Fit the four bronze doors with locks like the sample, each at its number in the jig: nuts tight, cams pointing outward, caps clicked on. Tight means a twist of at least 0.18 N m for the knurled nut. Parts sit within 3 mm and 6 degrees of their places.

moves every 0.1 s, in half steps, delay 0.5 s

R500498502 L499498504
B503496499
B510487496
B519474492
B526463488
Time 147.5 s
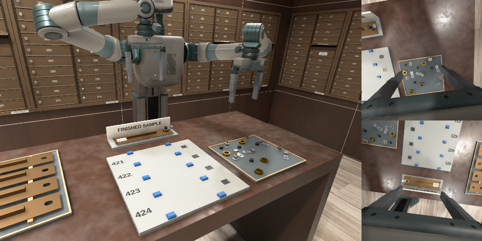C521 R466540468500600500414500450128e384487456 L571557470500600500586500550128e604508546

L491502489 B532455485
B534452484
B532454485
B527462488
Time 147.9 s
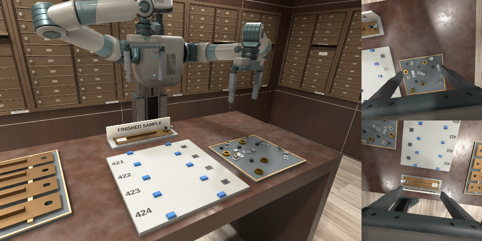C521 R465539466500600499413500450128e382487454 L569557466500600500587500550128e603508543

B520472491
B511485495
hold
hold
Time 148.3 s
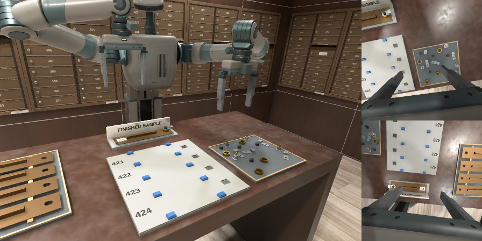C521 R448540442500600500411500454128e367487438 L552558439500600501589499546128e591508517

hold
R498500500
hold
hold
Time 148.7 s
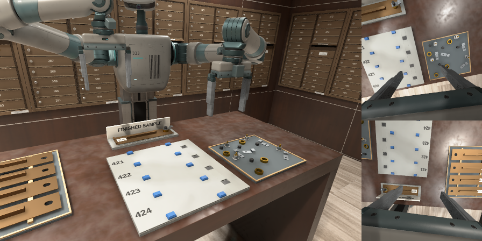C521 R439540432500600501410501456128e356486426 L543557425501600501590499544128e583508500

hold
hold
hold
hold
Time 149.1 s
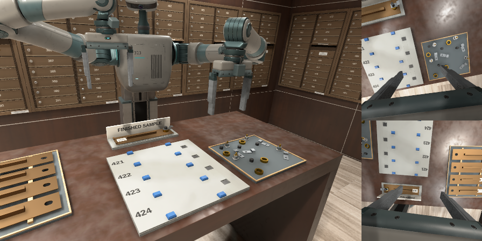C521 R440540433500600500410500456128e356487427 L544557427500600500590500544128e583508500

hold
hold
R456498480 L511504505500500500460e503492504
R420498464 L529512512500500500460e512486514
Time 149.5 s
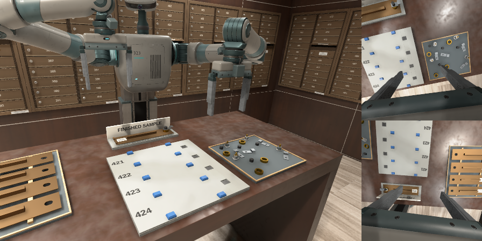C521 R440540433500600500410500456128e356487427 L544557426500600500590500544128e583508500

R420498466 L554526517500500500460e526496530
R452498482 L574536522498500500460
R484498496 L597550527498500500460
L615558531500500502485
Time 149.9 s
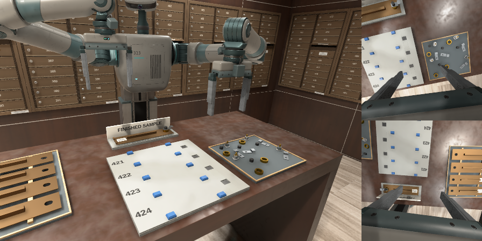C521 R440540433500600500410500456128e356487427 L544557426500600500590500544128e583508500

L621560534
L617558533500500500500
L605552532
L591546528
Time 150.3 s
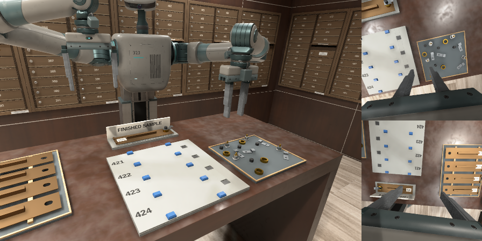C521 R428540427501600500410501456128e346491431 L552562429501600500590499544040e587507504

L570534521
L549524514
L525512507
hold
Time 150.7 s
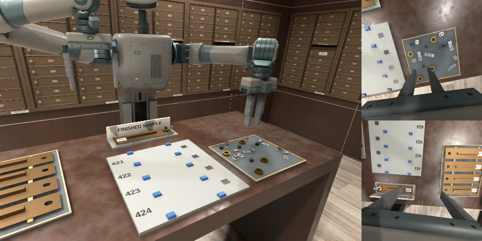C521 R429540427500600500410500456128e345491431 L573572434499600500590500544035e595513514

hold
hold
hold
hold
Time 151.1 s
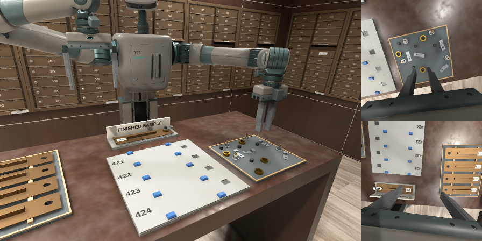C521 R429540427500600500410500456128e345491431 L584578437500600500590500544035e599516520

hold
L499498504
R499496504 L499496504
hold
L499496504
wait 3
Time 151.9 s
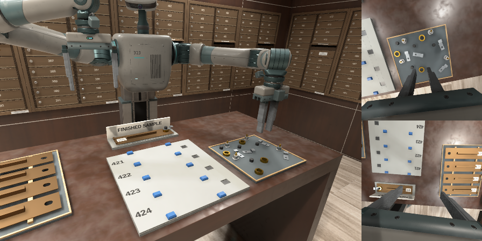C521 R428540427500600500410500456128e345491431 L585578437500600500590500544035e599517521

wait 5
L494502501500490500489
L488506500500478500500
L476512497498456500500
L466518496498438500500
L459524493500422500500
L453528492500412500500
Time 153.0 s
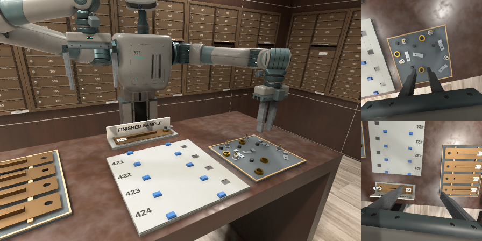C521 R428540427500600500410500456128e345490431 L585578437500600500590500544035e599516521

L451528492500406500500
L451528492498404500500e485514476
L450528494498404502500e487512478
L450528494500404502500e485516478
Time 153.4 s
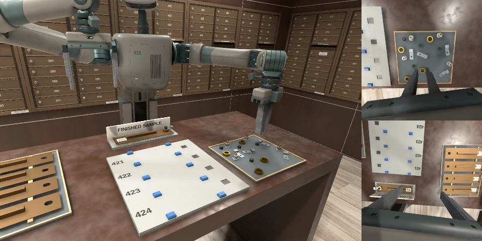C521 R428540427500600500410500456128e345490431 L581580436500600500575500566024e599518520

L448530493500404502500
L451528492500406500500
L455526492500414500500
L460522495498424500500
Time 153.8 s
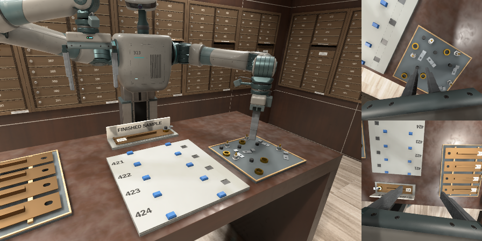C521 R428539427500600500410500456128e345490431 L573586434501600500531500595024e597520517

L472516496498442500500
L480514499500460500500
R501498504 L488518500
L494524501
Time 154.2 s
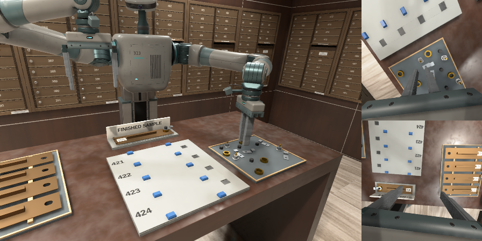C521 R428539427500600500410500456128e346491431 L564591433501600500477500597024e594523513

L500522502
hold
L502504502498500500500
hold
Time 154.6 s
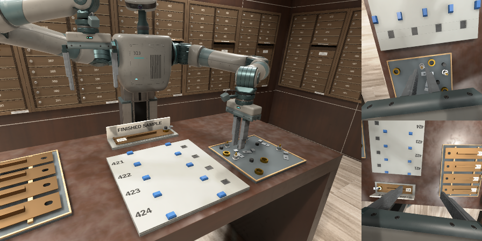C521 R428540427500600500410500456128e346491431 L560594432501600500447500585024e592526511

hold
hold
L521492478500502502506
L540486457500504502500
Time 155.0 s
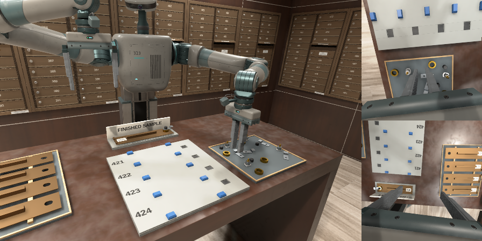C521 R429540427500600500410500456128e346491431 L559597432501600500445500584024e592527510

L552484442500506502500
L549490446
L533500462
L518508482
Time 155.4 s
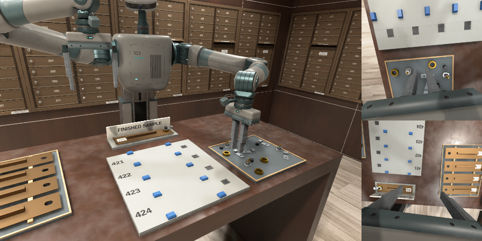C521 R428540428500600500410500456128e346491431 L559597432501600500445501584024e592528511

L505510495
L502506502
hold
hold
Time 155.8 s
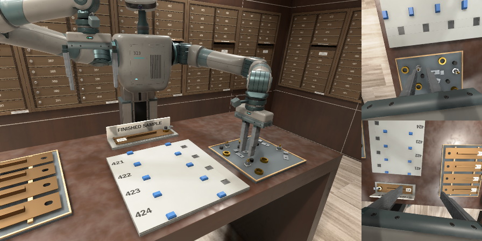C521 R429540427500600500410500456128e346491431 L567596423499600500447499585030e588526506

hold
hold
L500516502
L500536502
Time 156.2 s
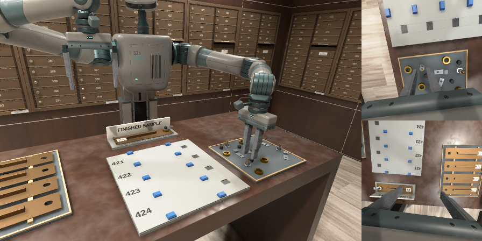C521 R428540428500600500410500456128e346491431 L568597421500600500447500585030e587527505

L500548502
L500546502
L500530502
hold
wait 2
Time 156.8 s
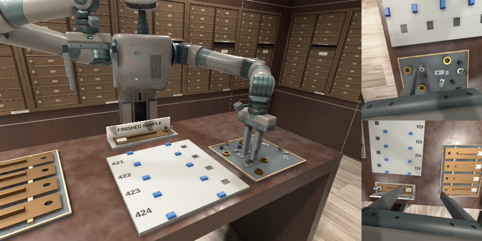C521 R428540428500600500410500456128e346491431 L568600421500600500447500585030e587528505

hold
L500498502500500500469
hold
hold
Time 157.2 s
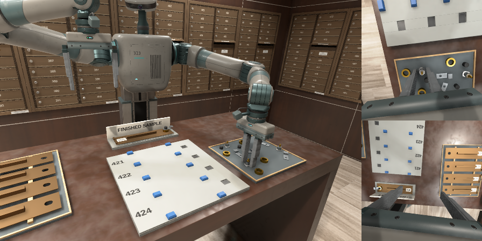C521 R429540427500600500410500456128e346491431 L568606421500600500447500585030e586532505

hold
hold
hold
L499496504
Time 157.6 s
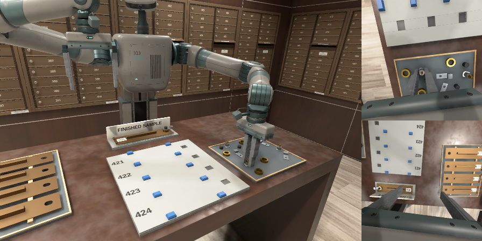C521 R428540427500600500410500456128e346491431 L568606421500600500447500585014e586532505

L499492504
L502476502
L502454502
L493440507
L476440513
L450448526
L422460540
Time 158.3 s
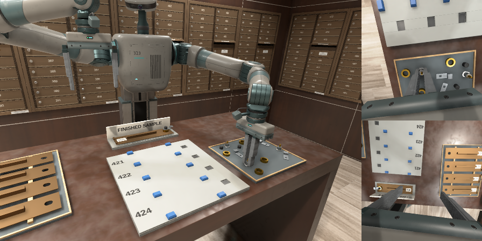C521 R428540427500600500410500456128e346491431 L568606421500600500447500585013e586532505

L394470555500502500500
L375480565
L362488569502504502500
L358494573
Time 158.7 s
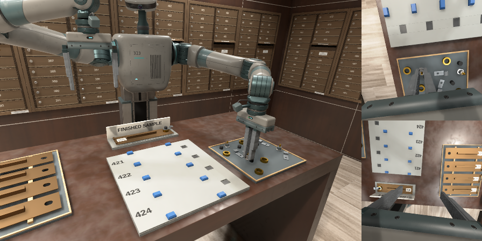C521 R429540427500600500410500456128e346491431 L567598421500600500447500585013e587528505

L355498574e479502475
L355500574e472506468
L364504569502502500500
L377508565
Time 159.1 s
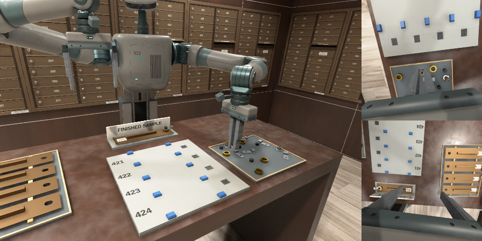C521 R429540428500600500410500456128e346491431 L552593429501600499448501585013e589526507

L401514552
L428518539
L457530525
L478548513
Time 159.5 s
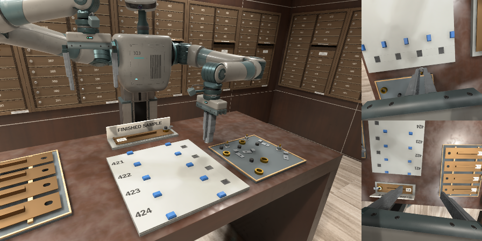C521 R428540427500600500410500456128e346491431 L528592441500600499449501586013e586526504

L493550507500502502500
L499534504
hold
L500502502
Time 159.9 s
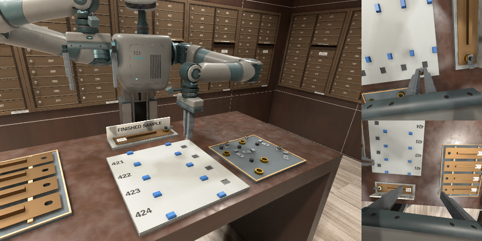C521 R428540427500600500410500456128e346491431 L510594450501600500450500586013e580529497

hold
hold
hold
hold
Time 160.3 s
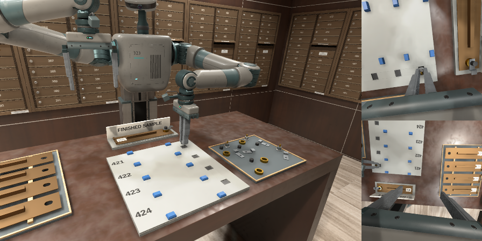C521 R429540427500600500410500456128e346491431 L508602451500600501450500587013e579534497

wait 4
L504500502500498500500
L506504503
L506508503
L504510502
L502512502
L500512502
L500514502
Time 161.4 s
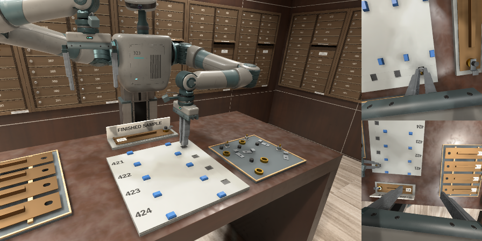C521 R428540427500600500410500456128e346491431 L507602451500600500450500587013e579534497

hold
hold
hold
L502502502500500500510
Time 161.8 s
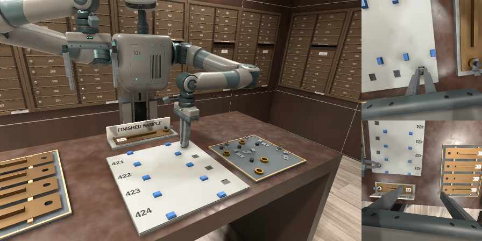C521 R428540427500600500410500456128e346491431 L508604451500600500450500586013e579535498

hold
hold
L499498504
hold
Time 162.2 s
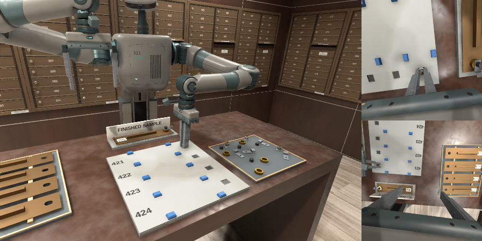C521 R428540428500600500410500456128e346491431 L508606451500600500450500586013e579536498

hold
L502486502
L502458502
L508436503498494500500
L519432507498484500500
L545444510500466500500
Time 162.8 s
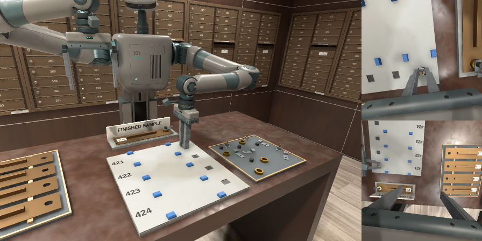C521 R428540427500600500410500456128e346491431 L508606451500600500450500586023e579536498

L575456514500444500500
L603468515500424500500
L622480520500410500500
L634488521500402500500e567488587
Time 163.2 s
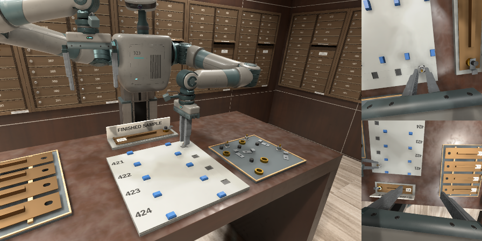C521 R428540427500600500410500456128e346491431 L509599451500600500448500586023e579533498

L638496522500398500500
L634500521500400500500
L621504519500410500500
L599508517500426500500
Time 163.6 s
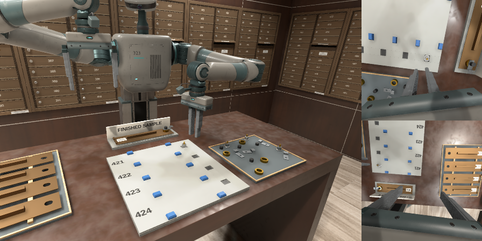C521 R428540427500600500410500456128e346491431 L521592453500600500423500564023e586529504

L571510511500446498500
L545516508500466498500
L522524505
L510528503
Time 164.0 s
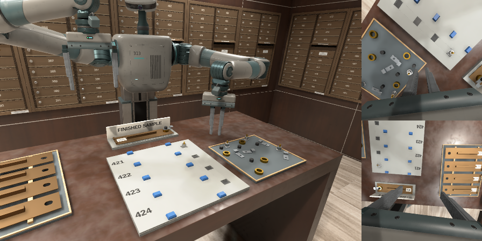C521 R428540428500600500410500456128e346491431 L544592456500600500401500512023e597528519

L502520502500498500500
hold
hold
hold
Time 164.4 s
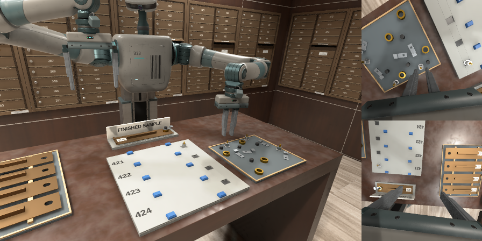C521 R429539428500600500410500456128e346491431 L556594457500600500402500481023e602528528

L498510502500502500500
L496522499498504500500
L498536500
L498538500
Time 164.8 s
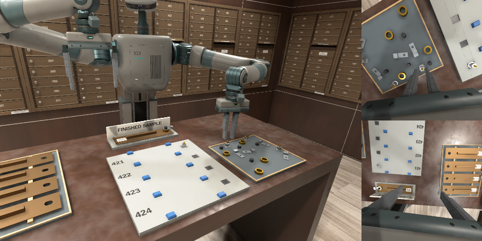C521 R429540428500600500410500456128e346491431 L556597457500600500402500479023e602530529

L500528502500502500500
hold
hold
L500500502
hold
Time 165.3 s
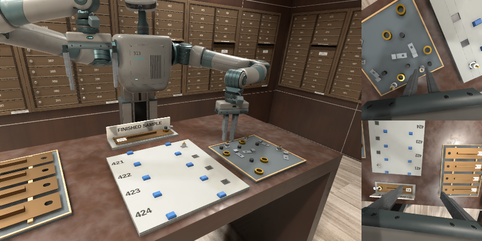C521 R429540428500600500410500456128e346491431 L556600457500600500402500480023e602532529

hold
L500498502500500500476
hold
hold
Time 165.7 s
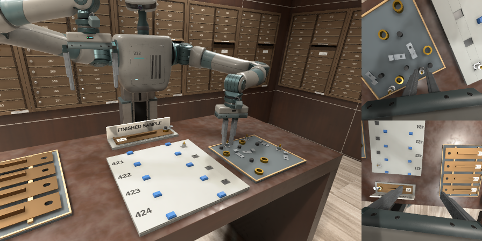C521 R429540428500600500410500456128e346491431 L556604457500600500402500481023e602534529

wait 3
L500496502
L500492502
L500478502
L500456502
L494440499500506500500
L483438492500516500500
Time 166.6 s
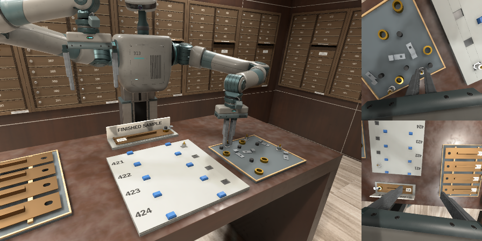C521 R429540428500600500410500456128e346491431 L556604457500600500402500481013e602534529

L463448477500534500500
L441458460500556500500e468472433
L420470445500576500500
L405480435500590500500
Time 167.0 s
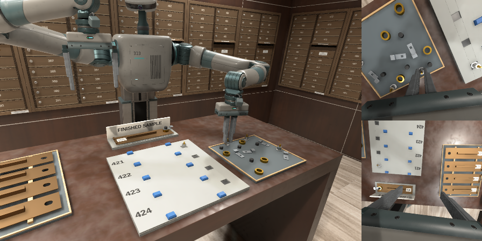C521 R429540428500600500410500456128e346491431 L556600457500600500402500481013e602533529

L396490430498598500500
L394496428498602500500
L398502432498598500500
L409506440498588500500
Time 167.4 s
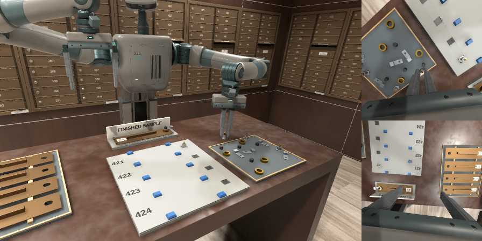C521 R429539428500600500410500456128e346491431 L549592453500600500400500503013e600528524

L425512452498570500500
L448516465498552502500
L468528480500532502500
L485546492
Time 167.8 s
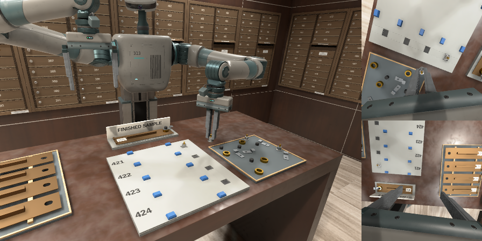C521 R428540427500600500410500456128e346491431 L532590441500600500417500556013e589526507

L496550499500506500500
L500536502
L500514502498500500500
hold
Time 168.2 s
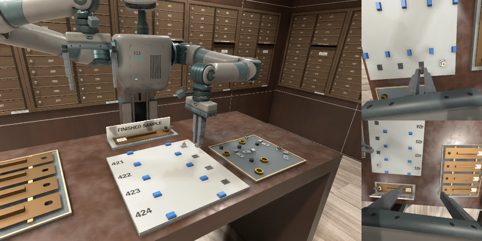C521 R428540427500600500410500456128e346491431 L520593432500600500446500584013e579527496

hold
hold
hold
hold
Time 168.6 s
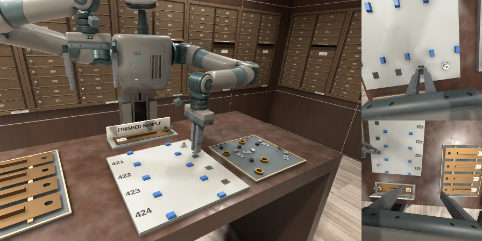C521 R429540427500600500410500456128e346491431 L519600432500600500450500586013e577531495

L504498502
hold
hold
hold
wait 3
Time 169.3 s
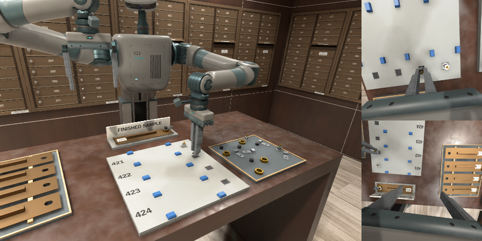C521 R428540427500600500410500456128e346491431 L519600432500600500450500586013e577531495

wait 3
L499502504
L499504504
L499508504
L500510502
L500512502
L500514502
L501514504
L501510504
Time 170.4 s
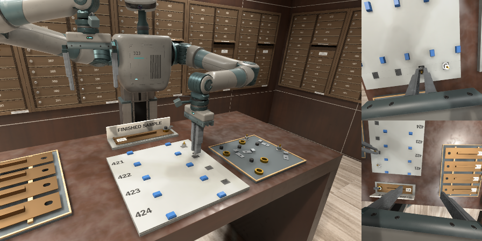C521 R428540427500600500410500456128e346491431 L519601432500600500450500586013e577531495

hold
hold
L500502502500500500517
hold
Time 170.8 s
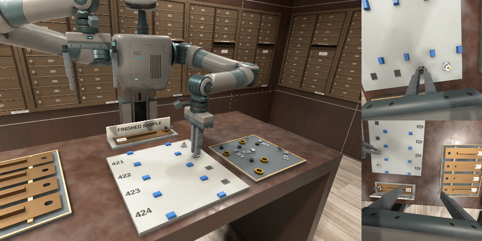C521 R428540427500600500410500456128e346491431 L519603432500600500450500586013e577533495

hold
L502498502
hold
hold
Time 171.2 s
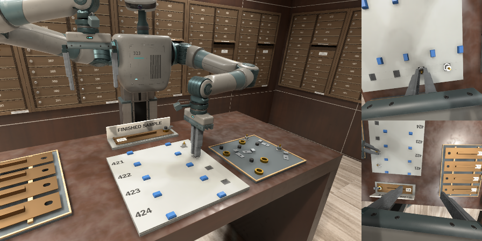C521 R428540428500600500410500456128e346491431 L519604432500600499450500586013e577533495

L499488504
L500462502
L505440505
L516438514
L535450529500498500500
L563464546500496500500
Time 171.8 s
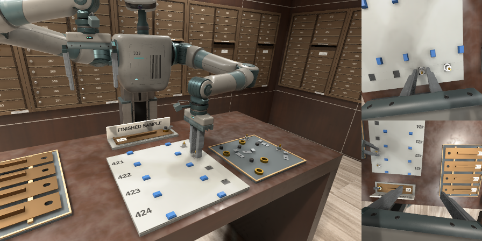C521 R428540427500600500410500456128e346491431 L519604432500600500450500586030e577534495

L587474563500492500500
L609484578500492500500
L618490586502490500500
L624494590502490500500
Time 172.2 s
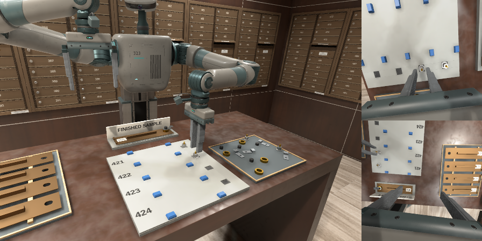C521 R428540427500600500410500456128e346491431 L520597432500600499450500586030e578529495

L624496590502490500500e572490616
L624498590502490500500
L624500590500490500500
L624500590500490500500
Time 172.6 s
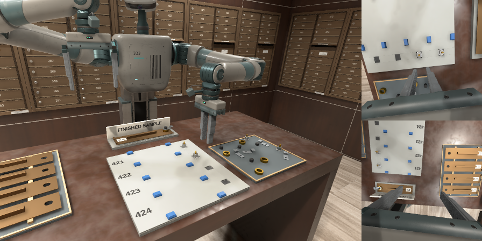C521 R428540427500600500410500456128e346491431 L532592441500600499447501585030e588527506

L620500588500490500500
L609502580502490500500
L592506568
L568510549502494498500
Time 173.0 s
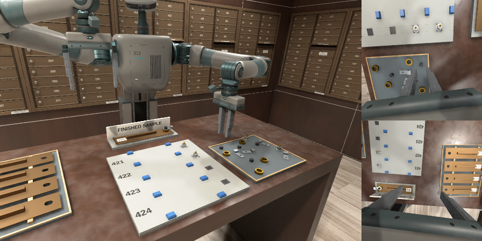C521 R429540428500600500410500456128e346491431 L553592455500600500442500581030e601526526

L544514532
L524524517e503502521
L509528509
L501522504
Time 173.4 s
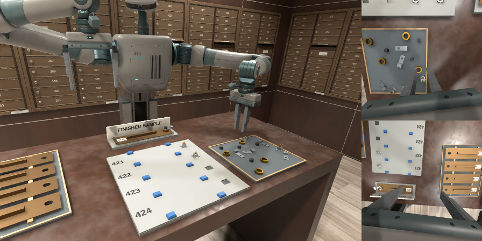C521 R429539428500600500410500456128e346491431 L573592470499600499437500578030e609525548

hold
hold
hold
hold
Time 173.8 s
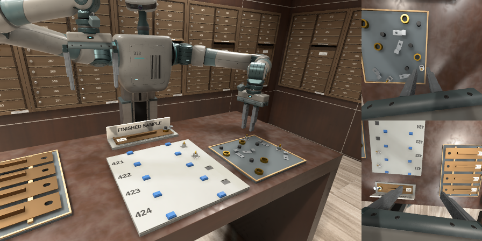C521 R429539428500600500410500456128e346491431 L583594476500600500435500576030e611525557

hold
hold
L498498502
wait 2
L498516502498494500500
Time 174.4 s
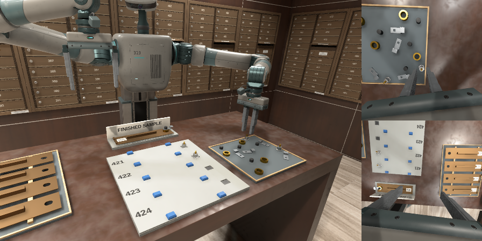C521 R429540428500600500410500456128e346490431 L583597477500600500435500576030e611526557

L498534500498490500500
L500546500
L500544500
L500530502
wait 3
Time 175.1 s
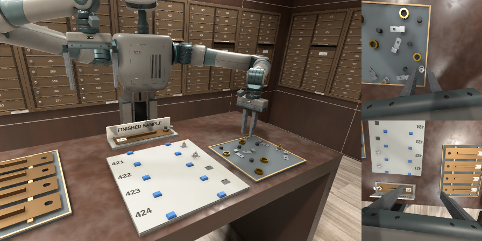C521 R429540428500600500410500456128e346490431 L583601476500600500433500574030e611527557

hold
L500498502500500500469
hold
hold
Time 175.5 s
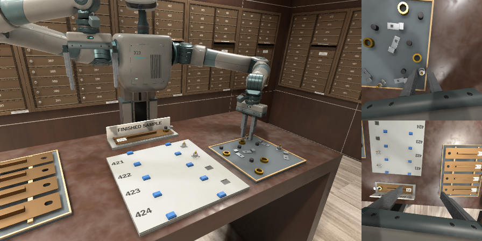C521 R429540428500600500410500456128e346490431 L583606476500600500432500573030e611530557

hold
hold
hold
hold
L498492502
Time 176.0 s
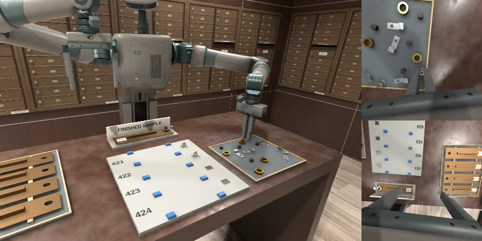C521 R429540428500600500410500456128e346490431 L583606476500600500432500573013e611530557

L498478502
L498454502
L493440495
L482438482500502500500
L463448457500504500500
L442460430500506500500
L423470406500510500500e471492383
L407480389500512500500e459494366
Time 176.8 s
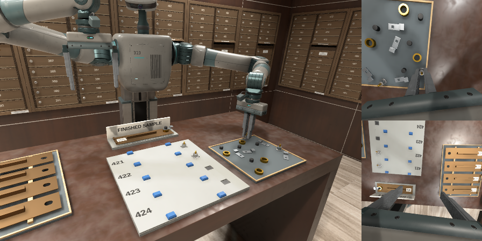C521 R429540428500600500410500456128e346490431 L583603476500600500432500573013e611529557

L400488380500512500500
L395494378498512500500
L395496376498512500500
L395498376498512500500
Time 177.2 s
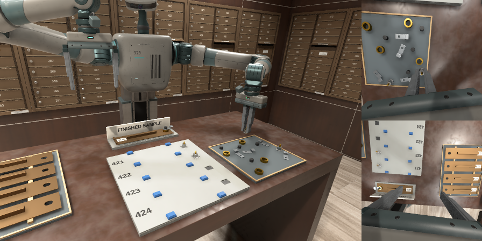C521 R429539428500600500410500456128e346490431 L578594471500600499433500575013e610526550

L397498376498512500500
L397500376498512500500
L402502383498512500500
L412506396498512500500
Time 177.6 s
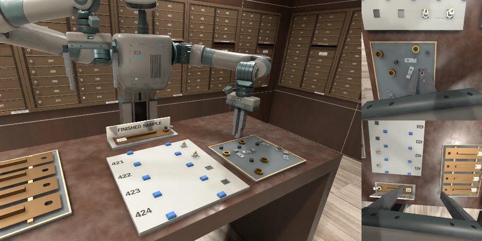C521 R429540427500600500410500456128e346490431 L562592451500600500438499579013e602525527

L430510416
L451516441496506499500
L470528464
L488548484
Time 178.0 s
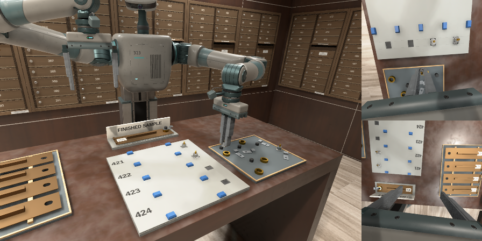C521 R429540427500600500410500456128e346490431 L545592430500600501444499583013e587526504

L497550496
L500536502
hold
hold
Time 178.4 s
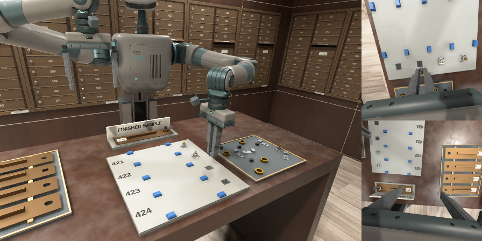C521 R428540427500600500410500456128e346490431 L532594414500600501449499586013e572526490

hold
hold
hold
hold
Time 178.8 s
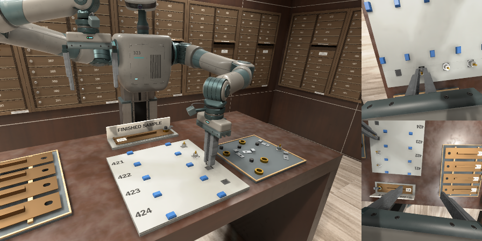C521 R429540427500600500410500456128e346490431 L530601412500600500449500586013e569531488

L503498504
hold
L503498504
hold
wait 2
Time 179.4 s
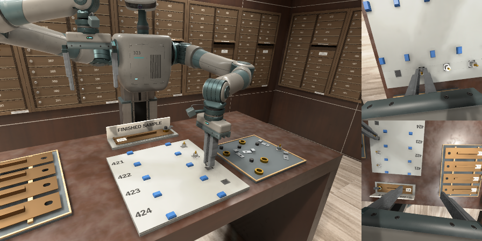C521 R428540427500600500410500456128e346490431 L530602412500600499449501586013e569531488

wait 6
L501502504500502500500
L501506504
L501510504
L502512502
L502512502
L500512502
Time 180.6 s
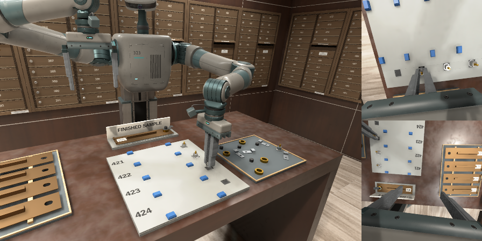C521 R428540427500600500410500456128e346490431 L530602412500600499449501586013e569531489

L499510504
hold
hold
L500502502500500500510
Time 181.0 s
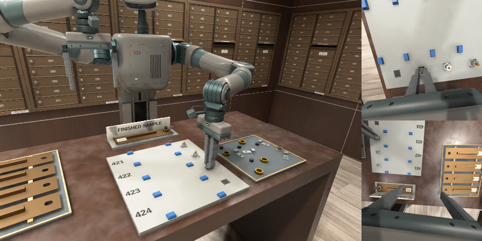C521 R428540427500600500410500456128e346490431 L530604412500600500450500587013e569532489

hold
L500500502
hold
hold
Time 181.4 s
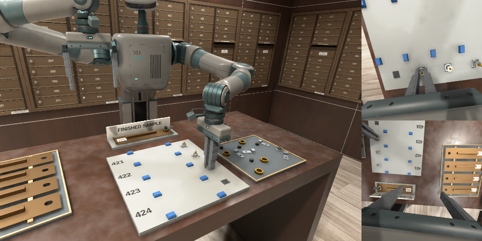C521 R428540427500600500410500456128e346490431 L530605412500600499450500587013e569533489

hold
L501494504
L502472502
L503444504
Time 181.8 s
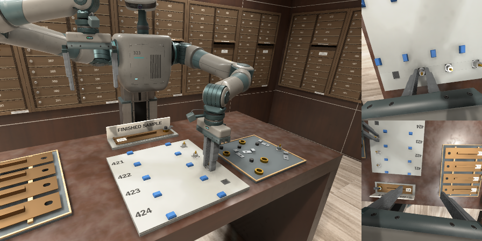C521 R428540427500600500410500456128e346490431 L530606412500600500450500587023e569533489

L513432510500504500500
L530438520500508500500
L560452532500518500500
L589464546500526500500
L615474559500534500500
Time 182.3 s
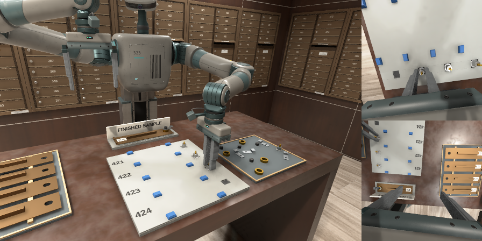C521 R428540427500600500410500456128e346490431 L530604412500600500450500587023e569532489

L629484567500538500500
L636492572502542500500
L636496572502542500500
L636498572502542500500
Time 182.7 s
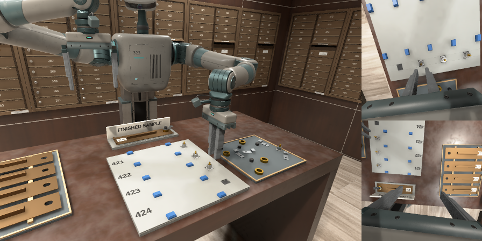C521 R428540427500600500410500456128e346490431 L536594415500600499456501590023e573527491

L638498572500542500500
L638498572500542500500
L638498572500542500500
L638500572502542498500
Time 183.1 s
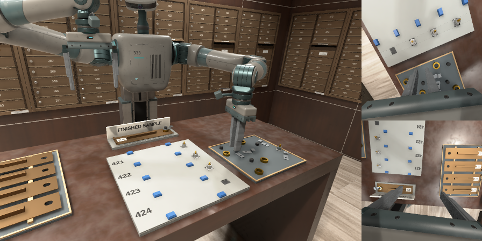C521 R429540428500600500410500456128e346490431 L558592426500600499477501597023e587525504

L636500572502542498500
L627502567500538498500
L609504558500534498500
L583508545500526498500
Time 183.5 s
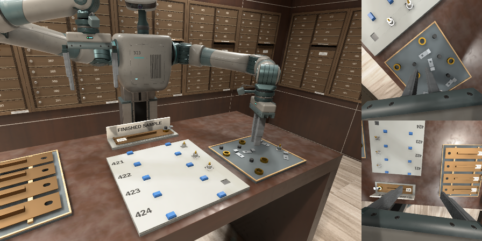C521 R429540428500600500410500456128e346490431 L581592437499600500501500600023e598524519

L557512529500518498500
L532520516500510500500
L513528508e499508496
L503524504
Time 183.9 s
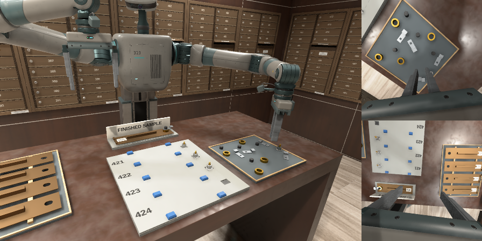C521 R429540428500600500410500456128e346490431 L603592448500600500524500597023e604524533

hold
hold
hold
hold
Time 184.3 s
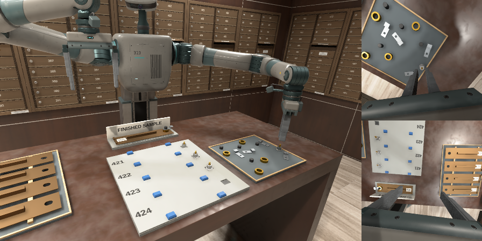C521 R429539428500600500410500456128e346490431 L613595453500600500534500594023e607524538

hold
hold
L496498499
hold
hold
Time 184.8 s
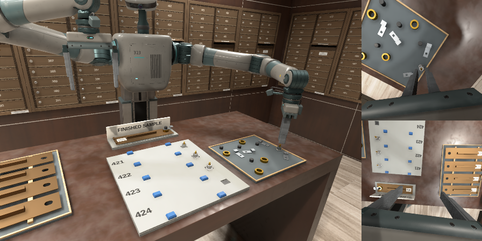C521 R429540428500600500410500456128e346490431 L613597453500600500534500594023e607525539

hold
L498498502
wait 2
L498516502500490498500
L498536502500480498500
L498548502
L498544502500488500500
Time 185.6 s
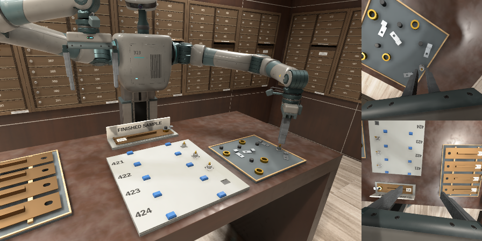C521 R429540428500600500410500456128e346490431 L613597453500600500534500594023e606525538

L498530502
hold
hold
hold
hold
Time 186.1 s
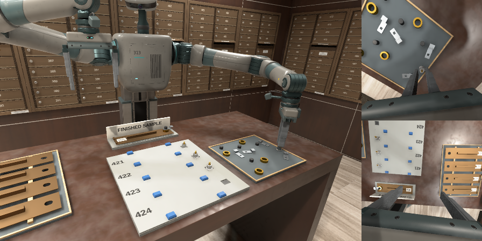C521 R429540428500600500410500456128e346490431 L612602453500600501527499596023e606527538

L500498502498500500476
hold
hold
L498496502500500500500
hold
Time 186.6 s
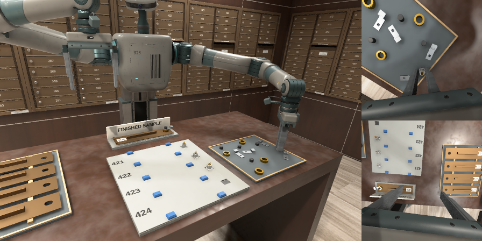C521 R429540428500600500410500456128e346490431 L612606453500600500525499597023e606529538

hold
L500496502
L500492502
L500476502
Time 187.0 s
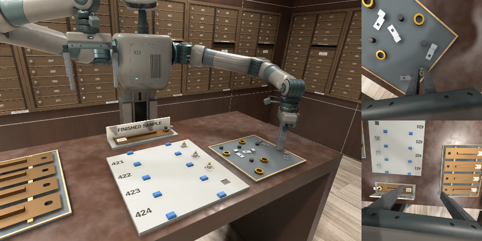C521 R429540428500600500410500456128e346490431 L612606453500600500525500597013e606529538

L500454502
L492440497500498500500
L480440485500494500500
L456450466500488500500
L432460445500480500500
L411470426500472500500
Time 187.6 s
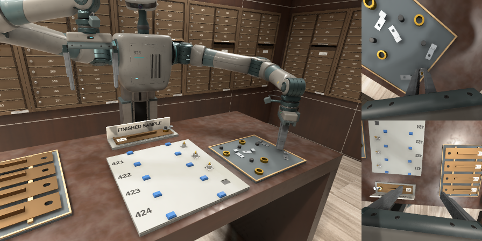C521 R429540428500600500410500456128e346490431 L612604453500600500525500597013e606528538

L392480412500468500500
L383488402500464500500
L380494400500464500500
L380496400500462500500
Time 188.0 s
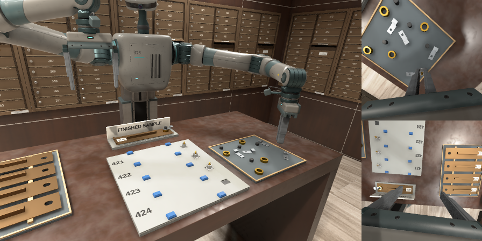C521 R429539428500600500410500456128e346490431 L608595450500600500521500598013e606525536

L379498402498464500500
L379498402498462500500
L379498402498464500500
L382498400498462500500
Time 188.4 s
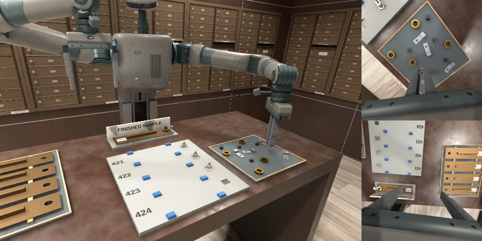C521 R429540428500600500410500456128e346490431 L591592435500600501502499600013e599524522

L382500400498464500500
L387502407498464500500
L398506416498468500500
L418512433498474500500
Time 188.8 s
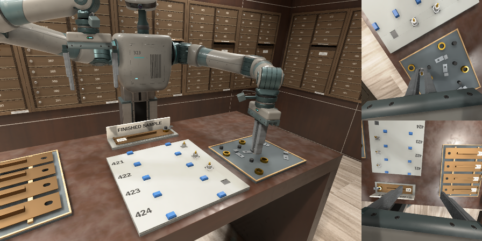C521 R429540427500600500410500456128e346490431 L571592418500600501480499598013e587524504

L441516454498482500500
L465528473498488500500
L485546490
L496550499
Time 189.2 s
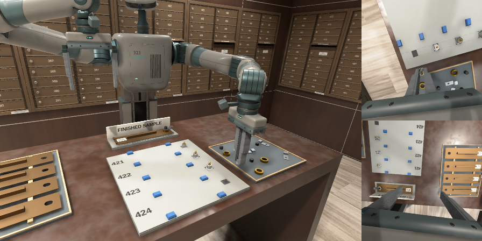C521 R428540427500600500410500456128e346490431 L551593401500600501460499592013e568524487

L500536502
hold
hold
hold
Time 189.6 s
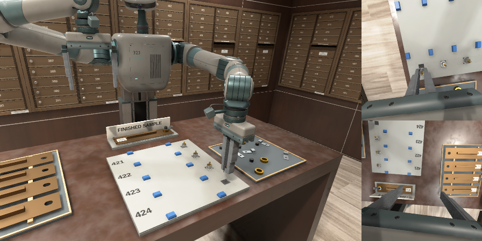C521 R428540427500600500410500456128e346490431 L541596393500600500450500587013e553525478

hold
hold
hold
L501496506
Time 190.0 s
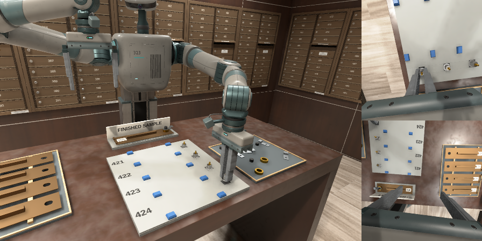C521 R429540427500600500410500456128e346490431 L541602392500600500450500586013e551529477

L503496506
hold
hold
hold
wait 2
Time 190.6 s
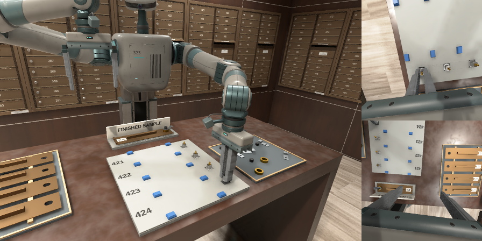C521 R428540427500600500410500456128e346490431 L541602392500600500450500587013e551529477

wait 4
L499500506
L499502506
L499506506
L501508504
L501510504
L501512504
L499512504
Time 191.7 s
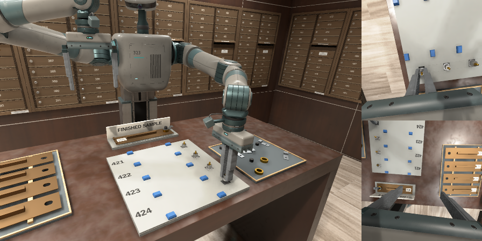C521 R428540427500600500410500456128e346490431 L541602392500600500450500587013e552529478

L499510504
L499506504
hold
hold
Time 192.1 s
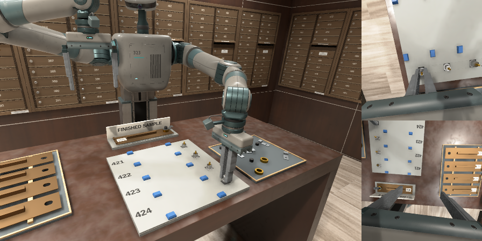C521 R428540427500600500410500456128e346490431 L541604393500600500450500586013e552530478

R488508498500508500460 L499502504500500500525
R472520494500516500460
R445540485500532500460
R420556478500544500460 L499494504
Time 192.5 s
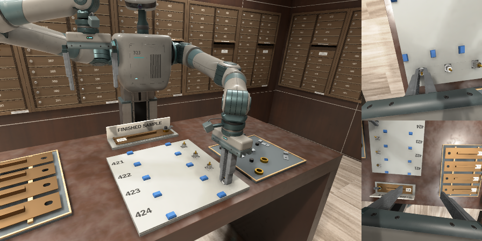C521 R428540428500600500410500456128e346490431 L541606393500600500450500586013e551531478

R401572473500558500460 L499470504
R387582469500564502471 L501438506
R381586469500568502500 L512398516
R381588469500568502500 L524374531
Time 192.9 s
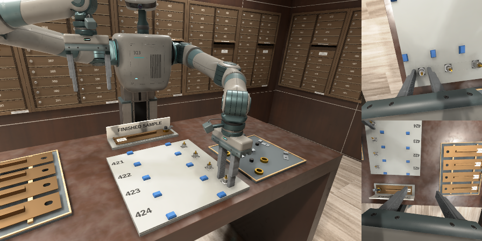C521 R426542427500600500408500461087e344491432 L541606393500600500450500586038e551531478

R381588469498568502500 L547374556
R381588467498570502500 L564392581
R379588466498570502500 L582428601
R379588466498570502500 L590458612
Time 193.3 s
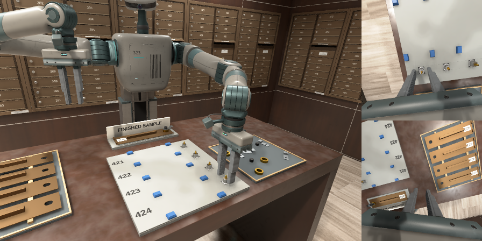C521 R409554421500600501400500493028e330501439 L541600393500600500450500587038e552529478

R379588466498568502500 L598484617
R381586467498568502500 L600494620
R389578470500562500500 L600500620
R403568473500554500500 L596502619
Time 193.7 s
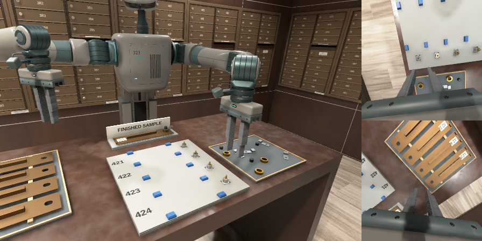C521 R389569415500600501405500533028e315510452 L549581402501600499450501586038e565519484

R428550481498540502500 L589504610
R451536486498528502500 L576502596e556498586
R475532493498516502500 L557500572
R490532499 L540496549
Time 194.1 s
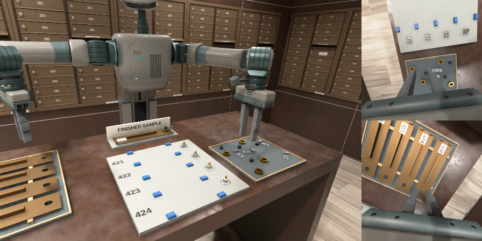C521 R369585409500600501426499567028e306516465 L565577420501600499450501586038e585517501

R498524502 L521496527
L510496513
hold
hold
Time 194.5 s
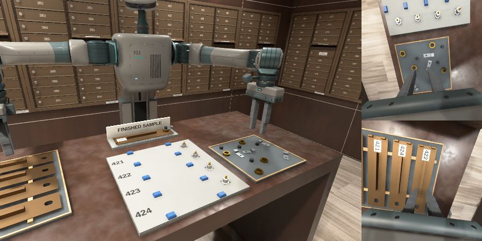C521 R357593406500600501443499582028e303517471 L579578438500600499450501586038e598518519

hold
hold
hold
L500500502
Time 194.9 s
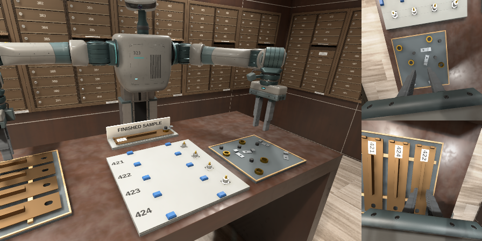C521 R356598406500600500445500584028e303518471 L583578442500600500450500587038e601517525

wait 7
R502502496500498500500
R505508493
R507516493
R504522497
R504528501
R501530504
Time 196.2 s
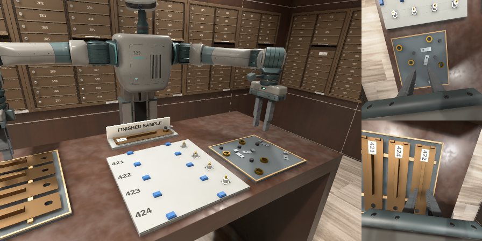C521 R356597406500600500445500583028e303518471 L583578442500600500450500586038e601517525

R501522504
hold
hold
R500498502
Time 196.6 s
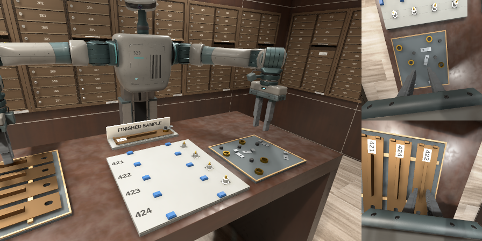C521 R357601404500600501444499583028e304518469 L583578442500600500450500586038e601517525

hold
hold
R500496502498500500472
hold
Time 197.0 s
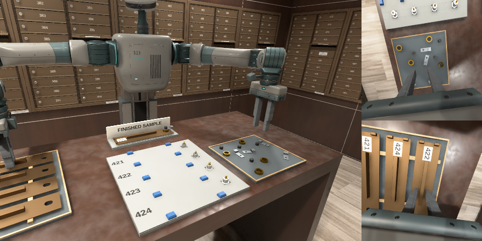C521 R357604404500600501444499583028e304518469 L583578442500600500450500586038e601517525

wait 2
R502498502
hold
R502496502
R502492502
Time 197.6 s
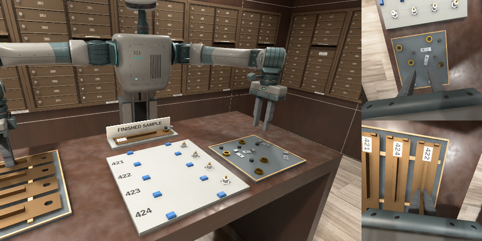C521 R357604404500600500444500583011e304518469 L583578442500600500450500586038e601517525

R502476502
R502452502500500500500
R510438503
R526436505
R553446509
R583458511
R613470514
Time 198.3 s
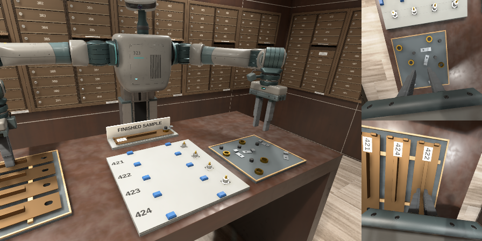C521 R357604404500600500444500583012e304518469 L583578442500600500450500586038e601517525

R635480517500502500500
R647488519e566494406
R651492519500502500500e579494399
R653494520500502500500e590494399
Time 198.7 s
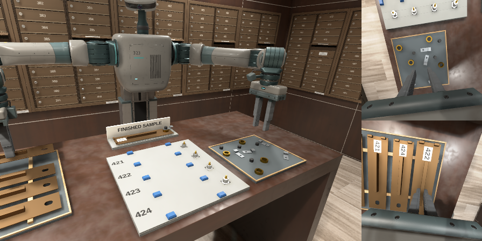C521 R360594405500600500444500583012e304517469 L583578442500600500450500586038e601517525

R651496519e598496400
R653496520500502498500e605496403
R653496520e614496410
R653496520498502498500e624498411
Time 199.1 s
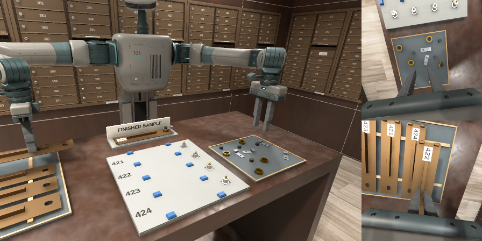C521 R381591407500600500445500583012e312517457 L583578442500600500450500586038e601517525

R651496519498502500500e629496418
R651496519e639498423
R651496519500502500500e644498432 L500498502
R651496519e647502440
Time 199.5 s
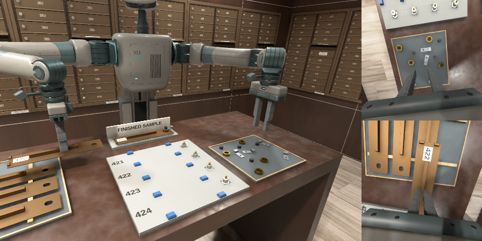C521 R406591409499600500446499584012e327516440 L583578442500600500450500586038e601517525

R651496519500502498500e649504451
R651496519498502498500e650504459
R651496519e651502469
R651496519498502498500e654504479
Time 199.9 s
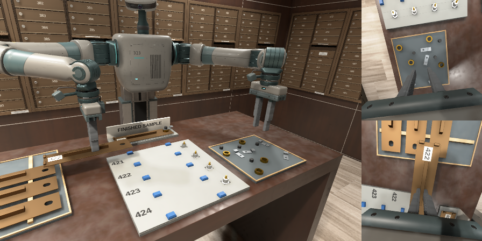C521 R432591412499600500447500585012e348515426 L583578442500600500450500586038e601517525

R651498519e655506486
R643500518e646508494
R629502516498502500500e633506503
R601508513e606506506
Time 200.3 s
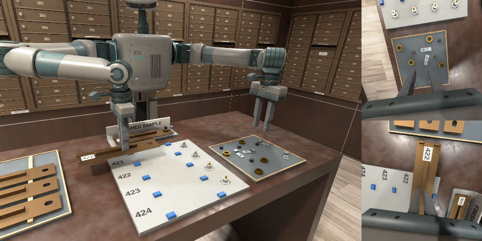C521 R457591415499600501448499585012e373516417 L583578442500600500450500586038e601517525

R571510511
R544516506
R520522505500500498500
R504524502
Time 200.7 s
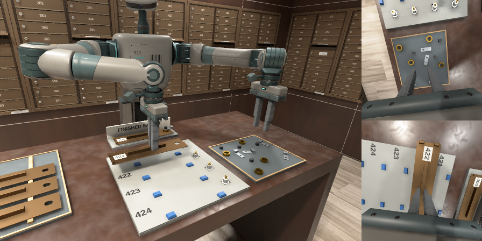C521 R483591418500600500449499586012e398516414 L583578442500600500450500586038e601517526

hold
R496504499
hold
hold
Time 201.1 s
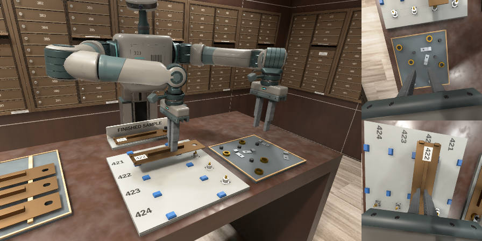C521 R498593419499600500450500586012e413517415 L584578442500600500450500586038e601517526

hold
hold
R496496499
hold
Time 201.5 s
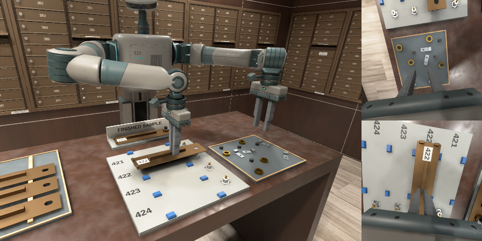C521 R498596419500600500450500586012e414519415 L583578442500600500450500586038e601517526

hold
hold
hold
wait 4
R498500502
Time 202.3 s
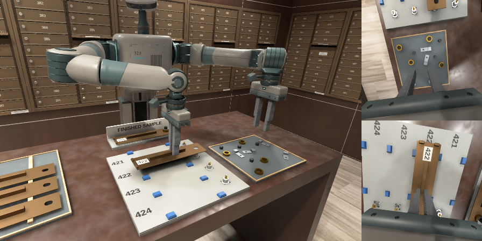C521 R498596419500600500450500586012e413519415 L583578442500600500450500586038e601517526

R498504504
R498516504
R498524504
R498520502
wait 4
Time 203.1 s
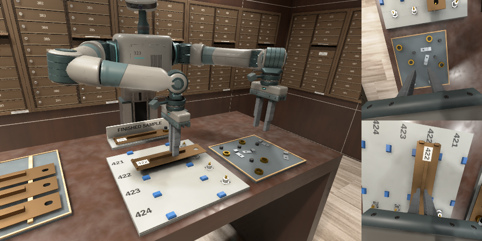C521 R498598419500600500450500586012e413520415 L583578442500600500450500586038e601517526

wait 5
R498500502
R498502502
R498508502
R498510500
R498512500
R498510502
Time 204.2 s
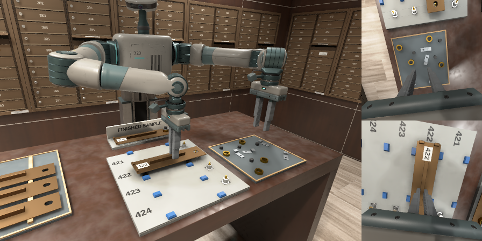C521 R498600419500600500450500586012e414521415 L583578442500600500450500586038e601517526

R498510502
R498512502
R498510502
hold
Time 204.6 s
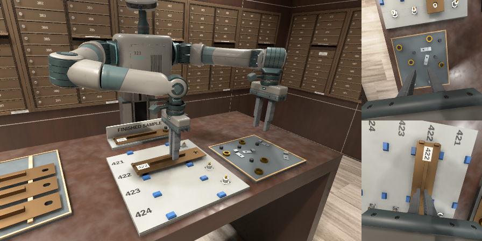C521 R498602419500600500450500586012e414522415 L583578442500600500450500586038e601517526

hold
hold
R498498502500500500517
hold
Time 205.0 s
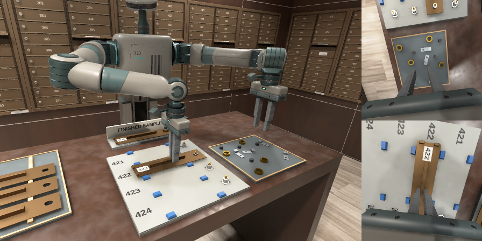C521 R498604419500600500450500586012e414524415 L583578442500600500450500586038e601517526

hold
hold
hold
hold
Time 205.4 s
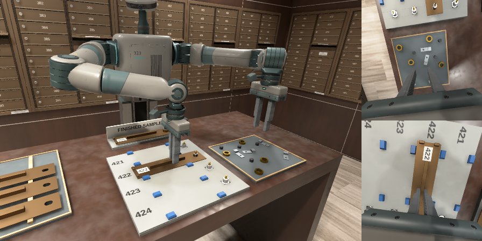C521 R498605419500600500450500586012e414524415 L583578442500600500450500586038e601517526

R498496502
R498472502
R496444501
R482430498
R465434493
R432446483
R400458475500498500500
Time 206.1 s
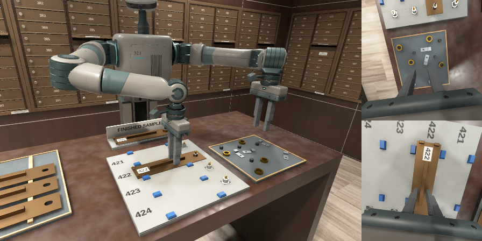C521 R498605419500600500450500586029e414524415 L583578442500600500450500586038e601517526

R373470468
R357482464500498500500e363490503
R350490463e360494510
R346496462e361496518
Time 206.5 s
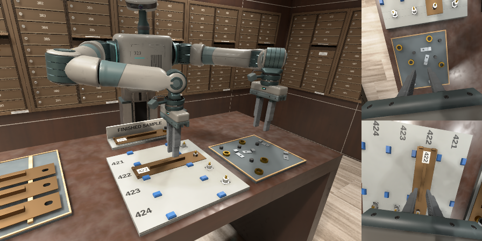C521 R496596419500600500450500586029e411519415 L584578442500600500450500586038e601517526

R346498462500498502500e362498527
R348498462e367498533
R348498462
R348498462500498500500
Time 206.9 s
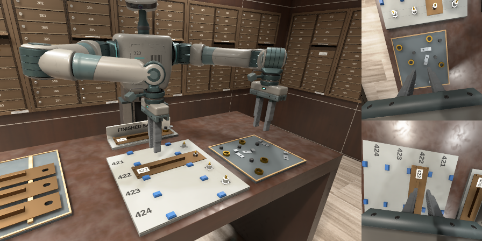C521 R478590414500600500449500586029e392516414 L583578442500600500450500586038e601517526

R345500464
R347498464
R347498464500498502500
R348498462
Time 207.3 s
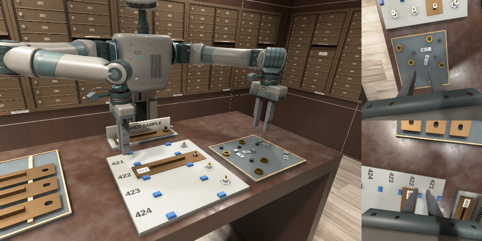C521 R452590407500600500448501585029e368515418 L583578442500600500450500586038e601517526

R348498462500498502500
R348498462
R347500464500498502500
R350500463
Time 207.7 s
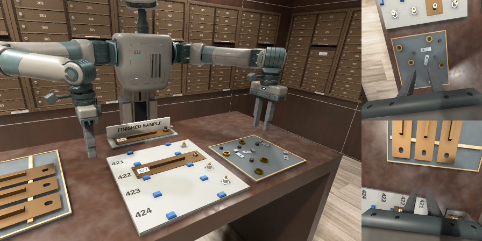C521 R427590401501600500447501585029e345516428 L583578442500600500450500586038e601517526

R361504466500498502500
R379508470
R408514480
R435518486
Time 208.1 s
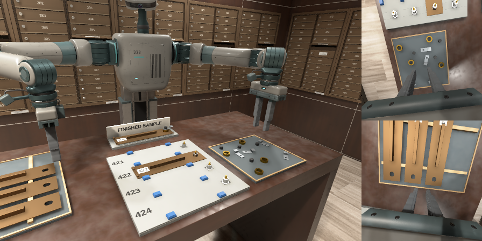C521 R401590394501600500446501584029e328516439 L583578442500600500450500586038e601517525

R465526493
R484530498
R496524501
R502512502
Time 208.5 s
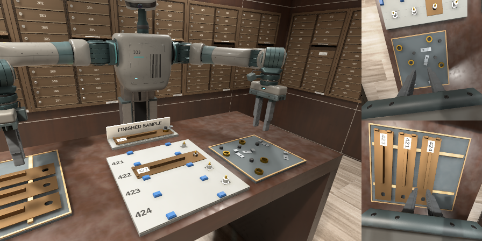C521 R377591388500600500445500584029e318517449 L583578442500600500450500586038e601517525

hold
hold
hold
hold
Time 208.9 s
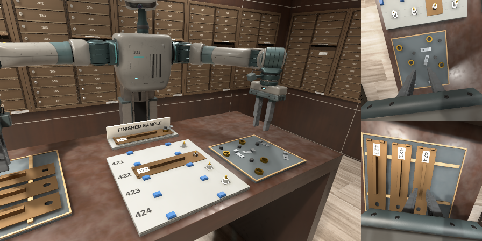C521 R369595386500600500445500584029e316518452 L583578442500600500450500586038e601517525

hold
hold
R503496504
hold
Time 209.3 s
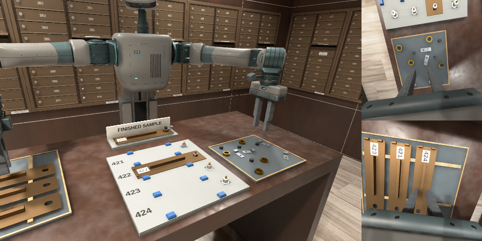C521 R369597386500600500445500584029e316518452 L583578442500600500450500586038e601517525

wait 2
R504514502500498500500
R506530503500496498500
R504542502e509504489 Le501502496
R502538502
R502524500
hold
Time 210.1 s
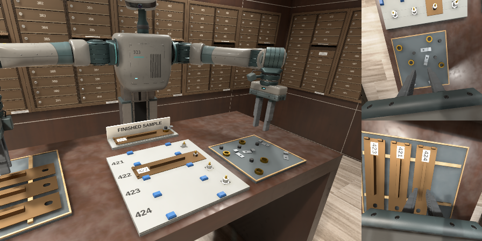C521 R369597386500600500445500584029e316518452 L583578442500600500450500586038e601517525

hold
hold
hold
R499498504500500500471
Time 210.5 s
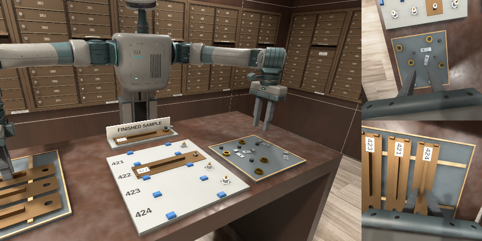C521 R370603386500600500444500583029e317519451 L583578442500600500450500586038e601517525

hold
hold
hold
hold
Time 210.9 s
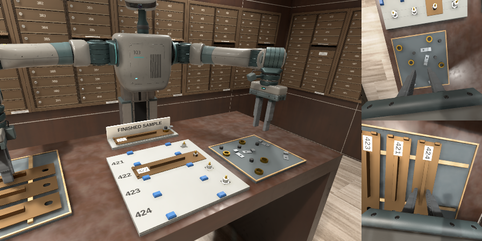C521 R370604386500600500444500583029e317519451 L583578442500600500450500586038e601517525

hold
R502496502
R502492502
R502476502
R502452502
R510436501
R526436501
R556446501
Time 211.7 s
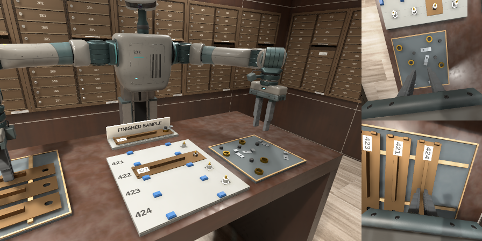C521 R370604386501600500444500583012e317519451 L583578442500600500450500586038e601517525

R591458500500500502500
R623470498500502502500e567490432 Le499502496
R645480498e583492422
R658486498e597492420
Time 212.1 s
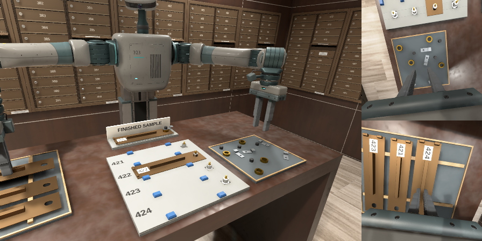C521 R370598386501600500444500583012e316518451 L583578442500600500450500586038e601517525

R661492498e607496419
R661494498498502500500e617494420
R664496497
R664496497
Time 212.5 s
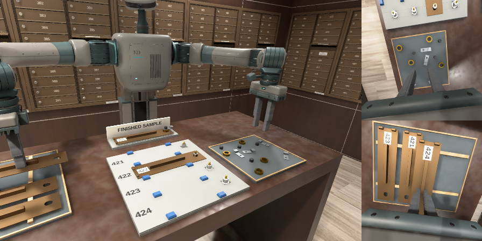C521 R386592385500600500444500583012e322517445 L583578442500600500450500586038e601517525

R664496497500502498500
R663496499
R663496499
R661496498498502500500
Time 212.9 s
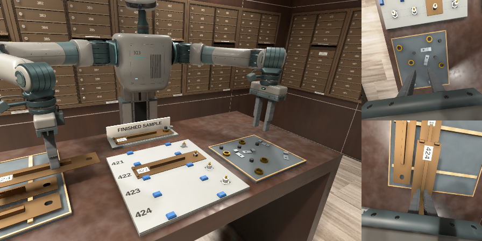C521 R412591384499600500445499584012e339516432 L583578442500600500450500586038e601517525

R661496498e657500468
R661496498e660500476
R662496496498502500500e663502487
R662496496e666504497
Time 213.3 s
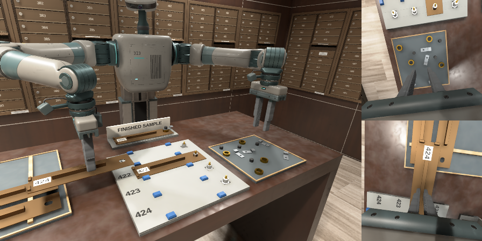C521 R440591383500600501446499584012e360516421 L583578442500600500450500586038e601517525

R662496496498502498500e670506508
R661496498498502498500
R661498498
R652502497498502500500
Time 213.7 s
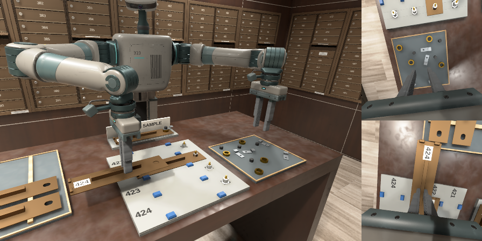C521 R467591382499600501447499585012e385516415 L583578442500600500450500586038e601517526

R635510497
R607518498496502499500
R577524500
R544530500
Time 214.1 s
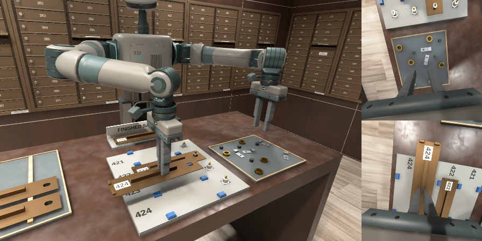C521 R495591382500600501448499585012e413516415 L583578442500600500450500586038e601517526

R516538498
R502536498
R498522500
hold
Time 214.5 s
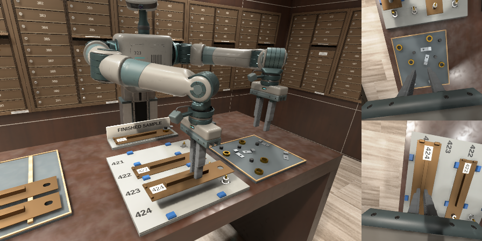C521 R518593381500600501449499586012e441519423 L584578442500600500450500586038e601517526

hold
hold
R494496503
hold
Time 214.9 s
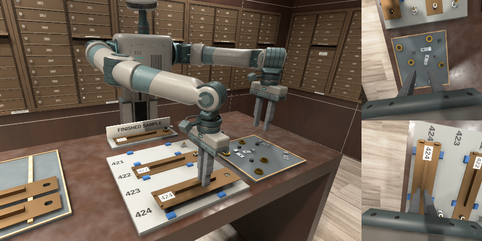C521 R522599380500600500449500586012e450523428 L583578442500600500450500586038e601517526

hold
hold
hold
hold
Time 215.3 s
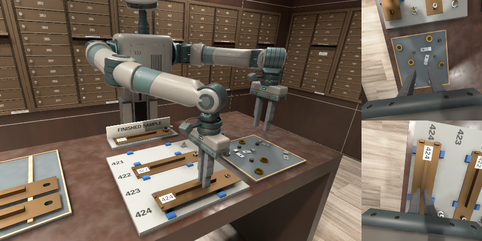C521 R522600381500600500449500586012e451523428 L584578442500600500450500586038e601517526

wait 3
R493500505
R491502505500502500500
R489506505
R491508505
R496510503
R498510504
R498510504
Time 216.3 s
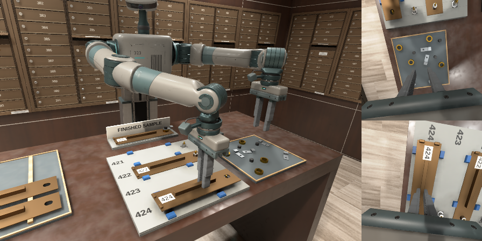C521 R522600381500600500449500586012e450523428 L584578442500600500450500586038e601517526

R496510503
R496510503
hold
hold
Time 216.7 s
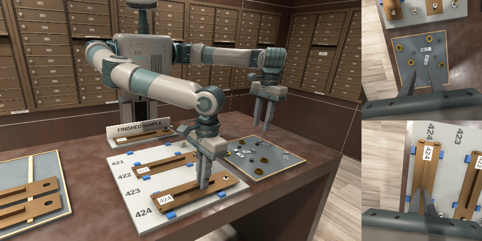C521 R521602381500600500450500587012e449525427 L583578442500600500450500586038e601517526

hold
hold
hold
R494496503
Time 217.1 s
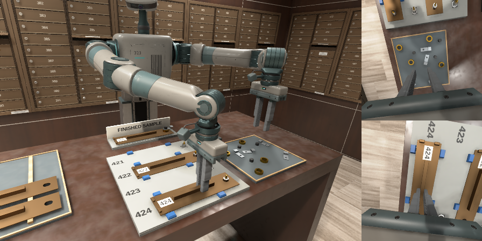C521 R521604381500600500450500586012e450526428 L584578442500600500450500586038e601517526

R492498503
R490498503
hold
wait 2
R496496503
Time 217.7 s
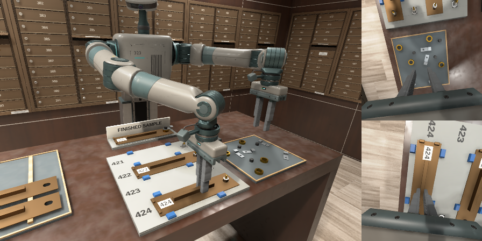C521 R521605381500600500450500586012e449526427 L584578442500600500450500586038e601517526

hold
hold
hold
hold
hold
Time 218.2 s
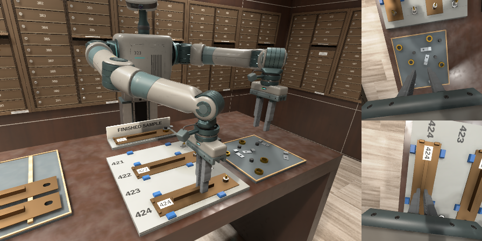C521 R521605381500600500450501586012e449526427 L584578442500600500450500586038e601517526

hold
hold
R496498503500500500517
hold
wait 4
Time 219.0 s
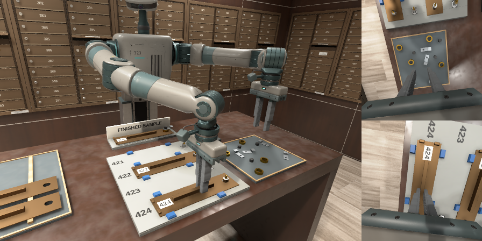C521 R521605381500600500450500586012e449526427 L584578442500600500450500586038e601517526

R496496503
R496474503
R492446503
R480430501
R462432499
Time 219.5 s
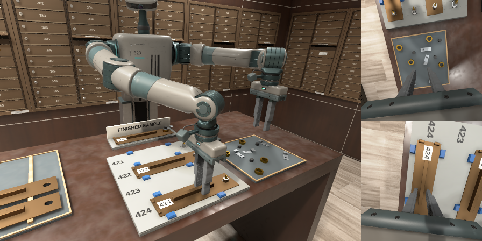C521 R521605381500600500450500586029e449526427 L584578442500600500450500586038e601517526

R426446497
R394456493
R364470489502498500500
R346480486
R337488485502498500500
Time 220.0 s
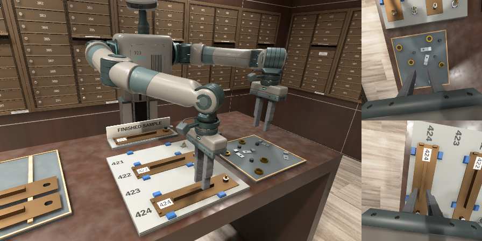C521 R520599381500600500450500586029e447522426 L584578442500600500450500586038e601517526

R332494487
R330498486502498500500
R330500486
R330500486502498502500
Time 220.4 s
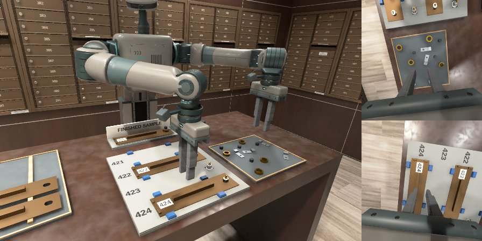C521 R506591380500600499450501586029e429517418 L583578442500600500450500586038e601517526

R332500487502498502500
R332498487
R333498485500498500500e371498528
R333498485500498500500e377498535
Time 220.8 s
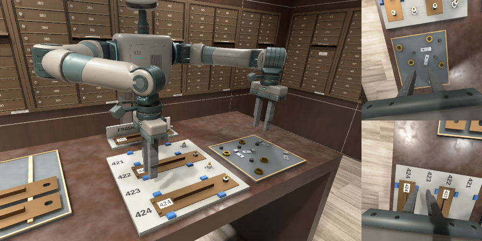C521 R479590377501600499449501586029e401516414 L583578442500600500450500586038e601517526

R334498487e384498540
R334498487502498502500e394502543
R336498487e399502546
R337498485e407502549
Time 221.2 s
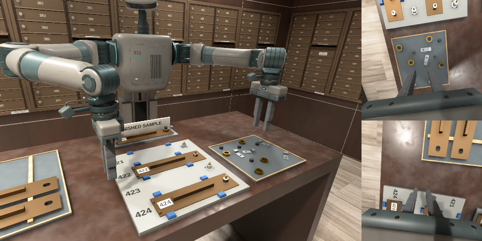C521 R451590374500600500447500585029e376516416 L583578442500600500450500586038e601517526

R337500485500498500500e411504549
R348504487e423504547
R364508491e441506539
R396512493500498502500e460504527
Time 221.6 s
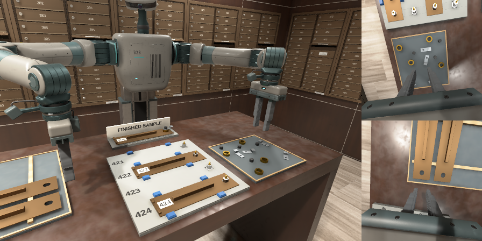C521 R423590371500600500447500585029e354516423 L583578442500600500450500586038e601517526

R428518495
R460524499
R482532500
R494526503
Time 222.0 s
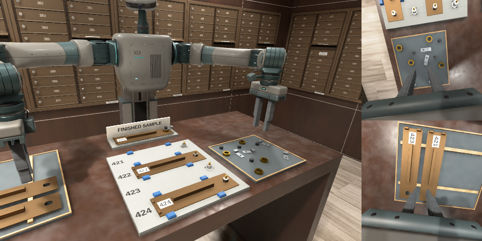C521 R396590369501600500446500584029e338516432 L583578442500600500450500586038e601517525

hold
R502502502
hold
hold
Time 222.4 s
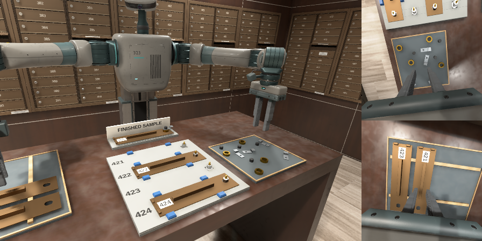C521 R381593367500600500445500583029e332517437 L583578442500600500450500586038e601517525

hold
hold
R504496502
R506496503
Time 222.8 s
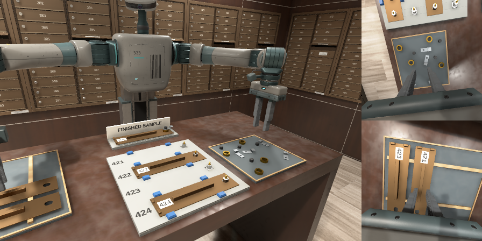C521 R380597367500600500445500583029e331518437 L583578442500600500450500586038e601517525

hold
R504496502
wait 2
R508502501
R512508502500498498500
R512518502
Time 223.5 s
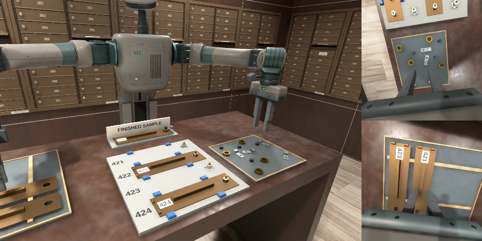C521 R381597367500600500445500583029e332518437 L583578442500600500450500586038e601517525

R506526503
R502532502
R500532502498500500500
R500522502
hold
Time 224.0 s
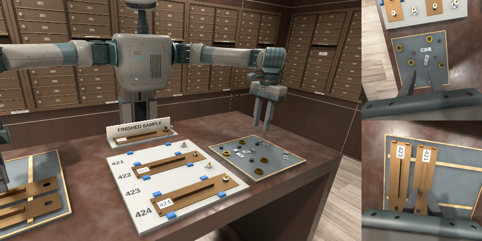C521 R382598367500600500444500583029e332518436 L583578442500600500450500586038e601517525

hold
R502498502
hold
hold
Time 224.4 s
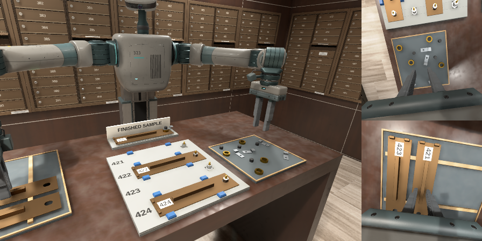C521 R382603367501600500444500583029e333520436 L583578442500600500450500586038e601517525

R500496502500500500471
hold
hold
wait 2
R501496504
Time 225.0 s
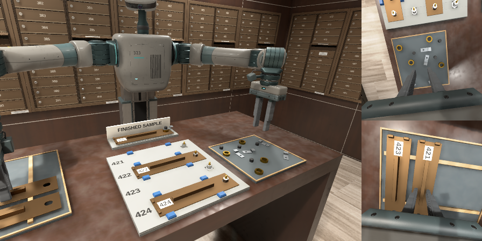C521 R383604367501600500444500583029e333521436 L583578442500600500450500586038e601517525

R501494504
R501490504
R502476502
R502452502
R509438507
R522436519
R548446534
R576458554500502502500
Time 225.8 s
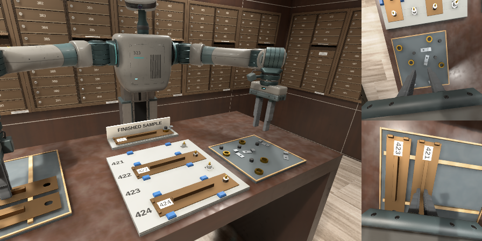C521 R382604367501600500444500583012e333521436 L583578442500600500450500586038e601517525

R604470572e523488481
R622480586e533490476
R631486593500502500500e544494469
R637492598e555496465
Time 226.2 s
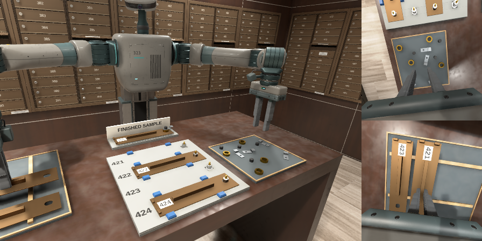C521 R384595368501600500444501583012e332519436 L583578442500600500450500586038e601517525

R637494598500504498500e564498460
R639496598e576496455
R637498596
R637498596502502500500
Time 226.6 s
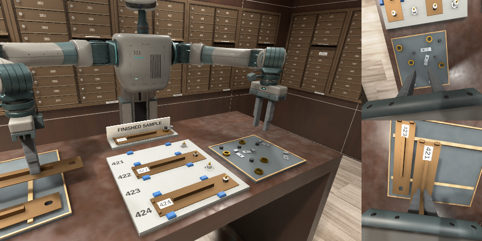C521 R401591380500600499445500583012e334516434 L583578442500600500450500586038e601517525

R637498596
R637496598500502500500
R637496598500502500500e624498457
R637496598500502498500
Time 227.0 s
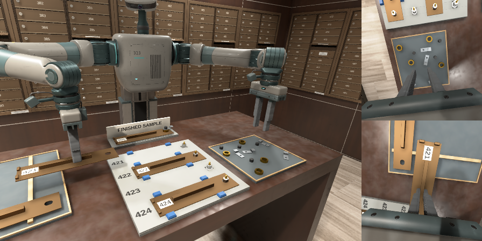C521 R424590396500600499447501585012e343516429 L583578442500600500450500586038e601517525

R637496596500502498500
R637500596500502498500
R629504591500502500500
R616510583500502500500e636508491
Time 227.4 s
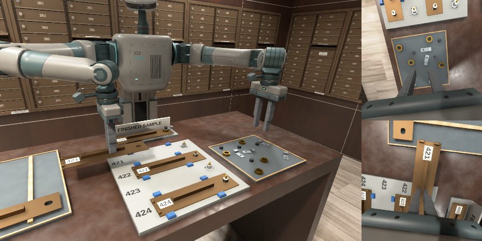C521 R447591411500600500448500585012e360516421 L583578442500600500450500586038e601517525

R592518568
R564524551
R538530531
R516538516
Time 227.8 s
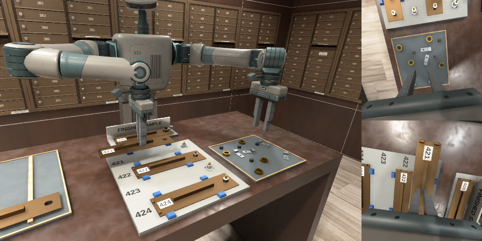C521 R471591427500600500449500586012e383516415 L583578442500600500450500586038e601517525

R505536505
R498524502
hold
hold
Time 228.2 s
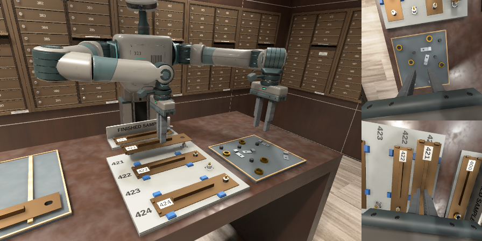C521 R485593437500600500450500586012e404518414 L584578442500600500450500586038e601518525

hold
hold
hold
R496496499
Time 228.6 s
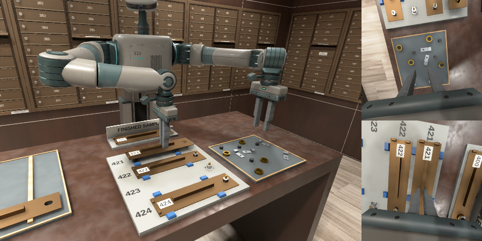C521 R487600439500600500450500586012e407522414 L583578442500600500450500586038e601518525

hold
R496496499
hold
hold
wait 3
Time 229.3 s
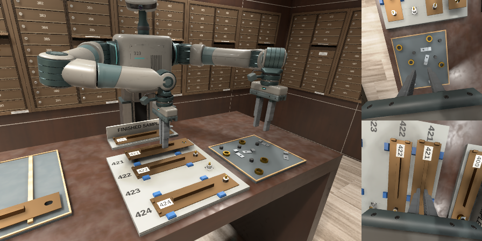C521 R487600439500600500450500586012e406522414 L583578442500600500450500586038e601518526

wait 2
R498500502
R498502502500502500500
R500506502
R500508502
R500510502
R498510502
R498512502
R498512502
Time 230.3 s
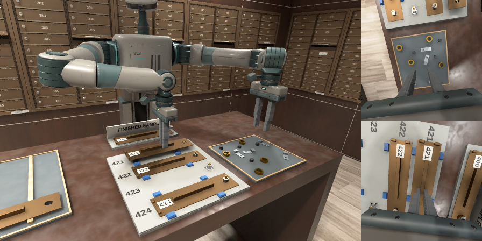C521 R487600439500600500450500586012e406522414 L583578442500600500450500586038e601518525

R498512502
R498508502
hold
R498500502
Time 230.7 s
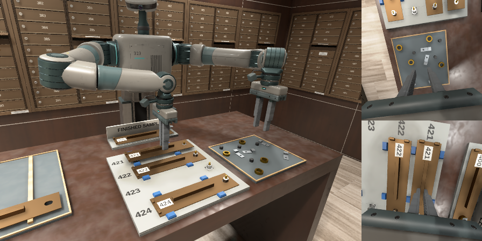C521 R487602439500600500450500587012e407524414 L583578442500600500450500586038e601518525

hold
hold
R498500502500500500517
hold
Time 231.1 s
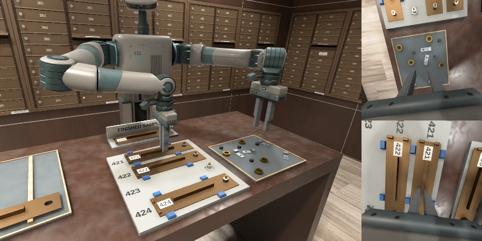C521 R487605439500600500450500587012e407525414 L583578442500600500450500586038e601518525

hold
hold
hold
hold
R498490502
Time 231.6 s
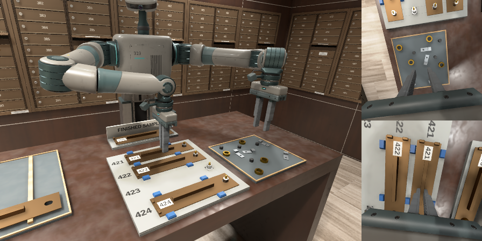C521 R487605439501600500450500587013e406525414 L583578442500600500450500586038e601518525

R498466500
R494440497
R485430488
R471436476
R446448451
R424460430500498500500e413474499
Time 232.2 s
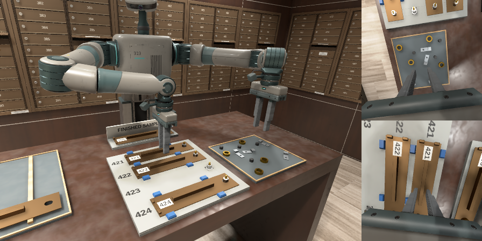C521 R487605439500600500450500587029e406525414 L583578442500600500450500586038e601518525

R404472411e393480502
R394484402e386488510
R388494397500498500500e387496514
R388498395e391498518
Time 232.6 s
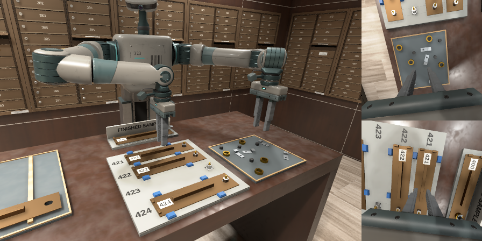C521 R485594436500600500450500587029e404520414 L584578442500600500450500586038e601518525

R388498395500498502500
R388498395
R388498395500498502500
R388498395
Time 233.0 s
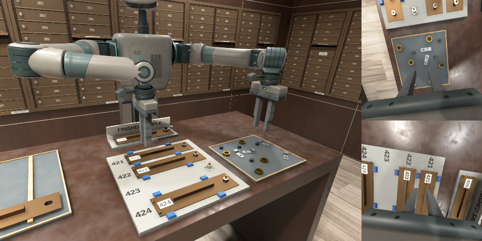C521 R469590422501600500449500586029e387516414 L583578442500600500450500586038e601517526

R388498395498498500500
R388498395498498500500
R388498397e455498518 Le497502492
R388498397e470496512
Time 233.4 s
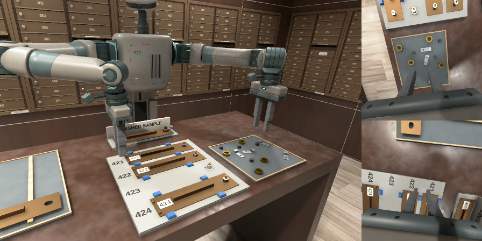C521 R451590404500600501448500586029e369515418 L583578442500600500450500586038e601517526

R390498395498498502500
R390496395
R390498395
R392500397498498500500
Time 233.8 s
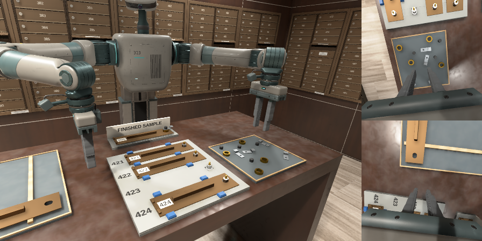C521 R432590386501600501447500585029e356516422 L583578442500600500450500586038e601517526

R401504407
R415510421
R437516442498498502500
R458522462
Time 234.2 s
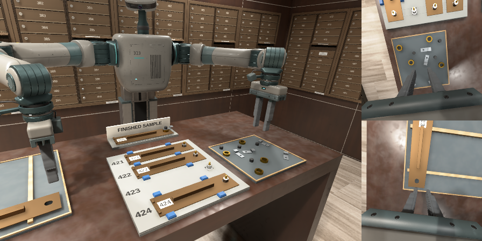C521 R414590368500600501447500584029e351516425 L583578442500600500450500586038e601517525

R480528481
R493530493
R500522500
hold
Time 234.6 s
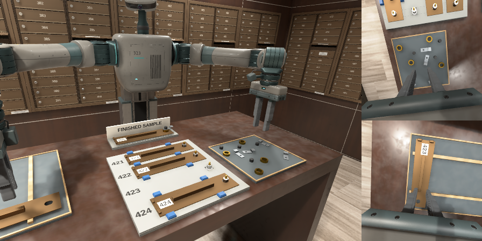C521 R397591352501600501446500584029e351517425 L583578442500600500450500586038e601517525

hold
hold
hold
hold
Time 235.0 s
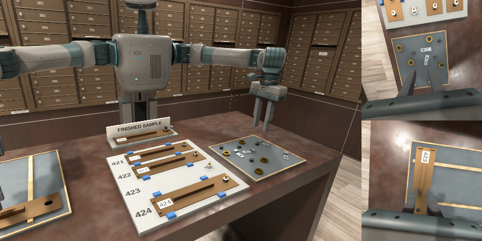C521 R393596348500600500445500584029e353520424 L583578442500600500450500586038e601517525

hold
R501496504
R503496504
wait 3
R502500502
R504514502
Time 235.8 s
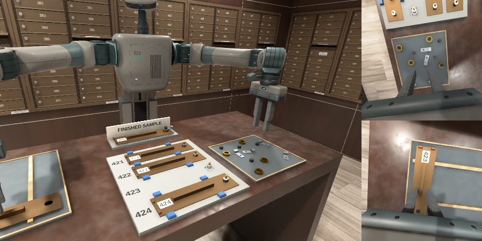C521 R394597348500600500445500584029e353520424 L583578442500600500450500586038e601517525

R506530503500498500500
R506538503
R504538502
R501524504
hold
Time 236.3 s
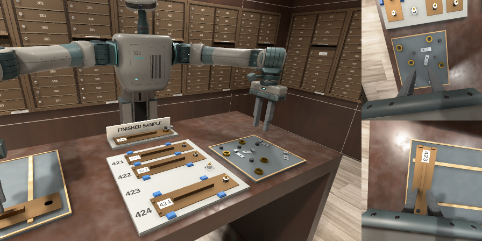C521 R394597348500600500445500584029e353520424 L583578442500600500450500586038e601517525

hold
R500498502
hold
hold
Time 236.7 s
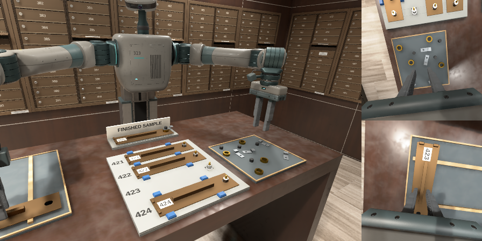C521 R395603348500600500445500583029e354523423 L583578442500600500450500586038e601517525

R502498502500498500471
hold
hold
hold
hold
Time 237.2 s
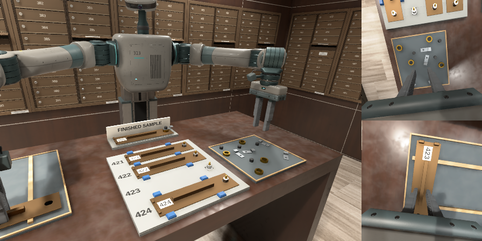C521 R395604348500600500445500583029e354524423 L583578442500600500450500586038e601517526

hold
R499494504
R499490504
R499476504
R500452502
R509438507e504470497
R525436513500502502500
R553446527
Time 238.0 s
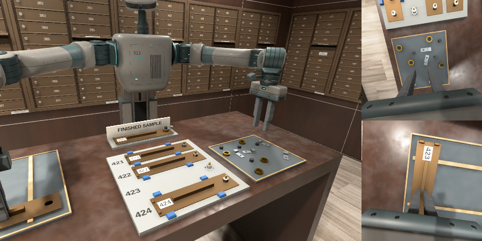C521 R395604348500600500444500583012e355524423 L583578442500600500450500586038e601517525

R584456539
R614468553
R635478562500502500500
R646486569
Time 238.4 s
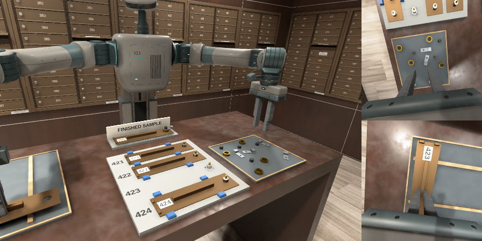C521 R395599348501600500444500583012e354521423 L583578442500600500450500586038e601517526

R648492571e568496474
R650494572500502498500e578496476
R650496570e586498475
R650496570500502498500e596502476
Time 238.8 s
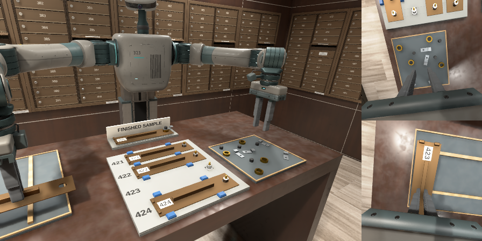C521 R407592354500600500445500583012e356517422 L583578442500600500450500586038e601517526

R650496570500502500500e604502477
R650496572500502500500e611502480
R650496572500502500500e617502485
R650496572e622502489
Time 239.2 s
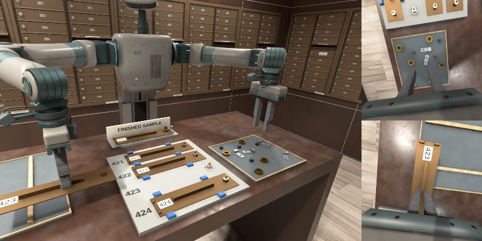C521 R431591365499600500446500584012e365516419 L583578442500600500450500586038e601517526

R650496570500502500500e628504496
R648498569e633504501
R648498569500502500500
R641504566
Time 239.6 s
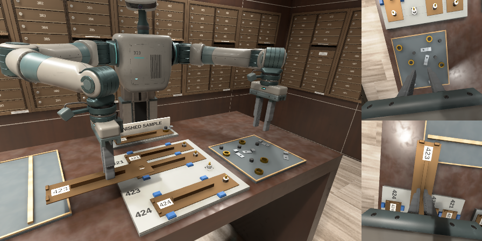C521 R457591376500600500447499585012e381516415 L583578442500600500450500586038e601517526

R627510561498502498500
R603518549498502498500
R572524535
R542530521
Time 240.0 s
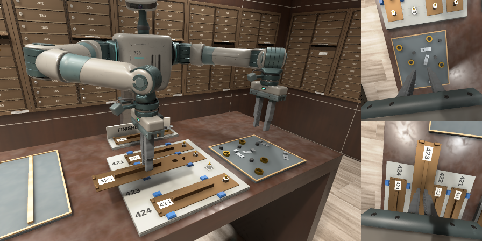C521 R482591387499600501448499585012e402516414 L583578442500600500450500586038e601517526

R519538510
R505534505
R499522504
hold
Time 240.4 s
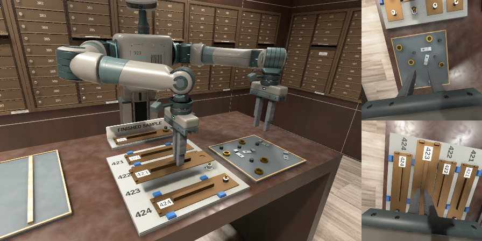C521 R505592397499600501449499586012e422518416 L584578442500600500450500586038e601517526

hold
hold
hold
hold
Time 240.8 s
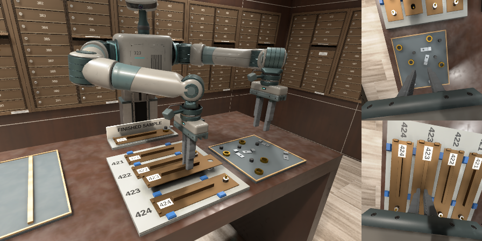C521 R510599400500600500449500586012e427521418 L583578442500600500450500586038e601517526

R496498499
R494498499
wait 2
R496496501
hold
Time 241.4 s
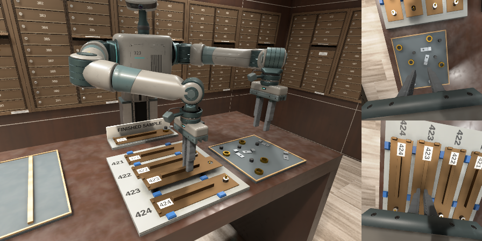C521 R511600400500600500449500586012e427522418 L584578442500600500450500586038e601517526

hold
hold
hold
hold
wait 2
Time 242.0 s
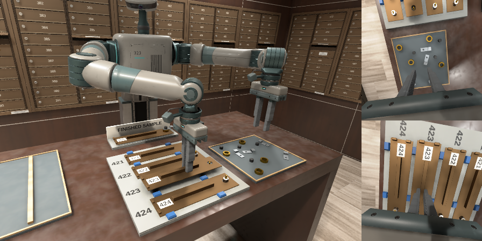C521 R510600400500600500449500586012e427522418 L583578442500600500450500586038e601517526

R496498501
R496500501500502500500
R496504503
R496508501
R498510502
R498512502
R498512502
R496512501
R496510501
R496506501
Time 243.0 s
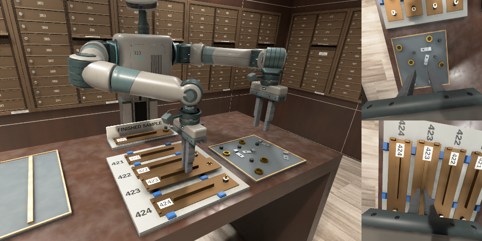C521 R510601400500600500450500587012e427523418 L583578442500600500450500586038e601517526

R498502502
R498498502
hold
hold
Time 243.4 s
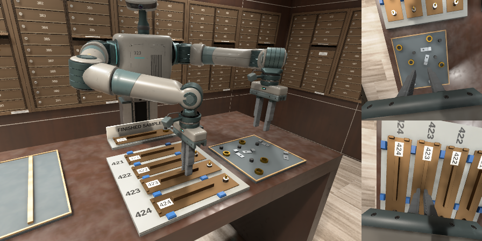C521 R510604400500600500450500586012e427524418 L584578442500600500450500586038e601517526

R498498502500500500528 L506536472500478500500
L513574443500458500500
L518602424500444500500
R496496499 L518598426500446500500
R496470501 L511574449500462498500
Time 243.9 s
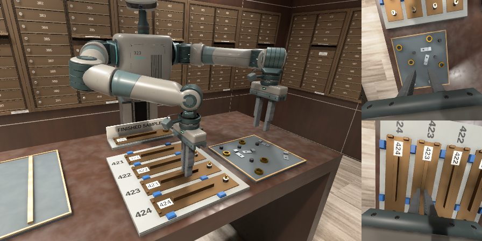C521 R510605400500600500450500587012e427525418 L583578442500600500450500586038e601517526

R496436501 L505546476498480498500
R490392501 L501520494
R480364495
R463360487
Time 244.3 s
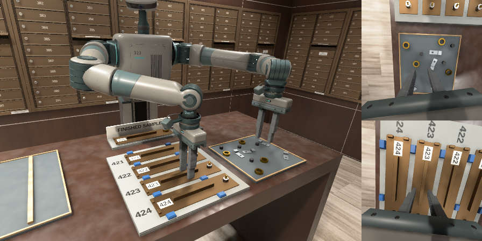C521 R510605400500600501450500587040e427525418 L586589433499600501432499573038e598522519

R448380479
R437418476
R429452473
R425480472
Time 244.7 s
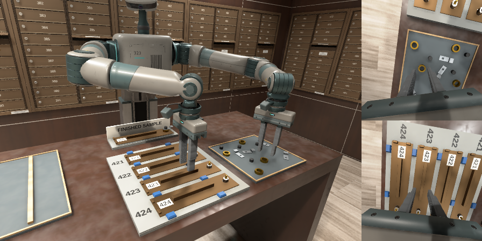C521 R509594400500600500450500587040e426520418 L587598429500600501423499564038e594527514

R423490470
R423496470
R423498470e444494495
R423498470e444494497
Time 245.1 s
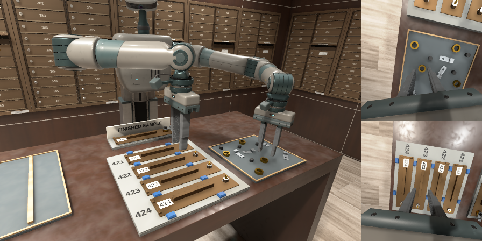C521 R501575396500600500450500587040e419509416 L587598428500600500423500564038e594527514

R423498470e442498499
R425498472
R425498472
R425498472
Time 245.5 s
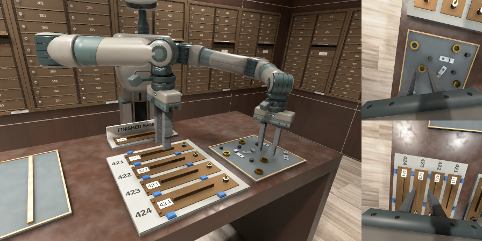C521 R489574391500600500450500587040e407508415 L587598428500600500423500564038e594527514

R425500470
R425500470
R425500472
R431500475498500500500
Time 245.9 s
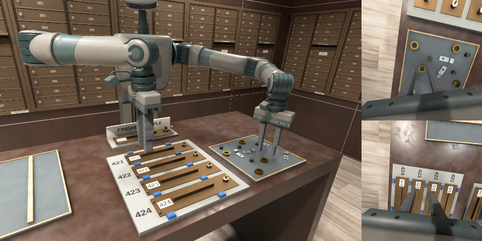C521 R476574386500600500450500586040e396507414 L587598428500600500423500564038e594527514

R440500478
R456498484
R469496490
hold
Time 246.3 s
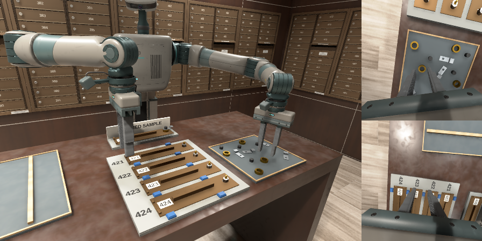C521 R464574381500600501450500586040e386508415 L587598428500600500423500564038e594527514

R492496499
hold
hold
hold
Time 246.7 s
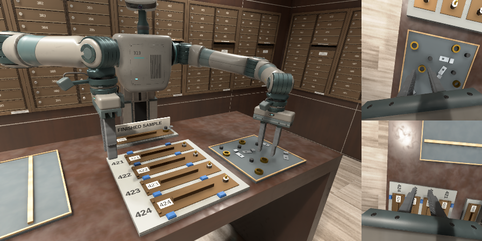C521 R454574377501600500450501586040e378509416 L587598428500600500423500564038e594527514

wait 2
R501498504
L498496502
hold
R502498502
hold
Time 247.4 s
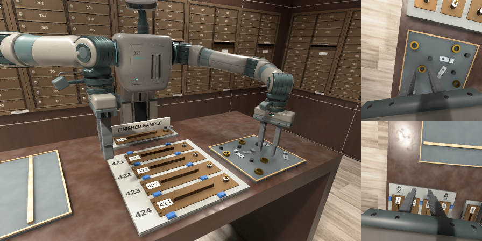C521 R453574376500600500450500587040e377509416 L587598428500600500423500564038e594527514

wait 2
L501522506
L501542508
L503556508
L501548504
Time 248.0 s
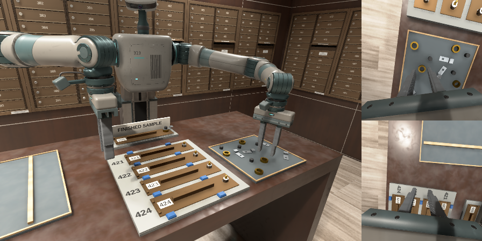C521 R453574376500600500450500587040e377509416 L587597428500600500423500564038e594527514

L500532502
hold
hold
hold
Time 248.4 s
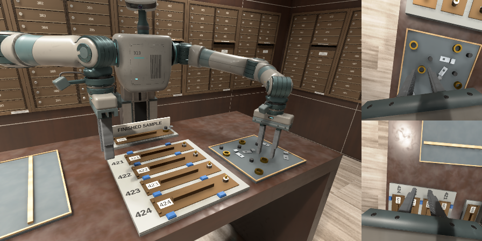C521 R453574376500600500450500587040e377509416 L587602429500600500423500564038e594528514

hold
hold
hold
hold
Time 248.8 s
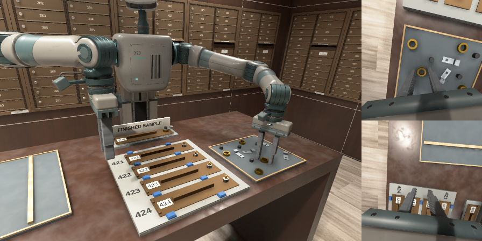C521 R453574376500600500450500587040e377509416 L587607429500600500423500564038e594532514

hold
L500496502500500500461
hold
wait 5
L500494502
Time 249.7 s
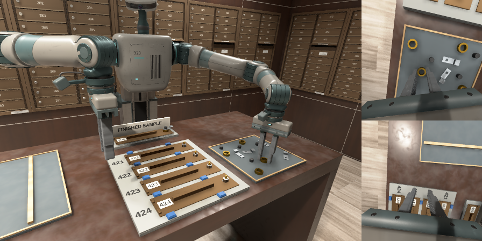C521 R453574376500600500450500587040e377509416 L587607429500600500423500564027e594532514

L500488502
L500468502
L498448504
L483438508500488500500
L464444512500474500500
L433456520500448500500
L406464526500426502500
L387476534500410502500
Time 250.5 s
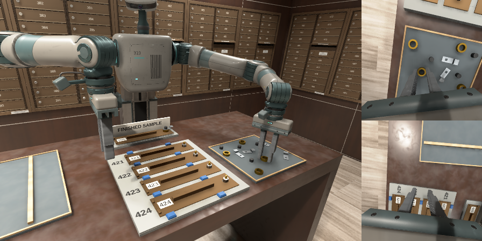C521 R453574376500600500450500587040e377509416 L587605429500600500423500564027e594531514

L378484537500402502500
L376492539502400502500
L374496536502398502500
L376498537502398502500
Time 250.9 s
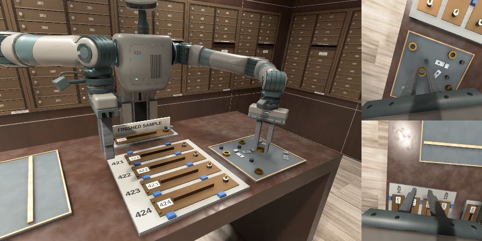C521 R453574376500600500450500587040e377509416 L580596431500600500413500549027e595527515

L374498536502398502500
L372498538500396502500
L370500540502396500500e465516457
L370500540502394500500e460518453
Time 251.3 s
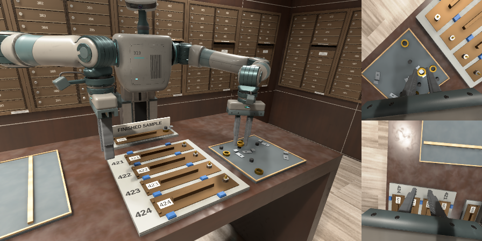C521 R453574376500600500450500587040e377509416 L560593436500600499400500495027e595527515

L372502538502396500500e454518448
L378506537500400500500
L389510534500408500500
L412514527500426502500
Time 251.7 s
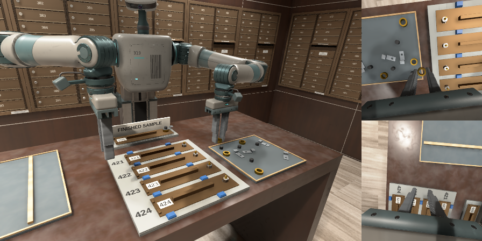C521 R453574376500600500450500587040e377509416 L539593442500600499420500440027e592530511

L437520520500448502500
L466528512500470502500
L485534506
L496528503
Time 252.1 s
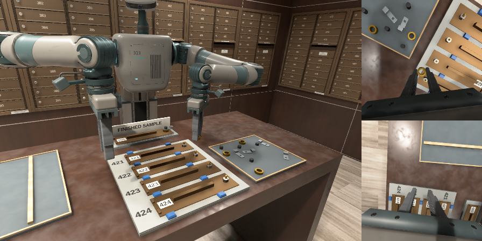C521 R453574376500600500450500587040e377509416 L518594448501600500467500406027e585533503

hold
hold
R499498504
hold
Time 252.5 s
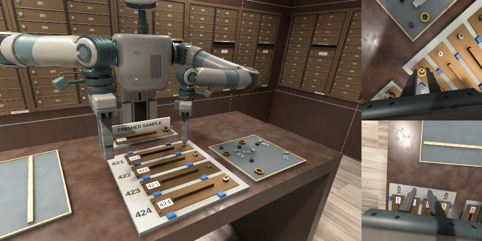C521 R453574376501600500450500587040e377509416 L508598451500600500496500400027e579538498

hold
hold
hold
L504498502
hold
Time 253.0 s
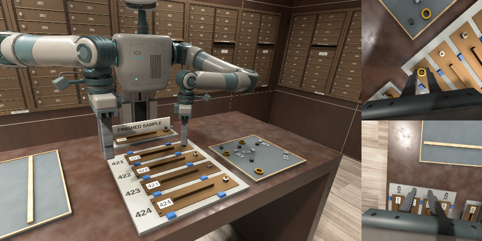C521 R453574376501600500450500587040e377509416 L508601451500600500496500400027e578540498

hold
hold
hold
hold
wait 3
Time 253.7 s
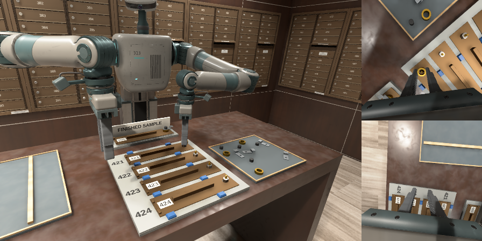C521 R453574376500600500450500587040e377509416 L508601451500600500496500400027e578540498

hold
L499500504
L498502504
L498504504
L498508502
L500510502
L500510502
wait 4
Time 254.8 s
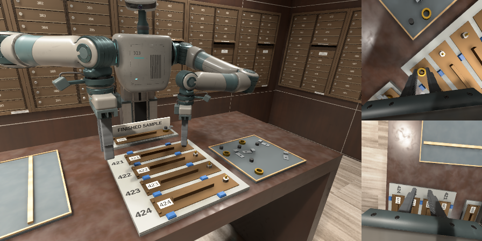C521 R453574376500600500450500587040e377509416 L508602451500600500496500400027e578541498

L499500504500546500500
L499500504500592500500
L499500504500628500500
L499500504500638500500e504474497
L501500504500642500500
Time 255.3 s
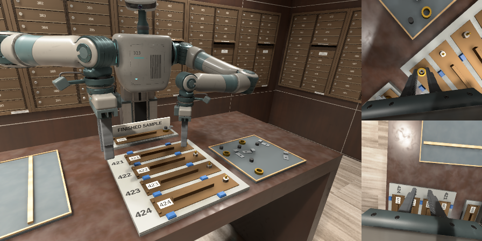C521 R453574376501600500450500587040e377509416 L508603451500600500496500400027e578541498

L501500504500642500500
L502500502500644500500
L502500502500644500500
L502500502500644502500
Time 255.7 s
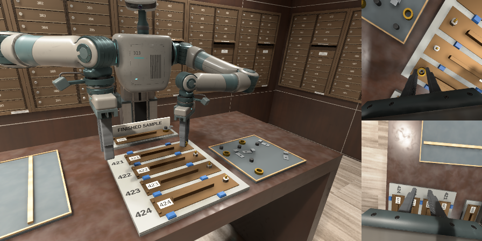C521 R453574376500600500450500587040e377509416 L508603451500600500458500409027e578540498

L502500502500642502500
L502500502500642502500e502480498
L500500502498642500500
L500500502498642500500
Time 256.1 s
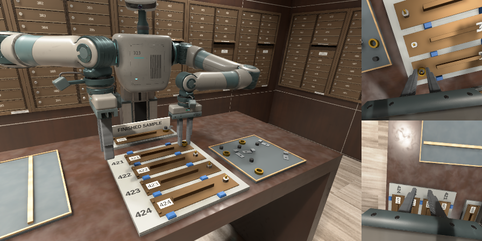C521 R453574376500600500450500587040e377509416 L508603451500600500405500469027e579535498

L500500502500644500500
L500500502500644500500
L500500502500644500500
L500500502500642500500
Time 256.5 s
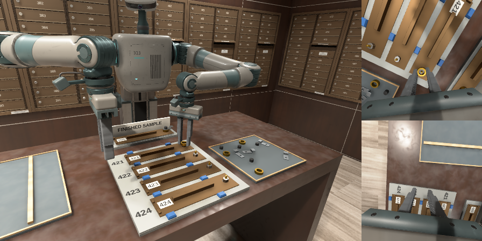C521 R453574376500600500450500587040e377509416 L508603451500600500413500549027e579532497

L500500502500642500500e499482496
L500500502500642500500
L500500502500644500500
L500500502500644500500
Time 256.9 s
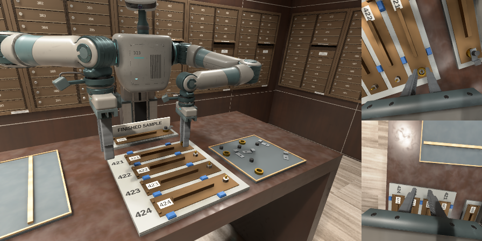C521 R453574376500600500450500587040e377509416 L508603451500600500478500597027e579529497

L500500502500644500500
L499500504500642500500
L499500504500642500500
L499500504500642500500e497484496
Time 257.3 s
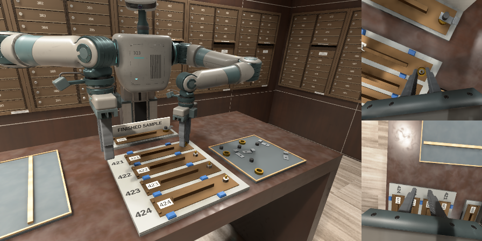C521 R453574376500600500450500587040e377509416 L508603451500600500556500583027e579526496

L499500504500636500500
L499500504500598500500
hold
hold
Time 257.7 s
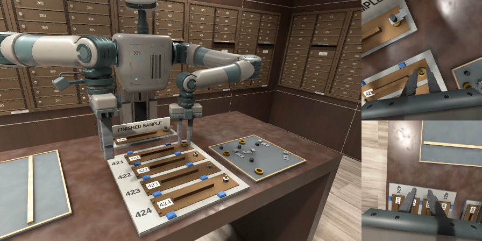C521 R453574376500600500450500587040e377509416 L508603451500600500599500514027e579524496

L499500504500504500500
hold
hold
L500498502
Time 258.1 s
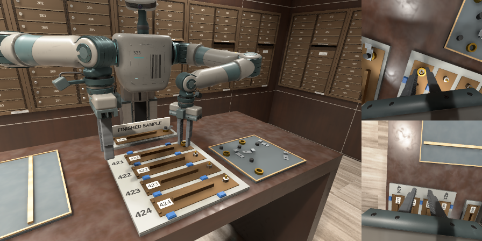C521 R453574376500600500450500587040e377508416 L508603451500600500581500442027e579521495

hold
hold
hold
L502498502500500500510
hold
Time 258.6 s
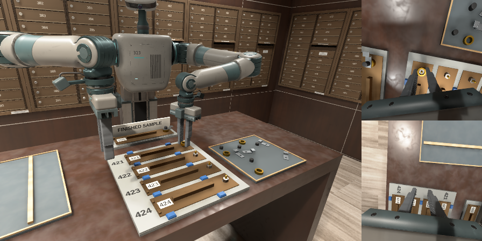C521 R453574376500600500450500587040e377509416 L508603451500600500576500435027e579521495

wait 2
L500498502500482500500
L499498504500440500500
L499500504500398500500
L501498504500370500500
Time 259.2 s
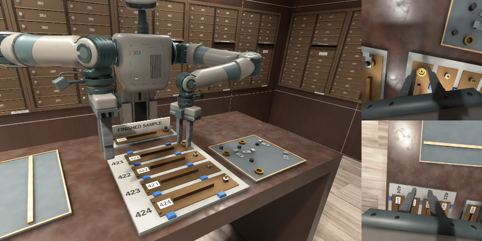C521 R453574376500600500450500587040e377509416 L508603451500600500576500435037e578521495

L501498504500360500500
L501498504500356500500
L499498504500356500500e502510502
L500498502500356500500
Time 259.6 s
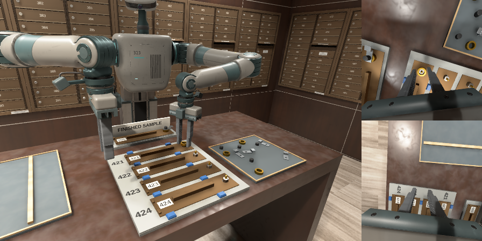C521 R453574376501600500450500587040e377509416 L508603451500600501587500450037e578521495

L500498502500356500500
L500498502500356500500
L502498502500356500500
L502498502500356500500
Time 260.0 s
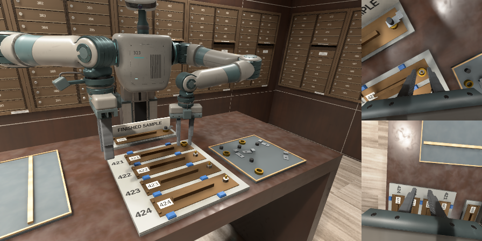C521 R453574376501600500450500587040e377509416 L508603451500600501596500528037e579524496

L501498504500356500500
L500496502500356500500
L500496502500356500500
L500498502500356500500e500514502
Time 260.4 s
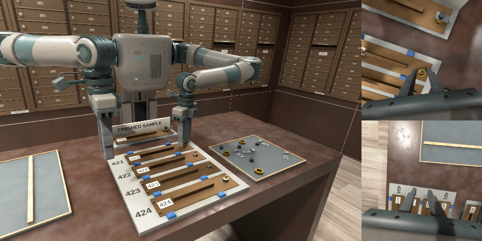C521 R453574376501600500450500587040e377509416 L508603451500600501544500590037e579526496

L500498502500356500500
L502498502500356500500
L502498502500356500500
L501498504500356500500
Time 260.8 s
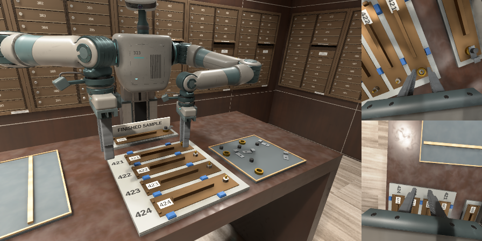C521 R453574376501600500450500587040e377509416 L508603451500600501463499593037e579529497

L500498502500356500500
L500498502500356500500
L500498502500356500500
L499498504500356500500e492520499
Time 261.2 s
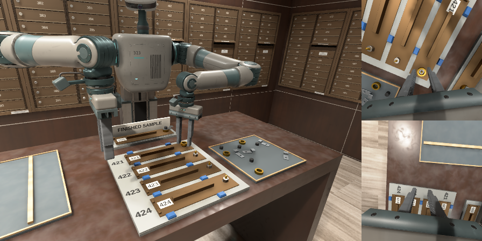C521 R453574376501600500450500587040e377509416 L508603451499600500406499535037e579532497

L502496502500358498500
L502498502500358500500
L500498502500374500500
L500498502500416500500
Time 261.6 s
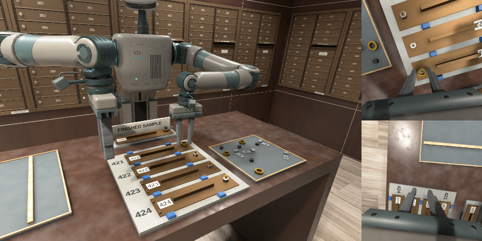C521 R453574376501600500450500587040e377509416 L508603451499600500411499454037e579535498

L499498504500458500500
hold
hold
hold
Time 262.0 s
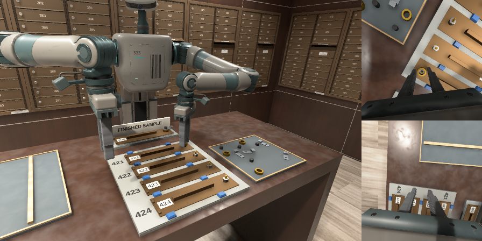C521 R453574376501600500450500587040e377509416 L508603451500600500474500404037e579539498

L502498502500500500462
hold
hold
hold
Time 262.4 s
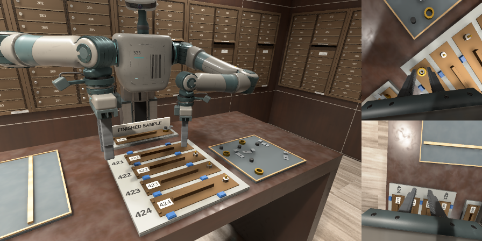C521 R453574376500600500450500587040e377509416 L508603451500600500501500400037e578541499

L500498502500504500500
L500498502500538500500
L500498502500584500500
L500498502500620500500e504476497
L500498502500638500500
L500498502500642500500
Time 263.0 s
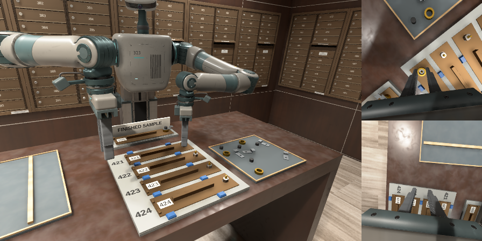C521 R453574376500600500450500587040e377509416 L508603451500600500501500400027e578541499

L500498502498644500500
L502498502498644500500
L502498502500644502500
L502498502500644500500e501478496
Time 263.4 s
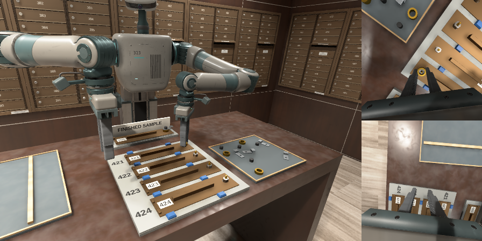C521 R453574376500600500450500587040e377509416 L508603451500600500465500406027e578539498

L500498502500644500500
L500498502498644500500
L500498502500644500500
L500498502500644500500
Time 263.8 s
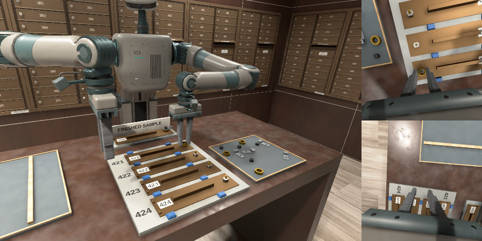C521 R453574376500600500450500587040e377509416 L508603451500600500407500463027e579535498

L502498502500644500500
L502498502500644502500e502478498
L502498502500644502500
L502498502500644500500
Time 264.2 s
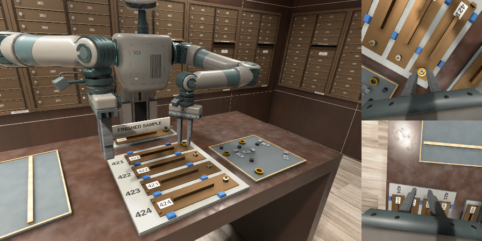C521 R453574376500600500450500587040e377508416 L508603451500600500410500544027e579532497

L502498502498644500500
L502498502498644500500
L502498502498644500500
L502498502500644500500
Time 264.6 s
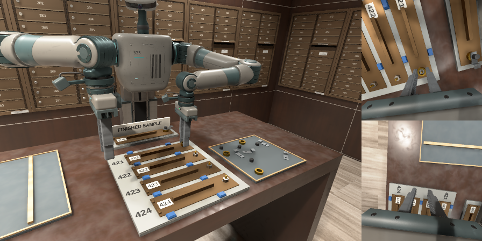C521 R453574376500600500450500587040e377509416 L508603451500600500472500596027e579529497

L502498502500644498500
L500498502500644498500e495484493
L500498502498644500500
L502498502498644500500
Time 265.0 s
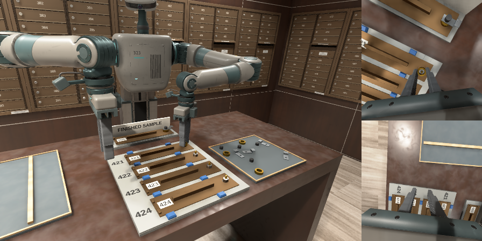C521 R453574376501600500450500587040e377509416 L508603451500600500552500585027e579526496

L502498502498640500500
L502498502500606500500
L502498502500562500500
hold
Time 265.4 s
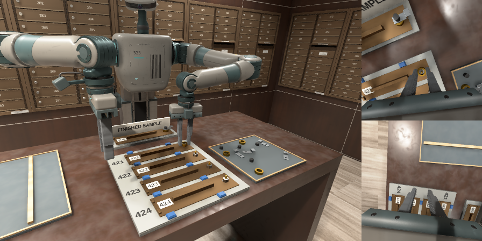C521 R453574376501600500450500587040e377509416 L508603451500600501598500519027e579524496

hold
hold
hold
L500498502500500500510
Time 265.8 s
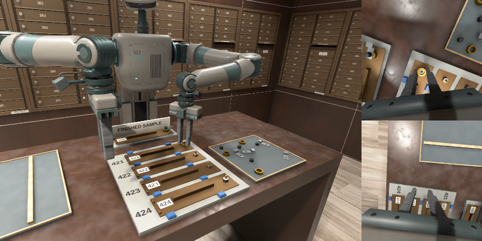C521 R453574376500600500450500587040e377508416 L508603451500600500583500444027e579522496

hold
hold
hold
L502498502498482500500
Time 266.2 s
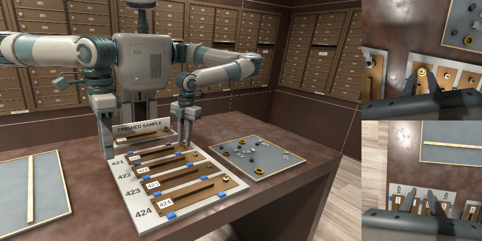C521 R453574376500600500450500587040e377508416 L508603451500600500576500435027e579522496

L502498502500440500500
L502498502500398500500e500504500
L500498502500370500500
L500498502500360500500
L499498504500356500500
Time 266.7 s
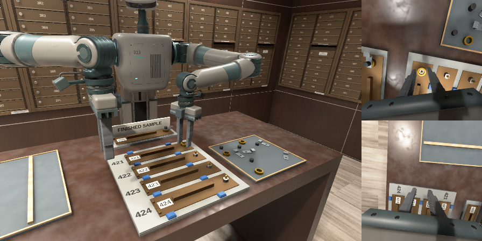C521 R453574376500600500450500587040e377508416 L508603451500600501576500435037e579522496

L499498504500356500500
L499498504500356500500
L500498502500356500500
L500498502500356500500e502512502
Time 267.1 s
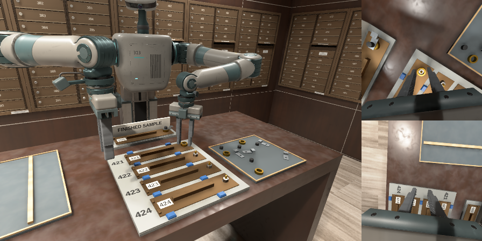C521 R453574376500600500450500587040e377509416 L508603451500600500597500476037e579522496

L502500502500356500500
L501500504500356500500
L499498504500356500500
L500498502500356500500
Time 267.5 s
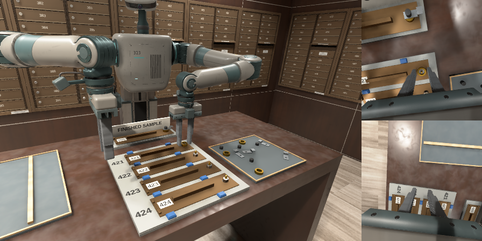C521 R453574376501600500450500587040e377509416 L508603451500600500583500556037e579525496

L500498502500356500500
L502500502500356500500
L500498502500356500500
L502498502498356500500e501514504
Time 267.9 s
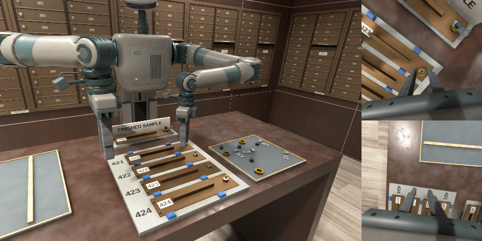C521 R453574376501600500450500587040e377509416 L508603451500600500514500599037e579527496

L502498502500356500500
L500498502500356500500
L500498502500356500500
L500498502500356500500
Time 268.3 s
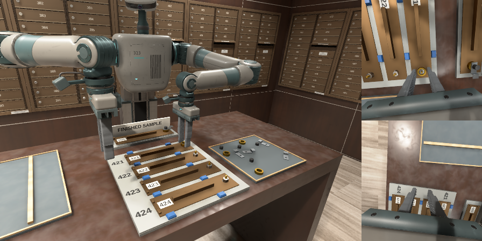C521 R453574376501600500450500587040e377509416 L508603451500600501436499577037e579530497

L502498502500356500500
L501500504500356500500
L501500504500356500500
L500500502500356500500e494522501
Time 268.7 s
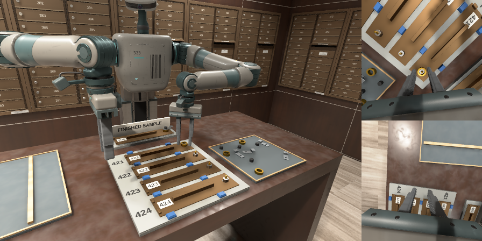C521 R453574376501600500450500587040e377509416 L508603451500600500400500504037e579533498

L500498502500374498500
L500498502500416498500
hold
hold
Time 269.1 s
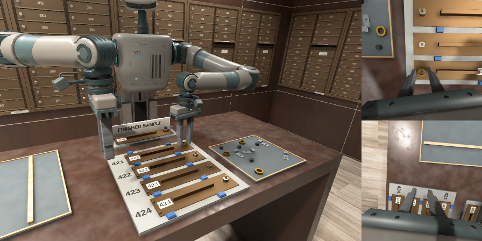C521 R453574376500600500450500587040e377509416 L508603451500600500430500429037e579537498

hold
hold
L502498502500500500462
hold
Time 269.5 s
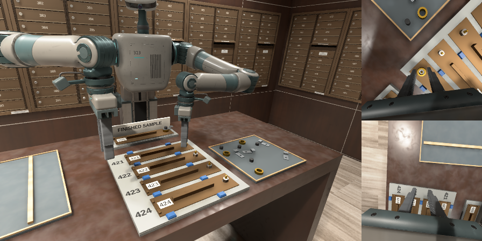C521 R453574376500600500450500587040e377508416 L508603451500600500495500400037e578540498

hold
hold
L502498502500504500500
L502498502500538500500
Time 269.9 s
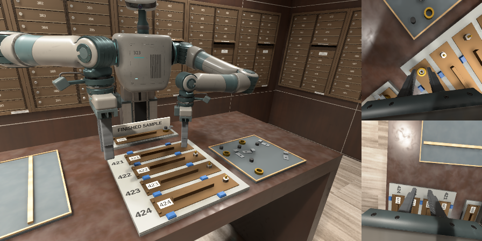C521 R453574376500600500450500587040e377508416 L508603451501600500501500400037e578541498

L500498502500582500500
L500498502498620500500
L500498502498638500500
L502498502500642502500
L502498502500644500500
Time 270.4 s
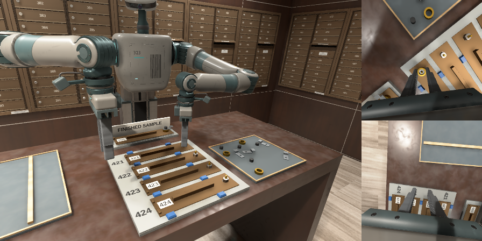C521 R453574376501600500450500587040e377508416 L508603451500600500499500400027e578541498

L502498502500644500500e504472497
L502498502498644500500
L502498502500644500500
L502498502500644500500
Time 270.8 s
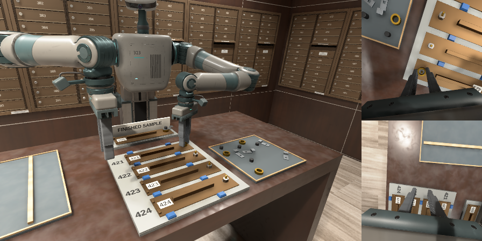C521 R453574376500600500450500587040e377508416 L508603451500600500438500422027e578538498

L502498502500644500500
L502498502498644500500
L502498502498644500500
L502498502500644500500
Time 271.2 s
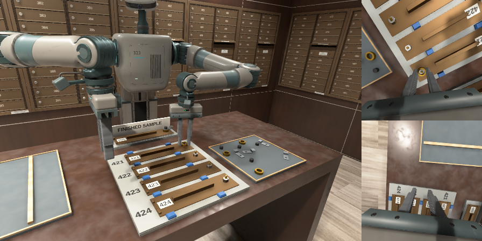C521 R453574376501600500450500587040e377509416 L508603451500600500400500493027e579534498

L502498502500644500500e501476496
L502498502500644500500
L502498502498644500500
L502498502498644500500
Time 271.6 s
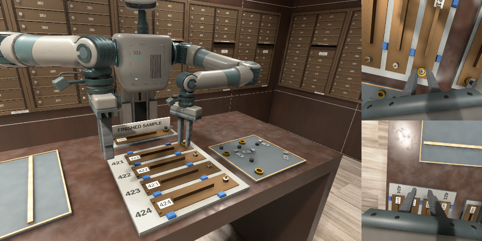C521 R453574376501600500450500587040e377509416 L508603451500600500428500569027e579531497

L502496502498644500500
L502496502500644500500
L502496502500644498500
L502498502498644498500
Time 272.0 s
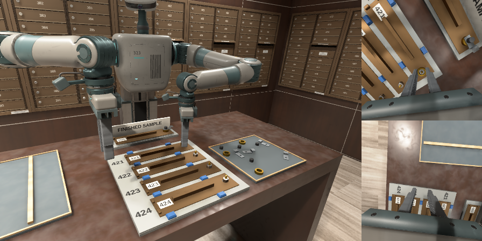C521 R453574376501600500450500587040e377509416 L508603451499600500503500600027e579528497

L500498502498644500500
L500498502498644500500e497484496
L502496502500644500500
L502496502500642500500
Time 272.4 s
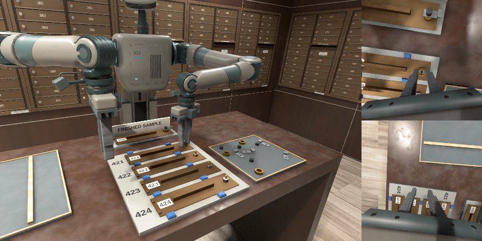C521 R453574376501600500450500587040e377509416 L508603451499600501576500565027e579525496

L500496502500606500500
L500496502498562500500
hold
hold
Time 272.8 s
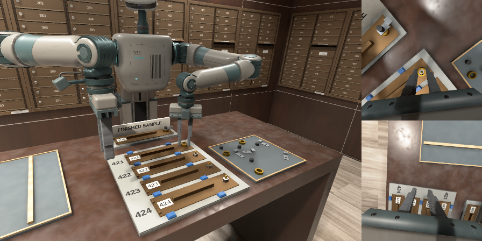C521 R453574376500600500450500587040e377509416 L508604451500600500599500488027e579523496

hold
hold
hold
hold
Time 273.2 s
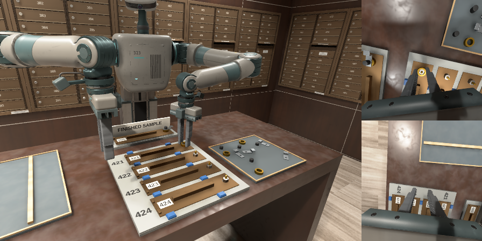C521 R453574376500600500450500587040e377509416 L508604451500600500577500436027e579521495

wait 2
L500494502500500500511
hold
L500496502
hold
L502500502500482500500
L502500502500440500500
L502498502500398500500
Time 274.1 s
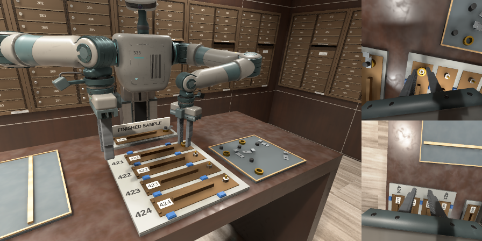C521 R453574376500600500450500587040e377509416 L508603451500600500576500435038e579521495

L499498504500370500500e498512500
L499498504500360500500
L499498504500356500500
L500500502500356500500
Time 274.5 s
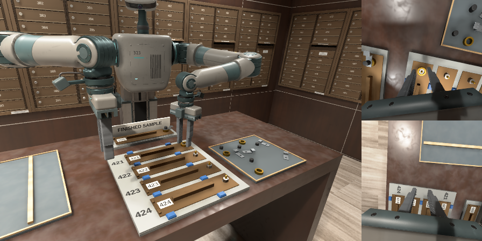C521 R453574376501600500450500587040e377509416 L508603451500600500579500439038e579521495

L502498502500356500500e502512502
L500498502500356500500
L500498502500356500500
L500498502500356500500
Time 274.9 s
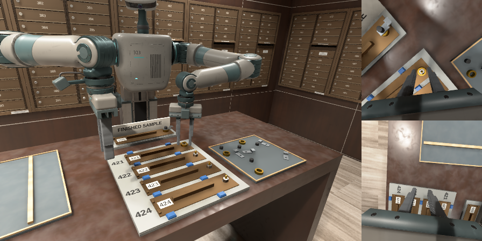C521 R453574376500600500450500587040e377508416 L508603451500600500600500507038e579523496

L500498502500356500500
L501500504500356500500
L499498504500356500500
L502498502498356500500e501516504
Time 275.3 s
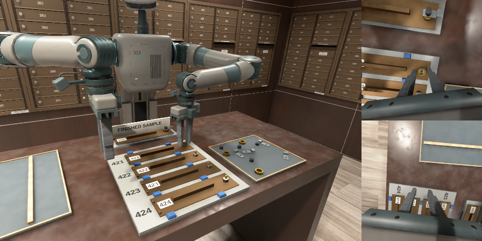C521 R453574376500600500450500587040e377509416 L508603451500600501562499579038e579525496

L500498502500356500500
L500498502500356500500
L500498502500356500500
L502500502500356500500
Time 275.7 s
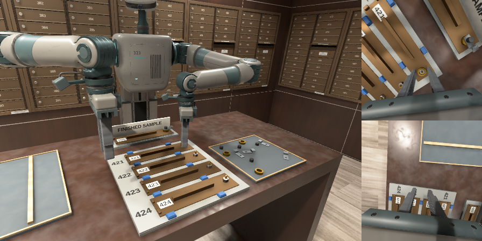C521 R453574376501600500450500587040e377509416 L508603451500600501483499599038e579528496

L502500502500356500500e498516502
L502498502500356500500
L502498502500356500500
L499498504500356500500
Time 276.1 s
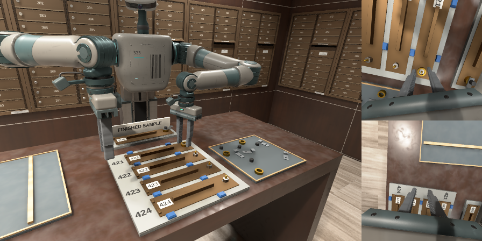C521 R453574376501600500450500587040e377509416 L508603451500600500416499554038e579531497

L499498504500356500500
L499498504500356498500
L500498502500356498500
L500500502500374500500
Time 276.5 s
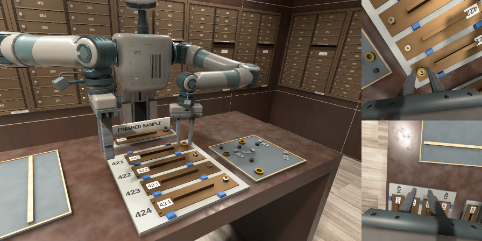C521 R453574376500600500450500587040e377508416 L508603451500600500404500473038e579534498

L502498502500416500500
hold
hold
L500498502
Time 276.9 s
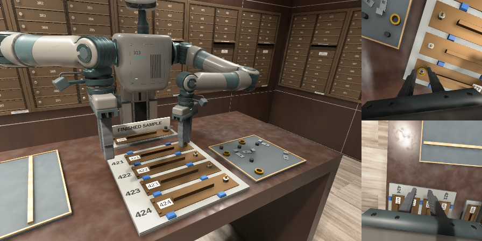C521 R453574376500600500450500587040e377508416 L508603451500600500455500411038e579538498

hold
hold
hold
hold
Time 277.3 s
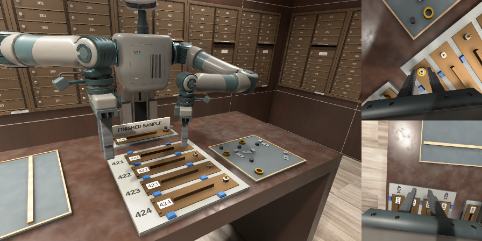C521 R453574376500600500450500587040e377508416 L508603451500600500500500400038e578541499

L502500502
hold
hold
L501500504500500500462
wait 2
L500498502
L500498502500518500500e502490498
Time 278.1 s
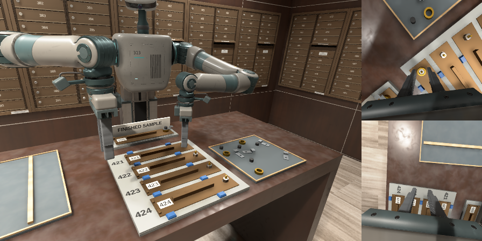C521 R453574376500600500450500587040e377508416 L508603451500600500501500400038e578541499

L500498502500560500500
L500498502500602500500
L500498502500630500500
L499498504498640500500
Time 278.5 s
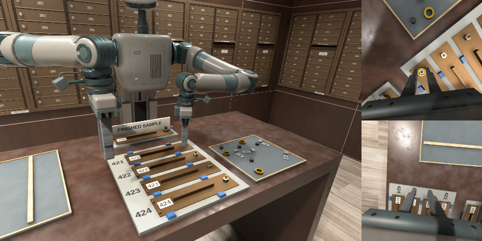C521 R453574376501600500450500587040e377508416 L508603451500600500501500400027e578541499

L499498504498644500500
L499498504500644500500
L499498504500644500500
L501498504500644500500e501478496
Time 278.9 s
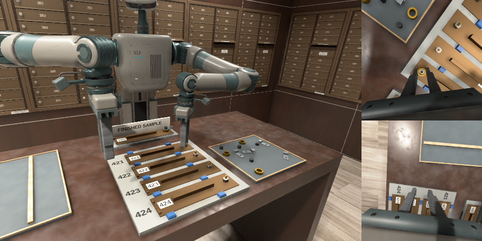C521 R453574376500600500450500587040e377509416 L508603451500600500465500406027e578539498

L501498504500644500500
L501498504500644500500
L501498504500644500500
L501498504500644500500
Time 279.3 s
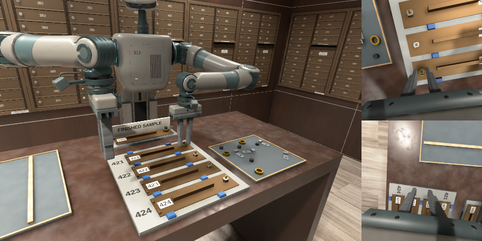C521 R453574376500600500450500587040e377508416 L508603451500600500407500463027e579536498

L501498504500644500500e501476496
L501498504500644500500
L501498504500644500500
L502498502500644500500
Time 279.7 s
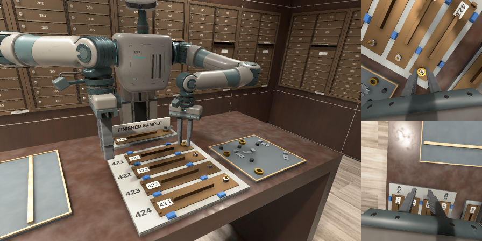C521 R453574376501600500450500587040e377508416 L508603451500600499410500544027e579532497

L502498502500644498500
L502498502500644498500
L502498502500644500500
L502498502500644500500
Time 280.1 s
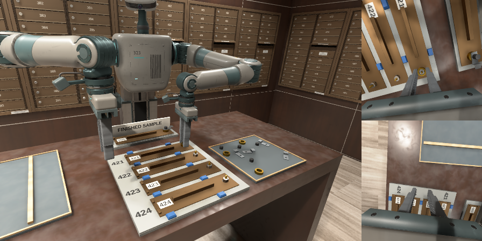C521 R453574376501600500450500587040e377509416 L508604451499600500472500596027e580528497

L500498502500644500500e499482496
L500498502498644500500
L500498502498644500500
L500498502498644500500
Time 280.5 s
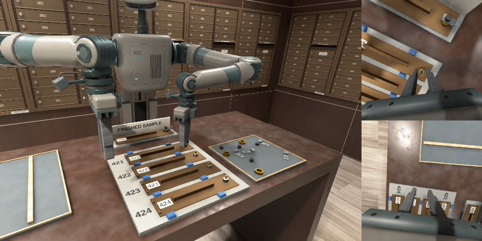C521 R453574376501600500450500587040e377509416 L508604451500600500552500585027e579526496

L500498502500644500500
L500498502500626500500
L500498502500584500500
hold
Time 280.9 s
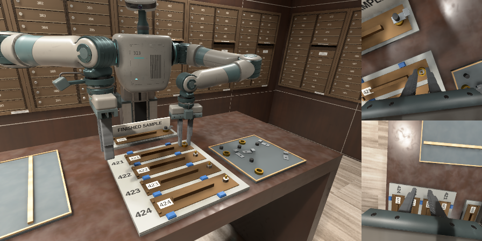C521 R453574376500600500450500587040e377509416 L508604451500600500598500519027e579523496

hold
hold
hold
L500498502500500500510
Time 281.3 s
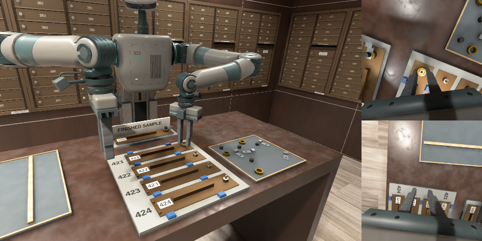C521 R453574376500600500450500587040e377509416 L508604451500600501583500444027e579522495

hold
L500498502500498500500
L501498504500464500500
L501498504498420500500e502506502
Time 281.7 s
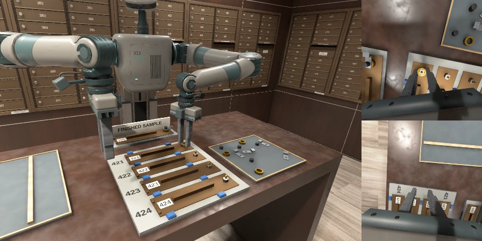C521 R453574376500600500450500587040e377509416 L508604451501600500576500436027e579521495

L501498504500382500500
L502500502500366500500
L500500502500362500500
L500500502500362500500e502512502
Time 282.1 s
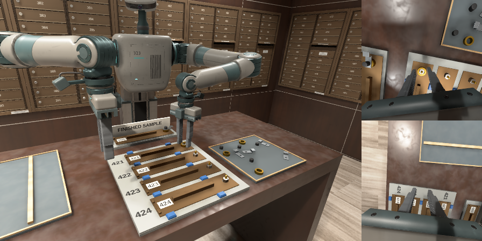C521 R453574376501600500450500587040e377509416 L508604451501600501577500436037e579521495

L500498502500360500500
L502498502500360500500
L500500502500360500500
L500500502500360500500
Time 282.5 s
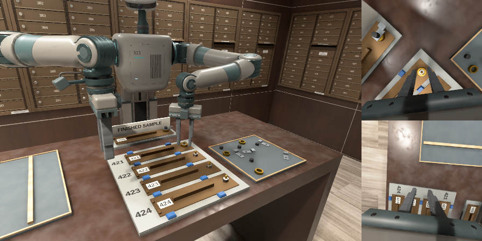C521 R453574376500600500450500587040e377509416 L508604451500600501600500495037e579523496

L500500502500360500500
L499498504500360500500
L501498504500362500500e501516504
L500498502498362500500
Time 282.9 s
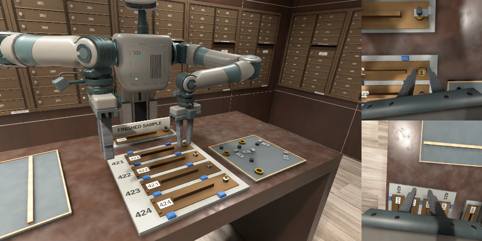C521 R453574376500600500450500587040e377509416 L508604451500600501572499569037e579525496

L500500502498360500500
L500500502500360500500
L502500502500360500500e498520502
L502498502500360500500
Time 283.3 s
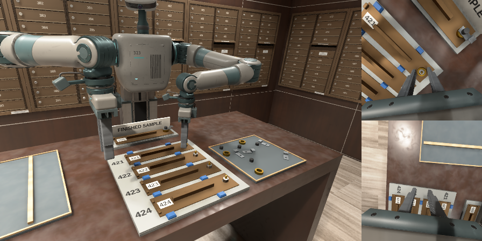C521 R453574376501600500450500587040e377509416 L508604451500600501500499600037e579528496

L502500502500360500500
L501500504500360500500
L500498502500360500500e498518502
L500498502500364500500
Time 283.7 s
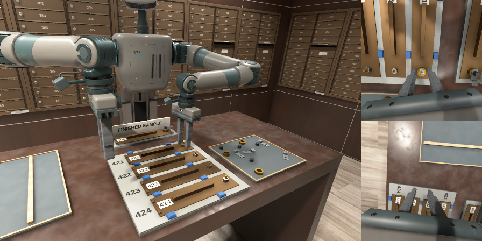C521 R453574376500600500450500587040e377508416 L508604451500600500428500569037e579531497

L500498502500398500500
L500498502500442500500
hold
L502498502500494500500
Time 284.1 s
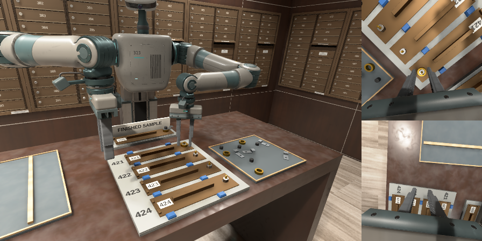C521 R453574376501600500450500587040e377509416 L508604451500600500400500495037e579534498

hold
hold
L499500504500500500462
hold
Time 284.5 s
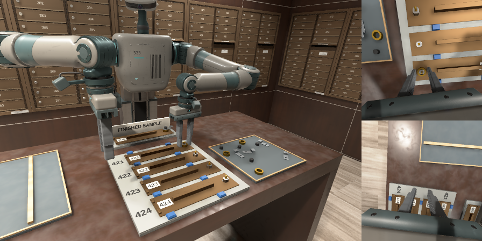C521 R453574376501600500450500587040e377509416 L508604451500600500417500444037e579536498

hold
hold
L499500504500518500500
L499500504500560500500
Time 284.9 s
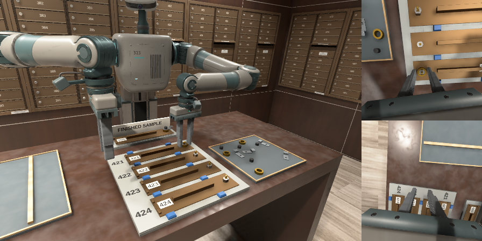C521 R453574376500600500450500587040e377509416 L508604451500600500418500443035e579536498

L499500504500602500500
L499500504500630500500
L499500504500640500500
L499500504500642500500e501478496
L499500504500642500500
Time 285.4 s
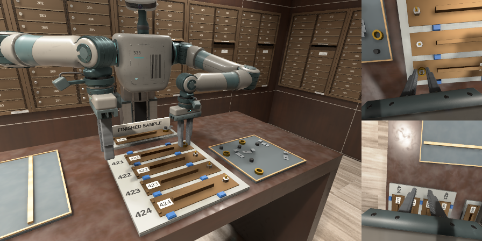C521 R453574376500600500450500587040e377509416 L508604451500600500415500447027e579536498

L499500504500642500500
L499500504500642500500
L499500504500642500500
L499500504500642500500
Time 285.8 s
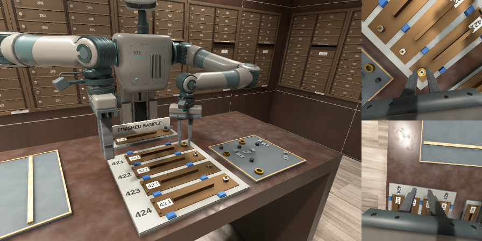C521 R453574376500600500450500587040e377509416 L508604451500600500401500516027e579534498

L499500504500644500500
L499498504500644500500
L500498502502644500500e497480494
L500498502502642500500
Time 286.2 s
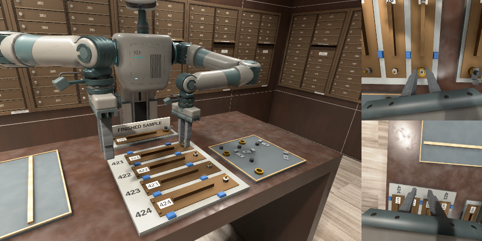C521 R453574376500600500450500587040e377508416 L508604451500600500436500577027e579530497

L500498502500642500500
L500498502500614500500
L500498502500546500500
L500498502500476500500
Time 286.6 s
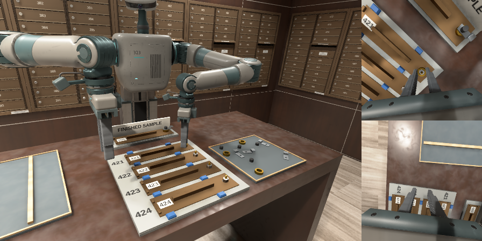C521 R453574376500600500450500587040e377508416 L508604451500600500524500597027e579528497

L500498502500432500500
L502500502500426500500
L502502502500448500500
L501504504498490500500
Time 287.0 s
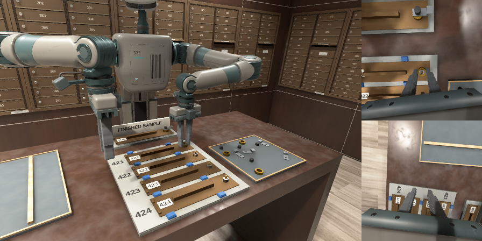C521 R453574376500600500450500587040e377509416 L508604451500600501583499555027e579525496

L501506504498548500500
L501506504500598500500e498492498
L502504502500628500500
L502504502500634500500
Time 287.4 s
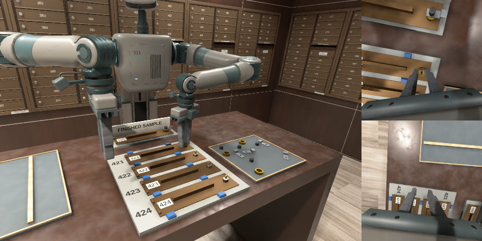C521 R453574376501600500450500587040e377509416 L508604451500600501562499578027e579526496

L502504502500628500500
L500504502500606500500
L500504502500570500500
hold
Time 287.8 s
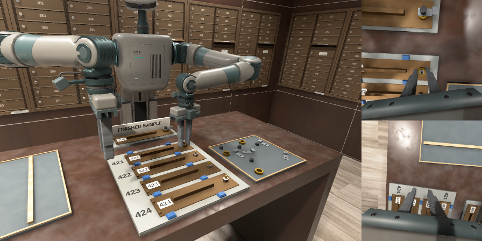C521 R453574376501600500450500587040e377509416 L508604451500600500581500559027e579525496

hold
hold
hold
L499502504500516500500
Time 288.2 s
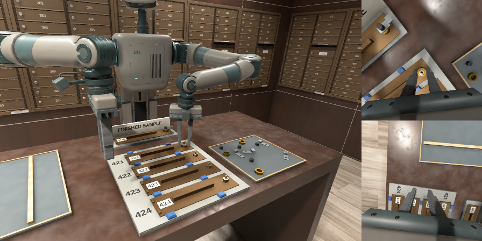C521 R453574376500600500450500587040e377508416 L508605451500600500600500495028e579523496

L499502504500526500500
L499502504500526500500
hold
hold
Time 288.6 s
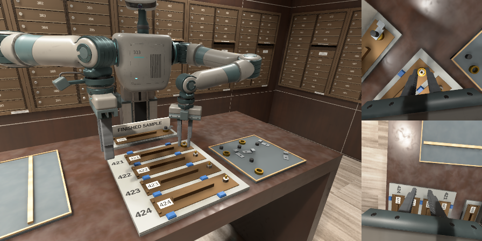C521 R453574376500600500450500587040e377508416 L508605451500600500599500486027e579523496

hold
hold
L499502504500516500500
L499502504500528500500
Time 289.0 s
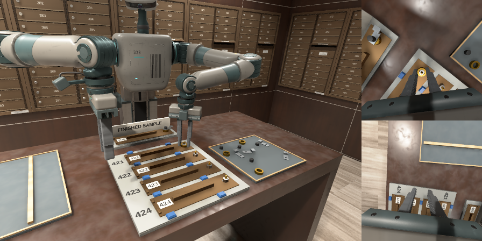C521 R453574376500600500450500587040e377508416 L508605451500600500597500476027e579523496

L499502504500528500500
hold
hold
hold
hold
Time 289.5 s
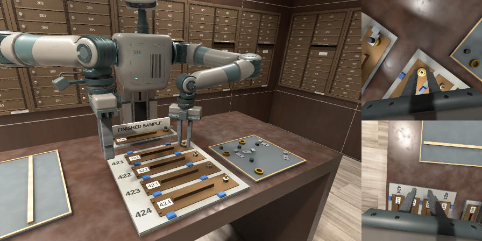C521 R453574376500600500450500587040e377508416 L508605451500600500596500474027e579523495

L500498502500500500500
hold
hold
hold
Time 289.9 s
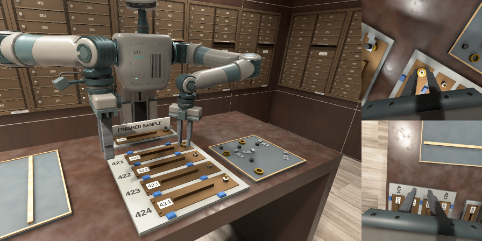C521 R453574376500600500450500587040e377508416 L508605451501600500593500464027e579523495

L500498502500500500510
L500498502500500500509
hold
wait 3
L501488504500502500500
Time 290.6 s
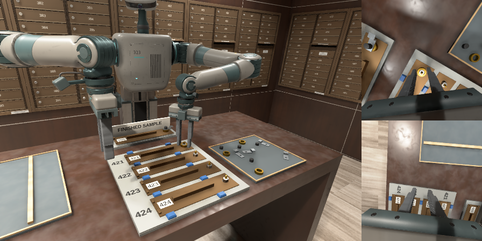C521 R453574376500600500450500587040e377508416 L508605451501600500593500464037e579522495

L501462504500504500500
L506442503500500500500
L516438500500488500500
L534448500500472502500
L561460500500450502500
L585472499500428500500
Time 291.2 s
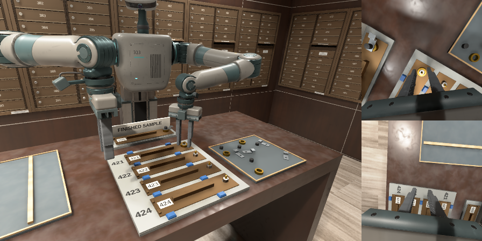C521 R453574376500600500450500587040e377508416 L508604451501600501593500463036e578522495

L603482497500412500500
L613490496500404500500
L618494495500400500500e547496560
L618496495500398500500
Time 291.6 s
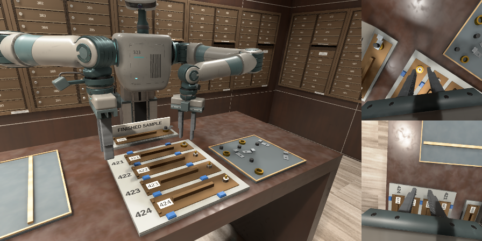C521 R453574376501600500450500587040e377508416 L511595451500600500596500471036e580517497

L618498495500398500500
L618498495500398500500
L618498495500398498500
L620498495500398498500
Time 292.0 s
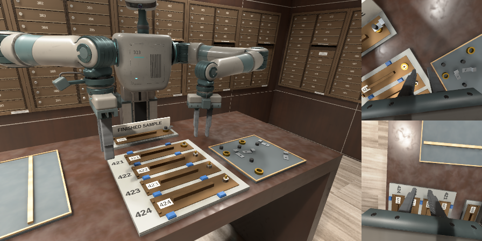C521 R453574376501600500450500587040e377508416 L528592450500600500598500521036e589515506

L620500495500398498500
L613502496500402500500e521500537
L603504497500412500500
L585506499498426498500
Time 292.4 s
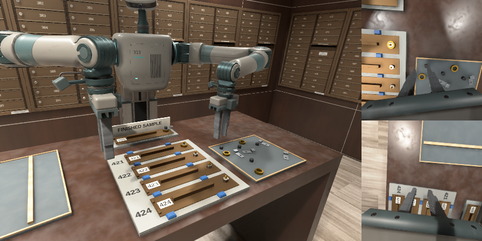C521 R453574376500600500450500587040e377508416 L548592449499600500569500572036e596515517

L563510498498446498500
L540516499498464498500
L520524499
L506526501
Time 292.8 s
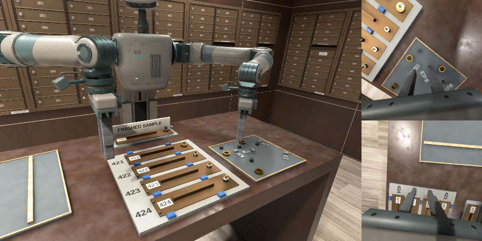C521 R453574376500600500450500587040e377508416 L567592447499600501517500598036e601516525

L500518502
L500508502500500500500
hold
hold
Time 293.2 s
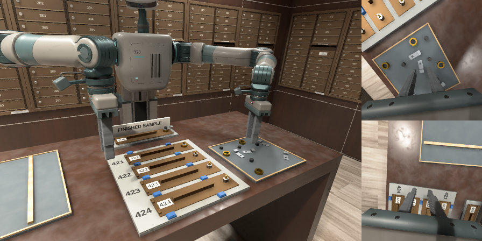C521 R453574376500600500450500587040e377508416 L578594447499600500486500599036e603516528

L498498502
hold
hold
L498498502
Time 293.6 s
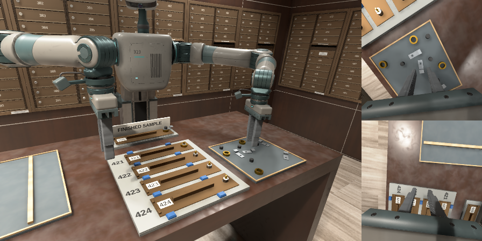C521 R453574376500600500450500587040e377508416 L579597447500600500485500599036e603518528

L496498501
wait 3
L500522500
L500544498500500498500
L500556498
L500550498
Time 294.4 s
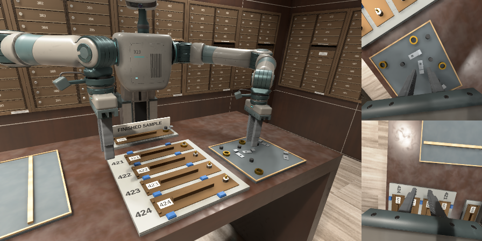C521 R453574376500600500450500587040e377508416 L578597447500600500485500599036e603518528

L500532500
hold
hold
hold
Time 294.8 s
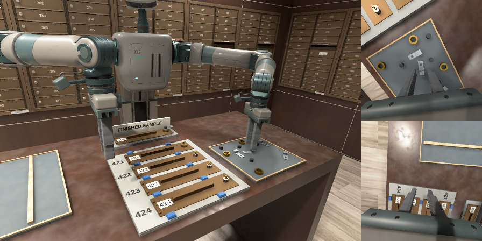C521 R453574376500600500450500587040e377508416 L578602446500600500485500599036e602520528

L500498502500500500464
hold
hold
hold
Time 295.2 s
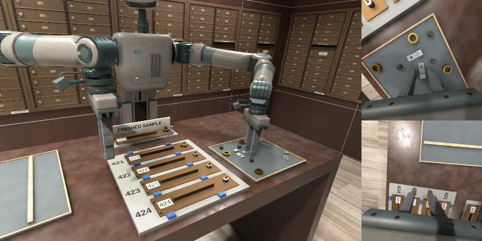C521 R453574376500600500450500587040e377508416 L578607446500600500485500599036e602523527

hold
hold
hold
L498494504
L498488502
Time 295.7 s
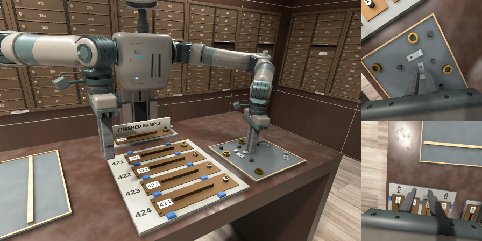C521 R453574376500600500450500587040e377508416 L578607446500600500485500599017e602523527

L498466502
L496444501
L483434504498498500500
L463440507500494500500
L430450509500486500500e492472481
L398460511500482500500
L371474516500476500500
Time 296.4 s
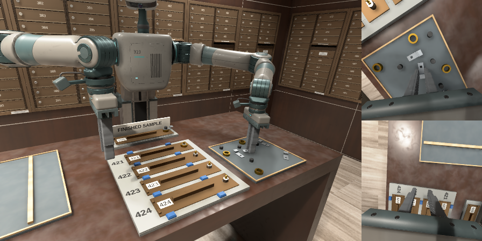C521 R453574376500600500450500587040e377508416 L578605446500600500485500599017e602522527

L355484518502474500500
L348492519502472502500
L344496518500472502500
L344498520500472502500
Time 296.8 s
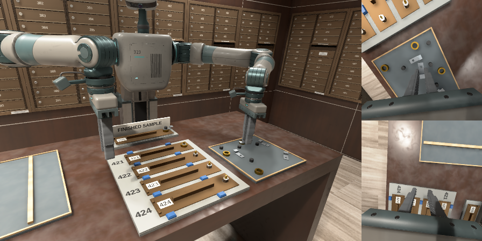C521 R453574376500600500450500587040e377508416 L571595447501600500480500598017e602518527

L346500521500472502500e444502420
L359504518500474502500
L377508517500478502500
L408510512500484502500
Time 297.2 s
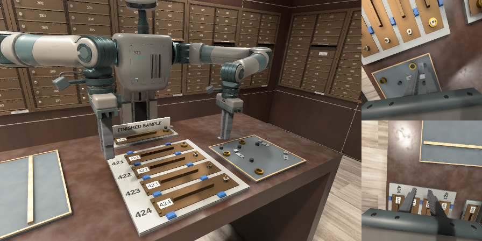C521 R453574376500600500450500587040e377508416 L547593449501600500466500594017e598515519

L438514510500488502500
L467520506
L485526504
L498520504
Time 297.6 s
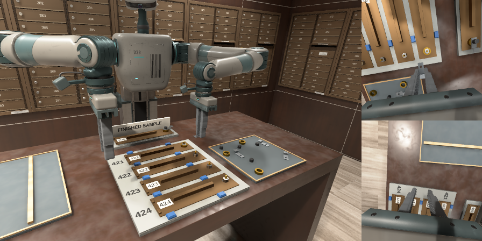C521 R453574376500600500450500587040e377508416 L522593452501600500451501587017e589516507

L502510502500500500500
hold
hold
L499498504
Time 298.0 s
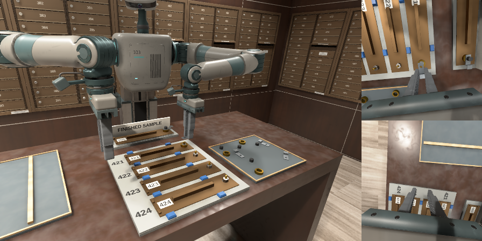C521 R453574376500600500450500587040e377508416 L512596453500600500446500584017e583518499

hold
hold
hold
hold
hold
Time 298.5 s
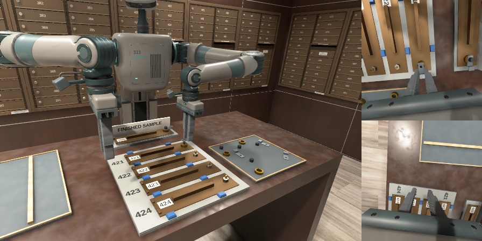C521 R453574376500600500450500587040e377508416 L512598453500600500445500584017e583520499

hold
L500500502
L500502502
L498506502
L500510502
L500512502
L500512502
L500512502
L500512502
L502512502500502500500
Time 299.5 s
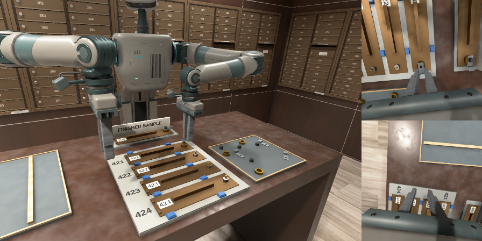C521 R453574376500600500450500587040e377508416 L512599453500600500445500584017e582520499

L502508502500508500500
L502504500500512500500
hold
hold
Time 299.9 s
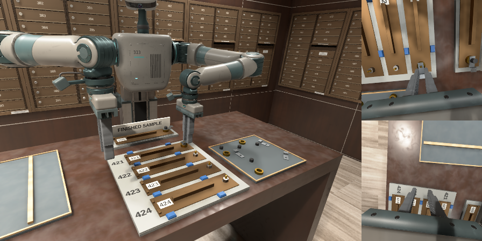C521 R453574376500600500450500587040e377508416 L511601453500600500445500584017e582521499

hold
L500500502500500500510
L500500502500500500509
hold
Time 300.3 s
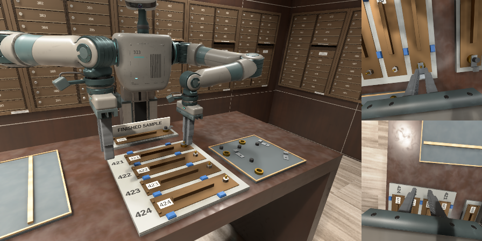C521 R453574376500600500450500587040e377508416 L512603453500600500448500586017e582522499

hold
hold
L502478502
L502450502
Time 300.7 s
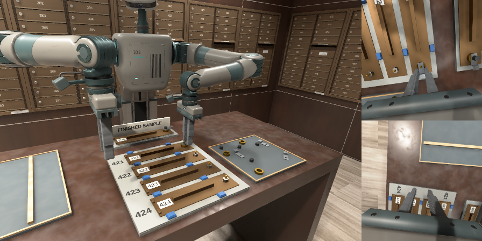C521 R453574376500600500450500587040e377508416 L512603453500600500450500587027e582522499

L512438502
L526448503
L554466501
L583476500e544482548
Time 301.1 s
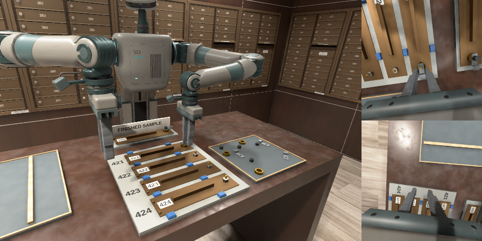C521 R453574376500600500450500587040e377508416 L512603453500600500450500587026e582522499

L611484498e552486563
L627490498e559490576
L627498500e551498571
L615504499
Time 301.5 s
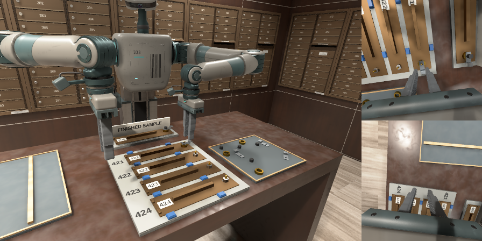C521 R453574376501600500450500587040e377508416 L512596453500600500450500587026e583518500

L591508500
L564510500
L536518501
L518528502
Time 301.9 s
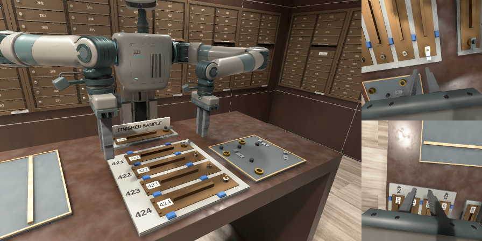C521 R453574376501600500450500587040e377508416 L529592452500600500450500587026e592515510

L504526502
L500516502
L500504502498500500500
L500500502
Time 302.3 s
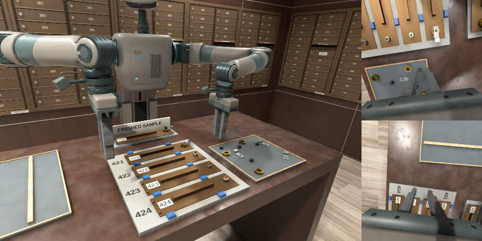C521 R453574376500600500450500587040e377508416 L546593452500600501450499587026e598516519

hold
hold
L502520502500500500496
L506542503
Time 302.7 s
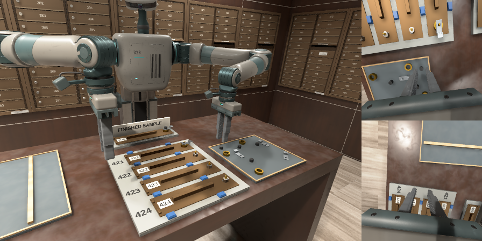C521 R453574376500600500450500587040e377508416 L548597452500600501450499587026e598518520

L506554503
L504550502
L500530500
hold
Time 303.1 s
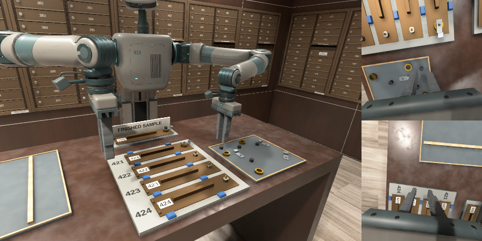C521 R453574376500600500450500587040e377508416 L548597452500600500450500587026e598518520

hold
hold
L500498502
hold
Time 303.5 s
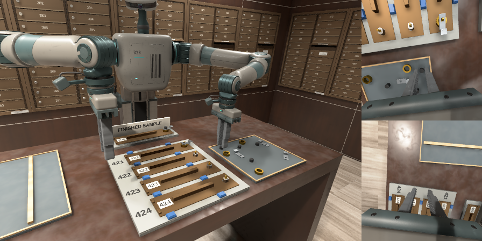C521 R453574376500600500450500587040e377508416 L549605452500600500450500587022e598522520

hold
hold
L502498502
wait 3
L500498502500500500478
hold
hold
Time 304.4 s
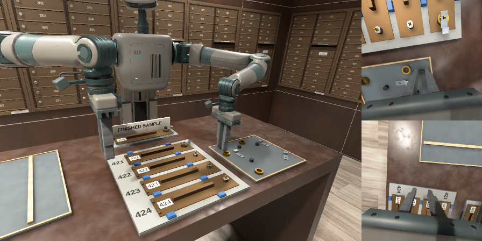C521 R453574376500600500450500587040e377508416 L549607452500600500450500587022e598524520

hold
hold
hold
hold
L500494502
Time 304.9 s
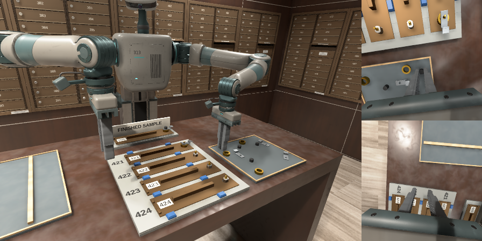C521 R453574376500600500450500587040e377508416 L549607452500600500450500587014e598524520

L500488502
L500466502
L496446501
L482436502e497464492
L461440503500498500500e489464478
L429450501
L397462501500496500500
L371476500500494500500
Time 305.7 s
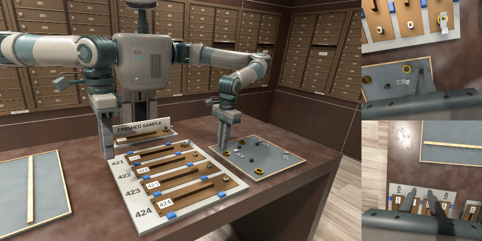C521 R453574376500600500450500587040e377508416 L549604452500600500450500587014e598523520

L355488500500494500500
L359498500500494500500
L375504500
L407510500500496500500
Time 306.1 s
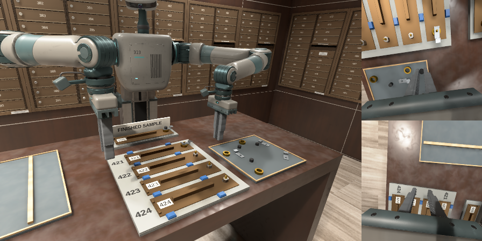C521 R453574376500600500450500587040e377508416 L542595452500600500449500586014e597517518

L437514502
L466520502500498502500
L486524502e489516491
L496520503e496512498
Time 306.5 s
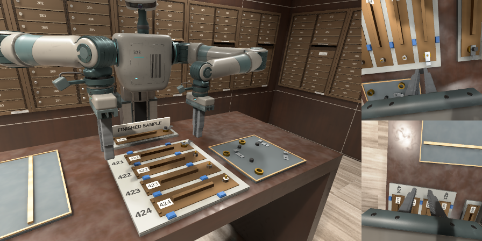C521 R453574376500600500450500587040e377508416 L519593451501600500446501584014e587516504

Le500504500
hold
hold
L502498502
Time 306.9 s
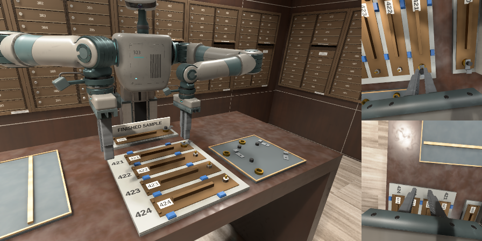C521 R453574376500600500450500587040e377508416 L508596451501600500445500584014e580518496

hold
hold
hold
L502498502
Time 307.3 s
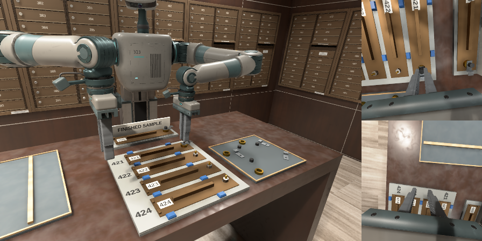C521 R453574376500600500450500587040e377508416 L508598451500600500445500584014e579519496

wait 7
L501502504
L501506504
L501512504
L502516502
L500518502
L500518502
L500520502
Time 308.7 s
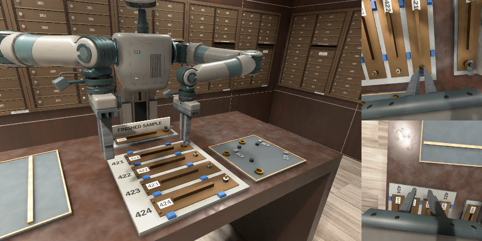C521 R453574376500600500450500587040e377508416 L508598451500600500445500584014e580519496

L502522502
L502524502
hold
L502516502
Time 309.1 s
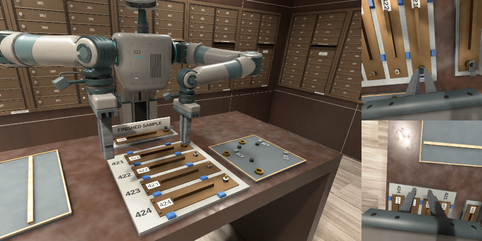C521 R453574376501600500450500587040e377508416 L508600451500600500445500584014e580521496

L502504502
L501502504
hold
hold
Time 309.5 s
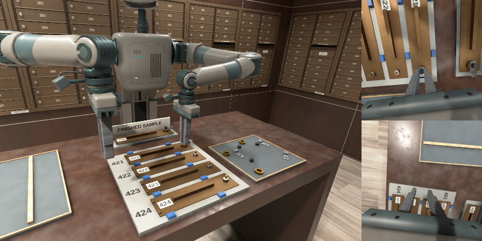C521 R453574377501600500450501587040e377508416 L508601451500600499445501584015e580521496

hold
L499498504
hold
L500498502
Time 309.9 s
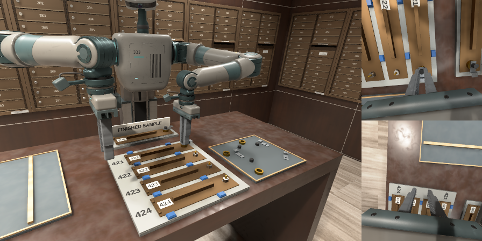C521 R453574376500600500450500587040e377508416 L508602451500600500445500584014e580522496

hold
L502498502500500500510
L502498502500500500508
hold
hold
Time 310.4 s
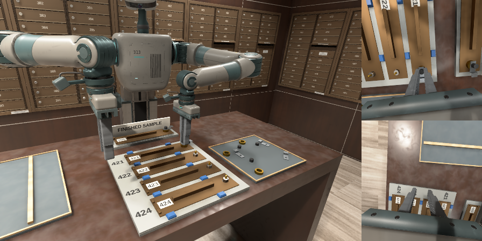C521 R453574376501600500450500587040e377508416 L508601451500600500445500584014e580522496

L500496502
L500482502
L498468502
L498468502
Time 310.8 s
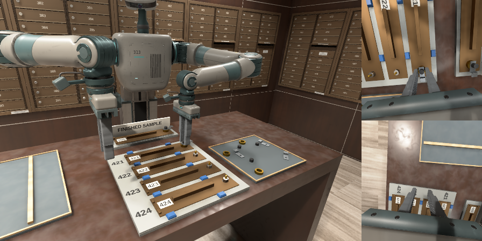C521 R453574376500600500450500587040e377508416 L508601451500600500445500584024e579522496

L500480502
hold
hold
hold
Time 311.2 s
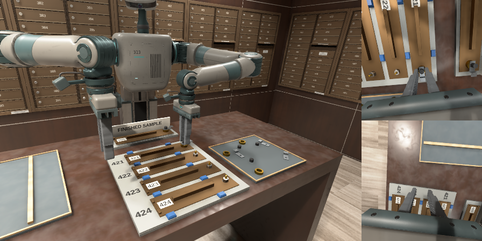C521 R453574376500600500450500587040e377508416 L508600451500600500445500584022e579521496

hold
hold
hold
L500498502500500500477
hold
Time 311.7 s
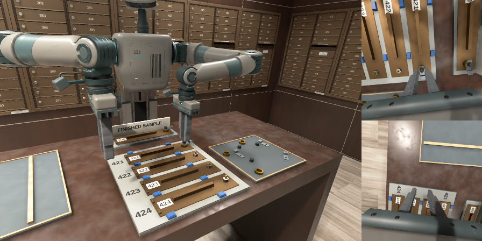C521 R453574376500600500450500587040e377508416 L508597451500600500445500584022e579519496

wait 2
L499502504
L499508504
L499514504498500500500
L500518502
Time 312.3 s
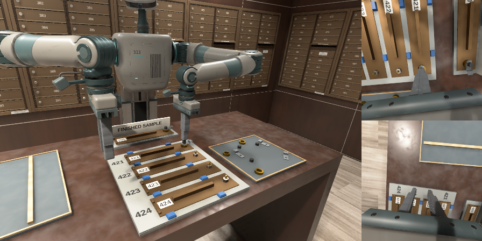C521 R453574376500600500450500587040e377508416 L508597451500600500445500584000e579519496

L500520502
L502524502
L502528502
L502530502
L502522502
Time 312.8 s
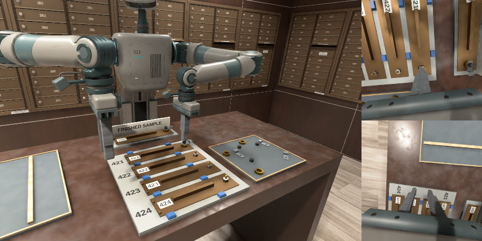C521 R453574376500600500450500587040e377508416 L508599451500600500445500584000e579520496

L502508502
L502502502
hold
hold
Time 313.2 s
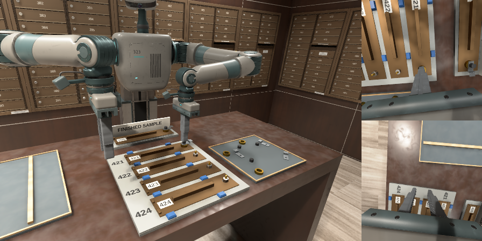C521 R453574377501600500450501587040e377508416 L508599451500600499445501584000e579520496

hold
L499498504
hold
hold
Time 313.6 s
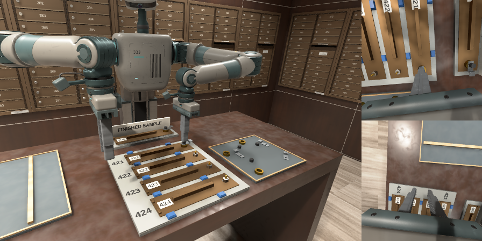C521 R453574376500600500450500587040e377508416 L508599451500600500445500584000e579520496

hold
L500498502500500500540
hold
hold
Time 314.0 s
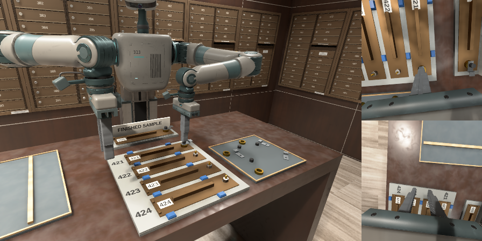C521 R453574376501600500450500587040e377508416 L508599451500600499445501584000e579520496

hold
hold
hold
L501492504
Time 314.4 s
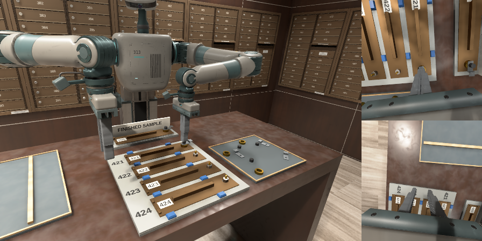C521 R453574376501600500450500587040e377508416 L508599451500600499445501584015e579520496

L502476502
L508464503500496500500
L521464507500486500500
L547472512500472500500
L580480520500452500500
L612486526500434502500
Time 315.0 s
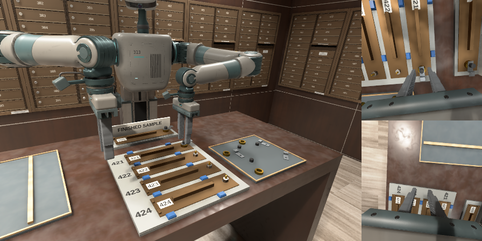C521 R453574376500600500450500587040e377508416 L508599451500600500445501584040e579520496

L637492532500420502500
L649496533500412500500
L655498536500408500500e571498610
L655498534500406498500e563492607
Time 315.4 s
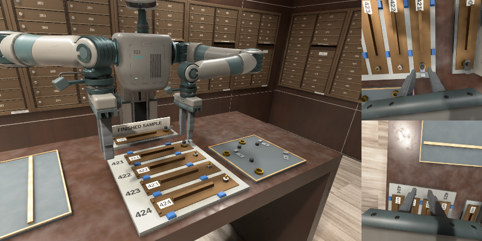C521 R453574376501600500450500587040e377508416 L511593452500600500440501580040e582517498

L655498536500406500500
L649500533500410500500
L637504532500420500500
L614508527502432498500
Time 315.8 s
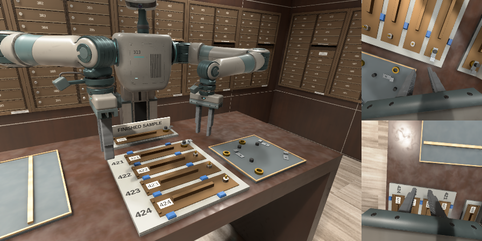C521 R453574376501600500450500587040e377508416 L531592456500600500412500548040e594517513

L582510521502450498500
L553514513500468498500
L525524507500484498500
L510528503
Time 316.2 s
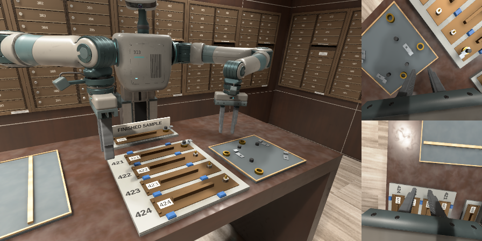C521 R453574376500600500450500587040e377508416 L557592461500600499400499496040e605516532

L502520502
hold
hold
hold
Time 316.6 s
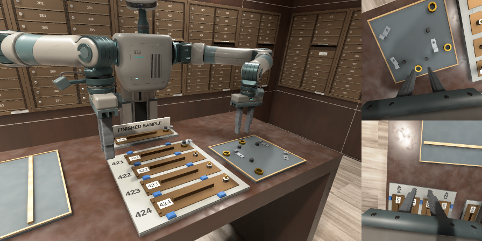C521 R453574376500600500450500587040e377508416 L573594465500600500407500463040e608517542

hold
hold
L496498501
hold
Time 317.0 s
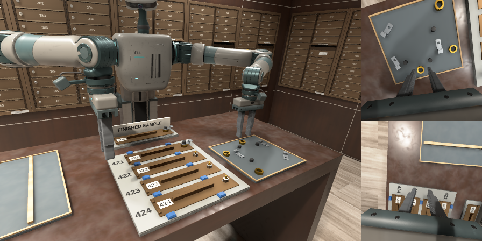C521 R453574376500600500450500587040e377508416 L575597465500600500408500460040e608519543

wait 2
L501502510
L504508517498500500500
L504526517
L503542510
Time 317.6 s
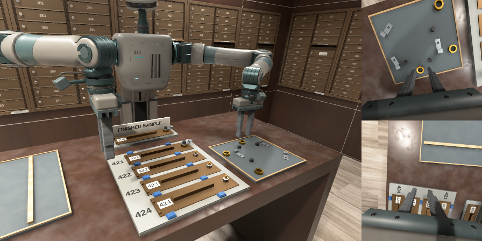C521 R453574376500600500450500587040e377508416 L574597465500600500408500461040e608519543

L499548504e497522494
L498544502e497514492
L498528500e497510492
hold
L500502502
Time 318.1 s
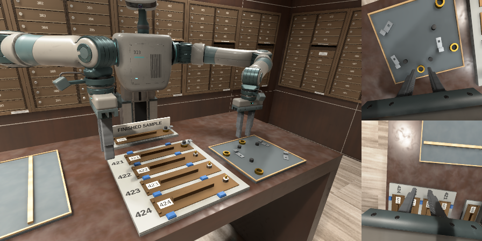C521 R453574376500600500450500587040e377508416 L575599467500600500408500461040e609520545

hold
hold
hold
L498498502500500500460
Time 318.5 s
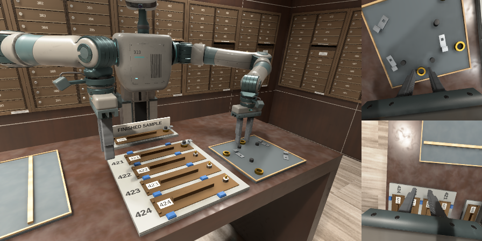C521 R453574376500600500450500587040e377508416 L575607467500600500408500461040e608523544

hold
hold
hold
hold
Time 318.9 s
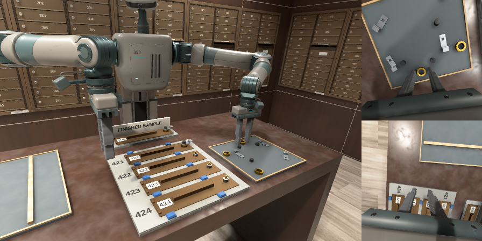C521 R453574376500600500450500587040e377508416 L575607467500600499408500461040e608523544

hold
L500496502
L500492502
L500476502
L498454502
L490440497500494500500
L477440487500484500500
L455450474500468500500
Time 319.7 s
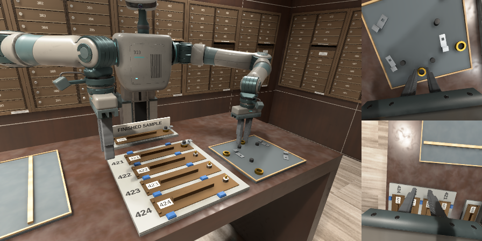C521 R453574376500600500450500587040e377508416 L575607467500600500408500461027e608523544

L427460454500450500500
L403470439500432500500e464490403
L382480428500418502500e452492385
L373488421500410500500
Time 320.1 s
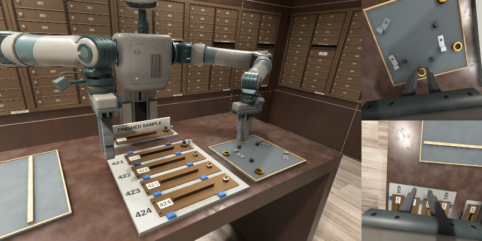C521 R453574376500600500450500587040e377508416 L575601467500600499408500460027e609521545

L369494421500408500500
L369496419500406500500
L369500419498406502500
L375504423498410502500
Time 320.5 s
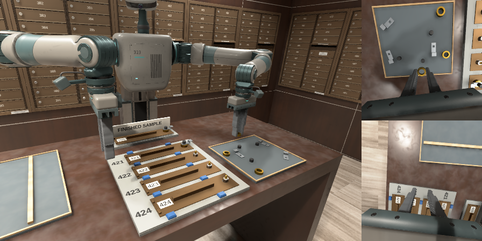C521 R453574376500600500450500587040e377508416 L565594460500600499421500438027e606518535

L388508433498420500500
L410512446500434500500e425510422
L436516462500452500500
L461522477498470502500
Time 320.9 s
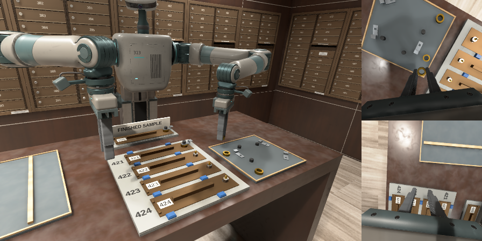C521 R453574376500600500450500587040e377508416 L544593447501600500463501407027e595518514

L481534492
L494532499
L500522502
L502508502500500500500
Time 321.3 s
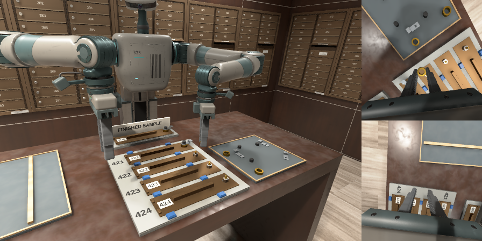C521 R453574376500600500450500587040e377508416 L524594435501600500510500400027e581520498

hold
hold
hold
hold
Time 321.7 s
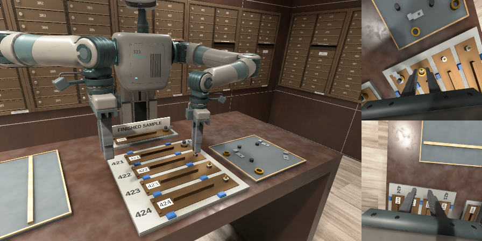C521 R453574376500600500450500587040e377508416 L519599432500600500523500403027e577523494

hold
L501496504
hold
hold
L502498502
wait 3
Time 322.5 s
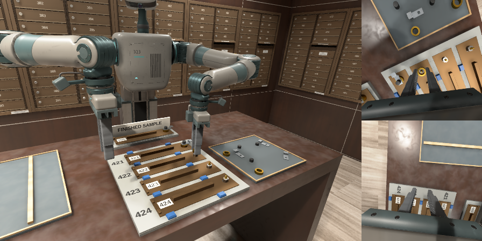C521 R453574376500600500450500587040e377508416 L519601431500600500523500403027e577523494

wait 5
L498500504
L496504503
L496508503
L498512504
L500510502
hold
L502502502
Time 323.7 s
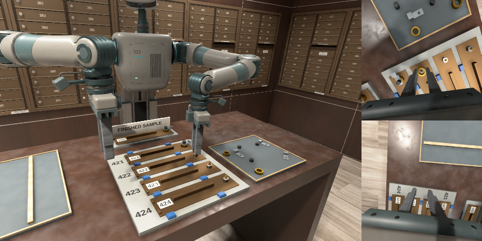C521 R453574376500600500450500587040e377508416 L519601432500600500523500403027e577523494

hold
hold
hold
hold
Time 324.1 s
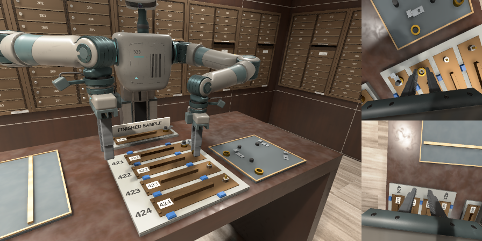C521 R453574376500600500450500587040e377508416 L519603432500600500523500403027e577525494

L501500504
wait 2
L501500504500546500500
L501500504500592500500
L501500504500628500500
L502500502498640500500
L502500502498642500500
L502500502498644500500e497492496
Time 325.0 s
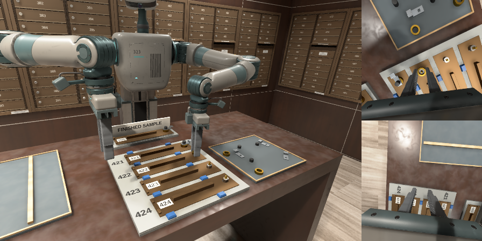C521 R453574376501600500450500587040e377508416 L519603432500600500522500402027e577525494

L502500502498644500500
L500500502498644500500
L500500502498644500500
L500500502500644500500
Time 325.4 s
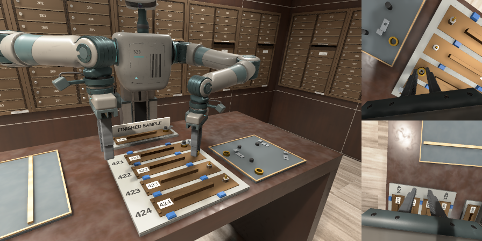C521 R453574376501600500450500587040e377508416 L519603432500600500454500411027e577524494

L500500502500644500500
L500500502500644500500
L500500502500644502500e498494498
L500500502500644502500
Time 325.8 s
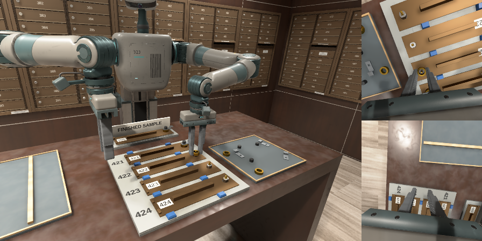C521 R453574376501600500450500587040e377508416 L519603432500600500403500475027e577523494

L500500502500644502500
L500500502500644500500
L500500502500644500500
L500500502500644500500
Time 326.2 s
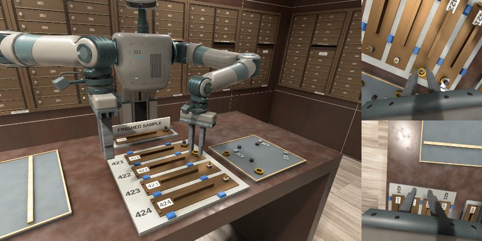C521 R453574376500600500450500587040e377508416 L519603432500600500416500554027e577522494

L500500502500644500500
L500500502500644500500
L499500504500644500500
L499500504500644498500e493494493
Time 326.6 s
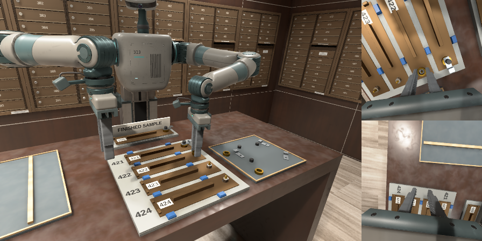C521 R453574376500600500450500587040e377508416 L519603432500600500484500599027e577521494

L499500504500644498500
L499500504500644498500
L499500504500644500500
L499500504500636500500
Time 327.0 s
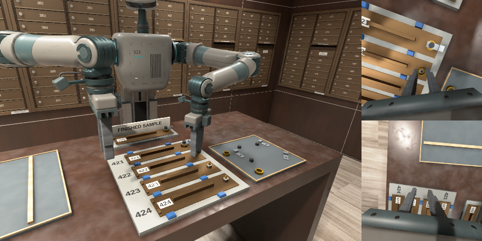C521 R453574376500600500450500587040e377508416 L519603431499600500562500578027e577521493

L499500504500598500500
hold
L501500504500520498500
hold
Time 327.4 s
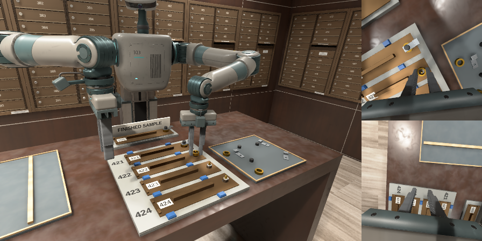C521 R453574376501600500450500587040e377508416 L519603431500600500600500507027e576519493

hold
hold
L501500504500498500511
hold
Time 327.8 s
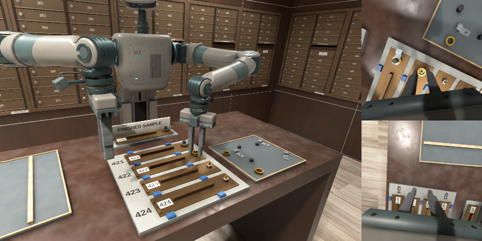C521 R453574376501600500450500587040e377508416 L519603431500600500590500455027e576519493

hold
L502496500500500500500
L500496502500476500500
L500496502500432500500
L499498504500390500500e496500498
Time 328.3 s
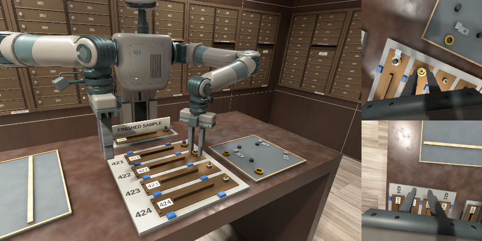C521 R453574376501600500450500587040e377508416 L519603432501600500589500454035e576519493

L502498502500366500500
L502498502500358500500
L501500504500356500500
L499498504500356502500
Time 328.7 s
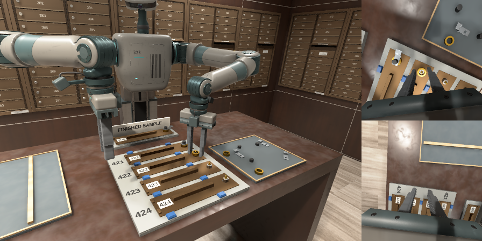C521 R453574376500600500450500587040e377508416 L519604432501600500590500457038e576519493

L500496502500356502500
L500496502500356500500e498502498
L500498502500356500500
L500498502500356500500
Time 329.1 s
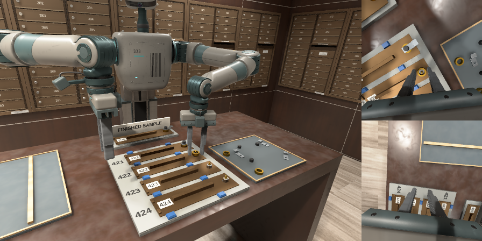C521 R453574376500600500450500587040e377508416 L519603432501600501597499524038e576519493

L500496502500356500500
L501498504500356500500
L501498504500356500500
L502498502500356500500e502504502
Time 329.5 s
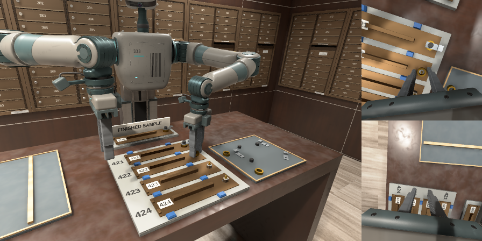C521 R453574376500600500450500587040e377508416 L519603432500600501548500588038e576521493

L500498502500356500500
L500498502500356500500
L500498502500356500500
L500496502500356500500
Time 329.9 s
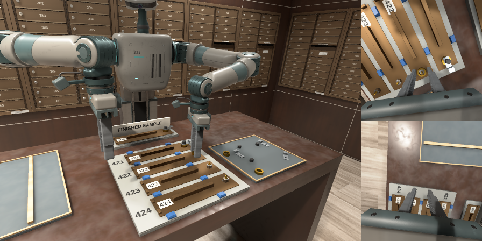C521 R453574376501600500450500587040e377508416 L519603432500600500467499594038e576521493

L501498504500356500500
L501498504500356500500e495504495
L502498502500356500500
L500496502500356500500
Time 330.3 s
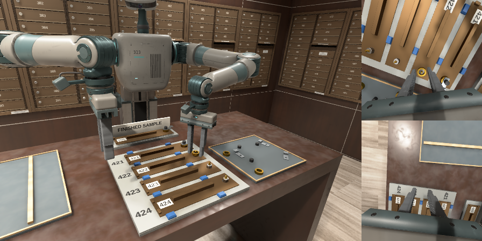C521 R453574376501600500450500587040e377508416 L519603432500600500408500539038e577522494

L500498502500356500500
L500498502500356500500
L502498502500356500500
L502498502500382500500
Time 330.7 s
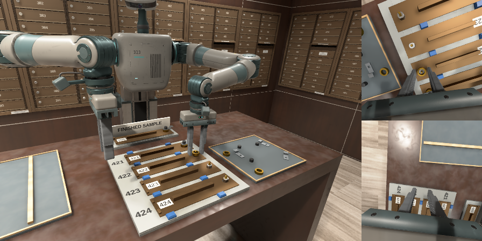C521 R453574376500600500450500587040e377508416 L519603432500600500409500458038e577523494

L501498504500426500500
hold
L499498504500490500500
L500498502
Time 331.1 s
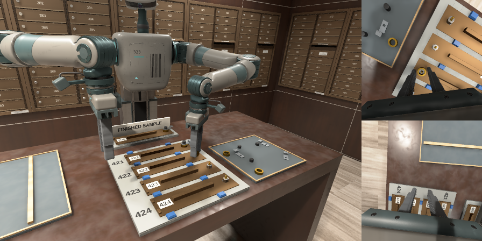C521 R453574376500600500450500587040e377508416 L519603432500600500471500404038e577524494

hold
L500498502500500500462
hold
hold
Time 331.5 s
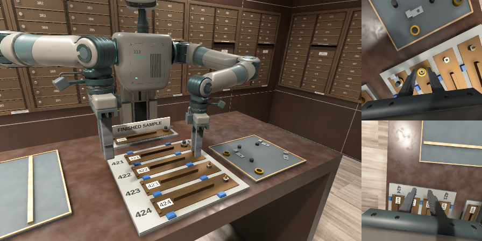C521 R453574376500600500450500587040e377508416 L519603432500600500523500403038e577525494

hold
L500498502500508500500
L500498502500546500500e497492496
L500498502500592500500
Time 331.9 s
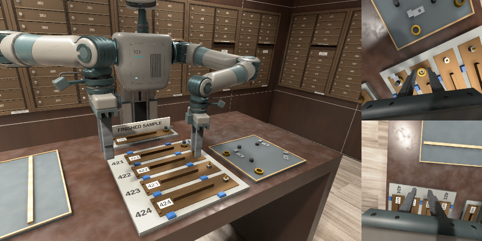C521 R453574376500600500450500587040e377508416 L519603432500600500524500403033e577525494

L500498502500626500500
L500498502500640500500
L500498502498642500500
L500498502498644500500
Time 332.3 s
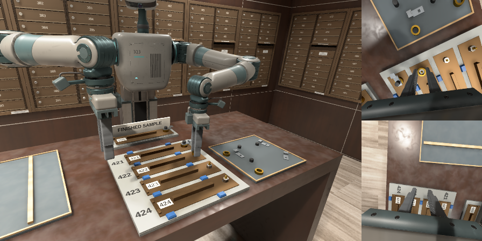C521 R453574376500600500450500587040e377508416 L519603432500600500521500402028e577525494

L500498502498644500500
L500498502500644500500
L500498502500644500500e498492498
L500498502500644500500
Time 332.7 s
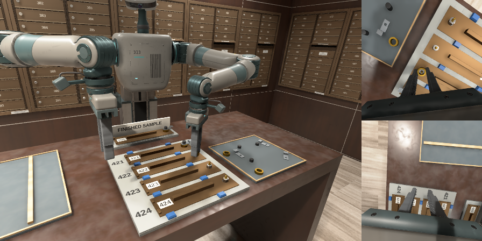C521 R453574376501600500450500587040e377508416 L519603432501600500454500411028e576523493

L500498502500644502500
L500498502500644502500
L500498502500644500500
L500498502498644500500
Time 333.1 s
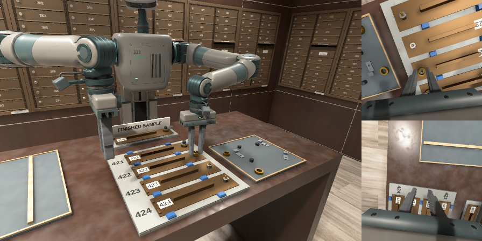C521 R453574376500600500450500587040e377508416 L519603432500600500403500474028e577523494

L500498502498644500500
L500498502500644502500e498492498
L500498502500644500500
L500498502500644500500
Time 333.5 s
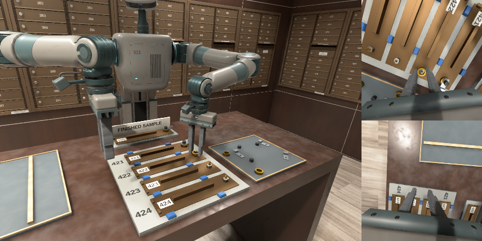C521 R453574376500600500450500587040e377508416 L519603432500600500416500554028e576522493

L500498502500644500500
L500498502500644500500
L500498502500644500500
L500498502498644500500
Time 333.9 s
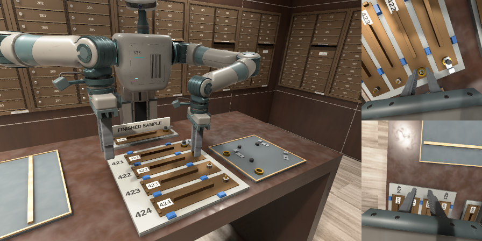C521 R453574376500600500450500587040e377508416 L519603432500600500484500599028e576521493

L500498502500644500500e496498498
L500498502500644500500
L500498502500644500500
L500498502500636500500
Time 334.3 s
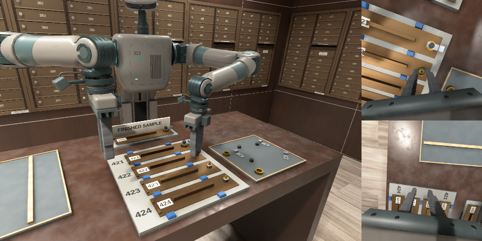C521 R453574376501600500450500587040e377509416 L519603432500600501562499578028e576520493

L500498502500598500500
L500498502500554500500
hold
hold
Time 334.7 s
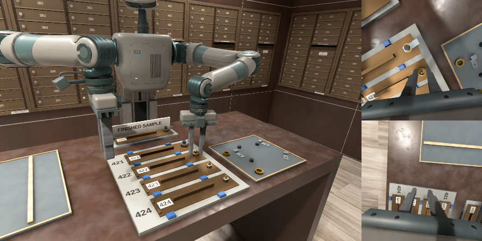C521 R453574376500600500450500587040e377508416 L519603432500600501600500507028e576520493

hold
hold
L500498502498500502510
hold
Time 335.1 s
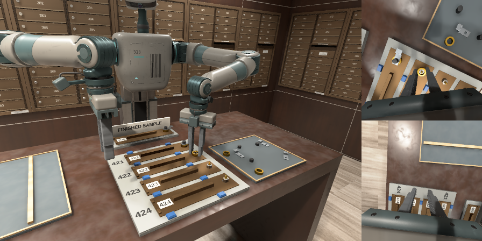C521 R453574376500600500450500587040e377508416 L519603432501600501589500455028e576519492

hold
L501498504500500500500
L501498504500474500500
L501498504500430500500e498498498
L500498502500390500500
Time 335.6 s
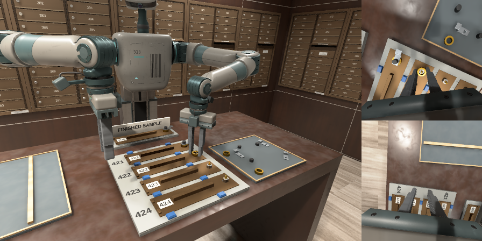C521 R453574376500600500450500587040e377508416 L519603431501600501589500454038e576519493

L502498502500366500500
L500496502502358500500
L502498502500356500500
L499498504500356500500
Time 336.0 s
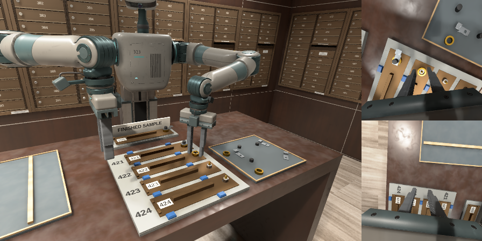C521 R453574376500600500450500587040e377508416 L519603432500600500590500457038e576519493

L499498504500356500500
L500498502500356502500
L500498502500356502500e502504502
L502500502500356500500
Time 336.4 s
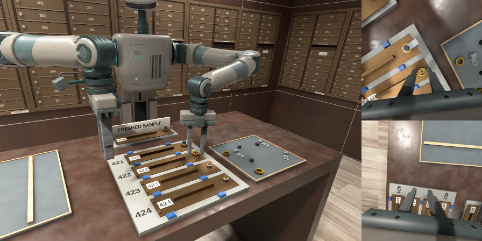C521 R453574376501600500450500587040e377509416 L519603431500600500597500524038e576519493

L502498502500356500500
L500500502500358500500
L500498502500358500500
L500498502500356500500
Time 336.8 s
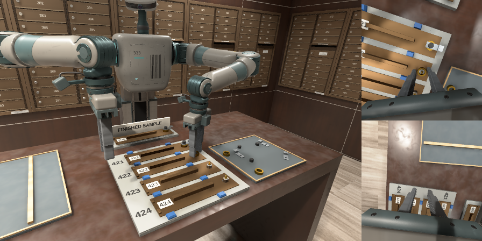C521 R453574376501600500450500587040e377509416 L519603432500600501547500588038e576520493

L502498502500356500500e500502500
L501498504500356500500
L501498504500356500500
L500496502500356500500
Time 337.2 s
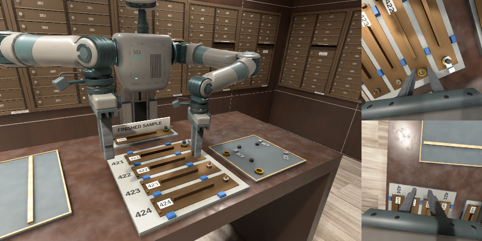C521 R453574376500600500450500587040e377508416 L519603431500600500467500594038e576521493

L500498502500356500500
L500498502500356500500
L500498502500356500500
L502498502500356500500
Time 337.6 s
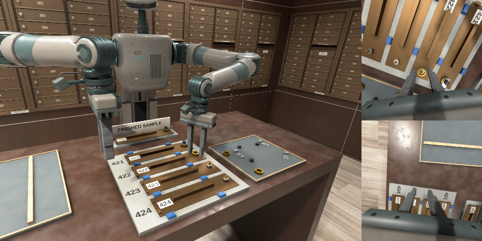C521 R453574376500600500450500587040e377509416 L519603431500600500412500548038e576522493

L501498504500356500500
L501498504500356500500
L499498504500356500500e496504498
L500498502500382500500
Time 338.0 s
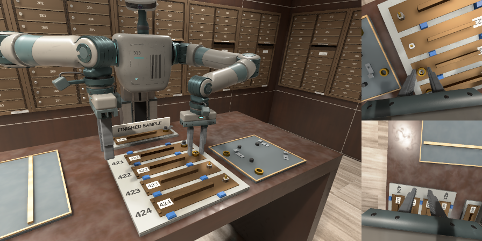C521 R453574376501600500450500587040e377509416 L519603431500600500409500458038e577523494

L500498502500426500500
hold
L502500502500490500500
hold
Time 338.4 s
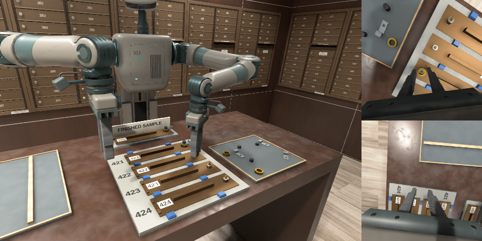C521 R453574376501600500450500587040e377509416 L519603432500600500470500404038e577524494

hold
L499498504500500500462
hold
hold
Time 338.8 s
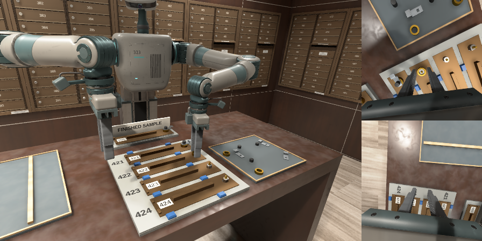C521 R453574376500600500450500587040e377508416 L519603432500600500522500403038e577524494

hold
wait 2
L502498502500508500500
L502498502500546500500
L502498502500590500500
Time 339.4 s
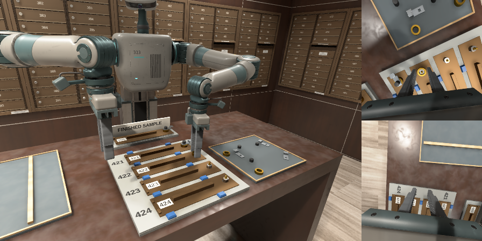C521 R453574376500600500450500587040e377508416 L519603432500600500524500403038e577524494

L502498502498626500500
L502498502498640500500
L502498502498644500500
L500498502498644500500
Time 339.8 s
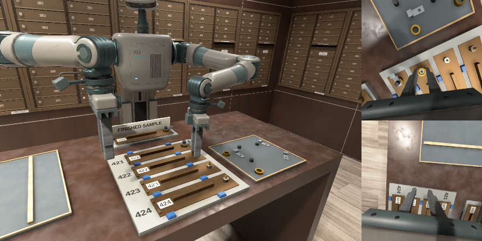C521 R453574376500600500450500587040e377508416 L519603432500600500523500403027e576524494

L500498502498644500500
L500498502500644500500e500490500
L500498502500644500500
L500498502500644500500
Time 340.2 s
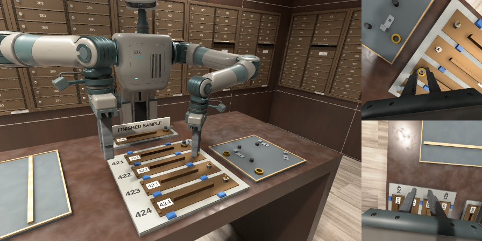C521 R453574376501600500450500587040e377508416 L519603432500600500463500407027e577524494

L499498504498644500500
L499498504498644500500
L499498504500644502500
L499498504500644500500
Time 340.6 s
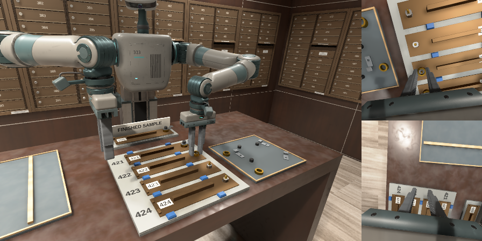C521 R453574376500600500450500587040e377508416 L519603432500600500406500465027e577523494

L499498504500644500500
L499498504500644500500e493494493
L499498504502644500500
L499498504502644500500
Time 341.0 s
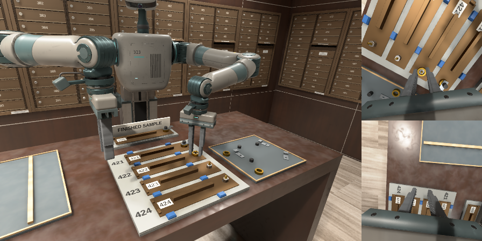C521 R453574376500600500450500587040e377508416 L519603432500600499411500546027e577522494

L499498504500644500500
L499498504500644500500
L499498504500644500500
L499498504500644500500
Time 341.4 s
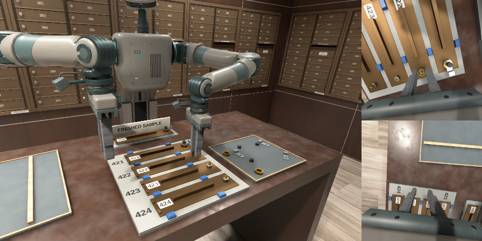C521 R453574376500600500450500587040e377508416 L519604432500600500474500597027e577521494

L499498504500644500500
L499498504500644500500
L499498504500644500500
L499498504500636500500e493494493
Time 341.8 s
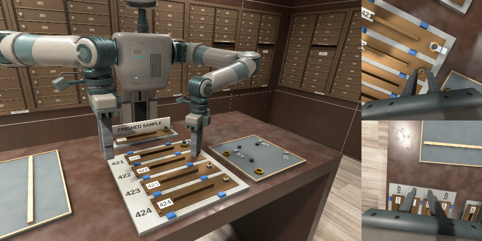C521 R453574376500600500450500587040e377508416 L519604432500600500554500584027e576520493

L501496504500598500500
hold
hold
hold
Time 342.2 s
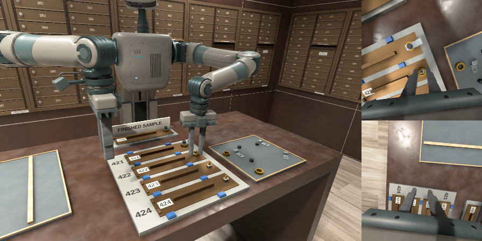C521 R453574376500600500450500587040e377508416 L519604432500600500596500527027e576520493

L501496504500502500500
hold
hold
hold
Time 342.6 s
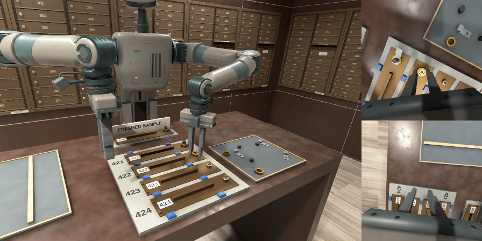C521 R453574376500600500450500587040e377508416 L519604432500600500590500456027e576519493

L499498504500500500511
hold
hold
hold
L502498502500474500500
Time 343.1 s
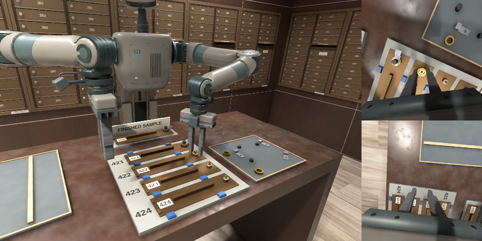C521 R453574376500600500450500587040e377508416 L519604432500600500589500454027e576519493

L502498502500430500500
L502498502500390500500
L499498504500366500500
L500498502502358500500
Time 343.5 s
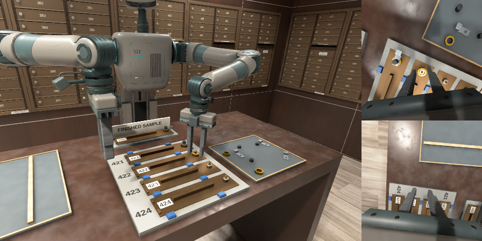C521 R453574376501600500450500587040e377508416 L519604432500600500589500454038e576519493

L500498502502356500500e495504495
L500498502500356500500
L500498502500356500500
L499498504500356500500
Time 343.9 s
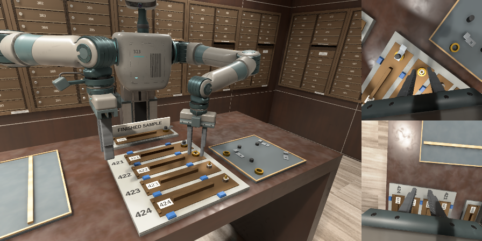C521 R453574376500600500450500587040e377508416 L519604432500600500599500484038e576519493

L502498502500356500500
L502498502500356500500
L502498502500356500500e500504500
L499498504500356500500
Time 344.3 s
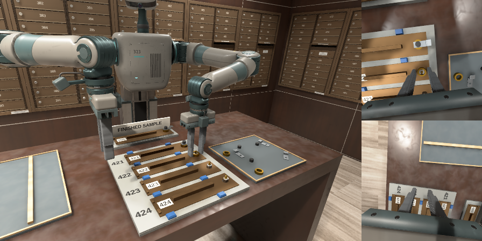C521 R453574376500600500450500587040e377508416 L519604432500600501579499561038e576520493

L499498504500358500500
L500498502498358500500
L500498502498356500500
L500498502500356500500
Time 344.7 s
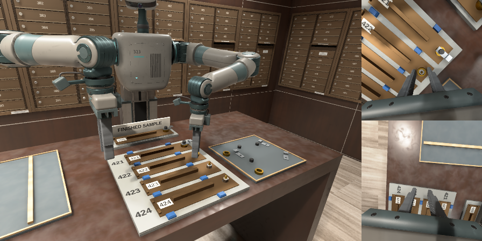C521 R453574376501600500450500587040e377508416 L519604432500600501508499600038e576521493

L500498502500356500500e496506498
L502498502500356500500
L502498502500356500500
L501498504500356500500
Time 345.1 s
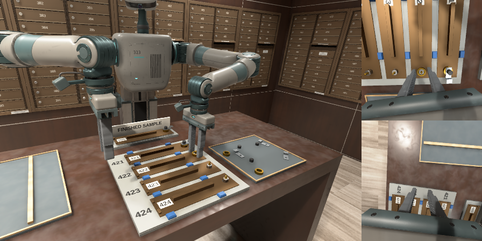C521 R453574376501600500450500587040e377508416 L519604432500600500432500573038e577521493

L502498502500356500500
L500498502500356500500e495506495
L500498502500356500500
L500498502500356500500
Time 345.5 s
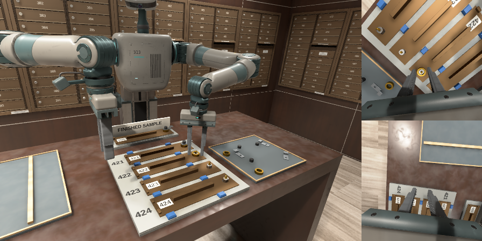C521 R453574376500600500450500587040e377508416 L519603432500600500400500498038e577522494

L499498504500356500500
L501498504500382500500
L501498504500426500500
hold
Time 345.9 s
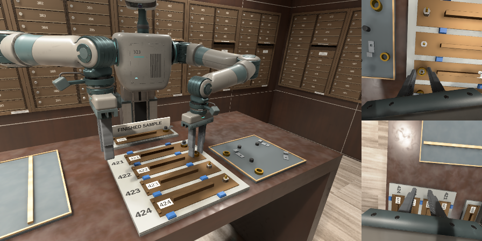C521 R453574376500600500450500587040e377508416 L519604432500600500434500425038e577524494

L500498502500490500500
hold
hold
L500498502500500500462
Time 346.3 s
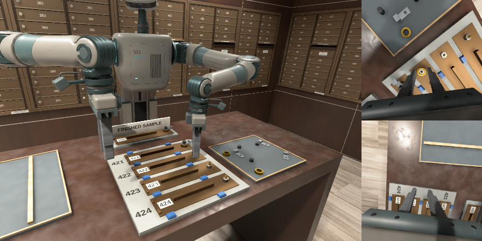C521 R453574376501600500450500587040e377508416 L519603432500600500509500400038e577525494

hold
hold
hold
L499500504500508500500
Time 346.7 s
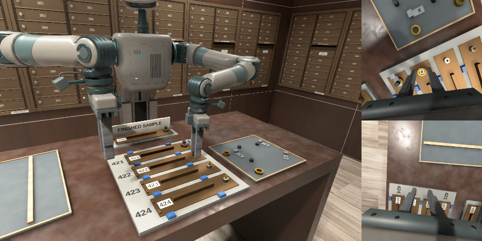C521 R453574376501600500450500587040e377508416 L519603432500600500524500403038e577525494

L499500504500546500500
L499500504500592500500
L499500504500626500500e498492498
L500500502500638500500
L500500502500642500500
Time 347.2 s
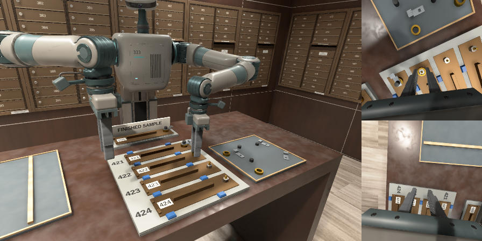C521 R453574376500600500450500587040e377508416 L519603432501600500524500403027e576525494

L500500502500644500500
L500500502500644502500
L500500502500644502500
L500500502500644502500e498492498
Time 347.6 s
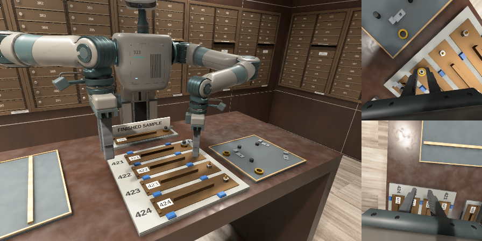C521 R453574376500600500450500587040e377508416 L519604432501600500483500401027e576525494

L500498502498644502500
L500498502498644500500
L500498502498644500500
L500498502500644500500
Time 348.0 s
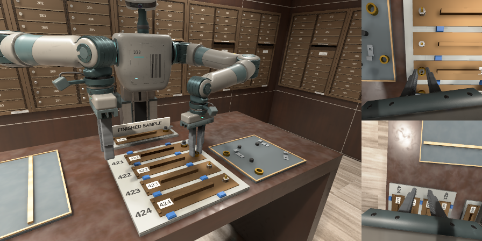C521 R453574376500600500450500587040e377508416 L519604432501600500416501446027e576523493

L500498502500644500500
L498498504500644500500
L498498504500644500500
L498498504500644500500
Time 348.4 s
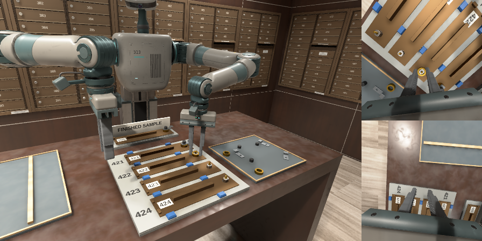C521 R453574376500600500450500587040e377508416 L519604432500600500403500526027e577522494

L499498504500644500500
L499498504502644500500e495498495
L499498504502644500500
L499498504502644500500
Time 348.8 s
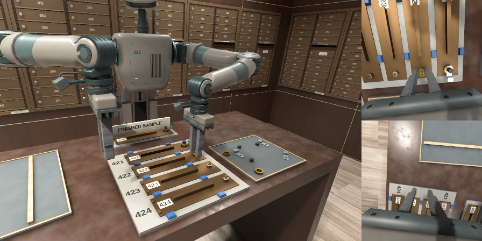C521 R453574376500600500450500587040e377508416 L519604432500600500454500589027e576521493

L499498504500644500500
L499498504500644500500
L499498504500644500500e495496495
L499498504500644500500
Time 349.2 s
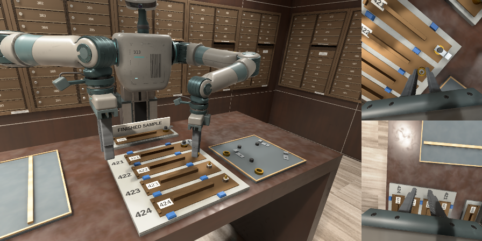C521 R453574376500600500450500587040e377508416 L519604432500600500535500594027e576521493

L499498504500638500500
L499498504500598500500
L499498504500554500500
hold
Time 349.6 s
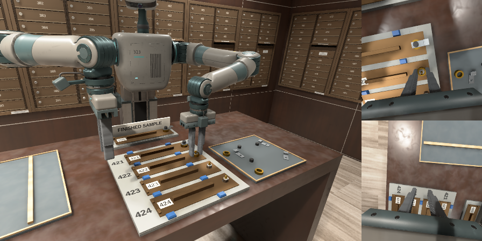C521 R453574376500600500450500587040e377508416 L519604432500600500593500537027e576520493

hold
hold
hold
L499498504500500500511
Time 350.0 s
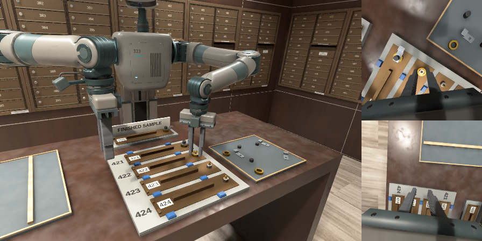C521 R453574376500600500450500587040e377508416 L519604432500600500592500462027e576519493

hold
hold
hold
L502498502500474500500
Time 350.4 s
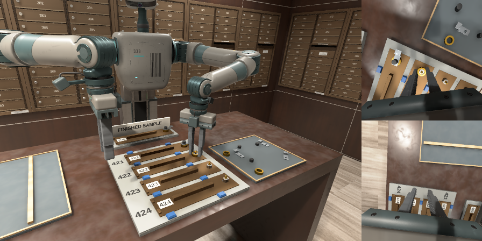C521 R453574376500600500450500587040e377508416 L519604432501600500589499454027e576519493

L502498502500432500500
L502498502500392500500
L502498502500370500500
L500498502500364502500
L500498502500362502500
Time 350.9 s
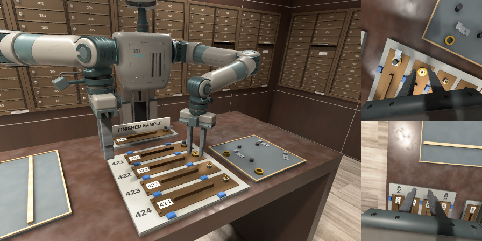C521 R453574376501600500450500587040e377508416 L519604432501600500589499454038e576519493

L499500504500360502500e502506502
L499500504500360500500
L499500504500360500500
L500498502500360500500
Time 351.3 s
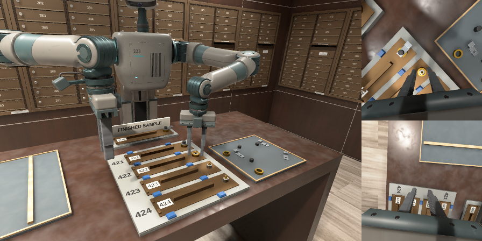C521 R453574376500600500450500587040e377508416 L519604432501600500600499502038e576520493

L500498502500360500500
L502498502500360500500
L502498502500362500500
L502498502500362500500e502506502
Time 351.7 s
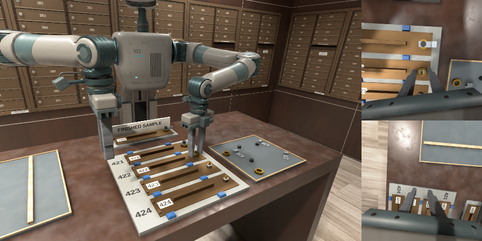C521 R453574376500600500450500587040e377507416 L519604432500600500568500574038e576521493

L500498502500362500500
L500498502500360500500
L500498502500360500500
L502498502498360500500
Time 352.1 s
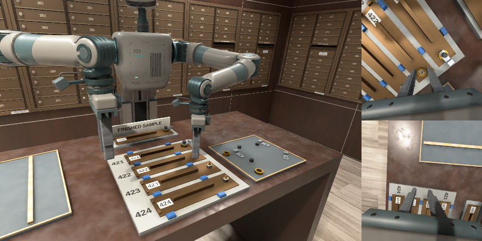C521 R453574376500600500450500587040e377508416 L519604432500600500493500600038e576522493

L502498502498360500500
L499498504500360500500
L499500504500360500500
L500500502500362500500e498508500
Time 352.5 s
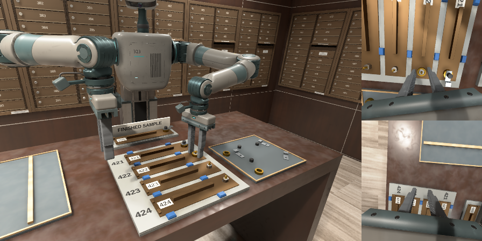C521 R453574376500600500450500587040e377508416 L519604432500600500424500565038e576523493

L500498502500386500500
L502498502500428500500
hold
hold
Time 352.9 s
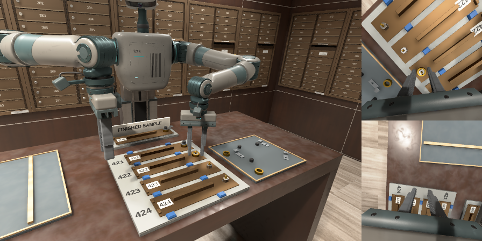C521 R453574376501600500450500587040e377508416 L519604432500600500401500489038e577525494

L500498502
hold
L500498502500500500462
hold
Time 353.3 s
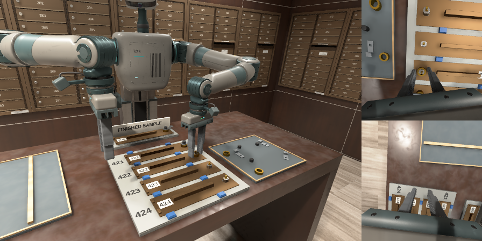C521 R453574376500600500450500587040e377508416 L519604432500600500430500429038e576526494

hold
hold
L500498502498508500500
L500498502498546500500
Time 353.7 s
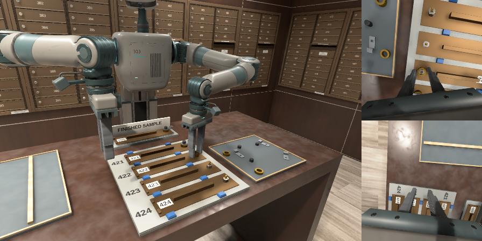C521 R453574376500600500450500587040e377508416 L519604432500600500433500426038e576526494

L500498502500590500500
L500498502500622500500
L500498502500636500500
L500498502498640500500
L500498502500640502500
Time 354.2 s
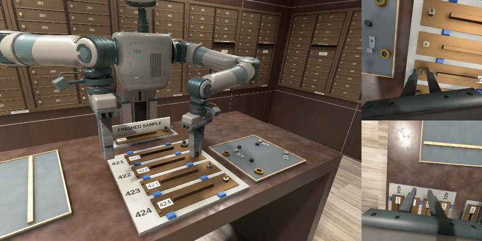C521 R453574376500600500450500587040e377508416 L519604432500600500432500427028e576526494

L500498502500640502500e498490498
L500498502500640500500
L500498502498642500500
L499498504498642500500
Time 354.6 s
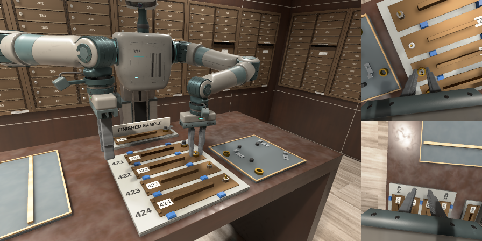C521 R453574376500600500450500587040e377508416 L519604432500600500403500477028e576525494

L499498504500642500500
L499498504500640500500
L499498504500640500500
L499498504500640500500
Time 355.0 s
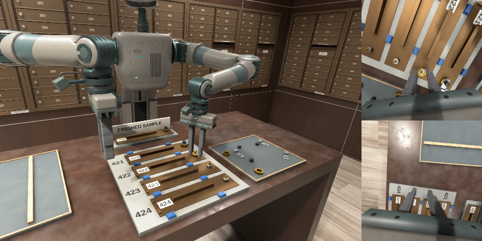C521 R453574376500600500450500587040e377507416 L519604432500600500416500555028e576524494

L499498504500642500500
L499498504502630500500
L499498504502568500500
L499498504502494500500e495500495
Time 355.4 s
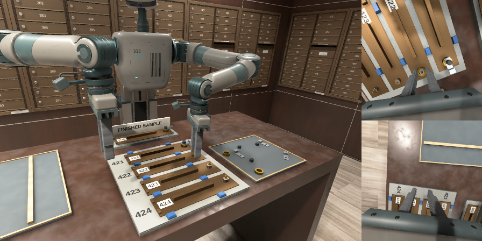C521 R453574376500600500450500587040e377507416 L519604432500600500483500599028e576522493

L499498504500440500500e500500500
L499498504500422502500
L499500504500440502500
L499502504500474500500
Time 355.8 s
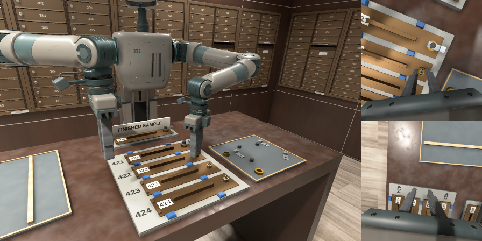C521 R453574376500600500450500587040e377507416 L519604432500600500559500581028e576522493

L499504504500532500500
L499504504500584500500
L499504504500620500500
L499504504500634500500
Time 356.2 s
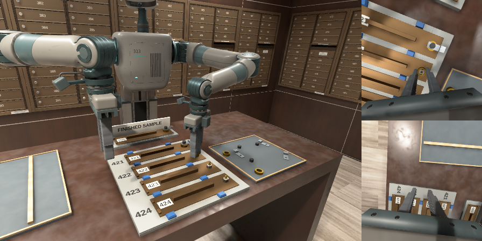C521 R453574376500600500450500587040e377508416 L519604432500600500547500588028e576521493

L499504504500630500500
L499504504500616500500
L499504504500580500500
hold
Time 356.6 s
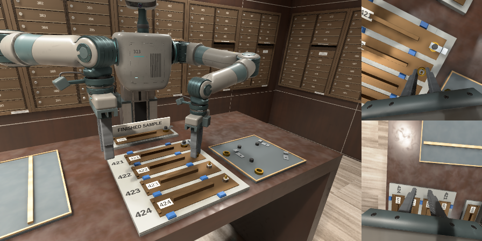C521 R453574376501600500450500587040e377508416 L519605432500600500552500586028e576522493

hold
hold
hold
L502502502500516500500
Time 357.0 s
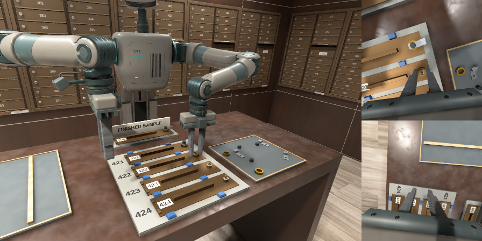C521 R453574376501600500450500587040e377508416 L519605432500600500595500530028e576521493

L502502502500528500500
L500502502500528500500
hold
hold
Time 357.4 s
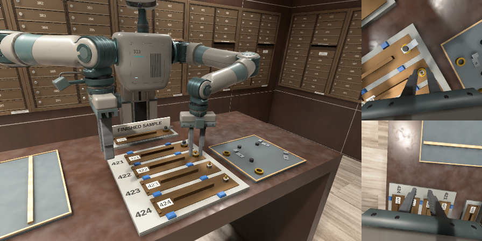C521 R453574376500600500450500587040e377508416 L519605432500600500599499513027e576521493

hold
hold
L500498502500500500500
hold
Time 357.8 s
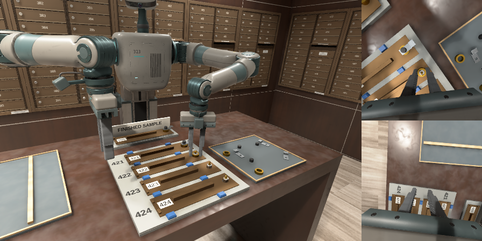C521 R453574376500600500450500587040e377508416 L519605432500600500600500503027e576521493

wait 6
L500498502500500500510
L500498502500500500509
hold
hold
hold
hold
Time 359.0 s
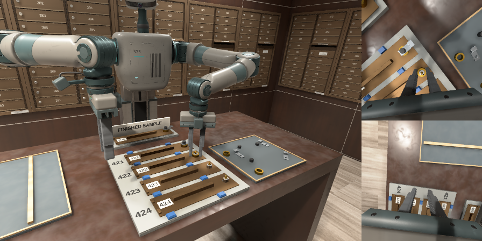C521 R453574376500600500450500587040e377508416 L519605432501600501600499501027e576521493

L501492504
L502468502500504502500
L504444502500502502500
L516436504500490500500
L531444506500474500500
L560458508500452500500
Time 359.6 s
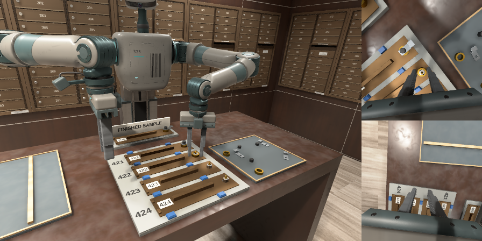C521 R453574376500600500450500587040e377508416 L519605432501600501600499501036e576521493

L584468509500432500500
L607480514500412500500
L617486515500402500500
L623492516500398500500
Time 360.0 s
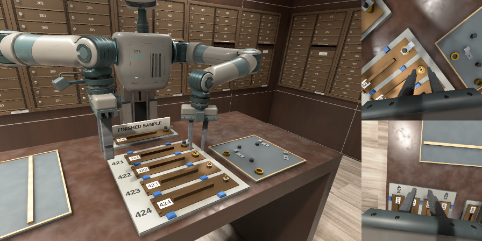C521 R453574376501600500450500587040e377508416 L520597432500600501600500503036e577517493

L623496516500396498500
L625498514500396498500e538498549
L625500514500396498500e536496551
L625498514500396500500
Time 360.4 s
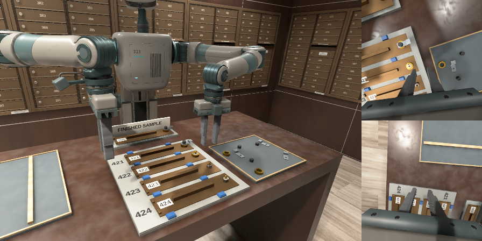C521 R453574376501600500450500587040e377508416 L534592433500600501591500542036e583514500

L623498516500396500500
L623496514500396500500
L623498514500396498500
L623500514500396498500
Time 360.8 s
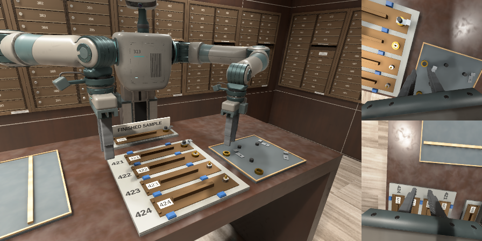C521 R453574376500600500450500587040e377508416 L555592435500600501551499586036e592514510

L623500514500396498500
L625498514498396498500
L621500513498398498500
L611502514498406498500e503504504
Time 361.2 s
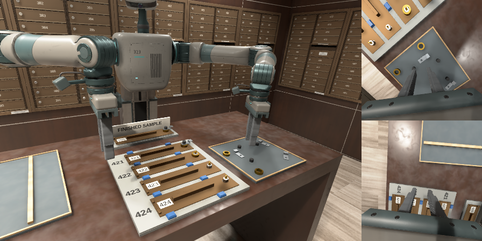C521 R453574376500600500450500587040e377508416 L576591437499600501493499600036e597513518

L593506512500420498500e498502498
L569508509500440498500
L546514506500460498500
L524520503
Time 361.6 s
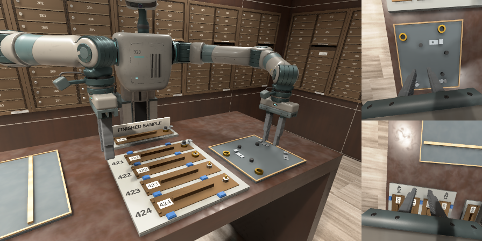C521 R453574376500600500450500587040e377508416 L597592439499600501437499578036e600514523

L510528503
L501522504498498500500
hold
hold
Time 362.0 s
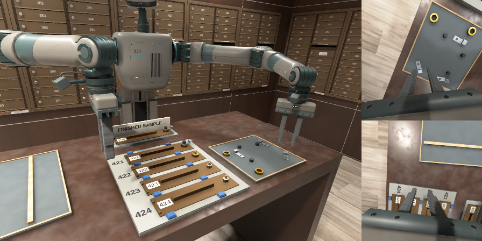C521 R453574376500600500450500587040e377508416 L612593440499600501409499542036e601515525

L498498502500500500500
hold
hold
hold
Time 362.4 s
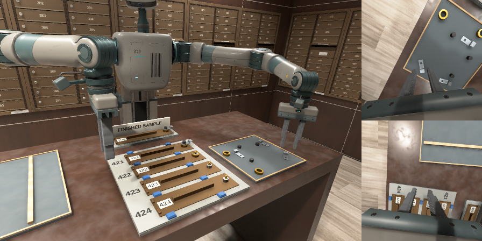C521 R453574376500600500450500587040e377508416 L614597441500600500407499537036e601517524

hold
L498496502
L496496501
hold
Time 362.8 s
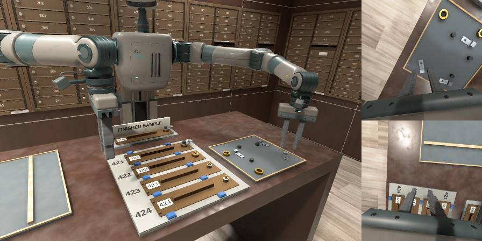C521 R453574376500600500450500587040e377508416 L614597441499600500407499537036e601517525

L496496501
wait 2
L500502502
L500522502
L500546502500502498500
L498556502
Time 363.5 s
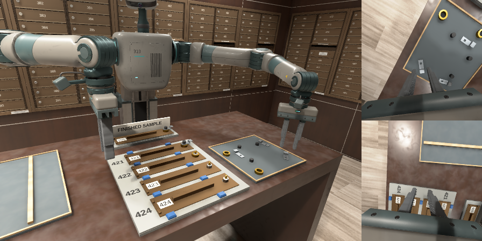C521 R453574376500600500450500587040e377508416 L614597440500600500407499537036e601517524

L498552502
L500530502
hold
L500502502
hold
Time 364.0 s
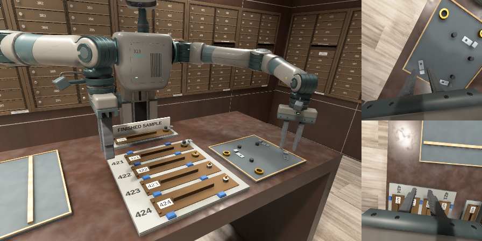C521 R453574376500600500450500587040e377508416 L614600440500600500407500537036e601519524

hold
L498498502500500500464
hold
hold
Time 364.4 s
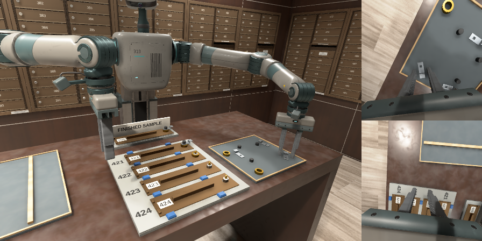C521 R453574376500600500450500587040e377508416 L614607440500600501407500538036e600522523

hold
hold
hold
L498494502
L498492502
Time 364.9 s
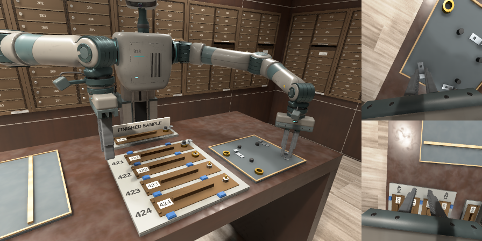C521 R453574376500600500450500587040e377508416 L614607440500600500407500537017e600522523

L498476502
L500454502
L490438501498502500500
L474436501500504500500
L446444499500512500500
L414454495500518500500
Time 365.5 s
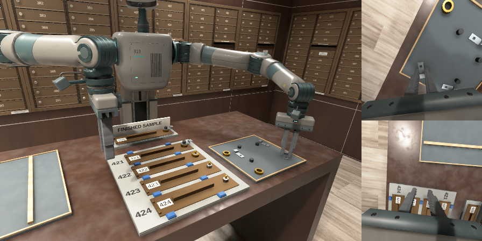C521 R453574376500600500450500587040e377508416 L614607440500600501407500538017e600522523

L386466493500526500500
L364478491500530502500
L352488491502532502500
L348494491502534502500
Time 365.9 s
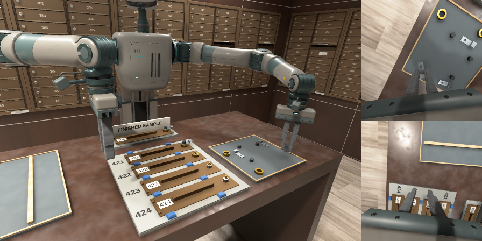C521 R453574376500600500450500587040e377508416 L612598440501600500408501539017e601518525

Re506502499 L346496490502534502500e472494452
L346498492500534502500
L348498493500534502500
L348498493500534500500
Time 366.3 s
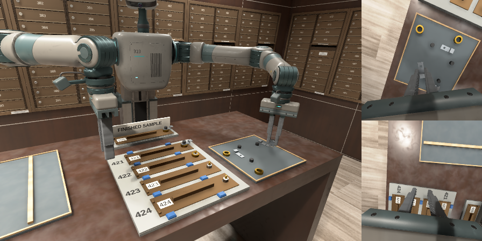C521 R453574376500600500450500587040e377508416 L593593439501600500415501552017e601515524

L346498490500534500500
L346500490500534500500
L354502491500532502500
L370504493500530502500
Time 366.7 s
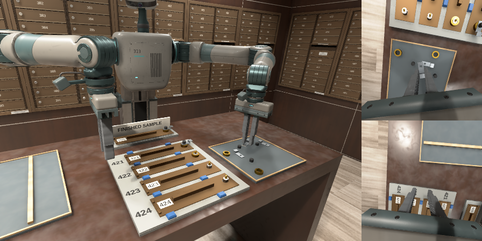C521 R453574376500600500450500587040e377508416 L568592437500600500426500568017e597513518

L396508497500524502500e453506446
L426512499500518502500e461506459
L454516500
L478522501500506502500
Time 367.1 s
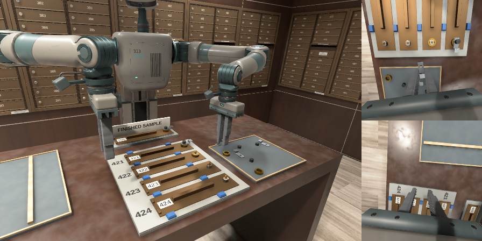C521 R453574376500600500450500587040e377508416 L542593435501600500441501581017e590513507

L492522501
L500516502
hold
hold
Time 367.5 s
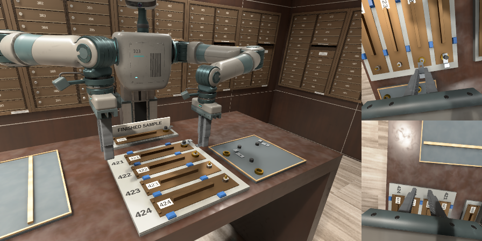C521 R453574376500600500450500587040e377508416 L525594434500600500453500588017e581514498

hold
hold
hold
L502498502
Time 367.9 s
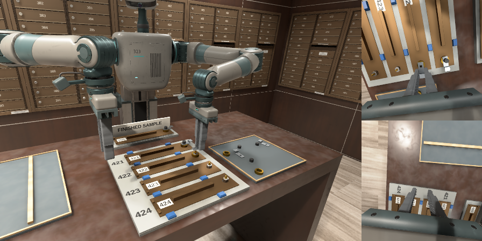C521 R453574376500600500450500587040e377508416 L523598434500600500454500589017e580516496

L504498502
hold
hold
hold
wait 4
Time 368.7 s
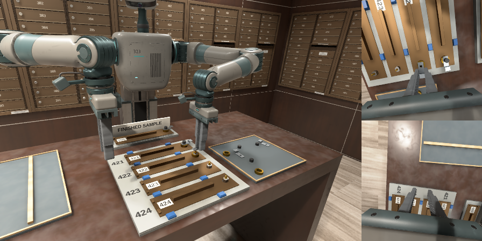C521 R453574376500600500450500587040e377508416 L523598434500600500454500589017e580516496

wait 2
L499502504
L498504504
L498508504
L498510502
L500512502
L500514502
L500514502
L499514504
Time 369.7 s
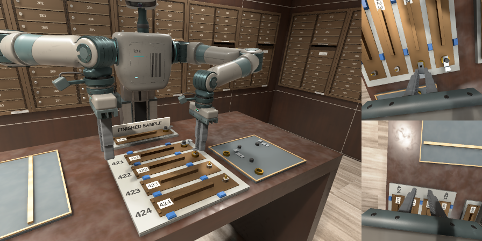C521 R453574376500600500450500587040e377508416 L523599434500600500454500589017e580517496

L499510504498498500500
L499504504498492500500
L499500504500490500500
hold
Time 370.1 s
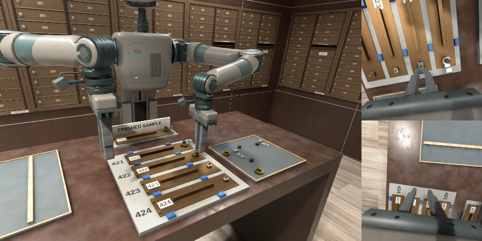C521 R453574376500600500450500587040e377508416 L523601434500600500454500589017e580518496

hold
hold
L500500502500500500510
L500500502500500500509
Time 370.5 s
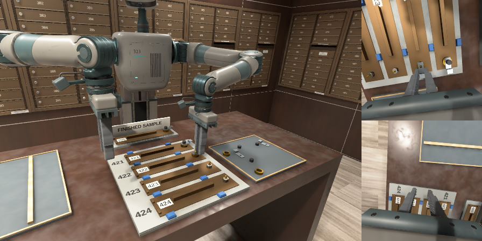C521 R453574376500600500450500587040e377508416 L523603434500600499452501588017e580519496

hold
hold
L501490504
L501466504
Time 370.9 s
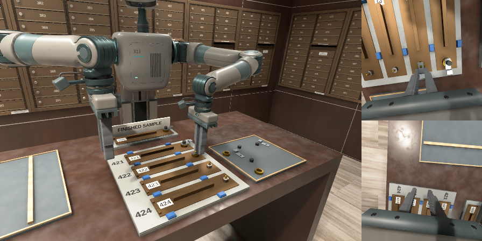C521 R453574376500600500450500587040e377508416 L523603434500600500450500587022e580519496

L503442504
L515440510
L534454518
L562470532
L589480544
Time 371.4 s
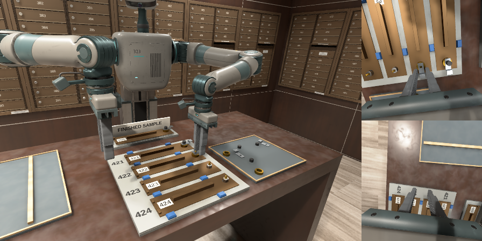C521 R453574376500600500450500587040e377508416 L523602434500600500450500587026e579519496

L612488555
L625492562e571490594
L631496565
L629498563500500498500
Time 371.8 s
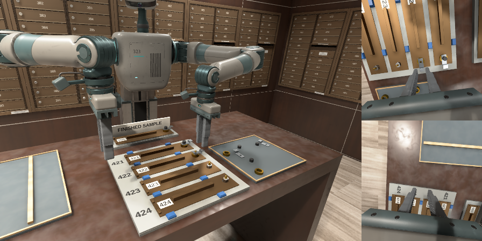C521 R453574376501600500450500587040e377508416 L526594436500600500450500587026e582515498

L618504557
L600508551
L574512538
L549514526
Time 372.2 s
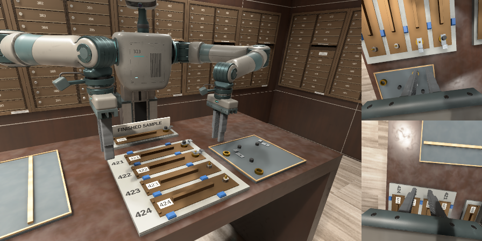C521 R453574376500600500450500587040e377508416 L545592444500600500450500587026e593513511

L527522513
L511528507
L502522502
hold
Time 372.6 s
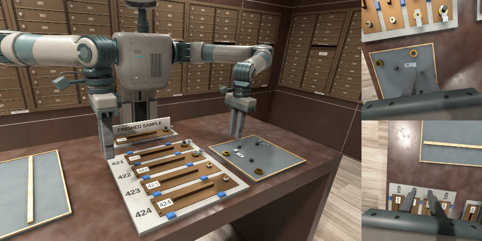C521 R453574376500600500450500587040e377508416 L564593453500600500450500587026e602513527

hold
hold
hold
hold
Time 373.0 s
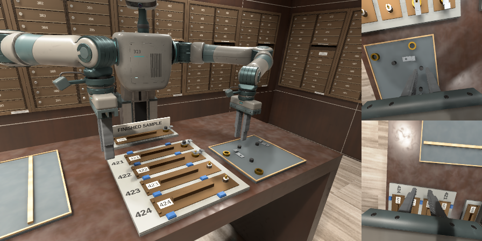C521 R453574376500600500450500587040e377508416 L569597455500600500450500587026e604515532

hold
L498498502
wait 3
L502502500
L504508501
L506524501498500502500
L504540501
L502546502
L500542502500500500500
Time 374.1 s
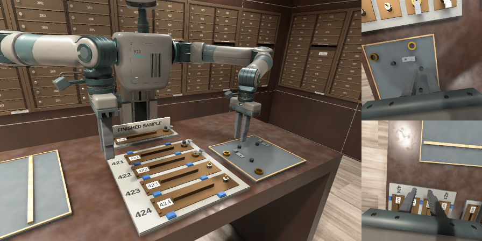C521 R453574376500600500450500587040e377508416 L568598455500600500450500587026e604516532

L498528502
hold
hold
hold
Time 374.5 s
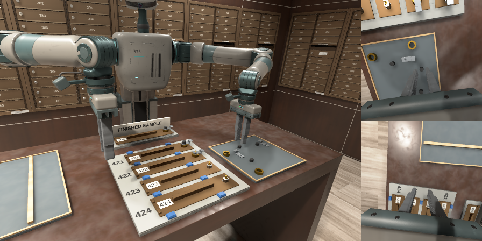C521 R453574376500600500450500587040e377508416 L569600455500600500450500587026e604518532

hold
L500498502500500500474
hold
hold
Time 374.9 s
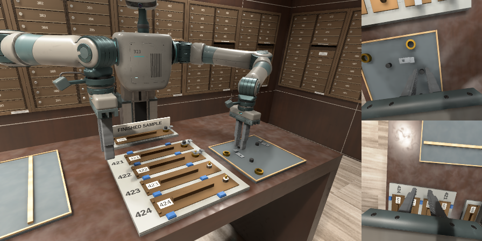C521 R453574376500600500450500587040e377508416 L569607455500600500450500587026e604521531

hold
hold
hold
L498496502
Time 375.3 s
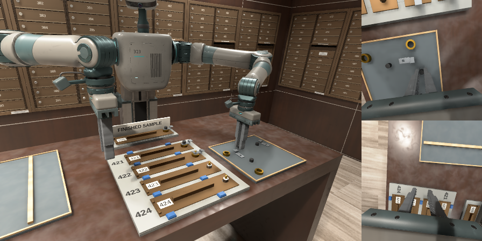C521 R453574376500600500450500587040e377508416 L569607455500600500450500587015e604521531

L498492502
L498478502
L500454502
L492440499
L477436491
L448446479
L418456463500502500500
L389468450500504500500
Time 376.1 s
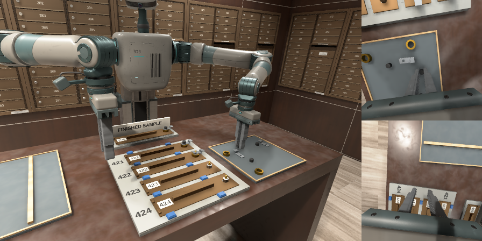C521 R453574376500600500450500587040e377508416 L569606455500600500450500587015e604520531

L368480441e441492394
L357488435500504500500e426496384
L353494435500504500500e416500382
L361500438e413502392
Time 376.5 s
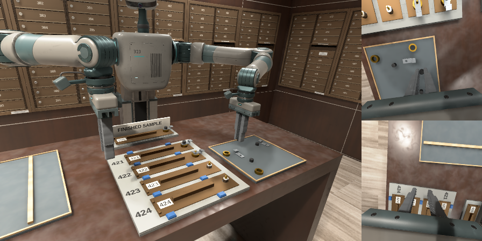C521 R453574377500600500450500587040e377508416 L566596454500600499450500587015e603516530

L374506444498504500500
L399508455
L427512469
L456516482
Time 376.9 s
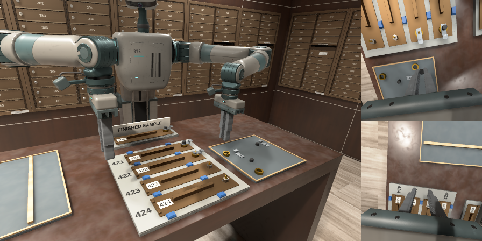C521 R453574376500600500450500587040e377508416 L546592444500600500452500588015e595514514

L479524493
L494524501
hold
hold
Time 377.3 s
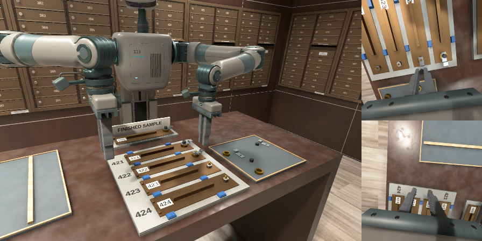C521 R453574376500600500450500587040e377508416 L524593434501600500454500589015e581514497

hold
L500498502
hold
hold
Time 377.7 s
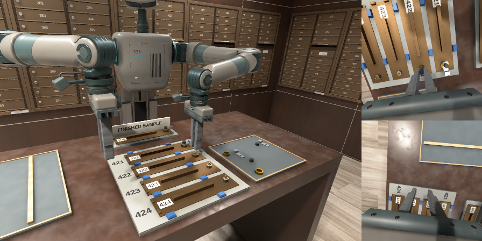C521 R453574376500600500450500587040e377508416 L519597432500600500454501589015e577517493

hold
L502498502
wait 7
L503500504
L503504504
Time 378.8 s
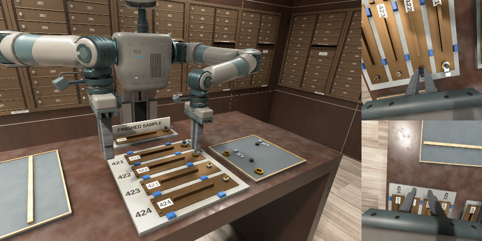C521 R453574376500600500450500587040e377508416 L519598431500600499454501589015e577517493

L503510504
L501516504
L502518502
L502520502
L502522502
L502522502
L501524504
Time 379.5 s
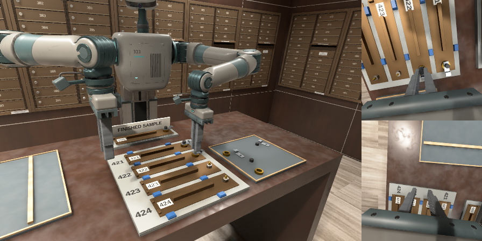C521 R453574376500600500450500587040e377508416 L519599432500600499454501589015e577518494

hold
L501514504
L501504504
L501502504
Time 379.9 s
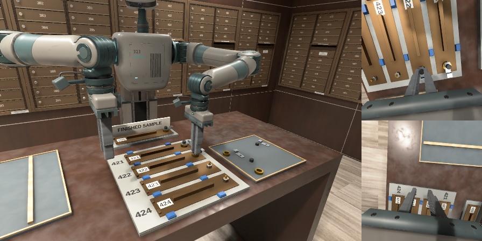C521 R453574376501600500450501587040e377508416 L519601432500600499454501589015e577519494

hold
hold
L499498504
hold
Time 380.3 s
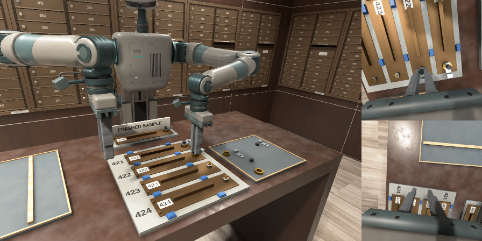C521 R453574376501600500450500587040e377508416 L519601432500600499454501589015e577520494

hold
hold
L499498504500500500525
hold
hold
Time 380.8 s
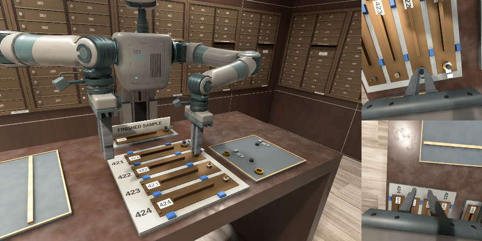C521 R453574376501600500450500587040e377508416 L519601432500600499454501589015e577520494

hold
hold
L502498502
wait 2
L502496502
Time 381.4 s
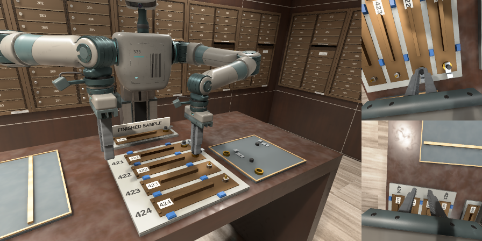C521 R453574376500600500450500587040e377508416 L519601432500600499454501589015e577520494

L502478502
L502456502
L512448498500492500500
L527456491500480500500
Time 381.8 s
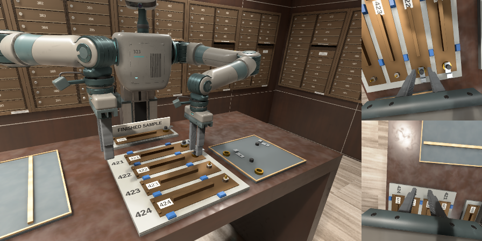C521 R453574376501600500450500587040e377508416 L519601432500600499454501589040e577520494

L555470481500458502500
L582478470500436502500
L606486461500416502500
L621490455500404500500
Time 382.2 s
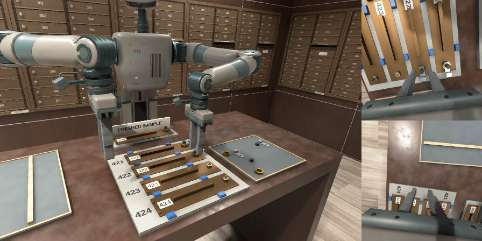C521 R453574376500600500450500587040e377508416 L519599432500600499454501589040e577518494

L627494452500398500500
L632498448500396500500
L632500448500396500500
L631500450500396498500
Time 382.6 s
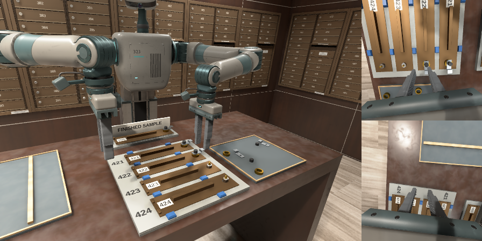C521 R453574376501600500450500587040e377508416 L526593429500600499437500578040e579515496

L621502455500402498500
L608504459498414498500
L583508468498434498500
L559510479498454498500
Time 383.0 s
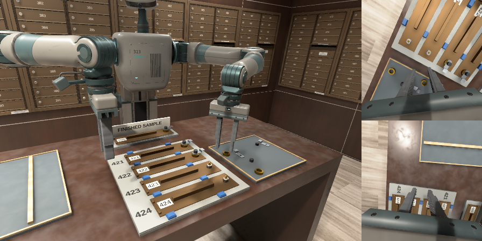C521 R453574376500600500450500587040e377508416 L547592420499600500405499531040e582515498

L532520488498474498500
L515528496
L504526501
hold
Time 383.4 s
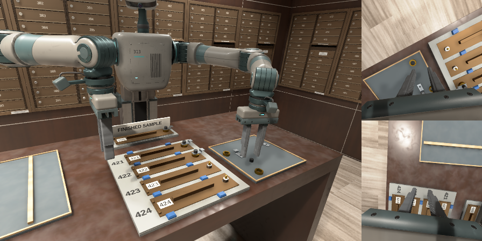C521 R453574376500600500450500587040e377508416 L568592412499600501403499474040e580517496

hold
hold
hold
hold
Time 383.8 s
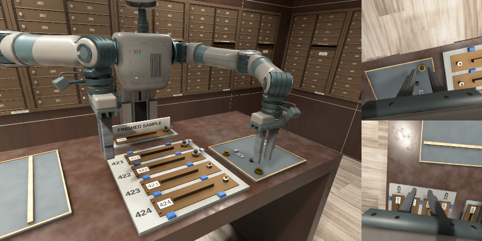C521 R453574376500600500450500587040e377508416 L575595409499600500411500455040e578519494

L497522506
L497542508
L497556510502500500500
L497550506
L498532504
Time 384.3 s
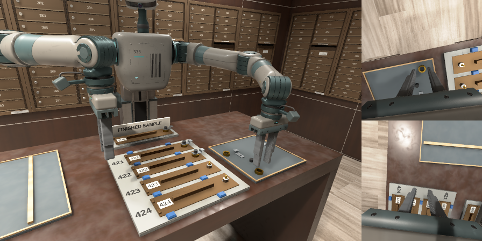C521 R453574376500600500450500587040e377508416 L575597409500600500411500455040e578520494

hold
hold
L499498504
hold
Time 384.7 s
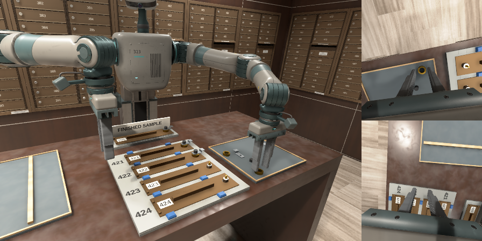C521 R453574376500600500450500587040e377508416 L575604409500600500411500455040e577523494

hold
L500498502500500500460
hold
hold
hold
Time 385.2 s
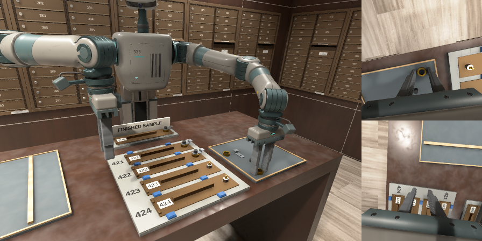C521 R453574376500600500450500587040e377508416 L575607409500600500411500455040e576525494

hold
hold
L499496504
L499492504
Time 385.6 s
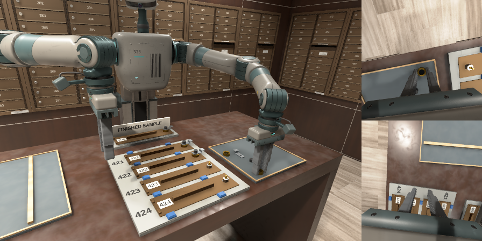C521 R453574376500600500450500587040e377508416 L575607409500600501411500455027e576525494

L499476504
L499454504
L492440503498492500500
L479438503500478500500
L457448507500454500500
L428460509500426500500
L408470508500406500500
L396480509500394502500
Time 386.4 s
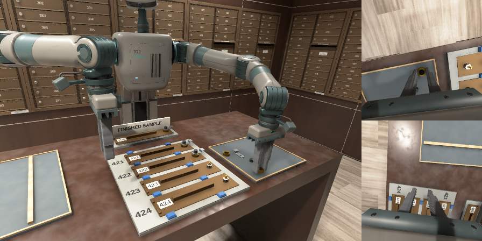C521 R453574376500600500450500587040e377508416 L575604409500600501411500455027e577524494

L394490511502390502500
L392496510500388502500
L392498510500388502500
L396502511500390500500
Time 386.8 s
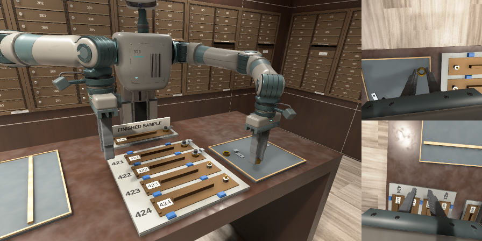C521 R453574376500600500450500587040e377508416 L571596410500600500419500441027e578519495

L402506510502396502500
L418514508502416502500
L441518507500438502500
L465526506500462500500
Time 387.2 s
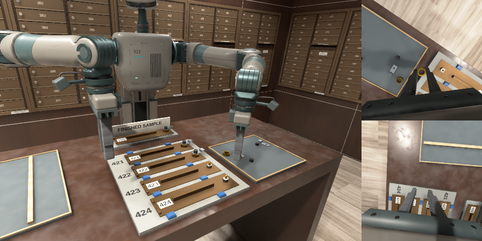C521 R453574376500600500450500587040e377508416 L551593411500600500475500403027e576517493

L485534506
L495530505
hold
L502504502
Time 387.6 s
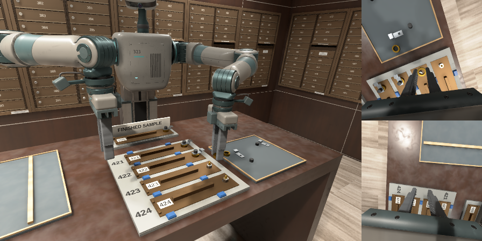C521 R453574376500600500450500587040e377508416 L535594412500600500534500406027e571517489

hold
hold
L500498502
hold
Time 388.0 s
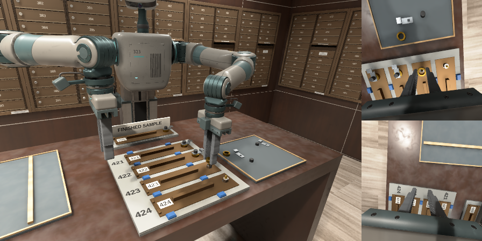C521 R453574376500600500450500587040e377508416 L530600412500600500549500413027e569520488

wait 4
L500500502
L500502502
L500508502
L500510502
L501512504
hold
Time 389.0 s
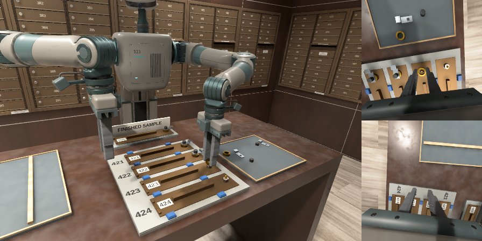C521 R453574376501600500450500587040e377508416 L530601412500600500549500413027e569521488

hold
hold
L500498502500546500500
L500500502500592500500
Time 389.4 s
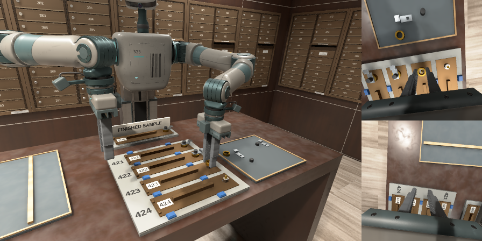C521 R453574376501600500450500587040e377508416 L530602412500600500549500413027e569522487

L501500504500628500500
L501500504500640500500
L501500504500644500500e495496495
L501500504500644500500
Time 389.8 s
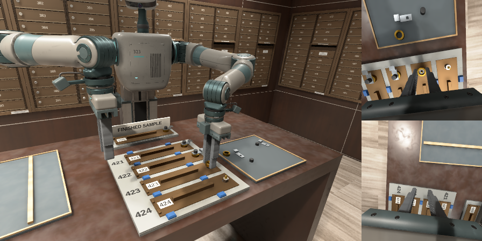C521 R453574376501600500450500587040e377508416 L530603412500600500548500412027e569522488

L501500504498644500500
L501498504498644500500
L502498502500644500500
L502498502500644500500
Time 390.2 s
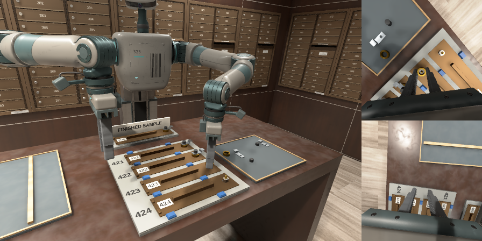C521 R453574376501600500450500587040e377508416 L530603412500600500480500402027e569522487

L502498502500644500500
L502498502500644500500
L500498502500644500500
L500498502500644500500
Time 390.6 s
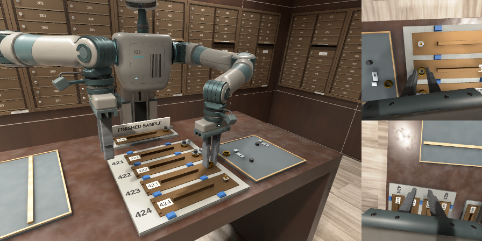C521 R453574376501600500450500587040e377508416 L530603412500600500414500449027e569521488

L500498502498644500500
L500498502500644502500
L500498502500644502500
L500498502500644500500
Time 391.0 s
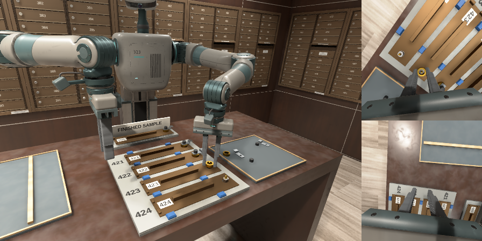C521 R453574376501600500450500587040e377508416 L531603412500600501405500530027e569522487

L500498502500644500500
L499498504500644500500
L499498504500644500500e495498495
L499498504500644500500
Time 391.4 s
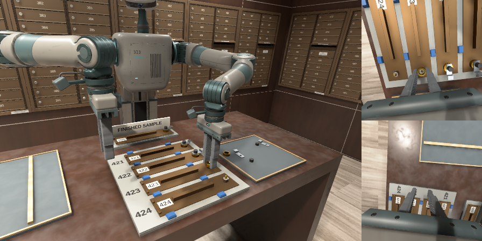C521 R453574376500600500450500587040e377508416 L531603412500600500458500591027e569522488

L499498504500644500500
L499498504500644500500
L499498504500644500500
L499498504500636500500
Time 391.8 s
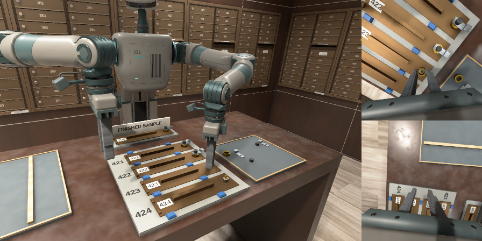C521 R453574376500600500450500587040e377508416 L531603412500600500539500592027e569522488

L499498504500598500500
hold
hold
hold
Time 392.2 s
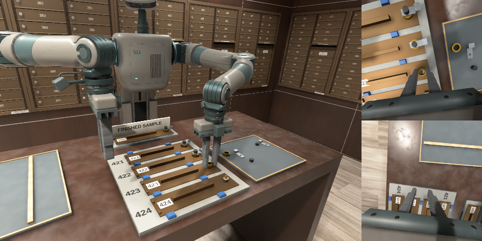C521 R453574376501600500450500587040e377508416 L531603412500600500594500533027e569522488

hold
hold
L499498504500502500511
hold
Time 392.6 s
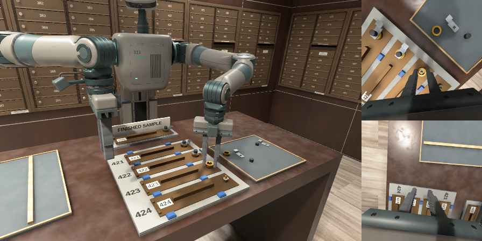C521 R453574376501600500450500587040e377508416 L530603412500600500598500481027e569522488

hold
L502498502
L502498502500474500500
L502498502500430500500
L502498502500388500500
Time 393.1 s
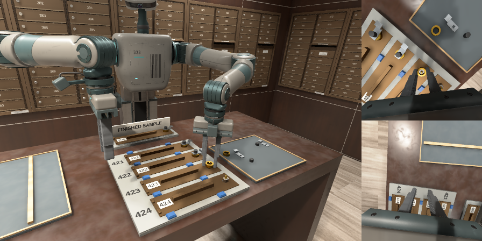C521 R453574376501600500450500587040e377508416 L530603412500600500598500481038e569522488

L502498502500366500500
L501498504500358502500e496500498
L499498504500358502500
L501496504500356500500
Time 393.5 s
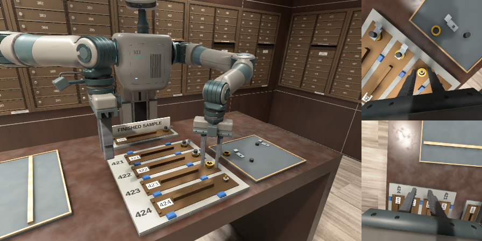C521 R453574376501600500450500587040e377508416 L530603412500600500598500483038e569522488

L499498504500356500500
L500498502500356500500
L500498502500356500500
L502498502500356500500
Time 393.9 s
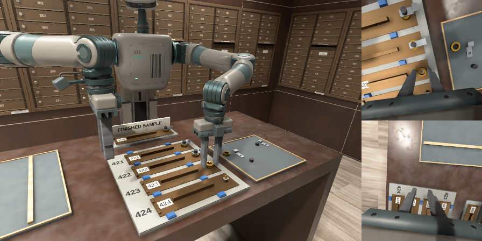C521 R453574376501600500450500587040e377508416 L530603412500600500587500549038e569522487

L501496504500356500500
L501496504500356500500
L499496504500356500500e496498498
L500498502498356500500
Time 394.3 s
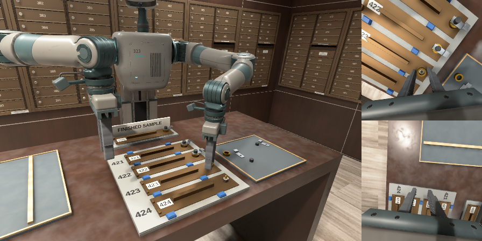C521 R453574376500600500450500587040e377508416 L530603412500600500522500598038e569522487

L500498502498356500500
L502498502500356500500
L502496502500356500500
L501496504500356500500
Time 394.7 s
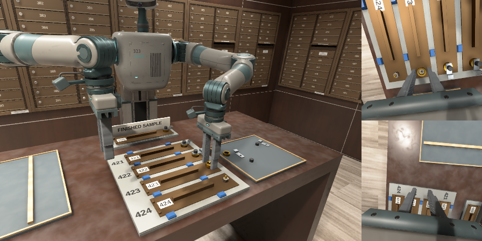C521 R453574376500600500450500587040e377508416 L531603412500600501442500582038e569522487

L499498504500356500500
L499498504500356500500
L500498502500356500500
L502498502500356500500
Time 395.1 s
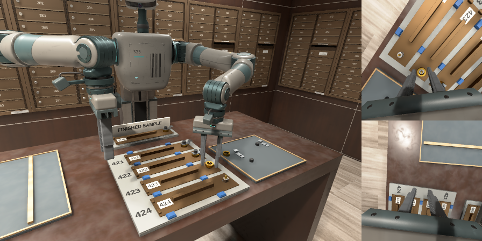C521 R453574376501600500450500587040e377508416 L530603412500600500401500512038e569522488

L502498502500356500500e495498495
L501498504500356500500
L500496502500358500500
L499496504500382500500
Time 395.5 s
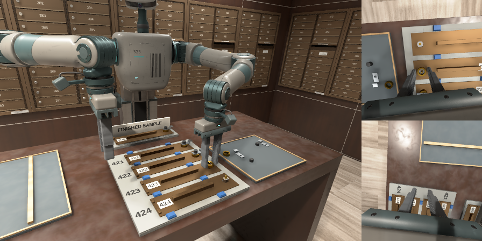C521 R453574376501600500450500587040e377508416 L530603412500600500424500434038e569522488

L500496502500426500500
hold
hold
hold
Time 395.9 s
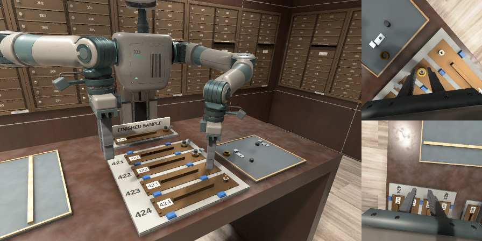C521 R453574376500600500450500587040e377508416 L531603412500600500498500400038e569522488

hold
L501498504500500500462
hold
hold
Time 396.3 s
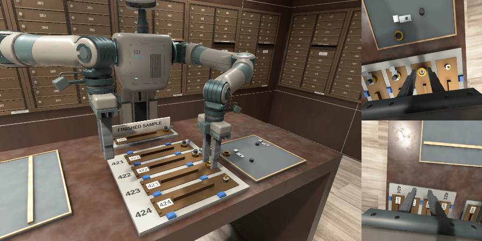C521 R453574376501600500450500587040e377508416 L531603412500600500548500412038e569521487

hold
L499498504500508500500
L499498504500546500500
L499498504500590500500
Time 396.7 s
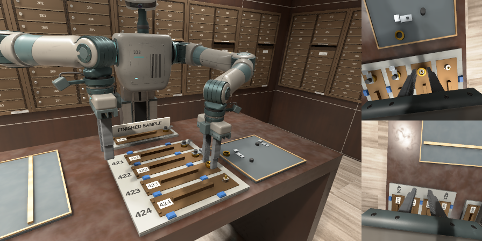C521 R453574376501600500450500587040e377508416 L530603412500600500549500413028e569521487

L499498504500624500500
L499498504500638500500
L499498504500644500500
L499498504500644502500
L499498504500644502500
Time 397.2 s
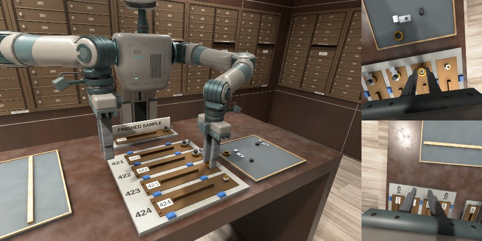C521 R453574376501600500450500587040e377508416 L530603412500600500543500410028e569521487

L499498504500644502500
L499498504500644500500
L499498504500644500500
L499498504500644500500
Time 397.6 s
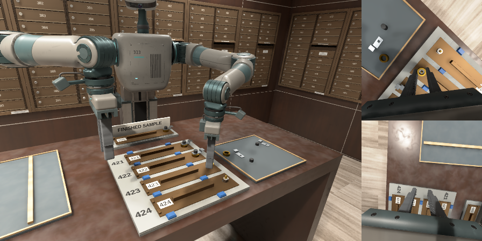C521 R453574376500600500450500587040e377508416 L530603412500600500470501405028e569522487

L499498504500644502500
L499498504500644502500e495498495
L499498504500644500500
L499498504500644500500
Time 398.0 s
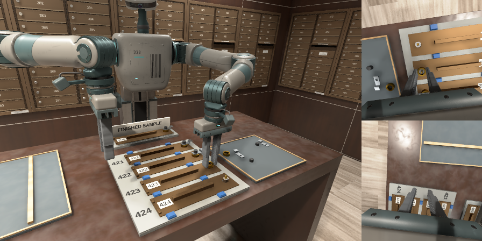C521 R453574376500600500450500587040e377508416 L531603412500600500409500458028e569522488

L499498504500644500500
L499498504500644500500
L499498504500644500500
L499498504500644500500
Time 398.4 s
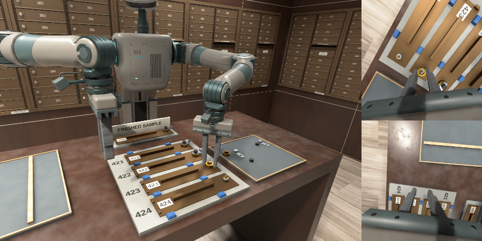C521 R453574376501600500450500587040e377508416 L531603412500600500408500539028e569522488

L499498504502644500500
L499498504502644500500
L499498504500644500500
L499498504500644500500
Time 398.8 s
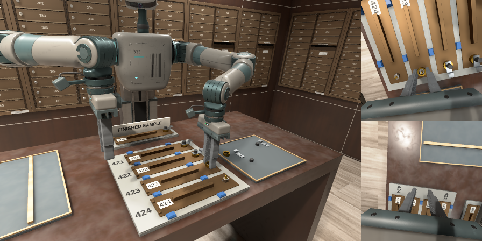C521 R453574376500600500450500587040e377508416 L531603412501600500457500590028e569521488

L499498504500644500500
L499498504500644500500
L499498504500638500500
L499498504500598500500
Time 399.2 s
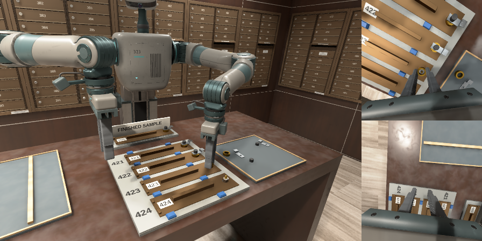C521 R453574376500600500450500587040e377508416 L530603412500600500548500588028e569522488

L499498504500554500500
hold
hold
hold
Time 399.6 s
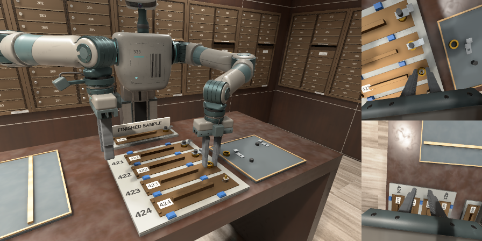C521 R453574376500600500450500587040e377508416 L530603412500600500597500524028e569522488

hold
L499498504500500500510
hold
hold
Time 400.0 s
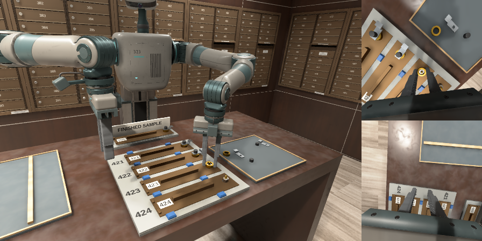C521 R453574376500600500450500587040e377508416 L530603412500600500598500481028e569522488

hold
L502498502500474500500
L502498502500430500500
L502496502500390500500e494500497
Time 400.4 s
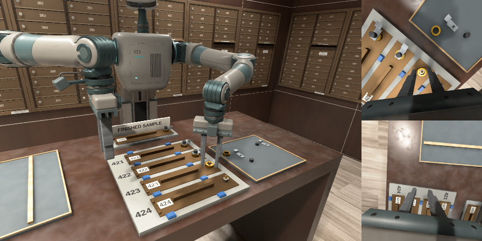C521 R453574376500600500450500587040e377508416 L530603412500600500598500480038e569522488

L502496502500366500500
L500498502500358502500
L499500504500356502500
L499498504500356500500
L502496502500356500500e496498498
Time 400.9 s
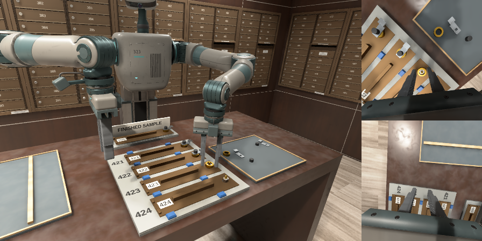C521 R453574376500600500450500587040e377508416 L530603412500600500600500494038e569522488

L500496502500356500500
L502498502500356500500
L499498504500356500500
L501498504500356500500
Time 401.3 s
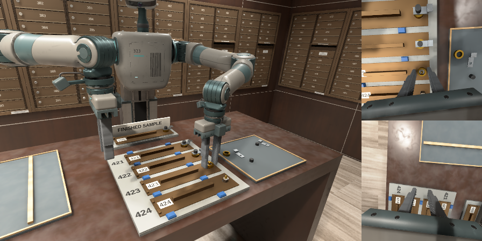C521 R453574376500600500450500587040e377507416 L530603412500600500575500566038e569522488

L500498502500356500500
L502498502500356500500
L500498502500356500500
L501498504498356500500
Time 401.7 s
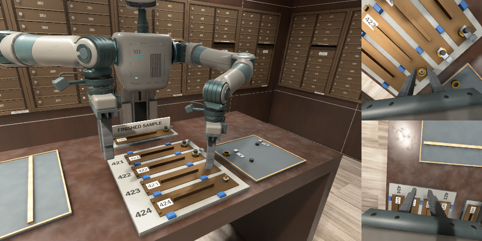C521 R453574376501600500450500587040e377508416 L530603412500600500501500600038e569522487

L501498504498356500500
L501498504500356500500e496498498
L500498502500358500500
L500498502500358500500
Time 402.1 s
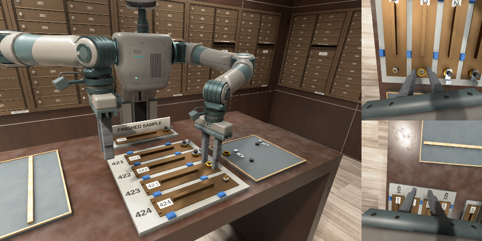C521 R453574376501600500450500587040e377508416 L530603412500600501427500568038e569522487

L500498502500356500500
L500498502500356500500
L501498504500356500500
L501498504500356500500
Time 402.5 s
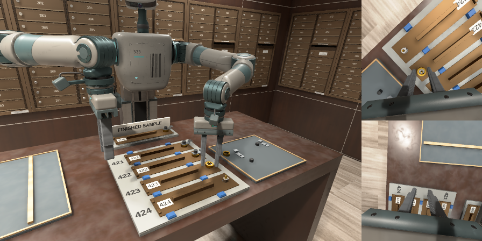C521 R453574376500600500450500587040e377508416 L530603412500600500400500491038e569522488

L501498504500356500500
L500498502500356500500
L500498502500382500500
L500498502500426500500
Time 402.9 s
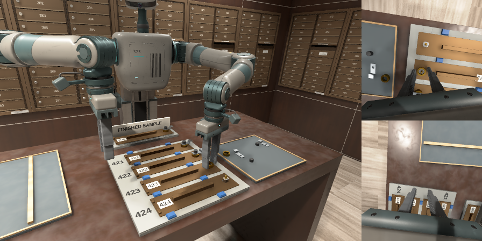C521 R453574376500600500450500587040e377508416 L530603412500600500439500420038e569522487

L499498504500466500500
hold
hold
L502498502
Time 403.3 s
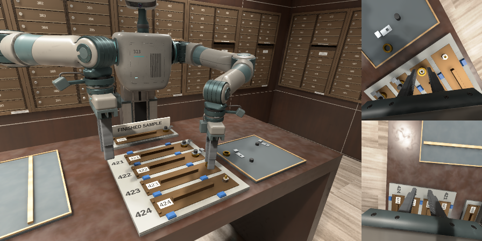C521 R453574376500600500450500587040e377508416 L530603412500600500518500402038e569522488

L502498502500500500462
hold
hold
hold
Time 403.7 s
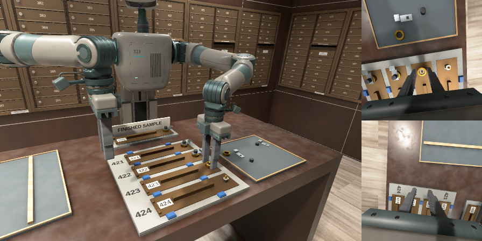C521 R453574376501600500450500587040e377508416 L530603412500600500549500413038e569522488

L499498504500508500500
L500498502500548500500
L500498502500592500500
L502498502500626500500
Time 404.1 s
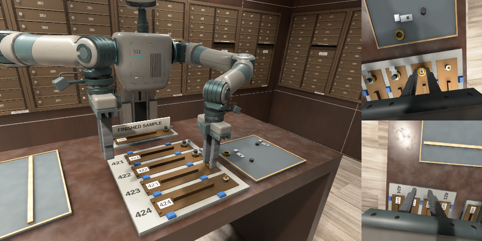C521 R453574376500600500450500587040e377508416 L530603412500600500549500413027e569522488

L501498504498638502500
L502498502498642502500
L502498502498644500500
L502498502500644500500
L502498502500644500500e494496497
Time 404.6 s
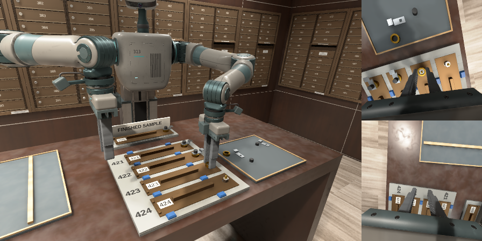C521 R453574376500600500450500587040e377508416 L530603412500600501529500404027e569522487

L502498502500644500500
L502498502498644500500
L502498502498644500500
L502498502500644500500
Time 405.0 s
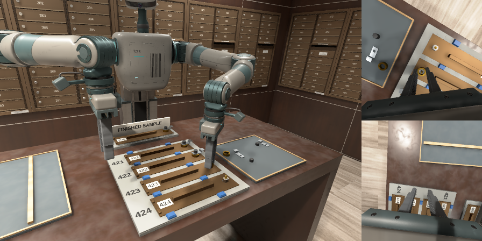C521 R453574376501600500450500587040e377508416 L530603412500600500451500413027e569523488

L502498502500644500500
L502498502500644500500
L500498502498644500500
L501498504498644500500
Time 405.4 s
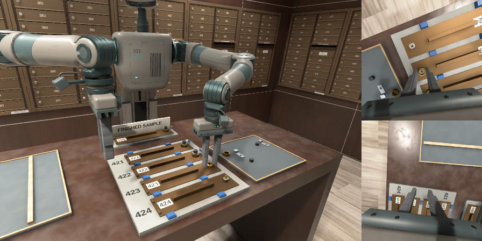C521 R453574376500600500450500587040e377508416 L531603412500600500402500478027e569522487

L501498504500644500500
L501498504500644500500
L502498502500644500500
L500498502500644500500
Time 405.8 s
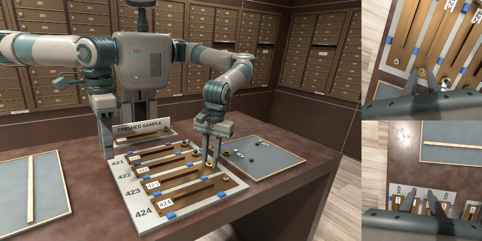C521 R453574376501600500450500587040e377508416 L531603412500600500418500557027e569522487

L502498502500644500500
L501498504500644498500
L501498504498644500500
L501498504498644500500
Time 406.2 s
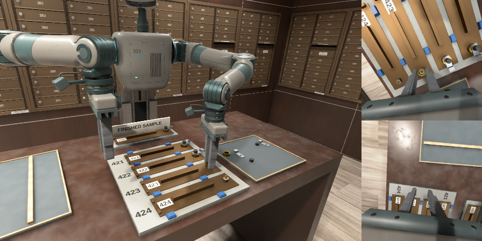C521 R453574376501600500450500587040e377508416 L531603412500600500488500599027e569522488

L501498504500644500500
L502498502500636498500
L502498502500598498500
hold
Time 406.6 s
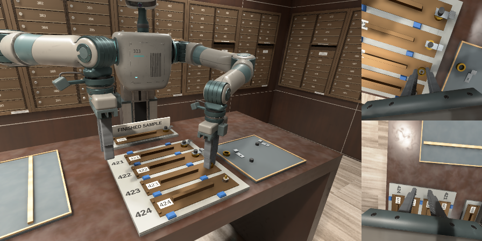C521 R453574376501600500450500587040e377508416 L530603412500600500565500576027e569522488

hold
hold
L502496502498502500500
hold
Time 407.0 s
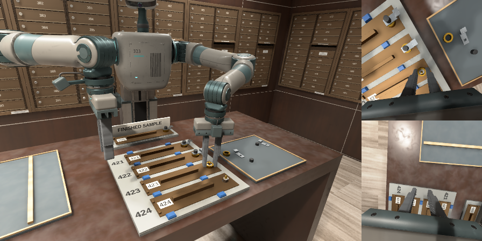C521 R453574376501600500450500587040e377508416 L530604412499600500600501504027e569522488

hold
hold
L502496502500500500511
hold
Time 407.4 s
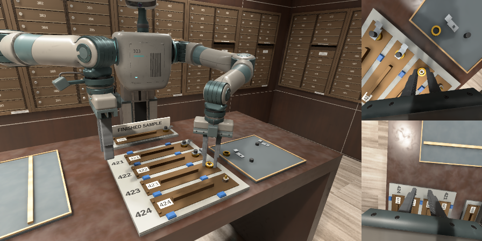C521 R453574376501600500450500587040e377508416 L530604412500600500598500481027e569522488

L499498504
hold
L499500504500476500500
L500498502500430500500
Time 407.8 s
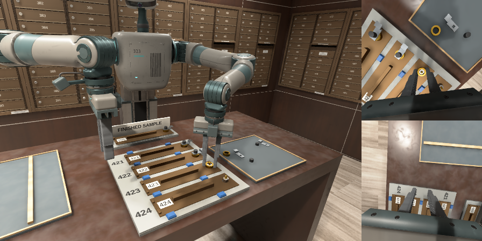C521 R453574376501600500450500587040e377508416 L530604412500600500598500480027e569522488

L500498502500390500500e493498493
L500498502500366500500
L501498504500360500500
L501498504500356500500
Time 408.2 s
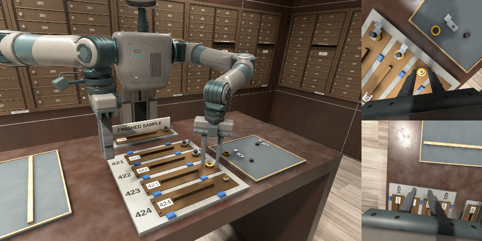C521 R453574376500600500450500587040e377508416 L531603412500600500598500481038e569522488

L501498504500356500500
L500498502500356500500
L500498502500356500500
L500498502500356500500
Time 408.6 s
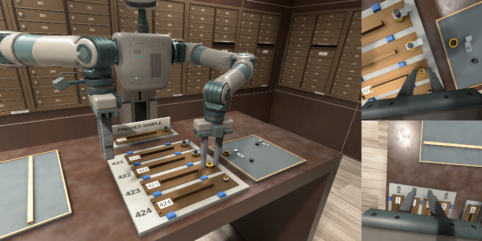C521 R453574376501600500450500587040e377508416 L531604412500600500592500540038e569522488

L499498504500356500500
L501498504500356500500
L501498504500356500500
L502500502498356500500
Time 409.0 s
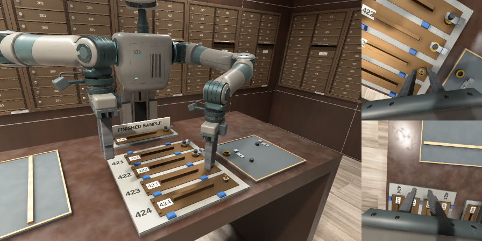C521 R453574376501600500450500587040e377508416 L531604412500600500532500595038e569522487

L500500502498356500500e495500495
L500500502498356500500
L499498504500356502500
L499498504500356502500
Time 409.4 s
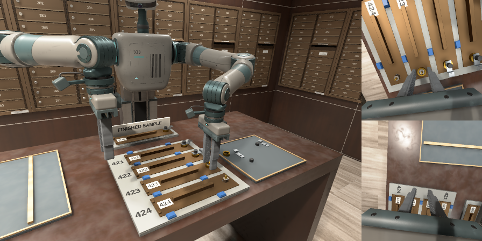C521 R453574376501600500450500587040e377508416 L530603412500600501451500587038e569522487

L501498504500356500500
L502498502500356500500
L502498502500356500500
L500498502500356500500
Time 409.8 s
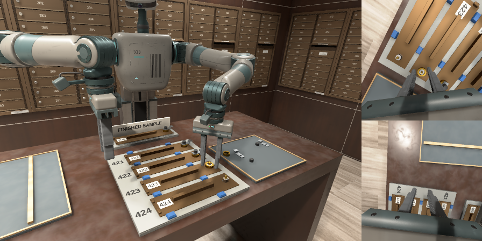C521 R453574376500600500450500587040e377508416 L531604412501600500403500522038e569522487

L501498504500356500500
L499498504500356500500
L501498504500356500500
L500498502500356500500e494500497
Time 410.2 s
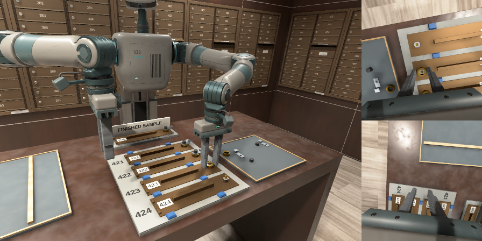C521 R453574376500600500450500587040e377508416 L531604412500600500418500443038e569522488

L500498502500382500500
L500498502500426500500
hold
hold
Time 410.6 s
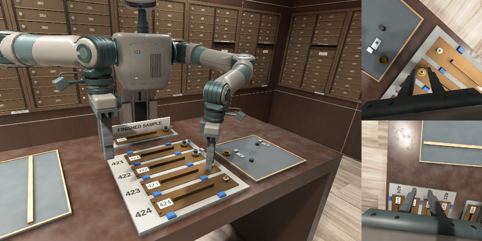C521 R453574376501600500450500587040e377508416 L531604412500600500487500401038e569523488

hold
hold
L501498504500500500462
hold
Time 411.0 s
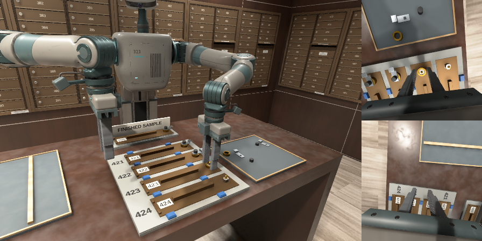C521 R453574376500600500450500587040e377508416 L530604412500600500547500412038e569522488

hold
hold
L500498502500508500500
L500498502500546500500
L500498502500590500500
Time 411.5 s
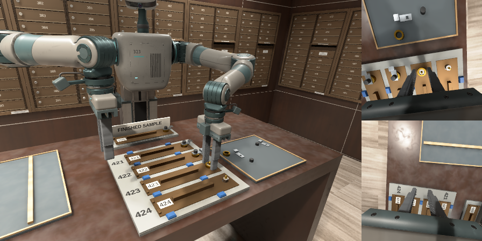C521 R453574376500600500450500587040e377508416 L530604412500600500549500413036e569522488

L499498504500624500500
L499498504500638500500
L499498504500644500500
L499498504500644502500
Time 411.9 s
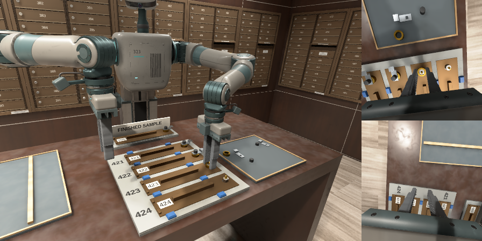C521 R453574376501600500450500587040e377508416 L531604412500600500547500412027e569522488

L499498504500644502500
L499498504500644502500
L499498504500644500500
L499498504500644500500
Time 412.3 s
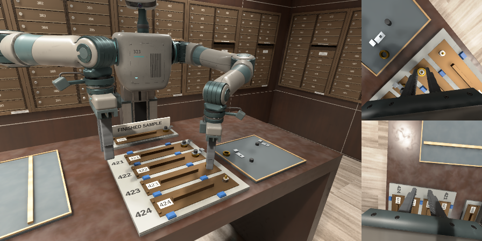C521 R453574376500600500450500587040e377508416 L530604412500600500480500402027e569522487

L499498504500644500500
L499498504500644500500
L499498504500644500500
L499498504500644502500
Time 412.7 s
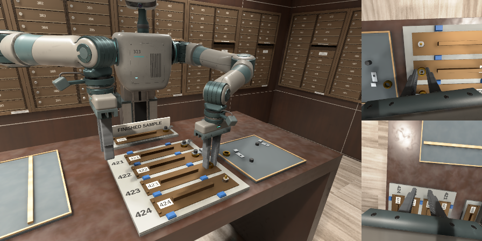C521 R453574376500600500450500587040e377508416 L530604412500600500414500449027e569523488

L499498504500644502500e498496500
L499498504500644502500
L499498504500644500500
L499498504500644500500
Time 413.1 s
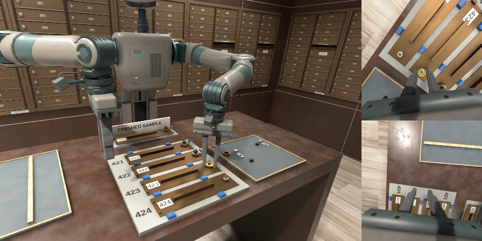C521 R453574376500600500450500587040e377508416 L531604412501600500404501529027e569523487

L499498504500644500500
L499498504500644500500
L499498504500644500500
L499498504500644500500
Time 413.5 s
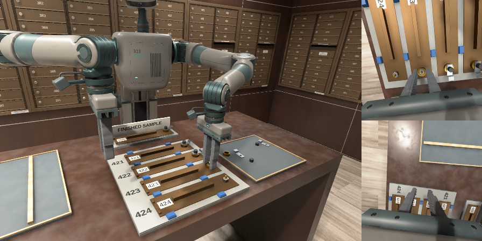C521 R453574376500600500450500587040e377508416 L531604412500600500457500590027e569522488

L499498504500646500500
L499498504500644500500
L499498504500644500500
L499496504500636500500
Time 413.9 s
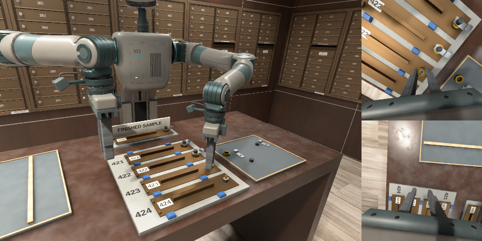C521 R453574376500600500450500587040e377508416 L531604412500600500538500592027e569522488

L499496504500598500500
L499496504500554500500
hold
hold
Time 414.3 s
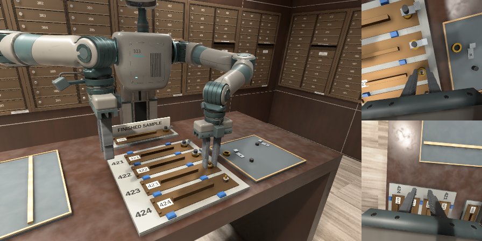C521 R453574376500600500450500587040e377508416 L531604412500600500594500533027e569522488

hold
hold
L499496504500500500511
hold
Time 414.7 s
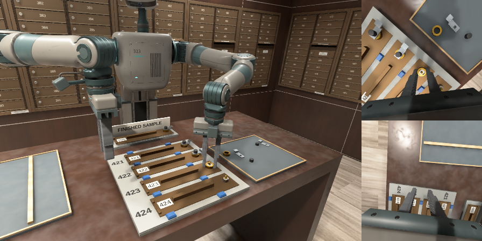C521 R453574376500600500450500587040e377508416 L530604412500600500598500481027e569522488

hold
hold
L502500502500474500500
L502500502500432500500
L502498502500392500500
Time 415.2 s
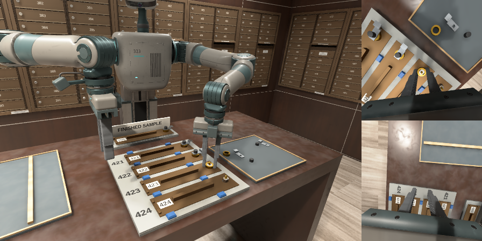C521 R453574376500600500450500587040e377508416 L530604412500600500598500480035e569522488

L500498502500370500500
L499498504500362502500
L499498504500360502500e498500500
L501498504500360500500
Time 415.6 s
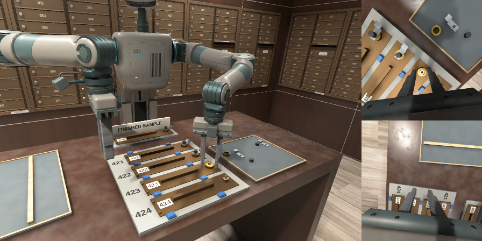C521 R453574376501600500450500587040e377508416 L530604412500600500598500483038e569522488

L502496502500360500500
L502498502500360500500
L502498502500360500500
L502498502500360500500
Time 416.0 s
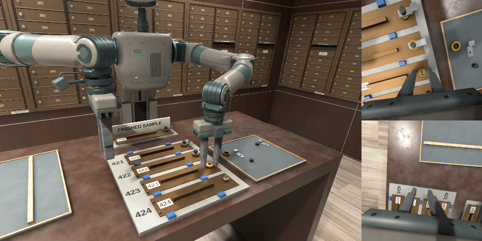C521 R453574376500600500450500587040e377508416 L530604412500600500588500548038e569523487

L500498502500362500500
L499498504500362500500
L499498504500360500500
L501498504500360500500e498498500
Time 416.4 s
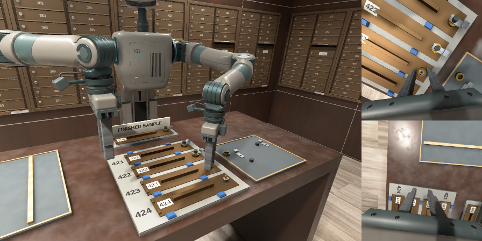C521 R453574376500600500450500587040e377507416 L530604412500600500526500597038e569522487

L502498502498360500500
L502498502498360500500
L500498502500360500500
L500498502500360500500
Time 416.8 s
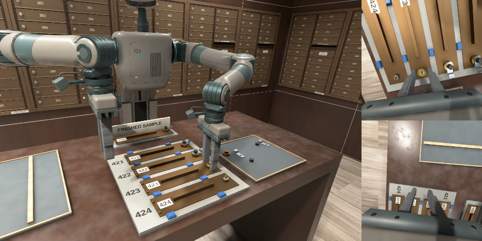C521 R453574376500600500450500587040e377507416 L530604412500600501448500586038e569523487

L499498504500360500500
L501498504500360500500
L501498504500360500500
L502498502500384500500
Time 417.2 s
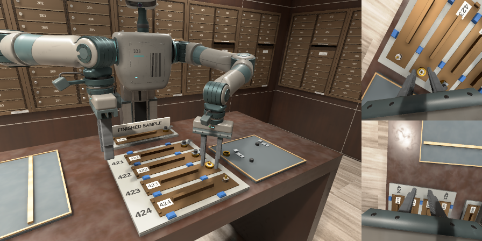C521 R453574376500600500450500587040e377508416 L530604412500600500402500521038e569522487

L500498502500428500500
hold
hold
hold
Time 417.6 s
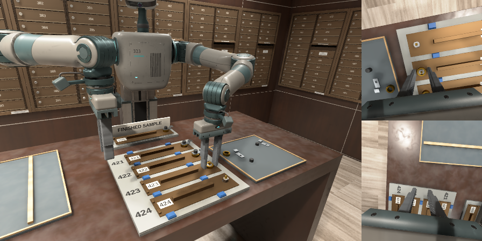C521 R453574376501600500450500587040e377508416 L530604412500600500417500444038e569523488

hold
L501498504500500500462
hold
hold
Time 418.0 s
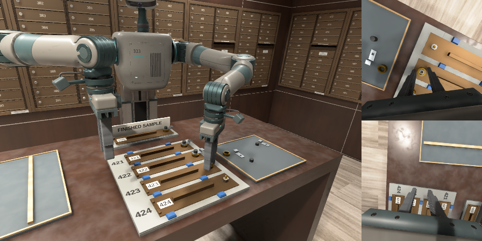C521 R453574376501600500450500587040e377508416 L530604412500600500456500410038e569523488

hold
L502498502500508500500
L502498502500546500500
L502498502500588500500
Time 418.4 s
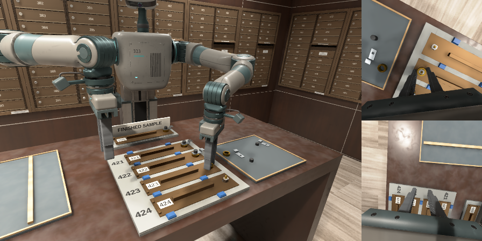C521 R453574376500600500450500587040e377508416 L530604412500600500456500410028e569523487

L502498502498622500500
L502498502498636500500
L502498502498640500500
L502498502500642500500
L500498502500642500500
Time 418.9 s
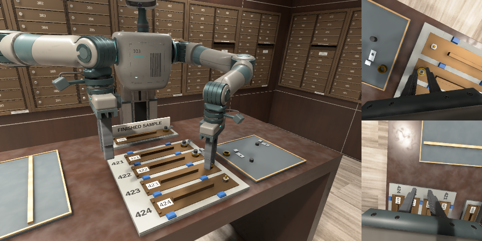C521 R453574376501600500450500587040e377508416 L530604412500600501450501413028e569523487

L500498502500642500500
L500498502498640500500
L500498502500640502500
L500498502500642502500
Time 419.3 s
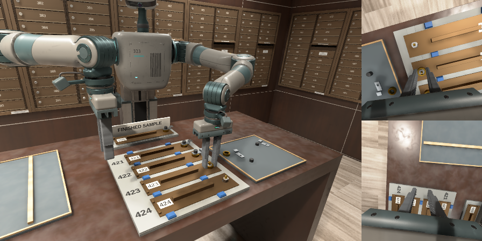C521 R453574376501600500450500587040e377508416 L530604412500600500405500469028e569523488

L499498504500642500500
L499498504498642500500
L499498504500642500500
L499496504500642500500
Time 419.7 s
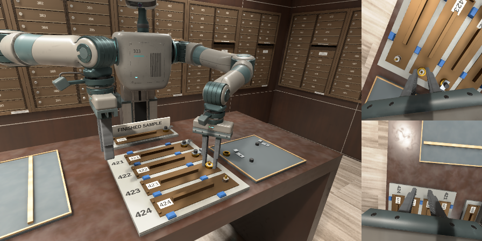C521 R453574376500600500450500587040e377508416 L531604412501600500412500548028e569523487

L499496504500628500500
L499496504500566500500e496496498
L499496504500494500500
L499496504502440500500
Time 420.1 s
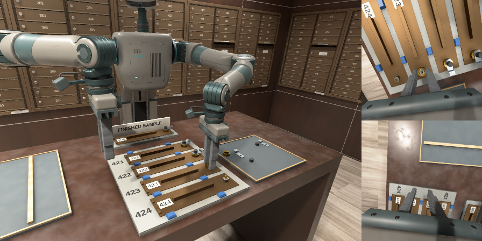C521 R453574376500600500450500587040e377508416 L531604412501600500475500597028e569523488

L499498504500422500500
L499500504500440502500
L499504504500476502500
L499504504500534502500
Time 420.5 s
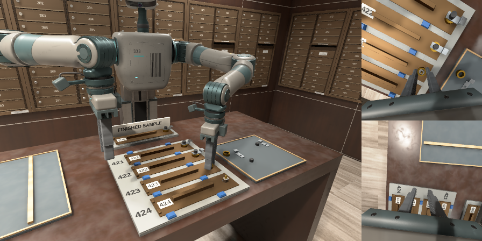C521 R453574376500600500450500587040e377508416 L531604412500600500544500590028e569523488

L499504504500586500500
L499504504500620500500
L499502504500632500500
L499502504500630500500
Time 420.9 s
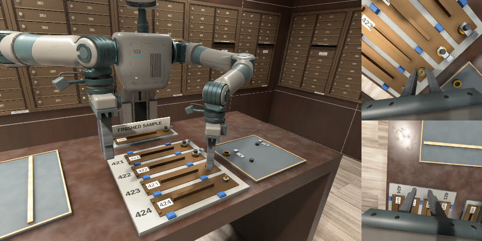C521 R453574376501600500450500587040e377508416 L531604412501600500511500599028e569522487

L499502504500616500500
L499502504500580500500
L501502504500544500500
hold
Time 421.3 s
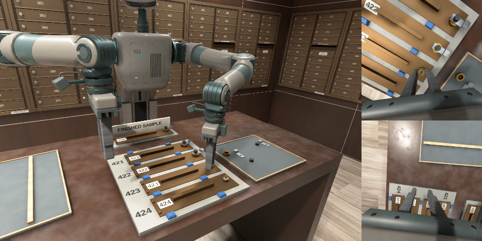C521 R453574376501600500450500587040e377508416 L531604412500600500543500590028e569522488

hold
hold
hold
L501502504500516500500
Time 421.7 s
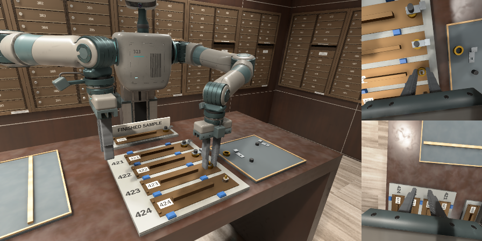C521 R453574376500600500450500587040e377508416 L530605412500600500589500545028e569523488

L501502504500526500500
L501502504500526500500
hold
hold
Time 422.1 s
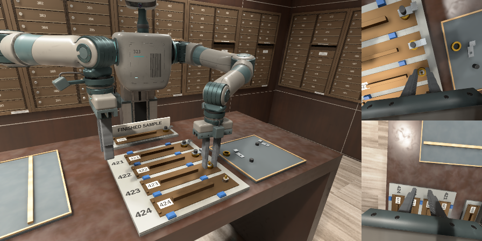C521 R453574376501600500450500587040e377508416 L530605412500600500592500539027e569523488

hold
hold
L502502502500504500510
L502502502500504500509
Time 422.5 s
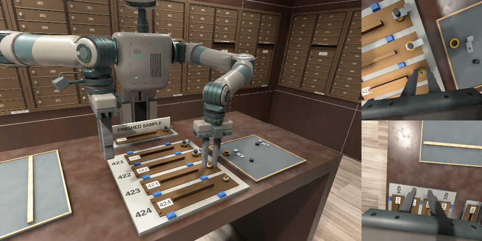C521 R453574376501600500450500587040e377508416 L530605412500600500596500530027e569523488

hold
hold
hold
hold
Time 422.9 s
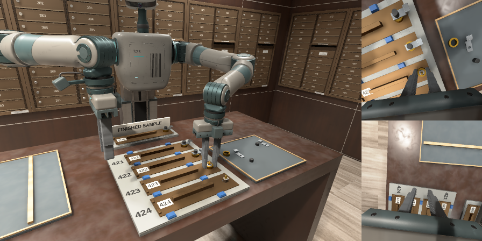C521 R453574376501600500450500587040e377508416 L530605412500600500596500528030e569523488

L501482504
L501454504
L503434504500494500500
L505436509500484500500
L512448514500466500500
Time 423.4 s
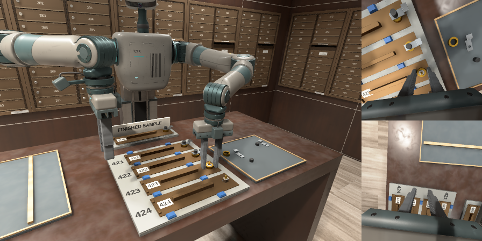C521 R453574376501600500450500587040e377508416 L530605412500600500596500527036e569523488

L522462521500444500500
L529472526500422500500e526482519
L535482529500408500500e527486524
L536490531500400500500e529490526
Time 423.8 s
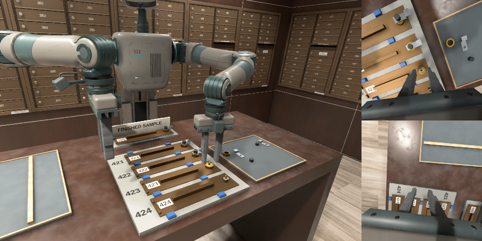C521 R453574376500600500450500587040e377508416 L531598412500600500596500528036e570520488

L538494533500398502500e529498524
L538496535500396502500e531500526
L538498535500396502500e529498528
L538498535502394500500
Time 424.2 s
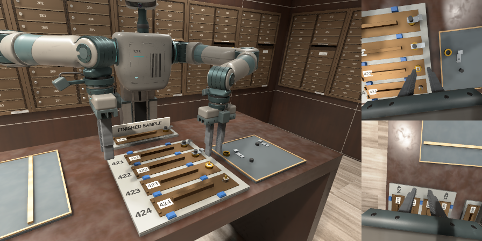C521 R453574376501600500450500587040e377508416 L534592415500600500581500558036e573515490

L538500535502394500500
L536496533502396500500
L538498533500396500500
L538498533500396500500
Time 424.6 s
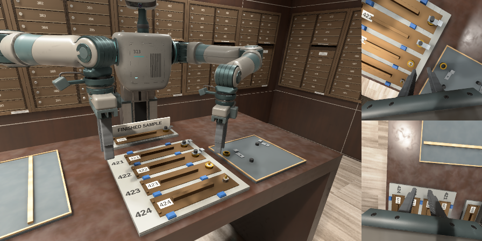C521 R453574376501600500450500587040e377508416 L540591420500600500535500594036e579514495

L538500535500396500500
L536498535500396500500
L536498533500396500500
L538498533500394500500e522498529
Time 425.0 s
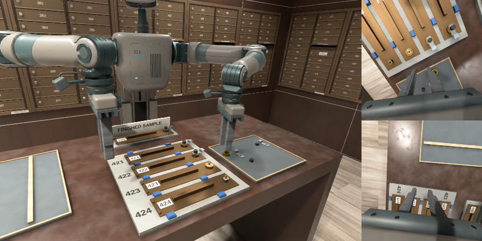C521 R453574376501600500450500587040e377508416 L547591426500600500475500597036e584513501

L538498533500394500500e522492531
L538498533500396500500
L536500533500396500500
L534500531500402500500
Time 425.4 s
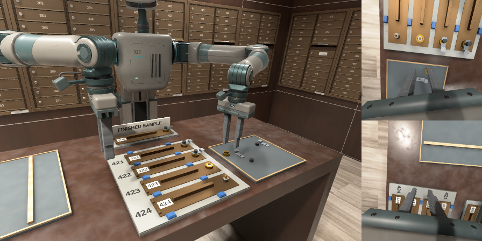C521 R453574376500600500450500587040e377508416 L553591431500600500424500565036e589513507

L531504528500410500500
L525508523500428500500
L518510518500448500500
L510516513500468500500
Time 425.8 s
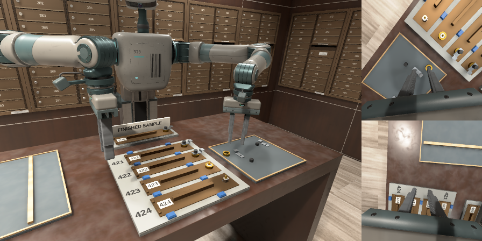C521 R453574376500600500450500587040e377508416 L559592436500600500400500510036e594511513

L505526507500484500500
L501528504
L500520502500498500500
hold
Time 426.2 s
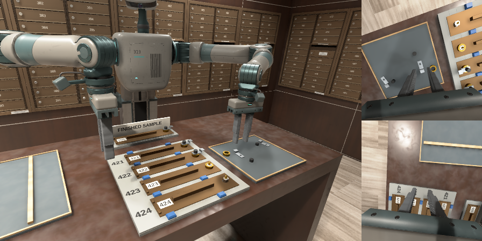C521 R453574376500600500450500587040e377508416 L564593440500600500408500461036e597512518

hold
hold
hold
hold
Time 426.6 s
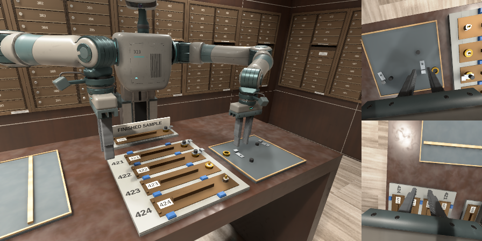C521 R453574376500600500450500587040e377508416 L566597441500600500412500452036e598514519

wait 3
L494502503
L487508504
L487526504
L493542505
L498550504
L499546504
L500530502
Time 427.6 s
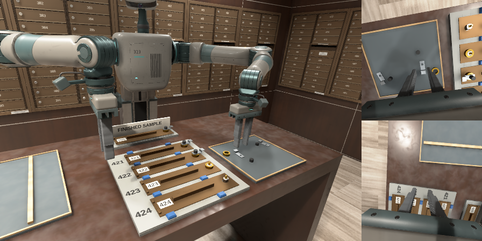C521 R453574376500600500450500587040e377508416 L565597441500600500413500451036e598515519

hold
hold
hold
hold
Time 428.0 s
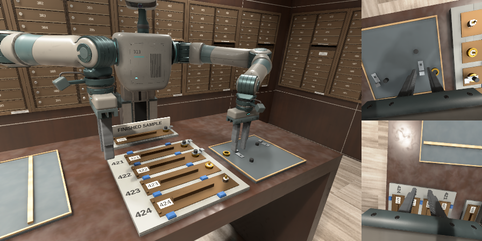C521 R453574376500600500450500587040e377508416 L564603442500600500413500452036e597518518

L500498502500500500464
hold
hold
hold
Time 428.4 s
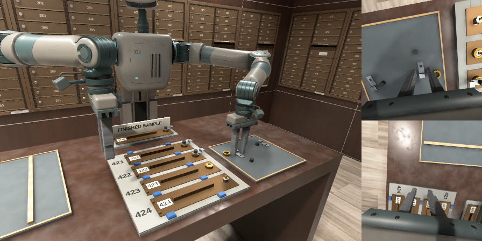C521 R453574376500600500450500587040e377508416 L564607442500600500413500451036e597520518

hold
hold
L500496502
L500492502
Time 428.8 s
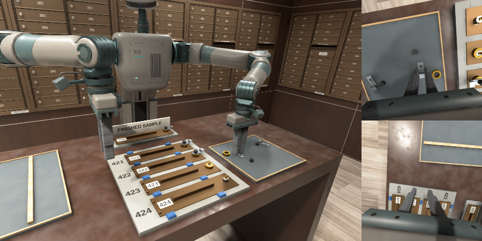C521 R453574376500600500450500587040e377508416 L564607442500600500413500451017e597520518

L500476502
L500454502e499474496
L496438499500506500500
L489436493500516500500
L474446481500534500500
L460456467500556500500
L448468453500576500500
L439478444500590500500
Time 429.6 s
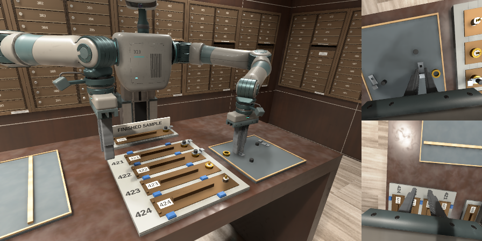C521 R453574376500600500450500587040e377508416 L564604442500600500413500452017e597518518

L433488441500596500500
L429494441498600500500
L429498441498602500500
L429500441498602500500
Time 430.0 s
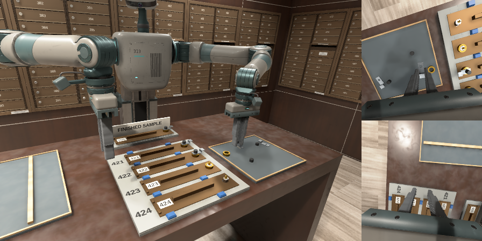C521 R453574376500600500450500587040e377508416 L561595439500600500406500467017e596513516

L433502443498596500500
Re508500499 L440504448498586500500e439506442
L453508460498570500500
L467510472498552500500
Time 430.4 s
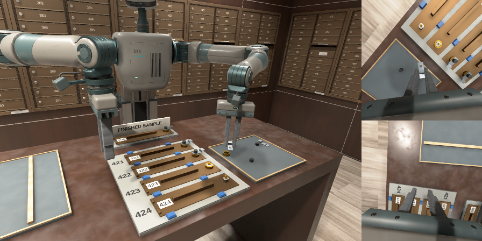C521 R453574376500600500450500587040e377508416 L550593429500600501402500520017e588513505

L480514483498532500500
L491522493
L496524499500506500500
L500516502
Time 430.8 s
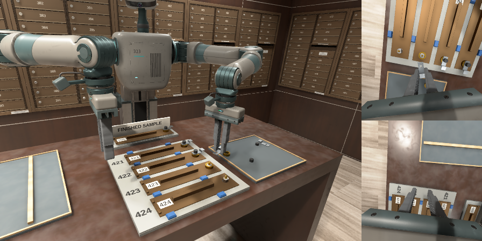C521 R453574376500600500450500587040e377508416 L539593419500600500428500569017e578514494

hold
hold
hold
hold
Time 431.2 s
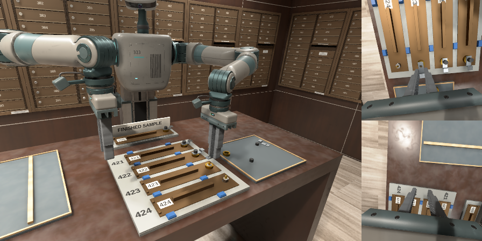C521 R453574376501600500450500587040e377507416 L534596415500600500446500584017e573516490

hold
L501498504
L503498504
hold
hold
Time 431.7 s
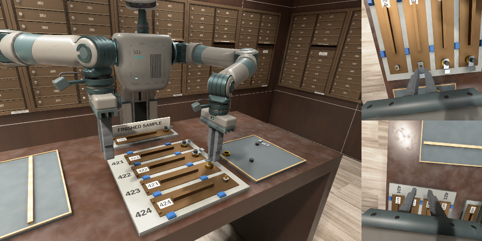C521 R453574376500600500450500587040e377507416 L534598415500600500447500585017e573517490

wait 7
L500500502
L502504502
L502508502
L501510504
L499512504
L499512504
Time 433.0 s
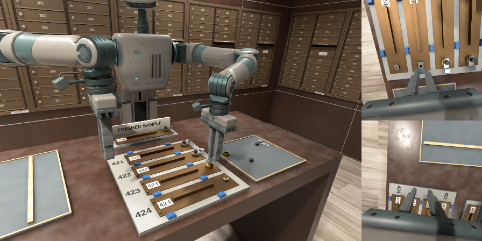C521 R453574376500600500450500587040e377507416 L534598415500600500447500585017e573517490

L500512502
L502512502
L502508502500506500500
L502504502500508500500
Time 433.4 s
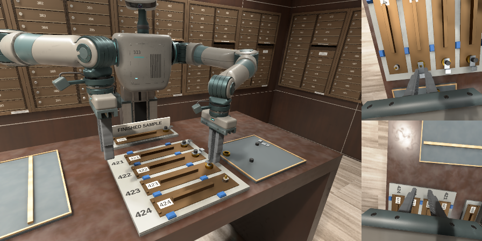C521 R453574376500600500450500587040e377507416 L534600415500600500447500585017e573518490

L500500502500508500500
L500498502
hold
hold
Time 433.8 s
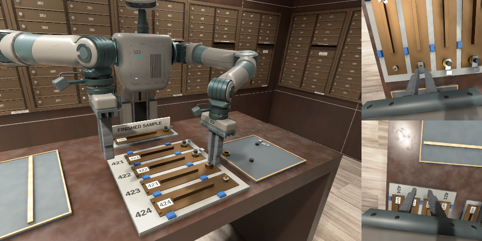C521 R453574376500600500450500587040e377507416 L534602415500600500447500585017e573519490

L500498502500500500510
L500498502500500500509
hold
hold
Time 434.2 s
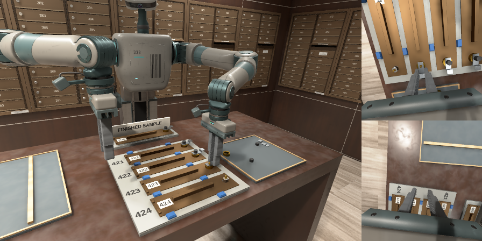C521 R453574376500600500450500587040e377507416 L534602415500600500450500587017e572520490

hold
hold
L501492504
L501466504
L503442504
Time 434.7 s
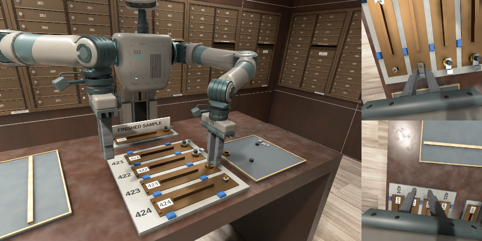C521 R453574376500600500450500587040e377507416 L534602415500600501450500587026e572520490

L517440508
L538454517
L571472529
L600482539
L625488548
L634494553500500502500
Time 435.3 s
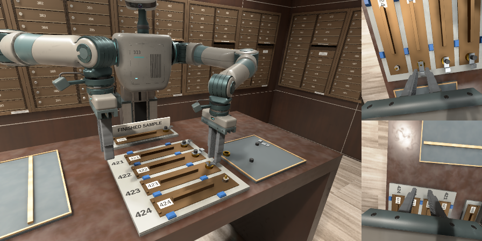C521 R453574376500600500450500587040e377507416 L535597415500600500450500587026e573517490

L628500553
L611506546
L582510535e531506540
L556514523e517504522
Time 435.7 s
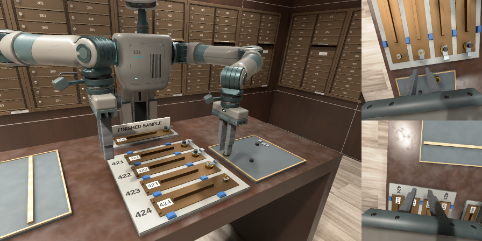C521 R453574376501600500450500587040e377507416 L547592419500600500450500587026e579514495

L529522512
L513528506
L504522502
hold
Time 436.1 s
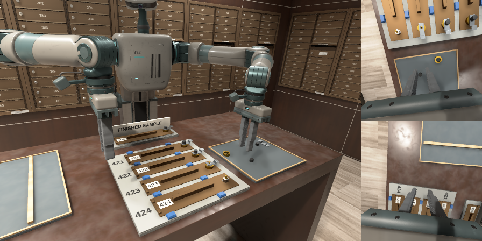C521 R453574376500600500450500587040e377507416 L567593427499600500450499587026e590515508

L498502504
hold
hold
hold
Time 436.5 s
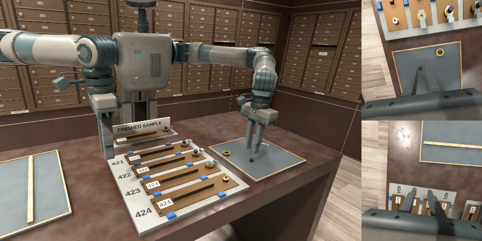C521 R453574376500600500450500587040e377507416 L573596429499600500450499587026e593515511

hold
hold
L498498502
hold
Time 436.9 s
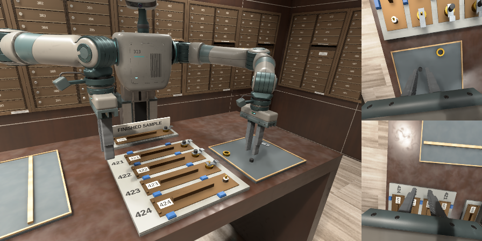C521 R453574376500600500450500587040e377507416 L573597429499600500450499587026e593516511

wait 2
L506502499498500500500
L511508495
L513524496498500498500
L506538497
L502546500
L500542502
L500528502
L500512502
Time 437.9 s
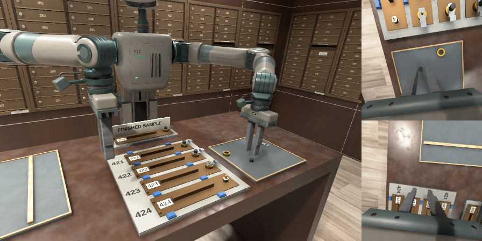C521 R453574376500600500450500587040e377507416 L573598428500600500450500587026e593517511

hold
hold
hold
hold
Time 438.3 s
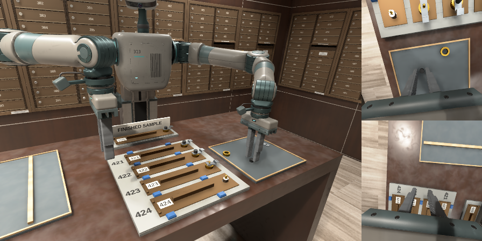C521 R453574376500600500450500587040e377507416 L574605428500600500450500587026e592520510

hold
hold
hold
hold
L500498502500500500474
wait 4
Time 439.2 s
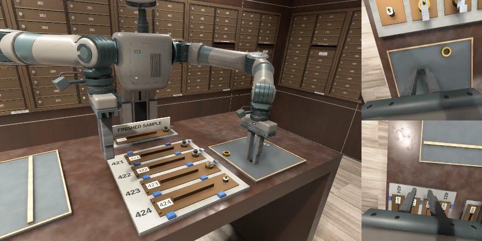C521 R453574376500600500450500587040e377507416 L574607428500600500450501587026e592521510

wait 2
L500492502
L500480502
L500456502
L492440501
L480436495
L459444489
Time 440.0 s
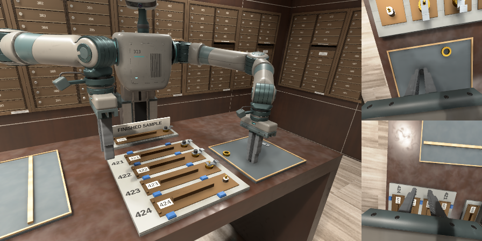C521 R453574376500600500450500587040e377507416 L574607428500600500450500587015e592521510

L432454477500498500500
L407464468
L386478461500496500500
L376488458
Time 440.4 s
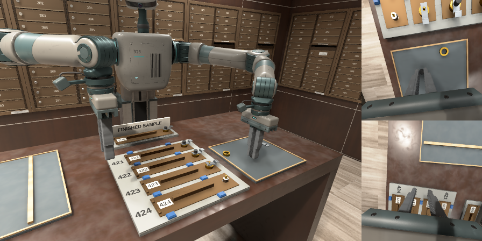C521 R453574376500600500450500587040e377507416 L574600428500600499450501587015e592519511

L372494457500496500500
L378500460500496502500
L390504464
L409508470498498502500
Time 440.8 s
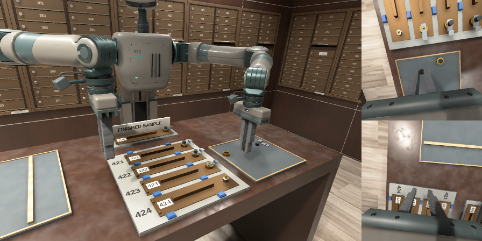C521 R453574376500600500450500587040e377507416 L562593423501600500449501586015e589515506

L434512479
L459516489498498500500
L480524495
L494524501
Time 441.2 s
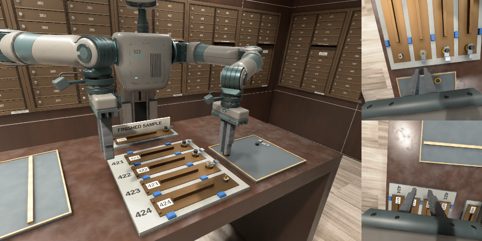C521 R453574376500600500450500587040e377507416 L542592416501600500448500585015e578514495

L500516502
hold
hold
hold
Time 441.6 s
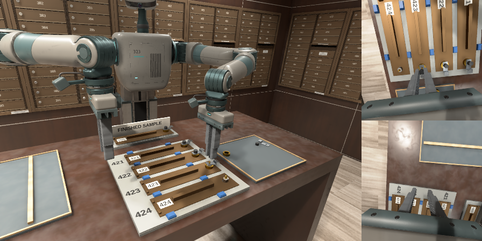C521 R453574376500600500450500587040e377507416 L531595412500600499447501585015e570516488

hold
hold
hold
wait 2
L501502504
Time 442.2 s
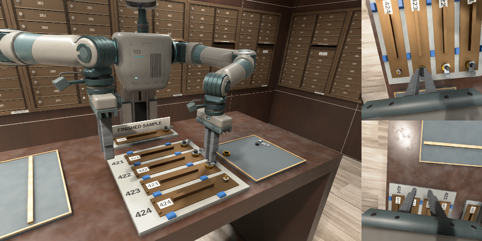C521 R453574376501600500450500587040e377507416 L530598412500600499446501584015e570518488

L501504504
L501510506
L501516504
L501520504e494508497
L502520502
L502520502
L500522502
L499524504
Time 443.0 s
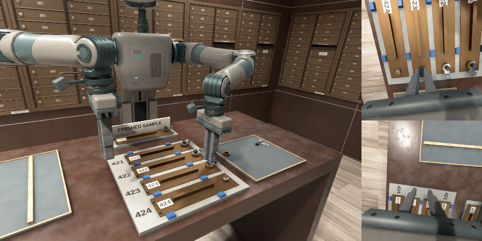C521 R453574376501600500450500587040e377507416 L530599412500600499446501584015e570518488

hold
L502514502
L501506504
L501502504
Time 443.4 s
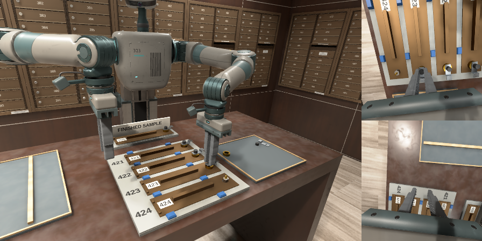C521 R453574377501600500450501587040e377506416 L530601412500600499446501584015e569519488

hold
hold
hold
L501498504
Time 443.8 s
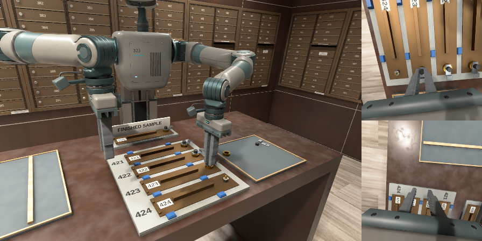C521 R453574377501600500450501587040e377506416 L530601412500600499446501584015e569519488

hold
hold
hold
hold
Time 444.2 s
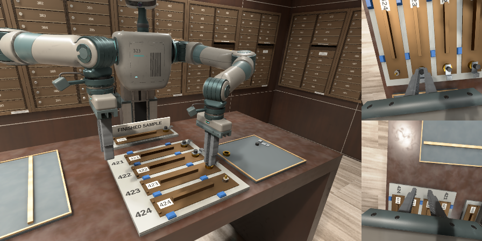C521 R453574376501600500450500587040e377506416 L530601412500600499446501584015e569519488

hold
hold
hold
L499498504500500500525
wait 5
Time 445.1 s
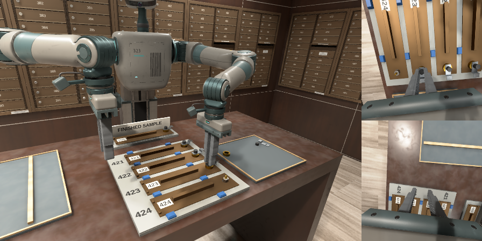C521 R453574376501600500450500587040e377506416 L530601412500600499446501584015e570519488

L502492502
L502472502
L502454502500498500500
L503450506500488500500
L506460513500474500500
L514472520500450500500
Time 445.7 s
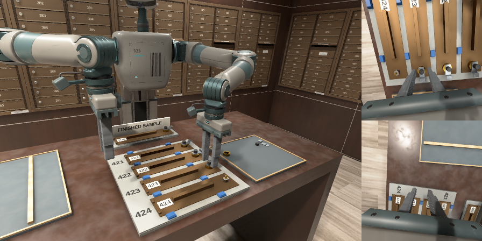C521 R453574376501600500450500587040e377506416 L530601412500600499446501584040e570519488

L521480527500430502500
L524488533502412502500
L528492536502402502500
L527496538500398502500
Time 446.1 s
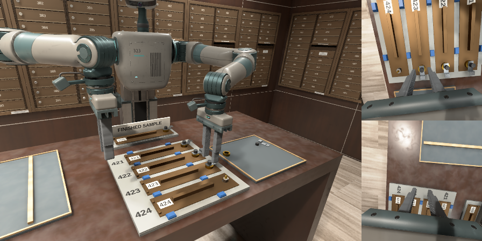C521 R453574376501600500450500587040e377506416 L530596412500600499445501583040e570516488

L527498538500396500500
L527498540500396500500
L527498538500394500500
L527498538500394502500e528492530
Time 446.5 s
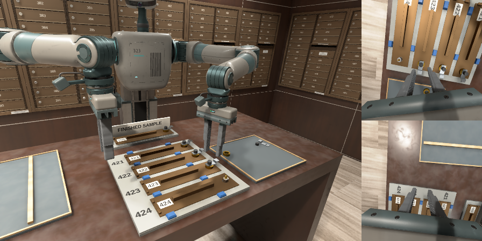C521 R453574376501600500450500587040e377506416 L533592416500600499419501559040e574514491

L529498538500394502500
L527498538502394502500
L527498540502394502500
L527498540502394500500
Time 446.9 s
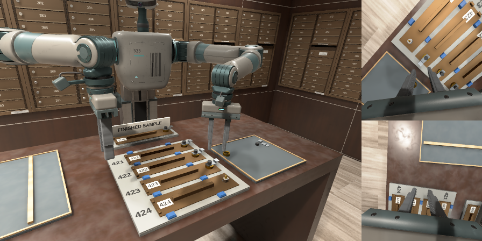C521 R453574376501600500450500587040e377506416 L538592422500600499400500504040e580513496

L527498538500394500500
L527500538500396500500
L527500538500398500500
L526504536502406500500
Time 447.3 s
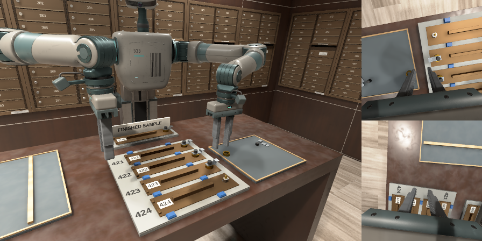C521 R453574376501600500450500587040e377506416 L543592428500600499416499445040e585512502

L520506531502418500500
L515510522502438500500
L510514515500458500500
L505522509e500508500
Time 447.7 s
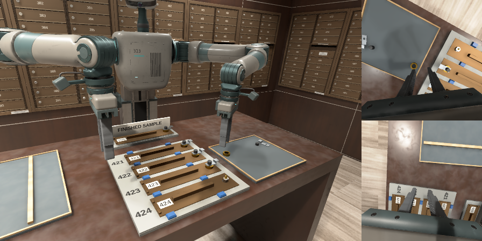C521 R453574376501600500450500587040e377506416 L547592434500600499463499407040e590511507

L501528506
L499522504
hold
L502502502500500500500
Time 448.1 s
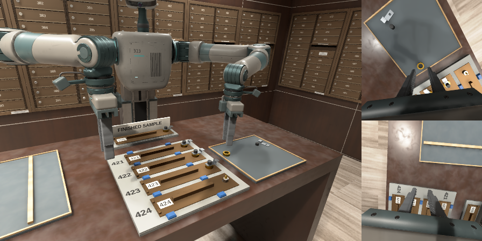C521 R453574376500600500450500587040e377506416 L551593439500600500512500401040e593512512

hold
hold
Re508508499 L500502502
L500520502
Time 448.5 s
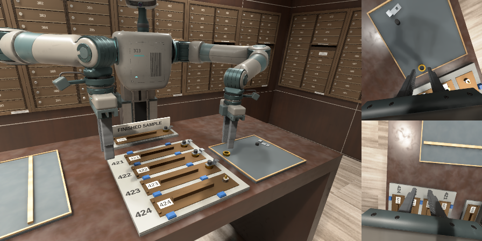C521 R453574376500600500450500587040e377506416 L551597440500600500521500402040e594513512

L500540500500500502500
L500550500
L500548502
L500532502
L500514502
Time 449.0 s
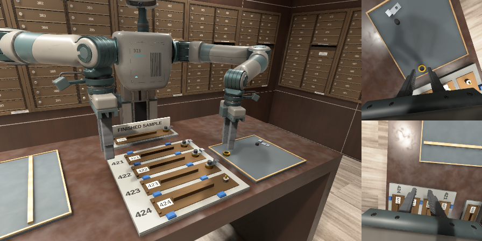C521 R453574376500600500450500587040e377506416 L552598440500600500521500402040e594514512

hold
hold
hold
L500498502500500500460
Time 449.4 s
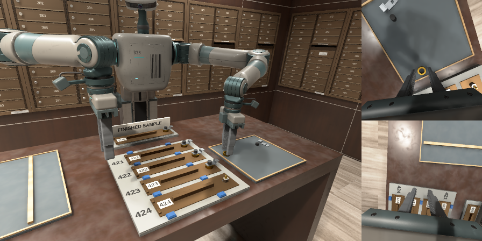C521 R453574376500600500450500587040e377507416 L552605439499600500521500402040e593519512

hold
hold
hold
hold
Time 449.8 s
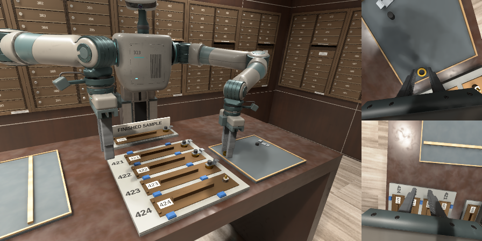C521 R453574376500600500450500587040e377507416 L552607439499600500521500402040e593520512

hold
L500496502
L500492502
L500476502
L500454502
L497440496500496500500
L494440481500492500500
L489448456500482500500
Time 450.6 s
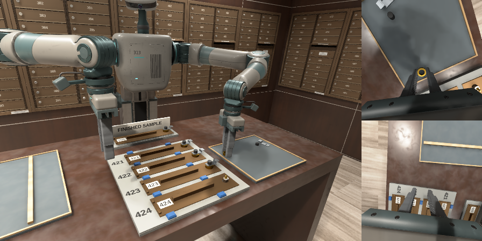C521 R453574376500600500450500587040e377507416 L552607439499600500521500402027e593520512

L483460427500472500500
L476470400500462500500
L475480384500454498500
L472490373498450498500
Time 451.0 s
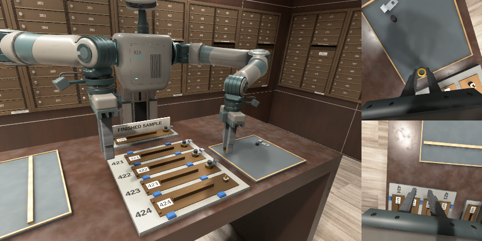C521 R453574376500600500450500587040e377507416 L552601439499600500522500402027e594517512

L470496369498448498500
L472502375498450500500
L474506386498454500500
L481512409496464498500
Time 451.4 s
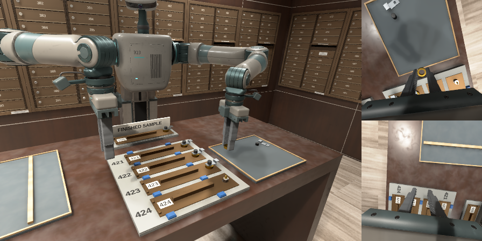C521 R453574376500600500450500587040e377507416 L550594429499600500535501406027e588514504

L486518436496474498500
L493524463496484498500
L498534484
L501532496
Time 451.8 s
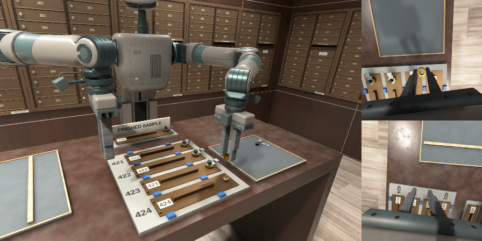C521 R453574376500600500450500587040e377507416 L545593407499600501561501421027e570516488

L502522502
hold
hold
hold
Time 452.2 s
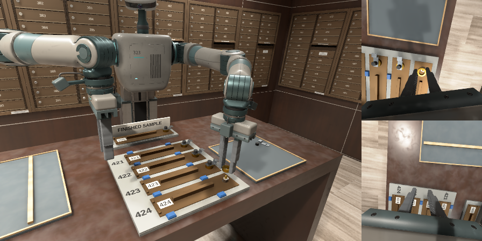C521 R453574376501600500450500587040e377507416 L542596394500600500574501433027e555519478

hold
hold
L501498506
hold
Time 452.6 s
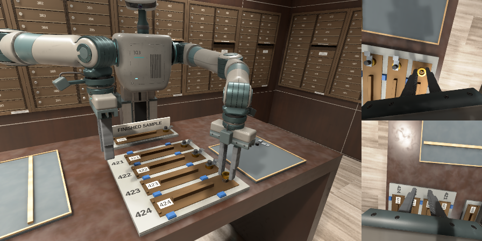C521 R453574376500600500450500587040e377507416 L542600393500600500575500434027e553522478

hold
hold
hold
hold
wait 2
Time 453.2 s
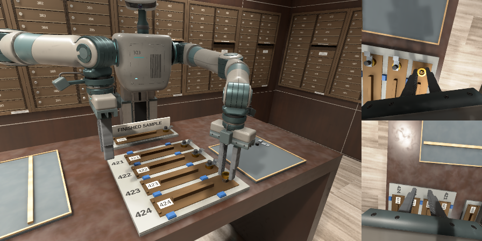C521 R453574376501600500450500587040e377507416 L542601393500600500575500433027e553522478

hold
hold
hold
L499502504
L499506504
L499510504
L501510504
L501508504
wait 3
L499498504500546500500
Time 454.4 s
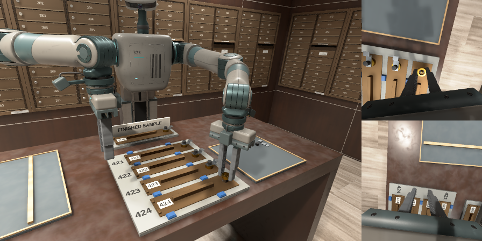C521 R453574376501600500450500587040e377507416 L542602393500600500575500433027e553522478

L501498504500592500500
L501498504500628500500
L501498504500638500500
L502498502500642500500
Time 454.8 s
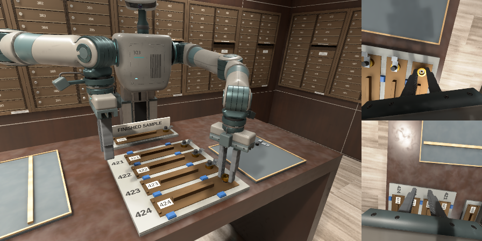C521 R453574376501600500450500587040e377507416 L542603393500600500575500433027e553523478

L502498502498644498500
L502498502498644500500
L502498502498644500500
L502498502500642500500
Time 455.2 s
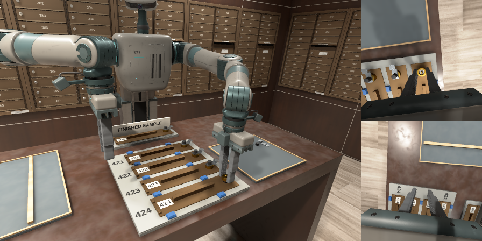C521 R453574376501600500450500587040e377507416 L542603393499600500543500410027e553523478

L500498502498644500500
L500498502498644500500
L500498502498644500500
L500498502498644500500
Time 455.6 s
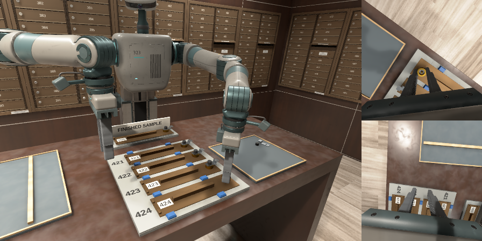C521 R453574376501600500450500587040e377507416 L542603393500600500462500407027e552524477

L499498504498644500500
L499498504498644500500
L499498504498644500500
L499498504500644500500
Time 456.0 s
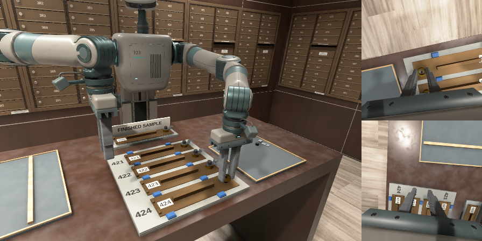C521 R453574376501600500450500587040e377507416 L542603393500600501406500465027e551524477

L499498504500642500500
L499498504500642500500
L499498504500644500500
L501498504500644500500
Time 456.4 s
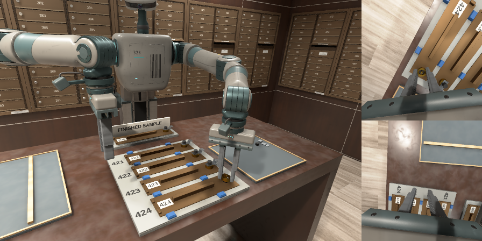C521 R453574376501600500450500587040e377507416 L542603393500600501411500546027e552524477

L501498504500644500500
L501498504500644500500
L501498504500644500500
L501498504500644500500
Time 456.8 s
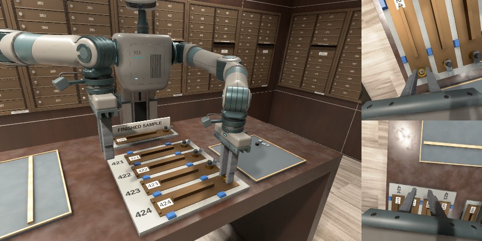C521 R453574376501600500450500587040e377507416 L542603393501600500474500596027e552524477

L501498504500636500500
L501498504500596500500
L501498504500552500500
hold
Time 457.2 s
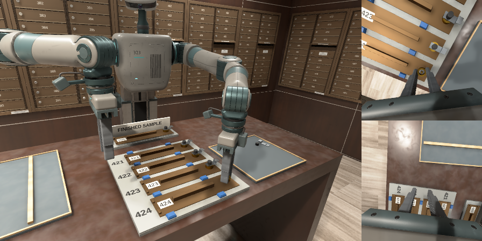C521 R453574376501600500450500587040e377507416 L542603393501600500554499584027e552525477

hold
hold
hold
L501498504500500500510
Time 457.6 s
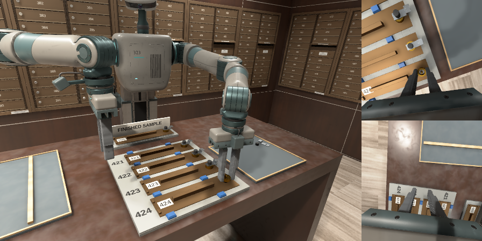C521 R453574376501600500450500587040e377507416 L542603393500600500597500523027e552525478

hold
hold
hold
L499498504498476500500
L499496504498432500500
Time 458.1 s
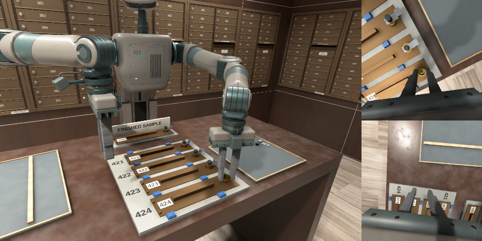C521 R453574376501600500450500587040e377507416 L542603393500600500599500516027e552525477

L499496504500390500500
L499496504500366500500
L499498504500358500500
L499498504500356500500
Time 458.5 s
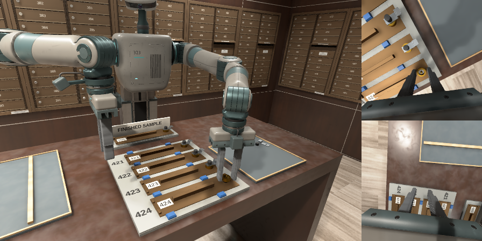C521 R453574376500600500450500587040e377507416 L542603393500600500599500516037e552525477

L501498504500356502500
L501496504498356502500
L501496504498356500500
L499496504500356500500
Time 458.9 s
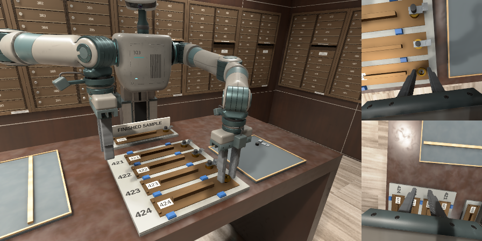C521 R453574376500600500450500587040e377507416 L542603393501600500579499561037e552525477

L499498504500356500500
L499498504500356500500
L499498504500356500500
L499496504500356500500
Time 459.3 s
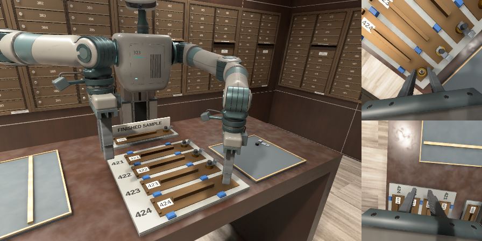C521 R453574376501600500450500587040e377507416 L542603393500600500508500600037e552525477

L499496504500358500500e486496496
L499496504500358500500
L501496504498356500500
L499498504500356500500
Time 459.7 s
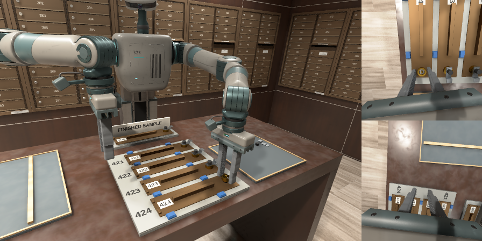C521 R453574376501600500450500587040e377507416 L542603393500600501431500573037e552525477

L501498504500356500500
L499498504500356500500
L499498504500356500500
L499496504500356500500
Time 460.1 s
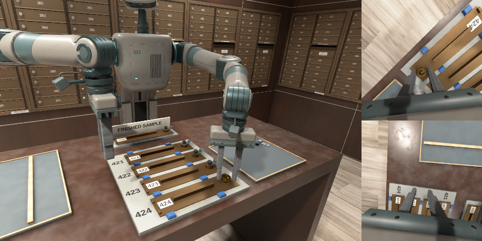C521 R453574376501600500450500587040e377507416 L542603393500600501400500498037e551524477

L501496504500356500500
L501496504500356500500
L501498506500356500500
L499498506500356500500
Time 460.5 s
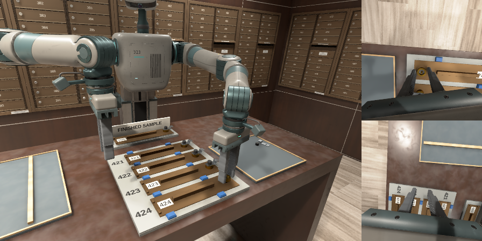C521 R453574376500600500450500587040e377507416 L542603393500600501434500425037e551524477

L499498504500382500500
L499496504500426500500
L501496504500466500500
hold
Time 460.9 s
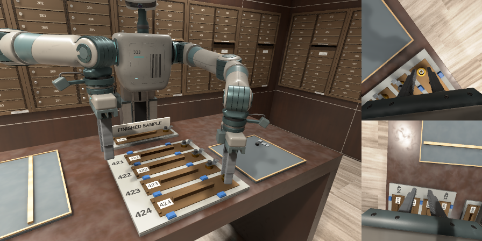C521 R453574376501600500450500587040e377507416 L542603392500600500512500401037e552523477

L501498504
hold
L499498504500500500462
hold
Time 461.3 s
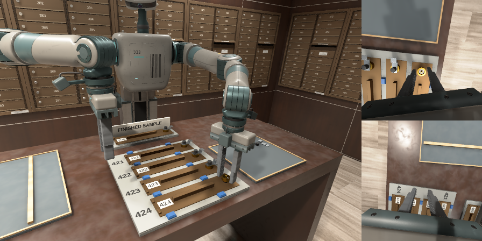C521 R453574376501600500450500587040e377507416 L542603392500600500573500432037e552523477

hold
hold
L501498504498508500500
L501498504498548500500
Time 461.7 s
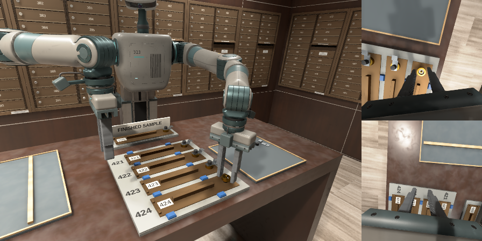C521 R453574376501600500450500587040e377507416 L542602392500600500576500435037e552523477

L499498504498592500500
L499498504500626500500
L499498504500638500500
L499498506500642500500
L499498506500644500500
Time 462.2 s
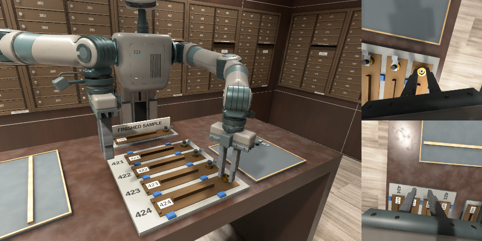C521 R453574376501600500450500587040e377507416 L542603393500600500576500435027e552523477

L499498506500644500500
L499498506500644500500
L501498504500644500500
L501498504500644500500
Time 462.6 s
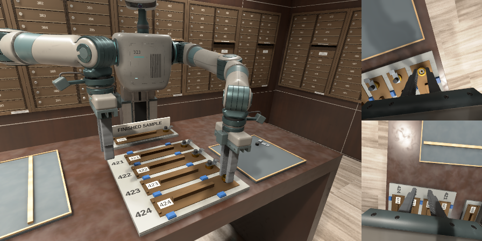C521 R453574376500600500450500587040e377507416 L542603393500600500525500403027e552523477

L501498504500644500500
L499498504498644500500
L499498504498644500500
L499498504498644500500
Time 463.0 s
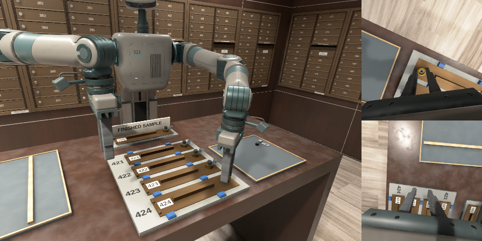C521 R453574376500600500450500587040e377507416 L542603393500600500445500416027e552523477

L499498504500644500500
L499498504500644500500
L499498504500644500500
L499498504500644502500
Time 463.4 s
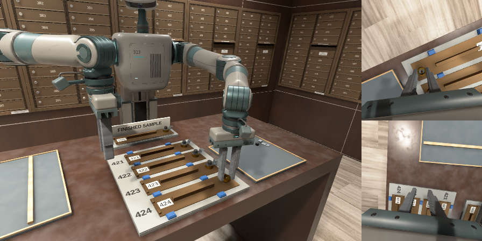C521 R453574376501600500450500587040e377507416 L542603393500600501401500484027e551524477

L499498504500644502500
L499498504500644502500
L499498504500644500500
L499498504500644500500
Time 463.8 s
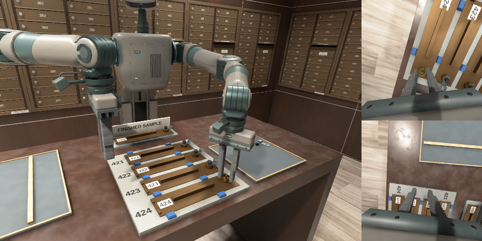C521 R453574376500600500450500587040e377507416 L542603393501600501422500563027e552524477

L499498504500644500500
L499498504500644500500
L499498504500644502500
L499498504500636502500
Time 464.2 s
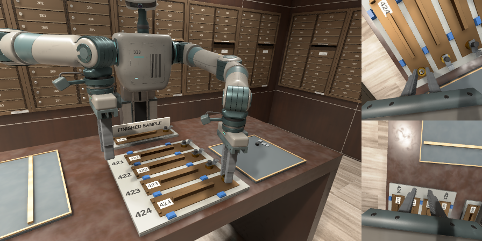C521 R453574376500600500450500587040e377507416 L542603393500600500484500599027e552524477

L499498504500598502500
hold
hold
hold
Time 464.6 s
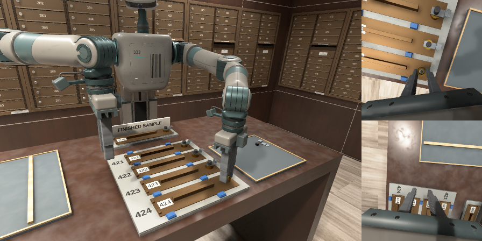C521 R453574376501600500450500587040e377507416 L542603393501600500570499572027e552524477

hold
hold
L499498504498500500511
hold
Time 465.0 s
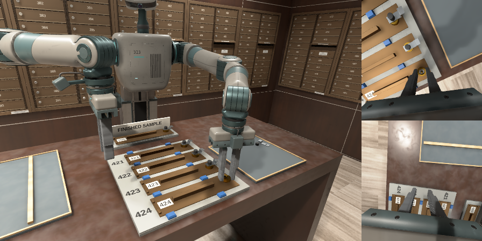C521 R453574376501600500450500587040e377507416 L542603393500600500598500518027e552524477

hold
hold
L501496506500476500500
L501496506500432502500
L501498504500390502500
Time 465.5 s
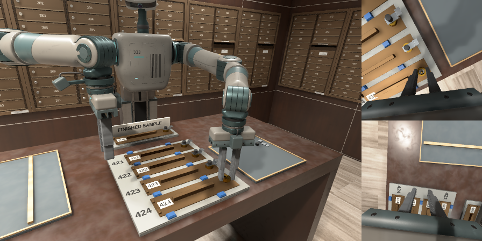C521 R453574376501600500450500587040e377507416 L542603393500600500599500516037e552524477

L501498504500366502500
L499498504500358500500
L499498504500356500500
L499498504500356500500
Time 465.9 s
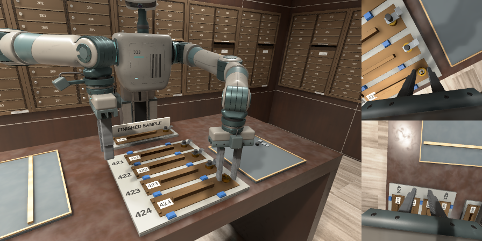C521 R453574376501600500450500587040e377507416 L542603393501600500598500518038e553524478

L499498504500356500500
L499498506500356500500
L499498504500356500500
L501498504500356500500
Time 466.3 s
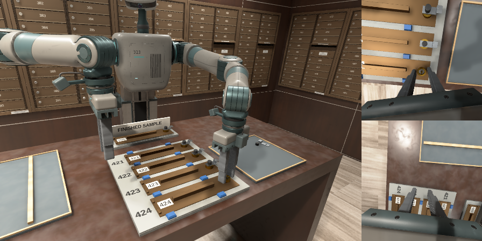C521 R453574376500600500450500587040e377507416 L542603393500600500564500577038e553524478

L501498504500356502500
L499498504498356500500
L499498504498356500500
L499498504500358500500
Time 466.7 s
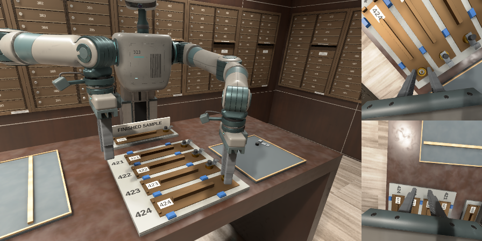C521 R453574376500600500450500587040e377507416 L542603393501600500486500599038e552524477

L501498504500356500500
L501498504500356500500
L499498504500356500500e489496495
L499498504500356500500
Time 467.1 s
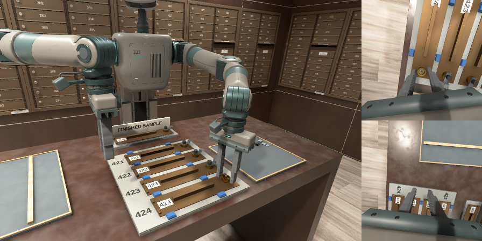C521 R453574376501600500450500587040e377507416 L542603393500600501424499565038e552525477

L501496504500356500500
L499496504500356500500
L499498506500356500500
L499498506500356500500
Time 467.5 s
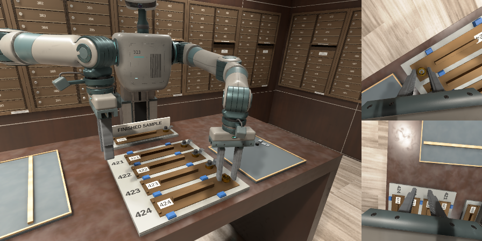C521 R453574376501600500450500587040e377507416 L542603393500600501403500477038e551525477

L501498504500356500500
L501498504500356500500
L501498504500356500500
L499498504500382500500
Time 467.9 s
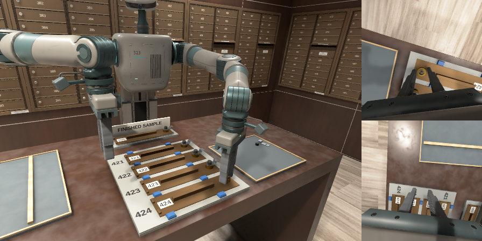C521 R453574376501600500450500587040e377507416 L542603393500600501452500412038e552523477

L501498504500426500500
hold
hold
hold
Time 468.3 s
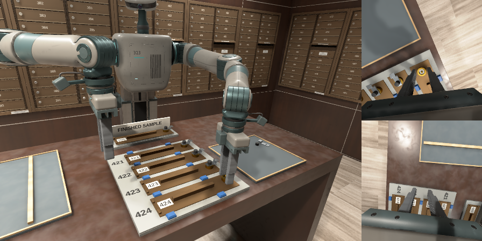C521 R453574376501600500450500587040e377507416 L542603393500600500533500405038e552523477

hold
L499498504500500500462
hold
hold
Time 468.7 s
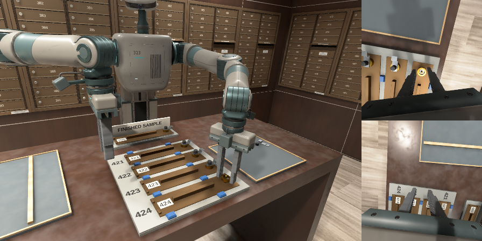C521 R453574376501600500450500587040e377507416 L542603393500600500576500435038e552523477

hold
L499498504498508500500
L499498504498546500500
L499498506500590500500
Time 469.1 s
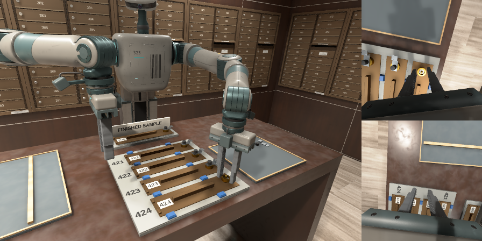C521 R453574376501600500450500587040e377507416 L542603393500600500576500435028e552523477

L499498506500624500500
L499498506500638500500
L499498506500644500500
L499498506500644500500
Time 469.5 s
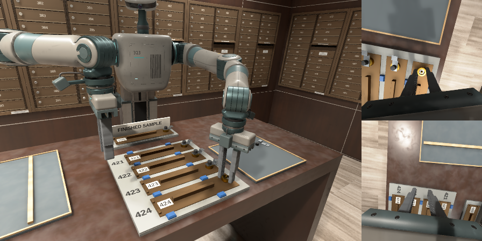C521 R453574376501600500450500587040e377507416 L542603393500600500575500433027e552523477

L499498506500644500500
L499498506500644500500
L499498504500644500500
L499498504500644500500
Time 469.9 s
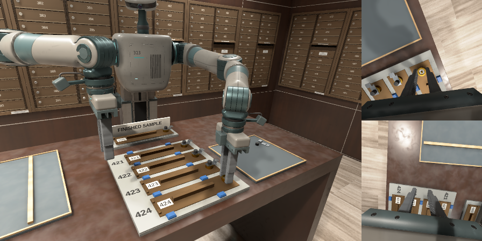C521 R453574376500600500450500587040e377507416 L542603393500600500516500401027e552523477

L499498504500644500500
L499498506500644502500
L499498506500644502500
L499498506500644500500
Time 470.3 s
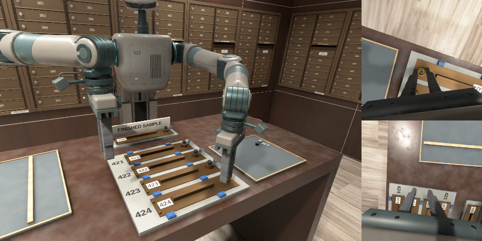C521 R453574376500600500450500587040e377507416 L542603393500600500437500422027e552524477

L499498506500644500500
L499498506500644500500
L499498504500644500500
L499498504500644500500
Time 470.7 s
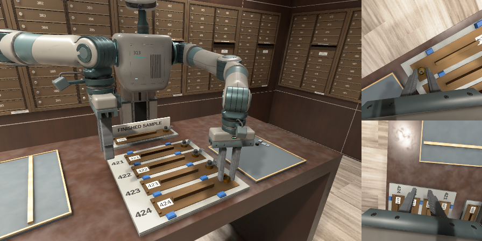C521 R453574376501600500450500587040e377507416 L542603393500600500400500494027e552524477

L499498504500644500500
L499498506500644500500
L499498506500644500500
L499498506502644500500
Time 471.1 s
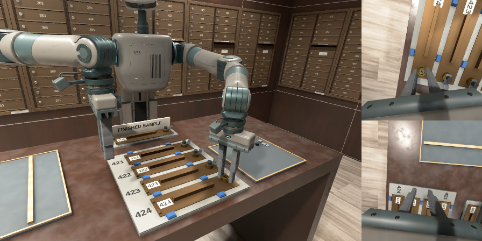C521 R453574376501600500450500587040e377507416 L542603393501600500429500570027e552524477

L499498506502644500500
L499498506502644500500
L499498506500644500500
L499498506500636500500
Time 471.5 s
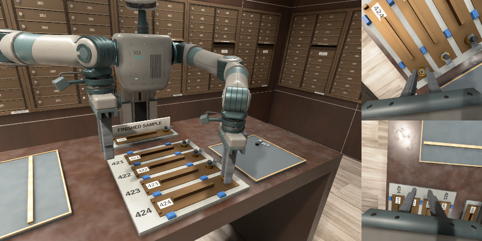C521 R453574376501600500450500587040e377507416 L542604393501600500504500600027e552524478

L499498506500598500500
hold
hold
hold
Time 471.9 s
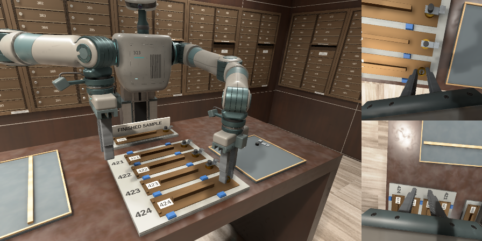C521 R453574376500600500450500587040e377507416 L542604393500600500577500564027e552525478

hold
L499496506500500500500
hold
hold
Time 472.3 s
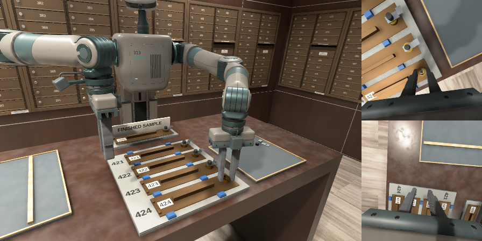C521 R453574376500600500450500587040e377507416 L542604393500600500599500517027e553525478

hold
L499498506500500502510
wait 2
L503496504500498500500
L504498502500474500500
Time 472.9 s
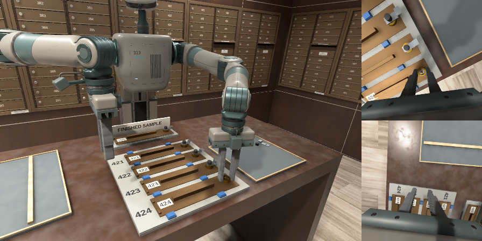C521 R453574376500600500450500587040e377507416 L542604393501600499599499516027e553525478

L502498502500430500500
L501498504500390500500
L499498506500366500500
L501496506500358500500
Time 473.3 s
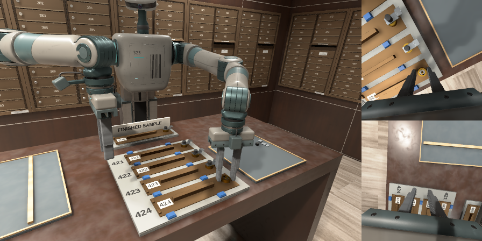C521 R453574376501600500450500587040e377507416 L541604393500600499599500515037e553525478

L501496504500356500500
L501496504500356500500
L499498504500356502500
L499498504500356502500
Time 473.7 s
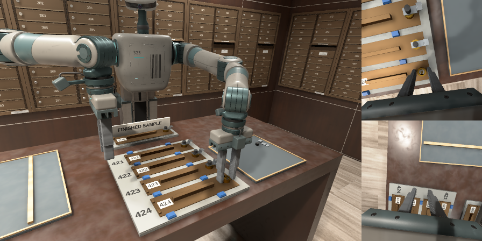C521 R453574376501600500450500587040e377507416 L541604393500600500584500554037e553525478

L499498504500356500500
L499498504500356500500
L499498504500356500500
L499498504500356500500
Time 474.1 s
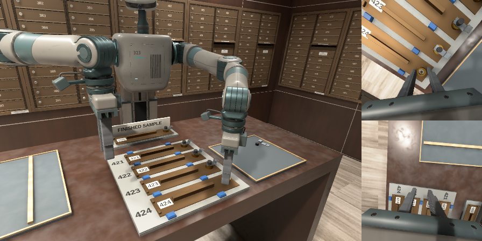C521 R453574376500600500450500587040e377507416 L542603393501600500517500599037e552525477

L501498504500356500500
L499498504500356500500
L499498504500356500500
L499498504498356500500
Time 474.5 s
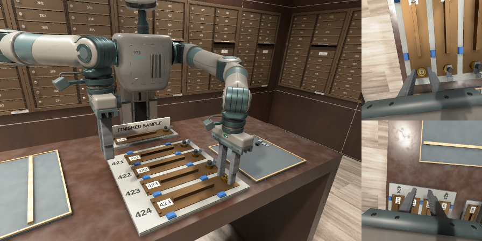C521 R453574376500600500450500587040e377507416 L541604393500600501439500579037e552525477

L499498504498356500500
L501496506500356500500e494496499
L501496504500356500500
L501496504500356500500
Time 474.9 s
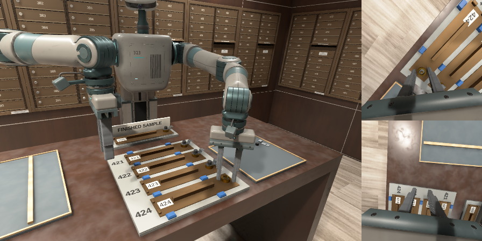C521 R453574376500600500450500587040e377507416 L542604393500600501400500507037e551525477

L499498504500358500500
L499498504500356500500
L501498504500356500500
L501498504500356500500
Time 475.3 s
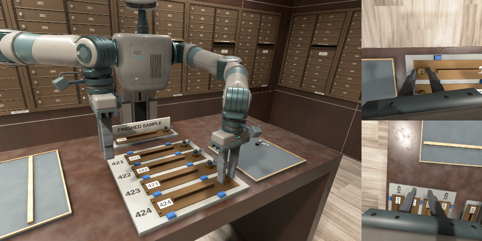C521 R453574376501600500450500587040e377507416 L541604393500600500428500431037e552525477

L499498504500356500500
L499498504500382500500
L499498504500426500500
hold
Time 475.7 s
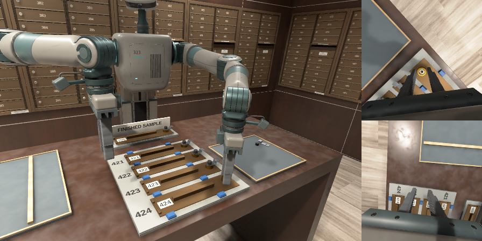C521 R453574376501600500450500587040e377507416 L541604393500600500502500400037e552524477

hold
hold
hold
L499496504500500500462
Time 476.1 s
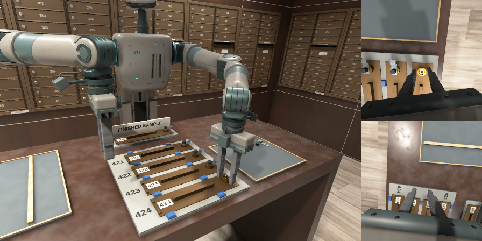C521 R453574376500600500450500587040e377507416 L542604393500600500571500429037e552523477

hold
hold
hold
L499496506498508502500
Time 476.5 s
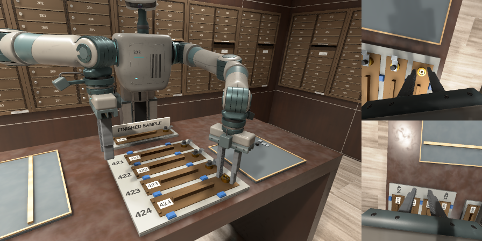C521 R453574376501600500450500587040e377507416 L542604393500600500576500435037e552523477

L499498506498546502500
L501498506500590500500
L501498506500624500500
L501498506500638500500
L501498506500642500500
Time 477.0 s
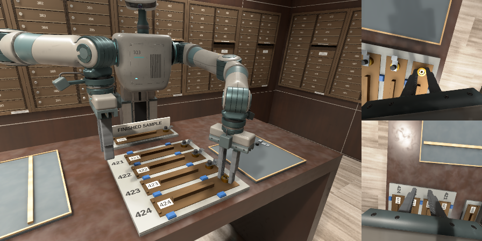C521 R453574376500600500450500587040e377507416 L542604393500600500576500435027e552523477

L501498506500644500500
L501498506500644500500
L501498506500644500500
L501498506500644500500
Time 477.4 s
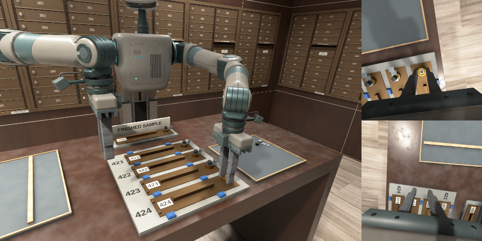C521 R453574376501600500450500587040e377507416 L542604393500600500536500407027e552524477

L501498506500644500500
L501498506500644500500
L501498506500644500500
L501496506500644500500
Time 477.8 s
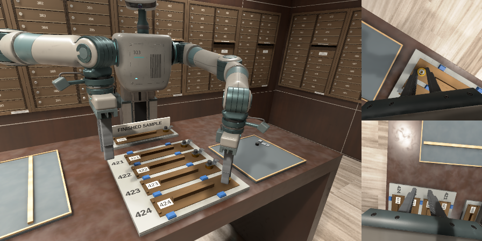C521 R453574376501600500450500587040e377507416 L542604393500600500455500411027e552524477

L501496506500644500500
L501496506500644500500
L501496506500644500500
L501496506500644500500
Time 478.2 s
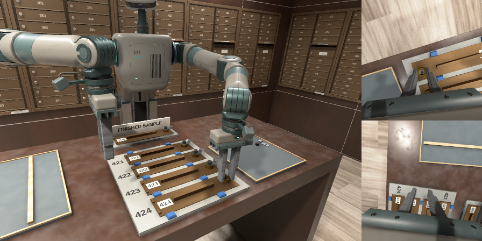C521 R453574376501600500450500587040e377507416 L542604393500600500404500473027e552524477

L501496506500644500500
L501496506500644500500
L501496506500644498500
L501496506500644498500
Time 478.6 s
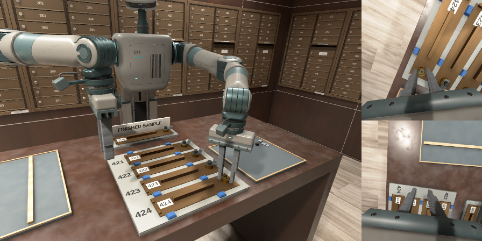C521 R453574376500600500450500587040e377507416 L542604393500600500415500553027e552525477

L501496506500644498500
L501496506500644500500
L501496506500644500500
L501496506500644500500
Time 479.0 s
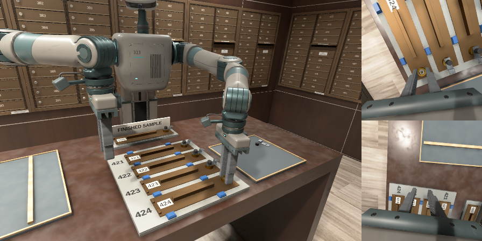C521 R453574376500600500450500587040e377507416 L542604393500600500483500598027e552525478

L501496506500636500500
L501496506500598500500
L499496506500554500500
hold
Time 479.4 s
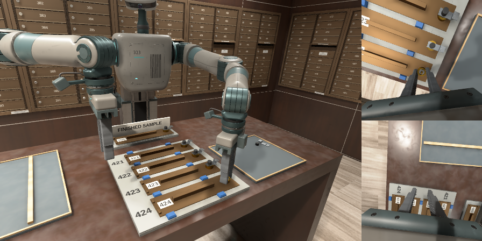C521 R453574376501600500450500587040e377507416 L542604393500600499561500579027e553525478

hold
hold
hold
L501496506502498500510
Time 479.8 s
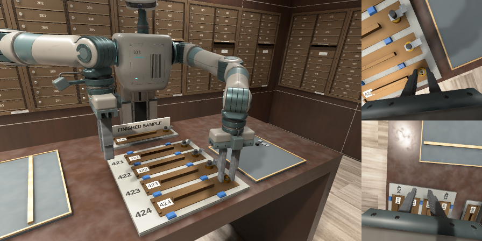C521 R453574376501600500450500587040e377507416 L542604393500600499598500521027e553525478

hold
hold
L499498504500500500500
L500498502500476500500
L499498504500432500500
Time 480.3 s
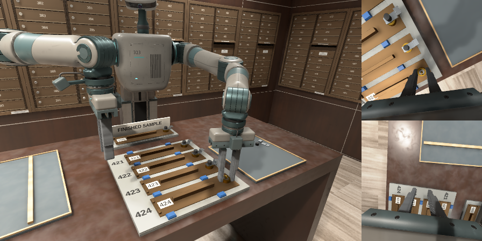C521 R453574376500600500450500587040e377507416 L542604393500600499599500516027e553525478

L501498504500392500500
L501498504500370500500
L501498504500362500500
L499498504500360500500
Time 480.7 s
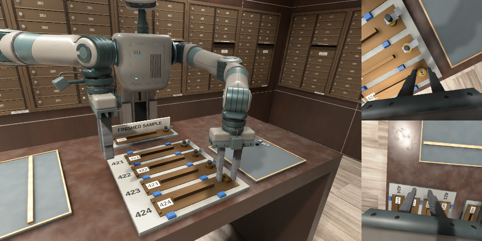C521 R453574376501600500450500587040e377507416 L542604393500600500599500516037e552525478

L499498504500360500500
L501498504500360500500
L501498504500360500500
L501498506500360500500
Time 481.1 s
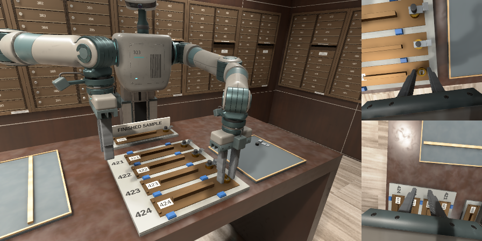C521 R453574376500600500450500587040e377507416 L542604393500600500579500561037e552525478

L499498506500360500500
L499498504500360500500
L499496504500360500500
L499496504500360500500
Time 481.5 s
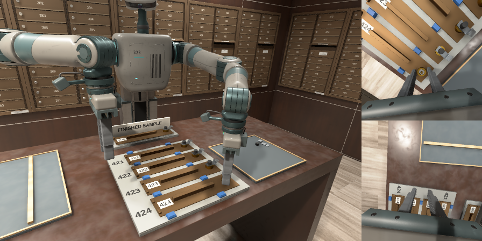C521 R453574376501600500450500587040e377507416 L542604393500600500510500599037e552525477

L499496504500360500500
L499498504500360500500
L501498504500360500500
L499498504500360500500
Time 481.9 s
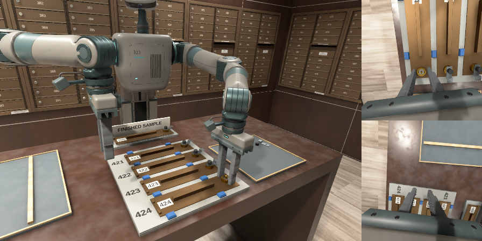C521 R453574376500600500450500587040e377507416 L542604393500600501435500576037e552525477

L501498504500360500500e491496495
L499498504500360500500
L501496504500360500500
L499496504500360500500
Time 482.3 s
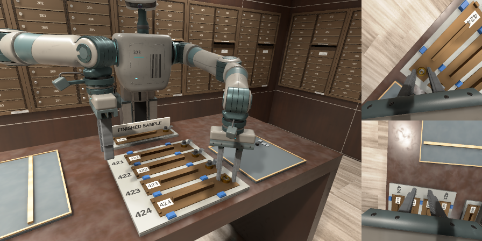C521 R453574376501600500450500587040e377507416 L542604393500600501400500505037e552525477

L499498504500384500500
L499498504500428500500
L501498504500468500500
hold
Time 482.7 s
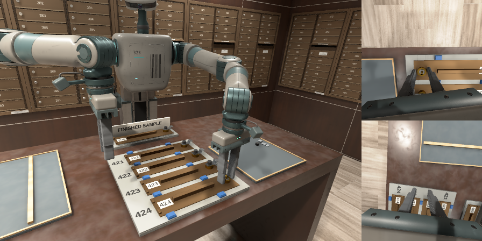C521 R453574376500600500450500587040e377507416 L542604393499600501428500431037e552524477

hold
hold
L499498506500500500462
hold
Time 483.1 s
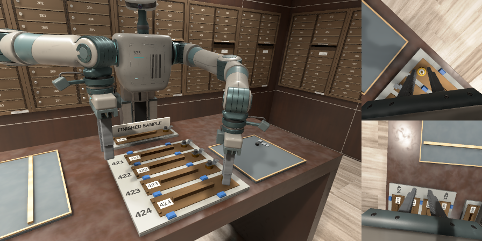C521 R453574376501600500450500587040e377507416 L542604393499600500488500401037e552524477

hold
hold
L499498504500508500500
L499498504500546500500
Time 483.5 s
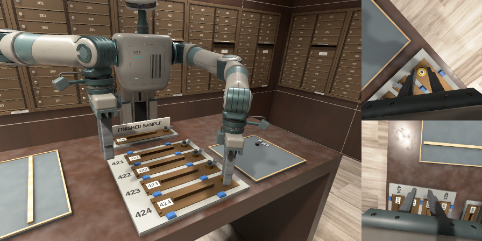C521 R453574376501600500450500587040e377507416 L542604393499600500492500400037e552524477

L499498504500590500500
L499498504498624500500
L499498504498636500500
L499498504498640500500
L499498504500642500500
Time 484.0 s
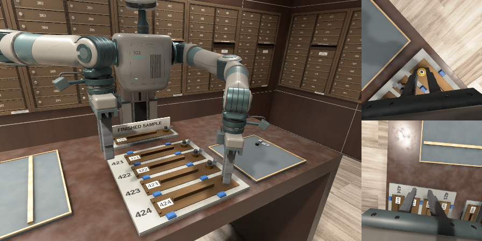C521 R453574376500600500450500587040e377507416 L542604393500600500489500401027e552524477

L499498504500642500500
L499498504500642500500
L499498504500642502500
L499498506500644502500
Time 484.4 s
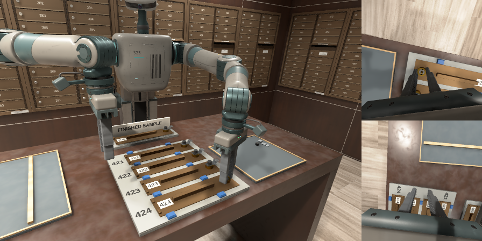C521 R453574376501600500450500587040e377507416 L542604393500600500429500429027e552524477

L499498506500644502500
L499498506500642500500
L499498506500642500500
L499498506500642500500
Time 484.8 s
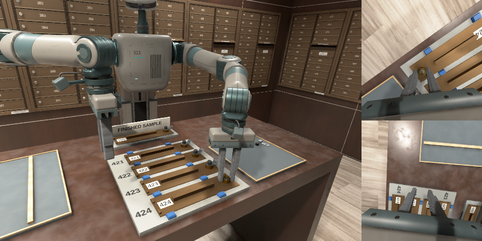C521 R453574376501600500450500587040e377507416 L542604393501600501400501504027e552524477

L499498506500642500500
L499498506502630500500
L499498506502568500500
L499498506502496502500
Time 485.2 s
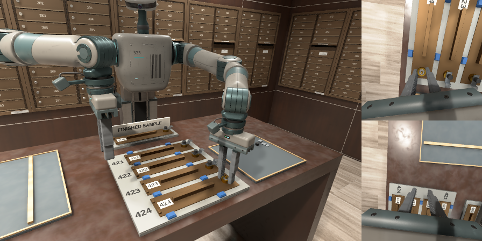C521 R453574376500600500450500587040e377507416 L542604393501600500435500576027e552525477

L499498506500440502500
L499498506500422500500
L501500504500440500500
L501502504500474500500
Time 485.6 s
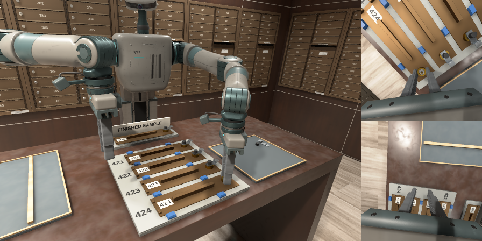C521 R453574376500600500450500587040e377507416 L542604393501600500508500600027e553525478

L501504504500532500500
L501504504500584500500
L501504504500620500500
L501504504500634500500
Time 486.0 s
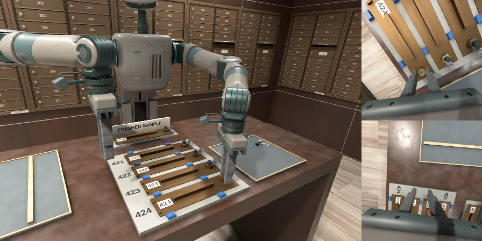C521 R453574376501600500450500587040e377507416 L541604393501600500481500598027e552525477

L501504504500630500500
L501504504500616500500
L501504504500580500500
hold
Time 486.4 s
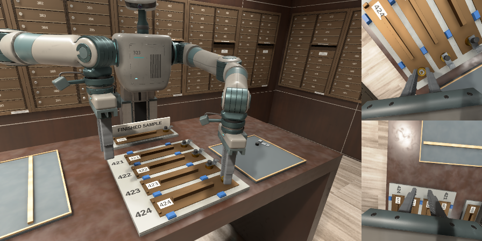C521 R453574376501600500450500587040e377507416 L541604393500600500500500600027e552525477

hold
hold
hold
L501498504500500500500
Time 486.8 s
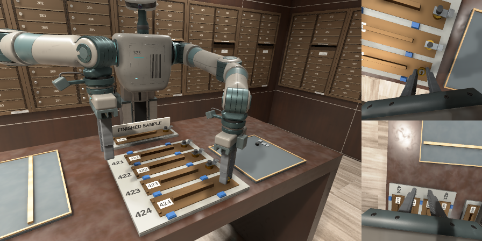C521 R453574376501600500450500587040e377507416 L541604393500600500565500576027e552525477

hold
hold
hold
L499498504500500500510
L499498504500500500509
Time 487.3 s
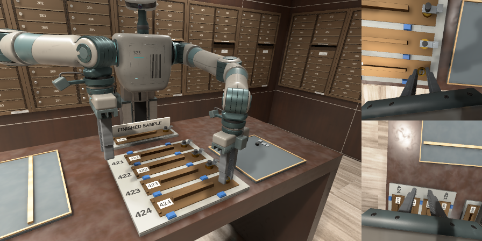C521 R453574376500600500450500587040e377507416 L541604393500600500572500569027e552525477

hold
hold
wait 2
L501496504
L501476504500504500500
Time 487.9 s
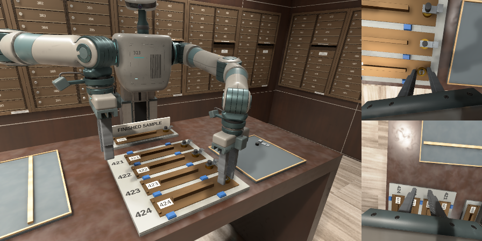C521 R453574376501600500450500587040e377507416 L541604393500600500572500569036e552525477

L501450506
L506436513500494500500
L513440524498480500500
L529456542500458500500
L543466558500436500500
L557478574500414502500
L564484585500402502500
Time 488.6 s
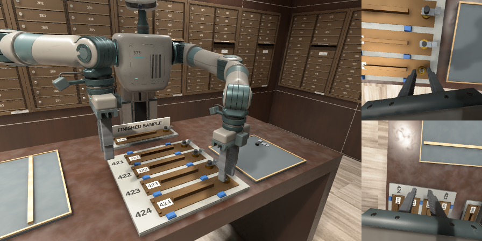C521 R453574376501600500450500587040e377507416 L542600393500600500573500568036e552524477

L567490589500396502500
L567494591502392502500
L567498593502392502500
L569500593502392502500
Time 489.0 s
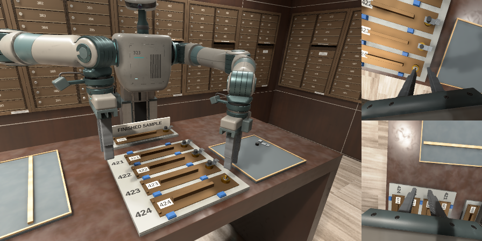C521 R453574376501600500450500587040e377507416 L546593399501600500554500584036e562518482

L569500593500392502500
L569498591500392502500
L569498591500392500500
Re506502499 L569498591502392500500e552494581
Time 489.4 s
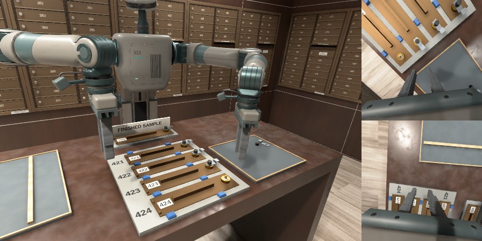C521 R453574376501600500450500587040e377507416 L558591413500600499496501600036e578516495

L567498591502392502500e548496579
L567498589502390502500e545492586
L567498589500392502500
L569498591500392500500
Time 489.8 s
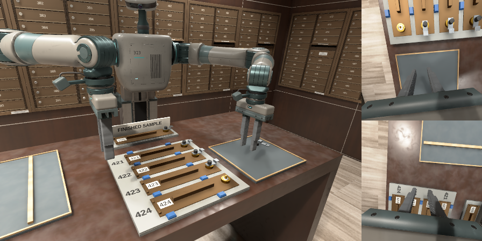C521 R453574376500600500450500587040e377507416 L569591428500600499438501579036e592516510

L569498591502392500500
L567500591502392500500
L560502584502400500500
L553506575500412500500
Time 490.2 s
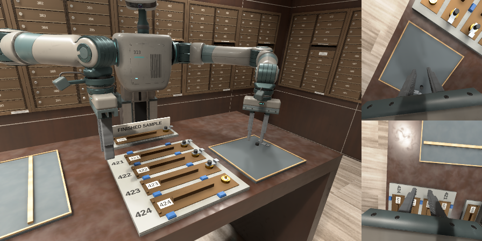C521 R453574376501600500450500587040e377507416 L581592443500600499404500527036e601515525

L541508558500432500500
L529512540500452500500
L515518522500472500500
L507528511
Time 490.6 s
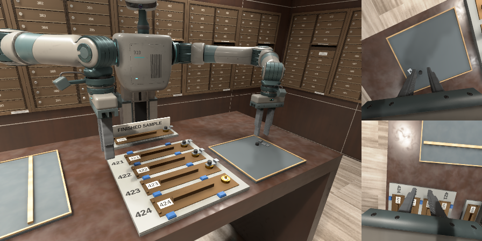C521 R453574376500600500450500587040e377507416 L593592458500600499406500465036e608515540

L501524506
hold
L498504502
hold
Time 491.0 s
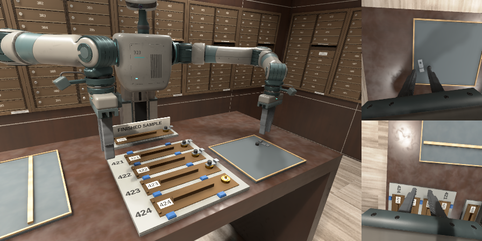C521 R453574377500600500450500587040e377507416 L600593467500600499426500433036e611516552

hold
hold
hold
hold
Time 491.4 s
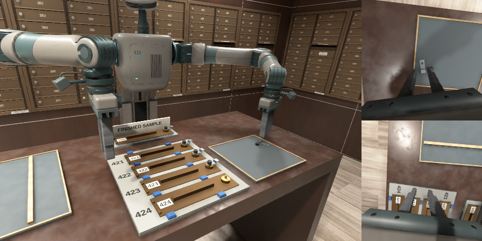C521 R453574376500600500450500587040e377507416 L600597468500600499429500430036e611517553

L498496500
L496496498
hold
L498498500
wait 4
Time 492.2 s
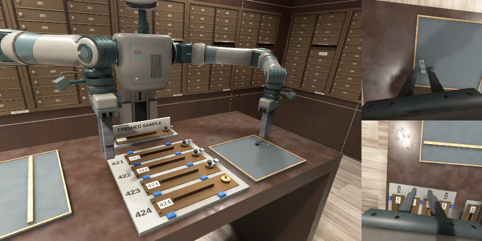C521 R453574376500600500450500587040e377507416 L600597468500600499429500430036e611518553

L498498502
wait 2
L503504494502500500488
Re506504499 L506512487e493500473
L506528487
L503540492
L500546498500500500500
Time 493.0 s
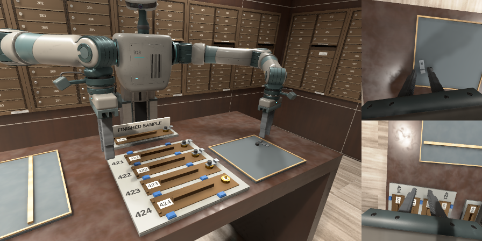C521 R453574376500600500450500587040e377507416 L600597468500600499429500430036e611518552

L500542502
L500528502
hold
hold
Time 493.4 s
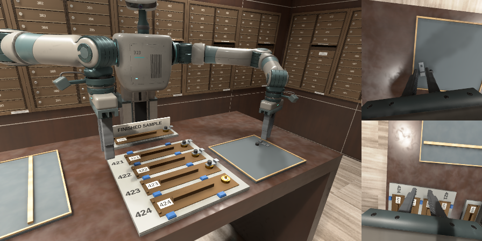C521 R453574376500600500450500587040e377507416 L601600466500600500429500430024e610518550

hold
L498498502
hold
hold
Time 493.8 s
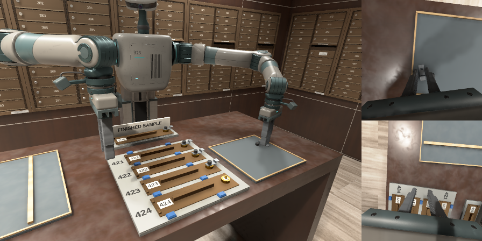C521 R453574376500600500450500587040e377507416 L601607466500600501429500430024e610521549

hold
hold
hold
hold
L498498502500500500476
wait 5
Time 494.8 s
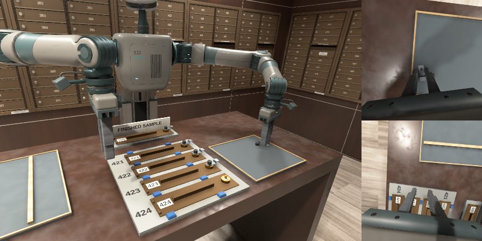C521 R453574376500600500450500587040e377507416 L601607466500600500429500430024e610521549

L498496502
L498492502
L498480502
L500456502
L495440495500504500500
L484436484500512500500
L466444463500528500500
L448454437500546500500
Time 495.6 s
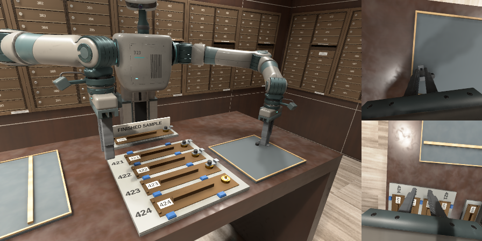C521 R453574376500600500450500587040e377507416 L601607466500600500429500430017e610521549

L429464412500564500500
L414478396500576500500e457490380
L406486385500582500500e444494370
L402492383498586500500e436498367
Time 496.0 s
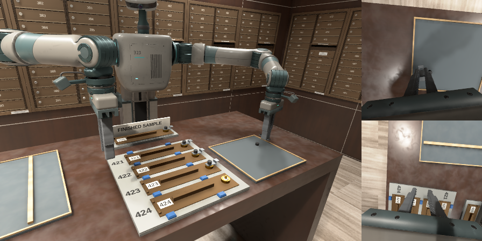C521 R453574377500600500450500587040e377507416 L600598464500600500426500433017e610518549

L400496382498588500500e428506368
L402498383498588500500e419506373
L402496381498588500500
L402498381498588500500
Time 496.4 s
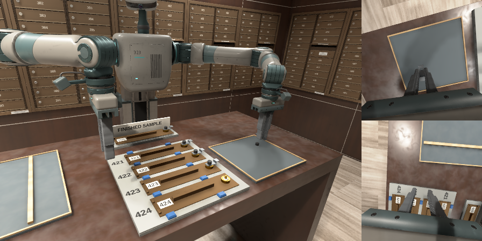C521 R453574376500600500450500587040e377507416 L588593450500600501407500464017e606516535

L402498383498588500500
L402500383498588500500
L406502387498584500500
L414504398496576499500
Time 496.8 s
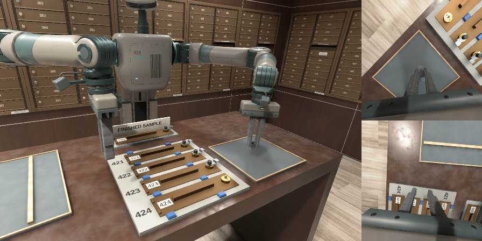C521 R453574376500600500450500587040e377507416 L572593429500600501401500514017e595515514

L432508419496562499500
L453510442496544499500
L472516464498528500500
L486522484
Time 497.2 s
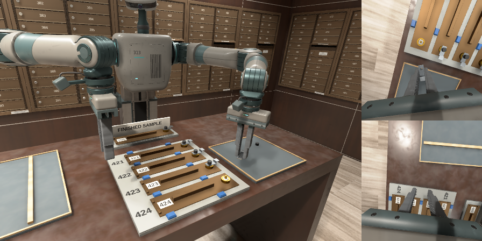C521 R453574376500600500450500587040e377507416 L556593409500600502421499561017e577517494

L494524497
L500516502
hold
hold
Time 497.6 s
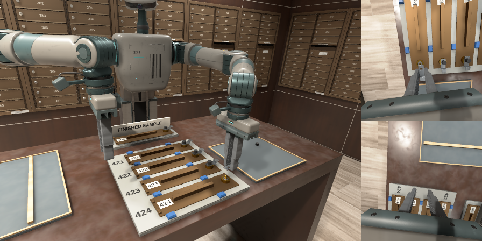C521 R453574376501600500450500587040e377507416 L544594395500600501446499584017e559519480

hold
hold
L501498504500502500500
L501498506
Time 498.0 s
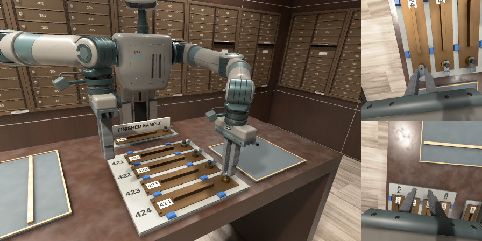C521 R453574376500600500450500587040e377507416 L543598394500600500449500586017e554521478

L501498508
hold
hold
hold
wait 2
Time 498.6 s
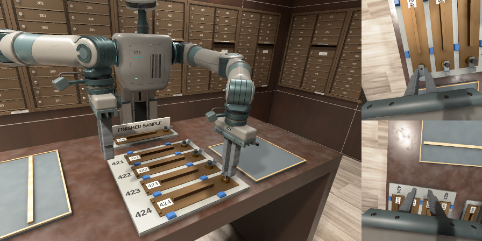C521 R453574376501600500450500587040e377507416 L543598394500600501450500587017e554521478

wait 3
L501498504
L501500504
L502502502
L502506502
L499510504
L499512504
L499514504
L501512504
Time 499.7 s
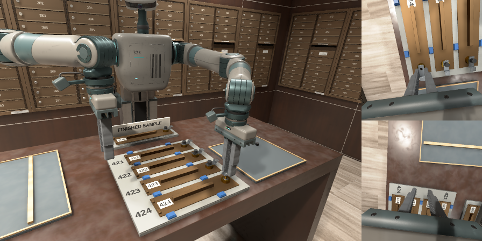C521 R453574376501600500450500587040e377507416 L543598394500600501450500587017e555521479

L501512504
L501508504
hold
hold
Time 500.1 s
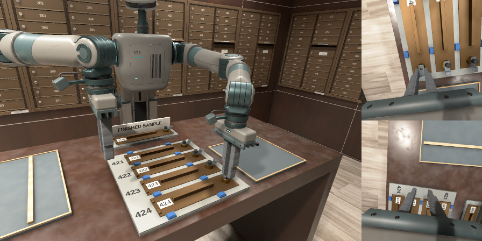C521 R453574376501600500450500587040e377507416 L543600394500600501450500587017e554522478

L499498504498500500510
L499498504500500500509
hold
L501498504500500500500
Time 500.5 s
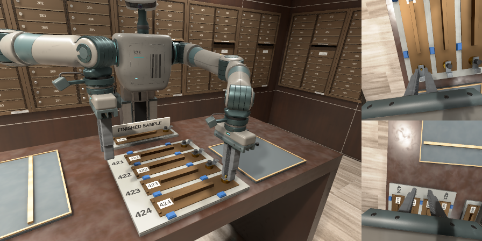C521 R453574376501600500450500587040e377507416 L543602394500600501450500587017e554524478

L501496504
L501474504
L501446506
L508438515
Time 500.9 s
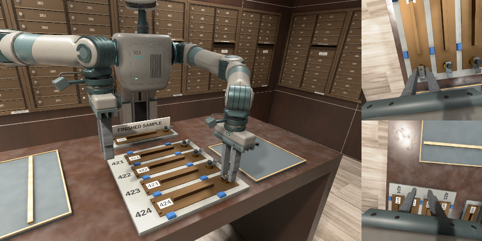C521 R453574376501600500450500587040e377507416 L543603394500600500450500587026e554524478

L518450533
L539468559
L559478588
L576484613
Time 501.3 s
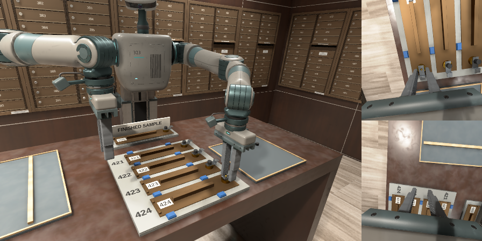C521 R453574376500600500450500587040e377507416 L543601394500600500450500587026e554524478

L588488628
L591494637
L595498641
L595500641
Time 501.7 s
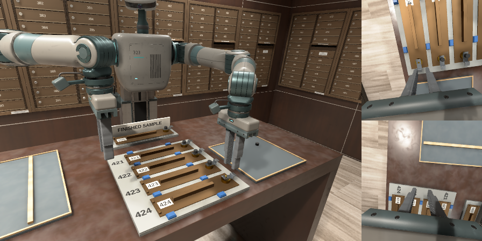C521 R453574376501600500450500587040e377507416 L547593399501600500450500587026e561518482

L595500641e590496629
L595500641e580496633
L593500641e569496636
L586502630e558502628
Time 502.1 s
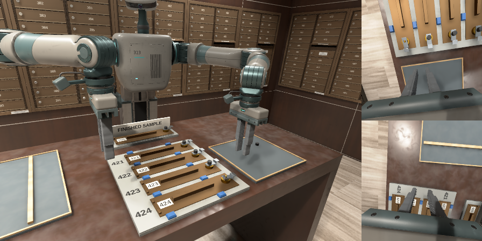C521 R453574376500600500450500587040e377507416 L562591420501600499450501587026e583516499

L576504615e544504612
L559508588e530506584
L541512562e517508555
L522520535e508508529
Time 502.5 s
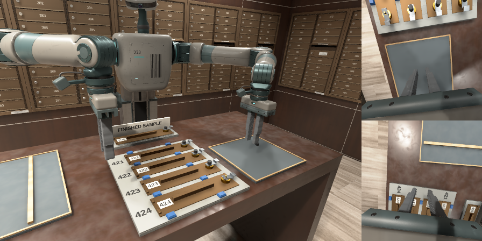C521 R453574376501600500450500587040e377507416 L578592443500600499450501587026e600515522

L510528517
L503524508
L499514504
hold
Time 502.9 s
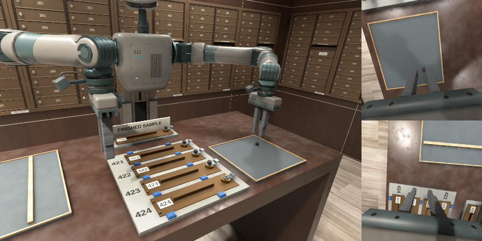C521 R453574377500600500450500587040e377507416 L590593461500600499450500587026e608515543

hold
L498498502498500500500
hold
hold
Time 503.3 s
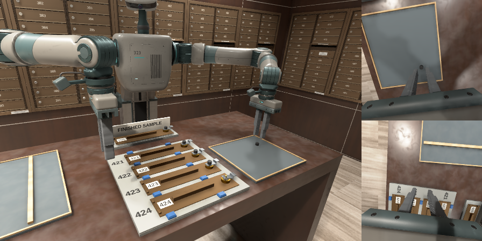C521 R453574376500600500450500587040e377507416 L592597464500600500450500587026e609517547

L496520498
L495542495
L494554497
L498548498
L500530502
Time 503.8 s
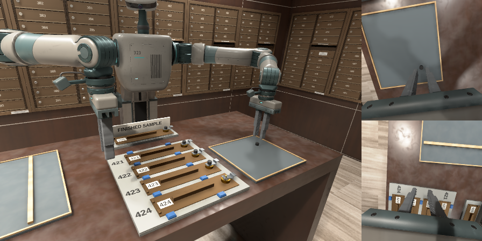C521 R453574376500600500450500587040e377507416 L592597464500600500450500587026e610517547

L500514502
hold
hold
hold
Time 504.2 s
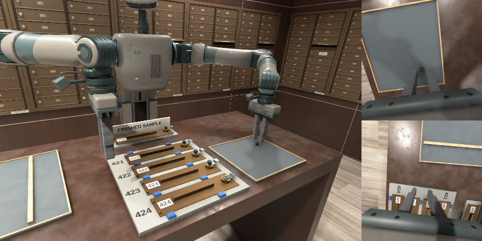C521 R453574376500600500450500587040e377507416 L592603463500600500450500587026e609520546

hold
hold
L498498500
L496498499
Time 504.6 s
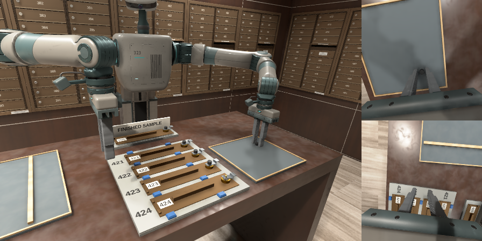C521 R453574376500600500450500587040e377507416 L592607463500600500450500587026e609522546

hold
hold
hold
L498498502500500500474
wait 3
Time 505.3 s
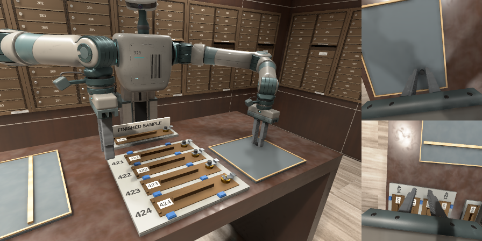C521 R453574376500600500450500587040e377507416 L591607463500600500450500587026e609522545

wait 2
L500496500
L500494500
L500486500
L498466502
L496444499
L489436491
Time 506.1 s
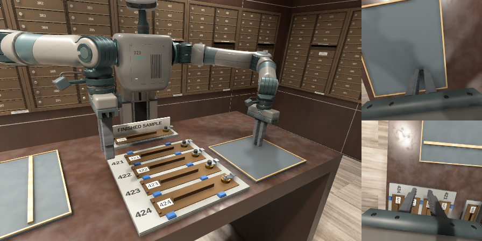C521 R453574376500600500450500587040e377507416 L591607463500600500450500587014e609522545

L479440475
L460452449
L443462422
L428474402e458488386
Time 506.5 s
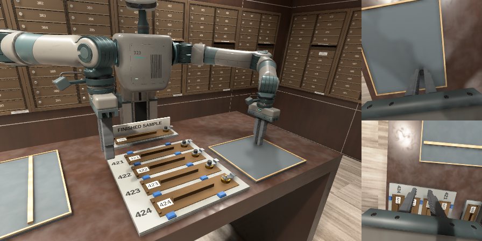C521 R453574376500600500450500587040e377507416 L592604463500600499450500587014e609521545

L419484391e445492376
L414492386e438498373
L412494384e427502374
L414496382
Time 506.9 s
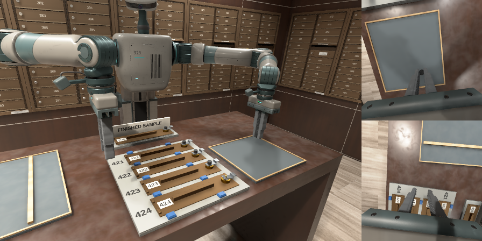C521 R453574377500600500450500587040e377507416 L588595457500600500450500587014e608517542

L414498382
L414498384
L414498384
L414498384
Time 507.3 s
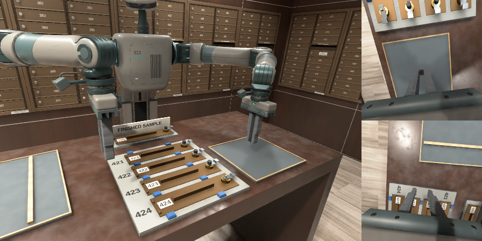C521 R453574376500600500450500587040e377507416 L575592439500600500450500587014e600516523

L416500386
L423504395
L433508411
L450510433
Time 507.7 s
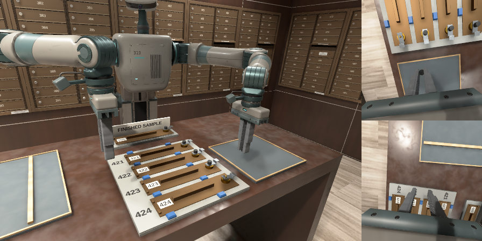C521 R453574376500600500450500587040e377507416 L560592419500600500450500587014e586516503

L467514456
L485520478
L495526493
L502520500
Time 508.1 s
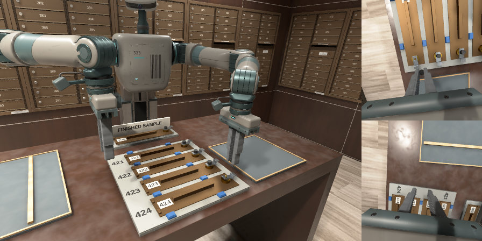C521 R453574376500600500450500587040e377507416 L546593400500600501450499587014e566518485

hold
hold
L499498504
hold
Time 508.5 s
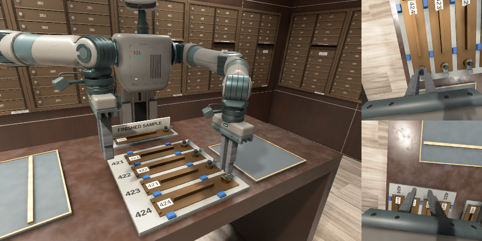C521 R453574376501600500450500587040e377507416 L540596392500600500450500587014e552520477

hold
hold
hold
L501498508
hold
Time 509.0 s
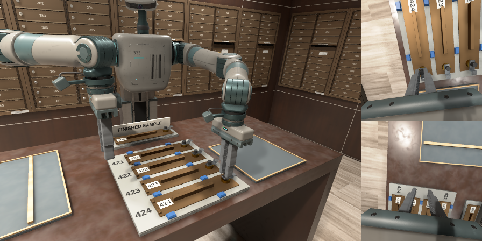C521 R453574376501600500450500587040e377507416 L540598392500600500450500587014e552522477

hold
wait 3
L501498504
hold
hold
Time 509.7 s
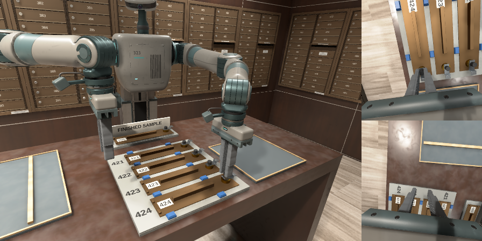C521 R453574376501600500450500587040e377507416 L541598392500600500450500587014e552522477

hold
L501500506
L503504506
L503508506
L503514506
L501516506
L501518504
L501520504
L499522504
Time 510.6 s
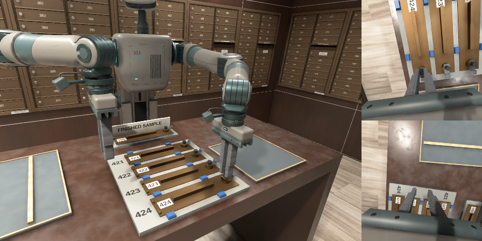C521 R453574376501600500450500587040e377507416 L541598392500600500450500587014e553522477

L499524504
hold
L499514504
L501506504
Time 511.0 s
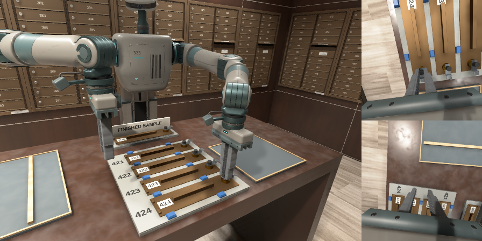C521 R453574376501600500450500587040e377507416 L541601392500600500450500587014e553523478

L501502504
hold
hold
L499498504
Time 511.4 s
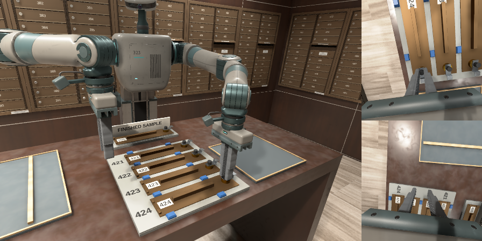C521 R453574377501600500450501587040e377507416 L541601392500600499450501587014e552524477

hold
hold
hold
hold
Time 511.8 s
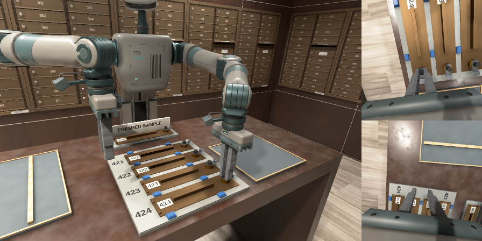C521 R453574376500600500450500587040e377508416 L541601392500600500450500587014e552524477

hold
hold
hold
L501498504500500500510
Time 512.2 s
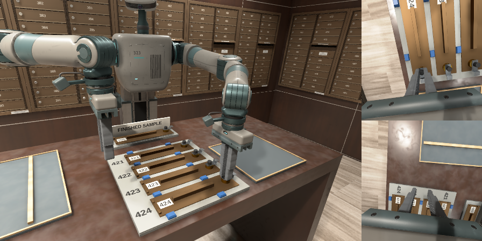C521 R453574376500600500450500587040e377507416 L541601392500600500450500587014e552524477

L501498504500500500509
hold
L501486506
L503470506
L503466504
L503476504
hold
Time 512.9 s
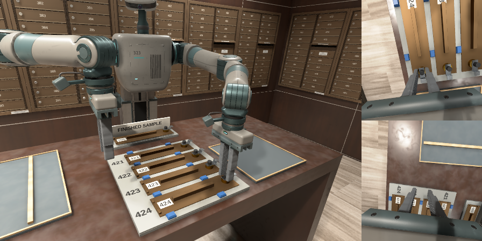C521 R453574376501600500450500587040e377507416 L541601392500600500450500587023e552524477

hold
hold
L501496504500500500476
hold
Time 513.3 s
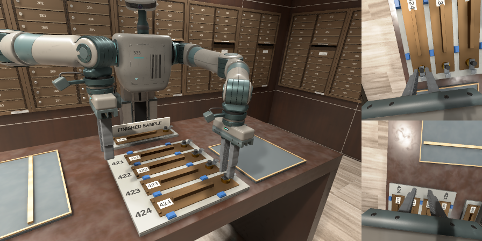C521 R453574376500600500450500587040e377507416 L541598393500600500450500587023e553522478

hold
L499498504
L499500504
L499506504
L499510506
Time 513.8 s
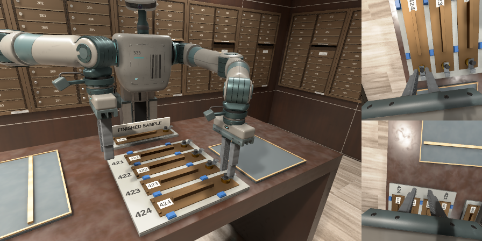C521 R453574376501600500450500587040e377507416 L542597393500600500450500587015e553521478

L499516506
L501518504
L501522504
L501526504
L501528504
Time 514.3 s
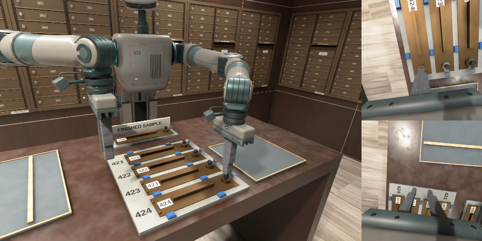C521 R453574376501600500450500587040e377507416 L542597393500600500450500587000e553521478

L501526504
L501514504
L501504504
L501502504
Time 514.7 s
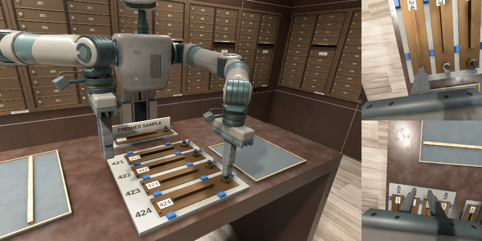C521 R453574377501600500450501587040e377507416 L542599393500600500450501587000e553522477

hold
hold
hold
hold
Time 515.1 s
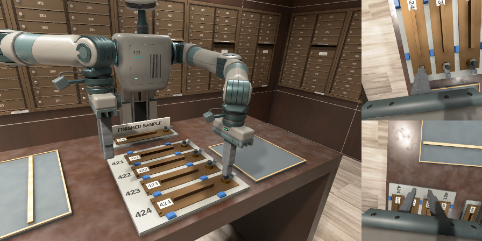C521 R453574377501600500450501587040e377508416 L542599393500600500450501587000e552522477

hold
L501508504
L501514504
L501522504
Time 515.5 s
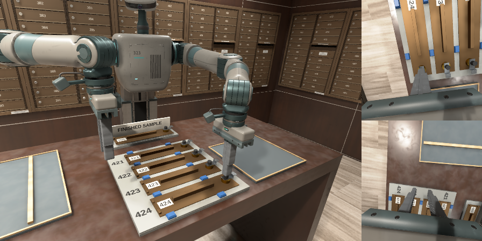C521 R453574376500600500450500587040e377508416 L542598393500600500450500587000e553522477

L501532504
L501536504
L501534504
L501518504
L501504504
L501500504
hold
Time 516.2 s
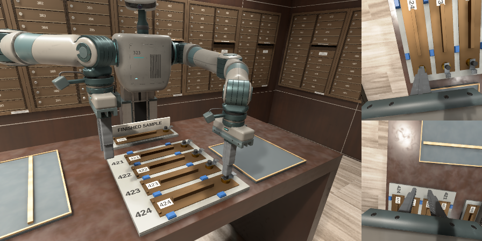C521 R453574377501600500450501587040e377507416 L542599393500600499450501587000e552522477

hold
hold
hold
hold
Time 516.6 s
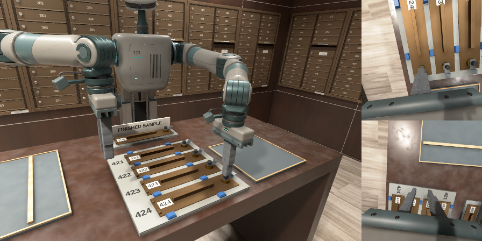C521 R453574376501600500450501587040e377508416 L541599393500600500450500587000e552523477

L501500504500500500540
L501500504500500500540
L501500504500500500540
L499498504500500500540
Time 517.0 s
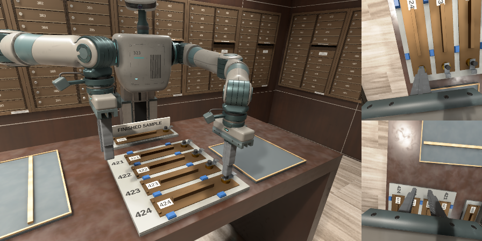C521 R453574376500600500450500587040e377507416 L542599393500600500450500587000e553522477

L499498504500500500531
hold
hold
hold
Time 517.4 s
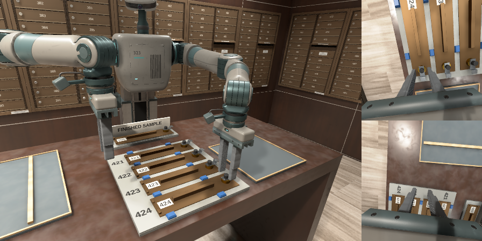C521 R453574376501600500450500587040e377507416 L542599393500600500450500587049e553522477

L499488504
L499468504
L499432508
L496390516
L488368529
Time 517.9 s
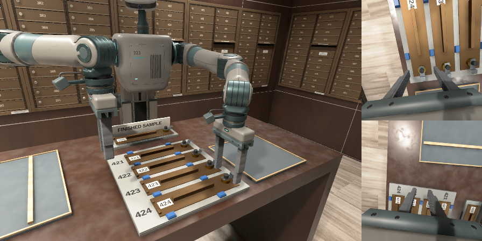C521 R453574376501600500450500587040e377507416 L542599393500600500450500587080e552522477

L480372544
L474402559
L471438567
L469470573
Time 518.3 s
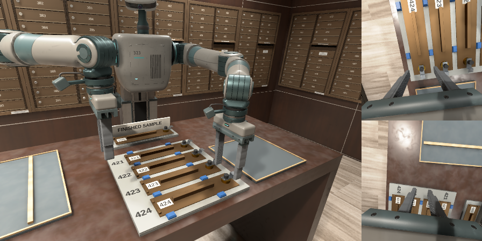C521 R453574376500600500450500587040e377507416 L541593393500600500450500587080e553520478

L466488574
L464498576
L464500576
L467502570
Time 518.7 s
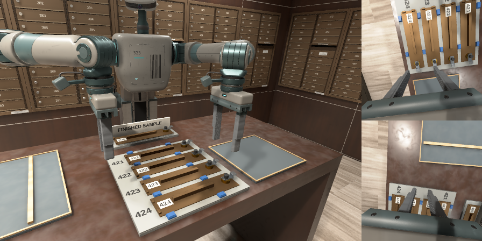C521 R453574376501600500450500587040e377507416 L538573400501600500450501587080e560508482

L472502565
L477500552
L483498538
L489496525
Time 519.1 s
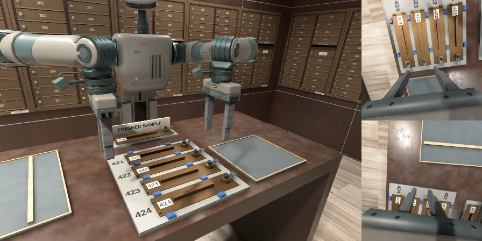C521 R453574376501600500450500587040e377507416 L533571411501600500450501587080e569505488

hold
hold
hold
hold
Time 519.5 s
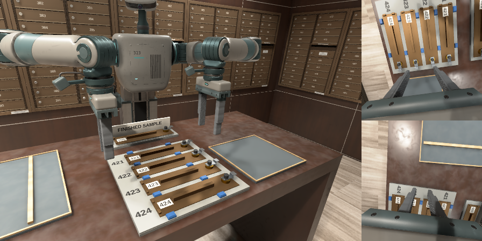C521 R453574376501600500450500587040e377507416 L528571421501600500450501587080e575505492

hold
hold
hold
hold
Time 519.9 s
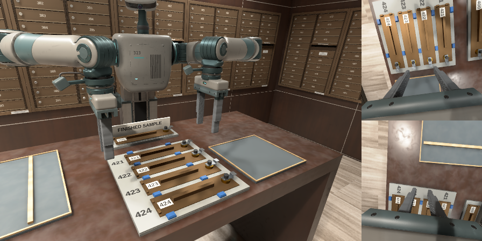C521 R453574376500600500450500587040e377507416 L527571423500600500450500587080e576505493

hold
hold
hold
hold
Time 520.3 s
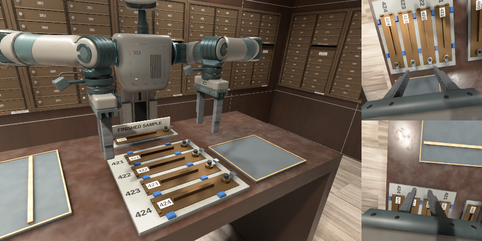C521 R453574376500600500450500587040e377507416 L527571423500600500450500587080e576505493

hold
hold
hold
hold
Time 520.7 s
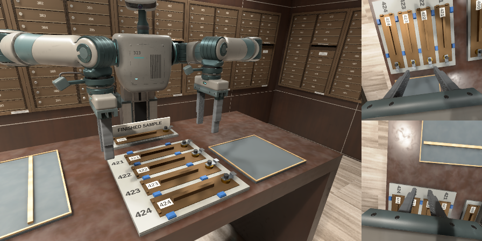C521 R453574376500600500450500587040e377507416 L527571423500600500450500587080e576505493

done
